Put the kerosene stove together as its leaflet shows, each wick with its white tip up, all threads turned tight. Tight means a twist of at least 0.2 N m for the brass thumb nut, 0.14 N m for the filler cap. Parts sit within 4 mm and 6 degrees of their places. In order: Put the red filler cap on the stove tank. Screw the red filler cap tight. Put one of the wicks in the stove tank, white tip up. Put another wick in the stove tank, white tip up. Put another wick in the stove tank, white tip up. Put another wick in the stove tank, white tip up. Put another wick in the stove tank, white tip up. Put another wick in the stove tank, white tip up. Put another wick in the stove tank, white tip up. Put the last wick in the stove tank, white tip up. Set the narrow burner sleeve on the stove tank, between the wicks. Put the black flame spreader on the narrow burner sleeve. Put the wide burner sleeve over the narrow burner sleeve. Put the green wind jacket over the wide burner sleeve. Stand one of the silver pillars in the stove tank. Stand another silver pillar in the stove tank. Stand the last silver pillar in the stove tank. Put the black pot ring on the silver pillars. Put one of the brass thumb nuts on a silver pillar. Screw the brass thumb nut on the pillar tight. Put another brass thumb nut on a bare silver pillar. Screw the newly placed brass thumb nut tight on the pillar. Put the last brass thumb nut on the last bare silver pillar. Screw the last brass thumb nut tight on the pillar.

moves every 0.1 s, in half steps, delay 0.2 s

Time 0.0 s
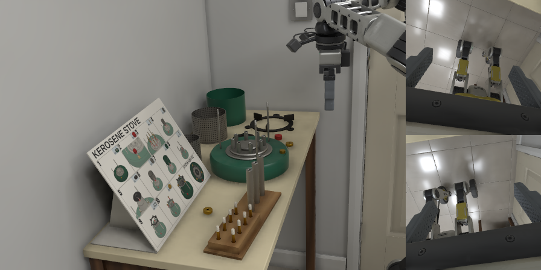C522 R597614627500600500522500597110e663555654 L573597532500600500522500598110e596555464

hold
R500494500 L500494500
R500480500e500482500 L500480500e500482500
R500464500e500464500 L500464500e500464500
R500454500e500454500 L500456500e500456500
R500458500e500456500 L500458500e500458500
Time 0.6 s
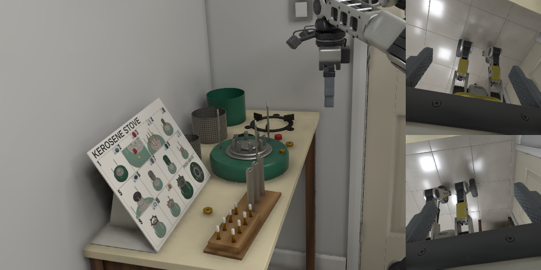C522 R597611627500600500522500598110e664554654 L573594532500600500522500597110e596553464

R500466500e498460501 L500464500e499460498
R500482500e499476503 L500480500e499476498
R500494500
hold
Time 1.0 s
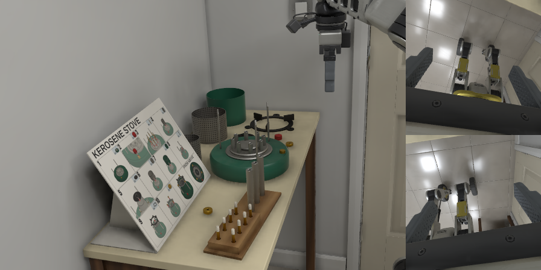C522 R597602627500600500522500598110e663544654 L573586532500600500522500597110e596544464

hold
hold
hold
E504512
E512535
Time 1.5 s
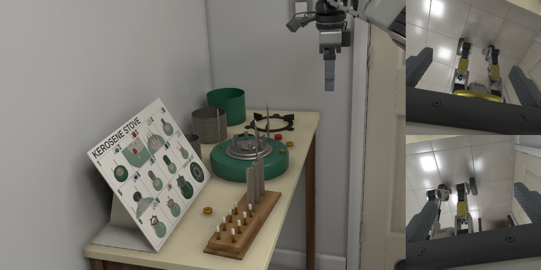C522 R597602627500600500522500598110e663543654 L573586531500600500522500598110e596543464

E520559
E522567
E517551
hold
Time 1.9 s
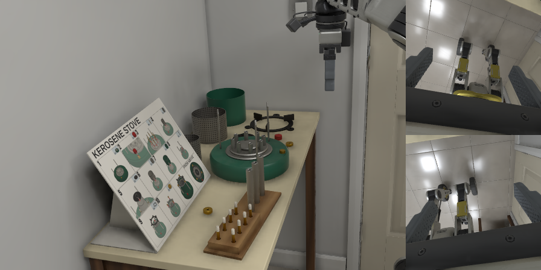C522 R597602627500600500522500597110e663543654 L573586531500600500522500598110e596543464

hold
hold
hold
hold
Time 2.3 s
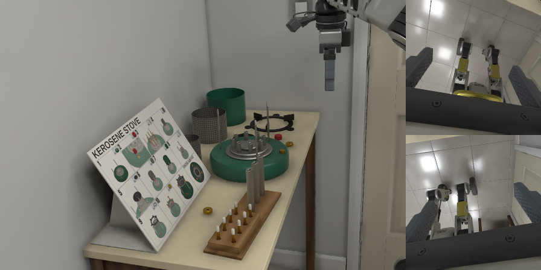C522 R597602627500600500522500597110e663543654 L573586531500600500522500597110e596543464

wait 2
B506500496
B517500488
B532499478
B545499469
R497502503 B554498462
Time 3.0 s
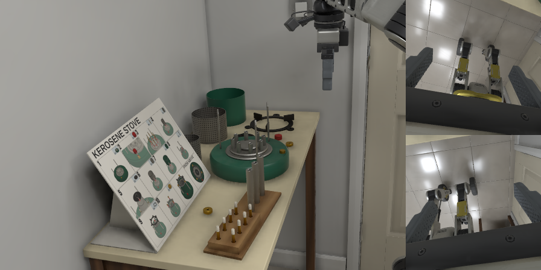C522 R596602628500600500524500597110e662543655 L571585533500600500524500597110e592543466

L499502502 B559498458
R501500502 B560498458
B558498459
L500500500 B552498464
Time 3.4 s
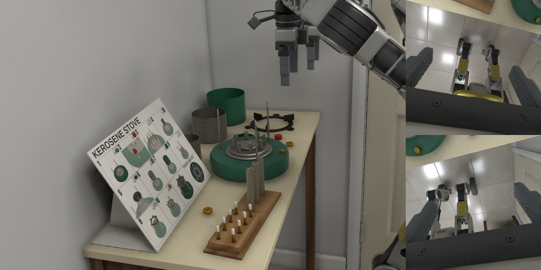C522 R584602642500600500534500594110e654543662 L549586551500600500534500594110e564543481

R502500499 B542498470
B529499479
B515500489
R503498496
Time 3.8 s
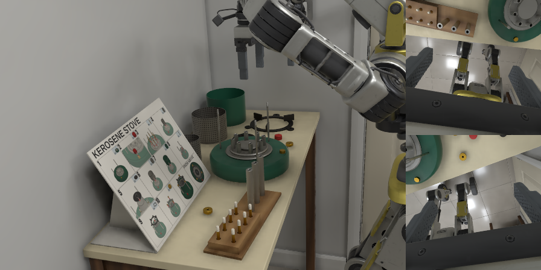C522 R574602658500600500544500590110e646543670 L529586571500600500544500590110e536543500

L502498495
hold
hold
hold
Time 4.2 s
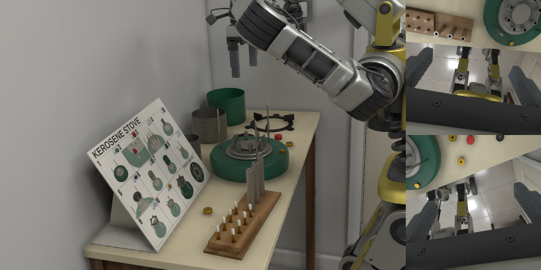C522 R573602660500600500546500589110e644543671 L527586574500600500546500589110e532543503

hold
hold
hold
R502498504500502500500
R504496507501504502500
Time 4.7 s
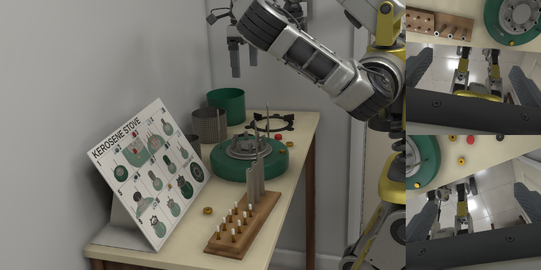C522 R573602661500600500546500589110e644543671 L527586574500600500546500589110e532543503

R508492512500506504500
R510490515500508504500
R513488520500510504500e523500497
R516486523498512505500e529500496
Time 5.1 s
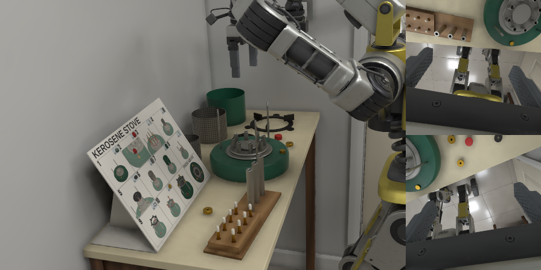C522 R574601662498600500549501587110e646544671 L527586574500600500546500589110e532543503

R520484526497514508500e535506498
R524484528497516508500e538512500
R524484530498518510500e541516501
R526484529497520511500e543520500
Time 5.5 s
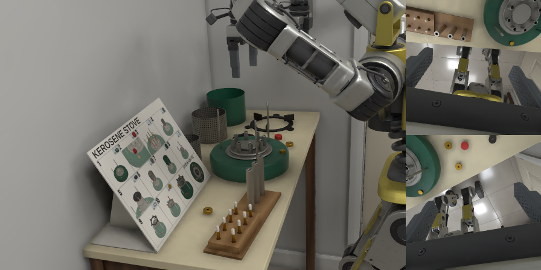C522 R578598668493600499557505582110e653545671 L527586574500600500546500589110e532543503

R528486528495520512500e545524500
R528488528493518513500e546528501
R530490527492518511500e544532502
R528492524490518512500e542536503
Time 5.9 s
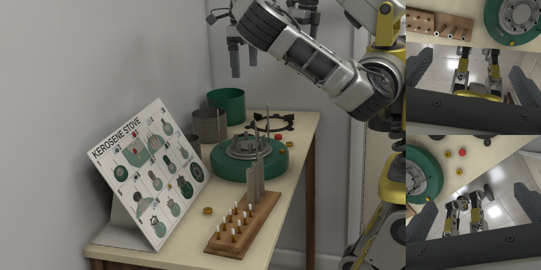C522 R584595674484599497567513573110e662549671 L527586574500600500546500589110e532543503

R524496521489518513500e543544505
R523500518487516514500e537548506
R518502513485514514500e530552507
R511504508485512514500e523556510
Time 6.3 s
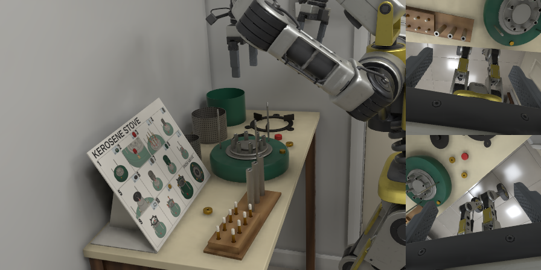C522 R589593679474596492574525562110e672558672 L527586574500600500546500589110e532543503

R505506504484510513500
R499508498484506513500
R492506493484502513500e497556515
R485504488484500513500e488562520
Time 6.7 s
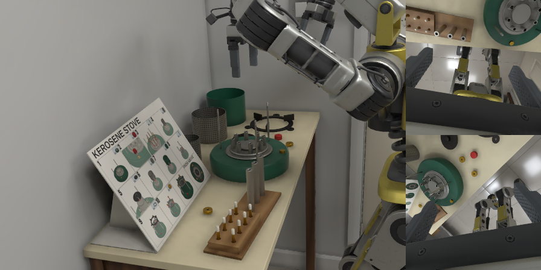C522 R591594680463591484576540552110e677570674 L527586574500600500546500589110e532543503

R477504482485498510500e480558522
R473500478487496509500e473544521
R468498474488492508500e465538520
R464492469490490507500e456536520
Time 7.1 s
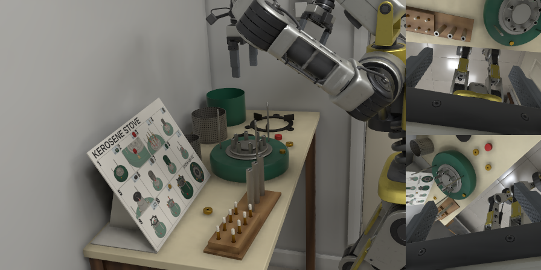C522 R588595678456586474572551547110e675582678 L527586574500600500546500589110e532543503

R460490466494488505500e450526521 Le501496497
R461490464497486504500e447516520
R459490460501482502500e442506519 Le500502500
R461496459503480496500e441496517 Le501502502
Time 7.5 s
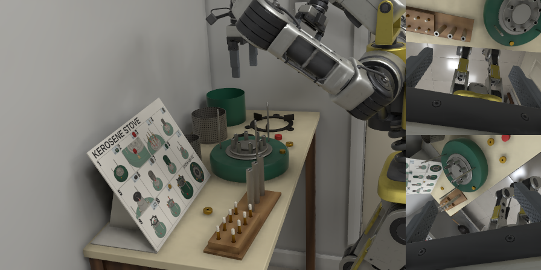C522 R580594671454581465565558549110e666589682 L527586574500600500546500589110e532543503

R464500460508480494500e441490512 Le501502502
R467504463512480492500e442484510 Le501500502
R471510465514480488500e445478506
R474514471518480486500e445472503
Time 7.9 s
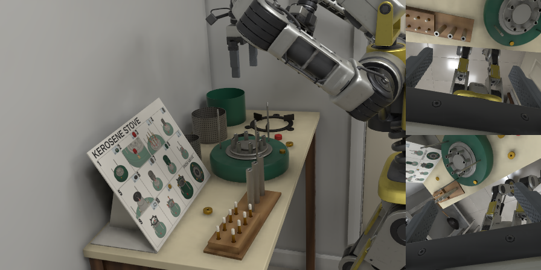C522 R572593662462584462559554560110e653589686 L527586574500600500546500589110e532543503

R479516477520480485500e451470501
R485514483520482485500e456468498
R488512486520486485500e461462495
R491510491521488485500e465462493
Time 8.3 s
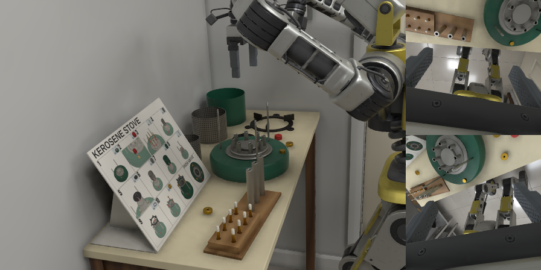C522 R567596656476592469554539575110e642583687 L526586574500600500546500589110e532543503

R493508495522488486500e469462491
R495504498520490487500e475462490
R496502502517492489500
R497502504518494491500e482472491
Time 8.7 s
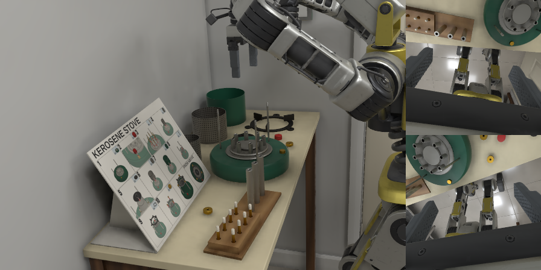C522 R565598655489598482549521584110e634575685 L526586574500600500546500589110e532543503

R498500505516496492500e488470490
R500498504514496493500
R502498504511496495500e492480493
R500500504509498495500
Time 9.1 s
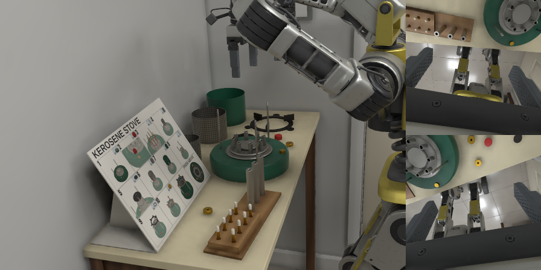C522 R564598656497600494547507588110e630569683 L527586574500600500546500589110e532543503

R501500502505500497500
R501500502504500498500
hold
hold
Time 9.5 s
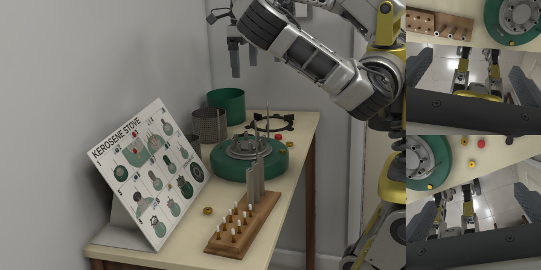C522 R565598656500600500546501589110e628566682 L527586574500600500546500589110e532543503

R498524505500498500460 L490516480
R495550512500496500460e507516505 L481532458
R492574515500496500460e509526509 L471548439
R491588518500494500470e507532510 L464558426
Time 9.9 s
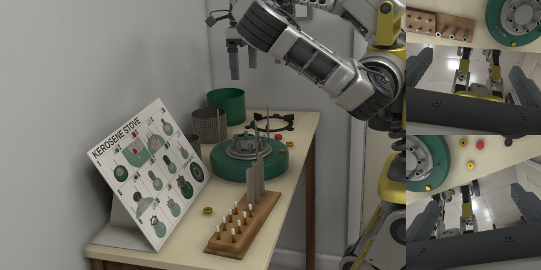C522 R565602657500600500545500589087e628566682 L525588571500600500546500589110e532544501

R491598522500494500500 L462564421
R490602525500494500500 L461564419
R491602522500494500500 L461564419
R491600522500494500500 L461564419
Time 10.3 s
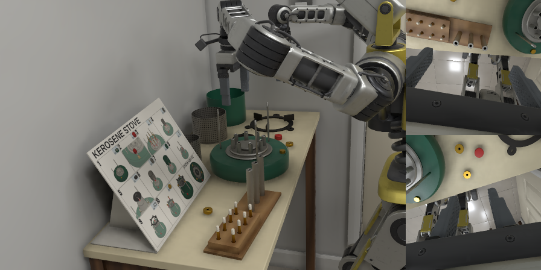C522 R562621661500600500541500591042e630573684 L518600555500600500546500589110e530553487

R491600522500492500500 L464562422e518548439
R491600522500492500500 L464556426e522542446
R494594519501494502500 L470548437
R494588514501494502500 L475542447
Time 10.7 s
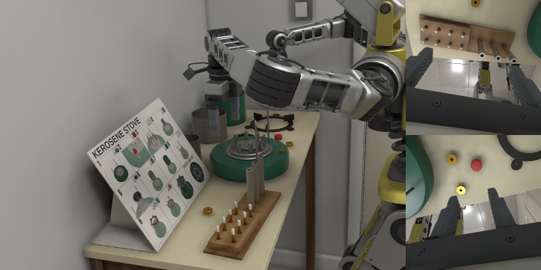C522 R561643666501600500536500593042e630582686 L510614538500600500546500589110e532565472

R496576509e488522499 L482532460
R498564505500496500500e490516498 L485522472
R499548503e493512499 L492512484
R500536500
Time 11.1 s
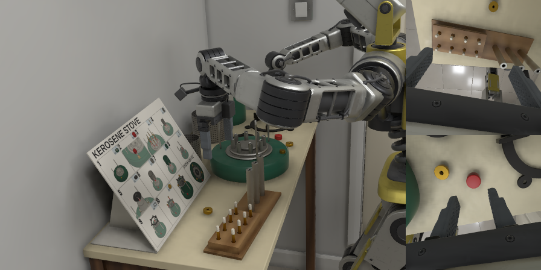C522 R560659669501600500533500594042e627588686 L505622529500600500546500589110e536572464

R500518500
hold
hold
hold
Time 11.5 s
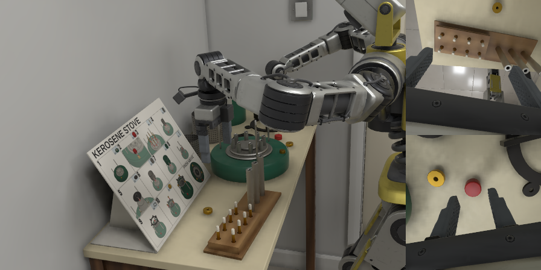C522 R560667669501600500532500595042e626590685 L504623527500600500546500589110e537574463

R500516500
R499534498
R499542498
R500540500
R500532500
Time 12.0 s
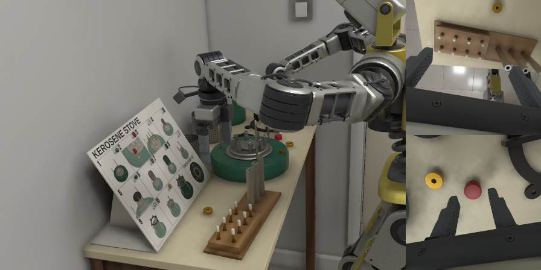C522 R559670669501600500532500595042e625592685 L504623527500600500546500589110e537574463

R500524500
hold
R500504500
hold
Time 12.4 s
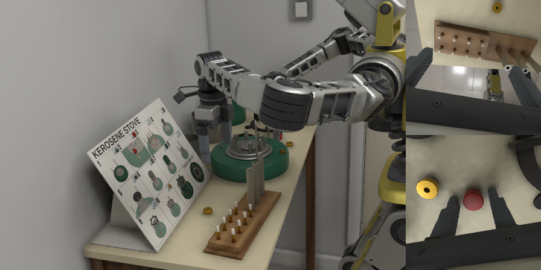C522 R559678669501600500532500595042e624595685 L504623527500600500546500589110e537574463

hold
R500502500500500500460
hold
hold
hold
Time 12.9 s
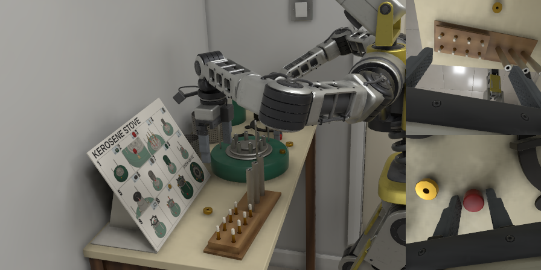C522 R559678669500600500532500595028e624595685 L504623527500600500546500589110e537574463

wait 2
R501480502500498500500
R502458499500494500500
R511434481500482500500
R525428460500468500500
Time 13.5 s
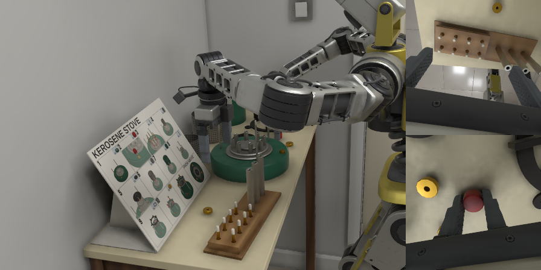C522 R560677669500600500532500595027e624594685 L504623527500600500546500589110e537574463

R540444437500460500500
R551468420499458498500e520484503
R552480408499456498500e504486500 Le502494499
R544484401499456498500
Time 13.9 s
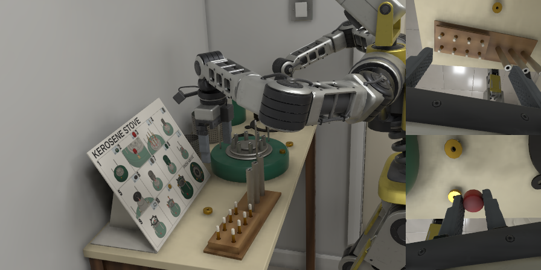C522 R564663661500600500511500599027e630590686 L504623527500600500546500589110e537574463

R525484395500456500500
R502484394500456500500
R475484398499456498500
R453484405499456498500
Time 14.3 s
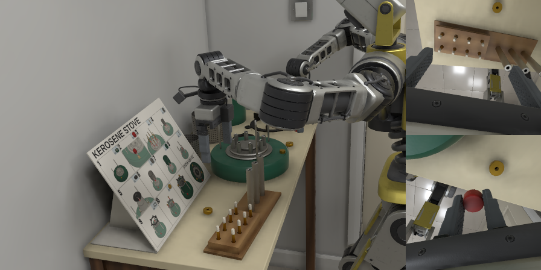C522 R573659637500600501475499597027e627587685 L504623527500600500546500589110e537573463

R440486414498458501500e398490454
R438488424498462501500e408490448
R445492436500466500500
R456498449500472500500
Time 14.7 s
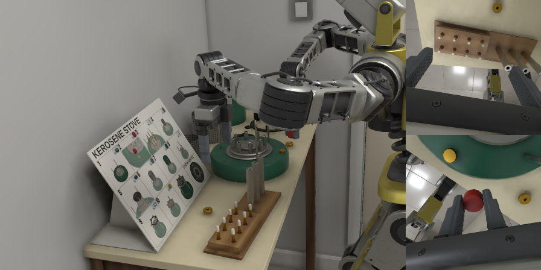C522 R563656618500600500446500584027e605586678 L504623527500600500546500589110e537573463

R473514469498482501500
R488524486
R498520496
hold
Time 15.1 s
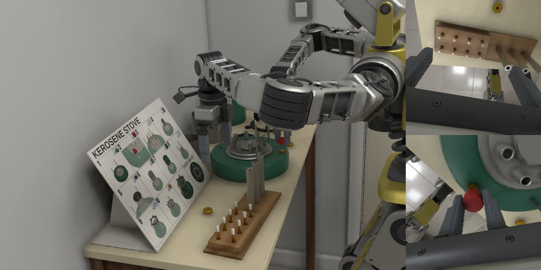C522 R555657608501600500432500573027e592586669 L504623527500600500546500589110e537573463

hold
hold
R498508501
R498516501500498500500
R500518500
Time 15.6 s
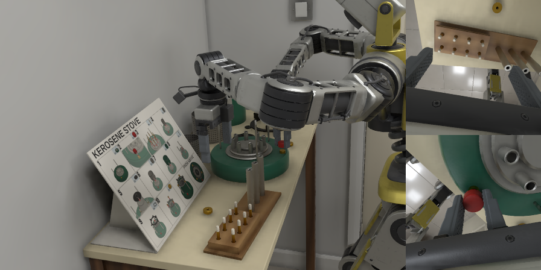C522 R555658608500600500432500573027e591588668 L504623527500600500546500589110e537573463

R500514500
R500510500
R500508500
hold
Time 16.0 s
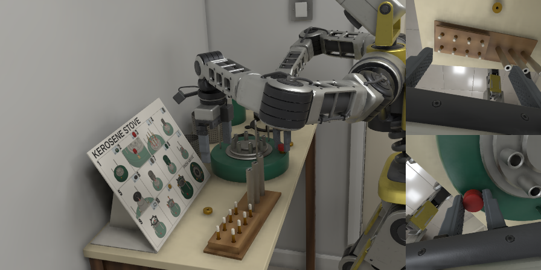C522 R555661608500600500431500573027e591590668 L504623527500600500546500589110e537573463

hold
R500502500500544500500
R500502500500588500500
R500502500500604500500
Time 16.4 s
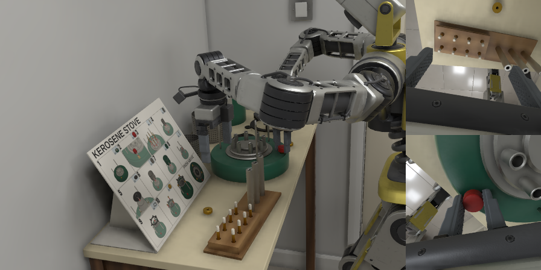C522 R555663608500600500431500573027e591590668 L504623527500600500546500589110e537573463

R500502500500604500500e499504498
R500502500500606500500
R500502500500606500500
R500502500500606500500
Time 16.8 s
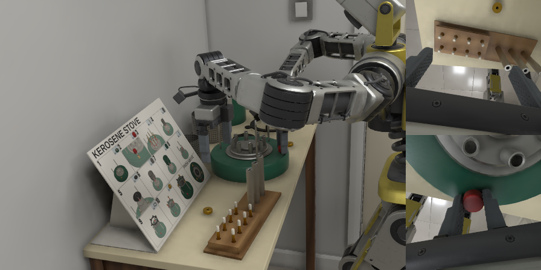C522 R555663608500600500494500600027e591591668 L504623527500600500546500589110e537573463

R500502500500606500500
R500502500500606500500
R500502500500606500500
R500502500500604500500e499502498
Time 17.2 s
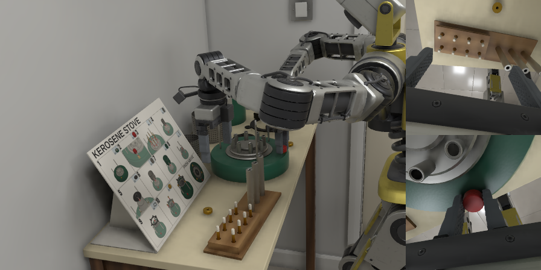C522 R555663608500600500566500575027e592593669 L504623527500600500546500589110e537573463

R500502500500604500500
R500502500500606500500
R500502500500598500500
R500502500500562500500
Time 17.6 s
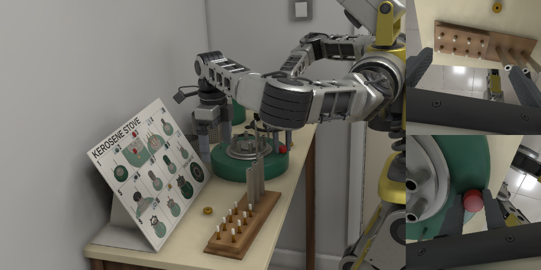C522 R555663608500600500600500508027e592594669 L504623527500600500546500589110e537573463

R500502500500524500500
hold
hold
R500502500500456500510
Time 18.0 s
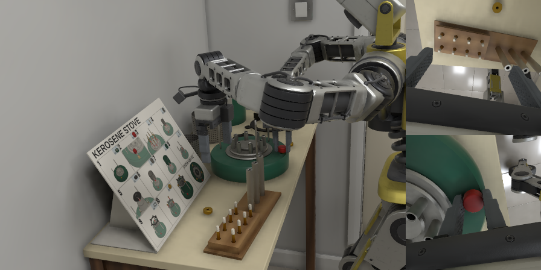C522 R555663608500600500592500461027e592596669 L504623527500600500546500589110e537573463

R500500500500412500500
R498498501500394500500
R500498500500392500500
R500500500500392500500
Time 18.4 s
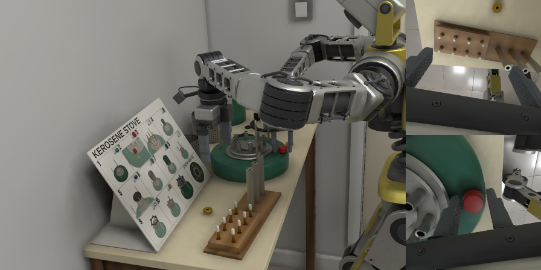C522 R555663608500600500600500491037e592596669 L504623527500600500546500589110e537573463

R500500500500394500500
R500500500500394500500
R500500500500394500500
R500498500500394500500e497484499
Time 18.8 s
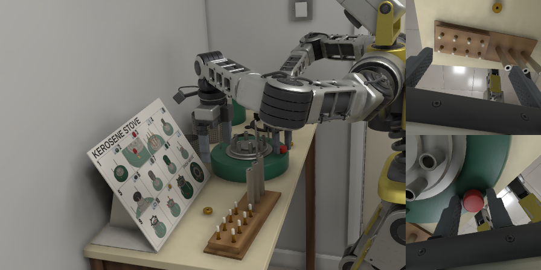C522 R555663608500600500576500564037e592594669 L504623527500600500546500589110e537573463

R498498501500394500500
R500500500500394500500
R500500500500394500500
R500498500500392500500
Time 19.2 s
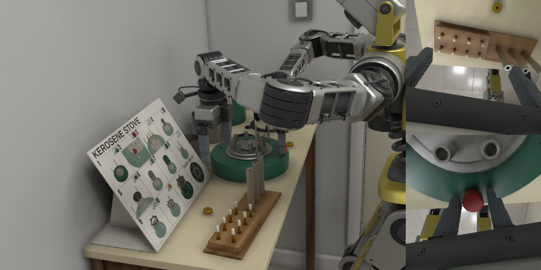C522 R555663608500600500508500600037e591591669 L504623527500600500546500589110e537573463

R500498500502400499500
R500500500502438499500
R500502500500476500500
hold
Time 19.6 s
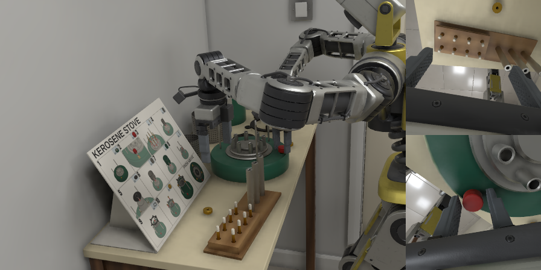C522 R555662608500600500437500577037e591590668 L504623527500600500546500589110e537573463

hold
hold
hold
R500500500500544500463
R500500500500588500500
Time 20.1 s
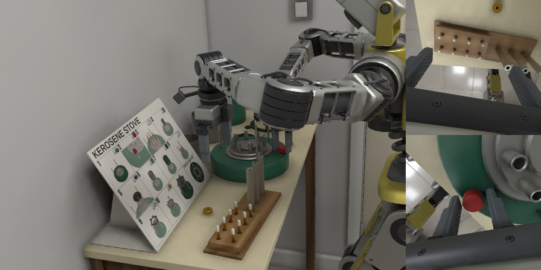C522 R555663608500600500429500570037e591590668 L504623527500600500546500589110e537573463

R500500500500606500500e500500500
R500500500500606500500
R500500500500606500500
R500500500500608500500
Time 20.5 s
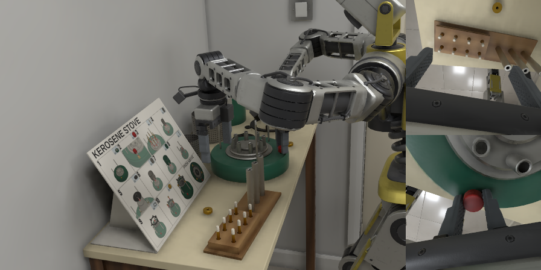C522 R555663608500600500482500598027e591591668 L504623527500600500546500589110e537573463

R500500500500608500500
R500500500500606500500
R500500500500606500500
R500500500500606500500
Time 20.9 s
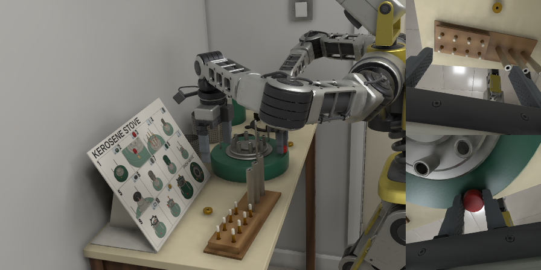C522 R555663608500600500557500582027e592593669 L504623527500600500546500589110e537573463

R500500500500608500500e499502498
R500500500500608500500
R500500500500606500500
R500500500500598500500
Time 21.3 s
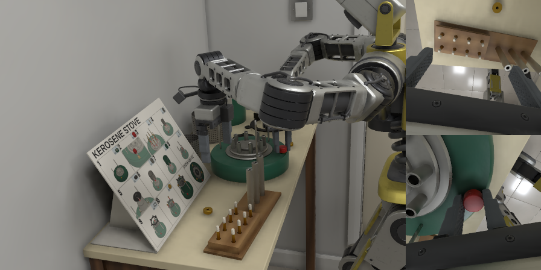C522 R555663608500600500598500517027e592594669 L504623527500600500546500589110e537573463

R500500500500564500500
hold
hold
hold
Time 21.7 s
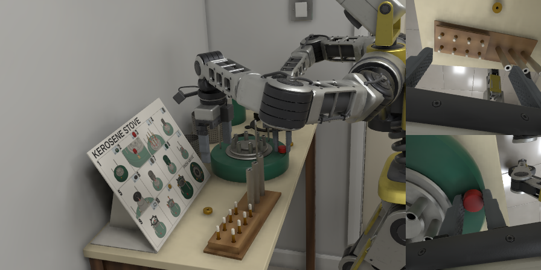C522 R555663608500600500592500461027e593596669 L504623527500600500546500589110e537573463

R500500500500456500510
R500500500500412500500
R500500500500394500500
R500498500500394500500
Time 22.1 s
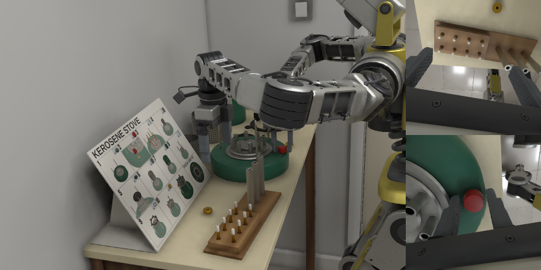C522 R555663608500600500598500482037e593596669 L504623527500600500546500589110e537573463

R499498498500394500500
R499500498500394500500
R500502500502394499500
R501500502502394499500e497486499
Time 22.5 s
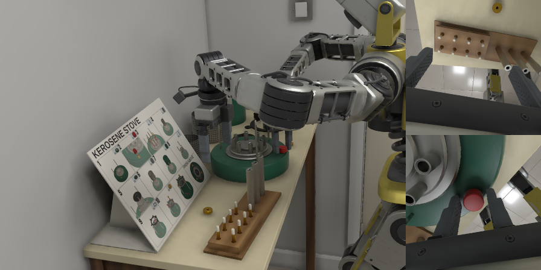C522 R555662608500600500582500557037e592594669 L504623527500600500546500589110e537573463

R500500500500394500500
R498500501500392500500
R500500500500392500500
R500500500500394500500
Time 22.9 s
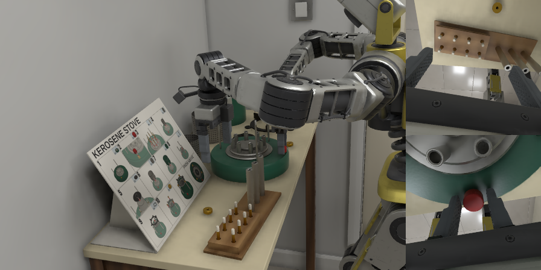C522 R555663608500600500518500598037e591592668 L504623527500600500546500589110e537572463

R500500500500394500500
R500500500500400500500
R500500500500438500500
R500500500500478500500
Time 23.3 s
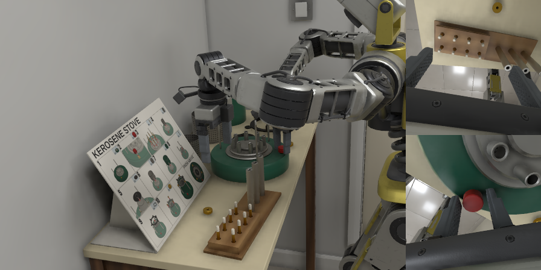C522 R555663608500600500451500587037e591591668 L504623527500600500546500589110e537572463

R500500500500496500500
hold
hold
R500500500500544500463
R500500500500588500500e499500498 Le502500499
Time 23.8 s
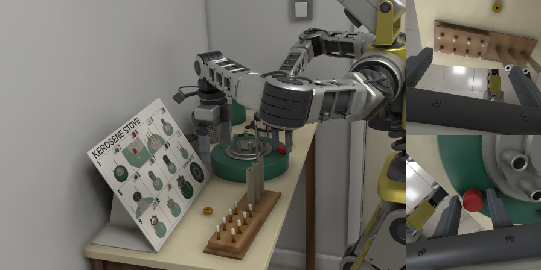C522 R555663608500600500429500570037e591590668 L504623527500600500546500589110e537572463

R500500500500606500500
R500500500500606500500
R500500500500606500500
R500500500500608500500
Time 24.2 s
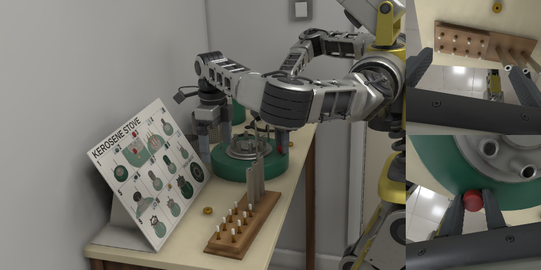C522 R555663608500600500472500596027e591591668 L504623527500600500546500589110e537573463

R500500500500608500500
R500500500500606500500e499504498
R500500500500606500500
R500500500500606500500
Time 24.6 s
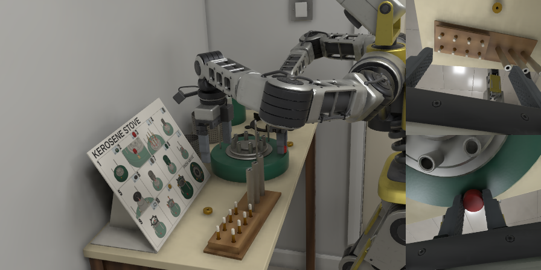C522 R555663608500600500549500587027e592593669 L504623527500600500546500589110e537572463

R500500500500608500500
R500500500500608500500
R500500500500606500500
R500500500500598500500
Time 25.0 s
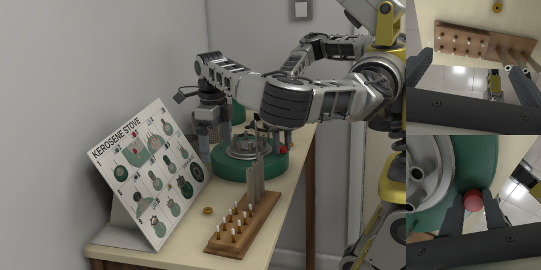C522 R555663608500600500596500527027e592595669 L504623527500600500546500589110e537572463

R500500500500564500500e500500500
hold
hold
hold
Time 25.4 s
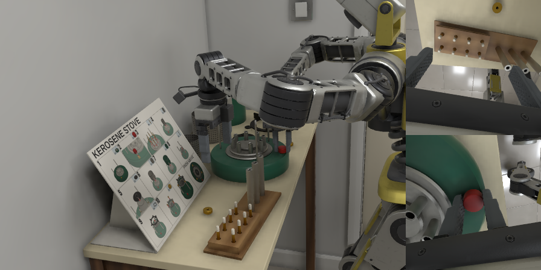C522 R555663608500600500593500463027e592596669 L504623527500600500546500589110e537572463

R500500500500456500510
R500500500500412500500
R500500500500394500500
R500500500500394500500
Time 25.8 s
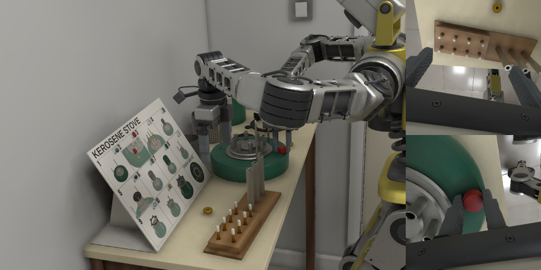C522 R555663608500600500596500472029e592596669 L504623527500600500546500589110e537572463

R500500500500394500500
R500500500500394500500
R500500500500394500500
R500500500500394500500
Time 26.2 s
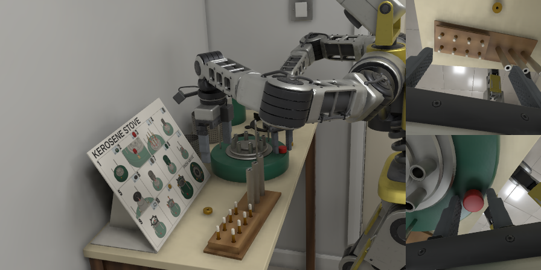C522 R555663608500600500588500548037e592594669 L504623527500600500546500589110e537572463

R500500500500394500500
R500500500500392500500e496486497
R500500500502392499500
R500500500502394499500
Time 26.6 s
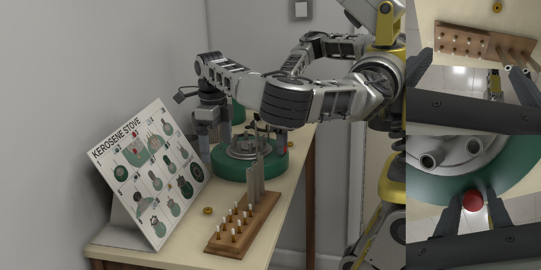C522 R555663608500600500528500596037e592593669 L504623527500600500546500589110e537572463

R500500500500394500500
R500500500500400500500
R500500500500438500500
R499500498500478500500
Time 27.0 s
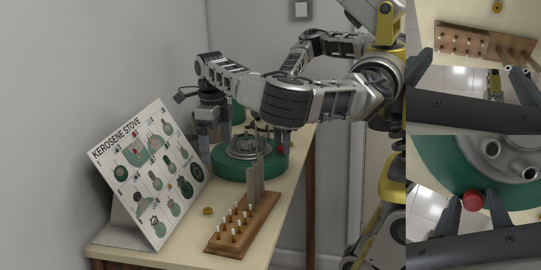C522 R555663608500600500451500587037e591590668 L504623527500600500546500589110e537572463

hold
R500500500500500500500
hold
R500500500500508500463
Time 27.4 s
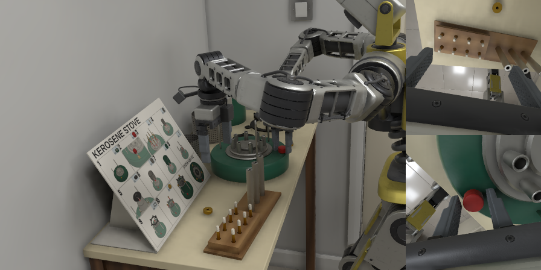C522 R555663608500600500429500570037e591590668 L504623527500600500546500589110e537572463

R500500500500544500500
R500500500500582500500
R500500500500602500500e501500502
R500500500500606500500
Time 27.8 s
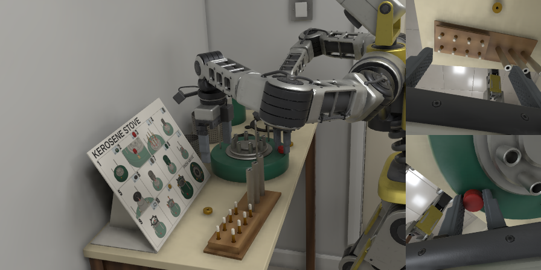C522 R555663608500600500446500584027e591590668 L504623527500600500546500589110e537572463

R500500500500608500500
R500500500500608500500
R500500500500606500500
R500500500500606500500
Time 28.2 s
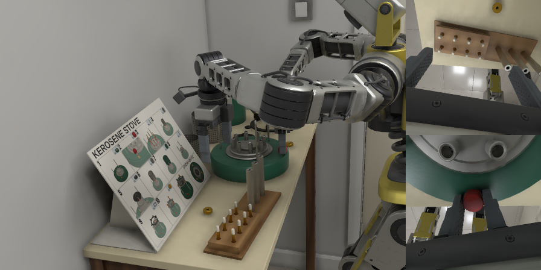C522 R555663608500600500511500599027e591591668 L504623527500600500546500589110e537573463

R500500500500606500500
R500500500500606500500
R500500500500608500500
R500500500500608500500e504506503
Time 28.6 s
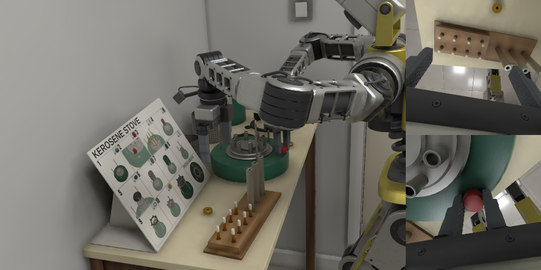C522 R555663608500600500584500554027e592594669 L504623527500600500546500589110e537573463

R500500500500606500500 Le499506498
R500500500500600500500
R500500500500564500500
hold
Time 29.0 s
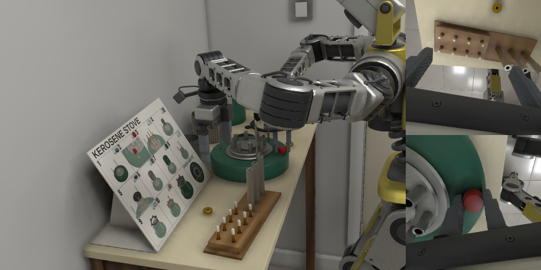C522 R555663608500600500598500479027e592596669 L504623527500600500546500589110e537573463

hold
hold
R500500500500456500510
R500500500500412500500e498486501
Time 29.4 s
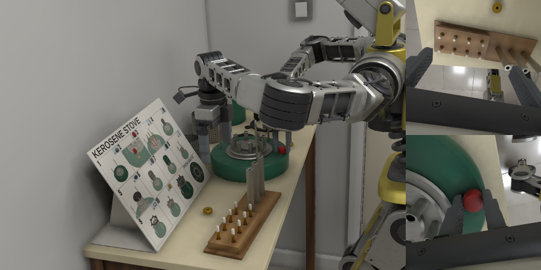C522 R555663608500600500592500461027e592597669 L504623527500600500546500589110e537573463

R500500500500394500500
R500500500500394500500
R500500500500394500500
R500500500500394500500
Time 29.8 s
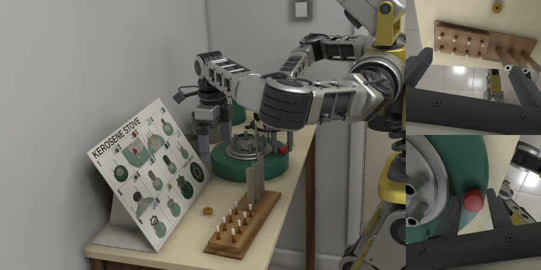C522 R555663608500600500598500521037e592595669 L504623527500600500546500589110e537573463

R500500500500394500500
R500500500500394500500
R500500500500394500500e496486497
R500500500500394500500
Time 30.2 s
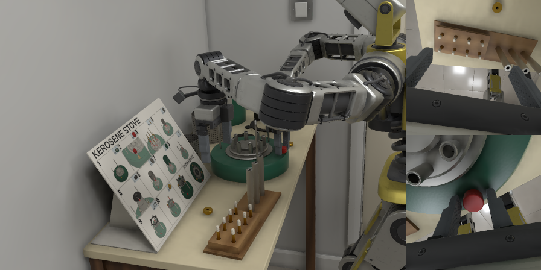C522 R555663608500600500555500584037e592593669 L504623527500600500546500589110e537573463

R500498500500392500500
R500500500500392500500
R500500500500394500500
R500500500500402500500
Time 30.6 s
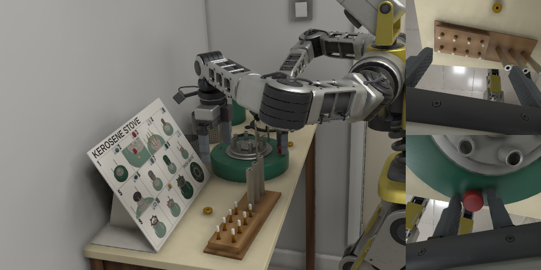C522 R555663608500600500478500598037e591591668 L504623527500600500546500589110e537573463

R500500500500438500500
R500500500502476499500
hold
hold
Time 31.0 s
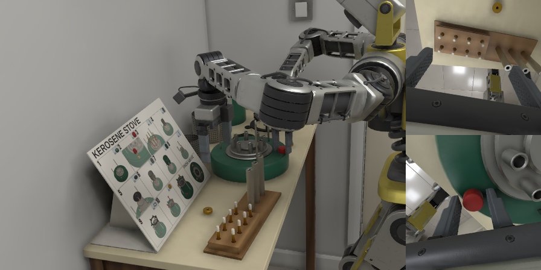C522 R555663608500600500429500571037e591590668 L504623527500600500546500589110e537573463

R500500500498544501463
R500500500498588501500
R500500500500606500500e501500502
R500500500500606500500
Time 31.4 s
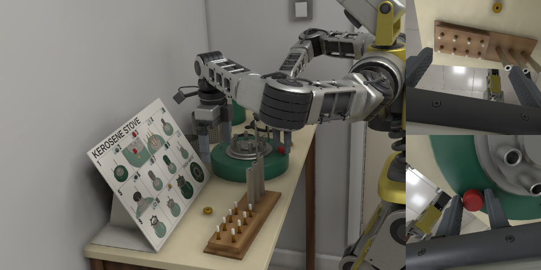C522 R555663608500600500445500584027e591590668 L504623527500600500546500589110e537573463

R500500500500608500500
R500500500500608500500
R500500500500606500500
R500500500500606500500
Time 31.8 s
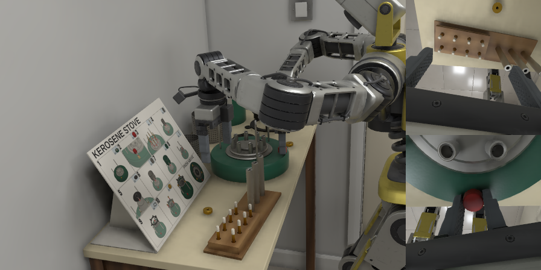C522 R555663608500600500521500598027e591591668 L504623527500600500546500589110e537574463

R500500500500606500500
R500500500500608500500
R500500500500608500500
R500500500500606500500e504506503
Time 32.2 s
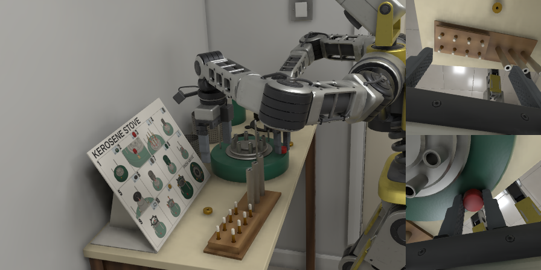C522 R555663608500600500584500554027e592594669 L504623527500600500546500589110e537573463

R500500500500606500500
R500500500500600500500
R500500500500564500500
hold
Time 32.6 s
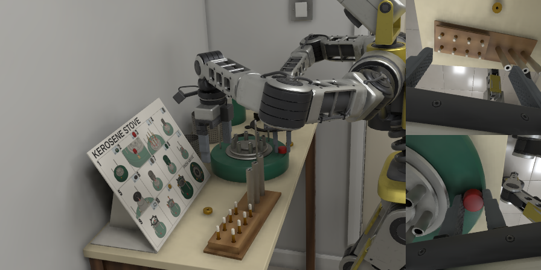C522 R555663608500600500598500479027e592596669 L504623527500600500546500589110e537573463

hold
hold
R500500500500456500510
R500500500500412500500
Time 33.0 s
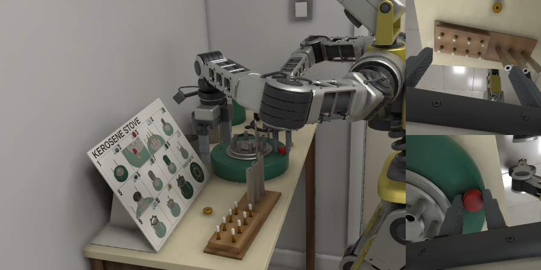C522 R555663608500600500592500461027e592597669 L504623527500600500546500589110e537573463

R500500500500394500500
R500500500500394500500e498486501
R500500500500394500500
R500500500500394500500
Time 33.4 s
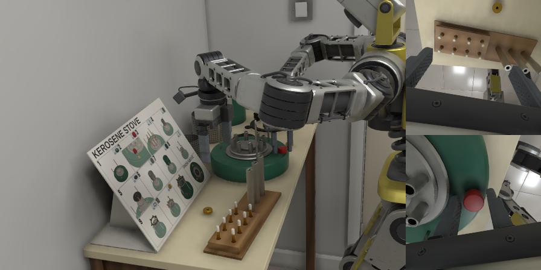C522 R555663608500600500598500521037e592595669 L504623527500600500546500589110e537573463

R500500500500394500500
R500500500500394500500
R500500500500394500500
R500500500500392500500
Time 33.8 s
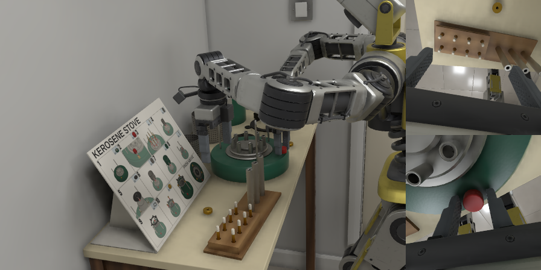C522 R555663608500600500555500584037e592593669 L504623527500600500546500589110e537573463

R500500500500392500500
R500500500502394499500e493484495
R500500500502394499500
R500500500500400500500
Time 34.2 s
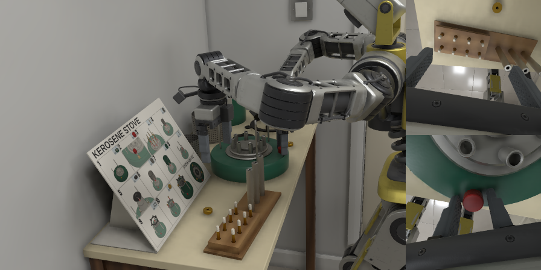C522 R555663608500600500479500598037e592592669 L504623527500600500546500589110e537573463

R500500500500438500500
R500500500500478500500
hold
hold
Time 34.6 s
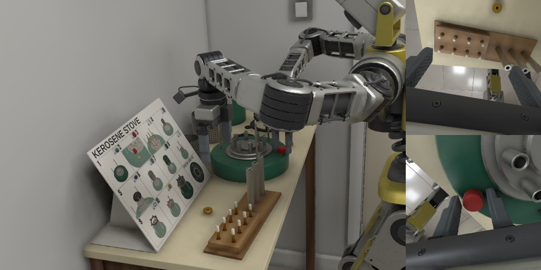C522 R555663608500600500429500571037e591590668 L504623527500600500546500589110e537574463

R500500500500544500463
R500500500500588500500
R500500500500606500500
R500500500500606500500
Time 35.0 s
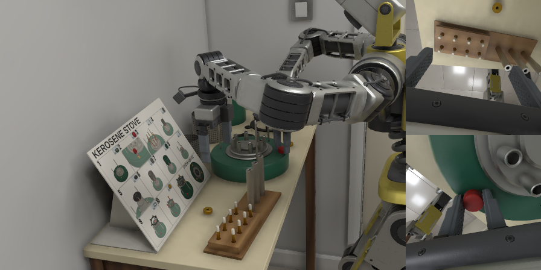C522 R555663608500600500446500584027e591590668 L504623527500600500546500589110e537574463

R500500500500606500500
R500500500500606500500e500500500
R500500500500606500500
R500500500500608500500
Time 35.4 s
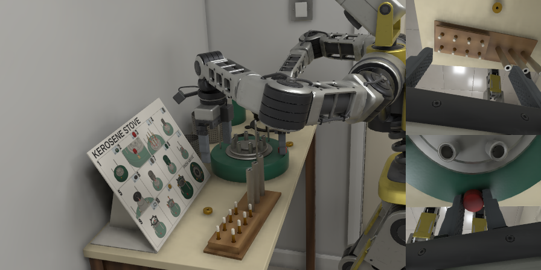C522 R555663608500600500521500598027e591592668 L504623527500600500546500589110e537574463

R500500500500608500500
R500500500500606500500
R500500500500606500500
R500500500500606500500
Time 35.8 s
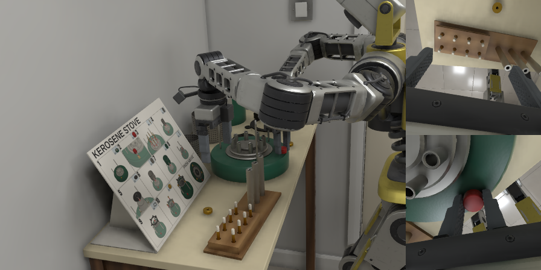C522 R555663608500600500584500554027e592593668 L504623527500600500546500589110e537573463

R500500500500606500500
R500500500500600500500
R500500500500564500500
R500500500500524500500
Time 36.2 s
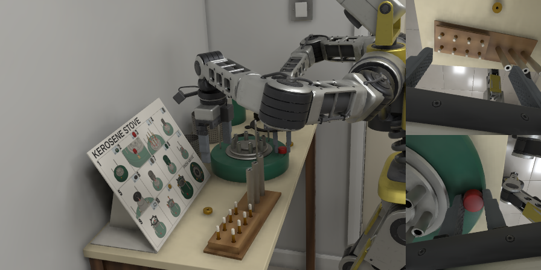C522 R555663608500600500598500479027e592596669 L504623527500600500546500589110e537573463

hold
hold
R499500498500456500510e498490501
R500500500500412500500
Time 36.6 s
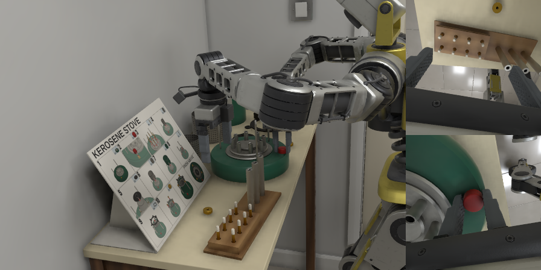C522 R555663608500600500592500461027e593597669 L504623527500600500546500589110e537573463

R500500500500394500500
R500500500500394500500
R500500500500394500500
R500500500500394500500
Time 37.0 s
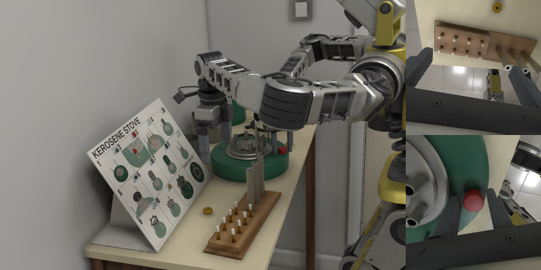C522 R555663608500600500598500521037e592595669 L504623527500600500546500589110e537573463

R500500500500394500500
R500500500500392500500e497486499
R500500500500392500500
R500500500500394500500
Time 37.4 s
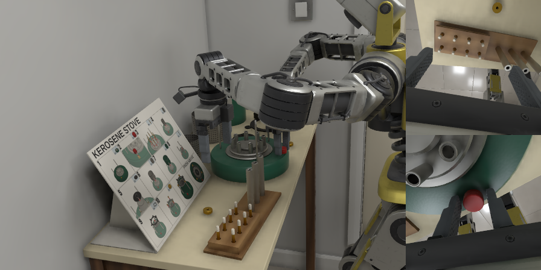C522 R555663608500600500555500584037e592594669 L504623527500600500546500589110e537573463

R500500500500394500500
R500500500500394500500
R500500500502394499500
R500500500502400499500
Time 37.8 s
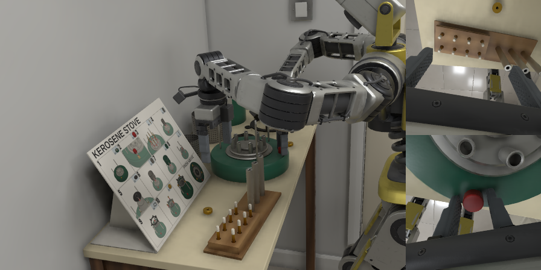C522 R555663608500600500479500598037e591591668 L504623527500600500546500589110e537573463

R500500500500436500500
hold
hold
hold
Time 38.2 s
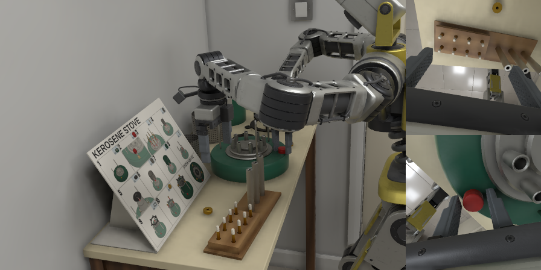C522 R555663608500600500429500570037e591590668 L504623527500600500546500589110e537573463

R500500500500544500463e500498500
R500500500500588500500
R500500500500606500500
R500500500500606500500
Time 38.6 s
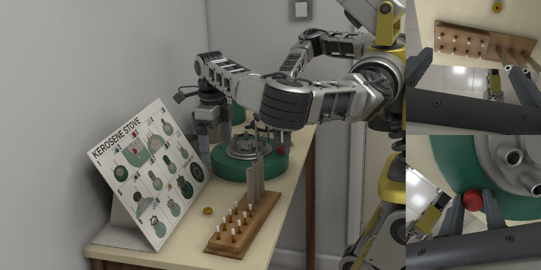C522 R555663608500600500446500584027e591590668 L504623527500600500546500589110e537573463

R500500500500606500500
R500500500500606500500e499504498
R500500500500606500500
R500500500500608500500
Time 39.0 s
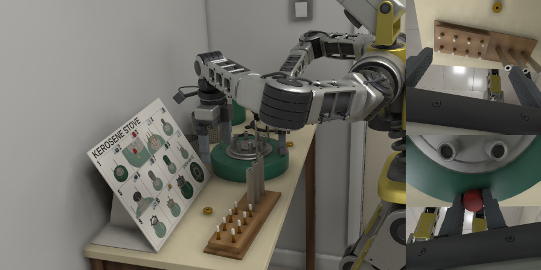C522 R555664608500600500521500598027e591592668 L504623527500600500546500589110e537573463

R500500500500608500500
R500500500500606500500
R500500500500606500500
R500500500500606500500e500502500
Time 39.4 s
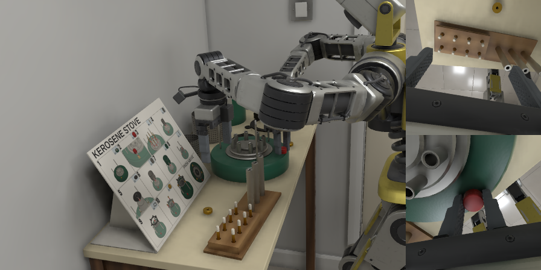C522 R555664608500600500584500554027e592594669 L504623527500600500546500589110e537573463

R500500500500606500500
R500500500500600500500
R500500500500564500500
R500500500500524500500
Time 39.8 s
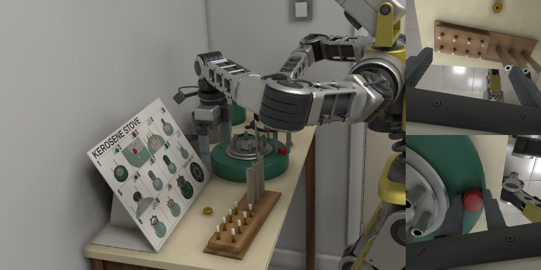C522 R555664608500600500598500479027e592595669 L504623527500600500546500589110e537574463

hold
hold
R500500500500456500510
R500500500500412500500
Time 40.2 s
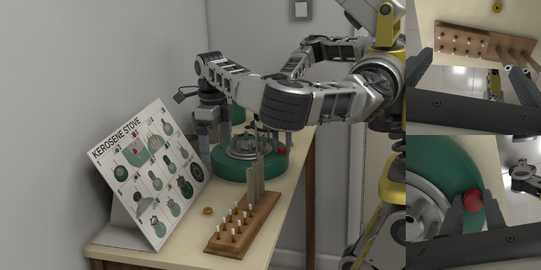C522 R555664608500600500592500461027e592596669 L504623527500600500546500589110e537574463

R500500500500394500500
R500500500500394500500
R500500500500394500500
R500500500500394500500
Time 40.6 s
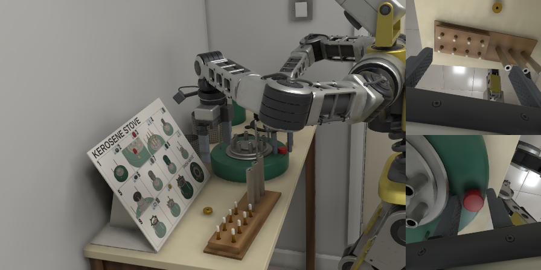C522 R555664608500600500599500511037e592595669 L504623527500600500546500589110e537574463

R500500500500394500500
R500500500500394500500e497482499
R500500500500394500500
R500500500500394500500
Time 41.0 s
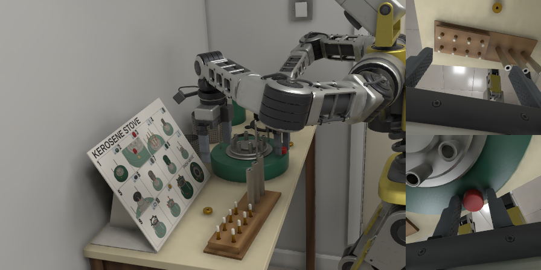C522 R555664608500600500555500584037e592594669 L504623527500600500546500589110e537574463

R500500500500392500500
R500500500500400500500
R500500500500438500500
R500500500500476500500
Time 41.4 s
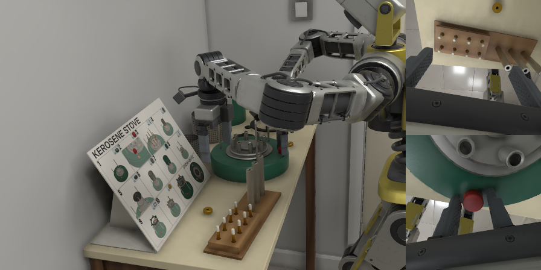C522 R555664608500600500479500598037e591591668 L504623527500600500546500589110e537573463

hold
hold
R500500500500546500463
R500500500500588500500
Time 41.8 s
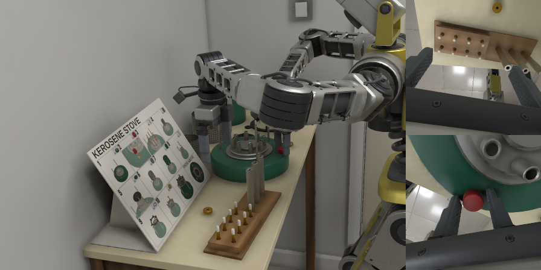C522 R555664608500600500461500592037e591591668 L504623527500600500546500589110e537573463

R500500500500606500500
R500500500500606500500
R500500500500606500500e499504498
R500500500500602500500
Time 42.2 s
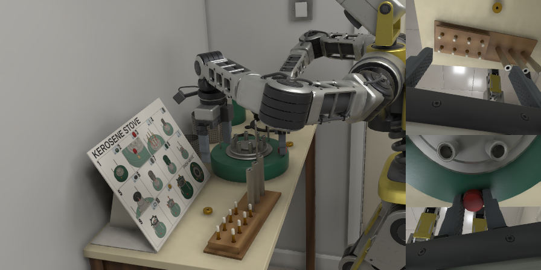C522 R555664608500600500521500598027e591592668 L504623527500600500546500589110e537573463

R500500500500468500500
hold
hold
hold
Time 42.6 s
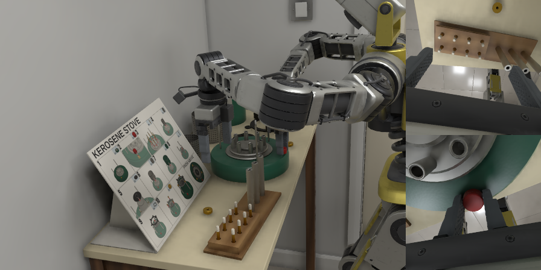C522 R555664608500600500543500591027e592593669 L504623527500600500546500589110e537573463

R500500500500500500500
R500500500500510500500
R500500500500534500500
R500500500500556500500
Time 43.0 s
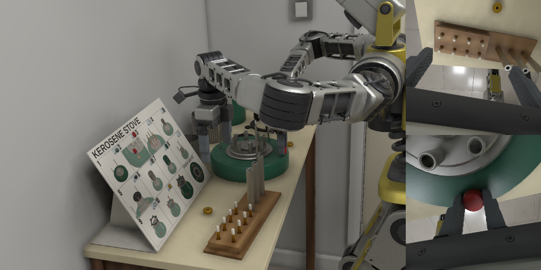C522 R555664608500600500536500593027e592592669 L504623527500600500546500589110e537573463

R500500500500564500500
R500500500500556500500
R500500500500532500500
R498500501500512500500
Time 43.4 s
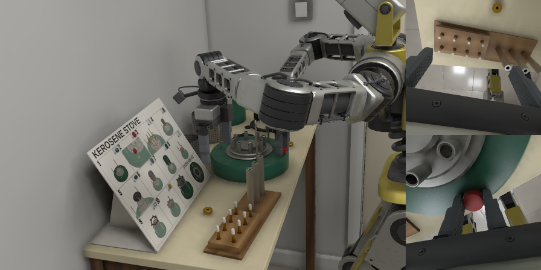C522 R555664608500600500568500574028e592593669 L504623527500600500546500589110e537573463

hold
hold
R498500501500534500500
R500500500500562500500
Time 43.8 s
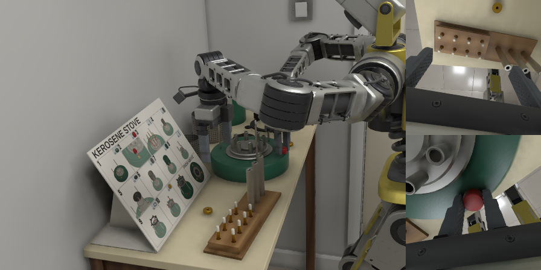C522 R555664608500600500574500568027e592594669 L504623527500600500546500589110e537573463

R500500500500548500500
R502500499500520500500
R500500500
hold
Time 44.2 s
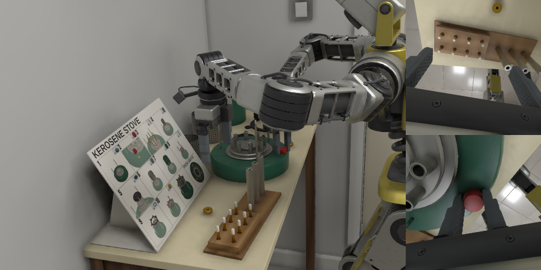C522 R555664608500600500590500543027e592595669 L504623527500600500546500589110e537573463

R500500500500506500500
R500500500500532500500
R500500500500560500500
R500500500500576500500
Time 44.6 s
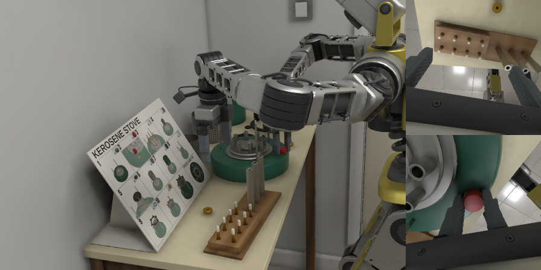C522 R555664608500600500592500540027e592595669 L504623527500600500546500589110e537573463

R500500500500576500500
R500500500500558500500
R500500500500538500500
R500500500500528500500
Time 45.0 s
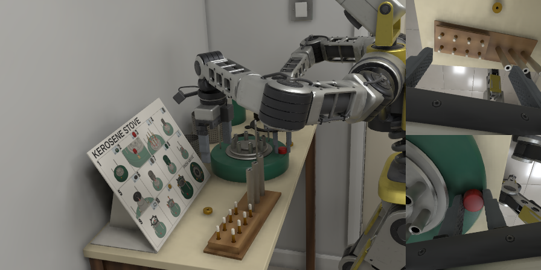C522 R555664608500600500600500490027e592597669 L504623527500600500546500589110e537573463

R500500500500526500500
R500500500500494500500
hold
hold
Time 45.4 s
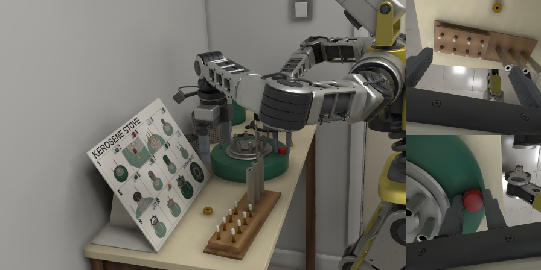C522 R555664608500600500596500473028e592597669 L504623527500600500546500589110e537573463

hold
hold
R500500500500522500500
R500500500500542500500
R500500500500536500500
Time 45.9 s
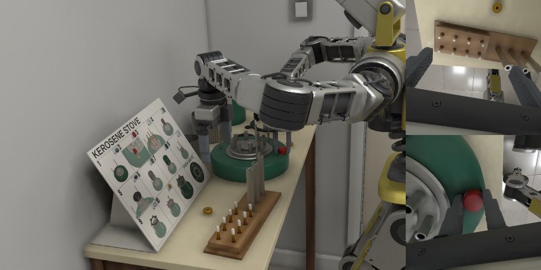C522 R555664608500600500597500478027e593597669 L504623527500600500546500589110e537573463

hold
hold
hold
R500500500500464500510
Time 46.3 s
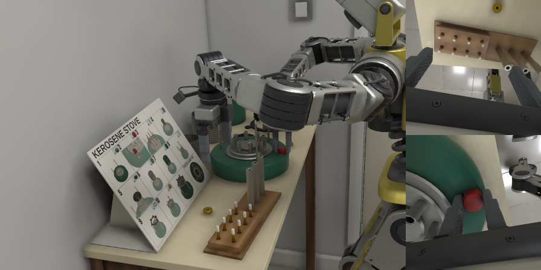C522 R555664608500600500592500460027e593598669 L504623527500600500546500589110e537573463

R500500500500424500500
R500500500500406500500
R500500500500406500500
R500500500500406500500
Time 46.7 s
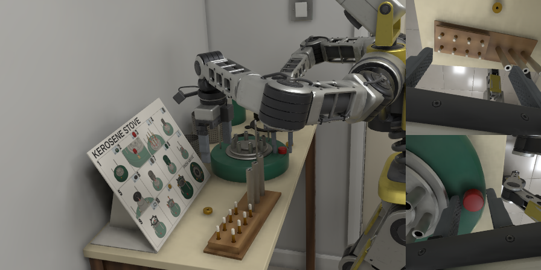C522 R555664608500600500599500485037e593597669 L504623527500600500546500589110e537573463

R500500500500406500500
R500500500500406500500
R500500500500406500500e497486499
R500500500500406500500
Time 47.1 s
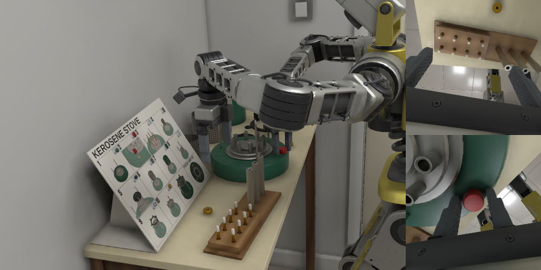C522 R555664608500600500580500560037e592596669 L504623527500600500546500589110e537573463

R500500500500406500500
R500500500500406500500
R500500500500412500500
R500500500500444500500
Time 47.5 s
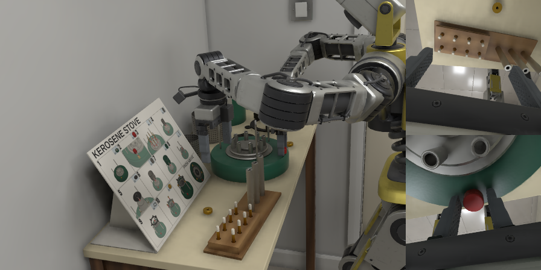C522 R555664608500600500523500597037e592594669 L504623527500600500546500589110e537573463

hold
hold
hold
R500500500500546500463
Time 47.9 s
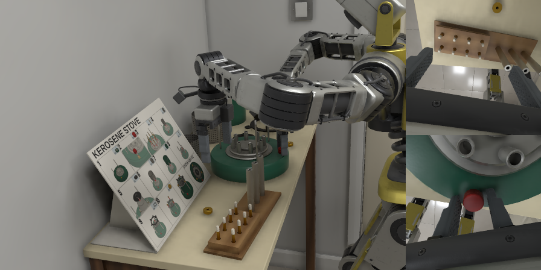C522 R555664608500600500490500599037e592593669 L504623527500600500546500589110e537573463

R500500500500592500500
R500500500500610500500e499504498
R500500500500490500500
hold
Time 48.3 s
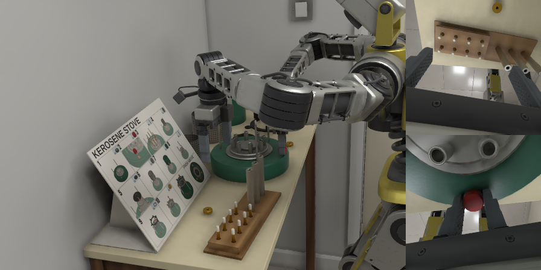C522 R555664608500600500531500595028e592594669 L504623527500600500546500589110e537573463

hold
R498500501500500500500
hold
R498500501500502500500
R498500501500522500500
R498500501500546500500
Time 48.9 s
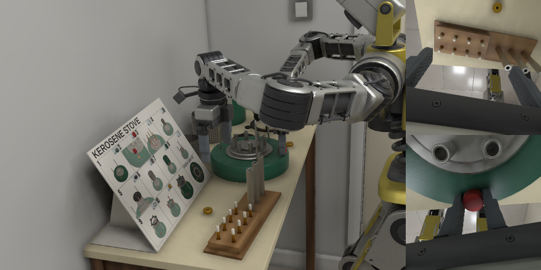C522 R555664608500600500518500598027e591593668 L504623527500600500546500589110e537573463

R498500501500542500500
hold
R500500500
hold
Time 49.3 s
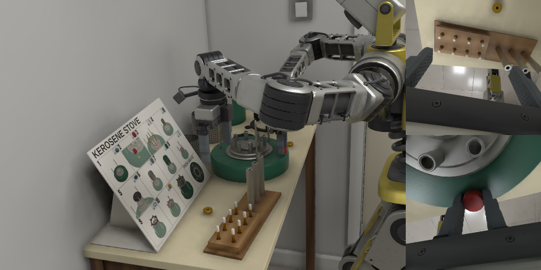C522 R555664608500600500539500592027e592594668 L504623527500600500546500589110e537573463

R500500500500504500500
R500500500500528500500
R500500500500558500500
R500500500500552500500
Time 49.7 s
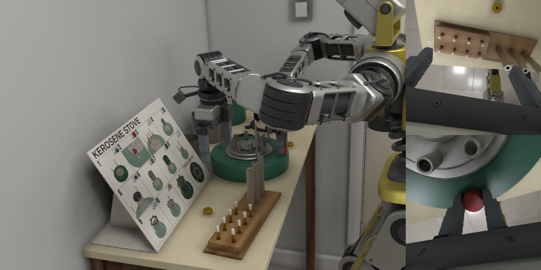C522 R555664608500600500543500590027e592594668 L504623527500600500546500589110e537573463

hold
hold
hold
R500500500500502500513 L509524504500490500460
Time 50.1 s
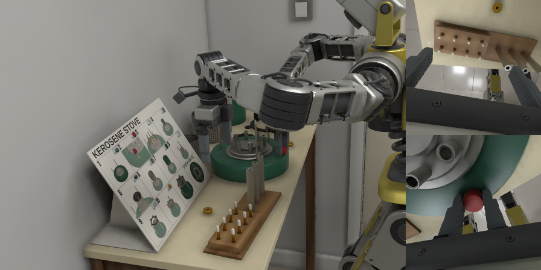C522 R555664608500600500565500576027e592595669 L504623527500600500546500589110e537573463

L518550509500478500460
L527574513500468500460
R500496500 L533588517500462500460
R500474500 L531592516500460500460
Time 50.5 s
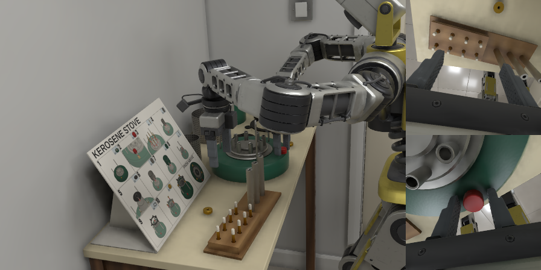C522 R555664608500600500566500575040e592595669 L506630528500600500536500593070e537575463

R504452507 L524590512500462500482
R513444534 L515578508500468500500
R524446564 L509566504503474501500
R530450584 L504550503503484501500
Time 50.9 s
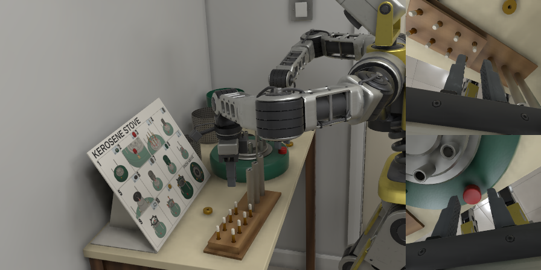C522 R555657610500600500566500575040e593592669 L512650531500600499508501600023e535579464

R532452589 L503538501500492500500
R535454590500500500500 L500520500
R533454591
R534456593
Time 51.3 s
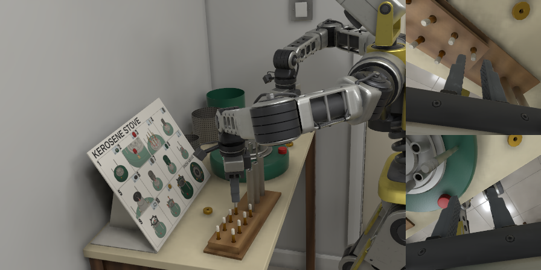C522 R562646627500600500566500575040e608586679 L513660531500600500498500600023e533582466

R533456591
R533456591
R532454589
R530458586
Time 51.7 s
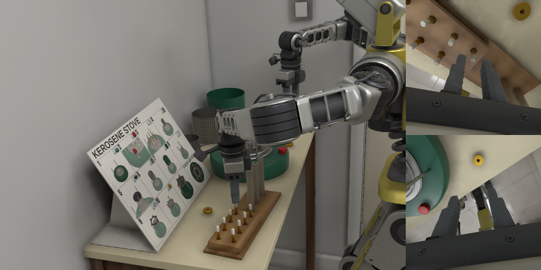C522 R569636647499600500566501575040e628584686 L513660531500600500498500600023e533582466

R530460579
R525466570
R521472559e532492497
R516480544
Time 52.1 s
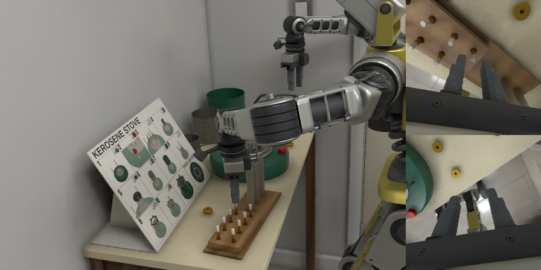C522 R576627665499600500566501575040e643583686 L513660531500600500498500600023e533582466

R511484530
R506492517
hold
hold
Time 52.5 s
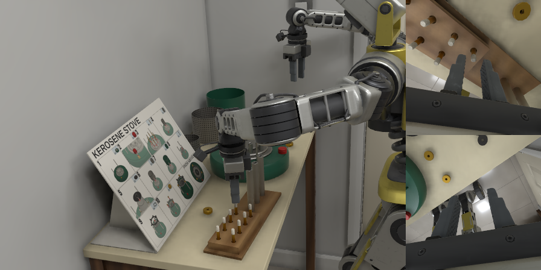C522 R579623673499600500566501575040e648582686 L513660531500600500498500600023e533582466

hold
R500500500 L500508500
L500516500e499512498
L500524500e496516502
L500526500e496516502
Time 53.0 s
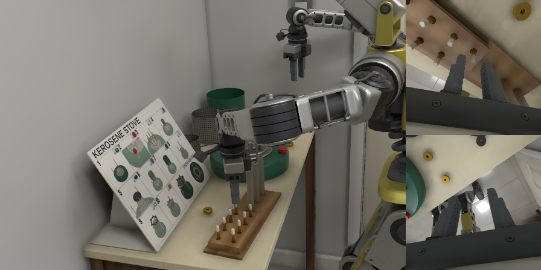C522 R579623674500600500566500575040e649582686 L513661531500600500498500600023e532582466

L500522500
L500518500
hold
hold
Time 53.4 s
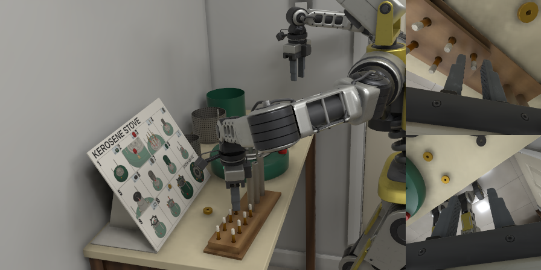C522 R579623674500600500566500575040e649582686 L513666531500600500498500600023e532585466

L500500500
hold
L500500500500500500477
hold
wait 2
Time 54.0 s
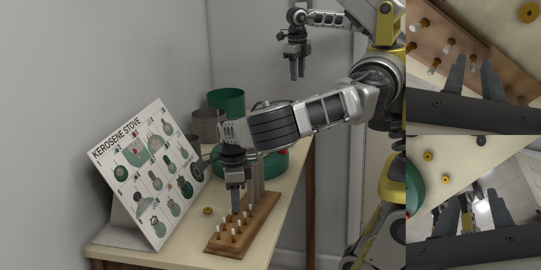C522 R579623674500600500566500575040e649582686 L513666531500600500498500600015e531586467

hold
hold
L500474500
L500444500
L502418508500502500500
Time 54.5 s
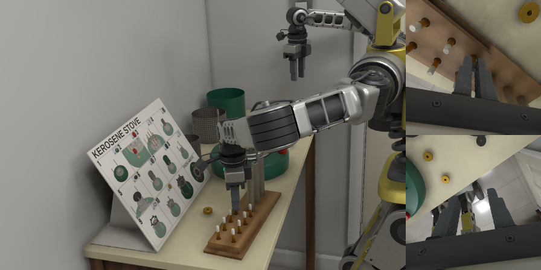C522 R579623674500600500566500575040e649582686 L513666531500600500498500600006e531586467

L504410521500506500500
L508426550500508500500
L513450581499510498500e456460568
L514472601499510498500e447460590
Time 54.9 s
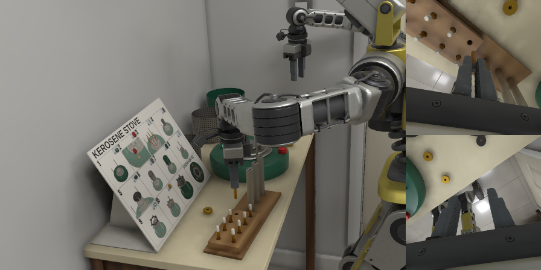C522 R579623674500600500566500575040e649582686 L514649535499600500500500600006e533582465

L514484605500510500500e452470599
L516490606500510500500e459478600
L516492606502510499500e467484602
L516490606503510501500e476486602
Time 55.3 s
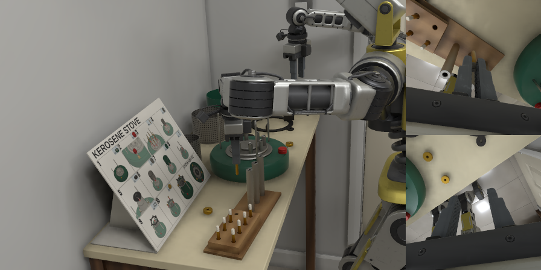C522 R579623674500600500566500575040e649582686 L517643556500600499508501600006e523575483

L516490606501510502500
L516490606501510502500
L516490606502510499500
L516490606502510499500
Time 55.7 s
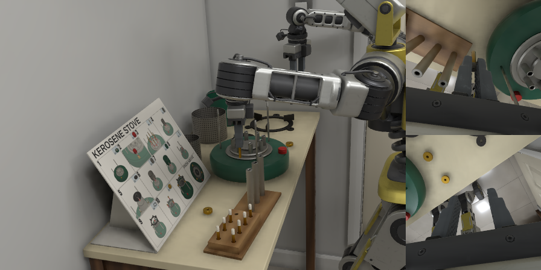C522 R579623674500600500566500575040e649582686 L520641579500600499515501599006e517572505

L516490606502510499500
L514490605501510502500e523500601
L514490605501510502500e530504602
L514490601501510502500e535506594
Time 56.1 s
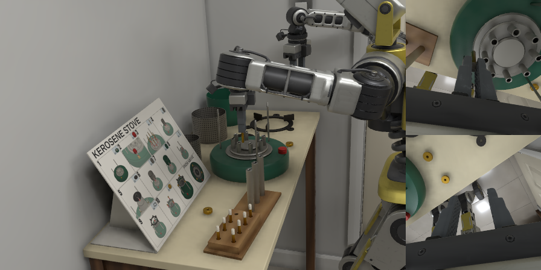C522 R579623674500600500566500575040e649582686 L524639602501600500523500597006e518572528

L514492592501510502500
L512496579503508501500
L509502565502506499500
L502514539500504500500
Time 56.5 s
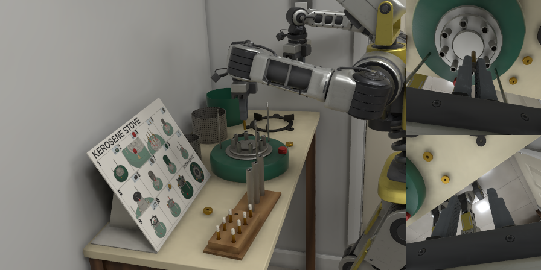C522 R579623674500600500566500575040e649582686 L527637623500600500530500596006e526574549

L500524518
L497518504
hold
hold
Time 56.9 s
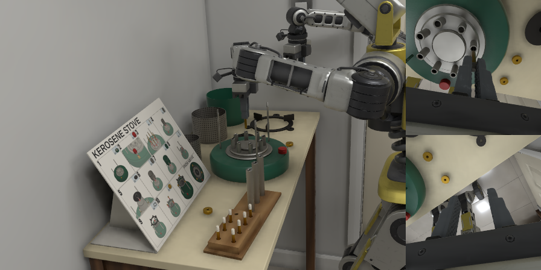C522 R579623674500600500566500575040e649582686 L528640630500600500532500595006e531577558

L500500500
L500502500
L502506499
L502512499
L500516500
L500520500
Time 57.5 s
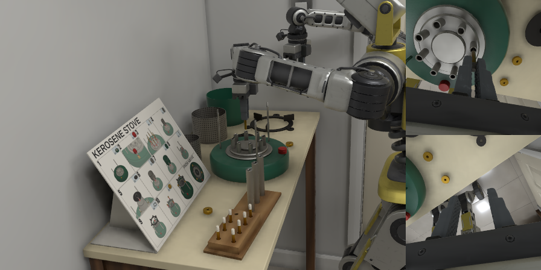C522 R579623674500600500566500575040e649582686 L528641630500600500532500595006e531578558

L500526500
L500532500
L500532500
L500526500
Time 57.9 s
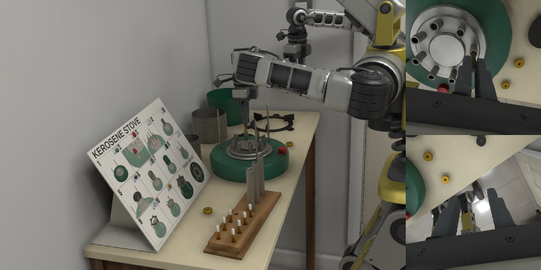C522 R579623674500600500566500575040e649582686 L528645630500600500532500595006e531580559

L500516500
L500510500
hold
hold
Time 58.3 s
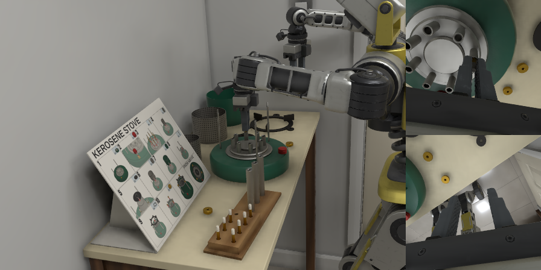C522 R579623674500600500566500575040e649582686 L528651630500600500532500595006e531583559

L500502500500500500516
hold
hold
hold
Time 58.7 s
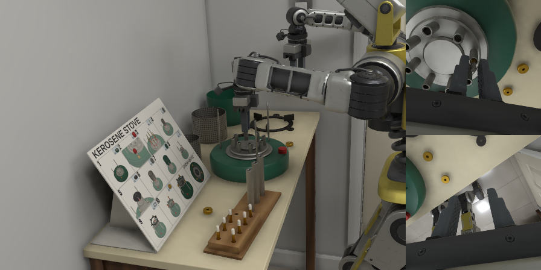C522 R579623674500600500566500575040e649582686 L528651630500600500532500595022e531584559

L500494500
L500474500
L500454496
L499452467500492500500
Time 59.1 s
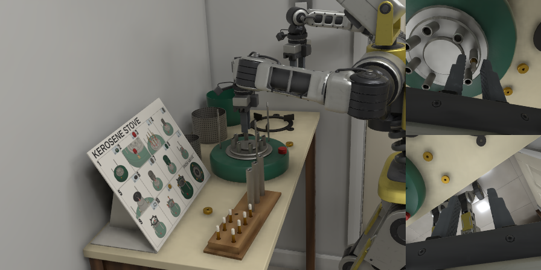C522 R579623674500600500566500575040e649582686 L528651630500600500532500595022e531583559

L496464435500484500500
L495480411500478500500
L495492399500476500500e460468406
L493498395500476500500
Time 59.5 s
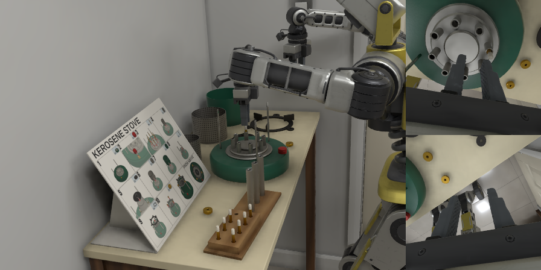C522 R579623674500600500566500575040e649582686 L527642621500600500524500597022e527577552

L494500393499476498500
L494500393499476498500
L494500393499476498500
L493500395499476498500
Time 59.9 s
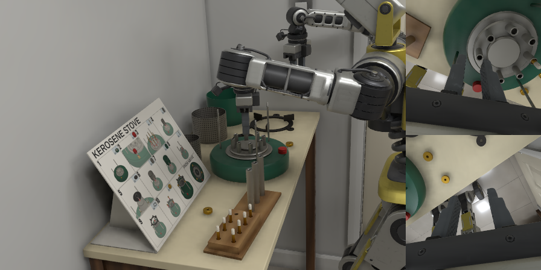C522 R579623674500600500566500575040e649582686 L526641598500600501507499600022e519572531

L495500395497474499500e502490400
L494500393498474501500e510492398
L493500394500476500500e518500394
L493500394499476498500
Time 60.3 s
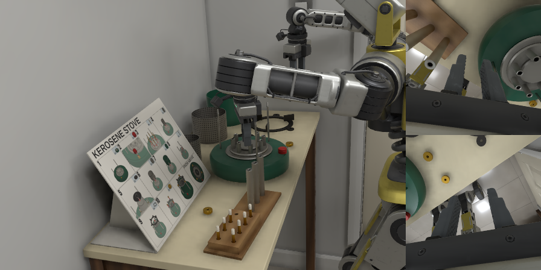C522 R579623674500600500566500575040e649582686 L525641576500600500489500599022e518570509

L495498395497476499500
L495498395497476499500
L493500395500476500500
L493504395500476500500
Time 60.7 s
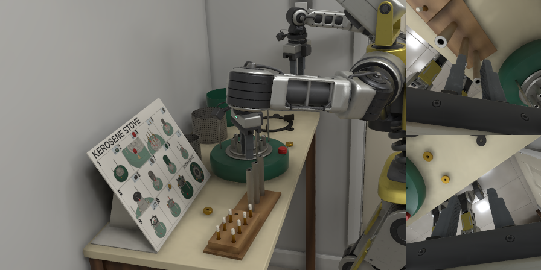C522 R579623674500600500566500575040e649582686 L524640553500600500471500596022e523571485

L496512401497476499500
L496538423497478499500
L497562450498480501500
L498570474498488501500
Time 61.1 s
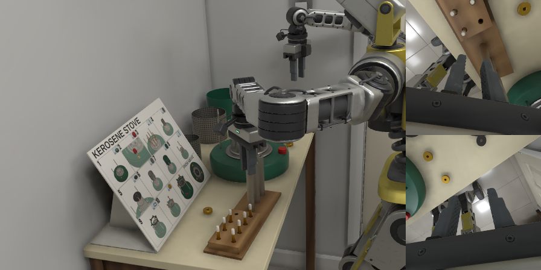C522 R579623674500600500566500575040e649582686 L523642532500600501455499589022e535579463

L498562492
L500550500
L500536500500500500500
L500518500
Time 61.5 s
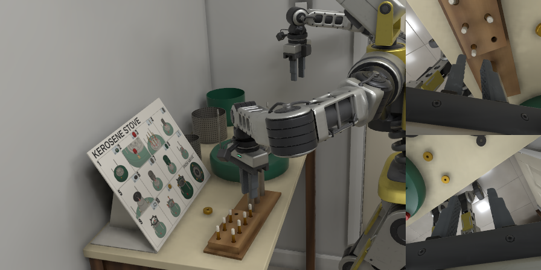C522 R579623674500600500566500575040e649582686 L522656527500600500448500586022e539585459

L500506500
hold
hold
L498514501
L498528501
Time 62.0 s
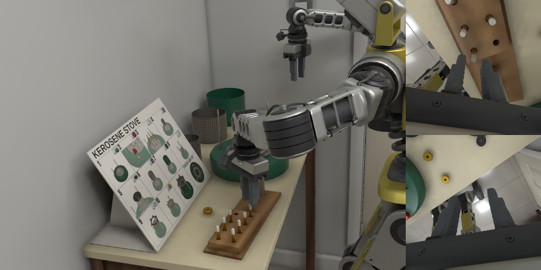C522 R579623674500600500566500575040e649582686 L522660527500600500448500586022e538586459

L500532500
L500526500
L500516500
hold
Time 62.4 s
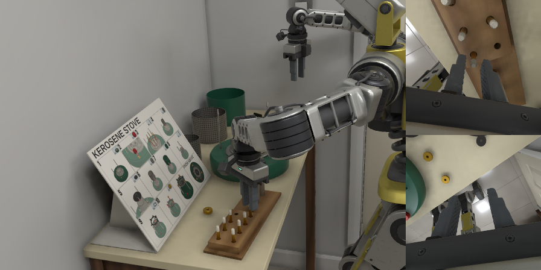C522 R579623674500600500566500575040e649582686 L522665527500600500448500586022e537587460

hold
hold
L500500500500500500478
hold
hold
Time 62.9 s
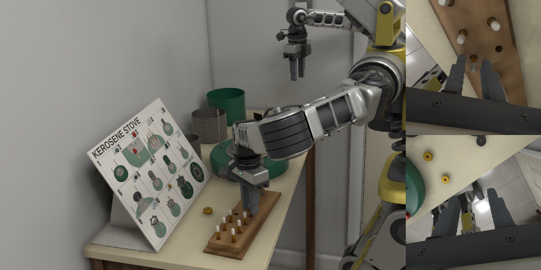C522 R579623674500600500566500575040e649582686 L522667527500600500448500586022e537587461

hold
hold
hold
L500472500
L497444504
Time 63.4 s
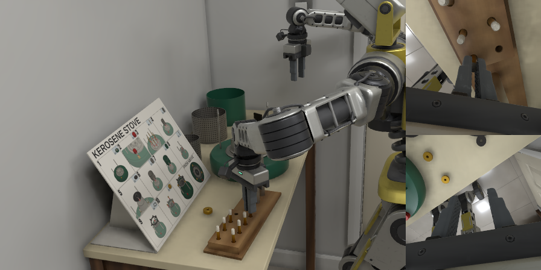C522 R579623674500600500566500575040e649582686 L522667527500600500448500586006e537587461

L490432521500506500500
L479436542500514500500
L466454569499520498500
L457474587499524498500e437466584
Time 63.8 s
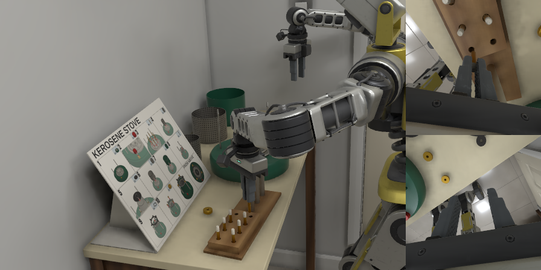C522 R579623674500600500566500575040e649582686 L521657529499600500449500586006e537585460

L453484596500524500500e441468595
L452484599501524502500
L456482599501526502500
L464482600503526501500
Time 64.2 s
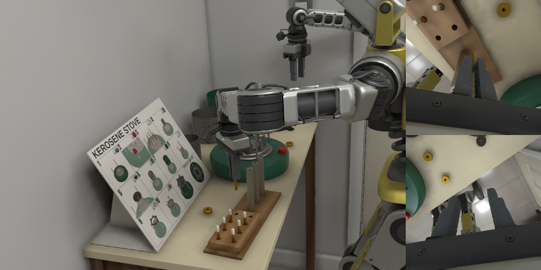C522 R579623674500600500566500575040e649582686 L513650546500600499464501593006e525579477

L473484601503526501500
L482482606500526500500
L494482607500526500500
L503482606501524502500e498490600
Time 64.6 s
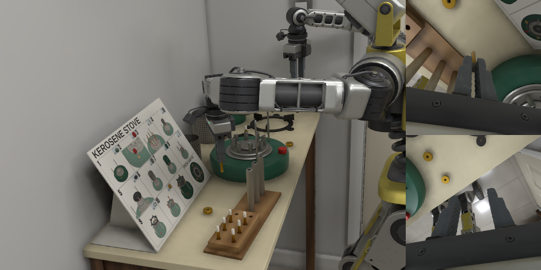C522 R579623674500600500566500575040e649582686 L505646568500600500483500598006e518576498

L515482604501524502500
L524482604501526502500
L534484602502526499500
L538484600502524499500
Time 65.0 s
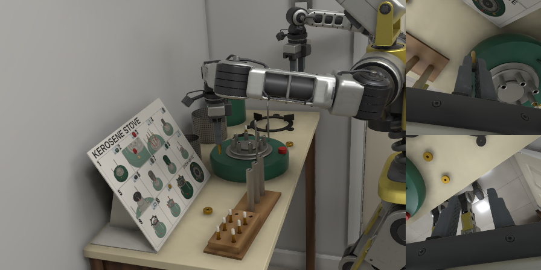C522 R579623674500600500566500575040e649582686 L505642591500600500501500600006e517575521

L540484594501524502500
L539486588501522502500
L532490576500520500500
L525496561500516500500
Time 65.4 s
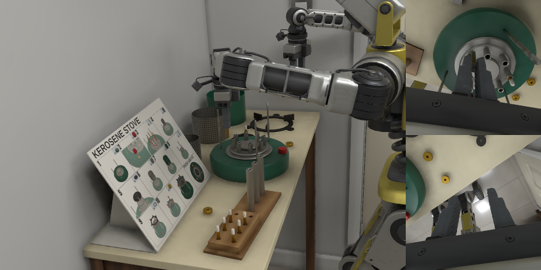C522 R579623674500600500566500575040e649582686 L513639612500600500520500598006e522576541

L515510537501510502500
L506522517
L500520504
hold
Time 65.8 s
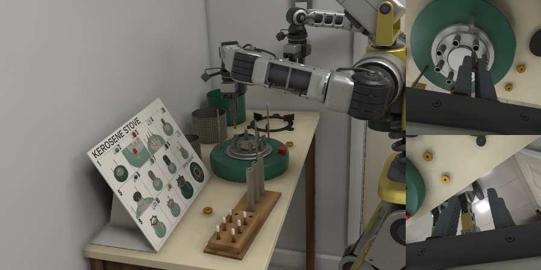C522 R579623674500600500566500575040e649582686 L519638625500600499532501595006e528578554

L500500500
R500500500
L500500500
L500506500
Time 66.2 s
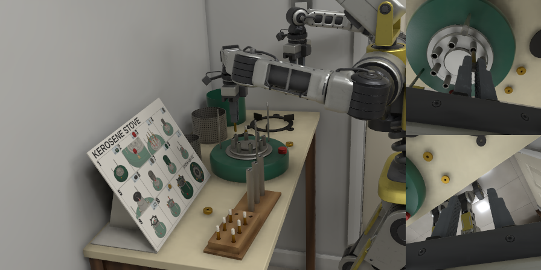C522 R579623674500600500566500575040e649582686 L519641626500600500532500595006e528579554

L502512499
L502518499
L500520500
L500526500
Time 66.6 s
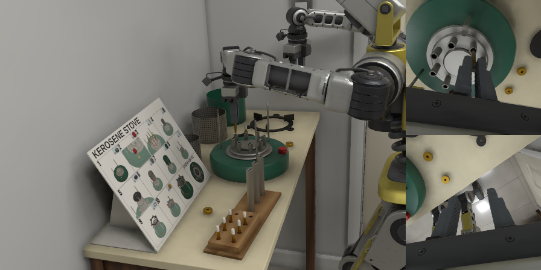C522 R579623674500600500566500575040e649582686 L519642626499600500532500595006e528580554

L500532500
L500530500
L500526500
L500518500
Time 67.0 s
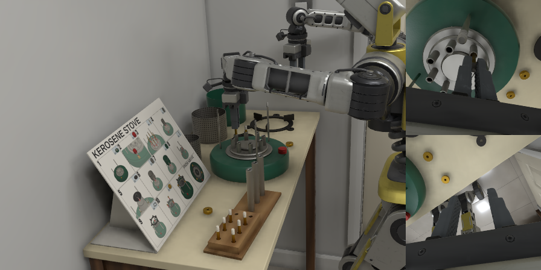C522 R579623674500600500566500575040e649582686 L519647626499600500532500595006e528583555

L500510500
hold
hold
L500500500499500498516
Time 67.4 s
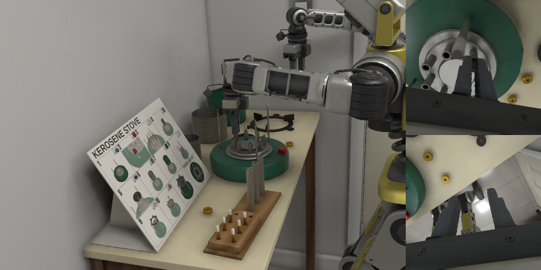C522 R579623674500600500566500575040e649582686 L519651626499600500532500595006e528585555

hold
hold
hold
L500496500
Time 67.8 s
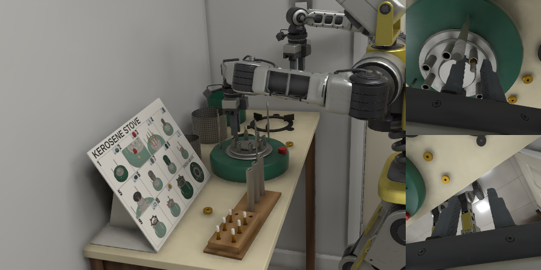C522 R579623674500600500566500575040e649582686 L519651626500600500532500595022e528585555

L500474500
L499452494
L497454463e481458458
L493472429500496500500e464464426
L489490404e458476405
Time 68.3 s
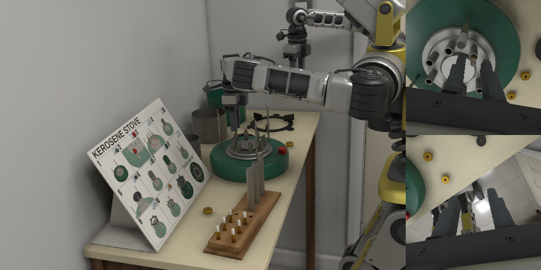C522 R579623674500600500566500575040e649582686 L519646625500600500532500595022e528582554

L489500395500496500500e462484396
L489506391500494500500e469488392
L491508390499494498500e477494395
L489506391499494498500e486494395
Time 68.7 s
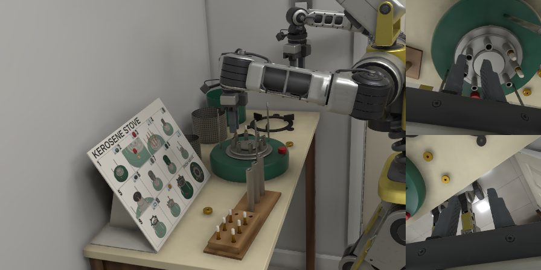C522 R579623674500600500566500575040e649582686 L517643607499600500530500596022e520576536

L488508389
L488508389499496498500
L489506391498494501500
L489506391498494501500
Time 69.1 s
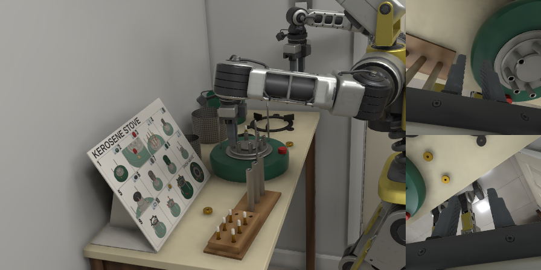C522 R579623674500600500566500575040e649582686 L515644584500600501526499597022e516575513

L489508391499496498500
L489508391499496498500e534508399
L490506393498494501500
L491506395498494501500
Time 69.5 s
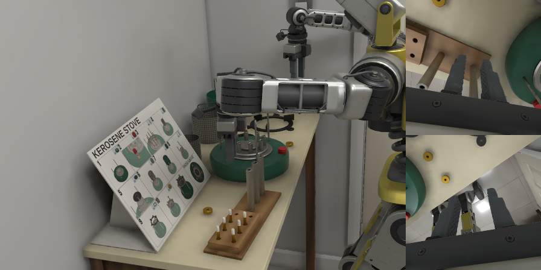C522 R579623674500600500566500575040e649582686 L513645560500600501522499598022e520577489

L488508394499496498500
L488514398499496498500
L492524410498496501500
L495540437498496501500
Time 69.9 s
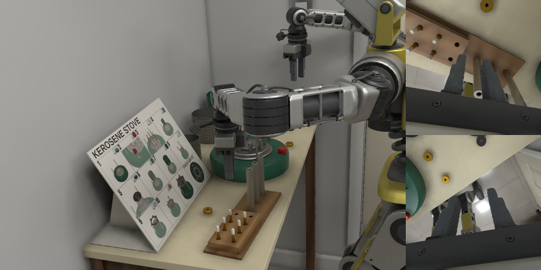C522 R579623674500600500566500575040e649582686 L510647537500600501519499598022e530581469

L497550463500496500500
L498548483
L499538494
L499520498
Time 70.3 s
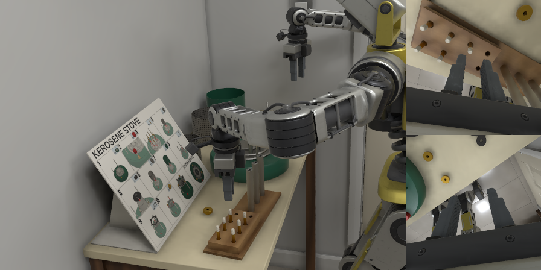C522 R579623674500600500566500575040e649582686 L509655523500600501516499599022e539586459

hold
hold
L500508500
L499516503
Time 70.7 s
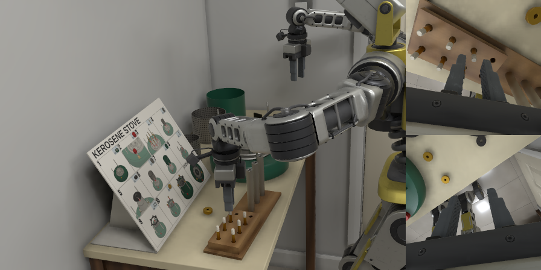C522 R579623674500600500566500575040e649582686 L509660522500600500515500599022e539587459

L499522503
L500524500
L499524498
L500518500
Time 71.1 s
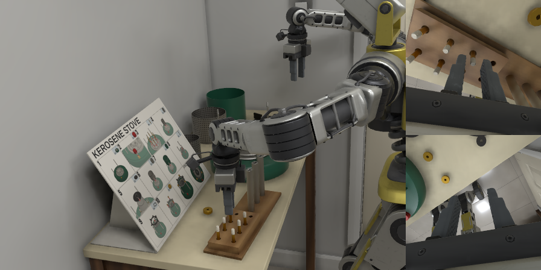C522 R579623674500600500566500575040e649582686 L509663523500600500515500599022e538587459

hold
L500502500
hold
hold
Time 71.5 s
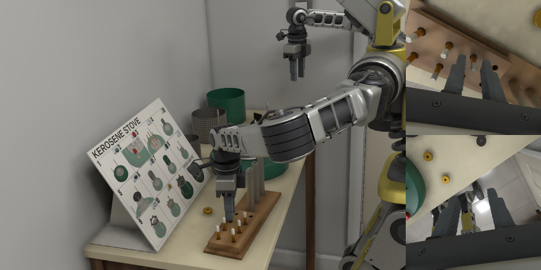C522 R579623674500600500566500575040e649582686 L509666522500600500515500599022e537588460

L500500500500500500477
hold
hold
hold
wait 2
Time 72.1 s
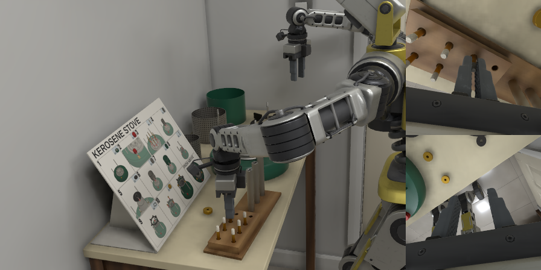C522 R579623674500600500566500575040e649582686 L509666522500600500515500599006e537588460

L500474500
L499444503
L500420509e507478496
L501412520
L502426548
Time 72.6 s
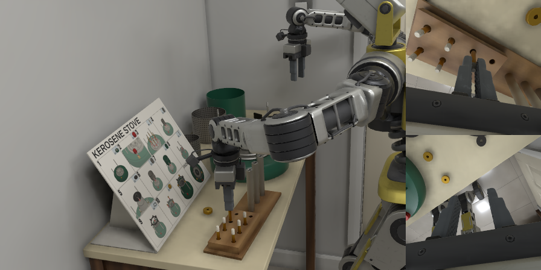C522 R579623674500600500566500575040e649582686 L509659523500600501515499599006e539587459

L504450579
L506472598
L507486606
L507492606
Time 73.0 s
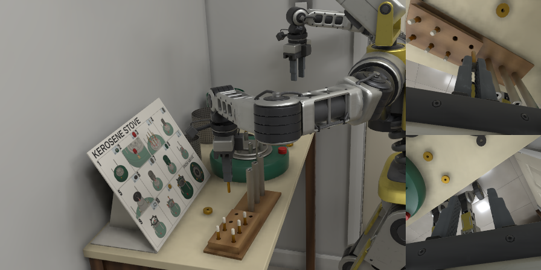C522 R579623674500600500566500575040e649582686 L509645535500600500515500599006e534581465

L507490606e455476597
L512490606e464476600
L516490606e472480602
L520492604
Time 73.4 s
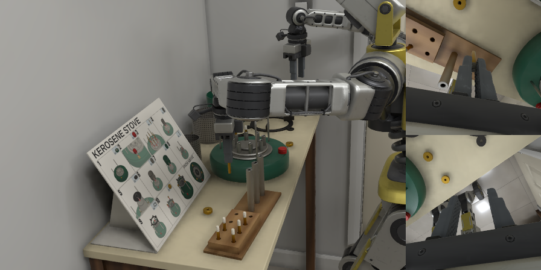C522 R579623674500600500566500575040e649582686 L511642558500600500515500599006e522576485

L524492603
L530490602
L533490600500500500500
L538490600
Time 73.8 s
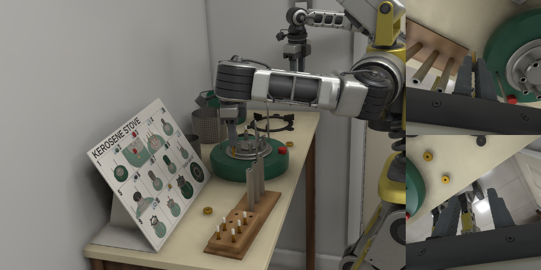C522 R579623674500600500566500575040e649582686 L516641580500600500515500599006e517573507

L541492598e516492597
L545492596
L546490593
L546492589
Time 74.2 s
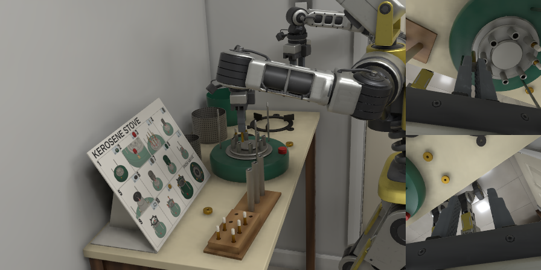C522 R579623674500600500566500575040e649582686 L524639602500600499515501599006e519572528

L543494584
L537496571
L529502557
L517514536
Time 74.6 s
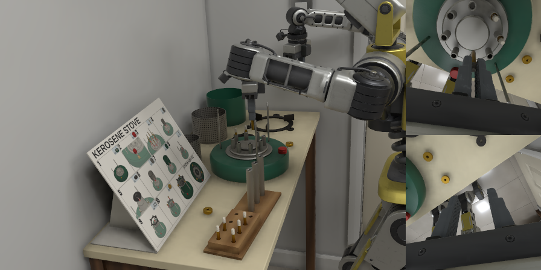C522 R579623674500600500566500575040e649582686 L534637620500600499515501599006e525573547

L506524517
L502518504
hold
L499500498
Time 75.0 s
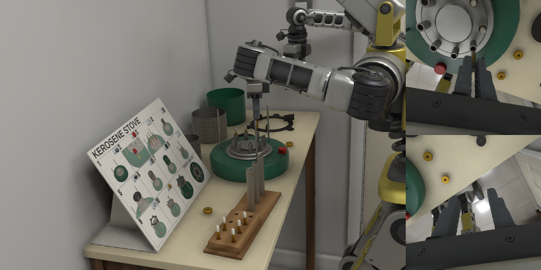C522 R579623674500600500566500575040e649582686 L537640627500600500515500599006e530575556

hold
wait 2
L500506500
L500514500
L500518500
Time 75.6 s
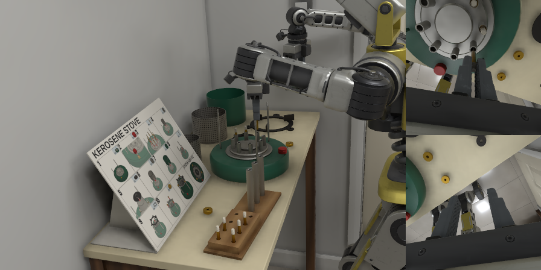C522 R579623674500600500566500575040e649582686 L537640627500600500515500599006e530576556

L500520500
L500526500
L500532500
L500530500
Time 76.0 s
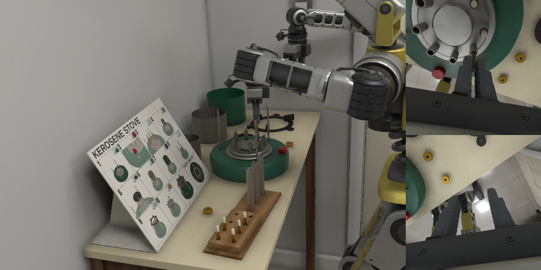C522 R579623674500600500566500575040e649582686 L537645627500600500515500599006e530577556

L500526500
L500518500
L500510500
hold
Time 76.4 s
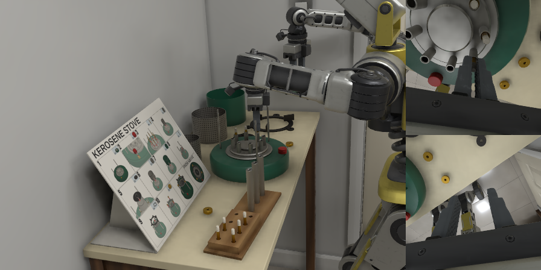C522 R579623674500600500566500575040e649582686 L537651627500600500515500599006e529581557

hold
L500502500500500500516
hold
hold
hold
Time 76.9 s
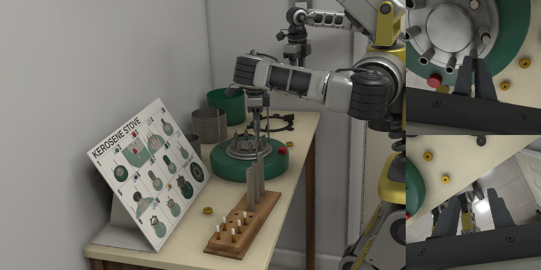C522 R579623674500600500566500575040e649582686 L537651627500600500515500599018e529581557

L500484500
L500460500
L493448481500502500500
L481458449500504500500e473466448
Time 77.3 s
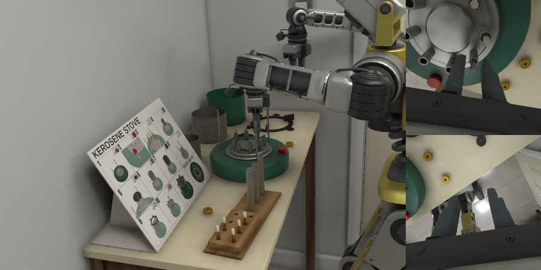C522 R579623674500600500566500575040e649582686 L537651627500600500515500599022e529581557

L468474420500506500500e462468423
L462488405500508500500
L460498399499510498500
L461500398499510498500
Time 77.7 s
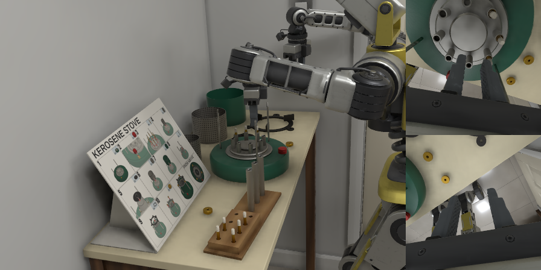C522 R579623674500600500566500575040e649582686 L533642617500600500518500598022e524574547

L463500398500510500500
L465498397498508501500
L468500395497508499500e494494397
L473500395497508499500
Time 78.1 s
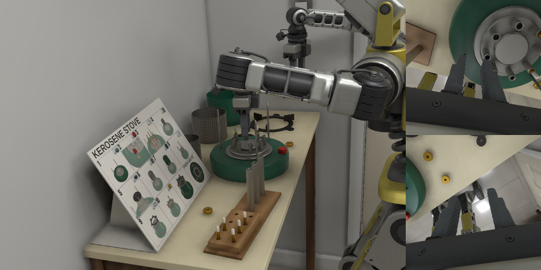C522 R579623674500600500566500575040e649582686 L525641595500600501525499597022e518573524

L479498394500510500500
L483498392500510500500
L487500392498508501500
L492500392497508499500
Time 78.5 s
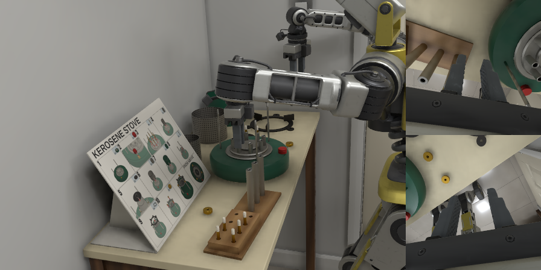C522 R579623674500600500566500575040e649582686 L519641573500600501531499595022e518573501

L496498392499510498500e545512398
L501498392500508500500
L503502393498508501500
L503510393497508499500
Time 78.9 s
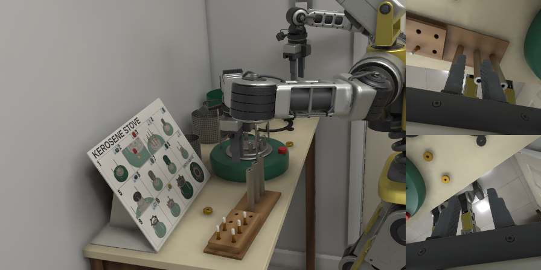C522 R579623674500600500566500575040e649582686 L517641549500600501538499593022e525576478

L502526402497508499500
L503546418498508501500
L501562441500508500500
L501564466500506500500
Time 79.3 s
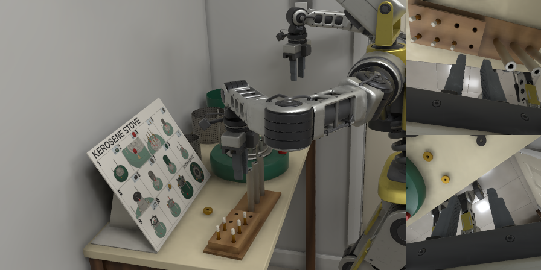C522 R579623674500600500566500575040e649582686 L518643527500600501543500590022e540583458

L499558485498504501500
L499546494
L499528498
L500512500
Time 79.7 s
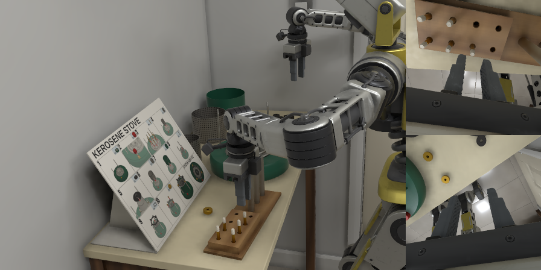C522 R579623674500600500566500575040e649582686 L518656518500600500548500588022e546588453

L500502500500500500500
hold
hold
L501514502
L499528503
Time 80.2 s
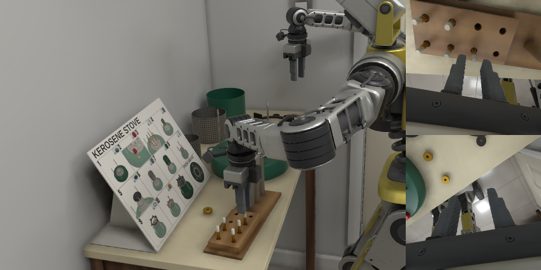C522 R579623674500600500566500575040e649582686 L518660518500600500548500588022e546589453

L500532500
L499526498
L500516500
hold
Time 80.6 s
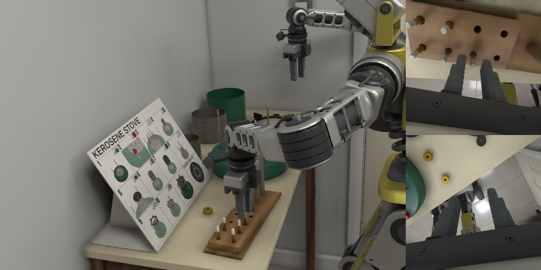C522 R579623674500600500566500575040e649582686 L518664518500600500548500588022e544589454

hold
hold
L500500500500500500477
hold
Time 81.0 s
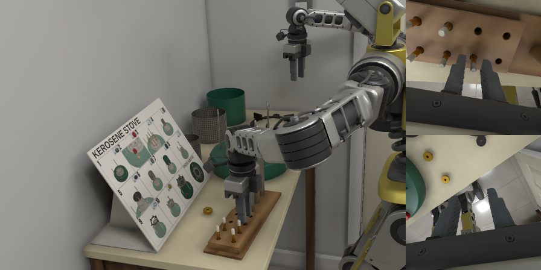C522 R579623674500600500566500575040e649582686 L518666518500600500548500588022e544589454

hold
hold
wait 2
L500474500
L499448503
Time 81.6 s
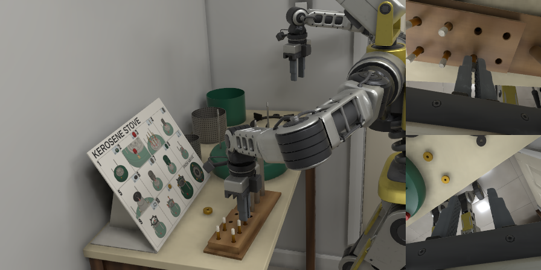C522 R579623674500600500566500575040e649582686 L518666518500600500548500588006e544589454

L496432518
L491434539e472476524
L484452569e444464549
L477472591e427462576
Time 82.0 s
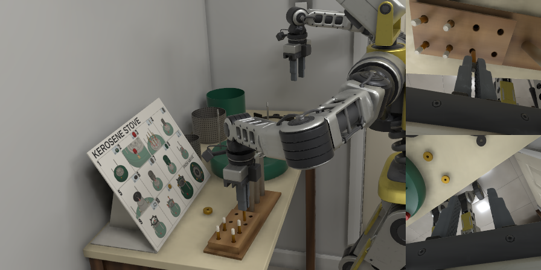C522 R579623674500600500566500575040e649582686 L518657520499600500548500588006e544588454

L475482600e427464589
L474482603
L478484601
L481484602
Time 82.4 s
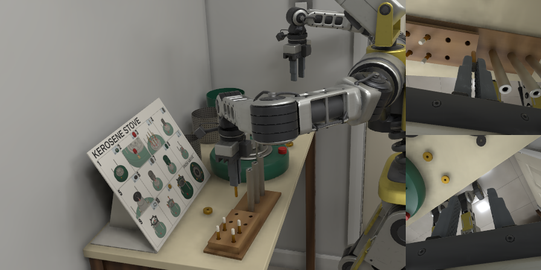C522 R579623674500600500566500575040e649583686 L513650537500600499548501588006e530581469

L485484602
L490482604
L498482605
L501482603
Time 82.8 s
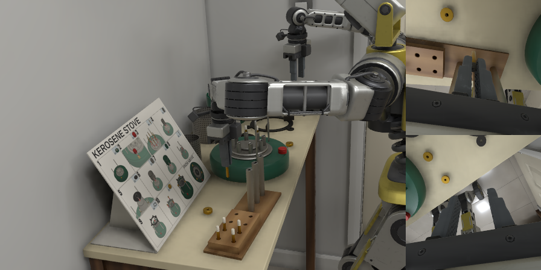C522 R579623674500600500566500575040e648583686 L509646559500600499548501588006e520576490

L507482602e493486596
L512482602
L516482602
L520484600
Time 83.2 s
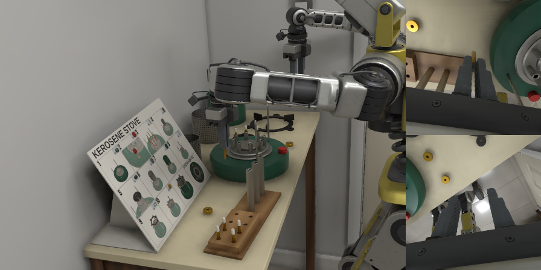C522 R579623674500600500566500575040e648582686 L509642581500600500548500588006e517574511

L518484596
L519486589
L517490577
L513498561
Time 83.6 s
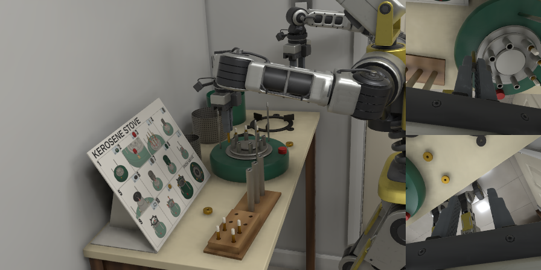C522 R579623674500600500566500575040e649582686 L513639603500600499548501588006e519574532

L506510538
L502522517
L500518504
hold
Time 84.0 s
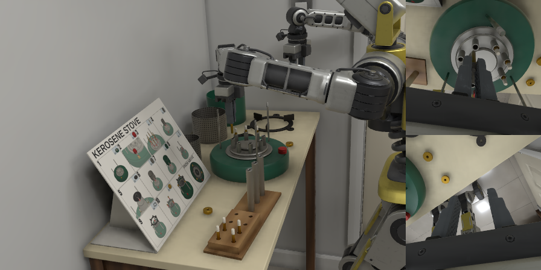C522 R579623674500600500566500575040e649582686 L516638616500600500548500588006e523576545

hold
L501506497
L501514497
L499518498
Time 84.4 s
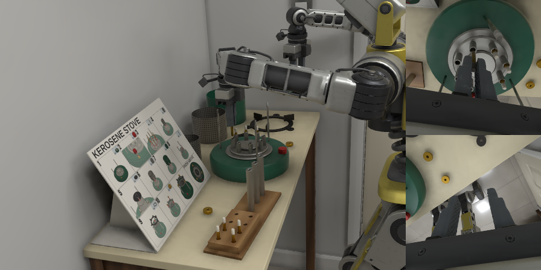C522 R579623674500600500566500575040e649582686 L516640617500600500548500588006e523577546

L500520500
L500526500
L500532500
L500530500e501506502
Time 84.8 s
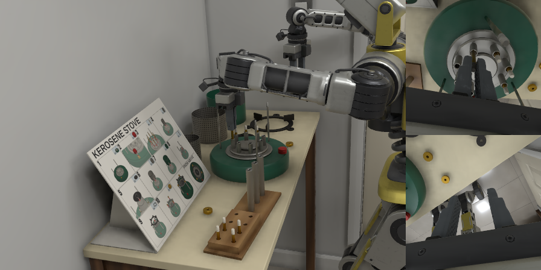C522 R579623674500600500566500575040e649582686 L516645617500600500548500588006e523578545

L500526500e501506502
L500516500
L500510500
hold
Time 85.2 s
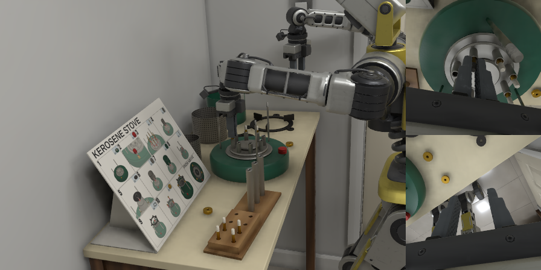C522 R579623674500600500566500575040e649582686 L516650616500600500548500588006e523581546

hold
L500500500500500500516
hold
hold
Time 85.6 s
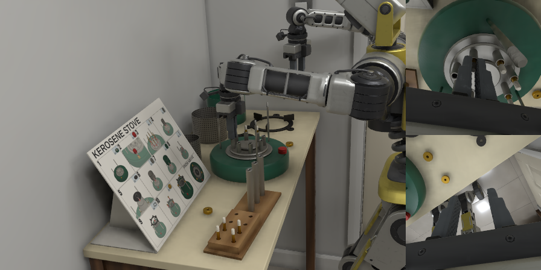C522 R579623674500600500566500575040e649582686 L516651616500600500548500588006e523581546

hold
L500496500
L500474500
L499452494
L497454463
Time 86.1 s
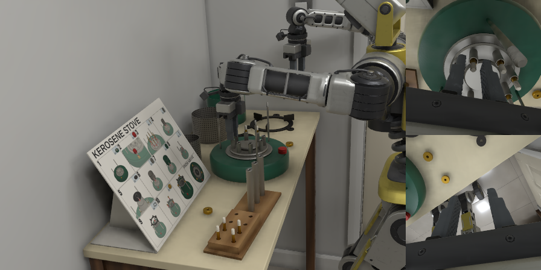C522 R579623674500600500566500575040e649582686 L516651616500600500548500588022e523581546

L492472428500498500500
L487490405500494500500
L489502395499494498500
L489506391499496498500
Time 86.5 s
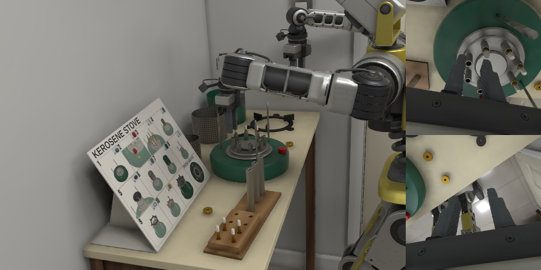C522 R579623674500600500566500575040e649582686 L515643609499600500547500588022e520576538

L489506391500496500500e491494395
L487508392500494500500e500492394
L489508391499494498500
L489508391497494499500
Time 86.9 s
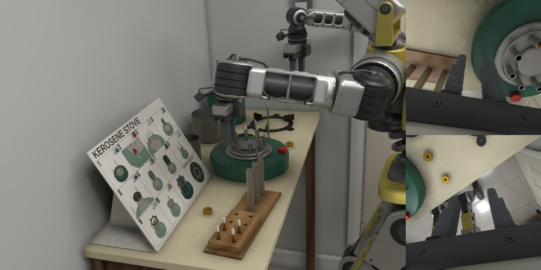C522 R579623674500600500566500575040e649582686 L513643586499600501544500590022e517574515

L487506392
L487506392499496498500
L489508391499494498500
L489508391500494500500e545512405
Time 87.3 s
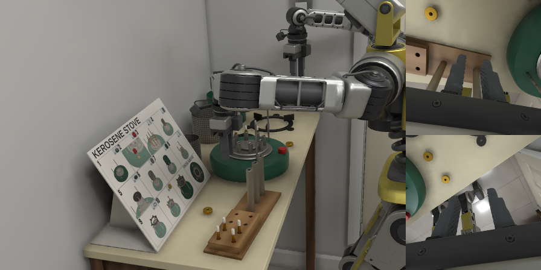C522 R579623674500600500566500575040e649582686 L510645563499600500540500591022e519575493

L488506394498496501500
L488506394498496501500
L488508394499494498500
L489514400
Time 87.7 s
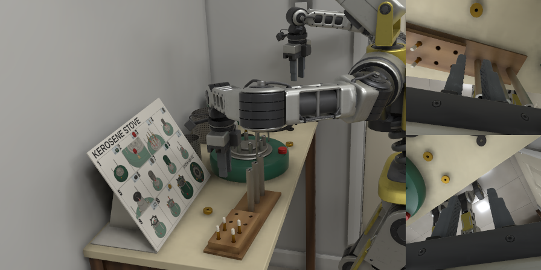C522 R579623674500600500566500575040e649582686 L508646540500600501537499593022e529578471

L490524411498496501500
L494540436498496501500
L496550462
L498548483498498501500
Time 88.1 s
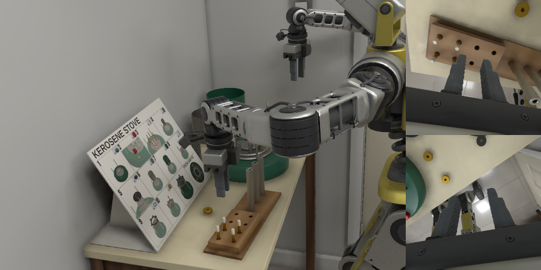C522 R579623674500600500566500575040e649582686 L505649518500600501534499594022e542585456

L499536494
L500520500
hold
hold
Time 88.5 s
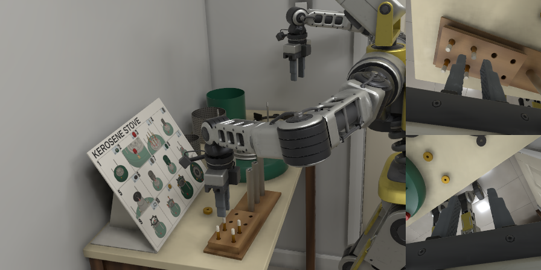C522 R579623674500600500566500575040e649582686 L505659513500600500532500595022e544588454

hold
L498514501
L498528501
L500532500
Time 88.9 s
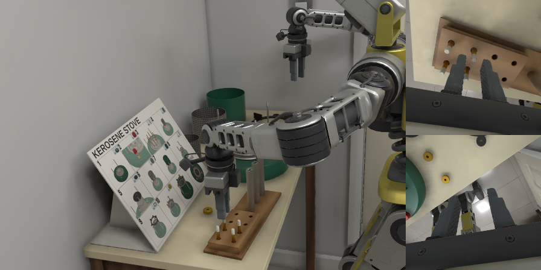C522 R579623674500600500566500575040e649582686 L505660513499600500532500595022e544588455

L500526500
L500516500
L500506500
hold
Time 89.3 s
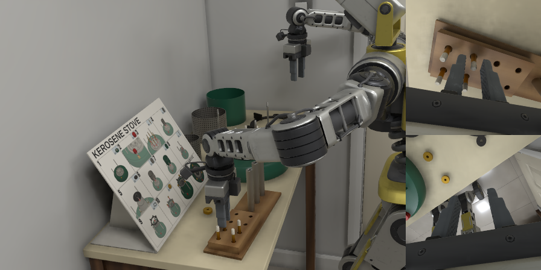C522 R579623674500600500566500575040e649582686 L505666513500600500532500595022e542588456

hold
L500500500500500500477
hold
hold
hold
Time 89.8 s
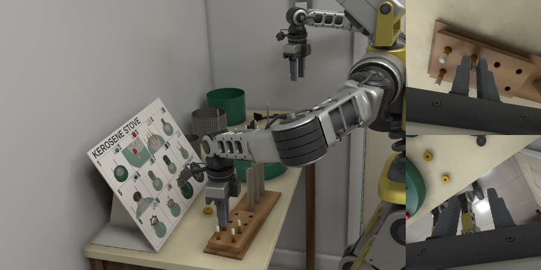C522 R579623674500600500566500575040e649582686 L505666513500600500532500595006e542589456

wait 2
L500472500
L500446504
L498432523
L499436546e474476524
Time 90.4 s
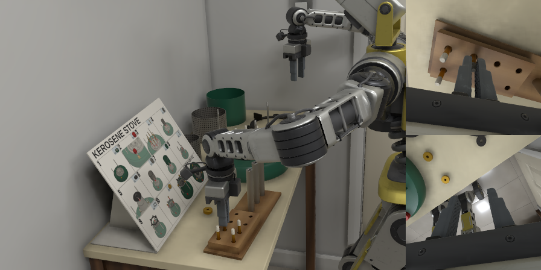C522 R579623674500600500566500575040e649582686 L505664513500600500532500595006e543588455

L496454576e451466545
L494474598e434464572
L493486609e431470585
L495486608e441472587
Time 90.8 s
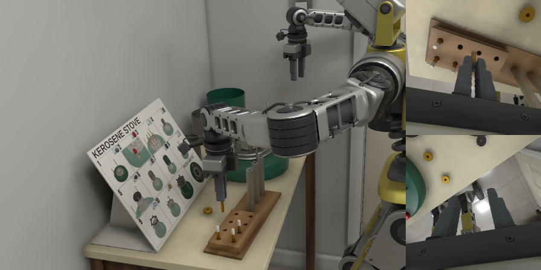C522 R579623674500600500566500575040e649582686 L504652523499600500532500595006e538584460

L499484608502500499500
L501484607
L507484606
L514484605
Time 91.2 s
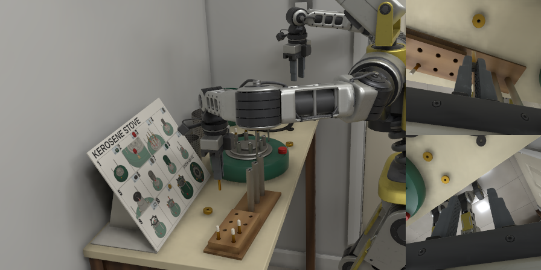C522 R579623674500600500566500575040e649583686 L503648546500600499532501595006e524578479

L524484604e479482594
L532484603
L541484598
L549484596
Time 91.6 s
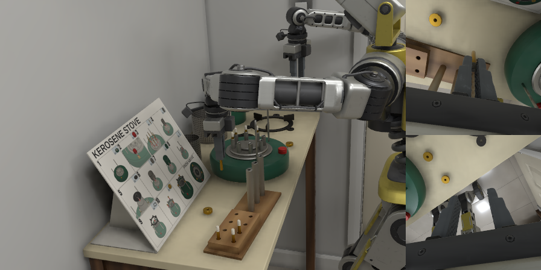C522 R579623674500600500566500575040e649582686 L506645569500600499532500595006e518574499

L556484592
L563484587e511486587
L567486582
L569484582
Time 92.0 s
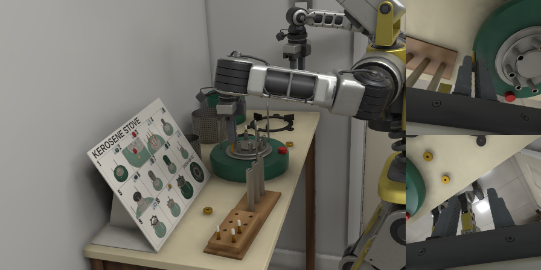C522 R579623674500600500566500575040e649582686 L517641589500600499532501595006e517572519

L569486577
L564486573
L554490562
L543498550
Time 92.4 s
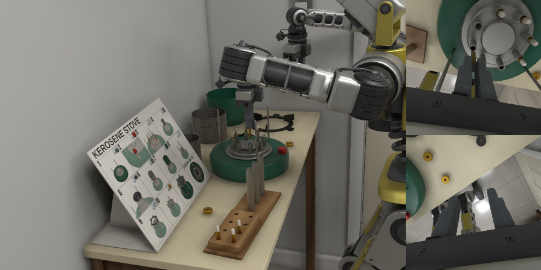C522 R579623674500600500566500575040e649582686 L531638607500600499532501595006e521570537

L527512531
L512522514
L502518504
L500508500
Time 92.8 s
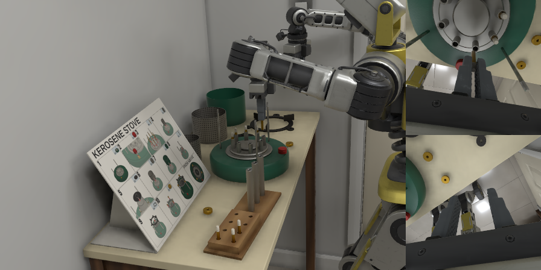C522 R579623674500600500566500575040e649582686 L541638618500600500532500595006e526571548

hold
hold
L500506500
L500512500
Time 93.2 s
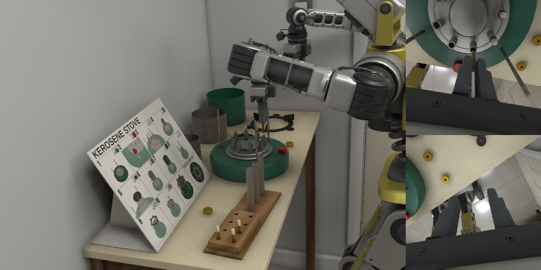C522 R579623674500600500566500575040e649582686 L541640618500600500532500595006e526572549

L502518499
L500520500
L500526500e501504502
L500532500
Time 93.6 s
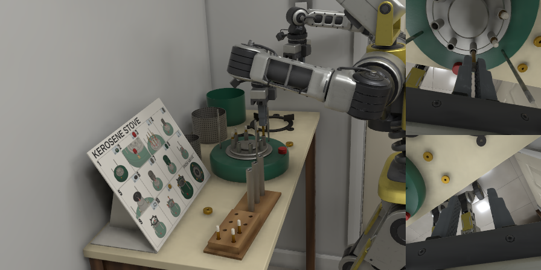C522 R579623674500600500566500575040e649582686 L541643618500600500532500595006e526573549

L500530500
L500526500
L500516500
L500510500
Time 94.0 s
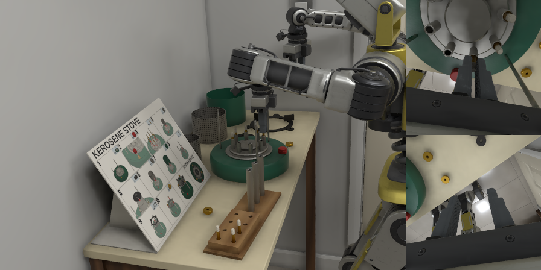C522 R579623674500600500566500575040e649582686 L541649618500600500532500595006e526576550

hold
hold
hold
L500500500500500500516
hold
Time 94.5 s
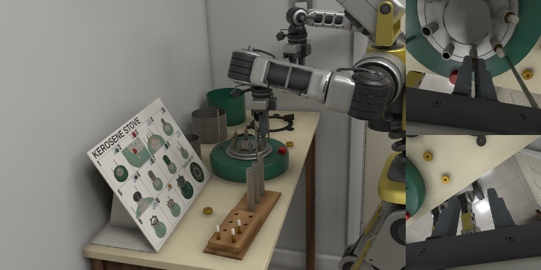C522 R579623674500600500566500575040e649582686 L541651618500600500532500595006e526577550

hold
hold
L500486500
L500462500
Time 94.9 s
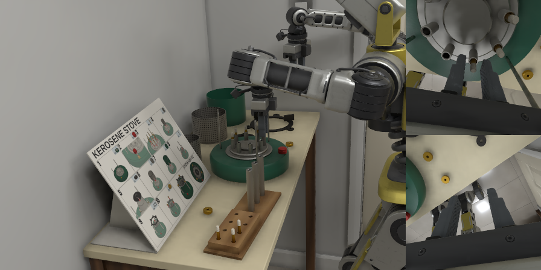C522 R579623674500600500566500575040e649582686 L541651618500600500532500595022e526577550

L489454483
L468464456
L449484432
L441500420
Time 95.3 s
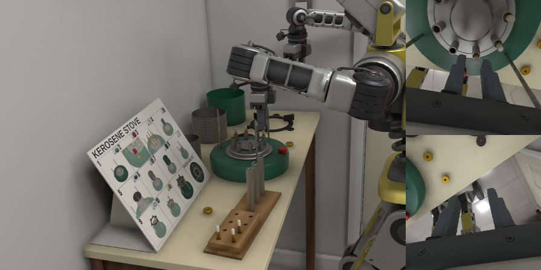C522 R579623674500600500566500575040e649582686 L540644616500600500532500595022e525574548

L438510415
L437512413
L441514411e485500409
L444514409e491500412
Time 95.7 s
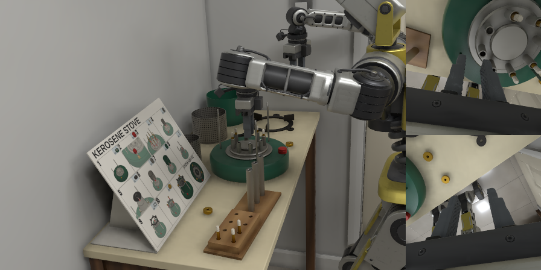C522 R579623674500600500566500575040e649582686 L529644601500600500532500595022e519573531

L448512408e496504410
L453512405e502508407
L462512400e509508408
L470512398
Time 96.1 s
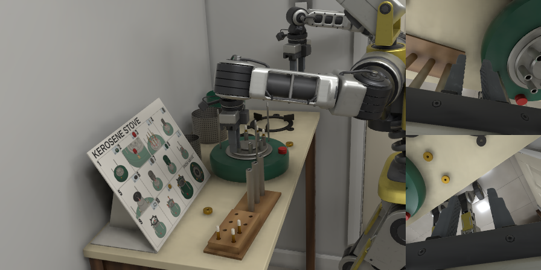C522 R579623674500600500566500575040e649582686 L515647579500600500532500595022e517573511

L480512396
L488514394
L495514395
L504512394
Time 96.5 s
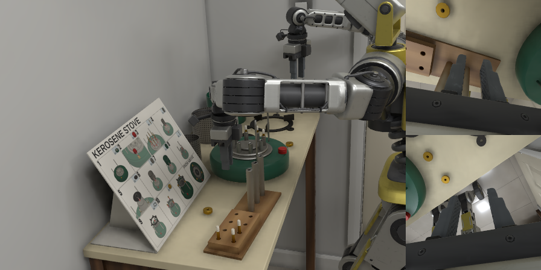C522 R579623674500600500566500575040e649582686 L510650557500600500532500595022e520576490

L509512394
L513512394
L515512398
L513512403
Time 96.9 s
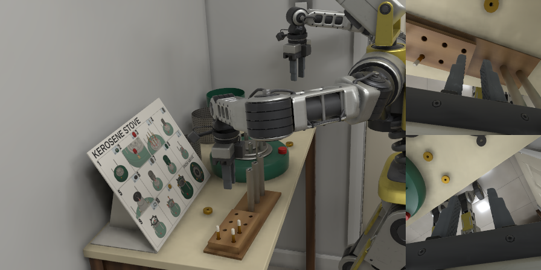C522 R579623674500600500566500575040e649582686 L510652534500600500532500595022e530581469

L512512413
L510514427
L506520450
L503526476
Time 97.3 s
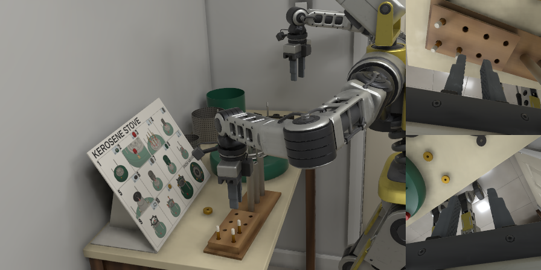C522 R579623674500600500566500575040e649582686 L513655514500600501532500595022e546588453

L501524493
L499512498
hold
L500500500
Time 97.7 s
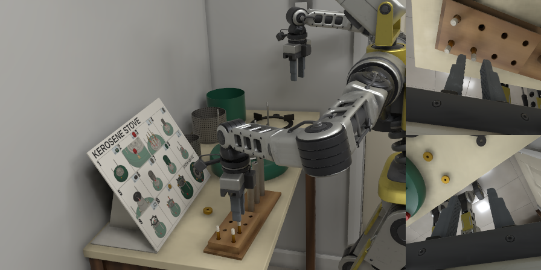C522 R579623674500600500566500575040e649582686 L514660509500600500532500595022e552591449

hold
L500504500
L500512500
L500520500
L500524500
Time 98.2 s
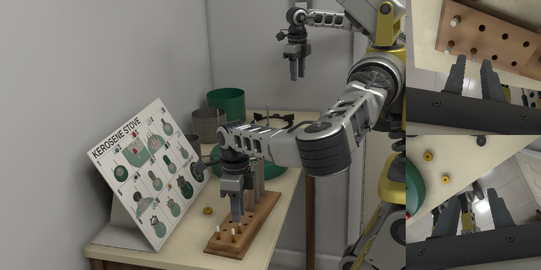C522 R579623674500600500566500575040e649582686 L514660509500600500532500595022e552591449

L500524500
L500520500
L500514500
hold
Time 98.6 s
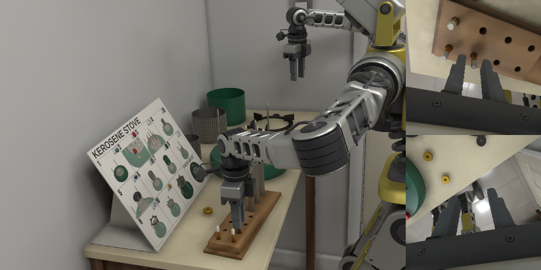C522 R579623674500600500566500575040e649582686 L514665509500600500532500595022e550591450

hold
hold
L500500500500500500477
hold
hold
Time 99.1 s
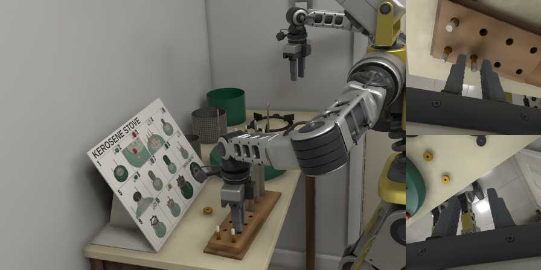C522 R579623674500600500566500575040e649582686 L514667509500600500532500595022e550591450

L500500500
hold
hold
L500474500
L500446504
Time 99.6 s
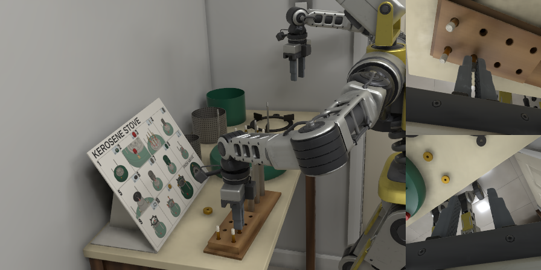C522 R579623674500600500566500575040e649582686 L514667509500600500532500595006e550591450

L497432520
L494434541
L487452572
L485472593
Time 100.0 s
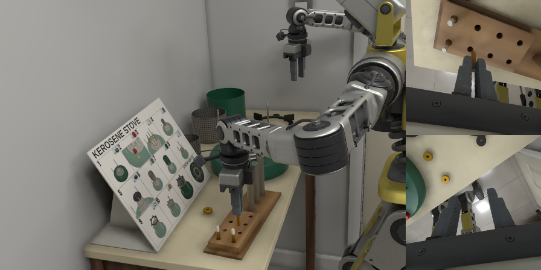C522 R579623674500600500566500575040e649582686 L513655512500600500532500595006e551590450

L483482603e419462575
L483484603e428458582
L486484604
L490484604
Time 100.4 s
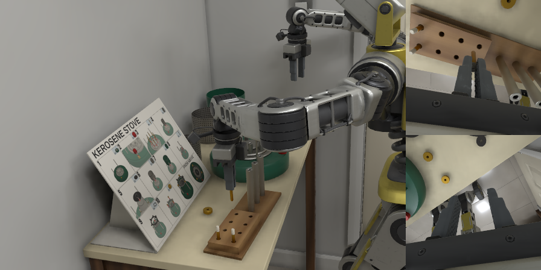C522 R579623674500600500566500575040e649582686 L511650529500600499532501595006e536584462

L495482604
L499482604
L507482605
L511482605
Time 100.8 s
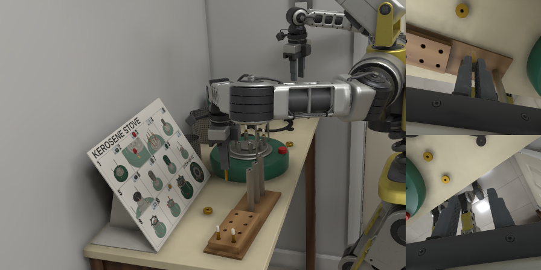C522 R579623674500600500566500575040e648583686 L508646554500600499532501595006e523577482

L516482602e483482594
L520482600
L524482600
L529484600
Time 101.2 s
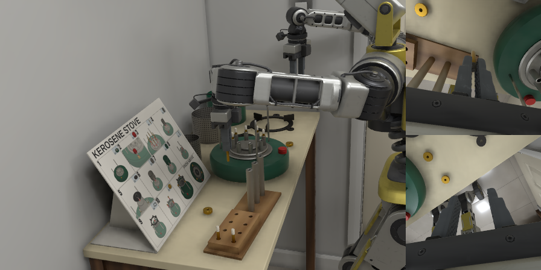C522 R579623674500600500566500575040e648582686 L511642576500600499532501595006e517574503

L527484596
L525486588
L522490574
L519498558
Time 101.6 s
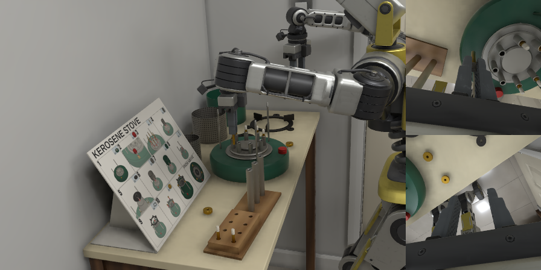C522 R579623674500600500566500575040e649582686 L517638597500600499532500595006e518573524

L512512537e510502537
L504522516
L500516504
hold
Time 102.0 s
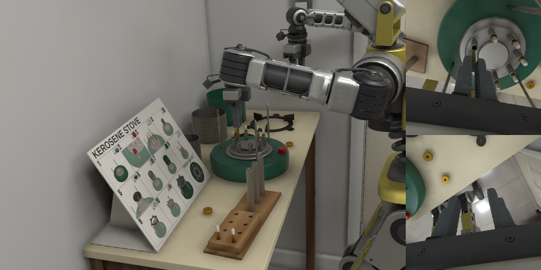C522 R579623674500600500566500575040e649582686 L520639608500600500532500595006e520573536

hold
hold
L499508498
L499514498
L500518500
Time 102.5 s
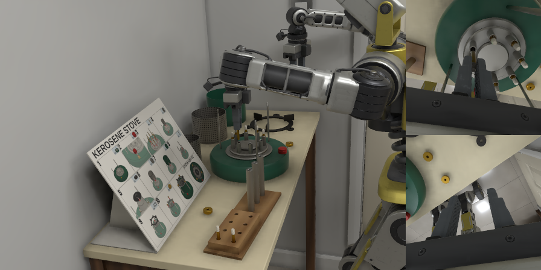C522 R579623674500600500566500575040e649582686 L520640608500600500532500595006e520574537

L500518500
L500526500
L500532500
L500532500
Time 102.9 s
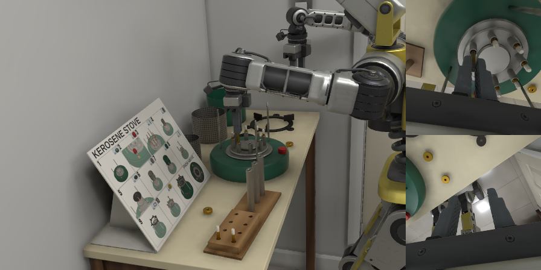C522 R579623674500600500566500575040e649582686 L520644608500600500532500595006e520576537

L500526500
L500518500
L500510500
hold
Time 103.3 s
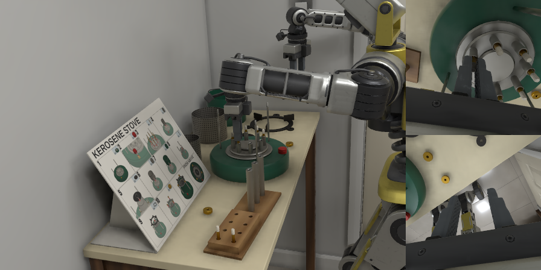C522 R579623674500600500566500575040e649582686 L520650608500600500532500595006e520579538

hold
L500500500500500500516
hold
hold
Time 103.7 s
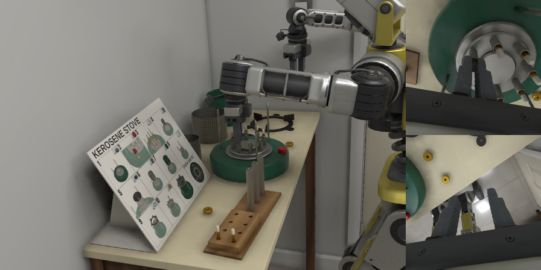C522 R579623674500600500566500575040e649582686 L520651608500600500532500595006e520580538

hold
L500486500
L500460500
L496450479
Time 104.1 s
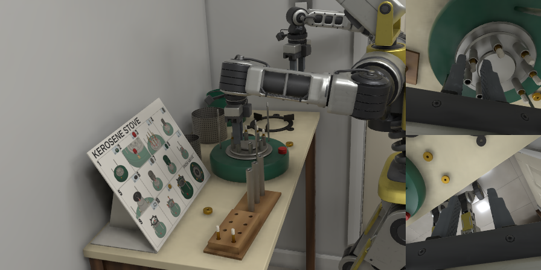C522 R579623674500600500566500575040e649582686 L520651608500600500532500595022e520580538

L490462445
L483482414
L479496398e486486399
L481504393e492494396
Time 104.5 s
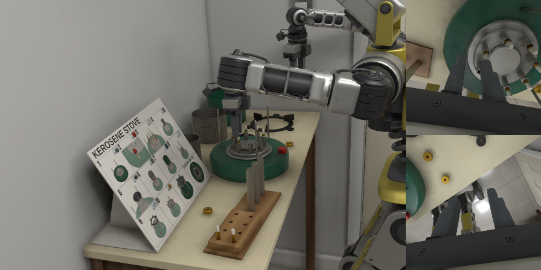C522 R579623674500600500566500575040e649582686 L519643600500600500532500595022e519575532

L481506393e499500393
L480508391e507502395
L478508392
L478506392
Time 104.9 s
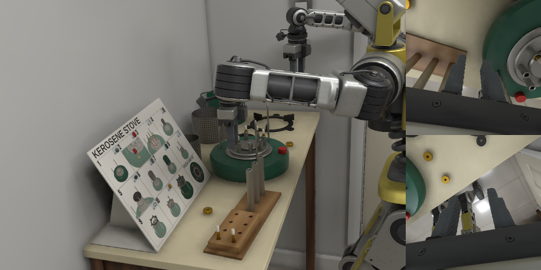C522 R579623674500600500566500575040e649582686 L515643577500600501532500595022e517574509

L480506391
L480506391
L481508393
L479508394e549516412
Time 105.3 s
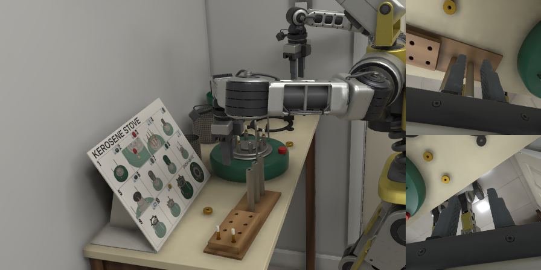C522 R579623674500600500566500575040e649582686 L510645554500600501532500595022e521576486

L479506394
L478506392
L480506391
L480510396
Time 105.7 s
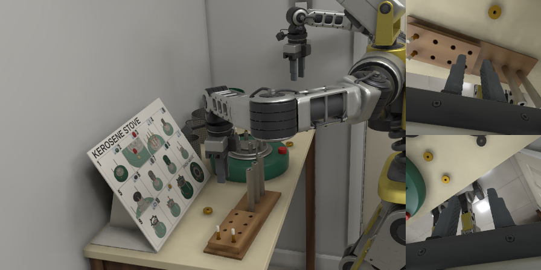C522 R579623674500600500566500575040e649582686 L506646531500600501532500595022e532580467

L482518404
L485532422
L490546449
L495550473
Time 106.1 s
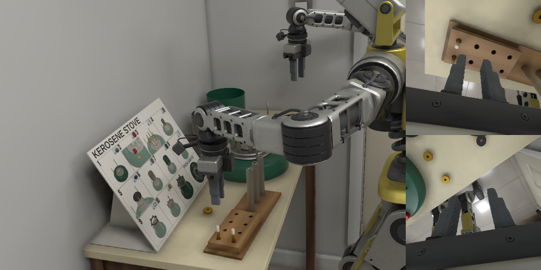C522 R579623674500600500566500575040e649582686 L502649509500600500532500595022e545587454

L498544487
L498530496
hold
hold
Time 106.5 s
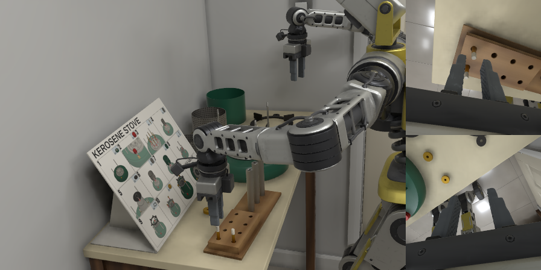C522 R579623674500600500566500575040e649582686 L501659504500600500532500595022e548589451

hold
hold
L500508500
L500516500
L500524500
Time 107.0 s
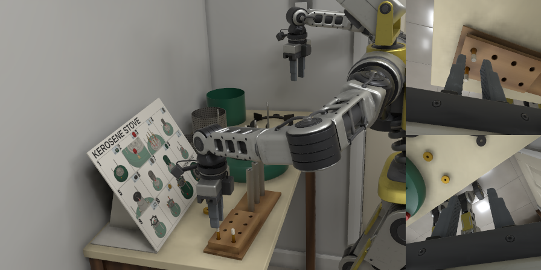C522 R579623674500600500566500575040e649582686 L501660504500600500532500595022e548589452

L500526500
L500522500
L500516500
L500510500
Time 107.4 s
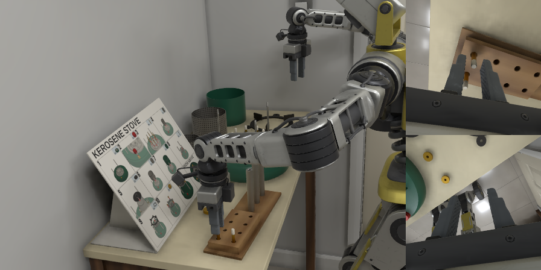C522 R579623674500600500566500575040e649582686 L501665504500600500532500595022e547589452

hold
hold
hold
L500500500500500500477
hold
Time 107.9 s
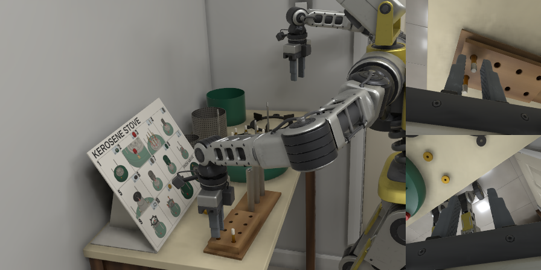C522 R579623674500600500566500575040e649582686 L501667504500600500532500595022e546589453

hold
hold
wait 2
L500472500
L500446504
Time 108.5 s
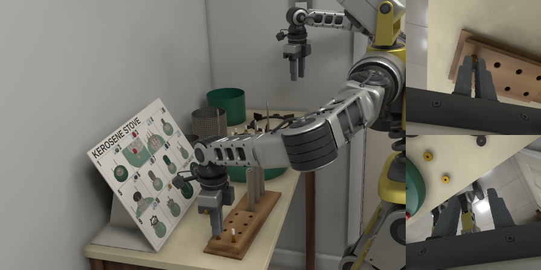C522 R579623674500600500566500575040e649582686 L501667504500600500532500595006e546589453

L498434521
L492436542
L485454571e453472540
L480476593e434464559
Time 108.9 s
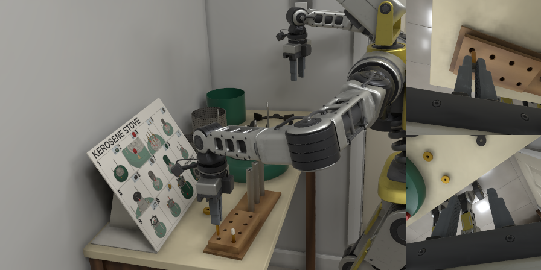C522 R579623674500600500566500575040e649582686 L500657506500600500532500595006e547589452

L478486601e428466575
L479488603
L479486603
L481486604
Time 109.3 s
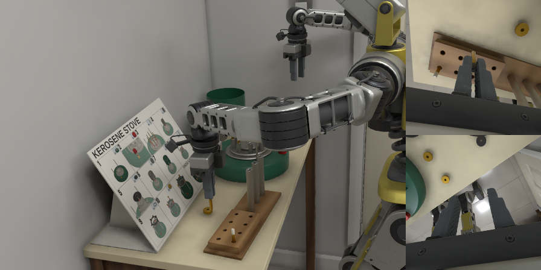C522 R579623674500600500566500575040e649582686 L497650524500600499532501595006e534582464

L489486605
L496486606
L507486605e471482587
L516484602
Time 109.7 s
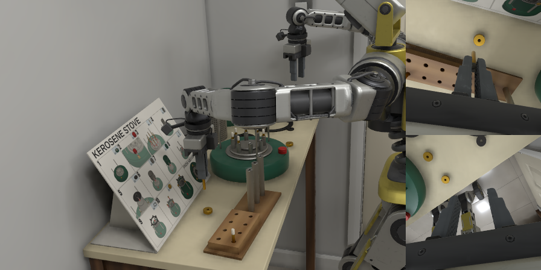C522 R579623674500600500566500575040e649582686 L493647546500600499532500595006e523578482

L531482599
L544484594
L556486588
L566486581e500484565
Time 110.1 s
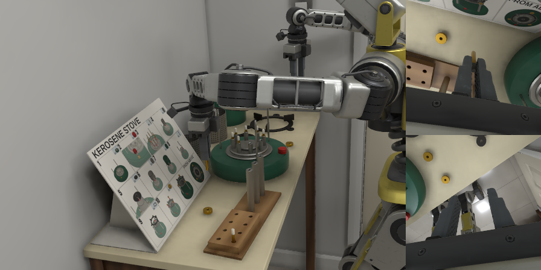C522 R579623674500600500566500575040e649582686 L496644568500600500532500595006e517575501

L573486573e503480563
L579486570
L580486569
L581486566
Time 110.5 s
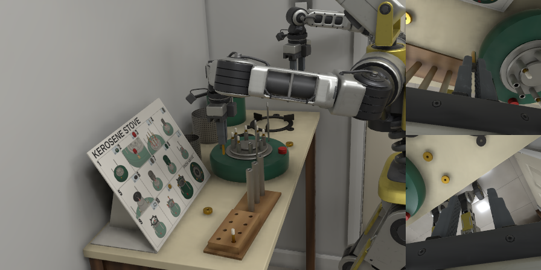C522 R579623674500600500566500575040e649582686 L510641586500600500532500595006e517572516

L577486562
L572488557
L561494549
L550500540
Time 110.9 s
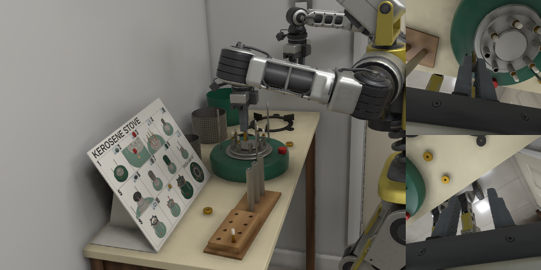C522 R579623674500600500566500575040e649582686 L527638600500600500532500595006e519570530

L531512525e510502529
L513522511e506504515
L502518504
L500508500
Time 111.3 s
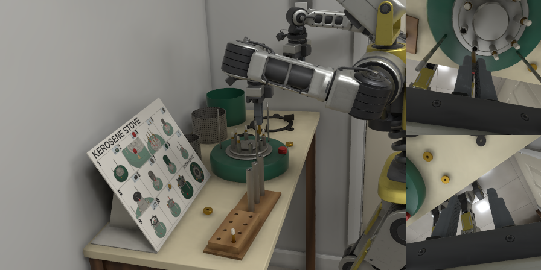C522 R579623674500600500566500575040e649582686 L538638609500600500532500595006e523569540

hold
hold
L500506500
L500512500
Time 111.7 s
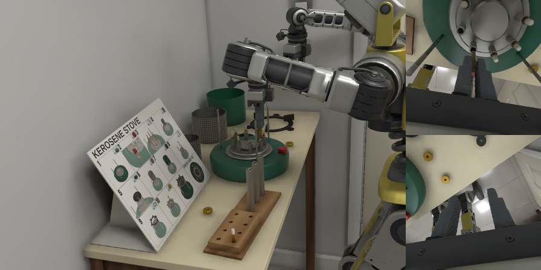C522 R579623674500600500566500575040e649582686 L538641609500600500532500595006e523570540

L500518500
L499520498
L499526498
L500530500
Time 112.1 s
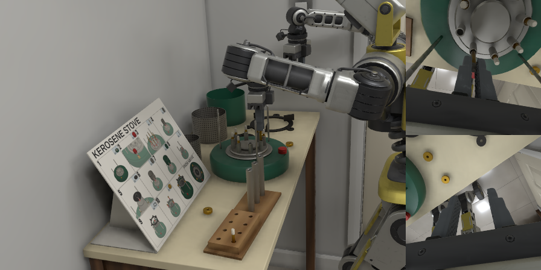C522 R579623674500600500566500575040e649582686 L538643609500600500532500595006e523571541

L501530502
L500526500
L502518499
L500510500
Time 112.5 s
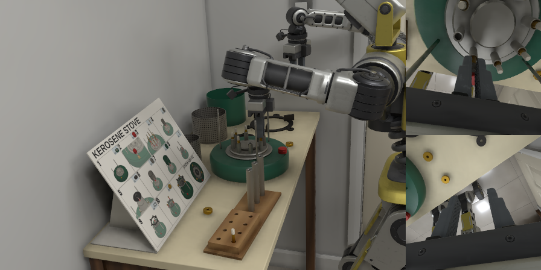C522 R579623674500600500566500575040e649582686 L538650609500600500532500595006e522574541

hold
hold
hold
L500500500500500500516
hold
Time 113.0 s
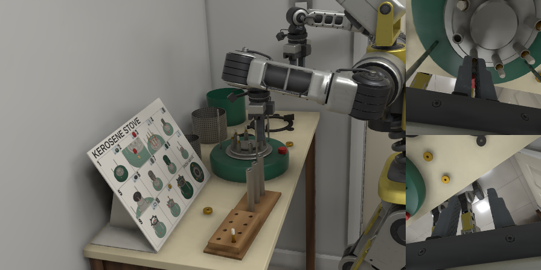C522 R579623674500600500566500575040e649582686 L538651609500600500532500595006e522576542

hold
hold
L500486500
L500462500
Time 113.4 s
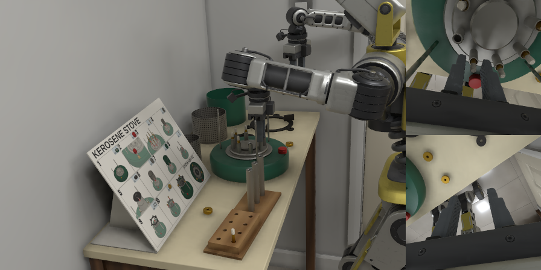C522 R579623674500600500566500575040e649582686 L538651609500600500532500595022e522576542

L498432496
L497412490500502500500
L493406474500504500500
L488414450500504500500e498452443
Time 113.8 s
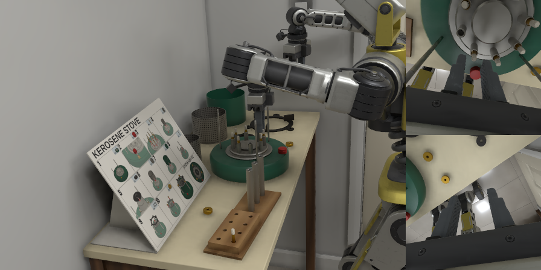C522 R579623674500600500566500575040e649582686 L538641608500600500532500595022e522572540

L482438426500504500500e493460420
L475468407500504500500
L472496397499504498500
L472514397497504499500
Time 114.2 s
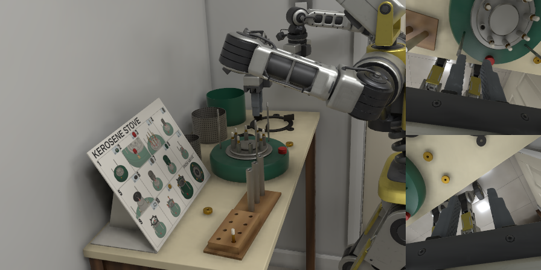C522 R579623674500600500566500575040e649582686 L536626599500600501535500594022e522562528

L474526397497504499500
L474528397498504501500
L474528397500504500500e515522393
L474528397500504500500
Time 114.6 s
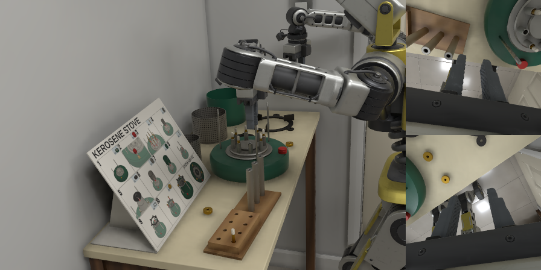C522 R579623674500600500566500575040e649582686 L529628574500600500538500592022e519565506

L473526399500504500500
L473526399497504499500
L474528397497504499500
L474528397498504501500
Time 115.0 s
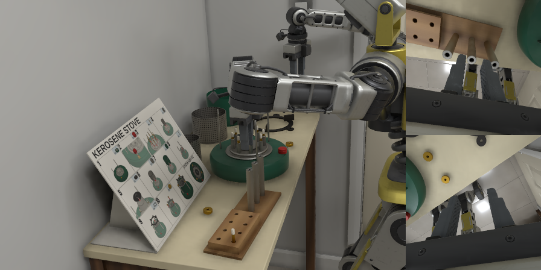C522 R579623674500600500566500575040e649582686 L523634552500600501541499591022e524571482

L474526397498504501500
L475526398500504500500
L473526399500504500500
L472526397498504501500
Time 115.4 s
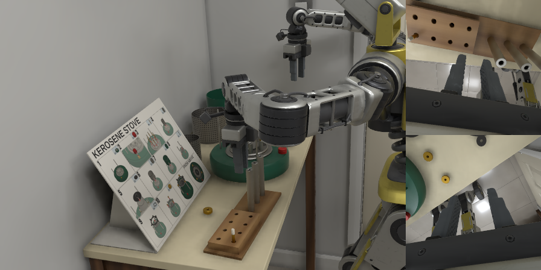C522 R579623674500600500566500575040e649582686 L518640530500600500544500590022e536581462

L475530403
L477538411498504501500
L482546430
L488554455500502500500
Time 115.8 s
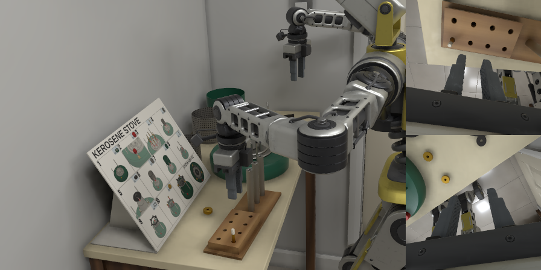C522 R579623674500600500566500575040e649582686 L512646509500600501546500589022e551589449

L494554479500502500500
L496544493
L499528498
hold
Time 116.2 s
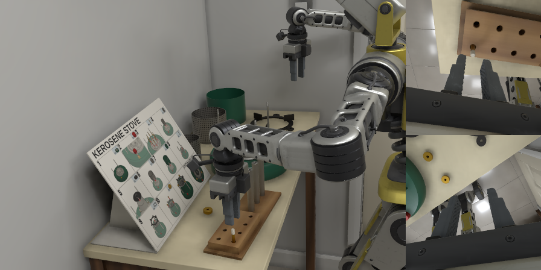C522 R579623674500600500566500575040e649582686 L510657500500600501548499588022e557592446

L500502500
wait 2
L501508502
L499516503
L498522501
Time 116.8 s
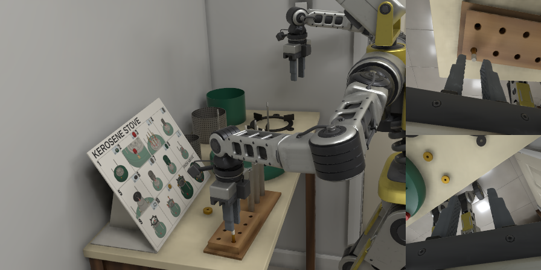C522 R579623674500600500566500575040e649582686 L510660500500600500548500588022e557592446

L500524500
L500524500
L500518500
L500510500
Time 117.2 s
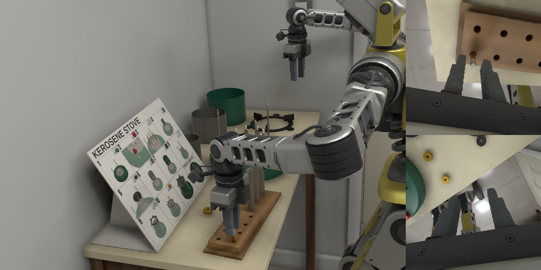C522 R579623674500600500566500575040e649582686 L510664500500600500548500588022e556592447

hold
hold
hold
L500500500500500500477
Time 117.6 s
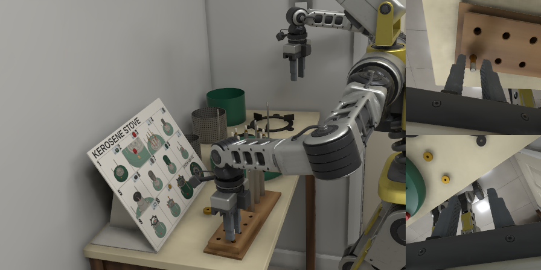C522 R579623674500600500566500575040e649582686 L510667500500600500548500588022e555591447

hold
hold
hold
hold
hold
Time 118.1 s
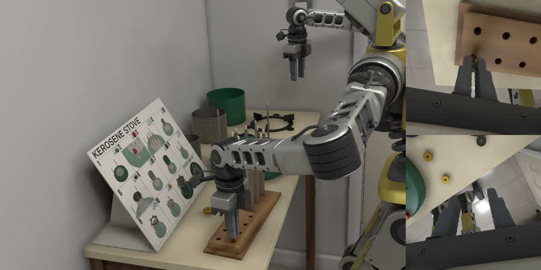C522 R579623674500600500566500575040e649582686 L510667500500600500548500588006e555591447

L500472500
L500442504
L499430525
L499436550
L497454578
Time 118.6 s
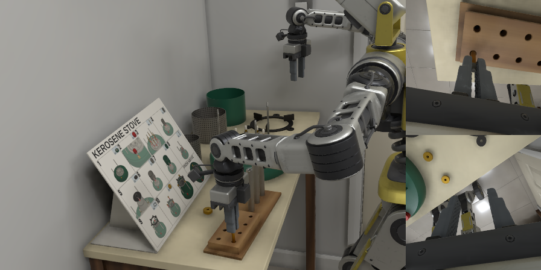C522 R579623674500600500566500575040e649582686 L510661500500600501548500588006e556591447

Re499500498 L498474600e422468554
L498484609
L496482610
L501484612
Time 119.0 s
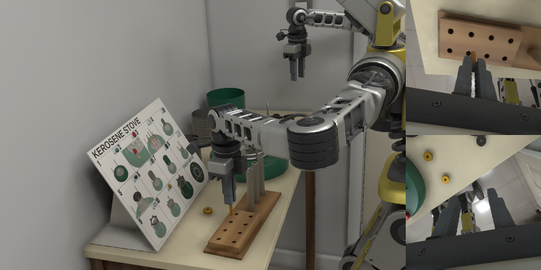C522 R579623674500600500566500575040e649582686 L510651516500600500548500588006e545587454

L505484610
L509484610e442470593
L514482610e451468597
L520482609
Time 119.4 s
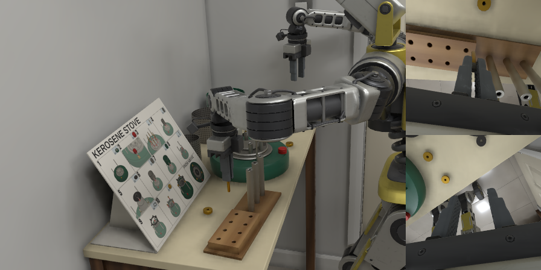C522 R579623674500600500566500575040e649582686 L510647540500600500548500588006e529580471

L524482607
L529482604
L533482604
L537484602e491482601
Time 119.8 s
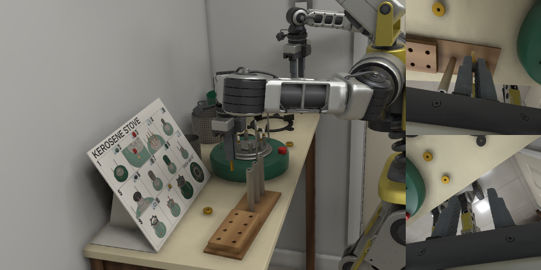C522 R579623674500600500566500575040e649582686 L513643563500600500548500588006e519575492

L540484601
L540482596
L538486591
L532490580
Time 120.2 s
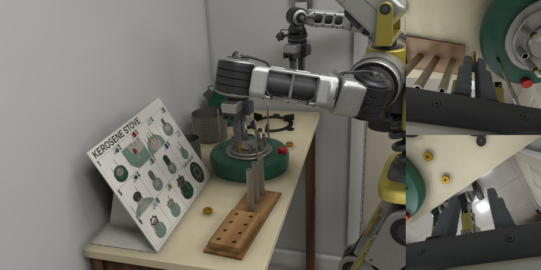C522 R579623674500600500566500575040e648583686 L521640585500600500548500588006e517572514

L527496565
L516510539
L506522517
L503518505
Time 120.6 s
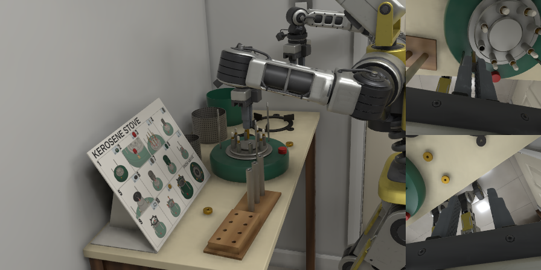C522 R579623674500600500566500575040e648582686 L528637602500600500548500588006e520571532

L501508502
hold
L499500498
hold
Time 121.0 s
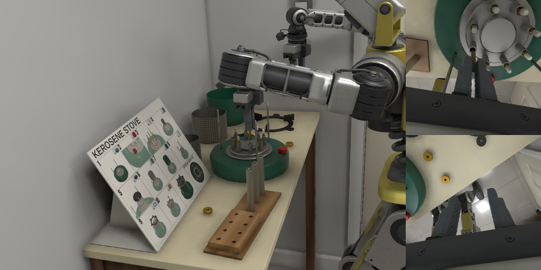C522 R579623674500600500566500575040e648582686 L530641605500600500548500588006e520573534

hold
L500506500
L500512500
L500518500
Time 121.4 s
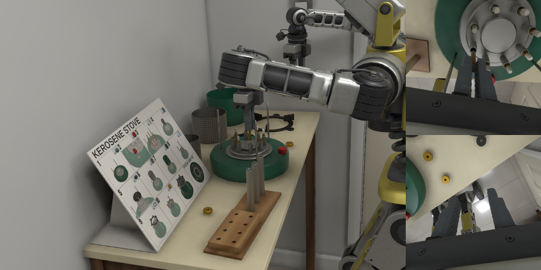C522 R579623674500600500566500575040e649583686 L529641605500600500548500588006e520573534

L500520500
L500526500
L500532500
L500530500e500506504
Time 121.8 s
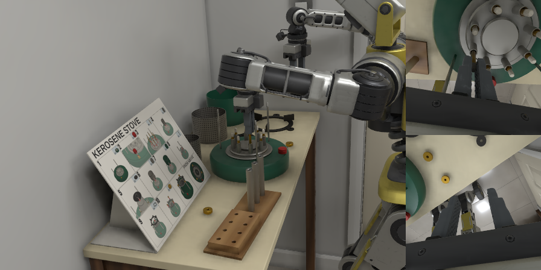C522 R579623674500600500566500575040e649583686 L529644605500600500548500588006e520575534

L500526500e500506504
L500516500
L500510500
L500504500
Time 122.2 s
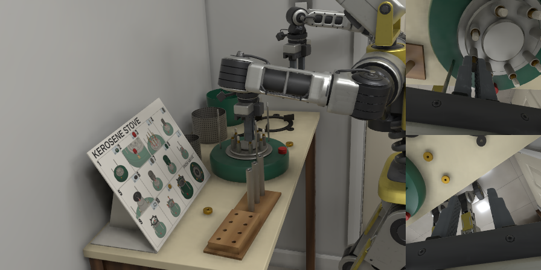C522 R579623674500600500566500575040e649582686 L529650605500600500548500588006e519577535

hold
hold
L500500500500500500516
hold
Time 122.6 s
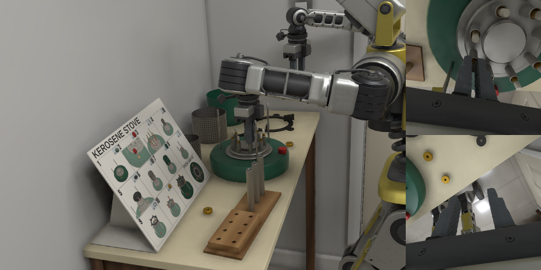C522 R579623674500600500566500575040e649582686 L529651605500600500548500588006e519578535

hold
hold
L500486500
L500460500
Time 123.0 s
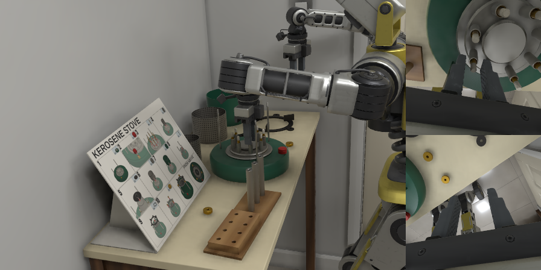C522 R579623674500600500566500575040e649582686 L529651605500600500548500588022e519578535

L495434491
L492416475
L484418452
L477438424
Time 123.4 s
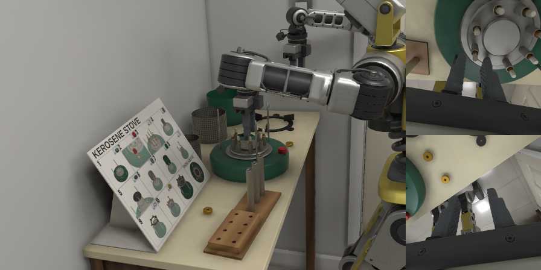C522 R579623674500600500566500575040e649582686 L529641603500600501548500588022e519574534

L470456407
L467466400e500484399
L466470398e507488400
L468470397e513496399
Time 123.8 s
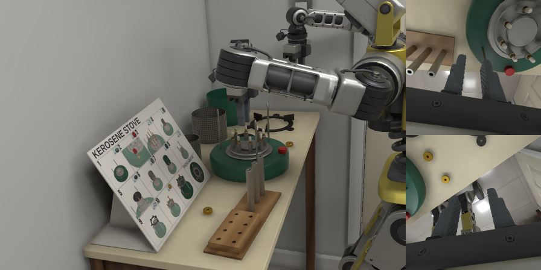C522 R579623674500600500566500575040e649582686 L524629587500600501548499588022e518568517

L468470397e519502401
L466470398
L466470398
L466470398
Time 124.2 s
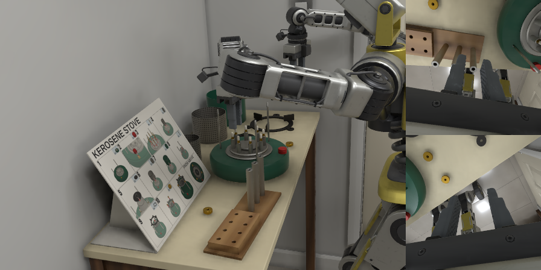C522 R579623674500600500566500575040e649582686 L517622565500600501548499588022e521567495

L468470402
L468472406
L472474415
L476478427e530508458
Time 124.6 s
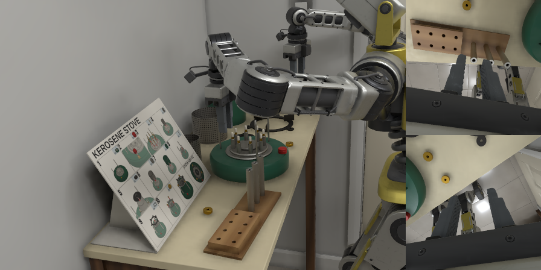C522 R579623674500600500566500575040e649582686 L510615544500600501548499588022e528570476

L479482441
L484488456
L491492473
L496496488
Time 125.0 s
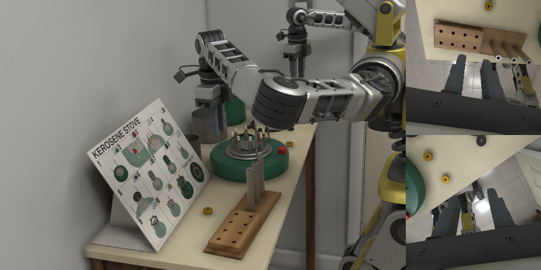C522 R579623674500600500566500575040e649582686 L505611529500600501548499588022e534573466

hold
hold
B501500505
B506500518
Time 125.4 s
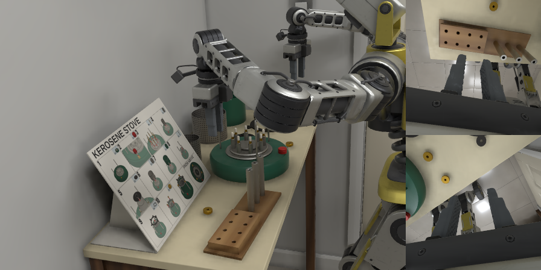C522 R579623674500600500566500575040e649582686 L504610527500600500548500588022e536574464

B512500535
R496500500 L497502499 B516501550
L498502496 B519501560
R499500498 B520501562
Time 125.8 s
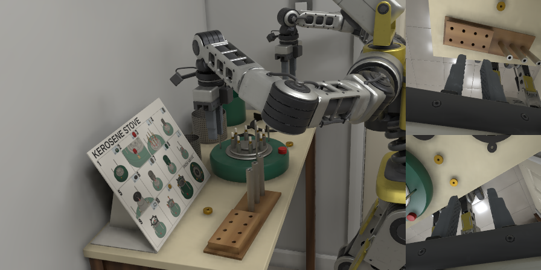C522 R568623672500600500560500580040e640582688 L504610520500600500542500591022e538574461

R499500498 B518501556
B514501543
B508500526
R502500502 L500498502
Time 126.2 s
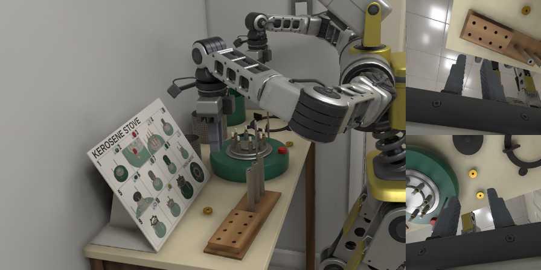C522 R541623663500600500546500589040e609582691 L504610501500600500525500597022e549574450

R505500503 L501498504
hold
R500500500
L498502500
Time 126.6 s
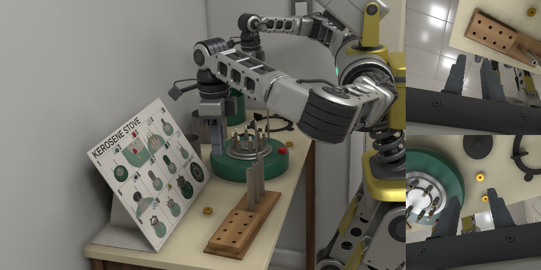C522 R537623661500600500543500590040e601582691 L505610499500600500522500597022e552574447

hold
hold
hold
R478510490500502500540
R455520481500506500540
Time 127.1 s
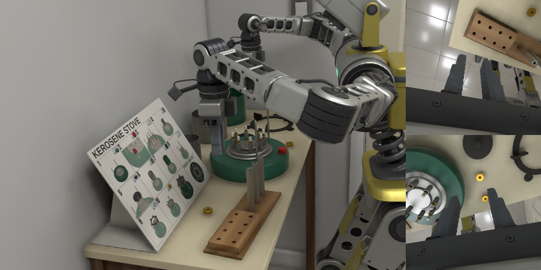C522 R537623661500600500543500590040e601582691 L505610499500600500522500597022e552574448

R433528471500508500540
R419534465500508500520
R410538461500508500500
R408538462500510500500
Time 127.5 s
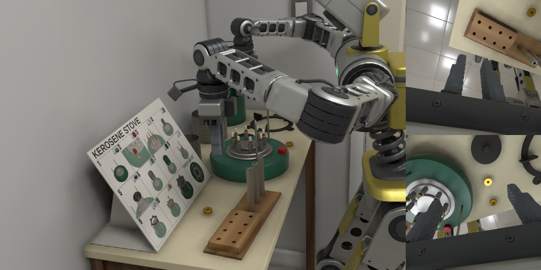C522 R529627657500600500546500589095e593582690 L505610499500600500522500597022e552574447

R408538462500510502500
R410538459500510502500
R410538459500510502500e419506441
R408538462500510502500
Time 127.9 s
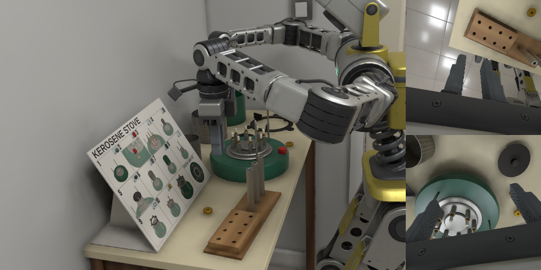C522 R510635649501600500552500585100e574583681 L505610499500600500522500597022e552574447

R413536463500510502500
R419536465500510502500
R433532471500508502500
R449532480500506502500
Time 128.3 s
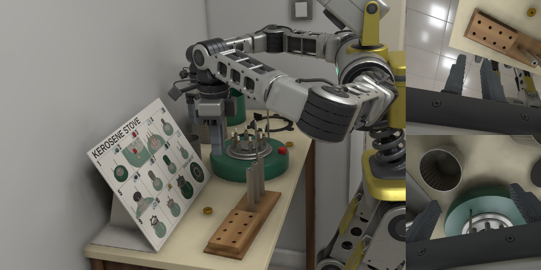C522 R491643641501600500559500581100e557586668 L505610499500600500522500597022e552574447

R469530488
R487530495
R496518501
R498506502500500500500
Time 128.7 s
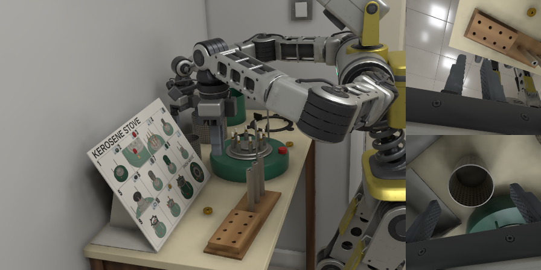C522 R480650636500600500562500578100e549590656 L505610499500600500522500597022e552574447

R500500500
hold
hold
hold
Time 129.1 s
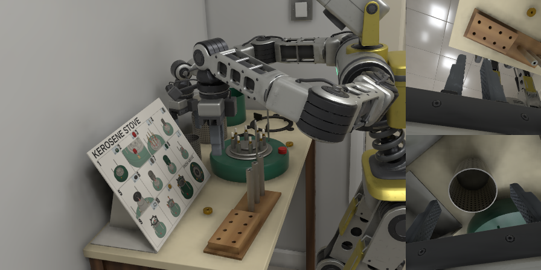C522 R479652636500600500562500578100e548591655 L505610499500600500522500597022e552574447

R500516500
R498530500
R500538500
R500534500
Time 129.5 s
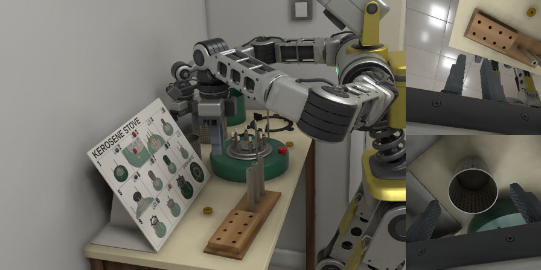C522 R479655636500600500562500578100e548592655 L505610499500600500522500597022e552574447

R500530500
R500522500
R500512500
hold
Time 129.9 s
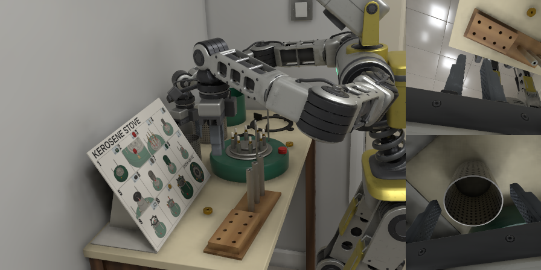C522 R479661636500600500562500578100e548595654 L505610499500600500522500597022e552574447

hold
R500500500500500500460
R500500500500500500460
R500500500500500500460
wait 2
R500500500500500500460
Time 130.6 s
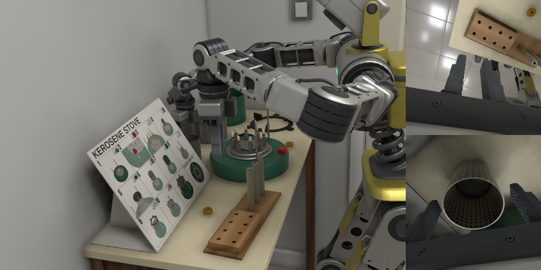C522 R479662636500600500562500578095e548596654 L505610499500600500522500597022e552574447

R500500500500500500490
R500500500500500500490
R500500500500500500490
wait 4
R500480500
R502458502
R509432504500496500500
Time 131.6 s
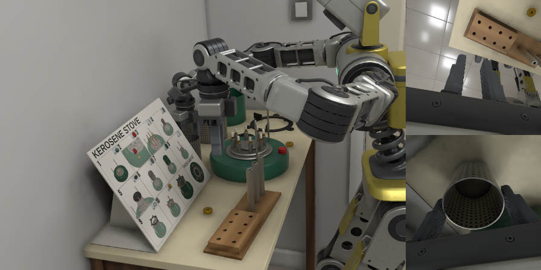C522 R479662636500600500562500578077e548596654 L505610499500600500522500597022e552574447

R522420508500492500500
R546424517500488500500
R571436526500488500500
R586446529500488498500
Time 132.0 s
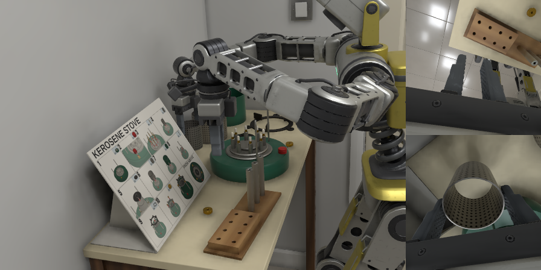C522 R482648637500600500559500581077e550590658 L505610499500600500522500597022e552574447

R591452526500486498500
R591452514500486498500
R589450498498488498500
R584450473500488498500e547478531
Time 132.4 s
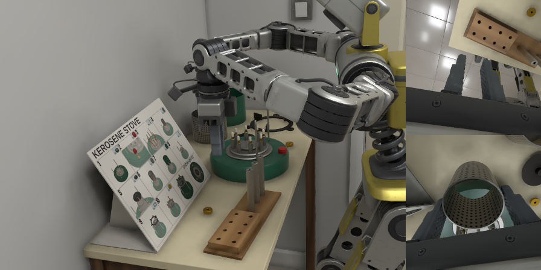C522 R501636643499600501551500586077e563584673 L505610499500600500522500597022e552574447

R576450452500488498500e528476515
R564452434500486498500e506474499
R554456424500486498500
R547468419500488498500
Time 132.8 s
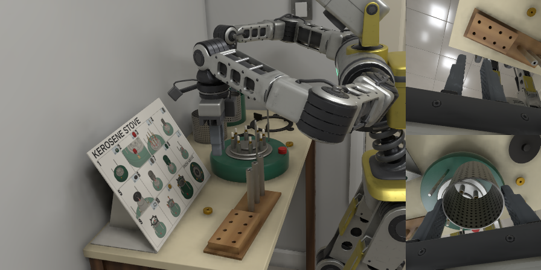C522 R518625636499600500543500590077e573579681 L505610499500600500522500597022e552574447

R542484424500490498500
R530512445498490498500
R516538468498492500500
R507546486
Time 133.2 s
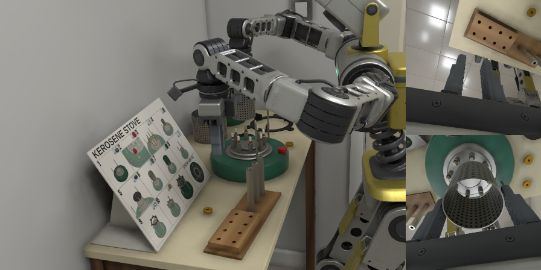C522 R527620620500600501535499594077e570575678 L505610499500600500522500597022e552574448

R503536495500498500500
R500518500
R500506500
hold
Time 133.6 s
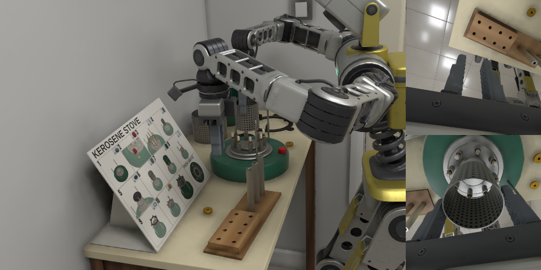C522 R529628617500600500532500595077e569578677 L505610499500600500522500597022e552574448

hold
R500522500
R498544500
R500556500e498516500
R500554500e501518504
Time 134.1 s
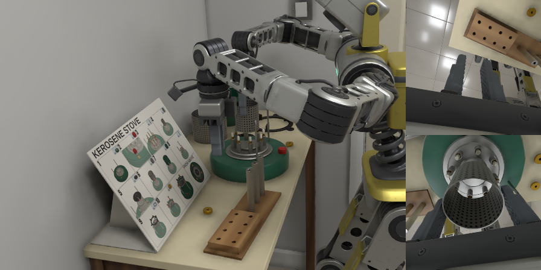C522 R529630617500600500532500595077e569580677 L505610499500600500522500597022e552574447

R500540500e500514502
R500526500e500512502
R500516500
R500514500
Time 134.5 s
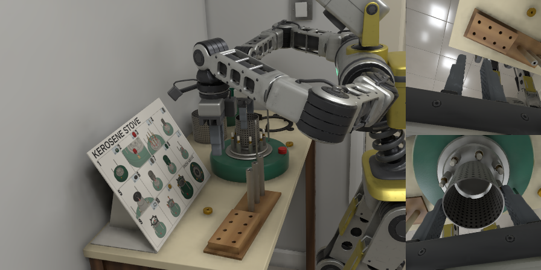C522 R529641617500600500532500595077e568584678 L505611499500600500522500597022e552574447

R500514500
R500510500
hold
hold
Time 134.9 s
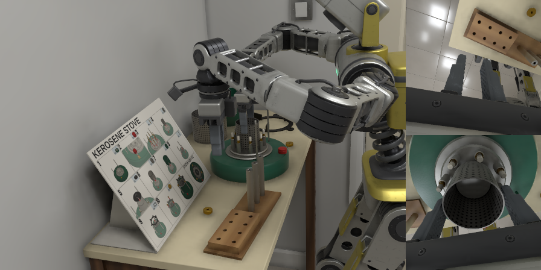C522 R529645617500600500532500595077e568585678 L505610499500600500522500597022e552574447

R500502500500500500523
hold
hold
hold
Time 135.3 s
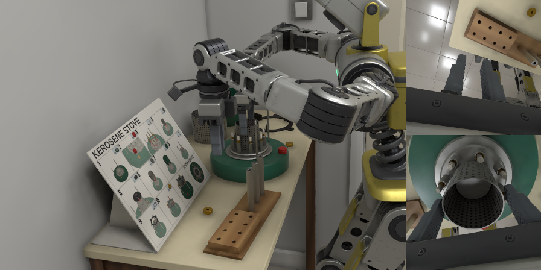C522 R529645617500600500532500595099e568586678 L505610499500600500522500597022e552574447

R500496500
R500474500
R501450504
R500432520500504500500
R501432543500506500500
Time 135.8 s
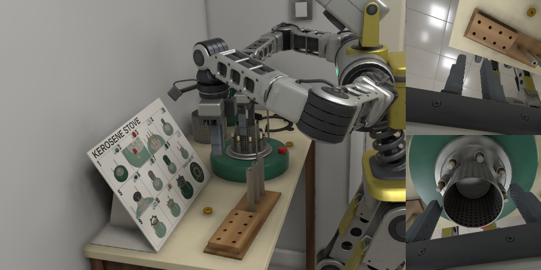C522 R529643617500600500532500595100e568585678 L505610499500600500522500597022e552574447

R500464569500506500500
R498502592500506498500
R499526604500508498500
R499532604500508500500
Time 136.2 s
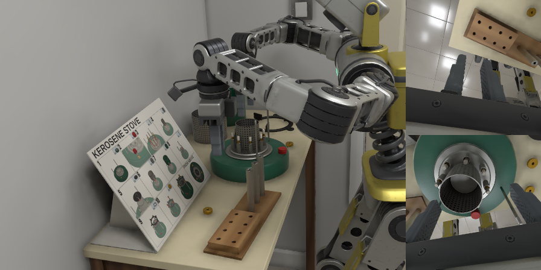C522 R529631626499600500535500594100e575581682 L505610499500600500522500597022e552574447

R498532602502508500500e556510523
R498532600502508500500
R498538598500506502500
R500550592500506500500
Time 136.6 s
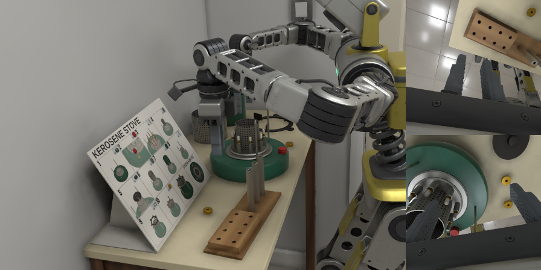C522 R528637648500600500540500592100e588585688 L505610499500600500522500597022e552574447

R501564575502508500500
R499572553502508500500
R499572533
R500564518500504502500
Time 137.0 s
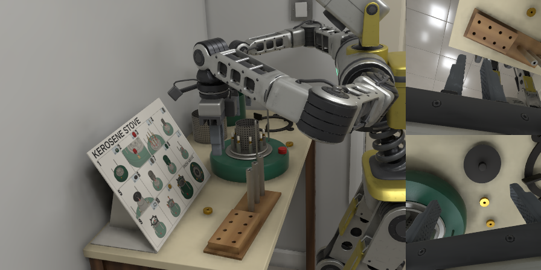C522 R528648667500600500545500589100e596588691 L505610499500600500522500597022e552574447

R501550506
R500536502
R500520500
hold
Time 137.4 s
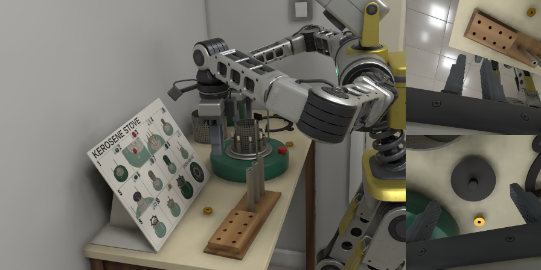C522 R528662672500600500548500588100e596592691 L505610499500600500522500597022e552574447

hold
hold
R500498500500500500460
R500498500500500500460
R500500500500500500460
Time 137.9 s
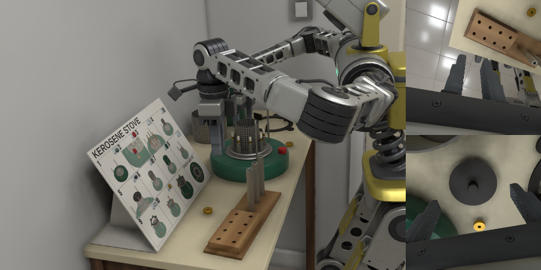C522 R528664672500600500547500588100e596593691 L505610499500600500522500597022e552574447

R500500500500500500476
hold
hold
hold
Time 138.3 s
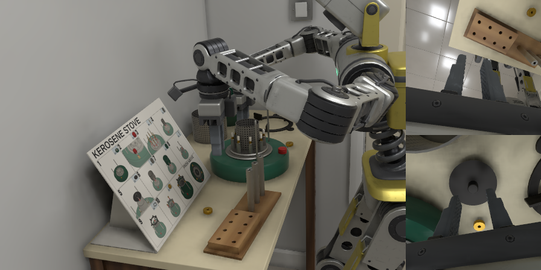C522 R528664672500600500547500588036e596593691 L505610499500600500522500597022e552574447

hold
R500510500
R498526500
R498538500
R498540500
R500536500
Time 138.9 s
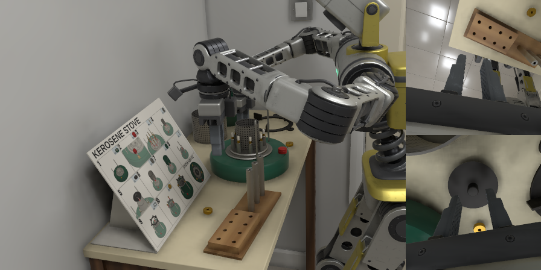C522 R528667672500600500548500588036e596593691 L505610499500600500522500597022e552574447

R502530500e491502498
R500520500
hold
hold
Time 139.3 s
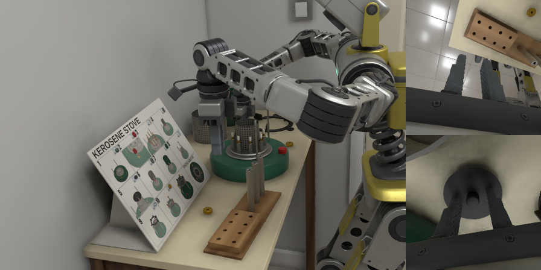C522 R528675672500600500547500588036e594595690 L505610499500600500522500597022e552574447

hold
R500500500500500500464
hold
hold
hold
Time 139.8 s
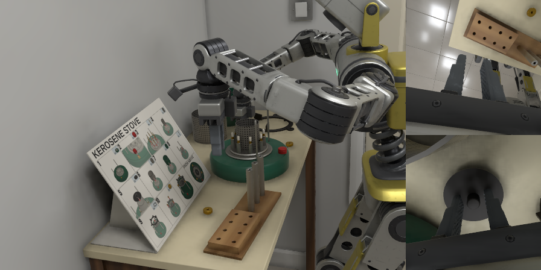C522 R528675672500600500547500588031e593595690 L505610499500600500522500597022e552574447

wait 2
R502478500
R502454498
R499426494
R500408490
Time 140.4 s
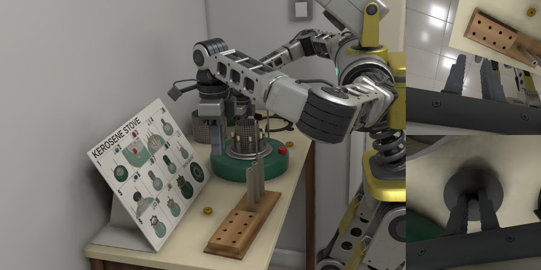C522 R528672672500600500547500588017e594595690 L505610499500600500522500597022e552574447

R500398478
R501400463
R499408447
R500418431
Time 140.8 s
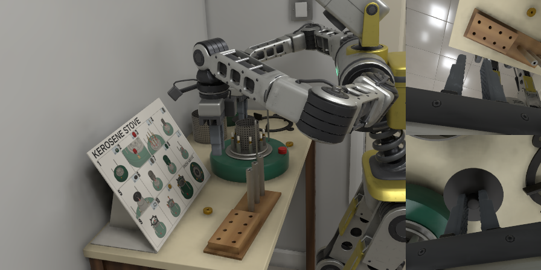C522 R528653669499600500547500588017e596590691 L505610499500600500522500597022e552574447

R500436412e461476488
R500452402e452476483
R501468396e445480479
R500476392e439482474
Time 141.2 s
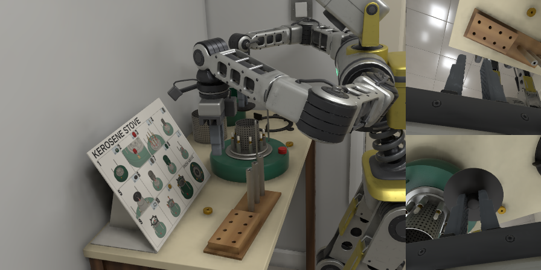C522 R528638655500600500548500588017e592585690 L505610499500600500522500597022e552574447

R501482396e436482468
R502484402
R501490414
R500496431
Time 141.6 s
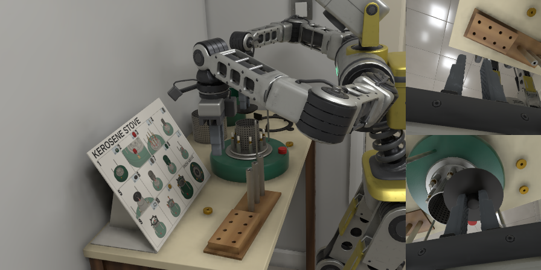C522 R528632630500600501548500588017e579581684 L505610499500600500522500597022e552574448

R499512457
R500524482
R501520496
hold
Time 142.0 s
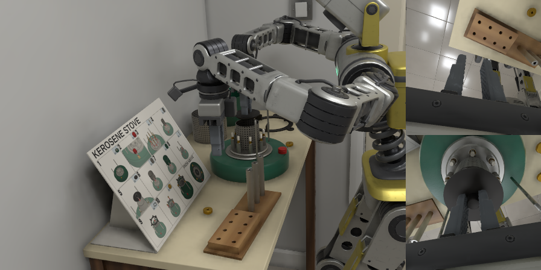C522 R529631618500600500548500588017e569580677 L505611499500600500522500597022e552574447

hold
hold
R498508502
R498514502
R500516500
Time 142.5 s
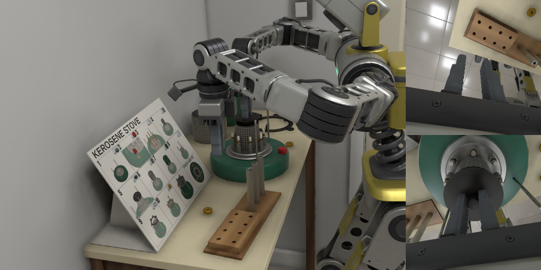C522 R529634617500600500547500588017e568581677 L505610499500600500522500597022e552574447

R500514500
R500512500
R500510500
R500506500
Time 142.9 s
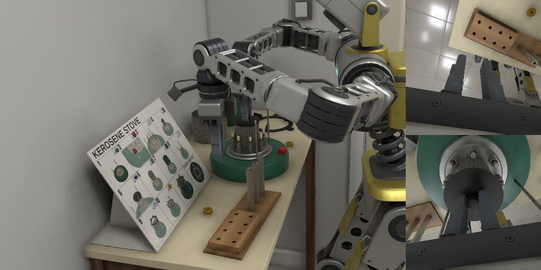C522 R528637617500600500548500588017e568582677 L505610499500600500522500597022e552574447

hold
hold
R500500500500500500514
hold
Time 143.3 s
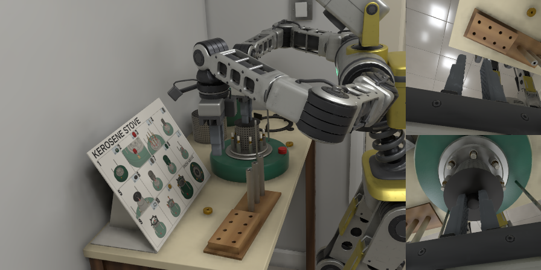C522 R528639617500600500547500588017e568583678 L505610499500600500522500597022e552574447

hold
hold
R500488500
R500462500
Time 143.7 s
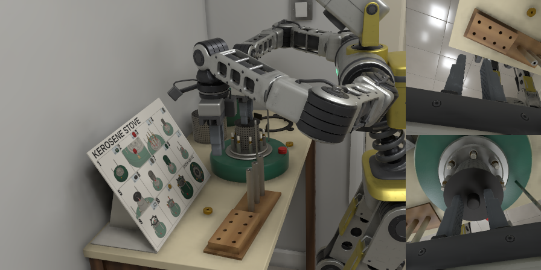C522 R528639617500600500547500588031e568583678 L505610499500600500522500597022e552574447

R494456522500502500500
R485476556500504500500
R477498586500506498500e545498530
R473510599500506498500
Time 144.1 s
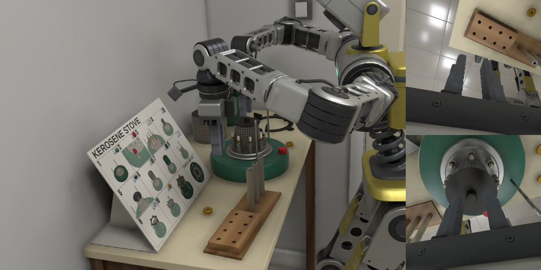C522 R528632621500600500548500588031e569581678 L505610499500600500522500597022e552574447

R472514602500506500500
R474516601500506502500
R474518601502506502500
R472516602502506500500
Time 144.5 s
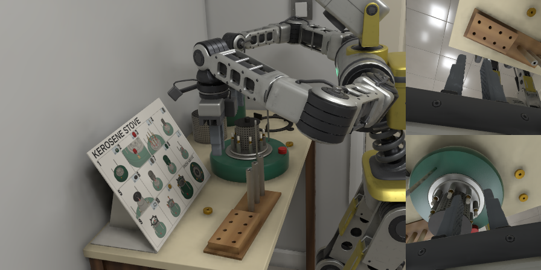C522 R522634642500600499552500585031e579582684 L505610499500600500522500597022e552574447

R472516602500508500500
R472518602500508500500
R472518602502506500500
R474516601502506500500
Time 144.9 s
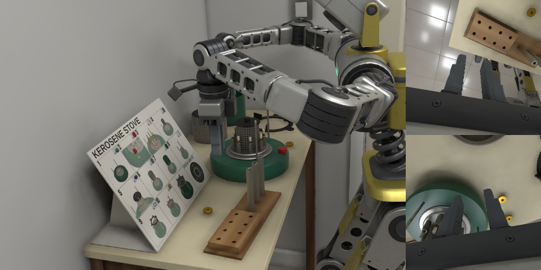C522 R517637661500600499556500583031e584585687 L505610499500600500522500597022e552574447

R473514597500506502500
R474514593500506502500e482500491
R476516582e477500488
R479516568502504502500
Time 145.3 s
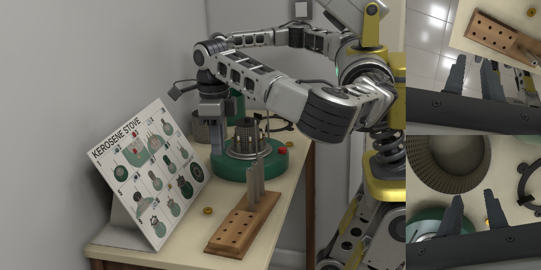C522 R510641685500600499560501580031e583587686 L505610499500600500522500597022e552574447

R485522546
R492528522
R497524505
R498512500
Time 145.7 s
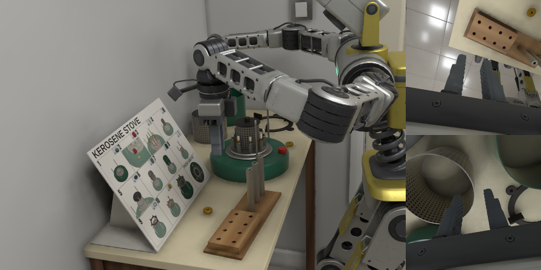C522 R507646698500600499562500578031e578588684 L505610499500600500522500597022e552574447

hold
hold
hold
R500516498500502500488
R500534498
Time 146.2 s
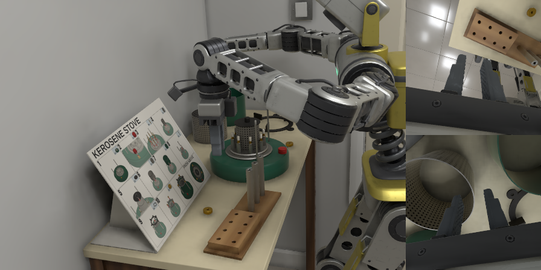C522 R507648698500600500562500578031e577589684 L505610499500600500522500597022e552574447

R500542500
R500538500
R502532500
R500524500
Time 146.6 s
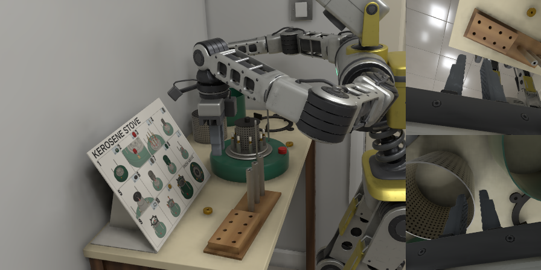C522 R507655698500600500563500578019e577591683 L505610499500600500522500597022e552574447

R500512500
hold
R500500500
hold
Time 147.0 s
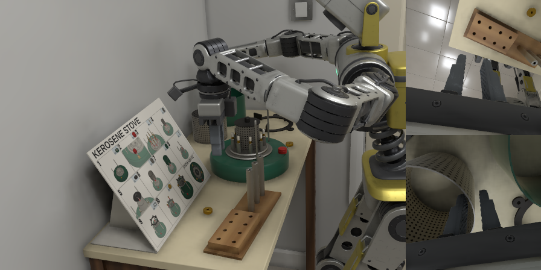C522 R507659698500600500563500578019e576593683 L505610499500600500522500597022e552574447

R500500500500500500481
hold
hold
hold
hold
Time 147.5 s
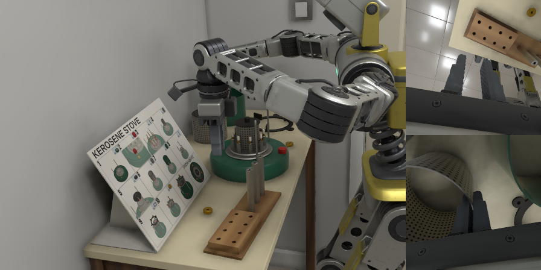C522 R507659698500600500563500578003e577593683 L505610499500600500522500597022e552574447

hold
R500478500
R502454498
R506428491
R518416480
R535418460
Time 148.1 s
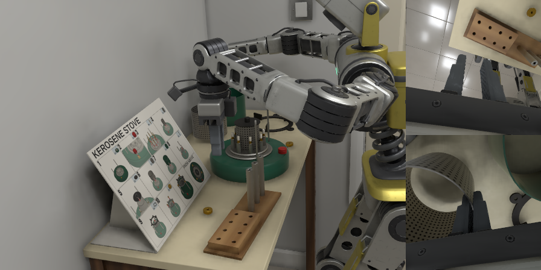C522 R507653698500600500563500578003e577591683 L505610499500600500522500597022e552574447

R552428443
R562438432
R563444428
R560448424
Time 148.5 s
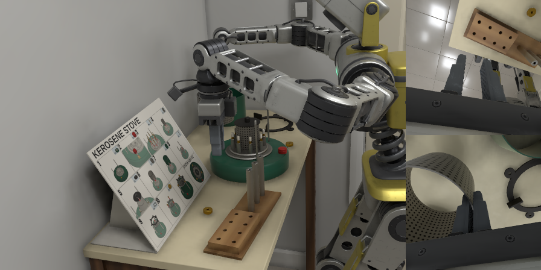C522 R515636688499600501563500578003e586586688 L505610499500600500522500597022e552574447

R555446421e534482507
R550444416
R543444412
R535446409
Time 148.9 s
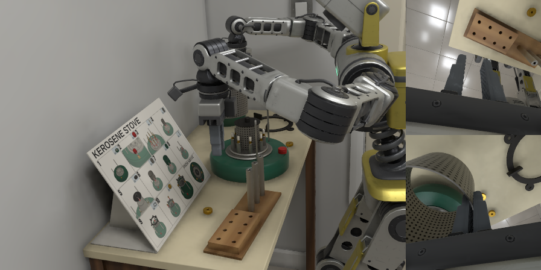C522 R528625672499600501563500578003e596583691 L505611499500600500522500597022e552574447

R528446407
R522446406
R517448405
R515454405e454462477
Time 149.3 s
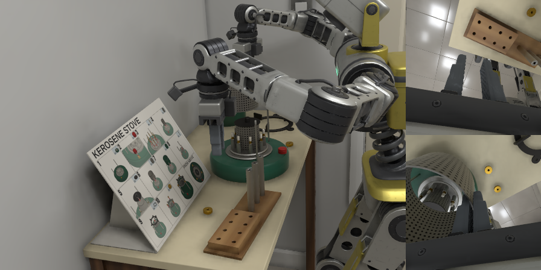C522 R535613653500600501563500578003e595579690 L505610499500600500522500597022e552574447

R512466410e456462474
R509502433
R506534458
R502544481
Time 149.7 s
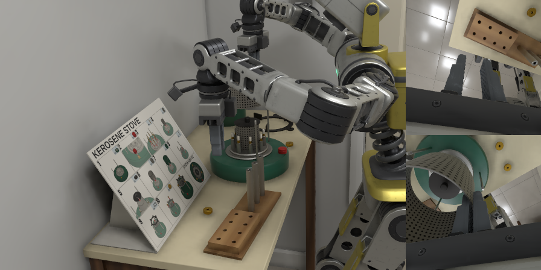C522 R538605634500600501563500578003e586571685 L505610499500600500522500597022e552574448

R501536494
R500520500
hold
R500500500
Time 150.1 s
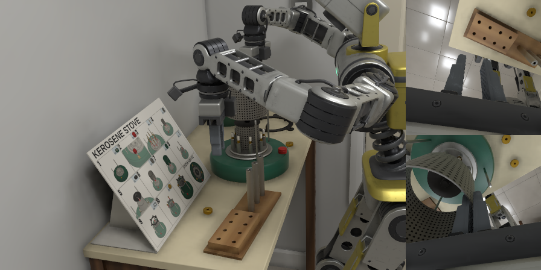C522 R539613630500600500563500578003e583573685 L505610499500600500522500597022e552574448

hold
R500502500
R500520500
R502542500
R502566500
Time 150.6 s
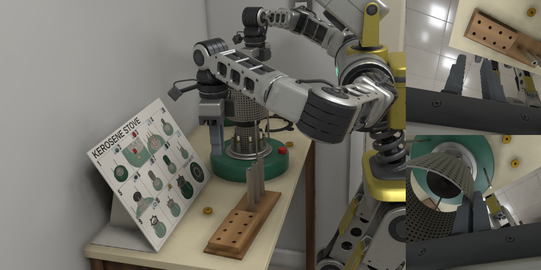C522 R539614630500600500563500578003e583574685 L505610499500600500522500597022e552574447

R500580500
R500582500e506526507
R500576500
R500558500
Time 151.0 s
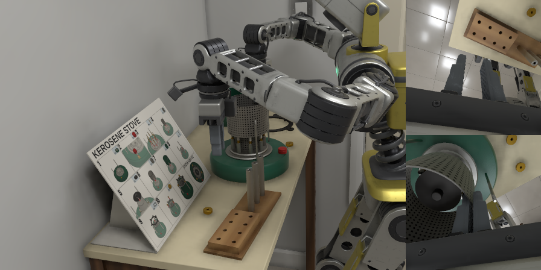C522 R539629630500600500563500578003e584579686 L505610499500600500522500597022e552574447

R500542500
R500526500
R500516500
R500512500
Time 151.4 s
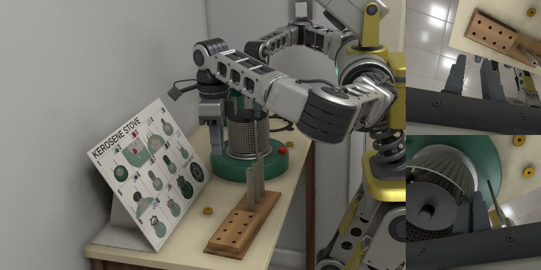C522 R539641630500600500563500578003e584584686 L505610499500600500522500597022e552574447

R500510500
hold
hold
hold
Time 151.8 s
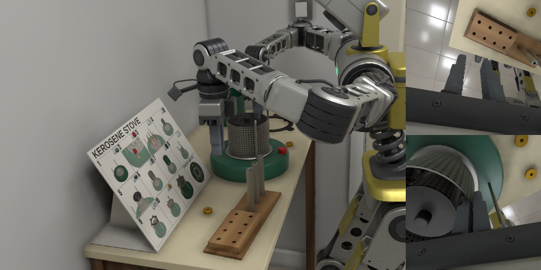C522 R539643630500600500563500578003e584585687 L505610499500600500522500597022e552574447

R500502498500498500516
hold
hold
hold
R500486500
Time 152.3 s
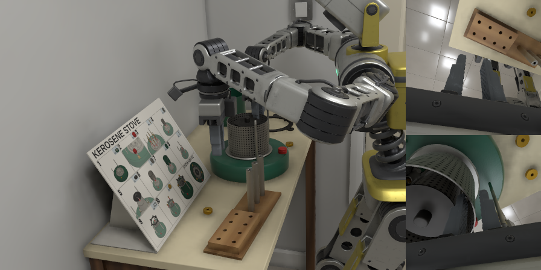C522 R539644630500600500562500578019e583585686 L505610499500600500522500597022e552574447

R500460500
R500434508500506500500
R500418522500512500500
R499432547500518498500
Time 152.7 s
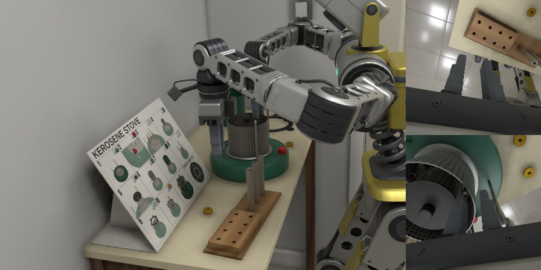C522 R539638630500600500562500578019e584584686 L505610499500600500522500597022e552574447

R496466578500522498500
R494496601500524500500e563506520
R496512609500526500500
R495516607502526500500
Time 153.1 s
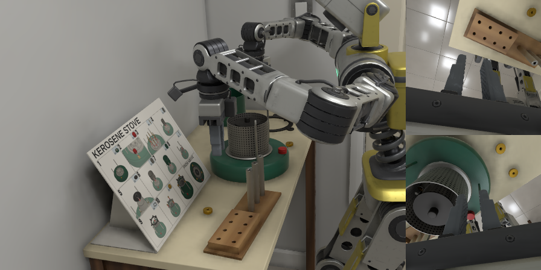C522 R538627643500600500573500569019e591581689 L505610499500600500522500597022e552574447

R495518607502526500500
R495516607502524500500
R495516607500524500500
R495516607500526500500
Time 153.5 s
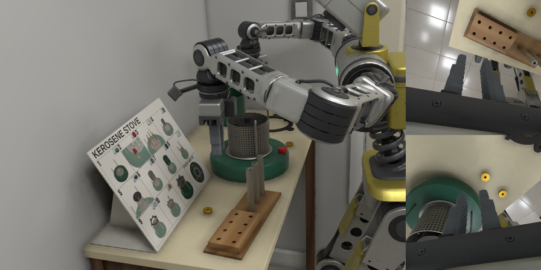C522 R537630666500600500585500553019e603584692 L505610499500600500522500597022e552574447

R495516607502526500500
R493516606502524502500
R493516606502524502500
R493516608502526500500
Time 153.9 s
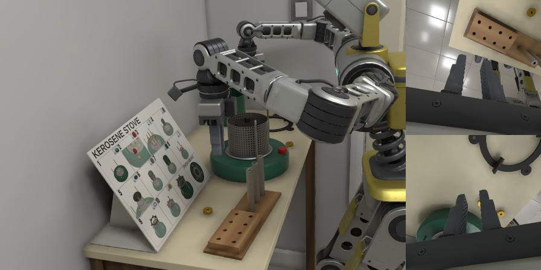C522 R536634689501600499593500537019e607586692 L505610499500600500522500597022e552574447

R493516606500526500500e477496497
R495516603500524502500e473490495
R494514599502522502500e460496496
R493514587502520500500e455500491
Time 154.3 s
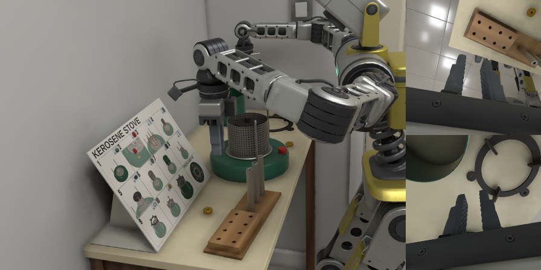C522 R535637712500600499598500518019e605586692 L505610499500600500522500597022e552574447

R494518571502518500500
R494520550502512502500
R495526524502506502500
R495524507
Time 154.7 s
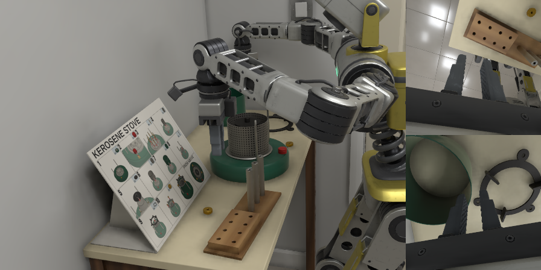C522 R535641729500600499600500504019e596586691 L505610499500600500522500597022e552574448

hold
R498502500500500500500
hold
hold
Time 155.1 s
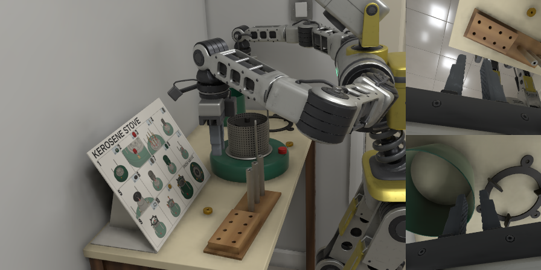C522 R534645731500600500600500503019e593587690 L505610499500600500522500597022e552574448

R500516498
R500532498
R502538500
R500536500
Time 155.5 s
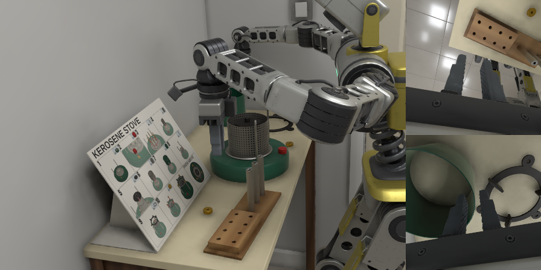C522 R534647731500600500600500503019e593588690 L505610499500600500522500597022e552574448

R500530500
R500522498
R500512500
hold
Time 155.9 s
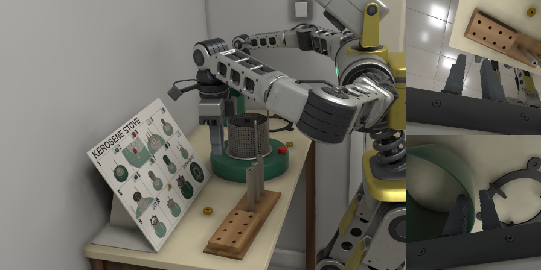C522 R534654731500600500600500503019e593590690 L505610499500600500522500597022e552574448

R500500500
hold
R500500500500500500481
hold
hold
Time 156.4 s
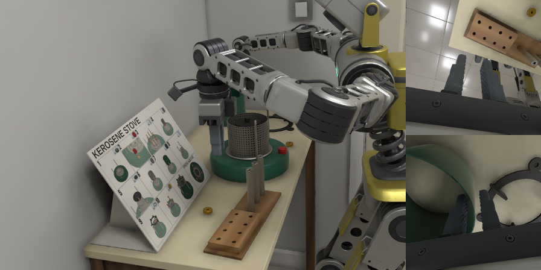C522 R534655731500600500600500503019e593591690 L505610499500600500522500597022e552574448

hold
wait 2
R500480500
R501460496
R501442473500498502500
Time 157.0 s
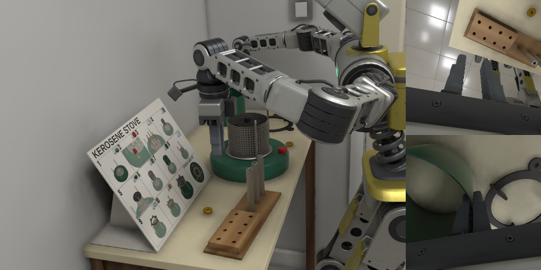C522 R534655731500600500600500503003e593591690 L505610499500600500522500597022e552574448

R505438446500494502500
R509440425500492502500
R511446412498492500500
R511450406498492500500
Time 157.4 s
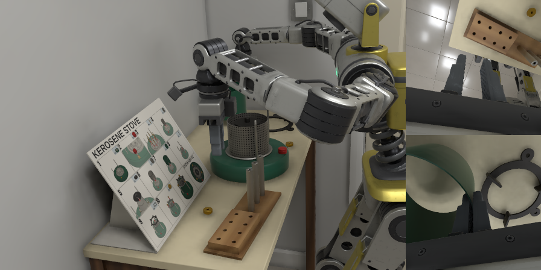C522 R535645725500600500600500505003e598588691 L505610499500600500522500597022e552574448

R511450404498492500500
R511448404498492500500
R509448406498492500500
R509450406498492502500
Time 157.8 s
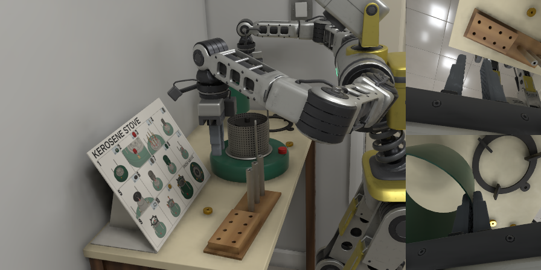C522 R537634706501600501599499511003e608586692 L505610499500600500522500597022e552574448

R511450404498492502500
R511450404498492500500
R509450404498490500500e485478497
R509450404498490500500
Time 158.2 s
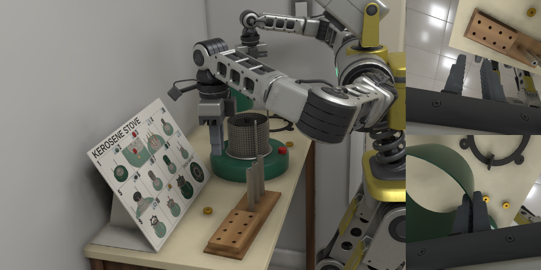C522 R540623686500600501599500516003e610585693 L505610499500600500522500597022e552574448

R511448404498492500500
R511450404498492500500
R509450404498492500500
R509450404498492500500
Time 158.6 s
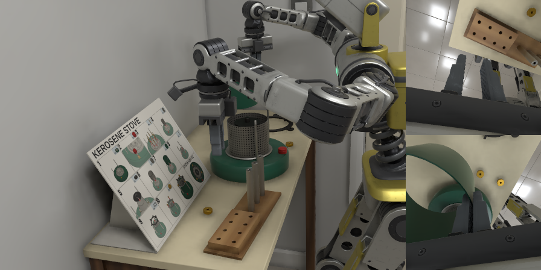C522 R542613666500600501597499523003e605580692 L505610499500600500522500597022e552574448

R511448404498490500500
R511452402498490500500
R511462404498492502500e450458474
R510492410498492500500e456468476
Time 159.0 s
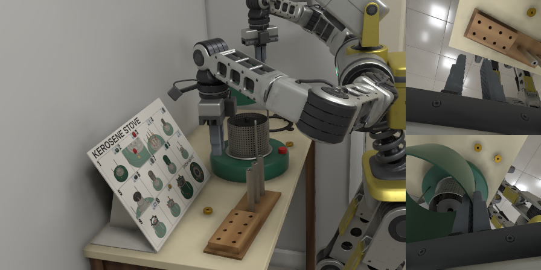C522 R545602646501600501596499529003e595574689 L505610499500600500522500597022e552574448

R507524425498492500500e463484481
R505548452498494500500
R501556477498496500500
R500548492
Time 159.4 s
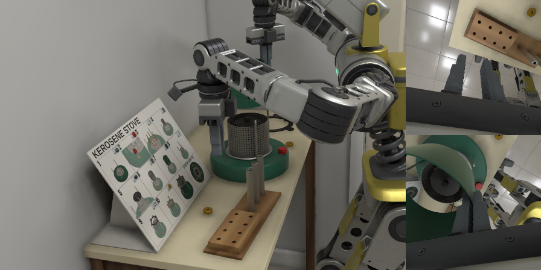C522 R547600627501600501594499535003e585567684 L505610499500600500522500597022e552574448

R500536498
R500518500
R500506500
hold
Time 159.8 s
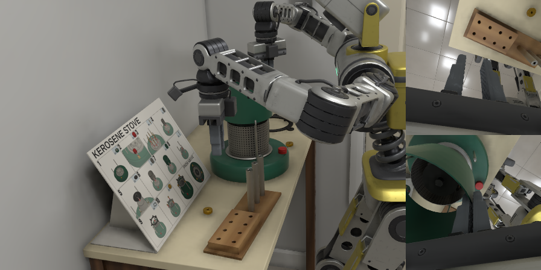C522 R547610624501600500593499536003e584571684 L505610499500600500522500597022e552574448

hold
R498520498
R498546498498500502500
R500568500
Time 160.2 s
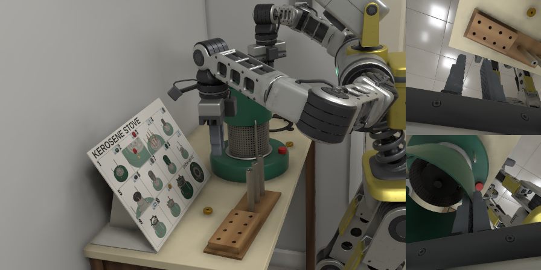C522 R547612624501600500593499536003e584571684 L505610499500600500522500597022e552574448

R500578500e504530507
R500576500e503524505
R500566500
R500550500
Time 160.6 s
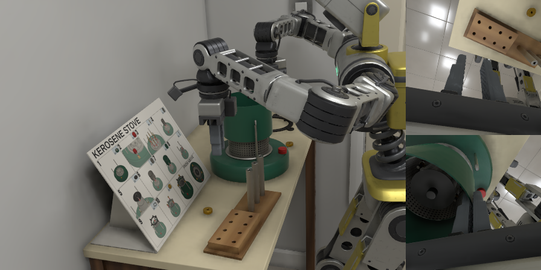C522 R547627624501600500593500536003e584577686 L505610499500600500522500597022e552574447

R500534500500500502500
R500524500
R502520500
R502524500
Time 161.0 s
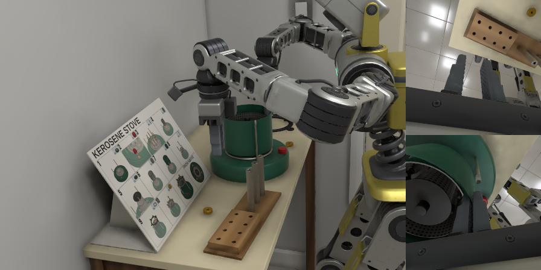C522 R547637624500600500593500536003e584581686 L505610499500600500522500597022e552574447

R502530500
R502530500
hold
R498500498
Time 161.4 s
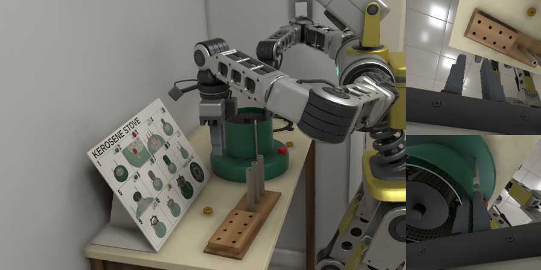C522 R547641624500600500593500536003e584583687 L505611499500600500522500597022e552574447

hold
R498500500500500500510
R500500500500500500506
R500500500
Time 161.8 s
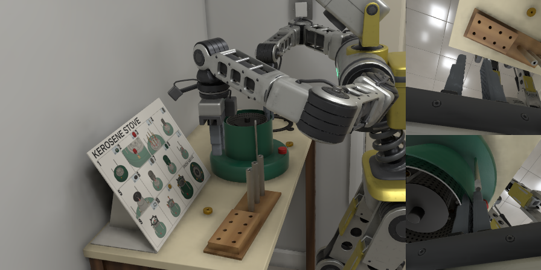C522 R547641624500600500593500536003e583583686 L505610499500600500522500597022e552574447

hold
R500496500
R500474500
R501450496500498500500
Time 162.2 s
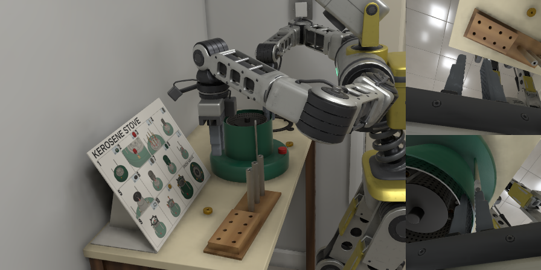C522 R547641624500600500593500536008e584583686 L505610499500600500522500597022e552574447

R501440477500492500500
R503446453500486500500
R503468424500480500500e432466457
R503490403500476500500e414470440
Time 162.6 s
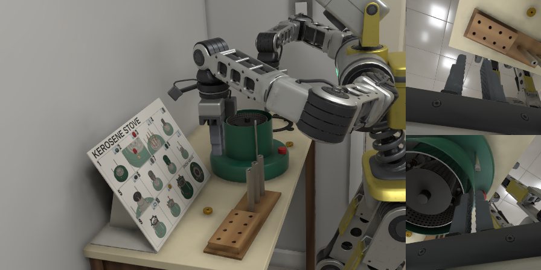C522 R547631621500600500592500540008e582580685 L505610499500600500522500597022e552574447

R501500396500474500500e407480425
R496502393500474500500e409484414
R491502394500474498500e418486407
R483502395500474498500
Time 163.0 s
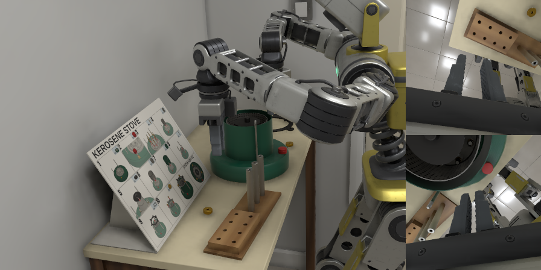C522 R548628601500600500583500556008e565574673 L505610499500600500522500597022e552574448

R471502398498474500500
R462502402498474500500
R452502406498474500500
R447502409498474502500
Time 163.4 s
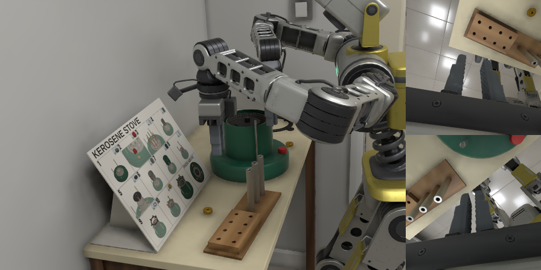C522 R543629578501600500571499571008e549572652 L505610499500600500522500597022e552574448

R446510415498476502500
R452520426498478500500
R465536448498480500500
R478548470498484502500
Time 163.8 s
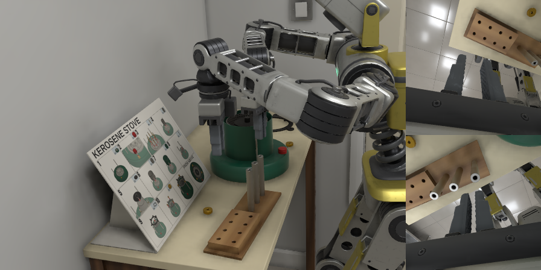C522 R533630559501600500557499582008e542574633 L505610499500600500522500597022e552574448

R487548488500490502500
R495538497
R498520500
hold
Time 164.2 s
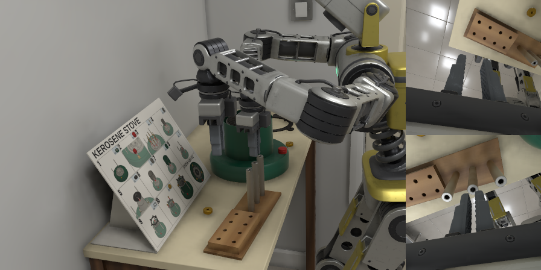C522 R529640553500600501548499588008e540579624 L505610499500600500522500597022e552574448

hold
R498500500498500500523
hold
hold
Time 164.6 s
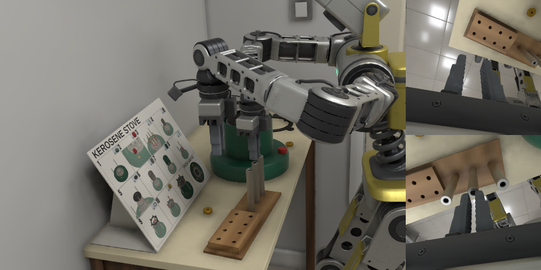C522 R529641553500600500548500588010e539581624 L505610499500600500522500597022e552574448

hold
R500504500
R500522502
R500542502
R500552502
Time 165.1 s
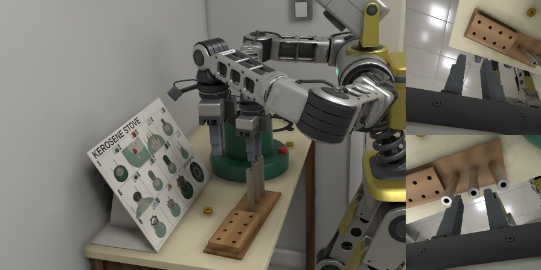C522 R528641553500600500548500588031e539581624 L505610499500600500522500597022e552574447

R500552500
R500544500
R500532500
R500516500
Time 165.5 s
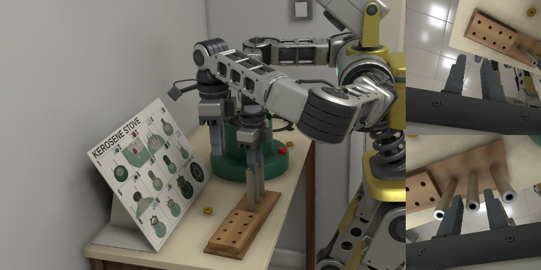C522 R529651553500600500548500588031e539586624 L505610499500600500522500597022e552574448

hold
R500500500
hold
R500500500500500500469
hold
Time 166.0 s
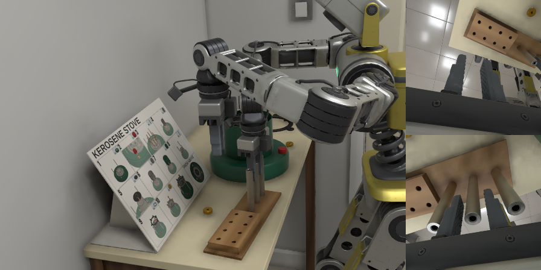C522 R529656553500600500548500588031e539589624 L505610499500600500522500597022e552574448

hold
hold
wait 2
R500474500
R498446502
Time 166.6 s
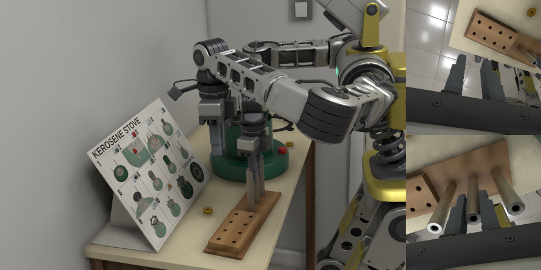C522 R528656553500600500548500588018e539589624 L505610499500600500522500597022e552574448

R492426512e504452509
R484420524e506452521
R468430545
R454444566
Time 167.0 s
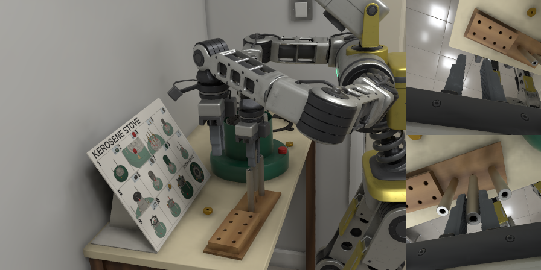C522 R527644555500600500548500588018e539583625 L505611499500600500522500597022e552574448

R448452576
R449452578
R453452579
R457452580
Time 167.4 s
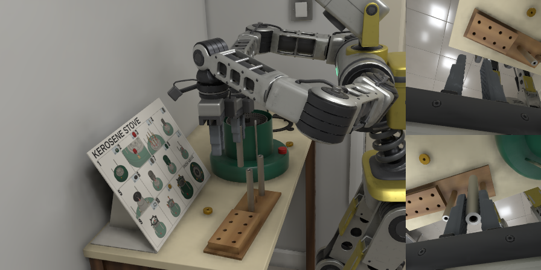C522 R518632569500600499548501588018e542577636 L505610499500600500522500597022e552574447

R464452583
R469452586
R477450586
R484450589
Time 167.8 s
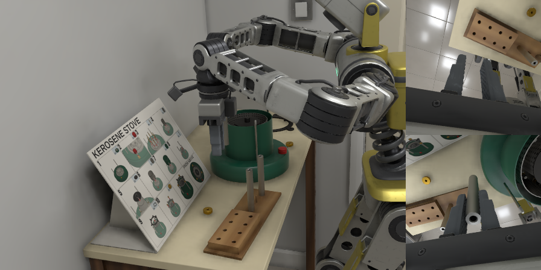C522 R509621587500600499548501588018e546573647 L505610499500600500522500597022e552574447

R490452592
R494454591
R497454586502500500500
R498458578
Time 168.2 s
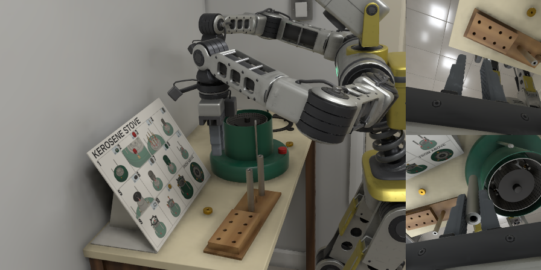C522 R506611606500600499548501588018e553570657 L505610499500600500522500597022e552574447

R499468567e530480527
R499480555e531472522
R499500535e519486514
R499518515e508504511
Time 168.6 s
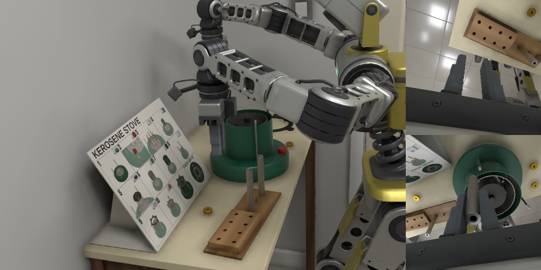C522 R506603622500600500548500588018e559567665 L505610499500600500522500597022e552574447

R499518504
R500506500
hold
hold
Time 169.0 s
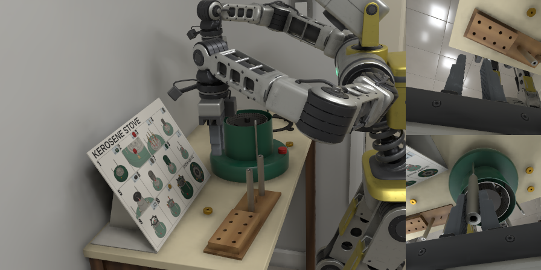C522 R506605625500600500548500588018e562566667 L505610499500600500522500597022e552574447

R500512500
R500522498
R500526500
R500526500
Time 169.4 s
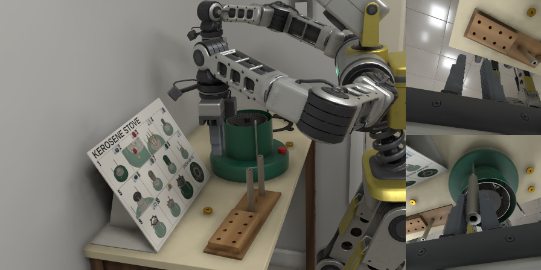C522 R506607625500600500548500588018e562567667 L505610499500600500522500597022e552574447

R500536500
R500550500
R500570502
R500584500
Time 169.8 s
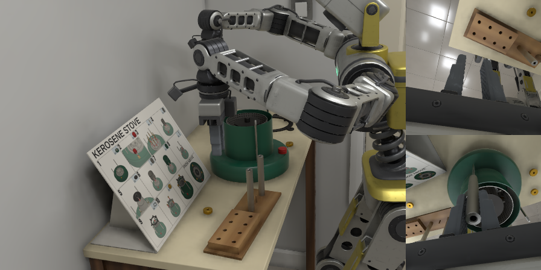C522 R506614625500600500548500588018e562569668 L505610499500600500522500597022e552574447

R500592500
R500590500e497534505
R500576500e501526506
R500560500
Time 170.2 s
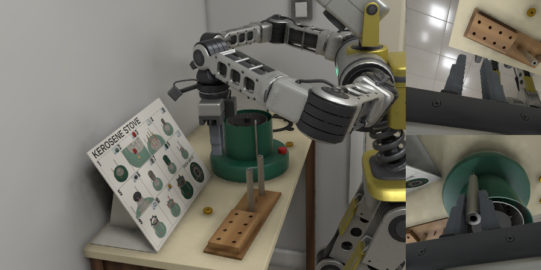C522 R506630625500600500548500588018e561577670 L505610499500600500522500597022e552574447

R500540500
R500522500
R500508500
R500502500
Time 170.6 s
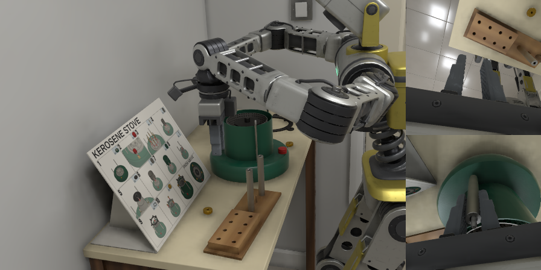C522 R506644625500600500548500588018e561582671 L505610499500600500522500597022e552574447

hold
hold
R500502500500500500511
hold
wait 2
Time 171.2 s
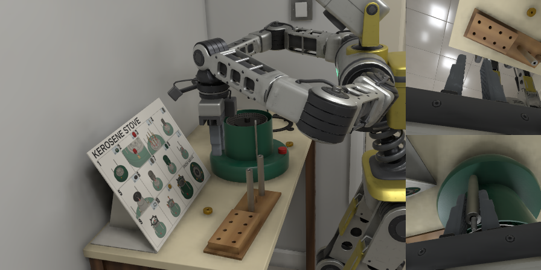C522 R506644625500600500548500588028e561583671 L505610499500600500522500597022e552574447

R500486500
R500460500
R500432500
R502410498500502500500
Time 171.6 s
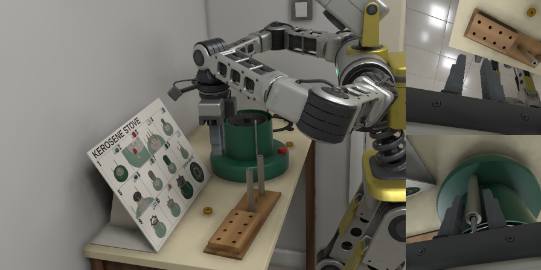C522 R506644625500600500548500588029e561583671 L505610499500600500522500597022e552574447

R510422480500520500500
R524462446500546500500
R533498424500562500500
R538514415500568500500e478484470
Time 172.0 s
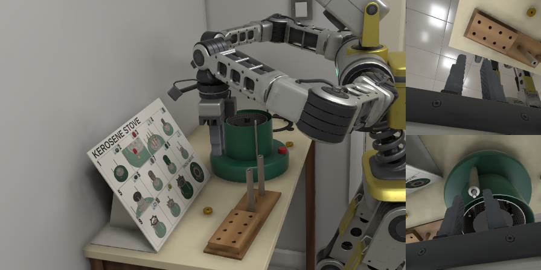C522 R506627623500600500553500585029e561576670 L505610499500600500522500597022e552574447

R540516414500570498500
R539516412500570500500
R537518413498568500500
R538518415498568500500
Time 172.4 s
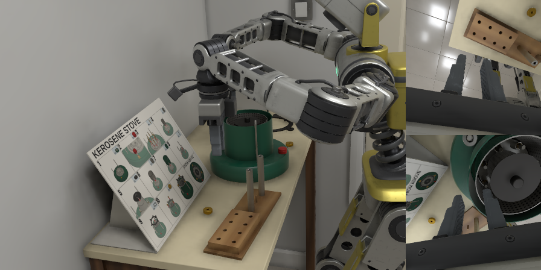C522 R514628606500600500586500550029e557573664 L505610499500600500522500597022e552574448

R540516414500570500500
R540516414500570500500
R538516415498570500500
R536516417498568500500e476486433
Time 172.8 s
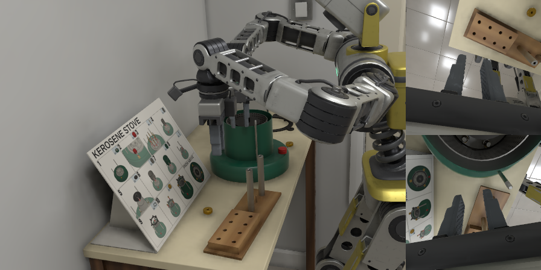C522 R522632588500600500600500502029e550571654 L505610499500600500522500597022e552574448

R533516424500562500500e480484433
R529518433500556500500
R521522453498542500500
R512528477498522500500
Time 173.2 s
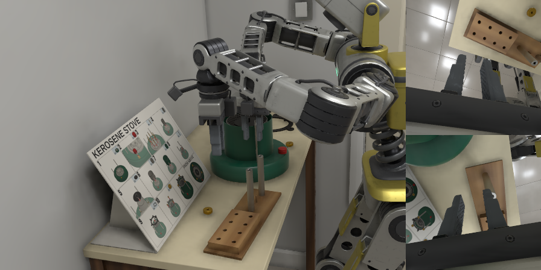C522 R530636570500600501589500455029e545568639 L505610499500600500522500597022e552574448

R505526493
R500514498500502500500
hold
hold
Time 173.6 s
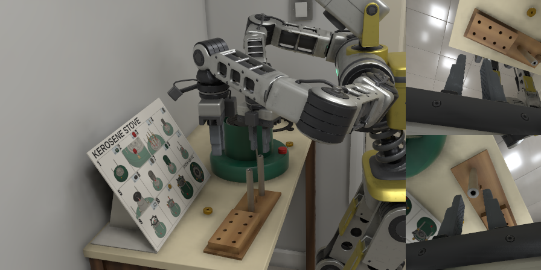C522 R533640564500600500578500438029e543570633 L505610499500600500522500597022e552574448

hold
R500520502500500500503
R500544502
R500554500
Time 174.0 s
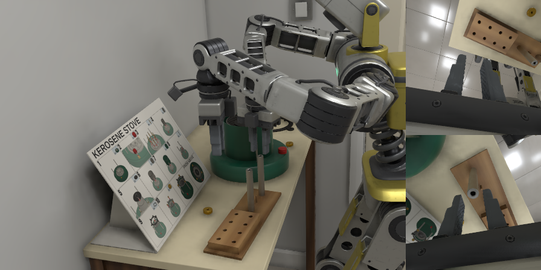C522 R533642563500600500578500438029e543570633 L505610499500600500522500597022e552574448

R500552500
R500542500
R500530500
R500516500
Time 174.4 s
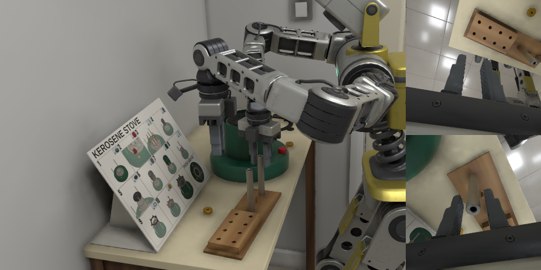C522 R533653564500600500578500438032e541575632 L505610499500600500522500597022e552574447

R500506500
hold
hold
R500500500500500500469
hold
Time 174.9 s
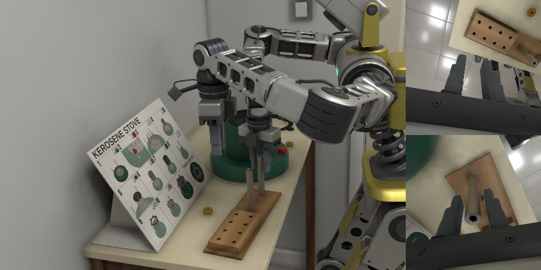C522 R533656563500600500578500438032e541578631 L505610499500600500522500597022e552574448

hold
hold
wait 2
R500474500
R500444500
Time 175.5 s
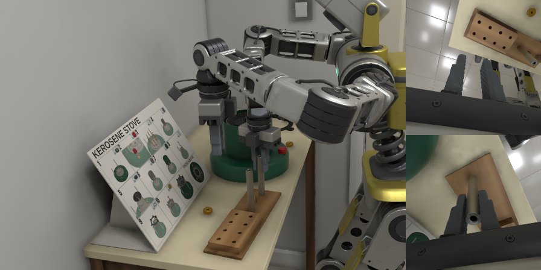C522 R533656563500600500578500438017e541578631 L505610499500600500522500597022e552574448

R500420502
R504406507
R510402520
R519406535
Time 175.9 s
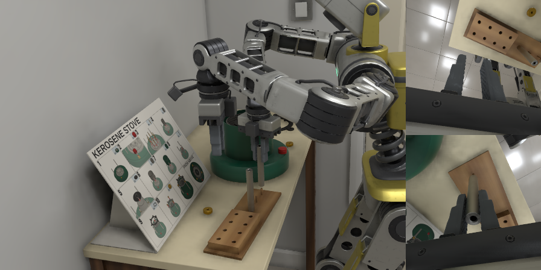C522 R533646564500600500578500438017e542572633 L505610499500600500522500597022e552574448

R529420553500500498500
R536436568e541464571
R543452581
R544460587
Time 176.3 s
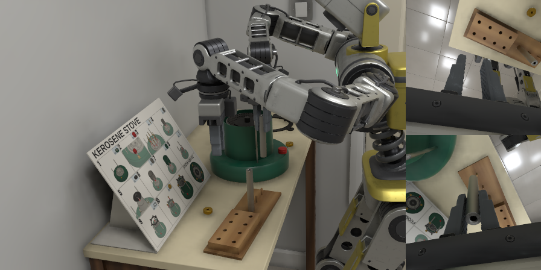C522 R537626571500600500578500438017e548563642 L505610499500600500522500597022e552574447

R537464592
R532466596
R522466598
R514466597
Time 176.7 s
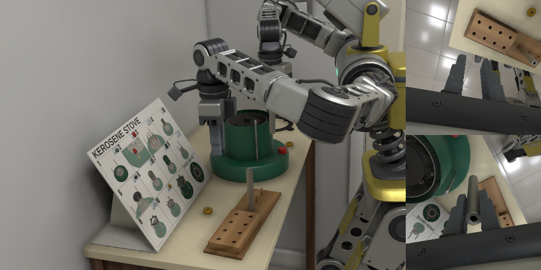C522 R546616589500600499578500438017e559559660 L505610499500600500522500597022e552574447

R504466599e579516568
R496466599e577518558
R491468596e569522547
R489472588
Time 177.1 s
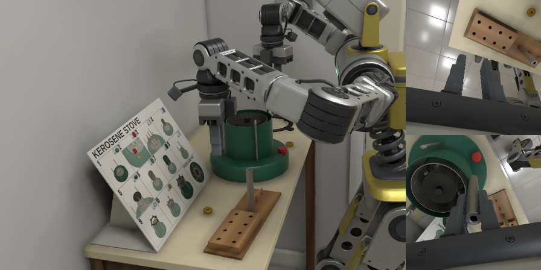C522 R549609610500600499578500438017e576562677 L505610499500600500522500597022e552574447

R491478575
R492488561
R493506538
R497522517
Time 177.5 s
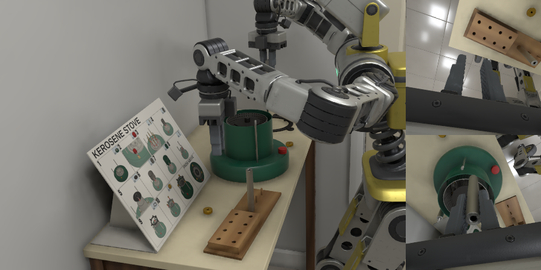C522 R548603628500600499578500438017e588567685 L505610499500600500522500597022e552574447

R499518504
hold
hold
R500512500
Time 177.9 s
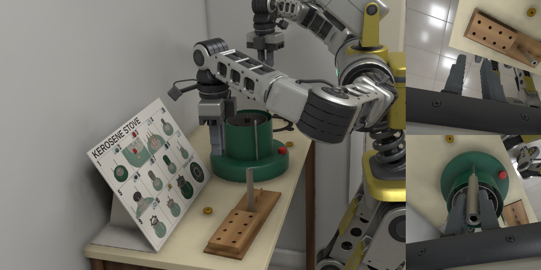C522 R547605633500600500578500438017e591570687 L505610499500600500522500597022e552574447

R500522500
R498524500
R498524498
R500536500
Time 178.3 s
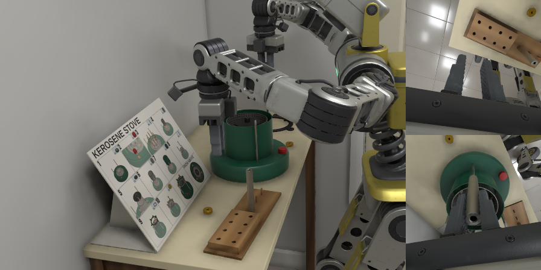C522 R547608633500600500578500438017e591571687 L505610499500600500522500597022e552574447

R502550500
R502570500
R500586500e505522505
R500592500e506528507
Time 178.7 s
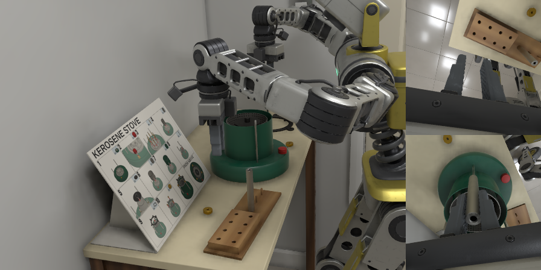C522 R547615633500600500578500438017e592574688 L505610499500600500522500597022e552574447

R500588500e504530507
R500576500
R500558500
R500540500
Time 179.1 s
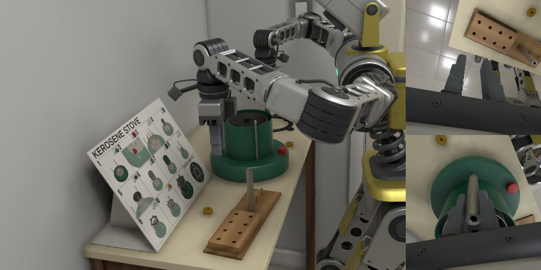C522 R547634633500600500578500438017e592580689 L505610499500600500522500597022e552574447

R500522500
R500510500
hold
hold
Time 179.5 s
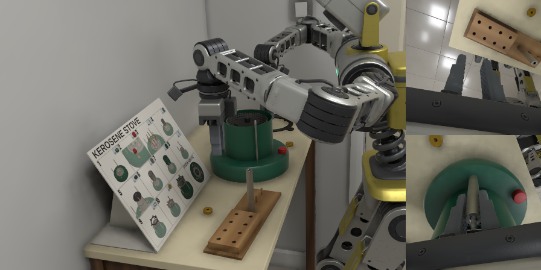C522 R547644633500600500578500438017e592583689 L505610499500600500522500597022e552574447

R500502500500500500511 L508512521500510500508
R500498500 L519524541500522500500
R500474500 L527536562500532500500
R500444500 L531544573500536500500
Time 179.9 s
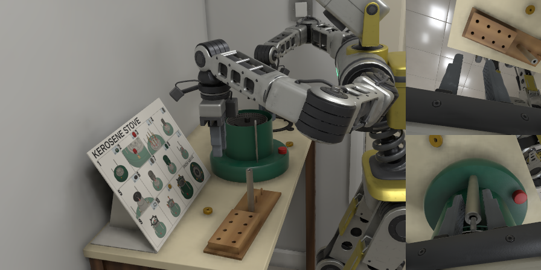C522 R547644633500600500578500438028e592584689 L506612502500600500527500596030e552574448

R500420500500496500500 L535548581500540500500
R499412504500490500500 L535548583500542500500
R493434518500468500500 L535550583500544500500e455490542
R490466533500444500500e517492503 L535550583500542500500e453490548
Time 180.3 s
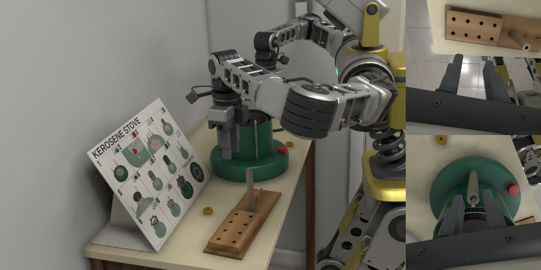C522 R547631633500600500579500439028e592580689 L513622518500600500553500585030e546574452

R486488542500432498500e522500506 L534546579502540500500e454494552
R485496546500430498500 L531542571502536500500
R485498546500430500500 L526540558500530500500
R485498546500430502500 L519536545500526500500
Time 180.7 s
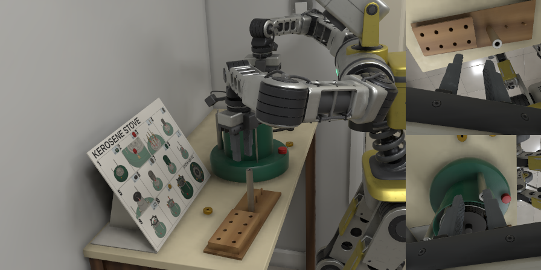C522 R545624639500600500595500469028e596578690 L520631533500600500574500567030e535572463

R485498546500430500500 L511534526502516500500
R485496546502430500500 L504530509502506500500
R485496546502430500500 L500518500
R485498546500434500500
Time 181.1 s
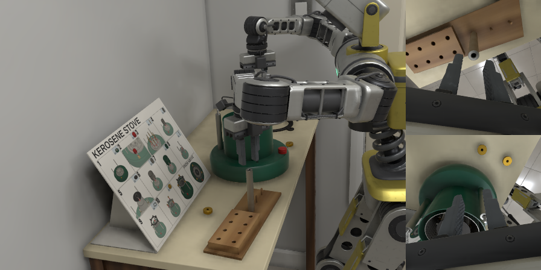C522 R541624650500600499596500527028e599581691 L524640543500600500585500552030e529574472

R486498540500446500500 L500500500
R488496533500462500500
R494498520500480500500
hold
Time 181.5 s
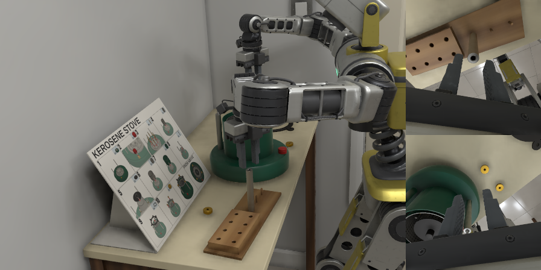C522 R538623659500600500576500565028e601582691 L524641543500600500585500552030e528575472

hold
hold
L498522500
L498546500
L500556500
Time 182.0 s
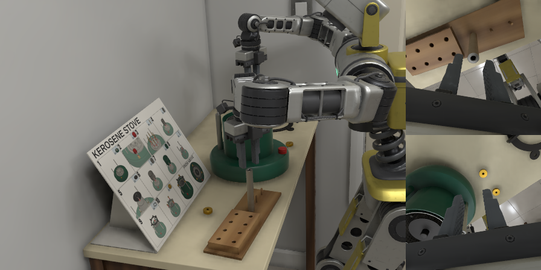C522 R538623661500600500572500569028e601582692 L524641543500600500585500552030e528575472

L500552500
L500542500
L500530500
L500516500
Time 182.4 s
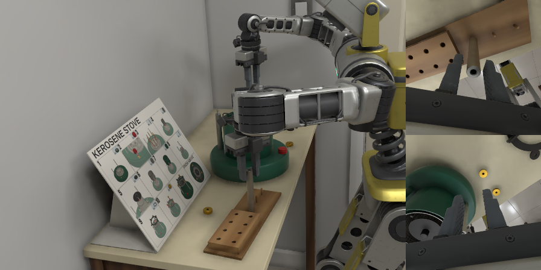C522 R538623661500600500572500569028e601582692 L524652543500600500585500552030e527580473

hold
hold
hold
L500500500500500500469
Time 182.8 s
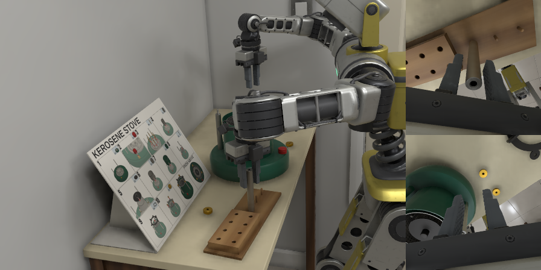C522 R538623661500600500572500569028e601582692 L524656543500600500585500552030e526582473

hold
hold
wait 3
L500474500e504480497
L500446502
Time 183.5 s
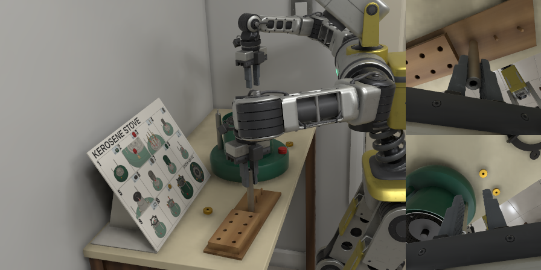C522 R538623661500600500572500569028e601582692 L524656543500600500585500552017e526582473

L502424510500502500500
L505416524500504500500
L508420549498506500500
L512430571498506498500
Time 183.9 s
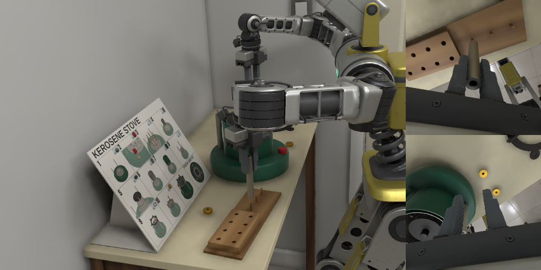C522 R538623661500600500572500569028e601582692 L524644544500600501586500552017e527577473

L516436580500508498500e480458580
L516436580502508500500e487456578
L516436580502508502500e492460579
L514436581500508500500e496464580
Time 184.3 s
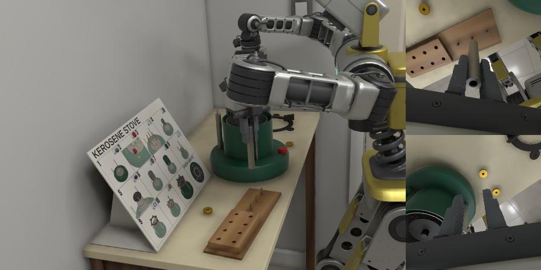C522 R538623661500600500573500569028e601582692 L527628559500600499588500547017e523568486

L514436581500508500500e502466581
Re502494500 L514436581500508500500e508468578
L514438577502508500500e511470573
L512444569502506500500
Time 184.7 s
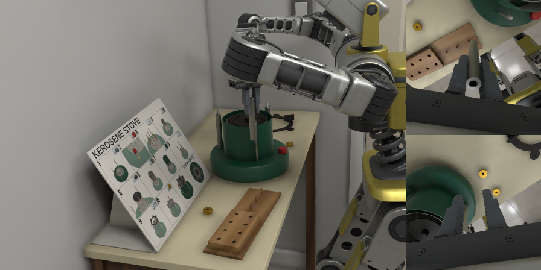C522 R538623661501600500572500569028e601582692 L530615576500600499591500542017e523560503

L510456559500506502500
L510468549500504502500
L506494531
L503516514
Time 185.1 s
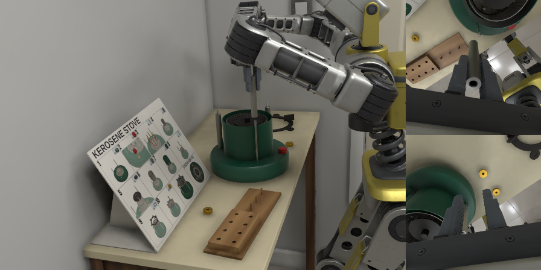C522 R538623661500600500572500569028e602581691 L533604591500600499593500537017e525555518

L498518502
hold
L500500500
L500500500500502500500
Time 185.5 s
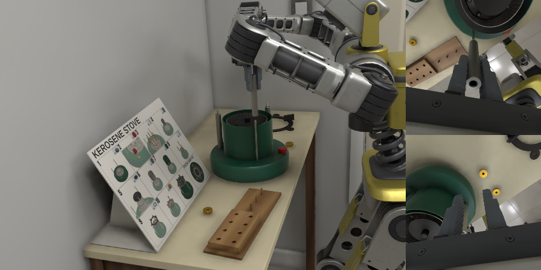C522 R538623661500600500572500569028e602581691 L533605594500600500593500537017e526555522

hold
hold
L502510500
L502520500
L500524500
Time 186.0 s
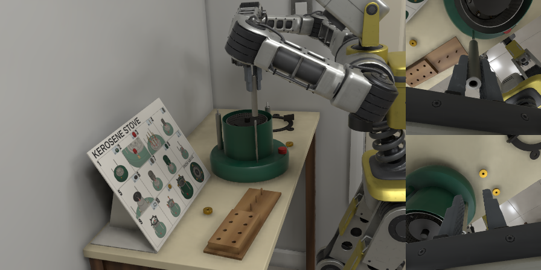C522 R538623661500600500572500569028e602581691 L533605594500600500593500536017e526555522

L500524500
L500536500
L500550498
L500570500e490526502
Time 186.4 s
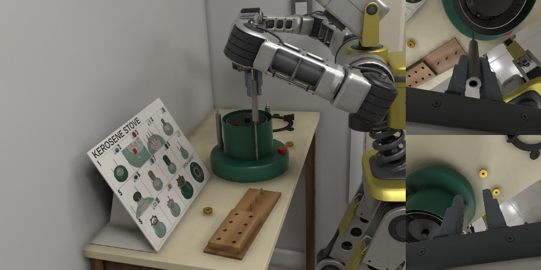C522 R538623661500600500573500569028e602581691 L534610594500600500593500536017e525557522

L500586500e489532504
L500592500e487538507
L500588500
L500576500
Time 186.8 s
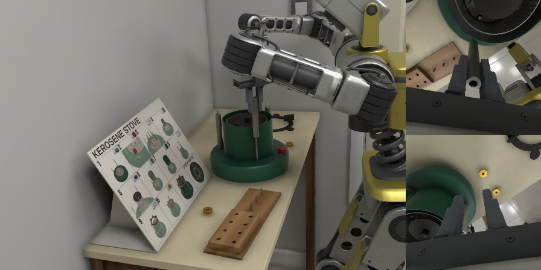C522 R538623661500600500573500569028e602581691 L533625594500600500593500536017e522563523

L500560500
L502540500
L502522500
L500510500
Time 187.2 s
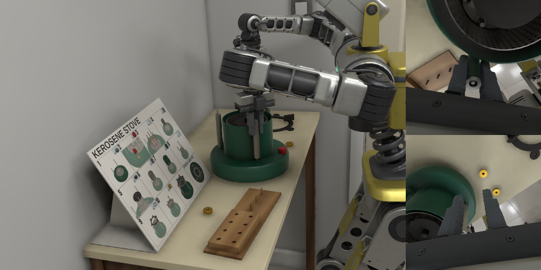C522 R538623661500600500572500569028e602581691 L533641594500600500593500536017e520571524

hold
hold
R508514517500492500534 L500502500500500500511
R517532535500484500500 L500498500
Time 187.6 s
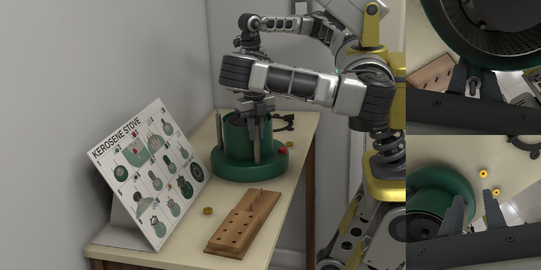C522 R538623661500600500572500569028e602581691 L533644593500600500593500536017e520573525

R525548554500476500500 L500476500
R531556563500472500500 L500448500
R534560568500468502500 L500422500
R535562570500468502500 L498412492500498500500
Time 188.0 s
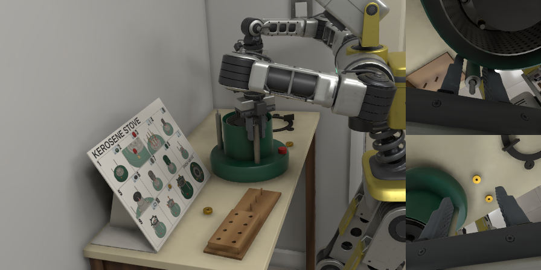C522 R541629668501600500565500576062e608584692 L534642594500600500593500536028e520572524

R532558567502470500500 L488432462500488500500e505462456
R528554560502472500500 L477464427500480498500e501474424
R524548548500476500500 L471486406500476498500
R518542537500480500500 L469494400500474500500
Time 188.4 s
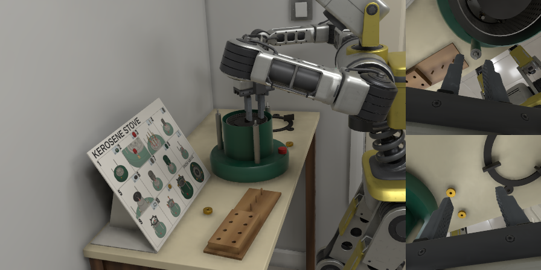C522 R548642682500600500546500589062e619588693 L533626590499600500592500539028e521564519

R511538522502488500500 L469498398498474500500
R504532507 L469500398498474500500
R500518500500498500500 L469498398500476500500e525506401
L469498398500476500500e533506401
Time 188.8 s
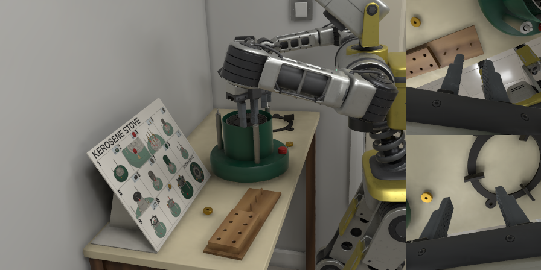C522 R552652691500600500532500595062e624590692 L526624569500600500583500556028e522563497

L469498398498474498500e538512405
L469498400498474498500e541518412
L469498400500474500500e547520419
L469498400498476500500e549522423
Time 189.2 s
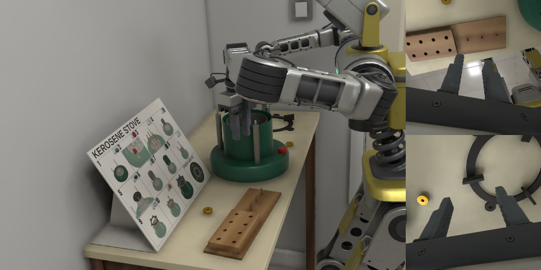C522 R552654691500600500531500595062e624590692 L520624547500600500571500570028e529565476

L469498400498476500500e551524430
L467498401498474500500e553524438
L470498404500476500500
L474498411500478500500
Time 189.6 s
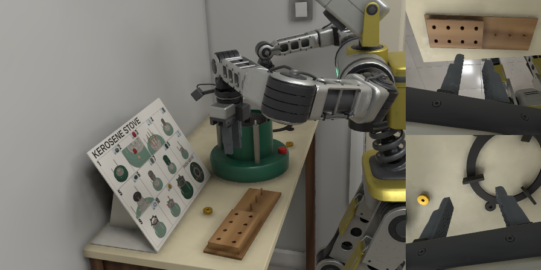C522 R552654691500600500531500595062e624590692 L513623526500600500557500582028e539570459

L477498425498482500500
L481498438498484500500
L484498452498490500500
L489500466500494500500
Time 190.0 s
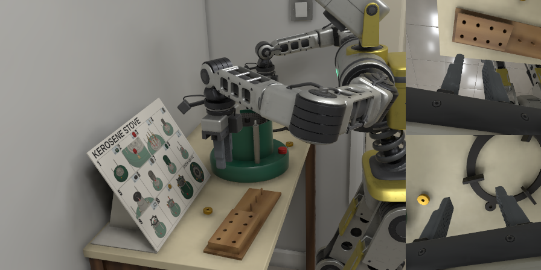C522 R552654691500600500531500595062e624590692 L507623507500600501542499591028e549576449

L494500483
L499500494498498500500
hold
hold
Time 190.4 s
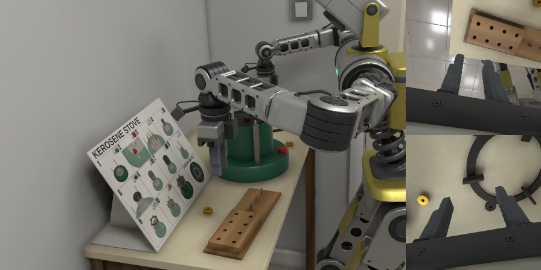C522 R552654691500600500531500595062e624590692 L505623499500600501537499593028e553578446

R500516500
R500536500
R500552500
R500560500
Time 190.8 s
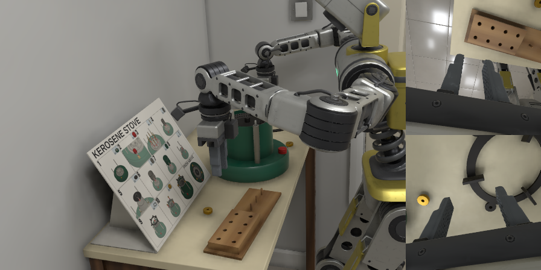C522 R552655691500600500531500595062e623590692 L505623499500600500537500593028e553578446

R500562500
R500556502
R500546500
R500538500
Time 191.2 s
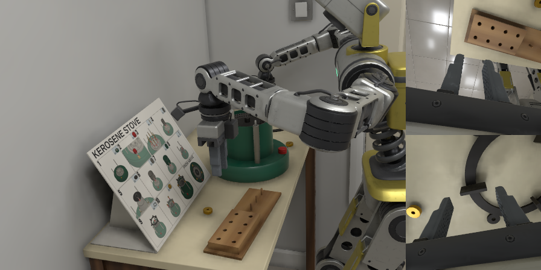C522 R552667691500600500532500595062e621591692 L505623499500600500537500593028e553578446

R500530500
R500522500
R500512500
hold
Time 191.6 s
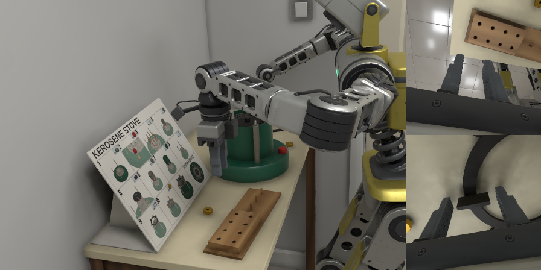C522 R552676691500600500531500595062e618592693 L505623499500600500537500593028e553578446

hold
hold
R500500500500500500460
R500500500500502500460
R500500500500502500460
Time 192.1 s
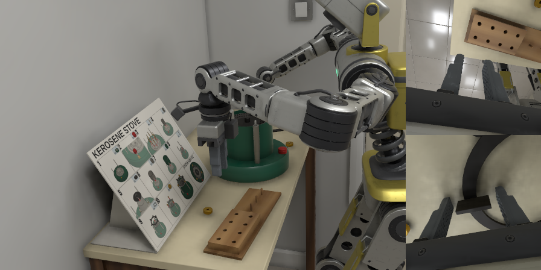C522 R552678691500600500531500595062e617592693 L505623499500600500537500593028e553578446

R500500500500500500490
R500500500500500500490
R500500500500500500490
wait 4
R500478500
R500454500500502500500
R498424498502506500500
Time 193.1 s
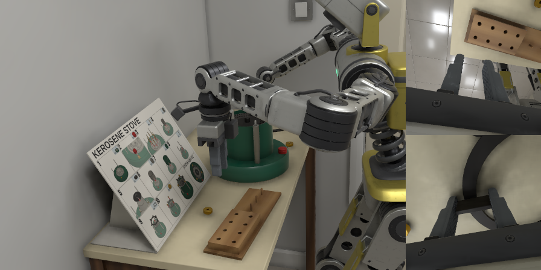C522 R552678691500600500532500595043e617592693 L505623499500600500537500593028e553578446

R494402491502510500500
R487392484502512500500
R481392475502512500500
R470400463502512500500
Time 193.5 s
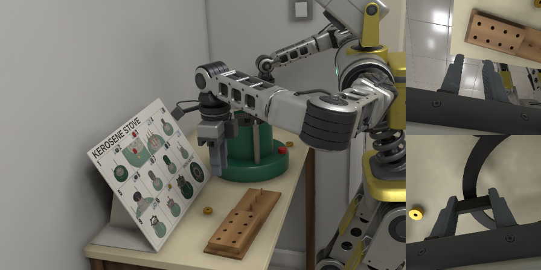C522 R552663690500600499536501593043e622591692 L505623499500600500537500593028e553578446

R461408449502512500500
R450424435500512500500e439478502 Le500502500
R444440426500512500500e426474499
R441452420502512500500e419474494
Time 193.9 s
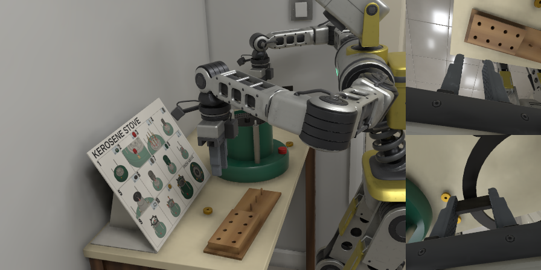C522 R546642682500600500545500589043e617589693 L505623499500600500537500593028e553578446

R442464414502512500500e412476487
R443466410502512500500e415474483
R448468406500512500500e413474475 Le502494500
R454468403500512500500e416476470
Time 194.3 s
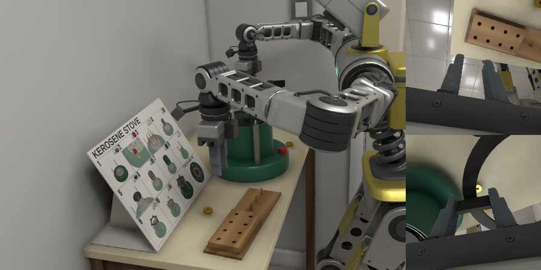C522 R533632665500600500554500584043e600583691 L505623499500600499537501593028e553578446

R460466402502512500500e419470463
R467466399502512500500
R473466397502512500500
R477466397500512500500
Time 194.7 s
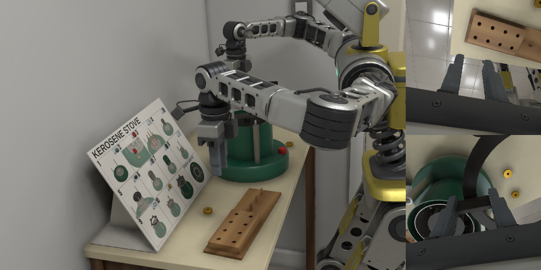C522 R523625645500600499562501579043e583578685 L505623499500600499537501593028e553577446

R479470396500512500500
R481474398502512500500
R485484405502512500500e442474436
R490508429500510500500e460486453
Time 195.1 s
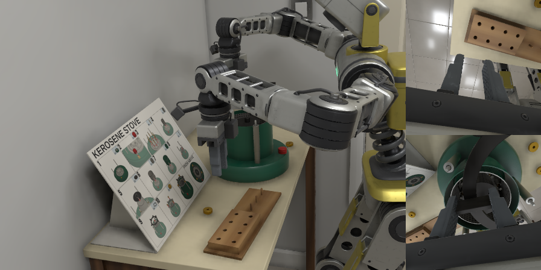C522 R518619622500600499569501572043e567572674 L505623499500600500537500593028e553577446

R493534455500506498500
R496542478500504498500
R498534492
R502518500
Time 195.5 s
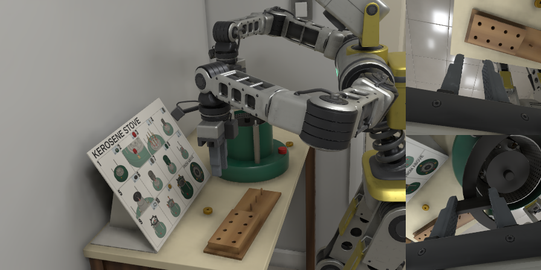C522 R515620606500600500574501567043e558570664 L505623499500600500537500593028e553577446

R502506502
hold
hold
R500504500504500497500
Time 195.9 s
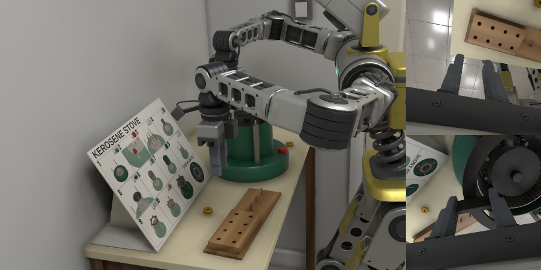C522 R515625605499600499575501566043e557573664 L505623499500600500537500593028e553577446

R500510500
R500514500
R502512502
R502512502
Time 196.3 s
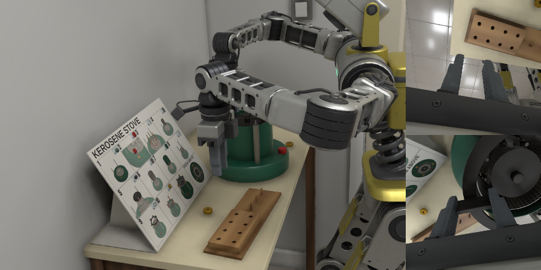C522 R515627605500600500575500566043e556573664 L505623499500600500537500593028e553577446

R500514500
R500516500
R502514500
hold
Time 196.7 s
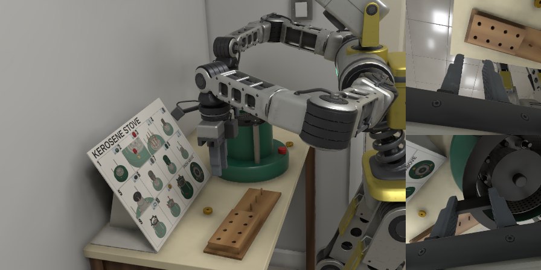C522 R515630605500600500575500566043e556575664 L505623499500600500537500593028e553577446

hold
hold
R500500500500500500513 L495514517500478500514
R500496500 L491530537500454500500
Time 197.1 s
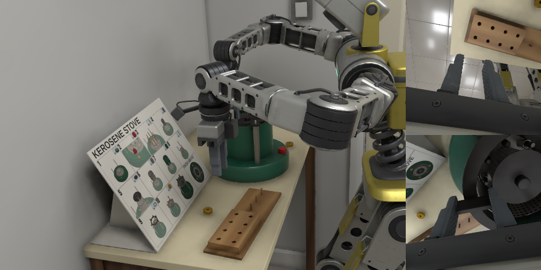C522 R515633605500600500575500566043e556576664 L505623499500600500537500593028e553577446

R498474500 L489540547500440500500
R501446504 L490542549502436500500
R508424517 L490542549502436500500e465490530
R515424536 L488542549500434500500
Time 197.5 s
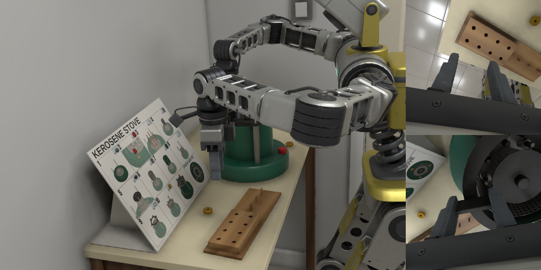C522 R515631605500600500575500566043e556575664 L503628506500600499510501600042e548577450

R526452566 L488540551500434502500
R536486589500498500500 L490542551500434502500
R541508600e575514566 L490542551500434500500
R541514600500498498500e578514560 L488542551500434500500
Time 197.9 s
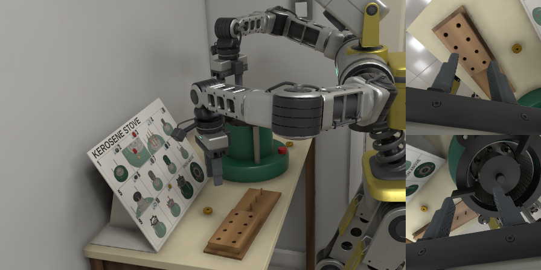C522 R518617613500600500575500566056e562570669 L501637516500600500462500593042e540575457

R541516600502498498500 L488542549500434502500
R540516598502496500500 L488542549500434502500
R540516594 L488542551502434500500
R536514588 L488540551502436500500
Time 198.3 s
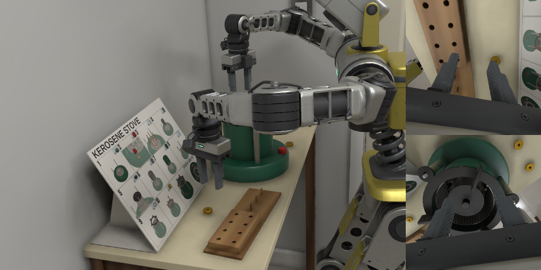C522 R527619634500600500574500567056e579574683 L498647527500600499423500564042e532576466

R530510578 L488540549500436502500e473508546
R525508564 L490542549500434502500e474508550
R520506549500498500500 L491542545500436500500
R515506534 L492542538500444500500
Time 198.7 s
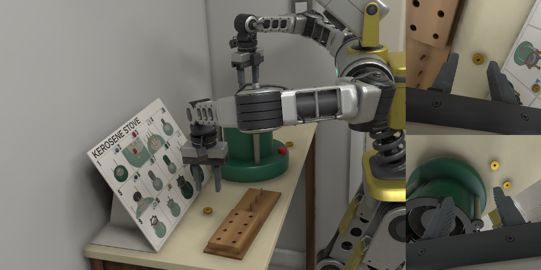C522 R534622653500600500573500568056e595579690 L496656538500600500402500521042e525579476

R506502517 L495538524500464500500
R501500506 L498532509500484502500
L498520500
hold
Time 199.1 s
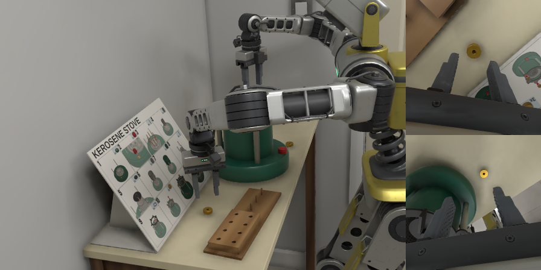C522 R538623661500600500572501569056e602581692 L494664546500600500402500482042e521583485

hold
hold
L500516500
L500534500
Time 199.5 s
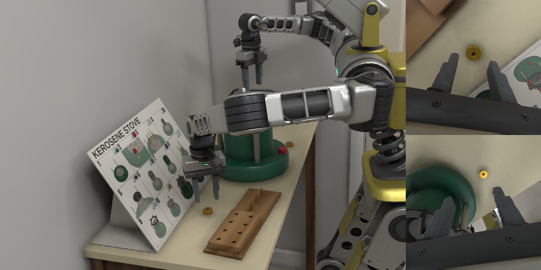C522 R538623661500600500572500569056e602581692 L494667546500600500402500480042e521584485

L500544500
L500540500
L500532500
L500524500
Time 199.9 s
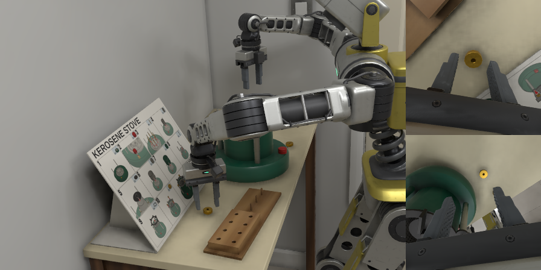C522 R538623661500600500572500569056e602581691 L494674546500600500402500480042e520587486

hold
L500504500
hold
hold
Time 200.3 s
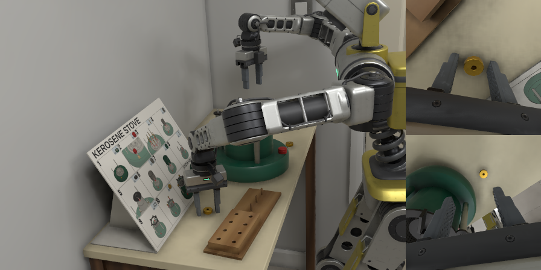C522 R538623661500600500572500569056e602581692 L494678546500600500402500481042e520590488

L500502500500500500460
L500502500500500500460
L498502498500498500466
hold
L500502498500500500500
L500502500
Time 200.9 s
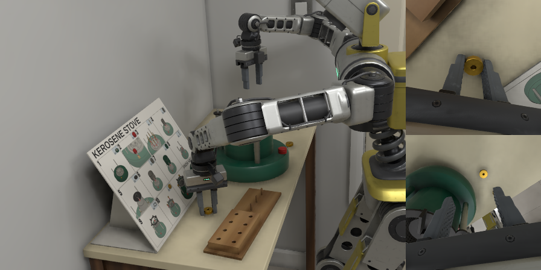C522 R538623661500600500572500569056e602581692 L494678547500600500402500480025e520590487

hold
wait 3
L500482500
L503462504500496500500
L514446518500474500500
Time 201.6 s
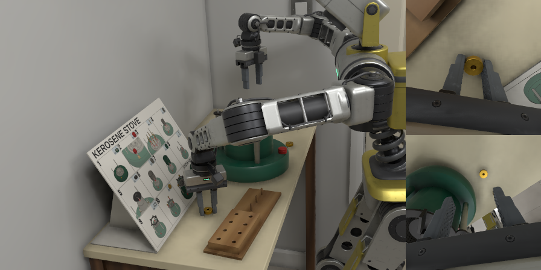C522 R538623661500600500572500569056e602581692 L494678546500600500402500480025e520590487

L527442531500450500500e498466511
L535442544500438500500e496462521
L540446547500434498500e495464527
L541448549500434500500
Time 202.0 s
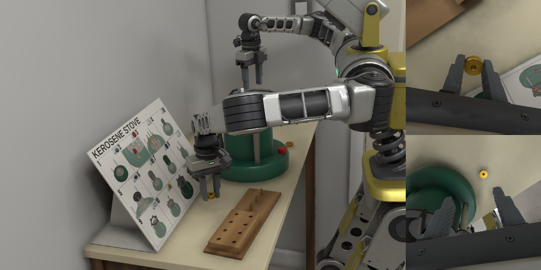C522 R538623661500600500572500569056e602581692 L498666551499600500410500457025e520585487

L541448549500434500500
L543448550500434500500
L541446549500434500500
L541446549500434500500
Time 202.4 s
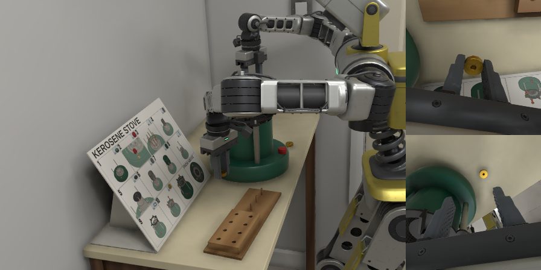C522 R538623661500600500572500569056e602581692 L506655562500600500441500419025e519578493

L541448549500434498500
L541448551502434500500e507460544
L541448549500434500500e511454543
R500500500 L543448548500434500500
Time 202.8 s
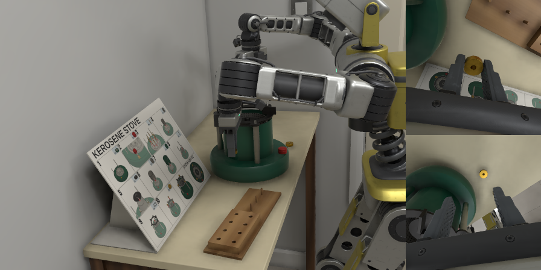C522 R538623661500600500572500569056e602581692 L515644572500600500485500401025e519571502

L541448549500434500500
L541448549500436500500
L538448547502436500500
L535454544502442500500
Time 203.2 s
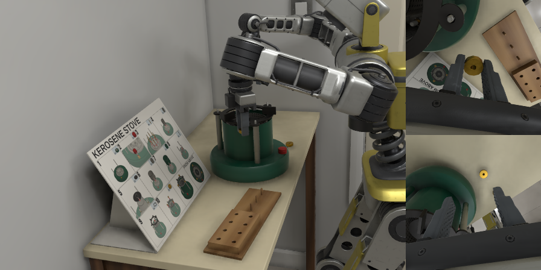C522 R538623661500600500572500569056e602581691 L523634581499600500528500404025e522561511

L532460536500450498500
L524468530500466498500
L517476521500480500500
L510488510500490500500
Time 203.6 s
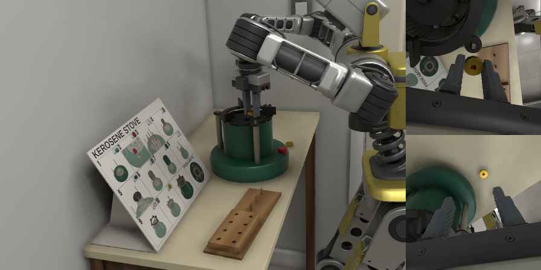C522 R538623661500600500572500569056e602581691 L532623591500600500568500426025e526554520

L503496504
hold
hold
L500518500
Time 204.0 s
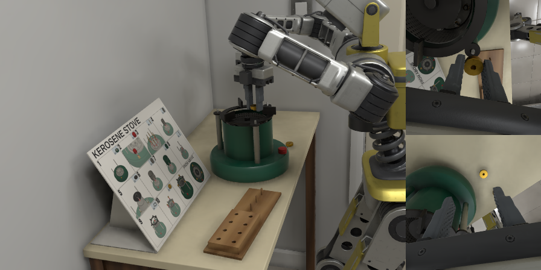C522 R538623661500600500572500569056e602581691 L533620593500600500572500431025e528552523

L500536500
L500538500
L500530498
L500522500
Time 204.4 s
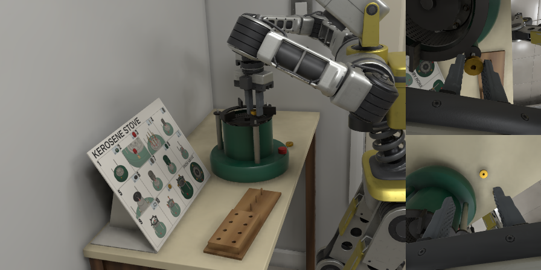C522 R538623661500600500572500569056e602581692 L533625594500600500572500431025e527553524

L500514500
L500510500
L500508500
L500508500
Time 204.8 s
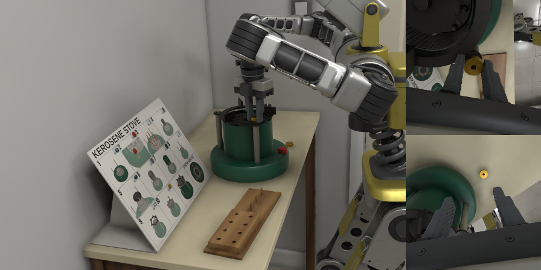C522 R538623661500600500572500569056e602581692 L533630593500600500572500431025e526555524

hold
hold
L500502500500546500500
L500504500500592500500
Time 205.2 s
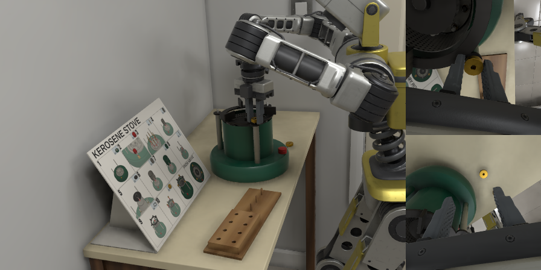C522 R538623661500600500572500569056e602581692 L533631593500600500572500431024e526556525

L500504500500610500500
L500502500500612500500
L500502500500614500500
L500504500500614500500
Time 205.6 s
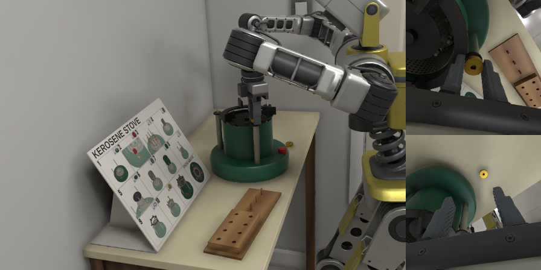C522 R538623661500600500572500569056e602581692 L533631593500600500518500402024e524560524

L500504498500614500500
L500504498500614500500
L500504498500612500500
L500504498500612500500
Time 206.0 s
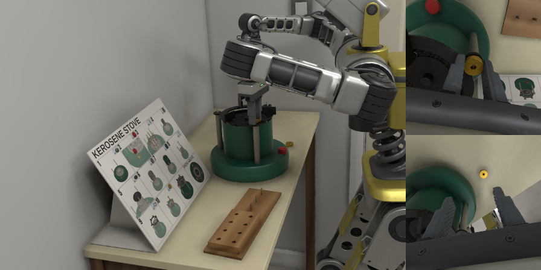C522 R538623661500600500572500569056e602581692 L533631594500600500439500421024e522565523

L500504498498614500500e496516499
L500504498498614500500
L500504498498612500500
L500504498500612500500
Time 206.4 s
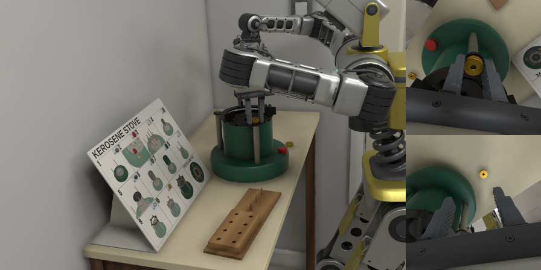C522 R538623661500600500572500569056e602582692 L533631594500600500400500492024e520569523

L498504498500614500500
L498504498500614500500
L498504498500612500500
L498504498498612500500
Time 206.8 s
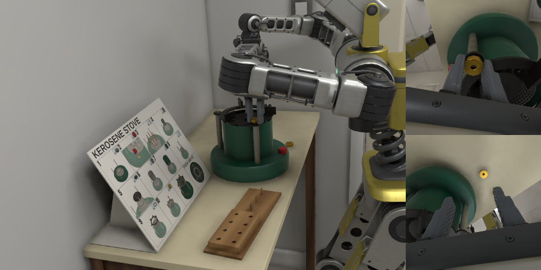C522 R538623661500600500572500569056e602582691 L533631594500600500426500568024e519573523

L498504498498614500500e498508500
L498504498500614500500
L498502498500614500500
L498502498500612500500
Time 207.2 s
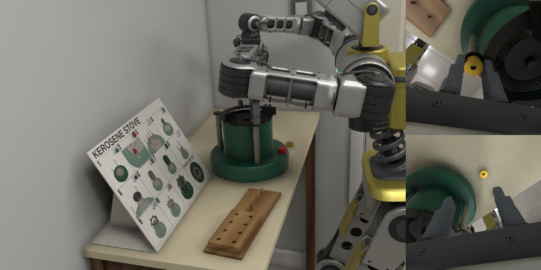C522 R538623661500600500572500569056e602581691 L533631594500600500500500600024e519576523

L498502498500612500500
L498502498500612500500
L498502500500614500500
L498502500500606500500
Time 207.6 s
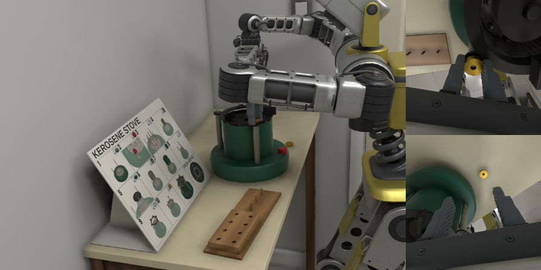C522 R538623661500600500572500569056e602581692 L533631593500600500574500568024e518579523

L498502500500566500500
L498502500500526500500
hold
hold
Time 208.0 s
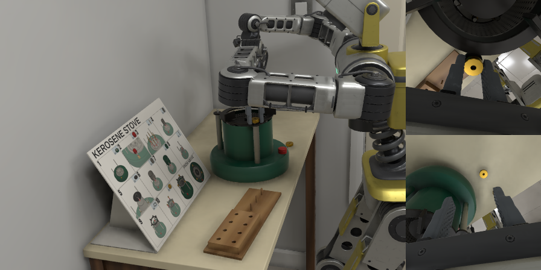C522 R538623661500600500572500569056e602581692 L533631593500600500599500514024e518581523

L498502500500454500511
L498502500500408500500
L500502498498390500500
L500500498500390500500e502484500
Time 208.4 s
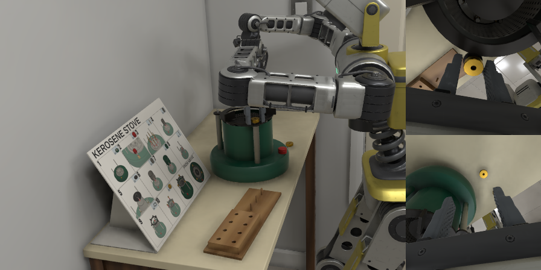C522 R538623661500600500572500569056e602581692 L533631594500600500594500534035e518581523

L500498500500390500500
L500498500500390500500
L500500502500390500500
L500498500500390500500
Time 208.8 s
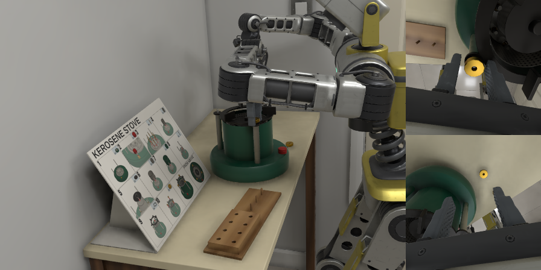C522 R538623661500600500572500569056e602581692 L533631593500600500540500592035e518578523

L500498500500390500500
L500500500500392500500
L500500500500392500500e504480499
L500500500500390500500
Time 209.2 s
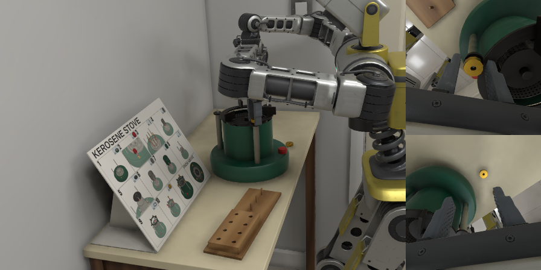C522 R538623661500600500572500569056e602581692 L533631593500600500460500592035e519576523

L500498500500390500500
L500498500500390500500
L500500500500390500500
L500500500500390500500
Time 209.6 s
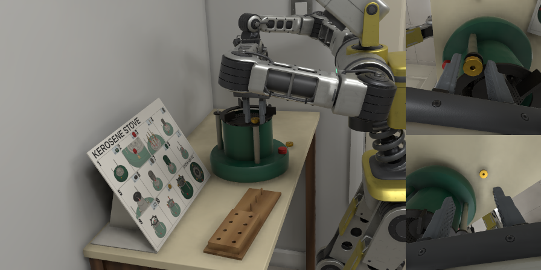C522 R538623661500600500572500569056e602581692 L533631593500600500406500535035e520572523

L500500500500392500500
L500498500500392500500
L500498500500390500500e509474502
L500500500500390500500
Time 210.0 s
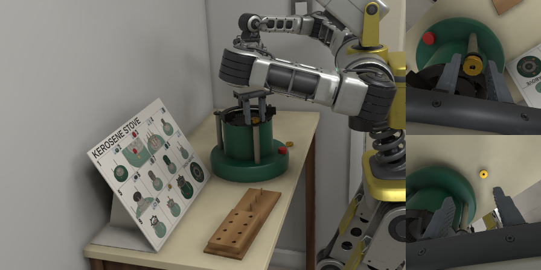C522 R538623661500600500572500569056e602581692 L533631593500600500410500456035e520569523

L500500500500390500500
L500500500500390500500
L500498500500390500500
L502498500500390500500
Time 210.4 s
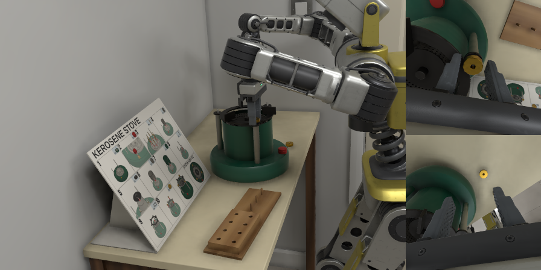C522 R538623661500600500572500569056e602581692 L533630593500600500470500405035e522564523

L500500500498392500500
L500500500500392500500
L500498500500390500500e518468507
L500498500500398500500
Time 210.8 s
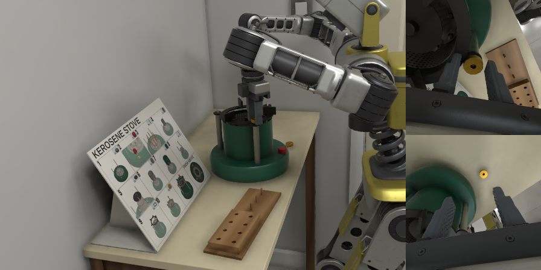C522 R538623661500600500572500569056e602581692 L533630593500600500548500412035e524559524

L500500500500436500500
L500500500500476500500
hold
hold
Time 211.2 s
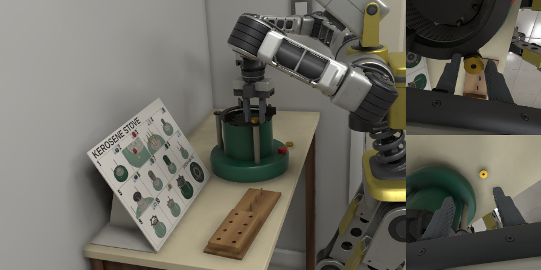C522 R538623661500600500572500569056e602581692 L533630593500600500589500454035e527553525

L500500500500546500465
L500500500500590500500
L500502500500608500500
L500502500500610500500
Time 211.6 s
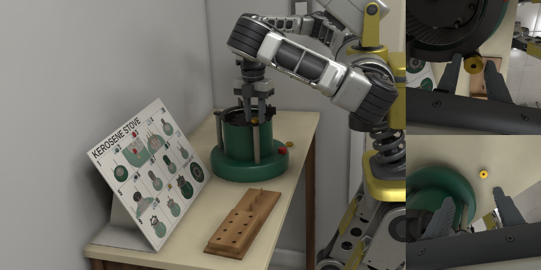C522 R538623661500600500572500569056e602581692 L533630593500600500577500436024e527554525

L500502500500610500500
L500502500500610500500
L500502500500610500500
L500502500500610500500
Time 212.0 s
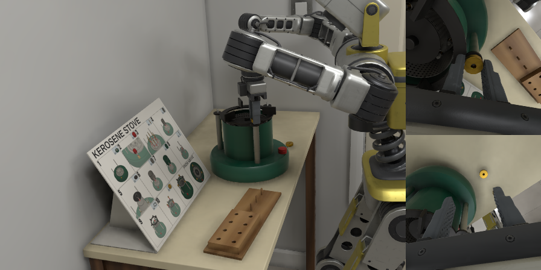C522 R538623661500600500572500569056e602581692 L533630594500600500507500400024e524560523

L500502498500610500500
L500502498500610500500
L500502498498610500500
L500502498498608500500
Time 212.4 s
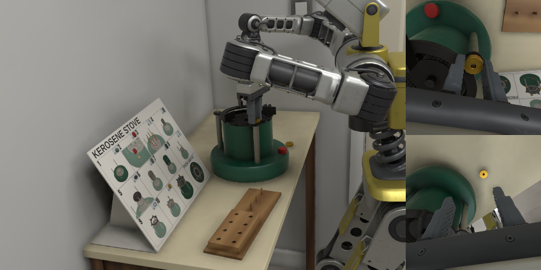C522 R538623661500600500572500569056e602581692 L533630594500600501432500426024e521566523

L500502498500608500500
L500502498500610500500
L500502498500610500500e498508500
L498502498500610500500
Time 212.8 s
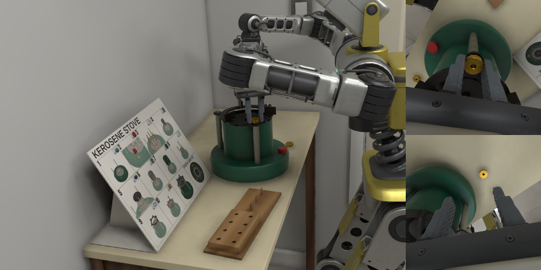C522 R538623661500600500572500569056e602581692 L533630594500600500400500498024e520570523

L498502498500610500500
L498502498500610500500
L498502498500610500500
L498502498500610500500
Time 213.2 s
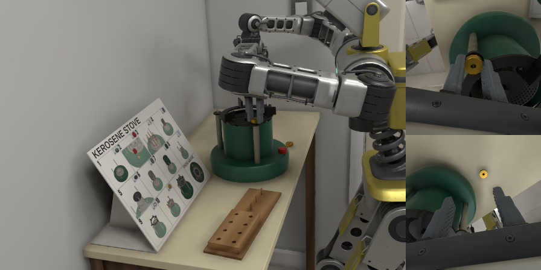C522 R538623661500600500572500569056e602581692 L533630594500600500430500571024e519573523

L498502498500608500500
L498502498500608500500
L498502498500610500500
L498502498500610500500
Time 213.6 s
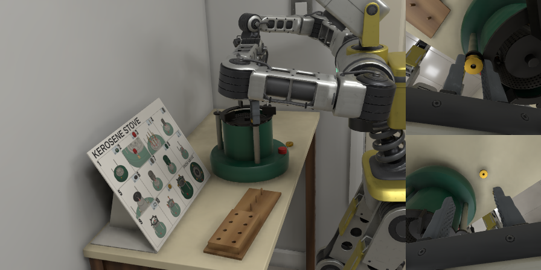C522 R538623661500600500572500569056e602581692 L533630594500600500503500600024e519576523

L498502498500610500500
L498502500500610500500
L498502500500610500500
L498502500500602500500
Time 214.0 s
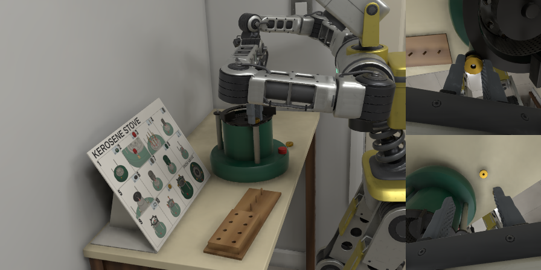C522 R538623661500600500572500569056e602581692 L533630593500600500575500566024e518579523

L498502500500564500500
L498502500500524500500
hold
hold
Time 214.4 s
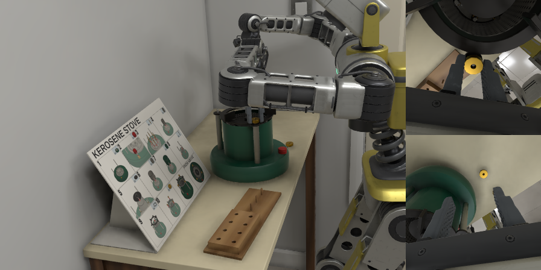C522 R538623661500600500572500569056e602581691 L533630593500600500599500513024e518581523

L498502500500454500511e502488498
L498502500500408500500
L500500500500390500500
L502498500500390500500
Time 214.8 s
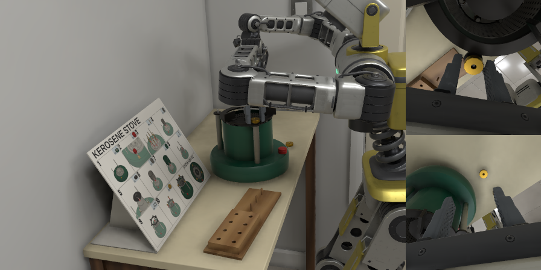C522 R538623661500600500572500569056e602582691 L533631593500600500594500534035e518580523

L500500500500390500500
L500500500500390500500
L500500500500390500500
L500500500500392500500
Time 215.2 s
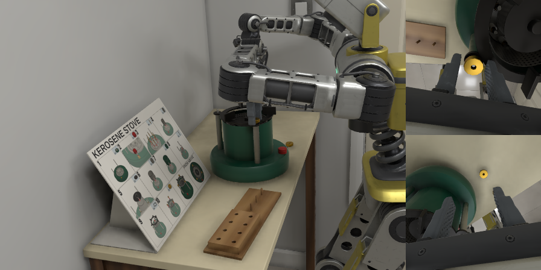C522 R538623661500600500572500569056e602582691 L533630593500600500539500592035e519578523

L500500500500392500500
L500500500500390502500
L500500500500390502500
L500500500500390500500
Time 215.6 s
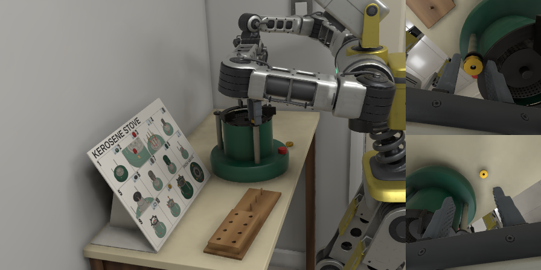C522 R538623661500600500572500569056e602582691 L533630593500600500461500592035e519576523

L500500500502390500500
L500500500500390500500e504480499
L500500500500390500500
L500498500500390500500
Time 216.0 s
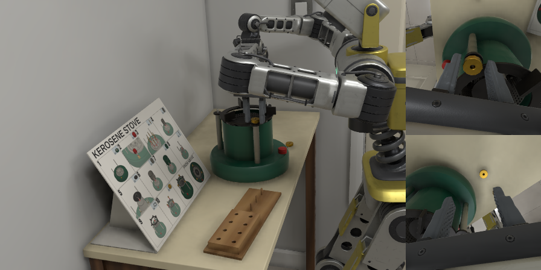C522 R538623661500600500572500569056e602582691 L533631593500600500406500535035e520573523

L500500500500392500500
L500500500500392500500
L500500500500390500500
L500500500500390500500
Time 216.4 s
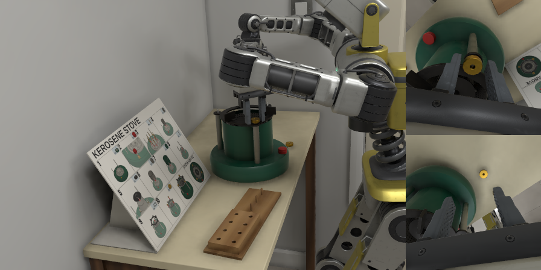C522 R538623661500600500572500569056e602582691 L533630593500600500410500456035e520569523

L500500500500390500500
L500500500500390500500e511472504
L500500500500390500500
L500500500500392500500
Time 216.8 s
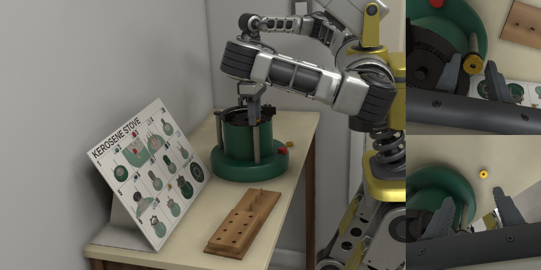C522 R538623661500600500572500569056e602582691 L533631593500600500470500404035e522565523

L502500500500392500500
L500500500500390500500
L500500500500390500500
L500500500500398500500
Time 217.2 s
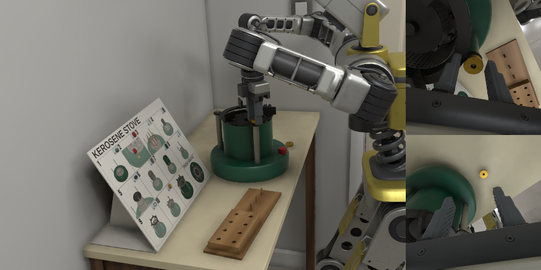C522 R538623661500600500572500569056e602582691 L533631593500600500548500413035e524559523

L500498500500436500500
L500500500500476500500
hold
hold
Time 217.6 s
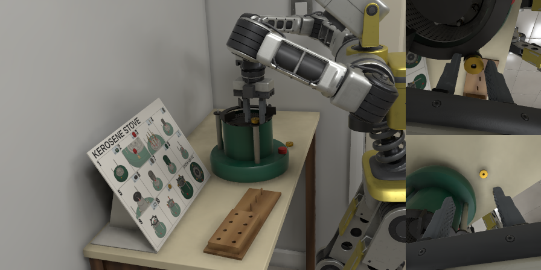C522 R538623661500600500572500569056e602582691 L533630593500600500589500454035e527555524

L500500500500546500465
L500500500500590500500
L500500500500608500500
L500500500500610500500
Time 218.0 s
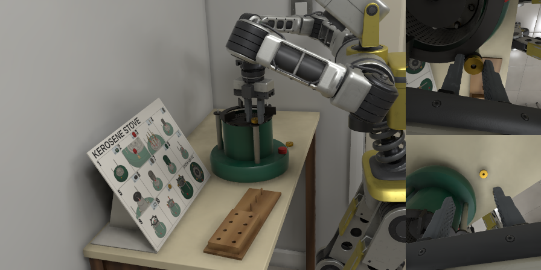C522 R538623661500600500572500569056e602582691 L533630593500600500577500436024e526556524

L500500500500610500500
L500500500500610500500
L500500500500610500500
L500500500500610500500
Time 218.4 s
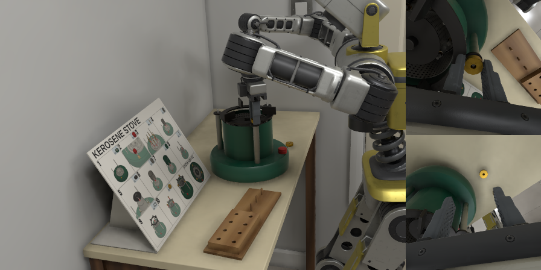C522 R538623661500600500572500569056e602582691 L533631594500600500507500400024e523561523

L500500498500610500500
L500500498500610500500
L500500498500610500500e496512499
L500500498500608500500
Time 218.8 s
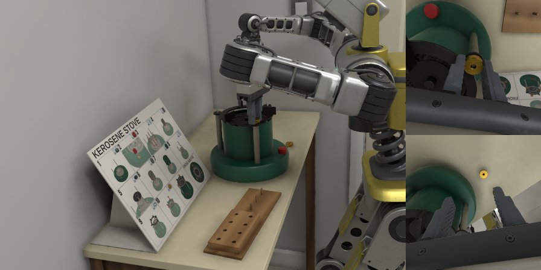C522 R538623661500600500572500569056e602582691 L533631594500600500432500426024e521567523

L500500498500608500500
L500500498500610500500
L500500498500610500500
L500500498500610500500
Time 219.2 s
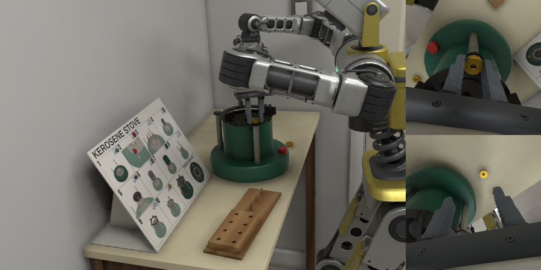C522 R538623661500600500572500569056e602582692 L533631594500600500400500498024e520570523

L498500498500610500500
L498500498500610500500
L498500498500610500500
L498500498500610500500
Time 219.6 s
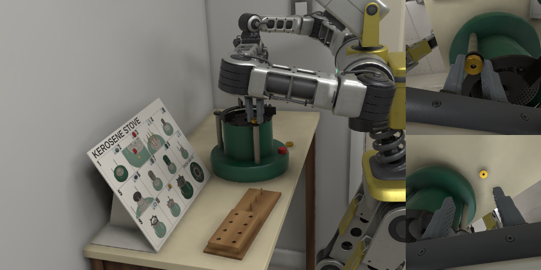C522 R538623661500600500572500569056e602582692 L533631594500600500430500571024e519574523

L498500498500610500500
L498500498500608500500e498508498
L498500498500608500500
L498500498500610500500
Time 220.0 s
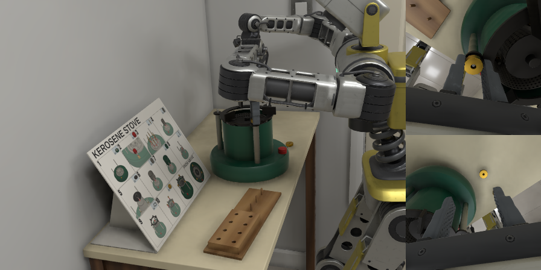C522 R538623661500600500572500569056e602582692 L533631594500600500504500600024e519577523

L498500500500610500500
L498500500500610500500
L498500500500610500500
L498500500500602500500
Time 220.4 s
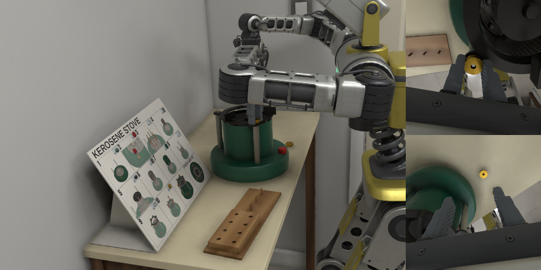C522 R538623661500600500572500569056e602581692 L533631593500600500575500566024e518579523

L498500500500564500500
L498500500500524498500
hold
hold
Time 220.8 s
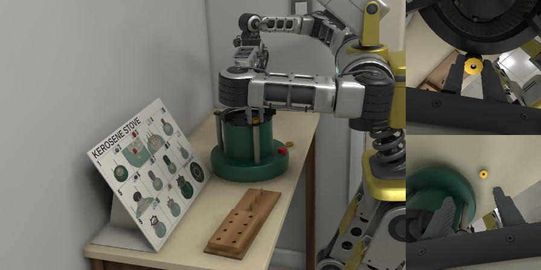C522 R538623661500600500572500569056e602581692 L533631593500600500599500514024e518581523

L498500500500454500512
L498500500500408500500
L500500500500390500500
L502500500500390500500e502486498
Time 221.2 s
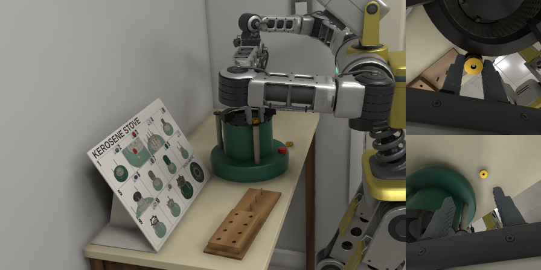C522 R538623661500600500572500569056e602581692 L533631593500600500594500534036e518581523

L500500500500390500500
L500500500500390500500
L500500500500390500500
L500500500500390500500
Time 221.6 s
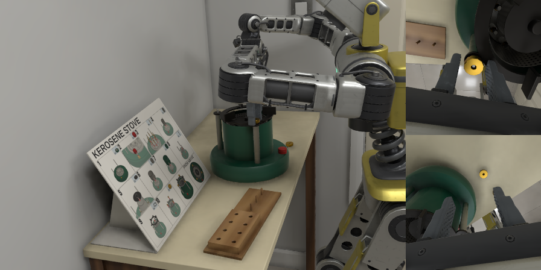C522 R538623661500600500572500569056e602581692 L533631593500600500540500592036e518578523

L500500500502390500500
L500500500502392500500e504480497
L500500500500392500500
L500498500500390500500
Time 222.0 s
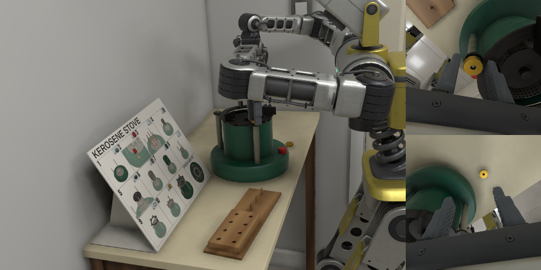C522 R538623661500600500572500569056e602581692 L533631593500600500470500595036e519577523

L500500500500390500500
L500500500500390500500
L500500500500390500500
L500500500500390500500
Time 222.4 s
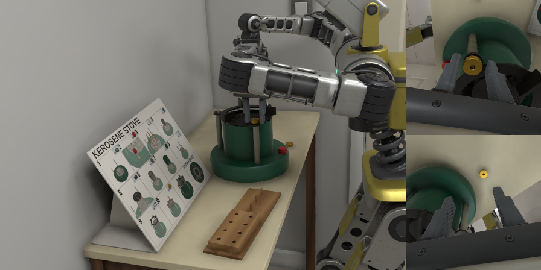C522 R538623661500600500572500569056e602581692 L533631593500600500406500535036e519573523

L500500500500390500500
L500500500500392500500
L500500500500392500500
L500500500500390500500
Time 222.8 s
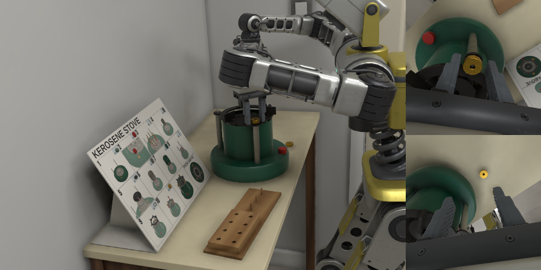C522 R538623661500600500572500569056e602581692 L533631593500600500410500456036e520570523

L502500500500390500500e509474502
L500500500500390500500
L500500500500390500500
L500500500500390500500
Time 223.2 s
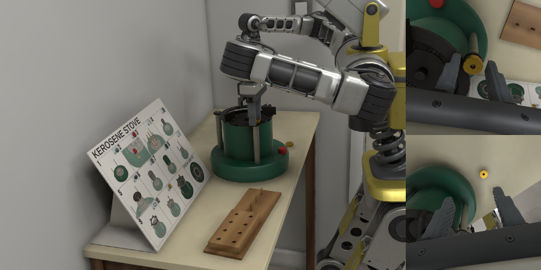C522 R538623661500600500572500569056e602581691 L533631593500600500470500405036e522565523

L500498500500392500500
L500500500500392500500
L500500500500390500500
L500500500500398500500
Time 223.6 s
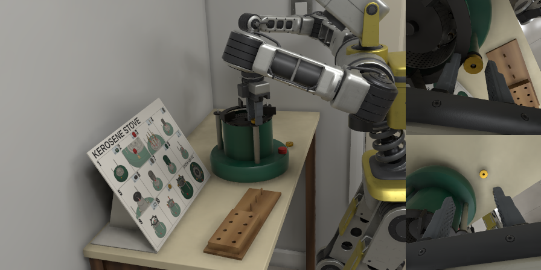C522 R538623661500600500572500569056e602581692 L533631593500600500548500412036e524560523

L500500500500436500500
L500500500500476500500
L500500500
hold
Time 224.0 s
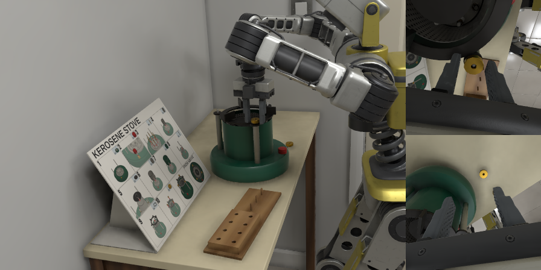C522 R538623661500600500572500569056e602581692 L533631593500600500589500454036e526556524

L500500500500508500464
L500500500500546500500
L500500500500586500500
L500500500500606500500
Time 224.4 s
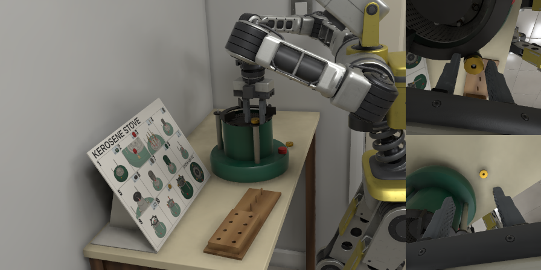C522 R538623661500600500572500569056e602581692 L533631593500600500586500449024e526556524

L500500500500608500500
L500500500500610500500
L500500500500610500500
L500500500500610500500
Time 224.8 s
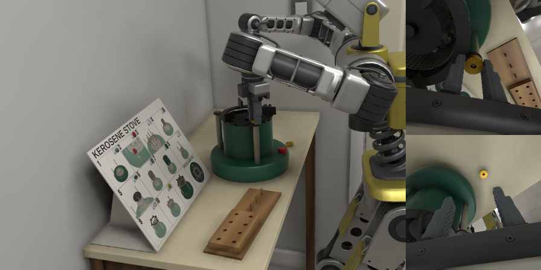C522 R538623661500600500572500569056e602581692 L533631593500600500527500404024e523561523

L500500500500610500500e494518499
L500500498500610500500
L500500498500610500500
L500500498500608500500
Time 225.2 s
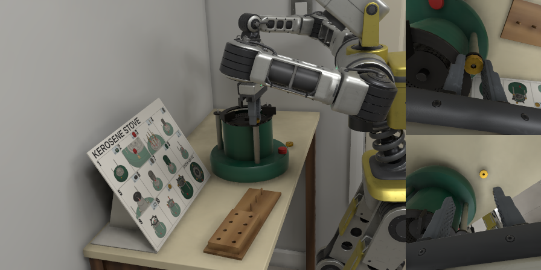C522 R538623661500600500572500569056e602581692 L533631594500600500449500414024e521566523

L500500498500608500500
L500500498500610500500
L500500498500610500500
L500500498500610500500
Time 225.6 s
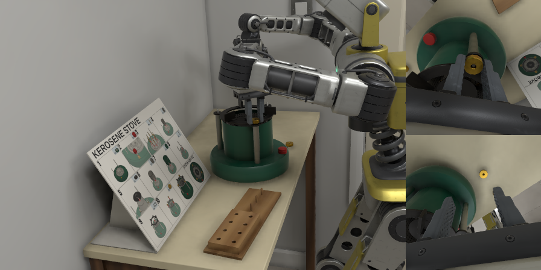C522 R538623661500600500572500569056e602581692 L533631594500600500402500478024e520570523

L500500498500610500500
L498500498500610500500e498508500
L498500498500610500500
L498500498500608500500
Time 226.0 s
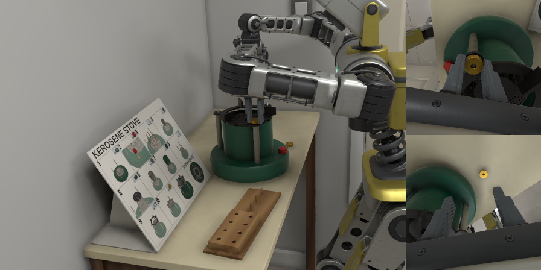C522 R538623661500600500572500569056e602581692 L533631594500600500417500556024e519574523

L498500498500608500500
L498500498500610500500
L498500498500610500500
L498500498500610500500
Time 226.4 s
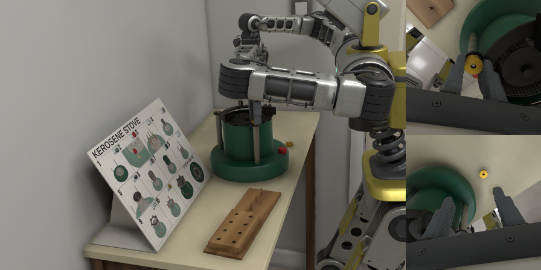C522 R538623661500600500572500569056e602581691 L533631594500600500483500599024e519576523

L498500498500610500500
L498500500500610500500
L498500500500610500500
L498500500500610500500
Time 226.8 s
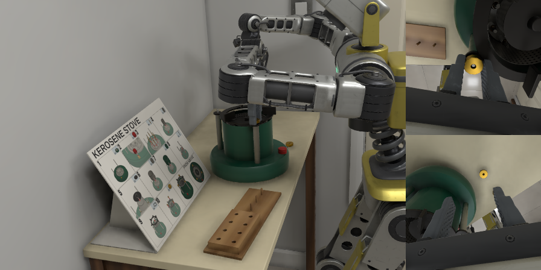C522 R538623661500600500572500569056e602581692 L533631593500600500560500580024e518579523

L498500500500602500500
L498500500500564500500
L498500500500524500500
hold
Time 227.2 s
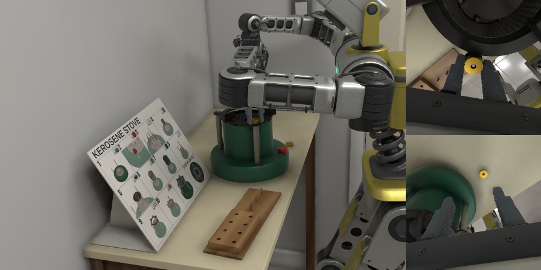C522 R538623661500600500572500569056e602581691 L533631593500600500598500517024e518581523

hold
L498500500500454500512
L498500500500408500500e502486498
L498500500500390500500
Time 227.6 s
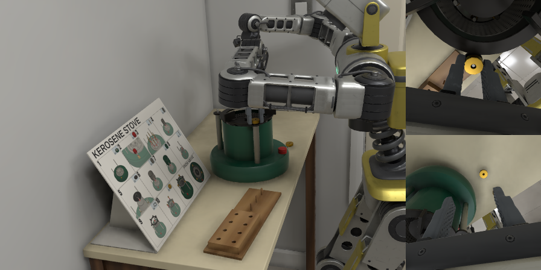C522 R538623661500600500572500569056e602581692 L533631593500600500599500516024e518582523

L500500500500390500500
L502500500500392500500
L502500500500392500500
L500500500500390500500
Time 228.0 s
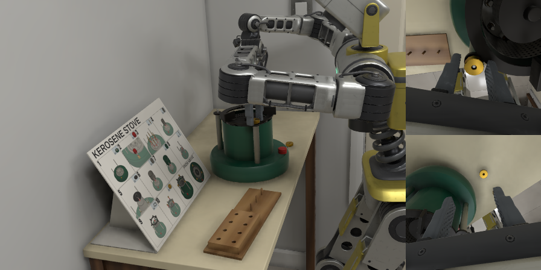C522 R538623661500600500572500569056e602582691 L533631593500600500566500575036e518579523

L500500500500390500500
L500500500500392500500
L500500500500392500500
L500500500500392500500
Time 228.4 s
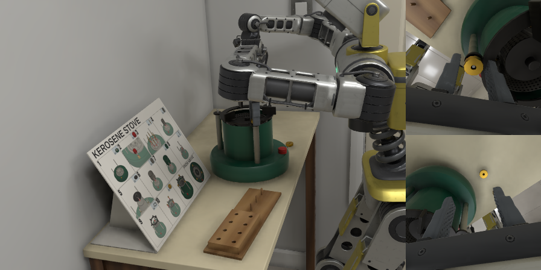C522 R538623661500600500572500569056e602582691 L533631593500600500481500598036e519577523

L500500500500390502500
L500500500500390502500e504478499
L500500500500392500500
L500500500500392500500
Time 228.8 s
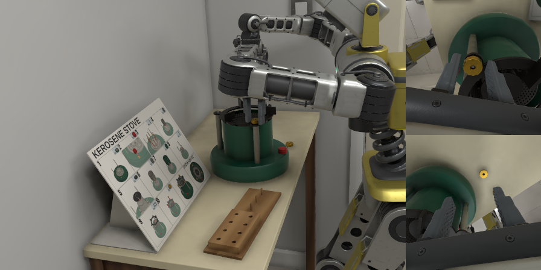C522 R538623661500600500572500569056e602582691 L533631593500600500416500554036e519575523

L500500500500392500500
L500500500500392500500
L500500500500390500500
L500500500500390500500
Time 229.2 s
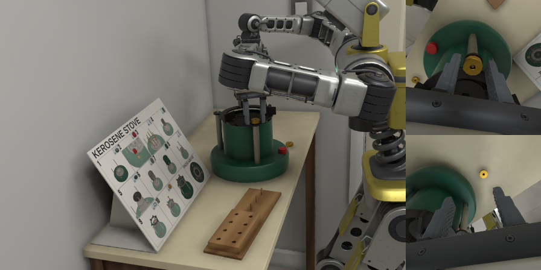C522 R538623661500600500572500569056e602581692 L533631593500600500403500477036e520571523

L500500500500392500500
L500498500500392500500e508474500
L500498500500392500500
L500500500500392502500
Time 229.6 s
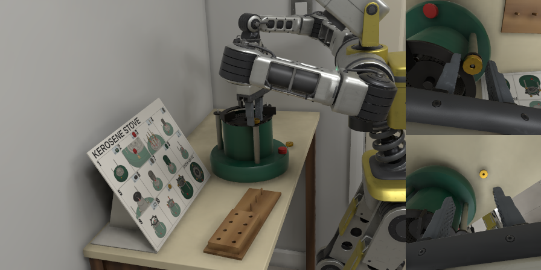C522 R538623661500600500572500569056e602581692 L533631593500600500449500414036e521568523

L500500500500390500500
L500500500500390500500
L500500500500398500500
L502500500500436500500
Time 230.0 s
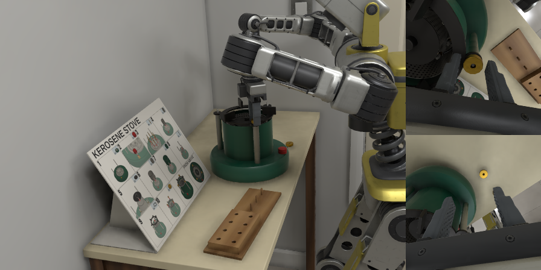C522 R538623661500600500572500569056e602581692 L533631593500600500527500404036e523562523

hold
L500500500
hold
L500500502500508500464
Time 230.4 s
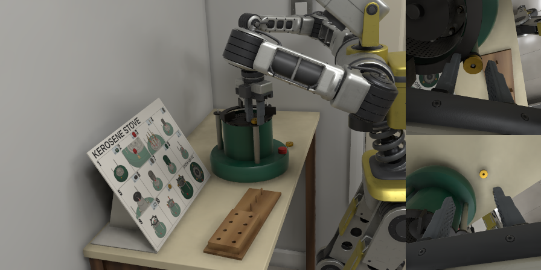C522 R538623661500600500572500569056e602581692 L533631593500600500561500421036e524559524

L500500500500544500500
L500500500500584500500
L500500500500604500500
L500500500500610500500
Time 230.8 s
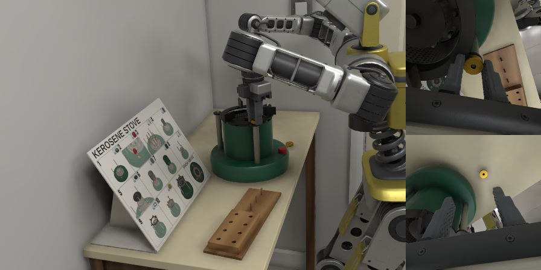C522 R538623661500600500572500569056e602581692 L533631593500600500542500409026e524560524

L500500500500610500500
L500500500500608500500
L500500498500608500500
L500500498500610500500
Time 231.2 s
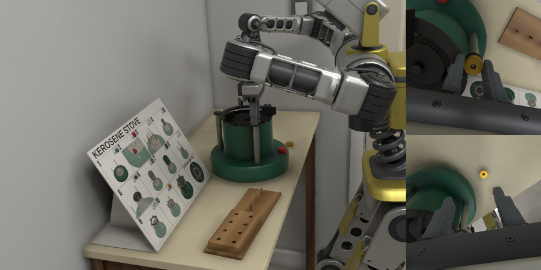C522 R538623661500600500572500569056e602581692 L533631594500600500464500407025e521566523

L500500498500610500500
L500500498500608500500
L500500498500608500500e498510500
L500500498500610500500
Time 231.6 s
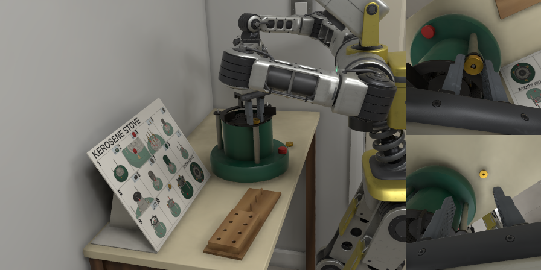C522 R538623661500600500572500569056e602581692 L533631594500600500408500461025e520570523

L500500498500610500500
L500500498500608500500
L500500498500608500500
L498500498500608500500
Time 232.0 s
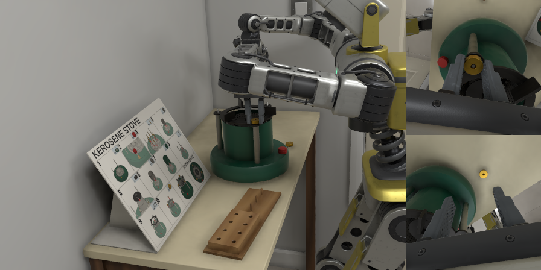C522 R538623661500600500572500569056e602582692 L533631594500600500408500540025e519573523

L498500498500608500500
L498500498500610500500
L498500498500610500500
L500500500500606500500
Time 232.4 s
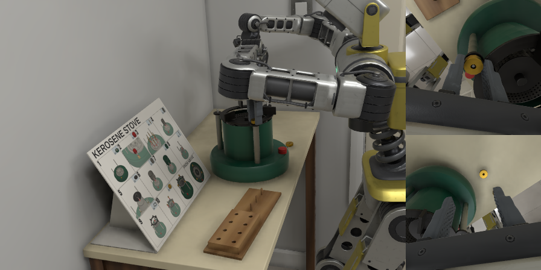C522 R538623661500600500572500569056e602582691 L533631594500600500464500593026e519576523

L502500500500580500500
L502500500498554500500
L500500500500498500500
hold
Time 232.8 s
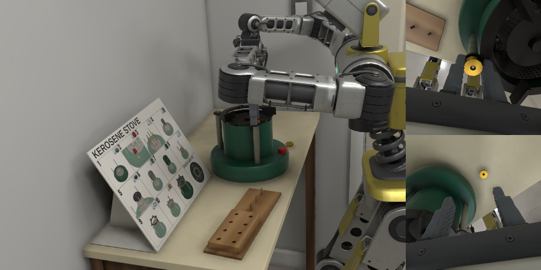C522 R538623661500600500572500569056e602582691 L533631594500600500528500596024e518579523

hold
hold
hold
L500500500500538500500
L500500500500578500500
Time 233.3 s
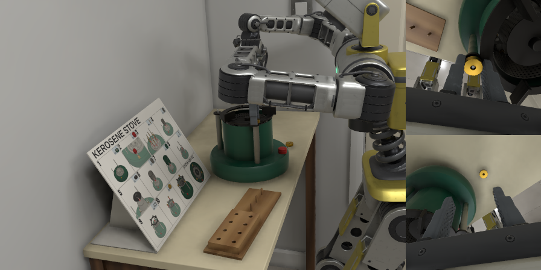C522 R538623661500600500572500569056e602582691 L533631594500600500525500597024e518579523

L500500500500598500500
L502500498500594500500
L500500498500560500500
L498500498500524500500
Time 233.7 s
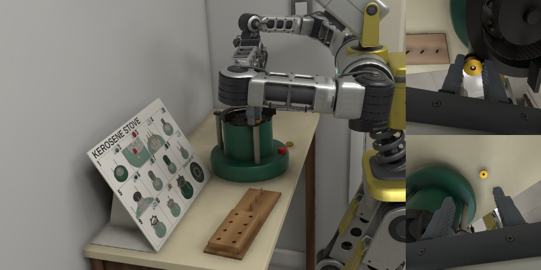C522 R538623661500600500572500569056e602582692 L533631594500600501570499571026e518580523

hold
hold
R508522498500490500486 L498500498500500500514
R516546497500478500500
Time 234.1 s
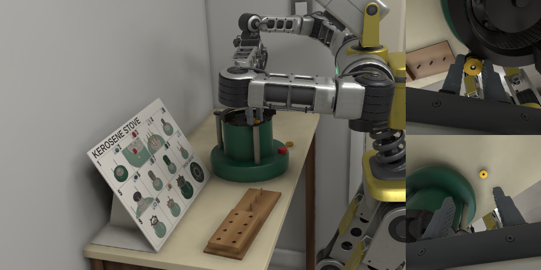C522 R538623661500600500572500569056e602582692 L533631594501600501582499557025e518581523

R524570495500468500500
R527584494500460500500 L500496500
R529592494500456500500 L501476496500498500500
R529592494500456500500 L497458486500496500500
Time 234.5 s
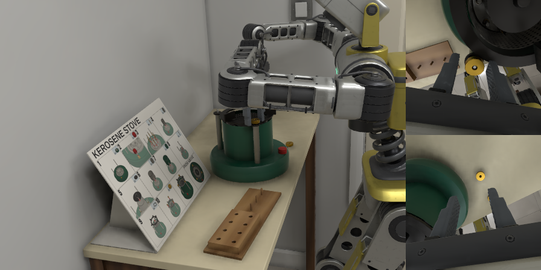C522 R541634660500600500559500581042e605584692 L533631593501600501582499557039e518581523

R525588493500458500500 L487466456500490500500
R519582494500462500500 L476484423500486500500
R512570498500468500500 L470496404500484500500
R506560499500474500500 L471498400498482500500
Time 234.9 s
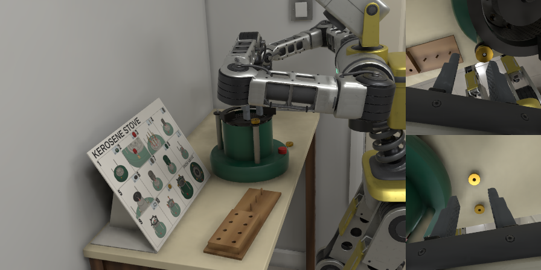C522 R547654659500600500530500595042e610589693 L531624587500600501579499561039e518578518

R502546500500486500500 L472498402498482500500
R500532500500494500500 L472498402500482500500e518502400
R500518500 L469500400500482498500e526502399
L469498400498482498500
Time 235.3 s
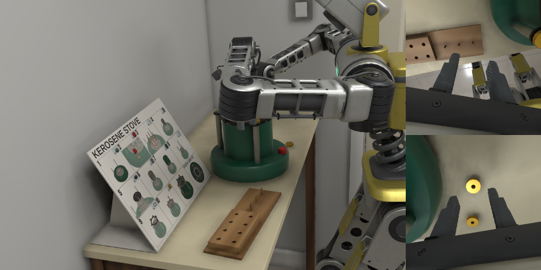C522 R548665659500600500515500599042e609592693 L525624566500600501570500571039e518579497

L471498400498482500500
L471498400498482500500
L469498400498482500500
L470498402500482500500
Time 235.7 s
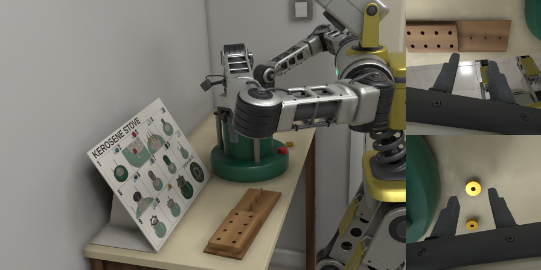C522 R548667659500600500514500599042e609592693 L519624547500600501561499579039e525581476

L472500402500482500500
L472500402498482500500
L471498406498482500500e556502446
L472498414500484500500
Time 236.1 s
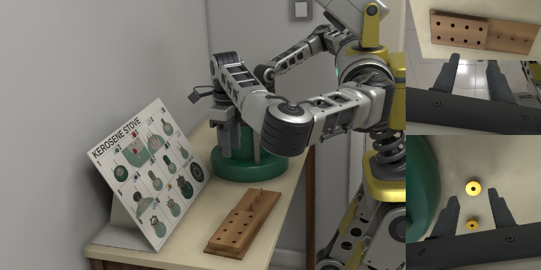C522 R548667659500600500514500599042e609592693 L512623523500600501549499587039e537584459

L477498427500488500500
L481500438498490500500
L486500454498492500500
L491498467
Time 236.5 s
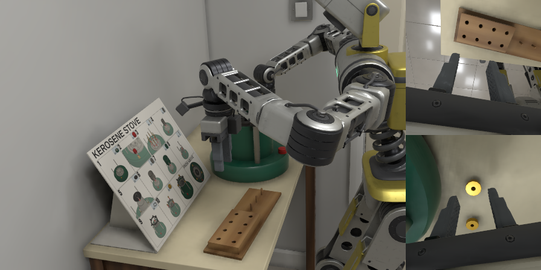C522 R548667659500600500514500599042e609592693 L507623505500600501539499592039e547585449

L494498481500498500500
hold
hold
hold
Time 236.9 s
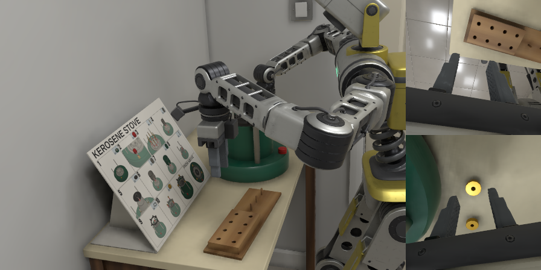C522 R548667659500600500514500599042e609592693 L505623499500600501536499593039e551585447

R500518500e494496501
R500534500
R498540500
R500540500
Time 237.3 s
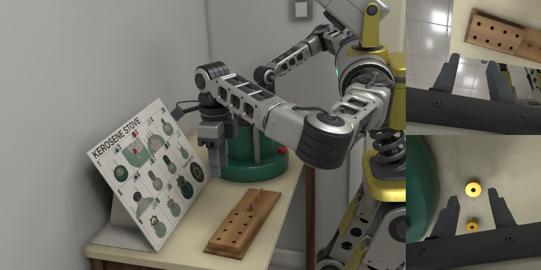C522 R548669659500600500514500599042e608592693 L505623499500600500536500593039e551585446

R500534500
R500524500
R500512500
R500504500
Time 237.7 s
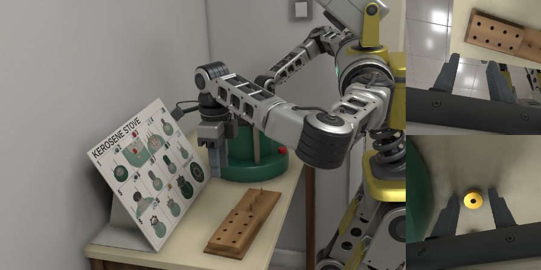C522 R548677659500600500514500599042e606594692 L505623499500600500536500593039e551585447

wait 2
R500502500500500500460
R500502500500500500460
R500502500500500500463
hold
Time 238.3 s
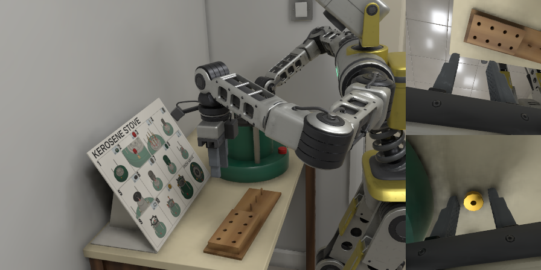C522 R548678659500600500514500599037e605594692 L505623499500600500536500593039e551585447

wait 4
R500484500
R498460500
R492432500500492500500
R484416499500486500500
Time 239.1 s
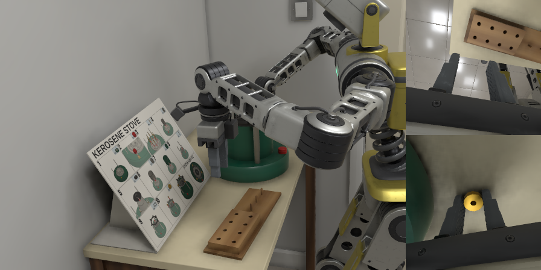C522 R548678659500600500514500599026e606594692 L505623499500600500536500593039e551585446

R467412501500482500500
R449416502500480500500
R431426502500480500500
R418436500500482500500e430476486
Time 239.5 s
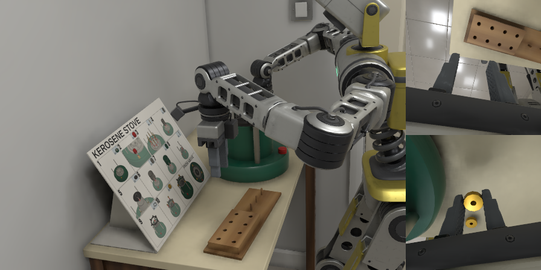C522 R544660659500600500506500600026e607591692 L505623499500600500536500593039e551585447

R412444491500482500500e418474480
R413446483500480500500e417474474
R421444465500480500500
R432444448500480500500
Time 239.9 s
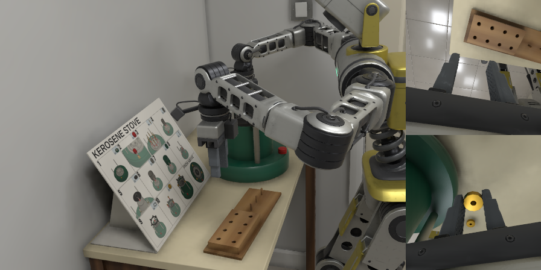C522 R528646659500600499491501600026e593586690 L505623499500600500536500593039e551585447

R445444432500480502500
R456448423500482502500
R466450423500482502500
R477456425500484500500
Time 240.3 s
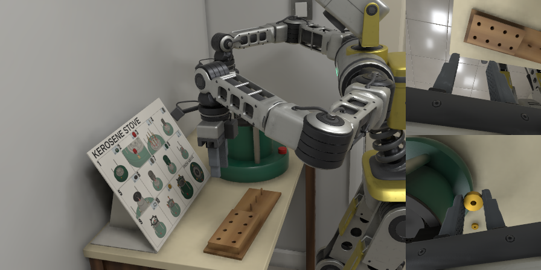C522 R513634648500600499476501597026e576581683 L505623499500600500536500593039e551585447

R482464432500486500500
R486470442500488500500
R491478457500492500500
R494484469500496500500
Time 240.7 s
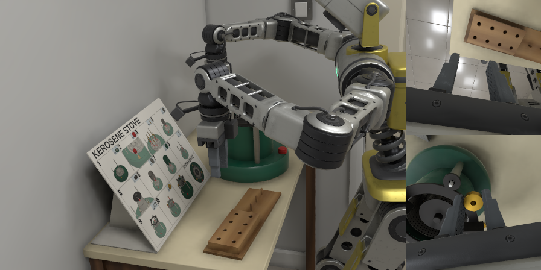C522 R507624632500600500465500594026e566576674 L505623499500600500536500593039e551585447

R497492484
hold
R500500500
hold
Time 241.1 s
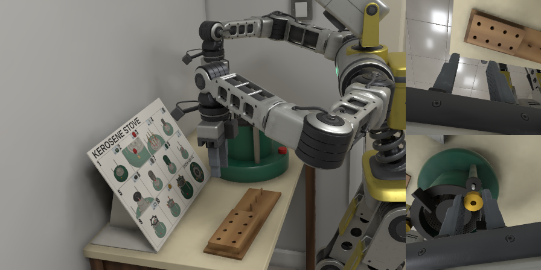C522 R506621625500600500461500592026e562575670 L505623499500600500536500593039e551585447

R500502500
R500516500
R500532502e503510505
R500536502e500506502
R500530500e500506502
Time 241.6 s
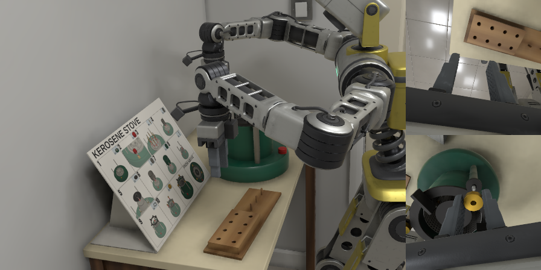C522 R506623625500600500461500592026e561575670 L505623499500600500536500593039e551585447

R500522500e500508502
R500516500e500508502
R500510500
R500508500
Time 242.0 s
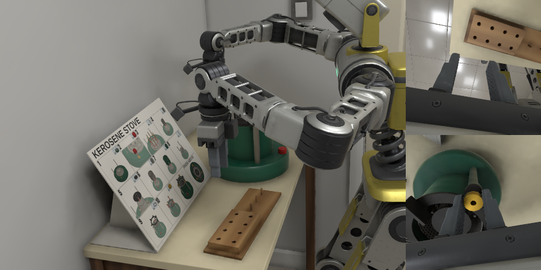C522 R506629625500600500461500592026e562577671 L505623499500600500536500593039e551585447

R500506500
R500504500
R500502500
hold
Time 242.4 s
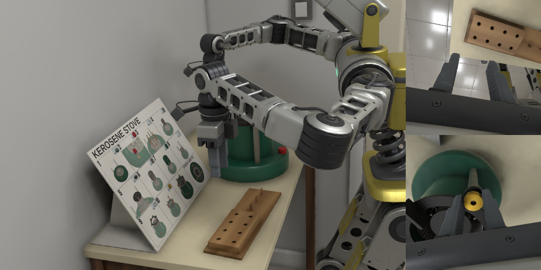C522 R506631625500600500461500592026e562578671 L505623499500600500536500593039e551585447

hold
R500502500500544500500
R500502500500588500500
R500502500500606500500
R500502500500608500500
R500502500500610500500
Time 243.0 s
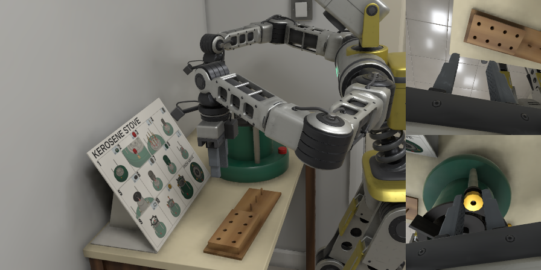C522 R506631625500600500501500600026e562578671 L505623499500600500536500593039e551585447

R500502500500608500500e502488500
R500502500500608500500
R500502500500608500500
R500502500500610500500 L500502500
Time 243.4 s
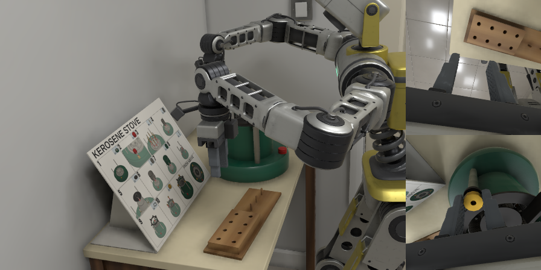C522 R506631625500600500573500569026e562576671 L505623499500600500536500593039e551585447

R500502500500610500500
R500502500500608500500e502488498
R500502500500608500500
R500502500500608500500
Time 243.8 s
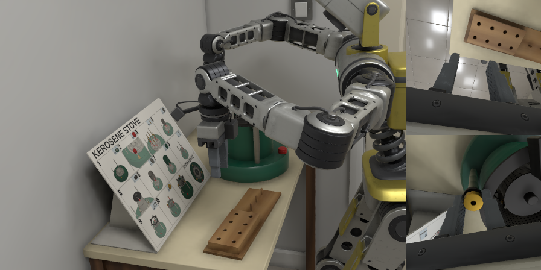C522 R506631625500600500600500495026e562575670 L505623499500600500536500593039e551585446

R500502500500610500500
R500502500500610500500
R500502500500608500500e502488498
R500502500500608500500
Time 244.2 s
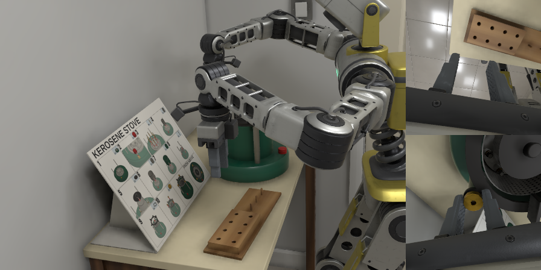C522 R506631625500600500565500424026e562573670 L505623499500600500536500593039e551585446

R500502500500608500500
R500502500500610500500
R500502500500610500500
R500502500500608500500e501482494
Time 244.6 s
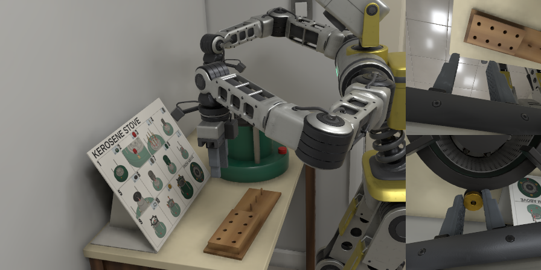C522 R506631625500600500491500400026e562571670 L505623499500600500536500593039e551585446

R500502500500608500500
R500502500500608500500
R500502500500608500500
R500502500500610500500
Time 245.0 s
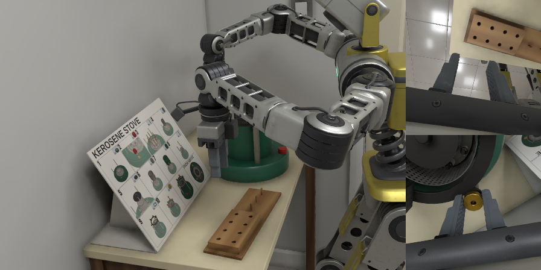C522 R506631625500600500422500437026e563568669 L505623499500600500536500593039e551585446

R500502500500610500500
R500502500500608500500
R500502500500600500500
R500502500500564500500e501488496
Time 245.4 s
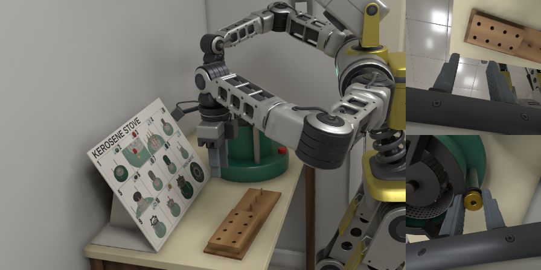C522 R506631625500600500401500513026e563566668 L505623499500600500536500593039e551585446

R500502500500524500500
hold
hold
R500502500500456500510
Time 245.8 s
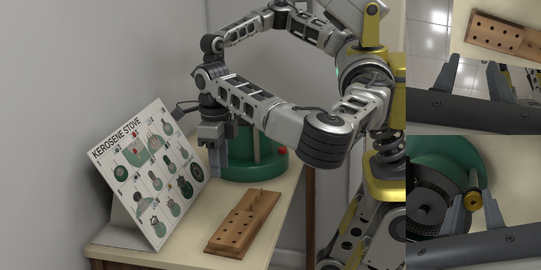C522 R506631625500600500413500549026e563564667 L505623499500600500536500593039e551585446

R500502500500410500500
R500500500500390500500
R500498500500390500500
R500498500500390500500
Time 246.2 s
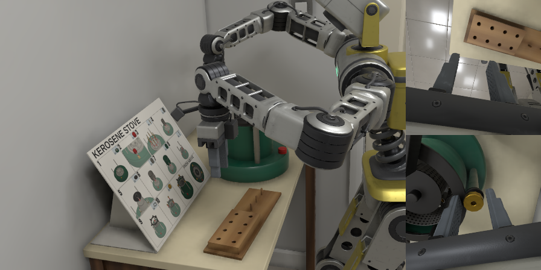C522 R506631625500600500400500509036e563565668 L505623499500600500536500593039e551585446

R500500500500390500500e498508502
R500500502500390500500
R500498500500390500500
R500500500500392500500
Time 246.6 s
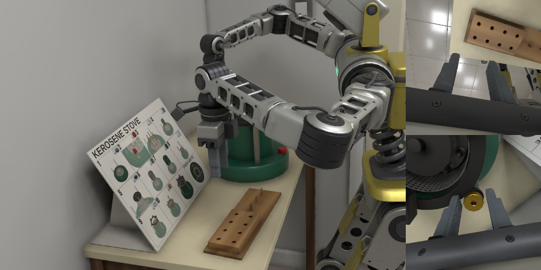C522 R506631625500600500425500434036e562568669 L505623499500600500536500593039e551585446

R498500500500392500500
R500500500500390500500e500506502
R500500500500390500500
R500500500500390500500
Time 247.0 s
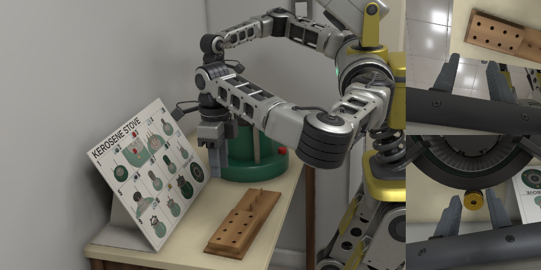C522 R506631625500600500486500401036e562571669 L505623499500600500536500593039e551585446

R500500500500390500500
R500498500500390500500
R500500500500390500500e500504502
R500500500500392500500
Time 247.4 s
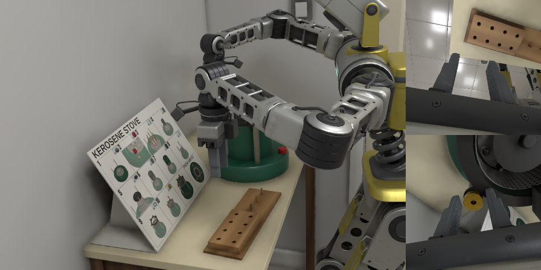C522 R506631625500600500570500428036e562573670 L505623499500600500536500593039e551585446

R500500500500392500500
R500500500500390500500
R500498500500390500500
R500498500500390500500
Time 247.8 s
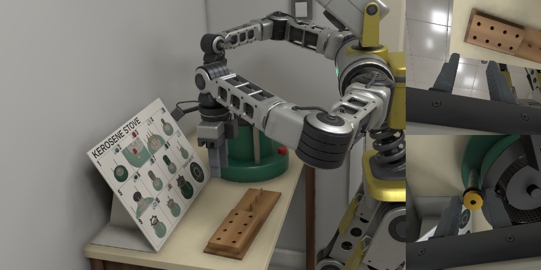C522 R506631625499600500600501501036e562574670 L505623499500600500536500593039e551585446

R500500500500390500500e500502500
R500500500500390500500
R500498500500390500500
R500500500500392500500
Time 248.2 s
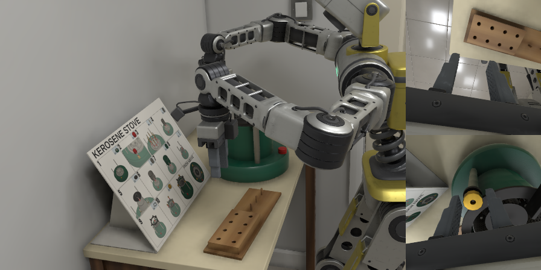C522 R506630625499600500568501573036e562576671 L505623499500600500536500593039e551585446

R500500500502392500500
R500500500502390500500
R500500500500396500500e498500498
R500500500500436500500
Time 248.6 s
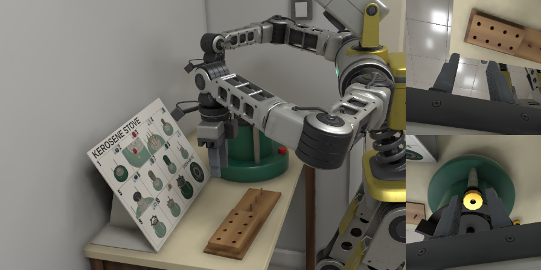C522 R506630625500600500494500600036e562578671 L505623499500600500536500593039e551585446

R500500500500476500500
hold
hold
R500500500500546500464
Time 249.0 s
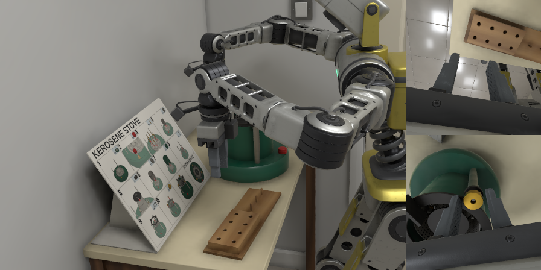C522 R506630625500600500456500590036e562578671 L505623499500600500536500593039e551585446

R500500500500592500500
R500498500500608500500
R500498500500608500500
R500498500500610500500e502490500
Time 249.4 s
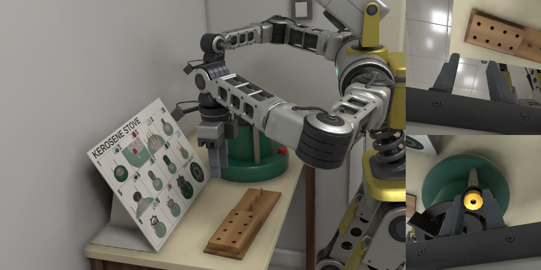C522 R506630625500600500497500600026e562578671 L505623499500600500536500593039e551585446

R500500500500610500500
R500500500500610500500
R500500500500610500500e502488498
R500498500500610500500
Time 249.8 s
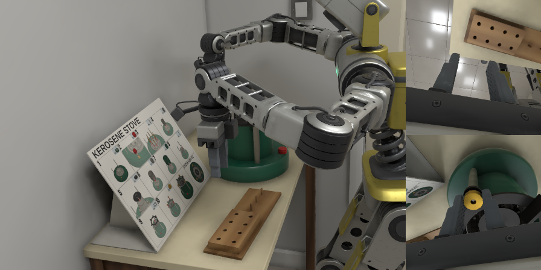C522 R506630625500600500570500571026e562576671 L505623499500600500536500593039e551585446

R500498500500610500500
R500498500500610500500
R500498500500610500500
R500498500500610500500
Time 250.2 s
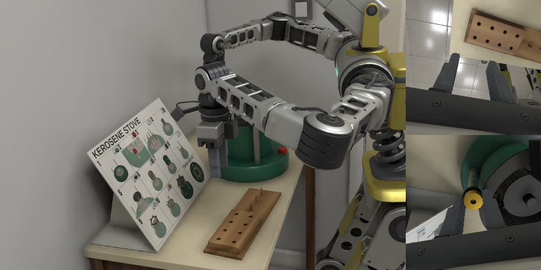C522 R506630625500600500600500498026e562575670 L505623499500600500536500593039e551585446

R500498500500610500500e502486498
R500498500500610500500
R500498500500610500500
R500498500500610500500
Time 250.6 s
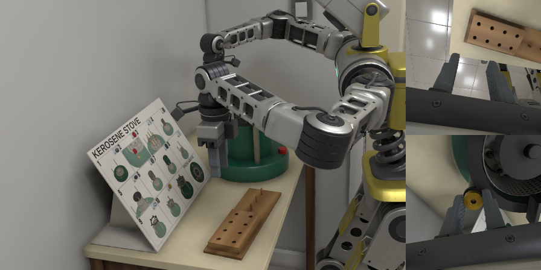C522 R506630625500600500567500426026e562573670 L505623499500600500536500593039e551585447

R500498500500610500500e501484496
R500498500500610500500
R500498500500610500500
R500498500500610500500
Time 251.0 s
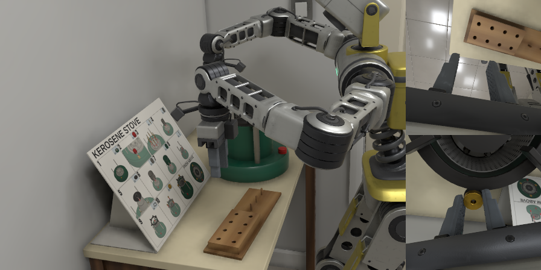C522 R506630625500600500493500400026e562571669 L505623499500600500536500593039e551585446

R500498500500610500500
R500498500500608500500
R500498500500608500500e501484494
R500498500500610500500
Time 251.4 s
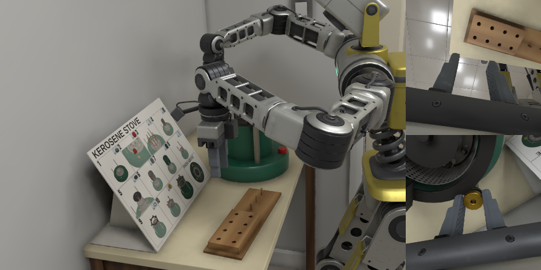C522 R506630625500600500423500437026e563569669 L505623499500600500536500593039e551585446

R500498500500610500500
R500498500500610500500
R500498500500602500500
R500498500500566500500
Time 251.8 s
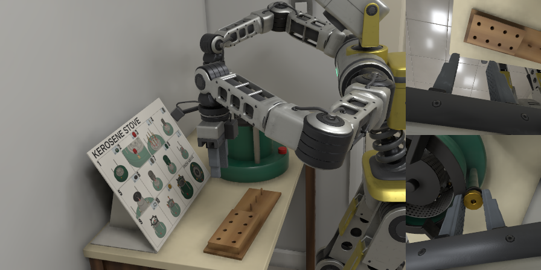C522 R506631625500600500401500512026e563566668 L505623499500600500536500593039e551585446

hold
hold
hold
hold
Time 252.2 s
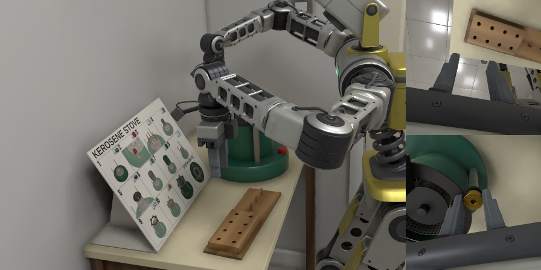C522 R506631625500600500413500549026e563565668 L505623499500600500536500593039e551585446

hold
hold
R500496500
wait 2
R500496500500456500510
R500496500500410500500e498504500
R500496500500392500500
R502502500502390500500
R500504500500390500500
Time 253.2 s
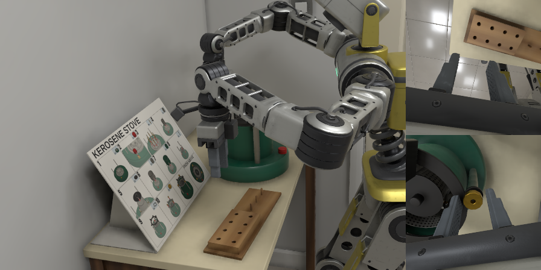C522 R505630625500600500402500519036e563565668 L505623499500600500536500593039e551585446

R500502500500390500500
R500500502500390500500
R500500500500390500500
R500500500500392500500e498506500
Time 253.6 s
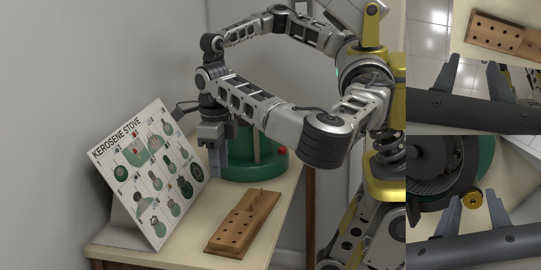C522 R506630625500600500419500442036e563568669 L505623499500600500536500593039e551585446

R500500500500392500500
R500500500500390500500
R500502500500390500500
R500500500500390500500
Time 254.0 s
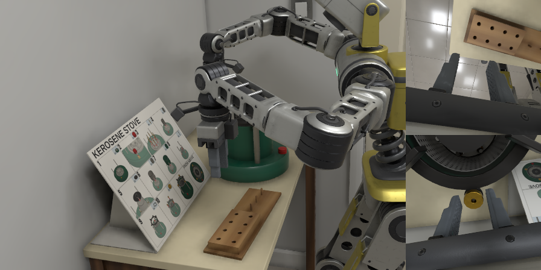C522 R506630625500600500476500403036e562570669 L505623499500600500536500593039e551585446

R500500500500390500500e500504502
R500500500500390500500
R500500500500390500500
R500500500500390500500
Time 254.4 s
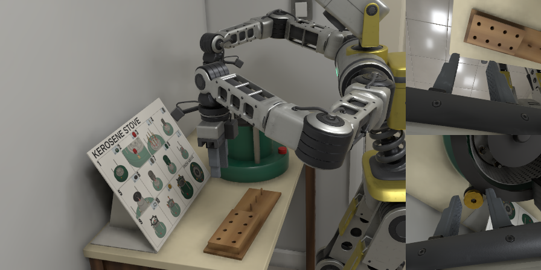C522 R506630625500600500562500422036e562573670 L505623499500600500536500593039e551585446

R500500500500392500500
R500500500500392500500
R500500500500390500500e500500500
R500500500500390500500
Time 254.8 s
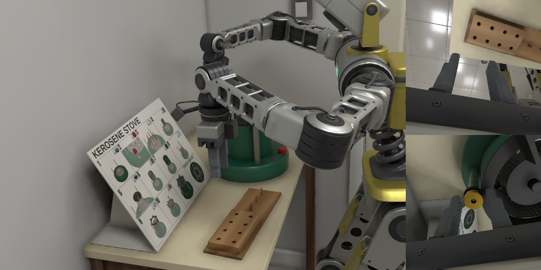C522 R506630625500600500600500491036e562575670 L505623499500600500536500593039e551585446

R500500498500390500500
R500500500500390500500
R500500500500390500500
R500500500500390500500
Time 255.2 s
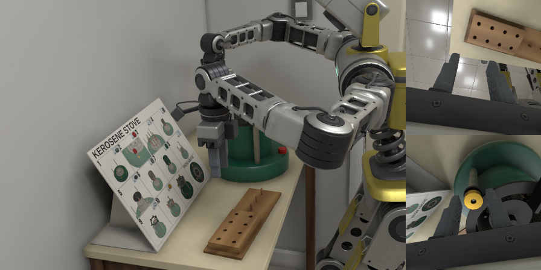C522 R506630625500600500575500566036e562576671 L505623499500600500536500593039e551585446

R500500500500390500500
R500500500500392500500e500502500
R500500500500398500500
R500500500500436500500
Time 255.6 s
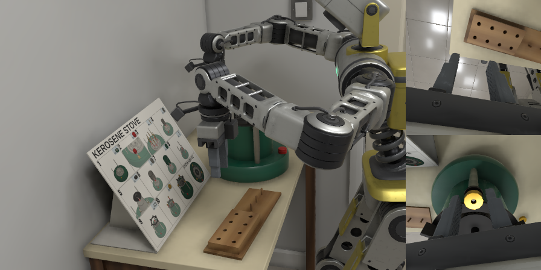C522 R506630625500600499503501600036e562578671 L505623499500600500536500593039e551585446

R500500500502476500500
R500500500
R500500500500500500500
hold
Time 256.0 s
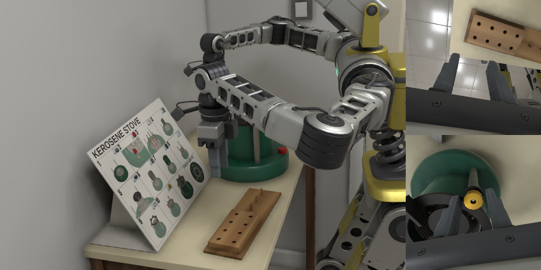C522 R506630625500600500456500590036e562578671 L505623499500600500536500593039e551585446

R500500500500508500464
R500500500500546500500
R500500500500586500500
R500500500500606500500e502490500
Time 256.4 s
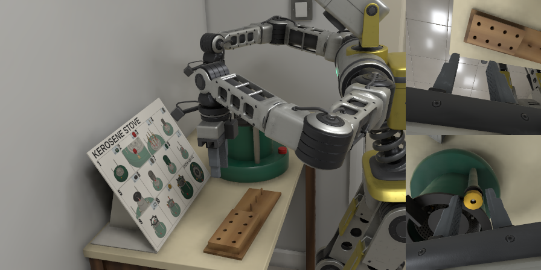C522 R506630625500600500456500590036e562578671 L505623499500600500536500593039e551585447

R500500500500608500500
R500500500500610500500
R500500500500610500500
R500500500500610500500
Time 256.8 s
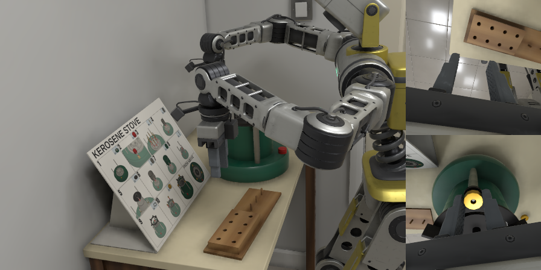C522 R506630625500600500517500599026e562577671 L505623499500600500536500593039e551585447

R500500500500610500500e502488500
R500500500500610500500
R500500500500610500500
R500500500500610500500
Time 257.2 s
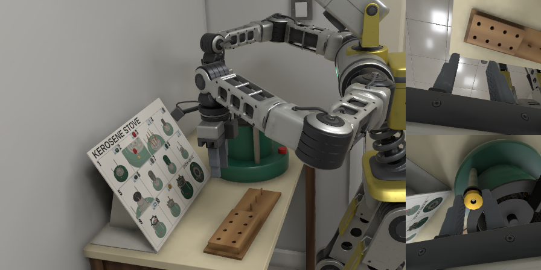C522 R506630625500600500588500547026e562576671 L505623499500600500536500593039e551585447

R500500500500610500500
R500500500500610500500e502488498
R500500500500610500500
R500500500500610500500
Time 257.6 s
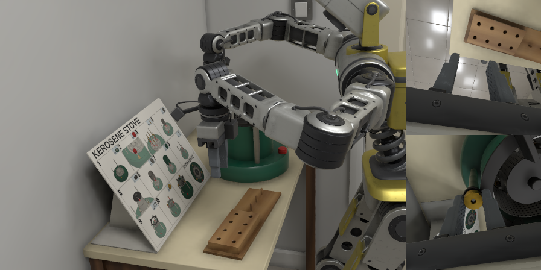C522 R506630625500600500595500468026e562574670 L505623499500600500536500593039e551585446

R500500500500610500500
R500500500500608500500e501486496
R500500500500608500500
R500500500500610500500
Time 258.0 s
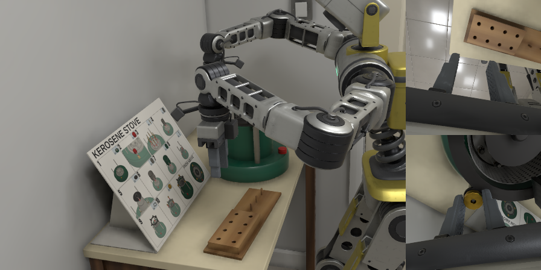C522 R506630625500600500542500409026e562572670 L505623499500600500536500593039e551585446

R500500500500610500500
R500500500500610500500
R500500500500610500500e501484496
R500500500500610500500
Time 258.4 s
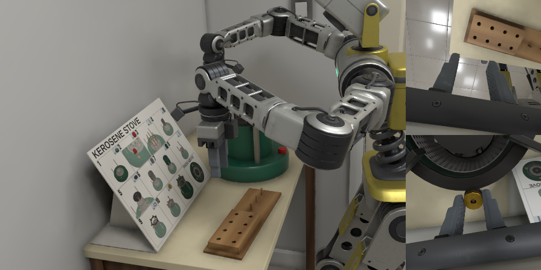C522 R506630625500600500464500407026e562570669 L505623499500600500536500593039e551585447

R500500500500610500500
R500500500500610500500
R500500500500610500500
R500500500500610500500
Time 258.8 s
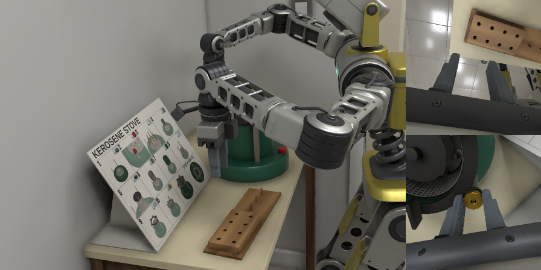C522 R506630625500600500407500463026e563567669 L505623499500600500536500593039e551585446

R500500500500602500500e503482493
R500500500500564500500
R500500500500524500500
hold
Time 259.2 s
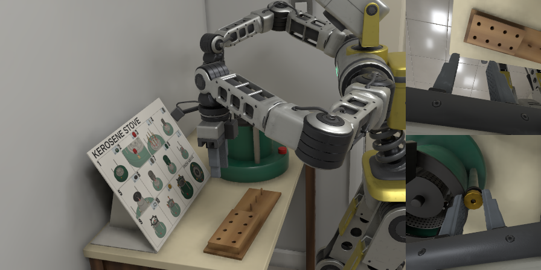C522 R506630625500600500408500540026e563565668 L505623499500600500536500593039e551585446

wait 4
R500502500
hold
hold
R500502500500456500510
R500502500500410500500
R500502500500390500500
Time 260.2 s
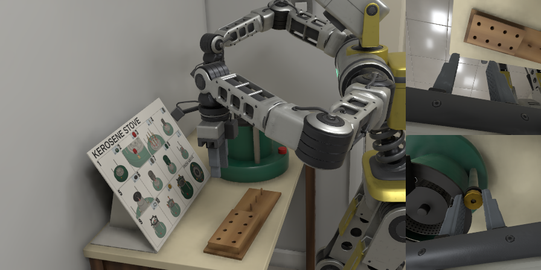C522 R506630625500600500413500549026e563564667 L505623499500600500536500593039e551585446

R500500500500390500500
R500500500500390500500
R500500500500390500500e498508502
R500500502500390500500
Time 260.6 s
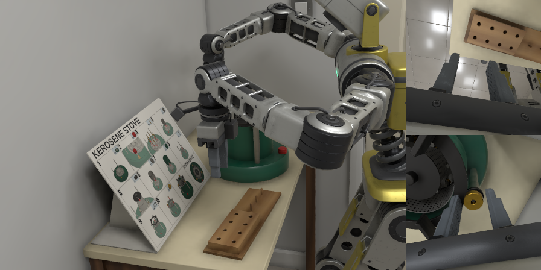C522 R506631625500600500402500479036e563567668 L505623499500600500536500593039e551585446

R500498500500392500500
R500500500500392500500
R500500500500390500500
R500500500500390500500e500506502
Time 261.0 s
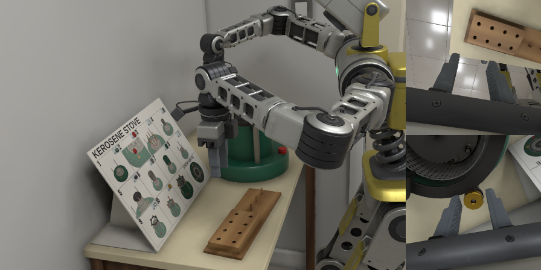C522 R506631625500600500448500415036e562570669 L505623499500600500536500593039e551585446

R500500500500390500500
R500500500500390500500
R500502500500390500500
R500500500500390500500
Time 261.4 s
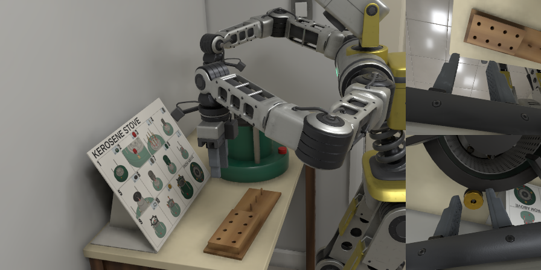C522 R506630625500600500526500403036e562572670 L505623499500600500536500593039e551585446

R500500500500390500500e500504502
R500500500500392500500
R500500500500392500500
R500500500500390500500
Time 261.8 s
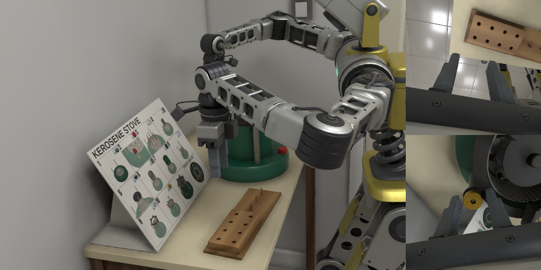C522 R506631625500600500588500453036e562574670 L505623499500600500536500593039e551585446

R500500500500390500500
R500500500500390500500
R500500500500390500500e500500500
R500500500500390500500
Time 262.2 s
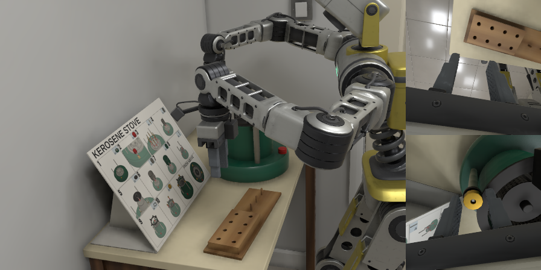C522 R506631625499600500598501521036e562576671 L505623499500600500536500593039e551585446

R500500500500390500500
R500502500502392500500
R500500500500392500500
R500500500500390498500
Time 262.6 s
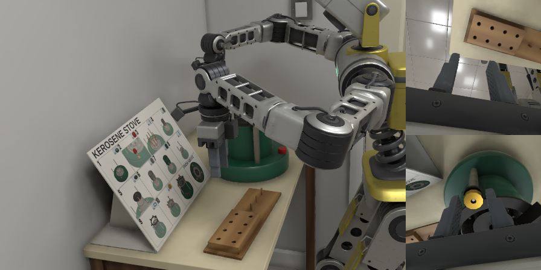C522 R506630625499600499551501586036e562577671 L505623499500600500536500593039e551585446

R500500500500398500500
R500500500500434500500
R500500500
hold
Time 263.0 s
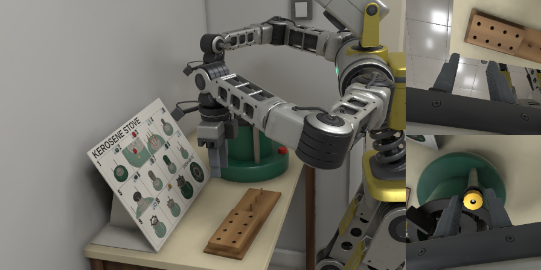C522 R506631625500600499466501594036e562579671 L505623499500600500536500593039e551585446

hold
R500500500500546500464e502490500
R500500500500590500500
R500500500500608500500
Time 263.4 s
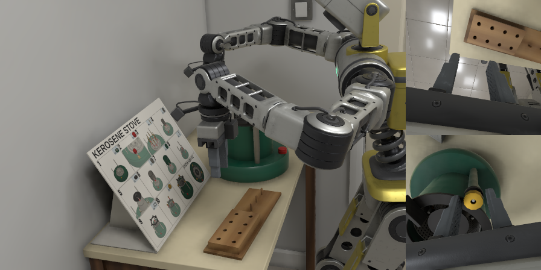C522 R506631625500600499456501590036e561579671 L505623499500600500536500593039e551585446

R500500500500610500500
R500500500500610500500
R500500500500610500500e500490498
R500500500500610500500
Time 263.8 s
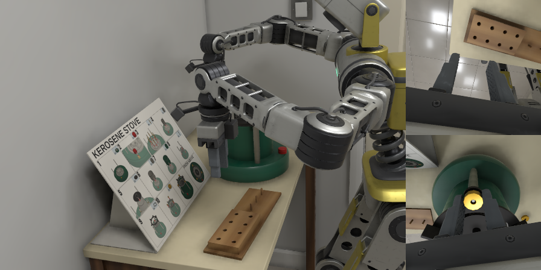C522 R506631625500600499527501596026e562578671 L505623499500600500536500593039e551585446

R500500500500610500500
R500500500500610500500
R500500500500610500500e499486496
R500500500500610500500
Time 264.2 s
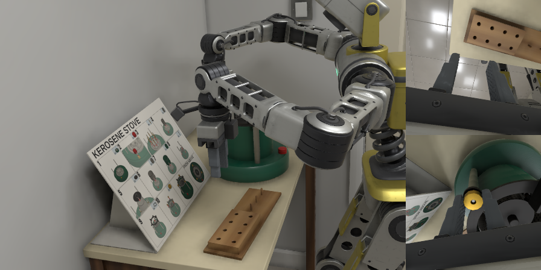C522 R506631625499600500588501547026e562576671 L505623499500600500536500593039e551585446

R500500500500610500500
R500500500500608500500
R500500500500608500500
R500500500500610500500e502490498
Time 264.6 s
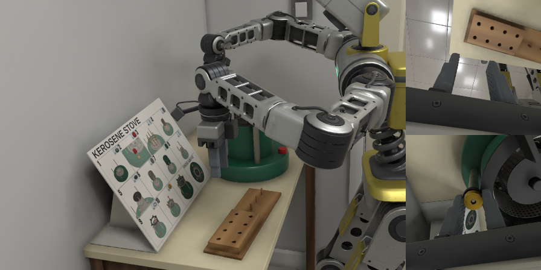C522 R506631625499600500595501468026e562574670 L505623499500600500536500593039e551585446

R500500500500610500500
R500500500500610500500
R500500500500610500500e501484496
R500500500500610500500
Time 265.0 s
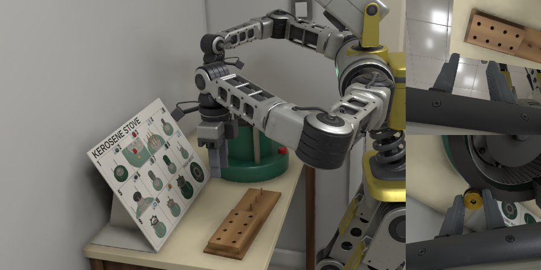C522 R506631625500600501543501409026e562573670 L505623499500600500536500593039e551585446

R500500500500610500500
R500500500500610500500
R500500500500610500500
R500500500500610500500
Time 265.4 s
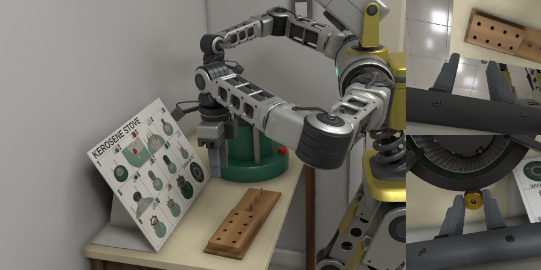C522 R506631625500600500463501407026e562570669 L505623499500600500536500593039e551585446

R500500500500610500500
R500500500500610500500e503482495
R500500500500610500500
R500500500500610500500
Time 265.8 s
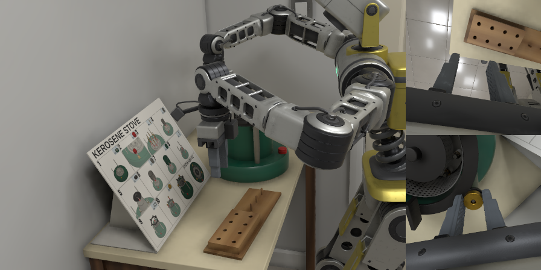C522 R506631625501600500407501463026e562568669 L505623499500600500536500593039e551585446

R500500500500602500500
R500500500500564500500
R500500500500524500500
hold
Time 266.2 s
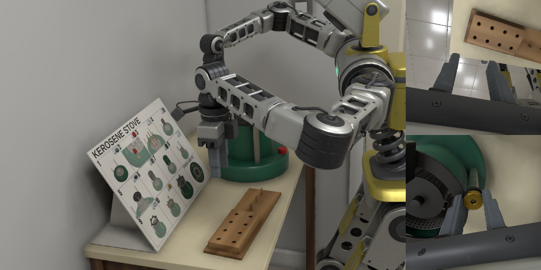C522 R506631625501600500408501540026e563565668 L505623499500600500536500593039e551585446

hold
R500500500500454500510
R500500500500410500500
R500500500500392500500
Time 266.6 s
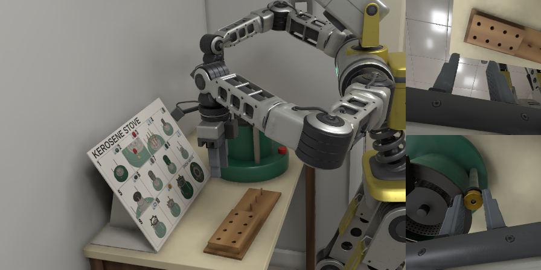C522 R506631625501600500413501549026e563565668 L505623499500600500536500593039e551585446

R500500500500390502500e501508504
R500500500500390500500
R500500502500390500500
R500500502500390500500
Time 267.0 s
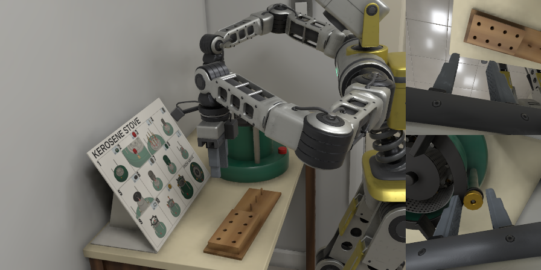C522 R506631625500600500402500479036e563567668 L505623499500600500536500593039e551585446

R500500500500390500500
R500500498500390500500e498506500
R500500500500392500500
R500500500500392500500
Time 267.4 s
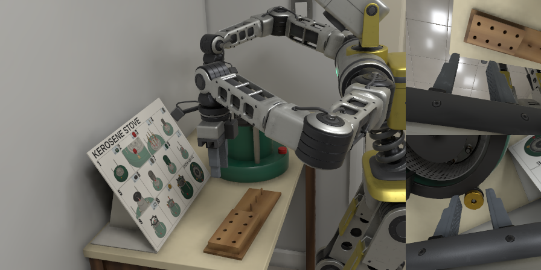C522 R506631625500600500448500414036e562570669 L505623499500600500536500593039e551585446

R500500500500390500500
R500500500500390500500
R500500500500390500500
R500500500500390500500e500504502
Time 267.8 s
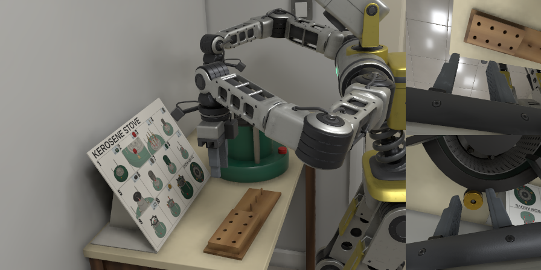C522 R506631625500600500526500403036e562572670 L505623499500600500536500593039e551585446

R500500500500390500500
R500500500500390500500
R500500500500392500500
R500500500500392500500
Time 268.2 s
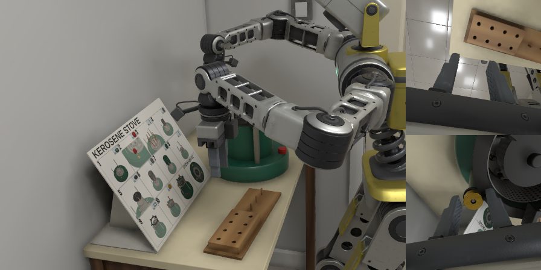C522 R506631625500600500588500453036e562574670 L505623499500600500536500593039e551585447

R500500500500390500500e500506502
R500500500500390500500
R500500500500390500500
R500502500500390498500
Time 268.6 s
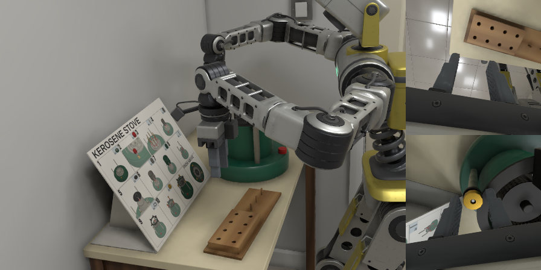C522 R506631625499600500598501521036e562576671 L505623499500600500536500593039e551585446

R500500500500390500500e498502498
R500500500500390500500
R500500500500390500500
R500500500500392500500
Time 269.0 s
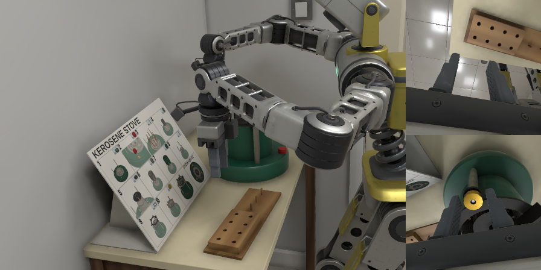C522 R506631625500600500543501590036e562577671 L505623499500600500536500593039e551585446

R500500500500398500500
R500500500500436500500
R500500500500476500500
hold
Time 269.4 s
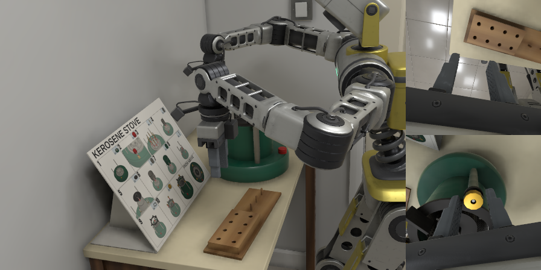C522 R506631625500600499466501594036e562579671 L505623499500600500536500593039e551585446

hold
R500500500502546500464e500492498
R500500500502590500500
R500500500500608500500
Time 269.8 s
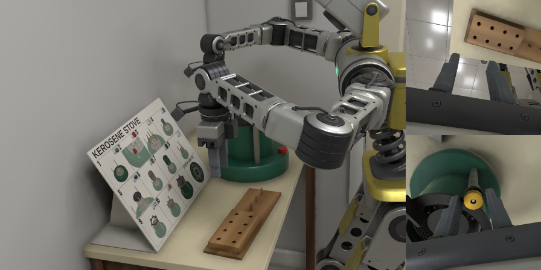C522 R506631625500600499456501590036e562579671 L505623499500600500536500593039e551585446

R500500500500610500500e502490500
R500500500500610500500
R500500500500604500500
R500500500500580500500
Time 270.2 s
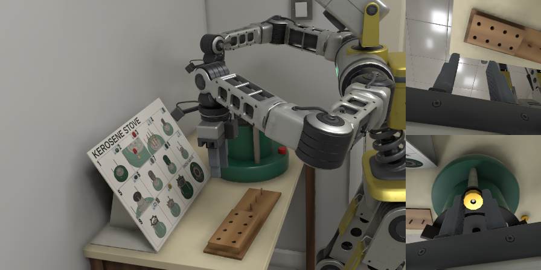C522 R506631625500600500517500599026e562578671 L505623499500600500536500593039e551585446

R500500500500554502500
R500500500500540502500
R500500500500536500500
R500500500500536500500
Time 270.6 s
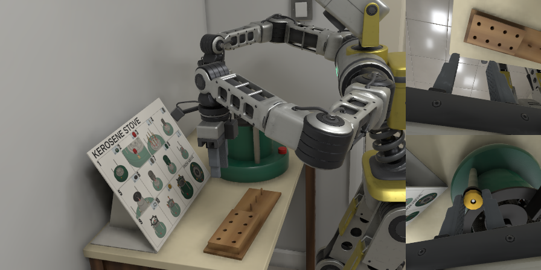C522 R506631625500600500577500564026e562577671 L505623499500600500536500593039e551585446

R500500500500540500500
R500500500500566500500e502490500
R500500500500588500500
R500500500500576500500
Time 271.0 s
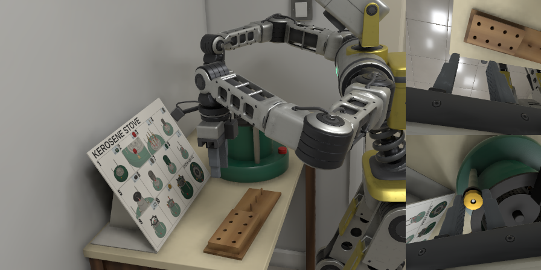C522 R506631625500600500590500544026e562576671 L505623499500600500536500593039e551585446

R500500500500552500500
R500500500500540500500
R500500500500536500500
R500500500500536500500
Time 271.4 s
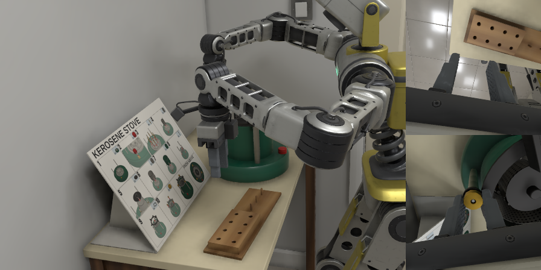C522 R506631625500600500599500489026e562575670 L505623499500600500536500593039e551585446

R500500500500542500500
R500500500500566500500e502488498
R500500500500592500500
R500500500500606500500
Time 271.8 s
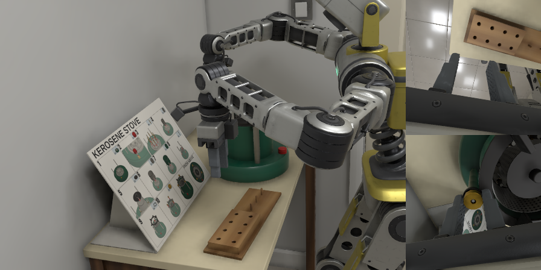C522 R506631625500600500592500461026e562575670 L505623499500600500536500593039e551585446

R500500500500604500500
R500500500500580500500
R500500500500554500500
R500500500500540500500
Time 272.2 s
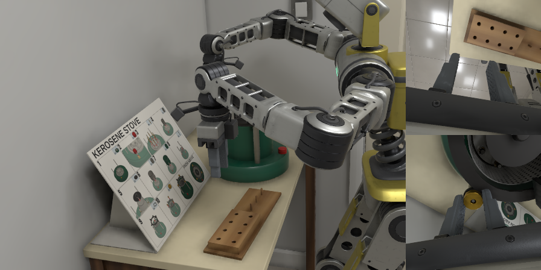C522 R506631625500600500552500414026e562573670 L505623499500600500536500593039e551585446

R500500500500496500500
hold
hold
hold
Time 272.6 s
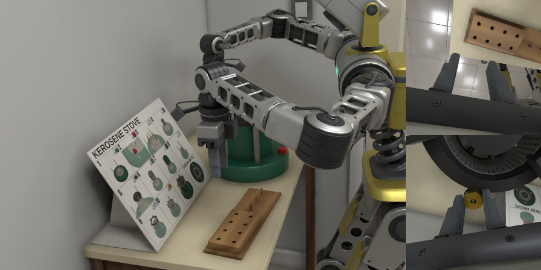C522 R506631625500600500521500402026e562572670 L505623499500600500536500593039e551585446

hold
R500500500500544500500
R500500500500588500500
R500500500500606500500
R500500500500608500500e501484496
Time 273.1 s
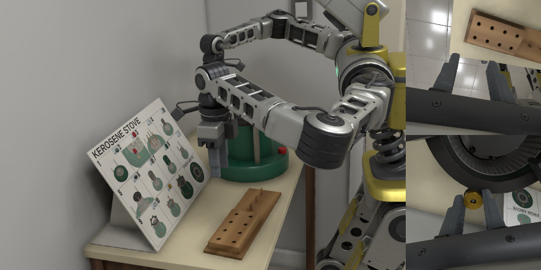C522 R506631625500600500514500401026e562572670 L505623499500600500536500593039e551585446

R500500500500608500500
R500500500500600500500
R500500500500564500500
R500500500500528500500
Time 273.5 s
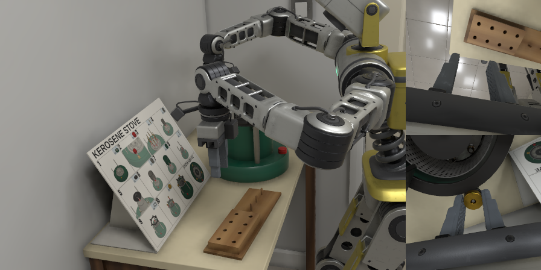C522 R506631625500600500440500420025e562570669 L505623499500600500536500593039e551585446

hold
hold
R500500500500502500515
hold
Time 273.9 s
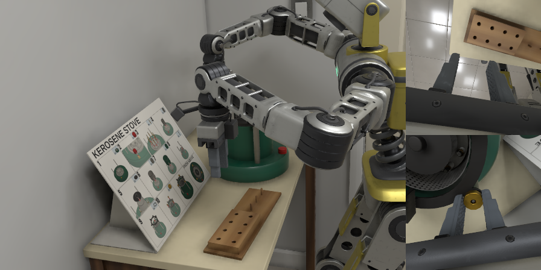C522 R506631625500600500420500440025e562569669 L505623499500600500536500593039e551585446

hold
hold
hold
hold
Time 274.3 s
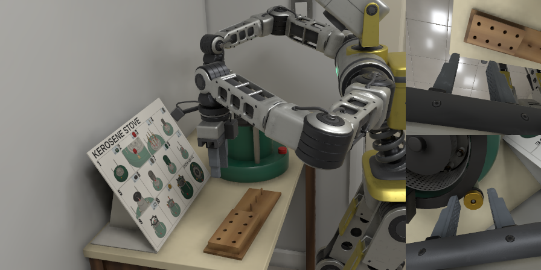C522 R506631625500600500420500440040e563569669 L505623499500600500536500593039e551585446

R500496500500498500500
R500472500500492500500
R502446502500482500500
R515430511500460500500
R530428527500442500500
R548456543500432500500
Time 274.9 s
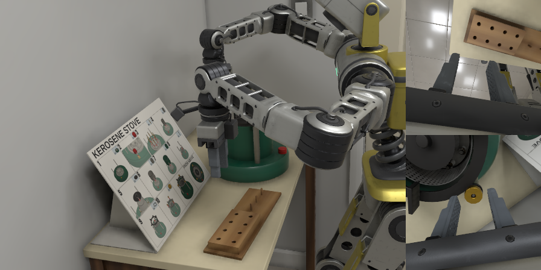C522 R506625625500600500424500435040e563567669 L505623499500600500536500593039e551585446

R562490555500430500500
R569518559500432500500
R571532557500432500500
R572540551502430500500e572530544
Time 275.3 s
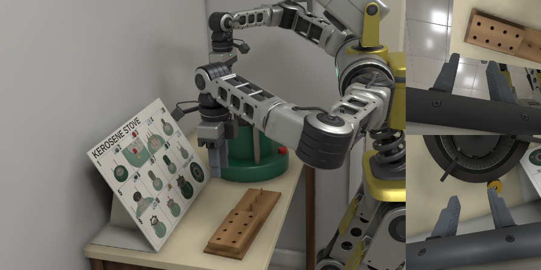C522 R515616634500600500462500408040e573567677 L505623499500600501536499593039e551585446

R574540544502430498500e575532540
R579540535500430498500e576536533
R584540530500430498500e581536528
R586540521500430500500e584534522
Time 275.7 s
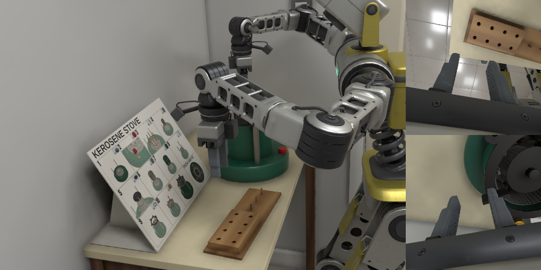C522 R531623645500600500512500401040e589574687 L505623499500600501536499593039e551585446

R585540515500432500500
R586540509500432500500
R583544507500430498500
R573558506500430498500
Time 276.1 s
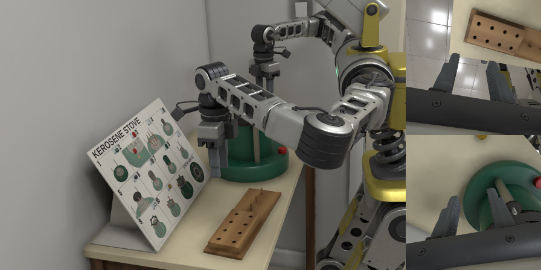C522 R549632650499600500559500420040e607582692 L505623499500600501536499593039e551585446

R558572504502432500500
R537582503500436500500
R520586500500444500500
R508582500500466500500
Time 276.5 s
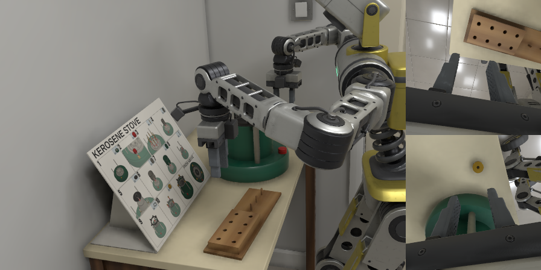C522 R565644651500600500591500459040e624590692 L505623499500600501536500593039e551585446

R502570500500488500500
R498552500500498500500
R500538500
R500520500
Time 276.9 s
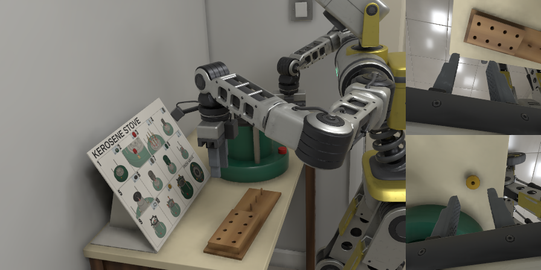C522 R567662651500600500599500485040e625591692 L505623499500600500536500593039e551585446

R500506500
hold
hold
R500516500
R500534500
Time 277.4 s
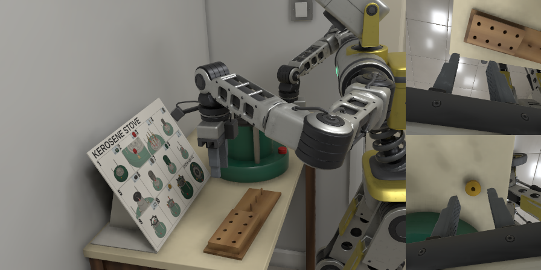C522 R567667651500600500599500485040e623591692 L505623499500600500536500593039e551585446

R500542500
R498540500
R500532500
R500524500
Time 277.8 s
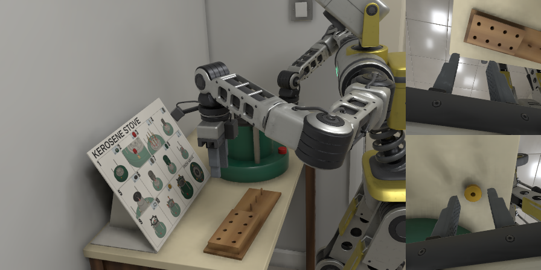C522 R567673651500600500599500485040e620592692 L505623499500600500536500593039e551585446

R500512500
hold
hold
R502502500500500500460
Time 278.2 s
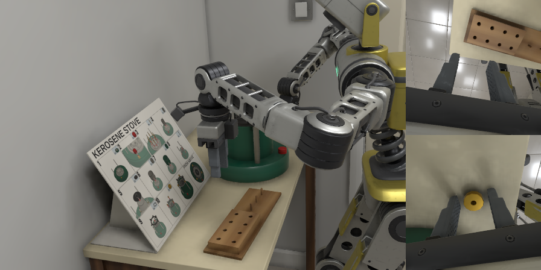C522 R567678651500600500599500485040e618592693 L505623499500600500536500593039e551585446

hold
hold
hold
hold
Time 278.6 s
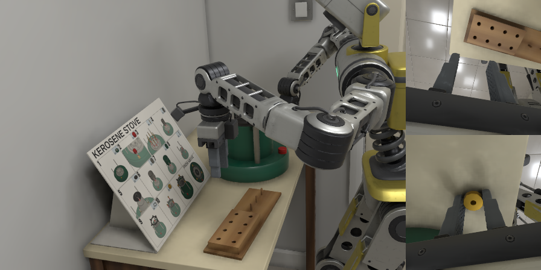C522 R567678651500600500599500485026e618592693 L505623499500600500536500593039e551585446

hold
R500484500500498500500
R498462500500492500500
R498446498500472500500
R498442498500448500500
R495442497500436500500
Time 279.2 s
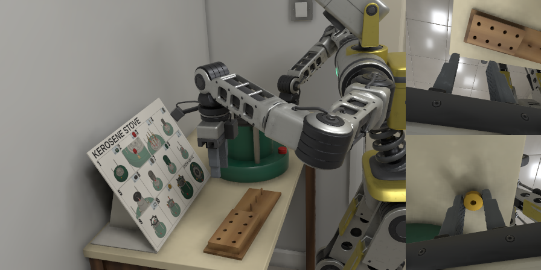C522 R567674651500600500599500488026e620592692 L505623499500600500536500593039e551585446

R495442495500434500500
R493442493500432498500
R490442492500432498500
R487444488500434500500
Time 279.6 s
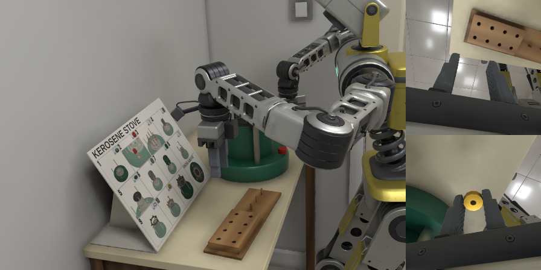C522 R566663650499600500597501524026e623591692 L505623499500600500536500593039e551585446

R485444487500434500500
R483446485500434500500
R480448484500434500500
R480448482500434500500e462478502 Le500500502
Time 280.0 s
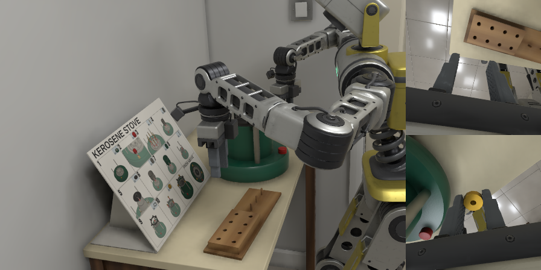C522 R564649648500600500569500572026e621589692 L505623499500600500536500593039e551585446

R478450480500434500500e459474498
R473452479500434500500
R473452477500434500500
R472454475500432500500
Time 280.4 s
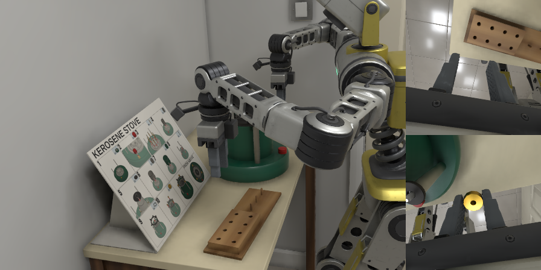C522 R559638644500600499527501596026e613585693 L505623499500600500536500593039e551585447

R470456473500434500500
R468460472500436500500
R468462474500438500500
R473470477500452500500e460472486
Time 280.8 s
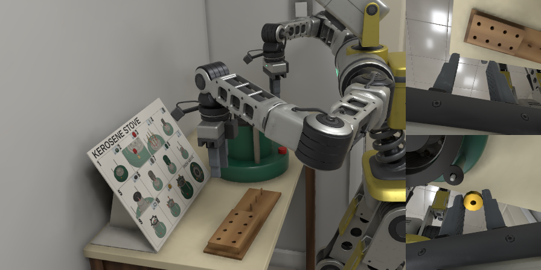C522 R553628639500600500477500597026e602580691 L505623499500600500536500593039e551586447

R480478482500470500500e471480490
R490488490500486502500e484490493
R497496496
hold
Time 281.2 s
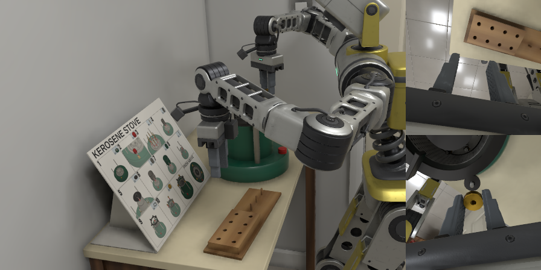C522 R547621634500600500445500583026e593575689 L505623499500600500536500593039e551586447

hold
R500518500
R500534500
R500536500
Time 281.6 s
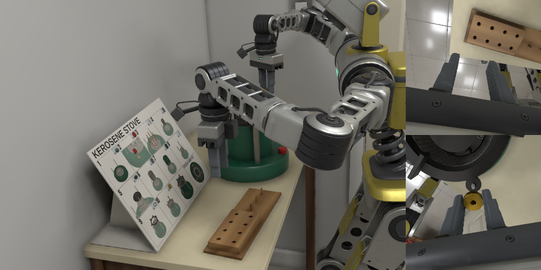C522 R547621633500600500443500582026e593575689 L505623499500600500536500593039e551586447

R500530500
R500522500
R500514500
R500510500
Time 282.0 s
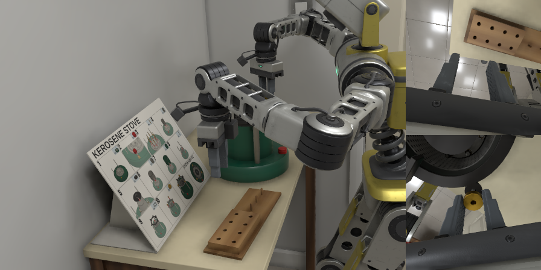C522 R547628633500600500443500582026e593578689 L505623499500600500536500593039e551586447

R500508500
R500506500
R500506500
hold
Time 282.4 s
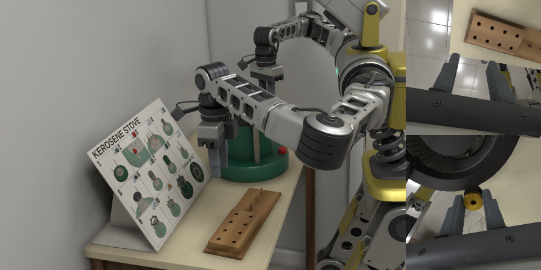C522 R547630633500600500443500582026e593579689 L505623499500600500536500593039e551586447

hold
R500502500500544500500
R500502500500590500500
R500502500500608500500e502492500
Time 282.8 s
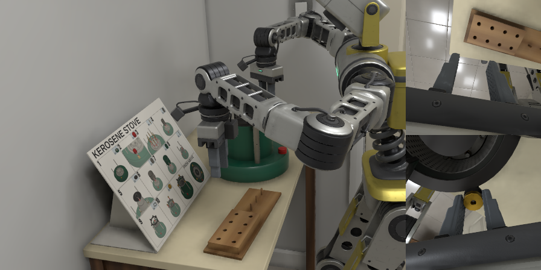C522 R547631633500600500443500582026e593579689 L505623499500600500536500593039e551586447

R500502502500610500500
R500502502500610500500
R500502502500610500500
R500502502500608500500e502490498
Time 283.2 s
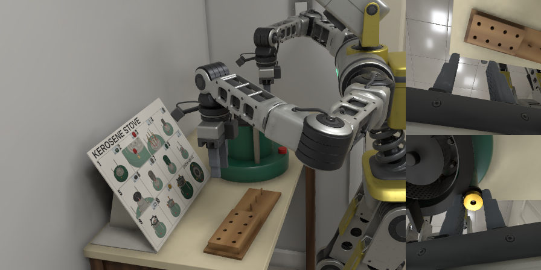C522 R547631633500600500522500598026e593578689 L505623499500600500536500593039e551586447

R500502502500608500500
R500502502500610500500
R500502502500610500500
R500502502500608500500
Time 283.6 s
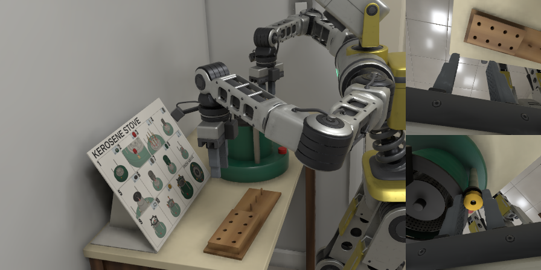C522 R547631633500600500585500552026e593577689 L505623499500600501536500593039e551586447

R500502502500608500500e502494500
R500502502500610500500
R500502502500610500500
R500502502500608500500
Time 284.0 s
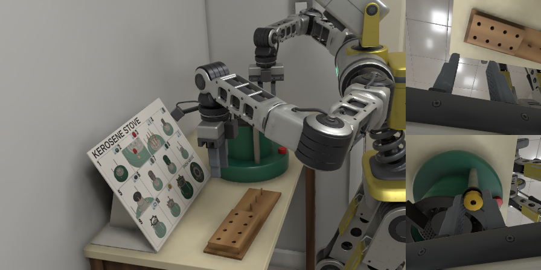C522 R547631633500600500599500485026e593576689 L505623499500600501536500593039e551586447

R500502502500608500500e502490498
R500502502500610500500
R502502502500610500500
R502502502500608500500
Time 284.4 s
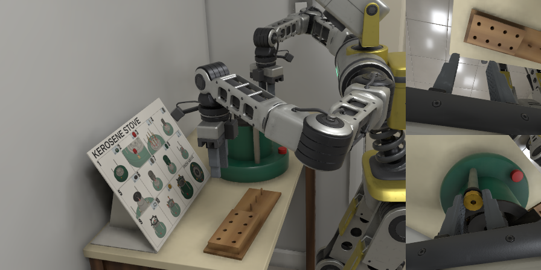C522 R547631633500600500549500413026e593575689 L505623499500600500536500593039e551586447

R502502502500608500500
R502502502500610500500e502492498
R502502502500610500500
R502502502500608500500
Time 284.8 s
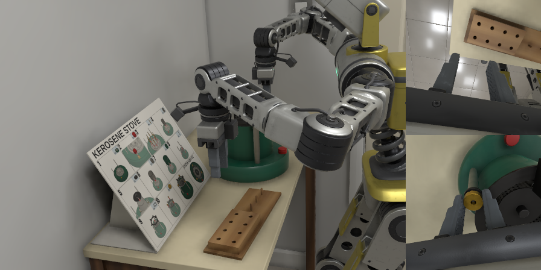C522 R547631633500600500471500404026e593575689 L505623499500600500536500593039e551586447

R502502502500608500500
R502502500500608500500e500492498
R502502500500610500500
R502502500500610500500
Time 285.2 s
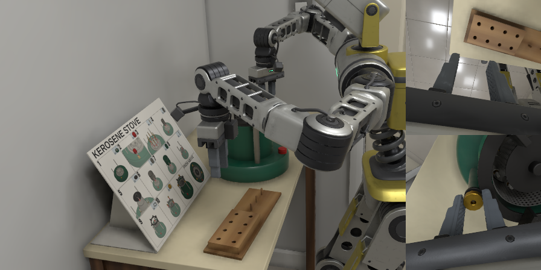C522 R547631633500600500411500454026e594574688 L505623499500600500536500593039e551586447

R500502500500602500500e502494500
R500502500500564500500
hold
hold
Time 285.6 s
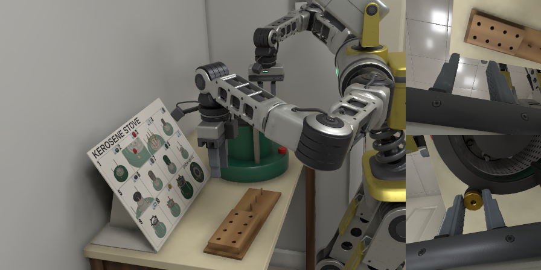C522 R547631633500600500404500527026e594572688 L505623499500600500536500593039e551586447

hold
R500502500500454500510
R500502500500410500500
R500502500500390500500e500504502
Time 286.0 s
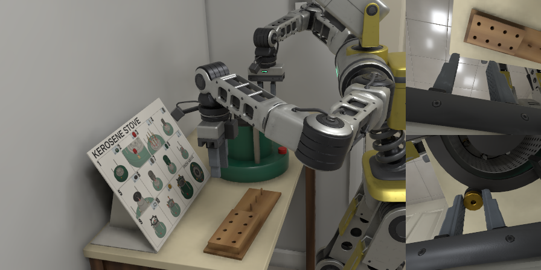C522 R547631633500600500404500528026e594572688 L505623499500600500536500593039e551586447

R500500500500390500500
R500498500500390500500
R500498502500390500500
R500498500500390500500e500502500
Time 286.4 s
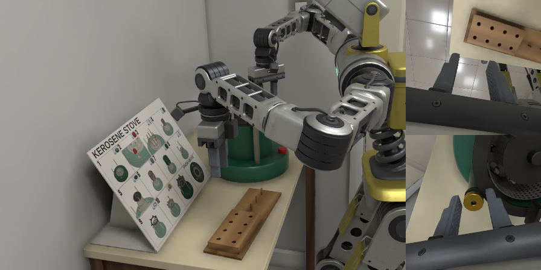C522 R547631633500600500413500451036e593573688 L505623499500600500536500593039e551586447

R500500500500390500500
R500500500500390500500
R500500500500392500500e500500500
R500500500500392500500
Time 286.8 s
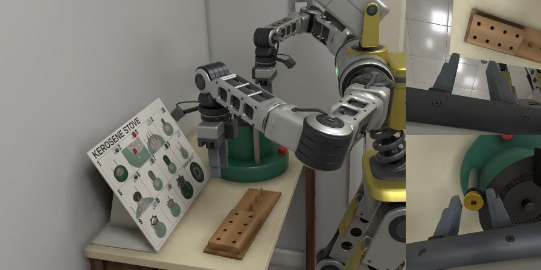C522 R547631633500600500476500403036e593574688 L505623499500600500536500593039e551586447

R500500500500390500500
R500500500500390500500
R500498500500390500500
R500498500500390500500e500502500
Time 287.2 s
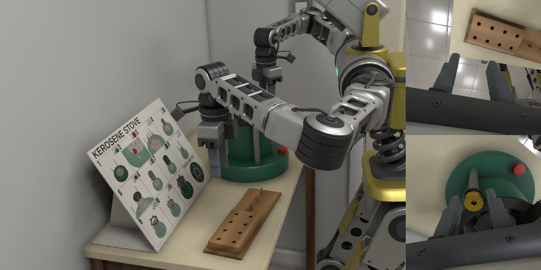C522 R547631633500600500553500415036e593575689 L505623499500600500536500593039e551586447

R500500500500390500500
R500500500500390500500
R500500500500390500500e500502500
R500500500500390500500
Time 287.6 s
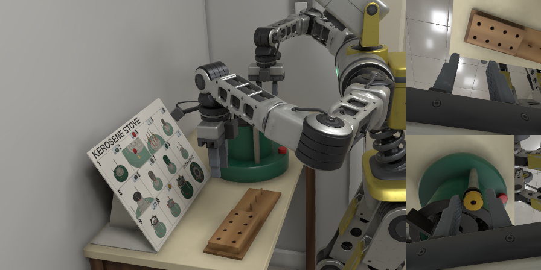C522 R547631633500600500598500481036e593576689 L505623499500600500536500593039e551586447

R500500500500392500500
R500500500500392500500
R500498500500390500500e498502498
R500498500500390500500
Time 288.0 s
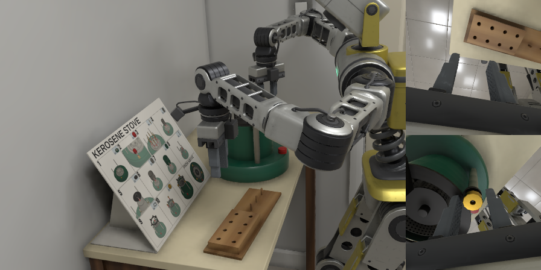C522 R547631633500600500582501557036e593577689 L505623499500600500536500593039e551586447

R500500500500390500500
R500502500502390500500e498500500
R500500500502390500500
R500498500500390500500
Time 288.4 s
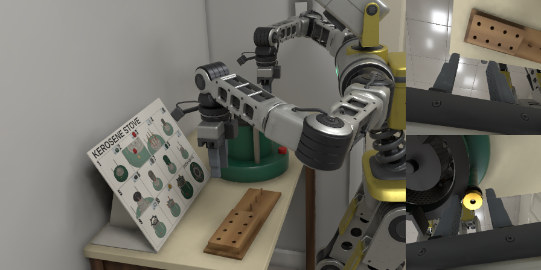C522 R547630633500600499514501599036e593578689 L505623499500600500536500593039e551586447

R500498500500398500500
R500500500500436500500
R500500500500476500500
hold
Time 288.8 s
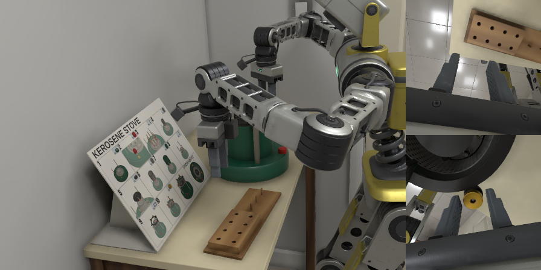C522 R547630633500600500443500582036e593579689 L505623499500600500536500593039e551586447

hold
R500500500500546500464e502492500
R500500500500590500500
R500500500500608500500
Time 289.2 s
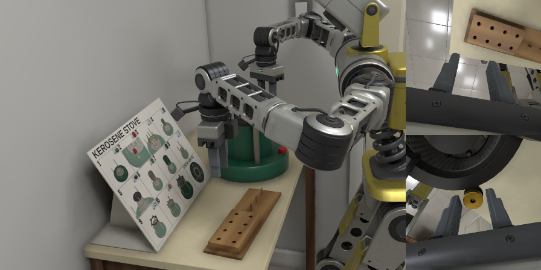C522 R547630633500600500442500581036e593579689 L505623499500600500536500593039e551586447

R498500500500610500500
R498500500500610500500e500492498
R498500500500610500500
R498500502500610500500
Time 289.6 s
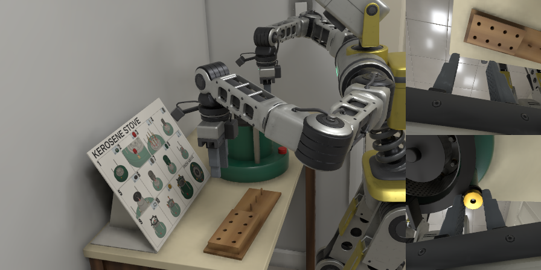C522 R547630633500600500517500599026e593579689 L505623499500600500536500593039e551586447

R498500502500610500500e502494500
R498500502500610500500
R498500502500610500500
R500500502500610500500
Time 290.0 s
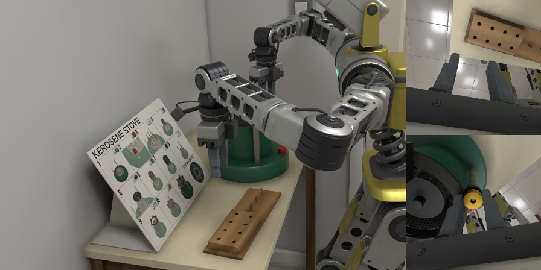C522 R547630633500600500583500555026e593577689 L505623499500600501536500593039e551586447

R501500504502610500500e502492500
R501500504502610500500
R501500504500610500500
R501500504500610500500e502492498
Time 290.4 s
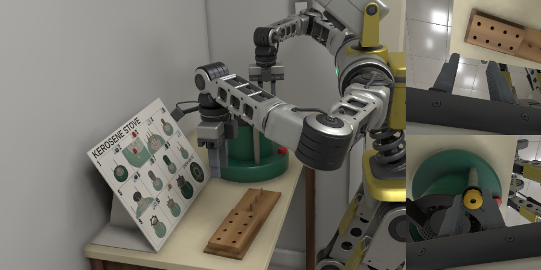C522 R547630633500600500598500478026e593576689 L505623499500600500536500593039e551586447

R503500504502610500500
R503500504502610498500
R502500502500610498500
R502500502500610500500e502492498
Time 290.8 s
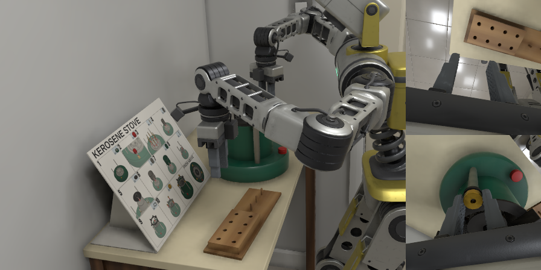C522 R547630633499600500551500414026e593575689 L505623499500600500536500593039e551586447

R502500502500610500500
R502500502500610498500
R504500501500610498500
R502500502500610498500e502492500
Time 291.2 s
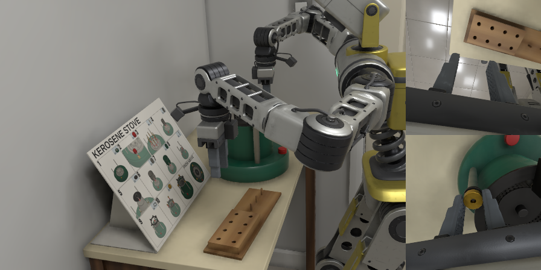C522 R547630633499600500472500404026e594574688 L505623499500600500536500593039e551586447

R502500500500610498500
R502500500500610500500
R502500500500610500500e502490498
R502500500500610500500
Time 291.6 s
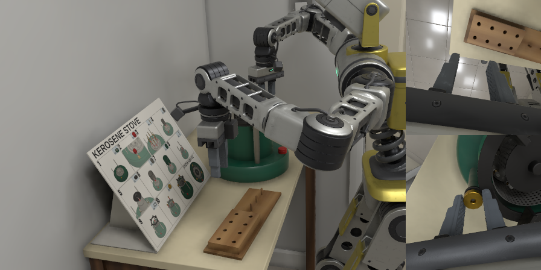C522 R547630633500600500411500454026e594573688 L505623499500600500536500593039e551586447

R502500500500602500500
R502500500500564500500
R500500500500524500500
hold
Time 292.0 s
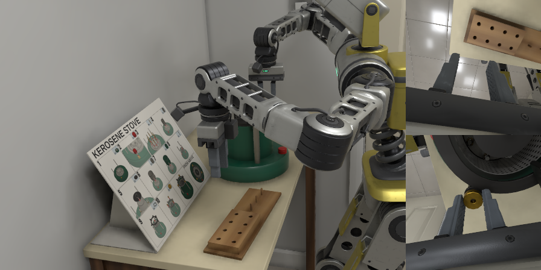C522 R547630633500600500404500527026e594572688 L505623499500600500536500593039e551586447

hold
R500500500500454500510
R500500500500410500500
R500500500500392500500e500502500
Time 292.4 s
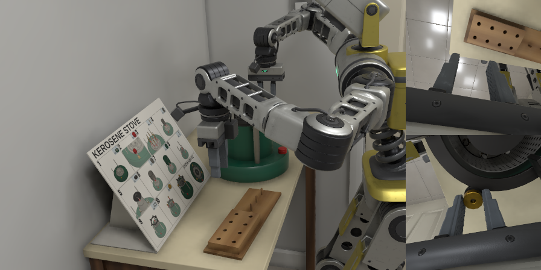C522 R547630633500600500404500528026e594572688 L505623499500600500536500593039e551586447

R500500500500390500500
R500500498500390500500
R500500500500390500500
R500500500500390500500e500504502
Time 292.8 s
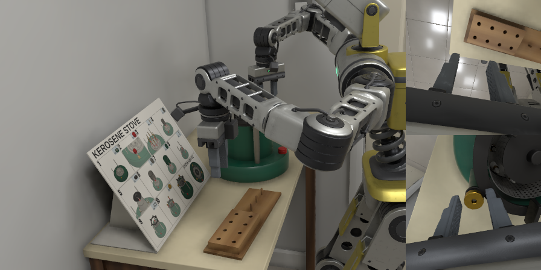C522 R547630633500600500413500451036e594573688 L505623499500600500536500593039e551586447

R500500500500390500500
R500500500500390500500
R500500500500390500500e500502500
R500500500500392500500
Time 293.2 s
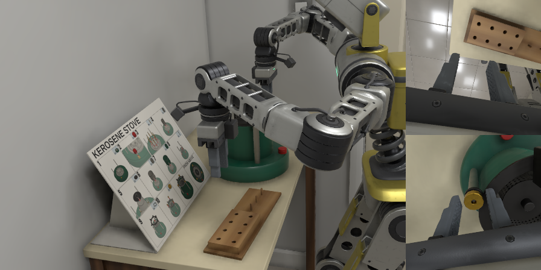C522 R547630633500600500476500403036e593574688 L505623499500600500536500593039e551586447

R500500500500392500500
R500500500500390500500
R500500500500390500500e500500500
R500500500500390500500
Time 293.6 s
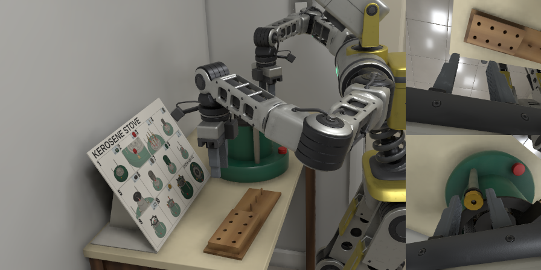C522 R547630633500600500553500415036e593575689 L505623499500600500536500593039e551586447

R500500500500390500500
R500500500500390500500
R500500500500390500500e500502500
R500500500500390500500
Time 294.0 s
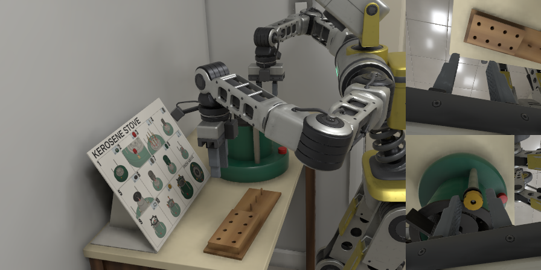C522 R547630633500600500598500481036e593576689 L505623499500600500536500593039e551586447

R500500500500390500500
R500500500500392500500
R500500500500392500500e500500500
R500500500500390500500
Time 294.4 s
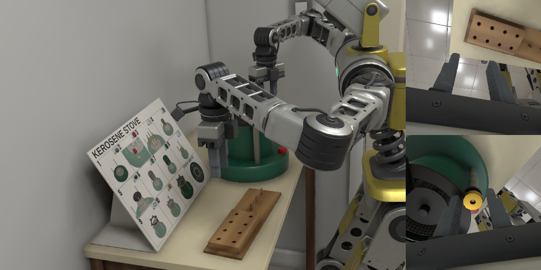C522 R547630633500600500582500558036e593577689 L505623499500600500536500593039e551586447

R500500500500390500500
R500500500500390500500
R500500500502390500500e498500500
R500500500502390500500
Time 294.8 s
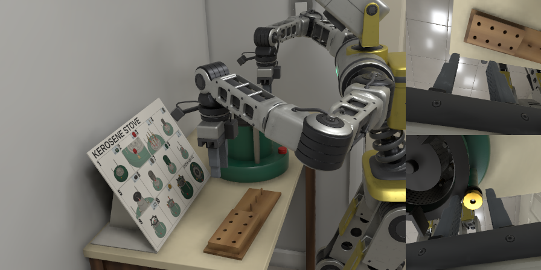C522 R547630633500600499514501599036e593578689 L505623499500600500536500593039e551586447

R500500500500398500500
R500500500500436500500
R500500500500476500500
hold
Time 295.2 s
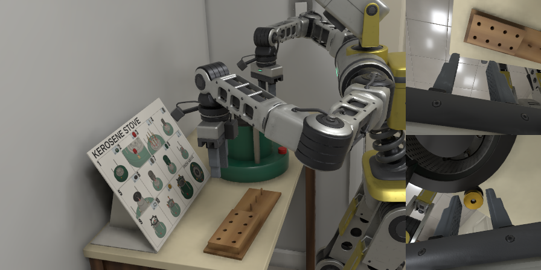C522 R547630633500600500443500582036e593579689 L505623499500600500536500593039e551586447

hold
R500500500500546500464
R500500500500592500500e502492500
R500500500500608500500
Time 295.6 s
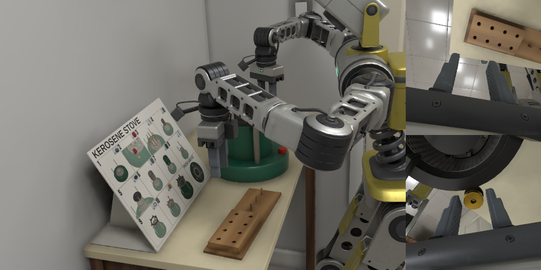C522 R547630633500600500442500581036e593579689 L505623499500600500536500593039e551586447

R500500500500608500500
R500500500500610500500
R500500500500610500500e502492500
R500500502500610500500
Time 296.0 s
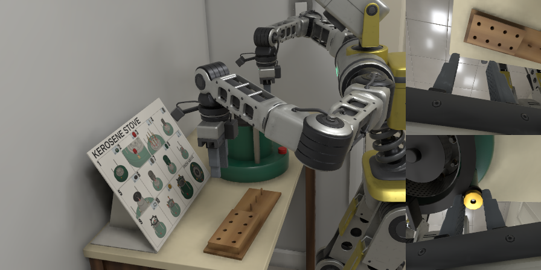C522 R547630633500600500517500599026e593578689 L505623499500600500536500593039e551586447

R500500502500610500500
R500500502500610500500
R500500502500610500500e502492500
R500500502500610500500
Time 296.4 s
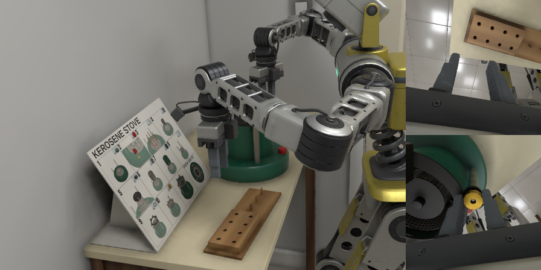C522 R547630633500600500583500555026e593577689 L505623499500600500536500593039e551586447

R500500502500610500500
R500500502500610500500
R500500502500610500500e504494501
R500500502500610500500
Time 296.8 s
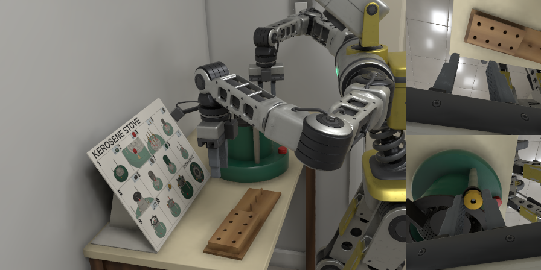C522 R547630633500600500597500478026e593576689 L505623499500600500536500593039e551586447

R500500502500610500500
R502500502500610500500e502492498
R502500502500610500500
R502500502500610500500
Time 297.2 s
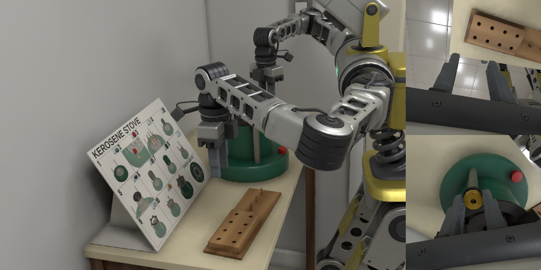C522 R547630633500600500551500414026e593576689 L505623499500600500536500593039e551586447

R502500502500610500500
R502500502500610500500e502492498
R502500502500610498500
R502500502500610498500
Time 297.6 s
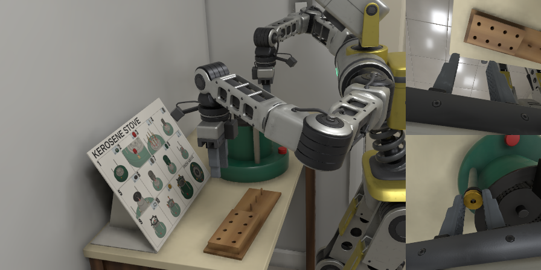C522 R547631633499600500472500404026e593575689 L505623499500600500536500593039e551586447

R502500500500610500500
R502500500500610500500e502490498
R502500500500610500500
R502500500500610500500
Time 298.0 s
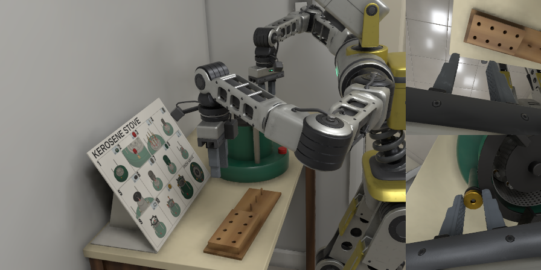C522 R547631633500600500411500454026e594574688 L505623499500600500536500593039e551586447

R502500500500602500500
R500500500500564500500
R500500500500524500500
hold
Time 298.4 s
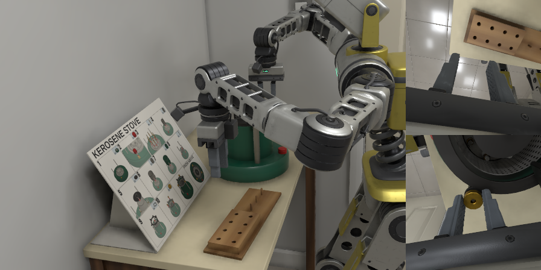C522 R547631633500600500404500527026e594572688 L505623499500600500536500593039e551586447

hold
R500500500500454500510e502496502
R500500500500410500500
R500500500500392500500
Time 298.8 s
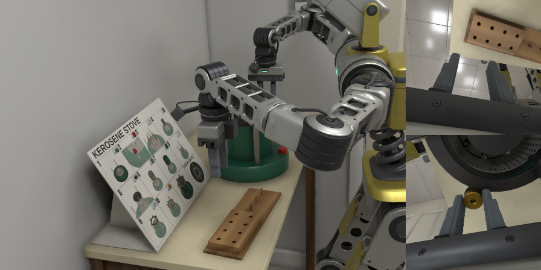C522 R547631633500600500404500528026e594572688 L505623499500600500536500593039e551586447

R500500500500390500500
R500500500500390500500e500502500
R500500500500390500500
R500500500500390500500
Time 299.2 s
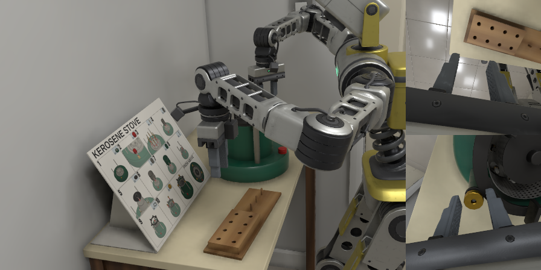C522 R547631633500600500413500451036e594573688 L505623499500600500536500593039e551586447

R500500500500390500500
R500500500500390500500e500500500
R500500500500390500500
R500500500500390500500
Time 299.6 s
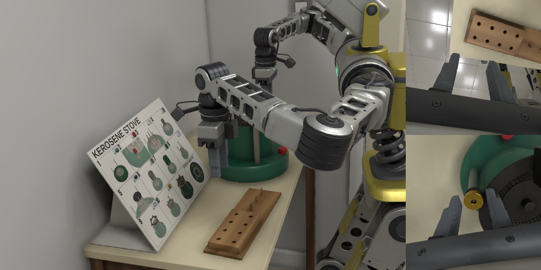C522 R547631633500600500476500403036e593574689 L505623499500600500536500593039e551586447

R500500500500392500500
R500500500500392500500
R500500500500390500500e500500500
R500500500500390500500
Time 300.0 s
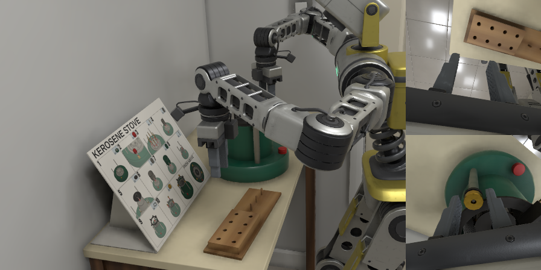C522 R547631633500600500553500415036e593575689 L505623499500600500536500593039e551586447

R500500500500390500500
R500502500500390500500
R500500500500390500500e500502500
R500500500500390500500
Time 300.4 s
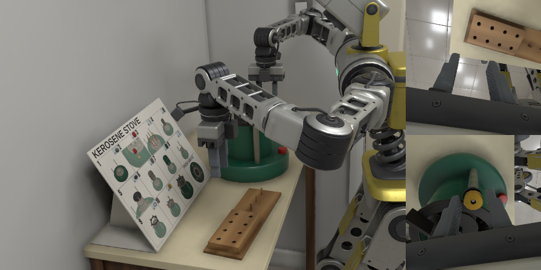C522 R547631633500600500598500481036e593576689 L505623499500600500536500593039e551586447

R500500500500390500500
R500500500500392500500
R500500500500392500500e500500500
R500500500500390500500
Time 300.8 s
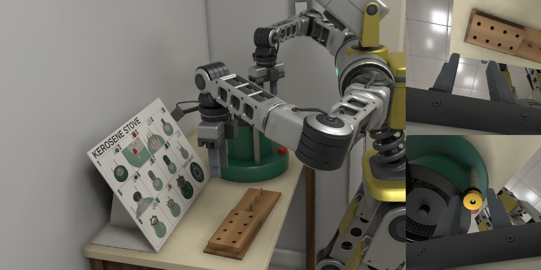C522 R547631633500600500582500558036e593577689 L505623499500600500536500593039e551586447

R500500500500390500500
R500500500500390500500
R500500500500390500500e498500498
R500500500502390500500
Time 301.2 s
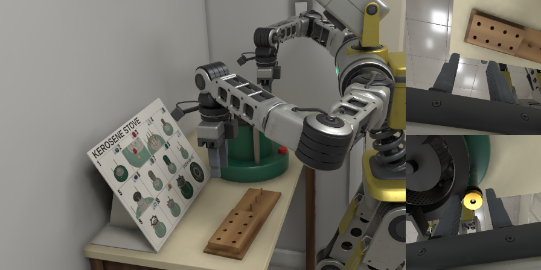C522 R547631633500600499514501599036e593578689 L505623499500600500536500593039e551586447

R500500500502398500500
R500500500500436500500
R500500500500476500500
hold
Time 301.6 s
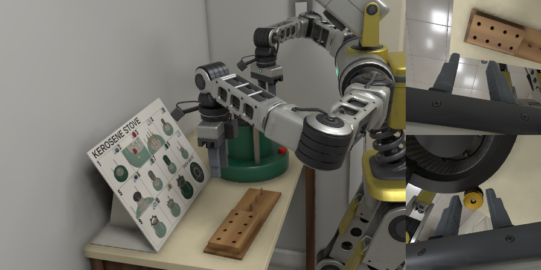C522 R547631633500600500443500582036e592579689 L505623499500600500536500593039e551586447

R500500500
R500500500500508500464
R500500500500546500500
R500500500500586500500e502492500
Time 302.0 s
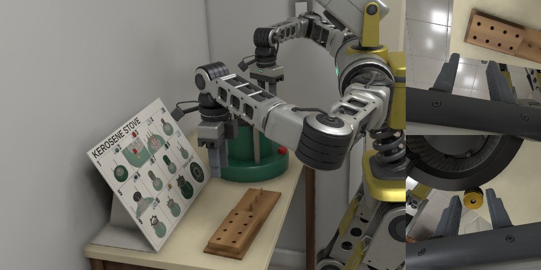C522 R547631633500600500439500580036e592579689 L505623499500600500536500593039e551586447

R500500500500606500500
R500500500500610500500
R500500500500610500500
R500500500500610500500e504492501
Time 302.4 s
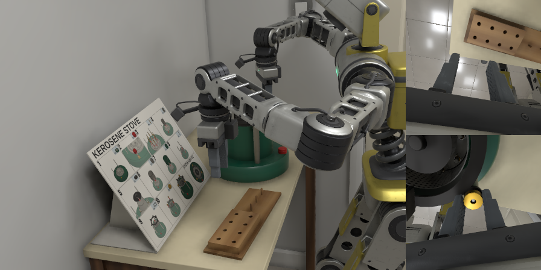C522 R547631633500600500497500600026e593578689 L505623499500600500536500593039e551586447

R500500502500610500500
R500500502500610500500
R500500502500610502500
R500500502500610502500e502492498
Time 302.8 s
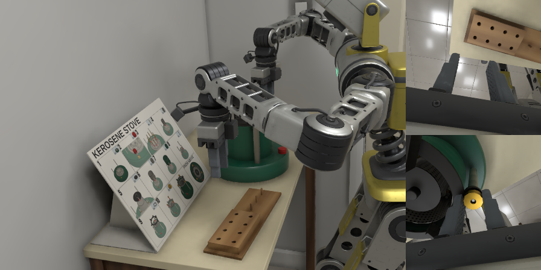C522 R547631633500600500571500571026e593577689 L505623499500600500536500593039e551586447

R500500502500610500500
R500500502500610500500
R500500502500610500500
R500500502500610500500e502492498
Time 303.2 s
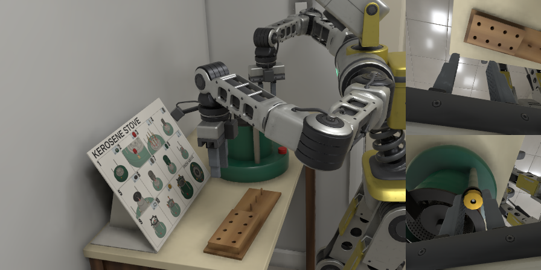C522 R547631633500600500600500497026e593576689 L505623499500600500536500593039e551586447

R500500502500610500500
R500500502500610500500
R502500502500610500500
R502500502500608500500e504490499
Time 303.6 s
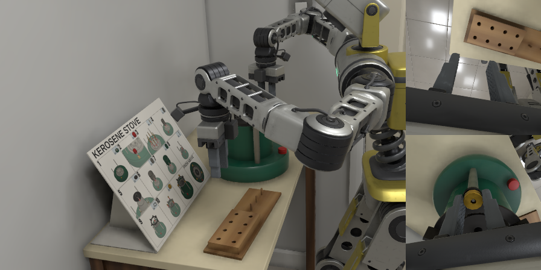C522 R547631633500600500567500426026e593575689 L505623499500600500536500593039e551586447

R502500502500608500500
R502500502500610500500
R502500502500610500500
R502500502500610498500
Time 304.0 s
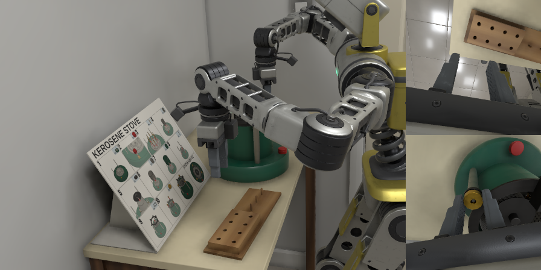C522 R547631633500600500493500400026e594574689 L505623499500600500536500593039e551586447

R502500502500610498500e499490496
R502500500500610500500
R502500500500610500500
R502500500500610500500
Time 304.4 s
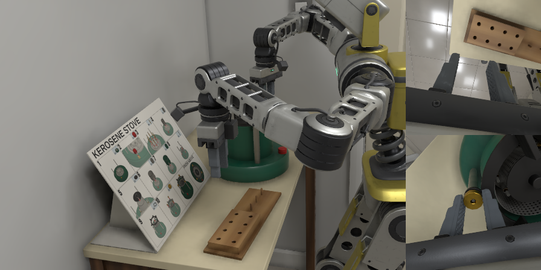C522 R547631633500600500422500437026e594573688 L505623499500600500536500593039e551586447

R502500500500610500500e502490498
R502500500500602500500
R500500500500564500500
R500500500500524500500
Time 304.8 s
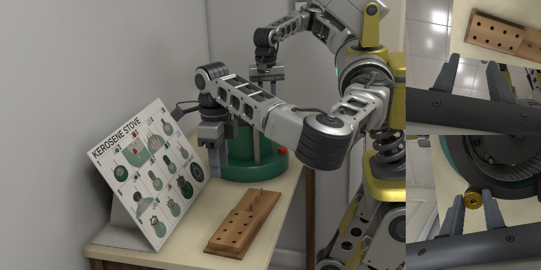C522 R547631633500600500401500512026e594572688 L505623499500600500536500593039e551586447

hold
hold
R500500500500454500510
R500500500500410500500
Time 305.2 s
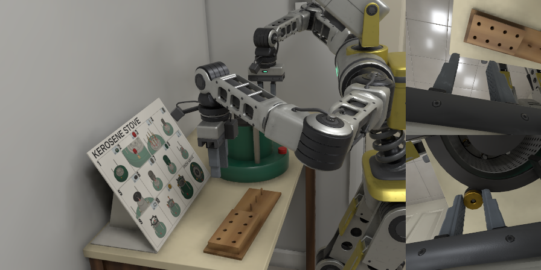C522 R547631633500600500405500531026e594572688 L505623499500600500536500593039e551586447

R500500500500392500500
R500500500500390500500e500502500
R500500500500390500500
R500500500500390500500
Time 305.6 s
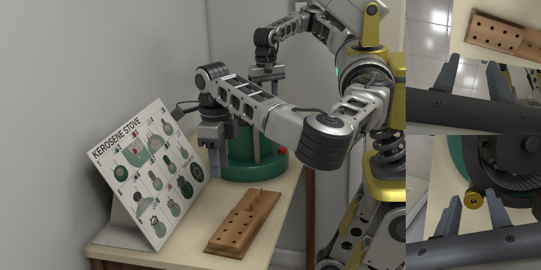C522 R547631633500600500405500470036e594573688 L505623499500600500536500593039e551586447

R500500500500390500500
R500500500500390500500e500500500
R500500500500392500500
R500500500500392500500
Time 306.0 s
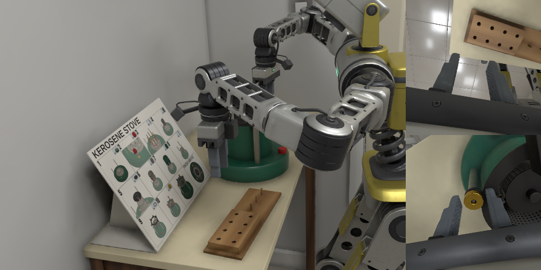C522 R547631633500600500457500410036e593574688 L505623499500600500536500593039e551586447

R500500500500390500500
R500500500500390500500e500502500
R500500500500390500500
R500500500500390500500
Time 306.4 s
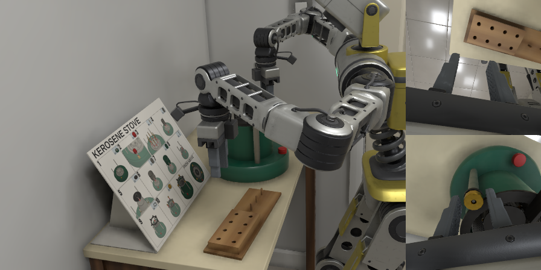C522 R547631633500600500535500406036e593575689 L505623499500600500536500593039e551586447

R500500500500390500500
R500500500500390500500e500500500
R500500500500390500500
R500500500500390500500
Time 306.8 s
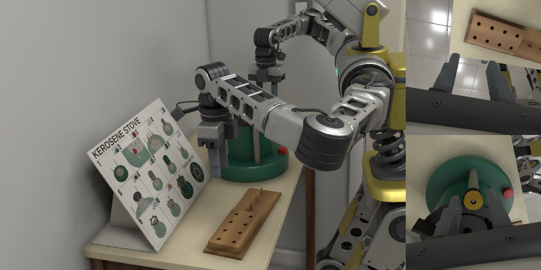C522 R547631633500600500592500461036e593576689 L505623499500600500536500593039e551586447

R500500500500392500500
R500500500500392500500e500502500
R500500500500390500500
R500500500500390500500
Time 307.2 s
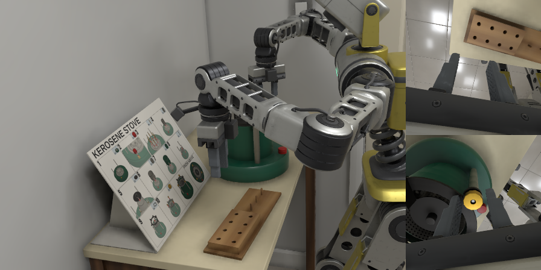C522 R547631633500600500592500540036e593577689 L505623499500600500536500593039e551586447

R500500500500390500500
R500500500500390500500e498500498
R500500500500390500500
R500500500500390500500
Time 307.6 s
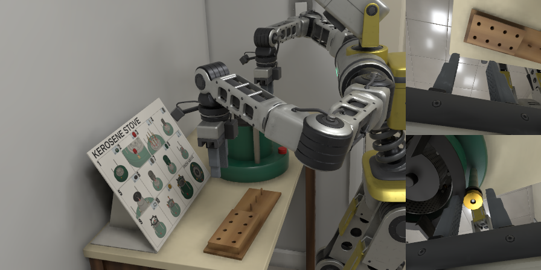C522 R547631633500600499534501594036e593578689 L505623499500600500536500593039e551586447

R500500502502392500500
R500500500502398500500e498498500
R500500500500434500500
hold
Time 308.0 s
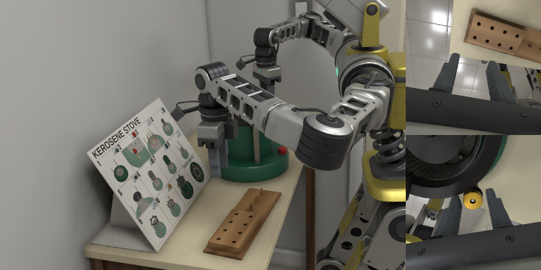C522 R547631633500600500456500590036e593579689 L505623499500600500536500593039e551586447

hold
hold
R500500500500546500464
R500500500500590500500
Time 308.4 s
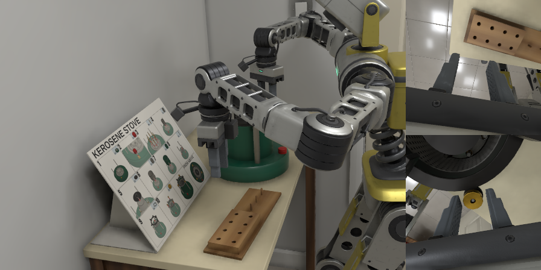C522 R547631633500600500439500579036e593579689 L505623499500600500536500593039e551586447

R500500500500608500500
R500500500500610500500e502492500
R500500500500610500500
R500500500500610500500
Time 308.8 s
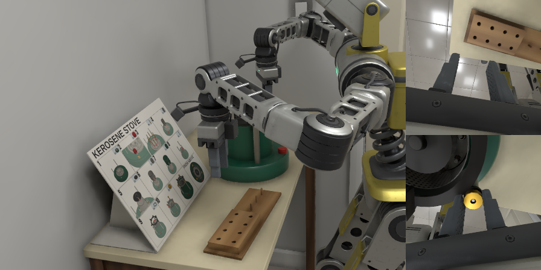C522 R547631633500600500497500600026e593579689 L505623499500600500536500593039e551586447

R500500500500610500500
R500500502500610500500e502490498
R500500502500610500500
R500500502500610500500
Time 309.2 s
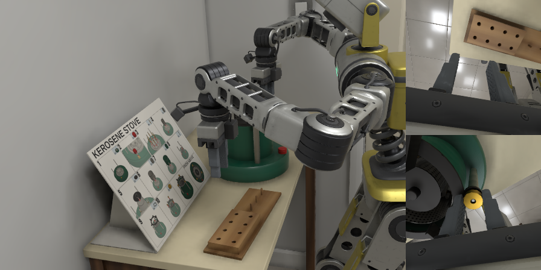C522 R547631633500600500571500571026e593578689 L505623499500600500536500593039e551586447

R500500502500610500500
R500500502500610500500
R500500502500610500500e502494500
R500500502500610500500
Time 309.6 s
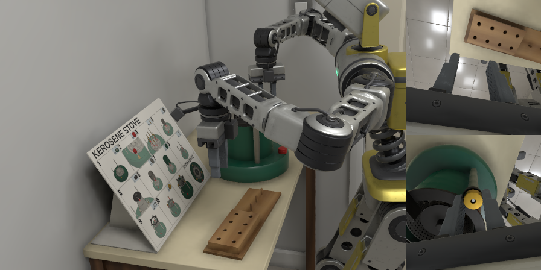C522 R547631633500600500600500497026e593577689 L505623499500600500536500593039e551586447

R500500502500610500500
R500500502500610500500e502492500
R502500502500610500500
R502500502500610500500
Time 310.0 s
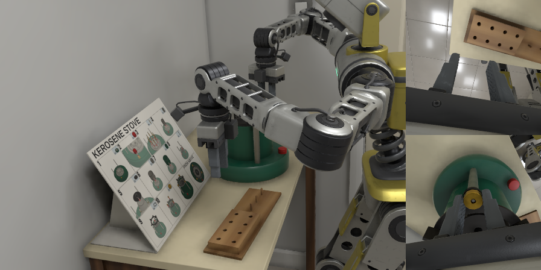C522 R547631633500600500567500426026e593576689 L505623499500600500536500593039e551586447

R502500502500610500500
R500500500500496500500
hold
hold
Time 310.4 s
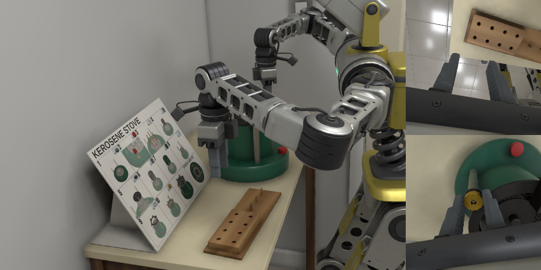C522 R547631633500600500501500400026e593575689 L505623499500600500536500593039e551586447

hold
hold
R498500500500536500500e500492498
R498500500500572500500
R500500500500586500500
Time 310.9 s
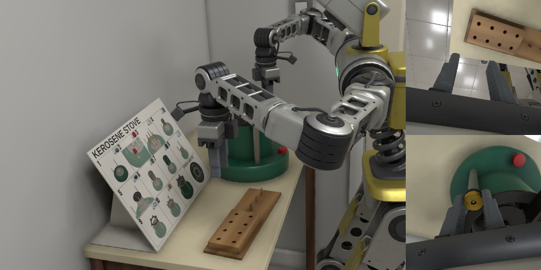C522 R547631633500600500525500403025e593576689 L505623499500600500536500593039e551586447

R500500500500588500500
R500500500500590500500
R500500500500584500500e499490496
R500500500500556500500
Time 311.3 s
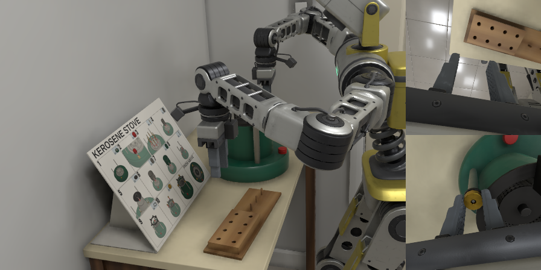C522 R547631633500600500469500405025e593575689 L505623499500600500536500593039e551586446

hold
hold
hold
R500500500500502500515
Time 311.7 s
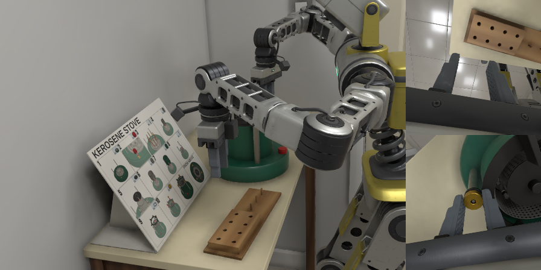C522 R547631633500600500435500424026e593574688 L505623499500600500536500593039e551586446

hold
hold
hold
hold
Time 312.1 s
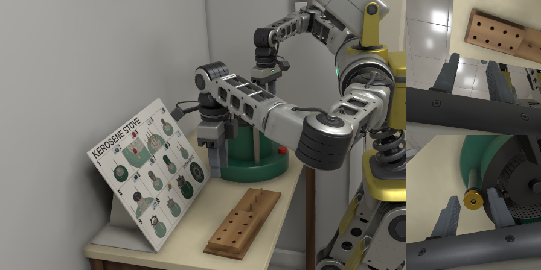C522 R547631633500600500434500425041e593574688 L505623499500600500536500593039e551586447

hold
R500488502
R499466504
R491456524
R479462557
R473474579
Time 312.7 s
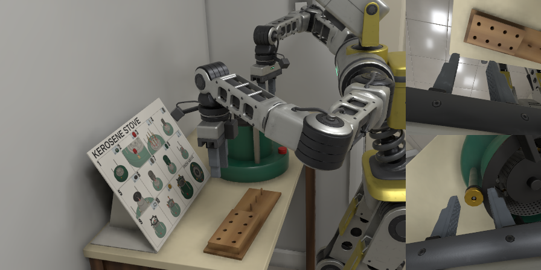C522 R547628634500600500434500425041e594573688 L505623499500600500536500593039e551586447

R472480583
R474484575
R478486564
R482490553
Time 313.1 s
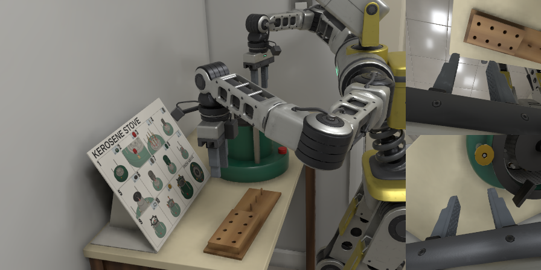C522 R542621648500600499434499425041e600575690 L505623499500600500536500593039e551586447

R486492540
R491496524
R496498511
hold
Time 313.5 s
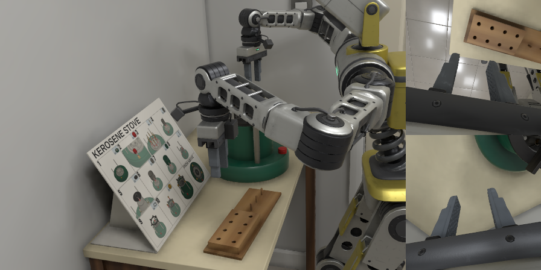C522 R538619660500600500434500425041e602576691 L505623499500600500536500593039e551586447

hold
hold
hold
hold
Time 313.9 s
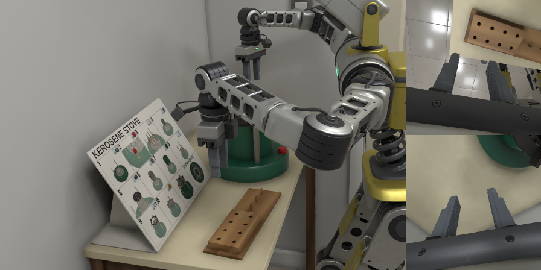C522 R537618661500600500434500425041e602576691 L505623499500600500536500593039e551586447

hold
hold
hold
hold
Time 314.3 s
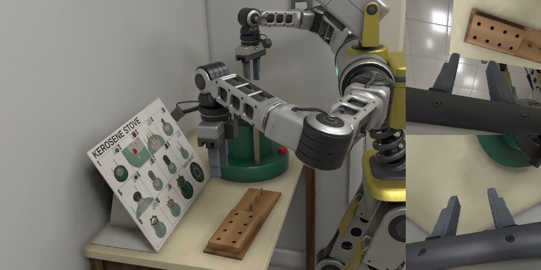C522 R537618661500600500434500425041e602576691 L505623499500600500536500593039e551586447

hold
hold
hold
hold
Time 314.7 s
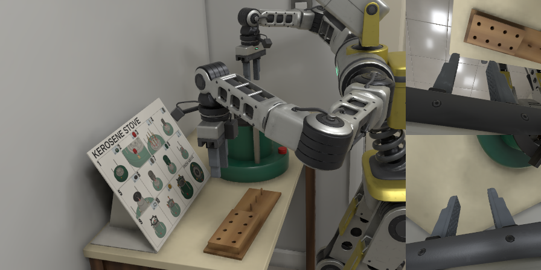C522 R537618661500600500434500425041e602576691 L505623499500600500536500593039e551586447

done
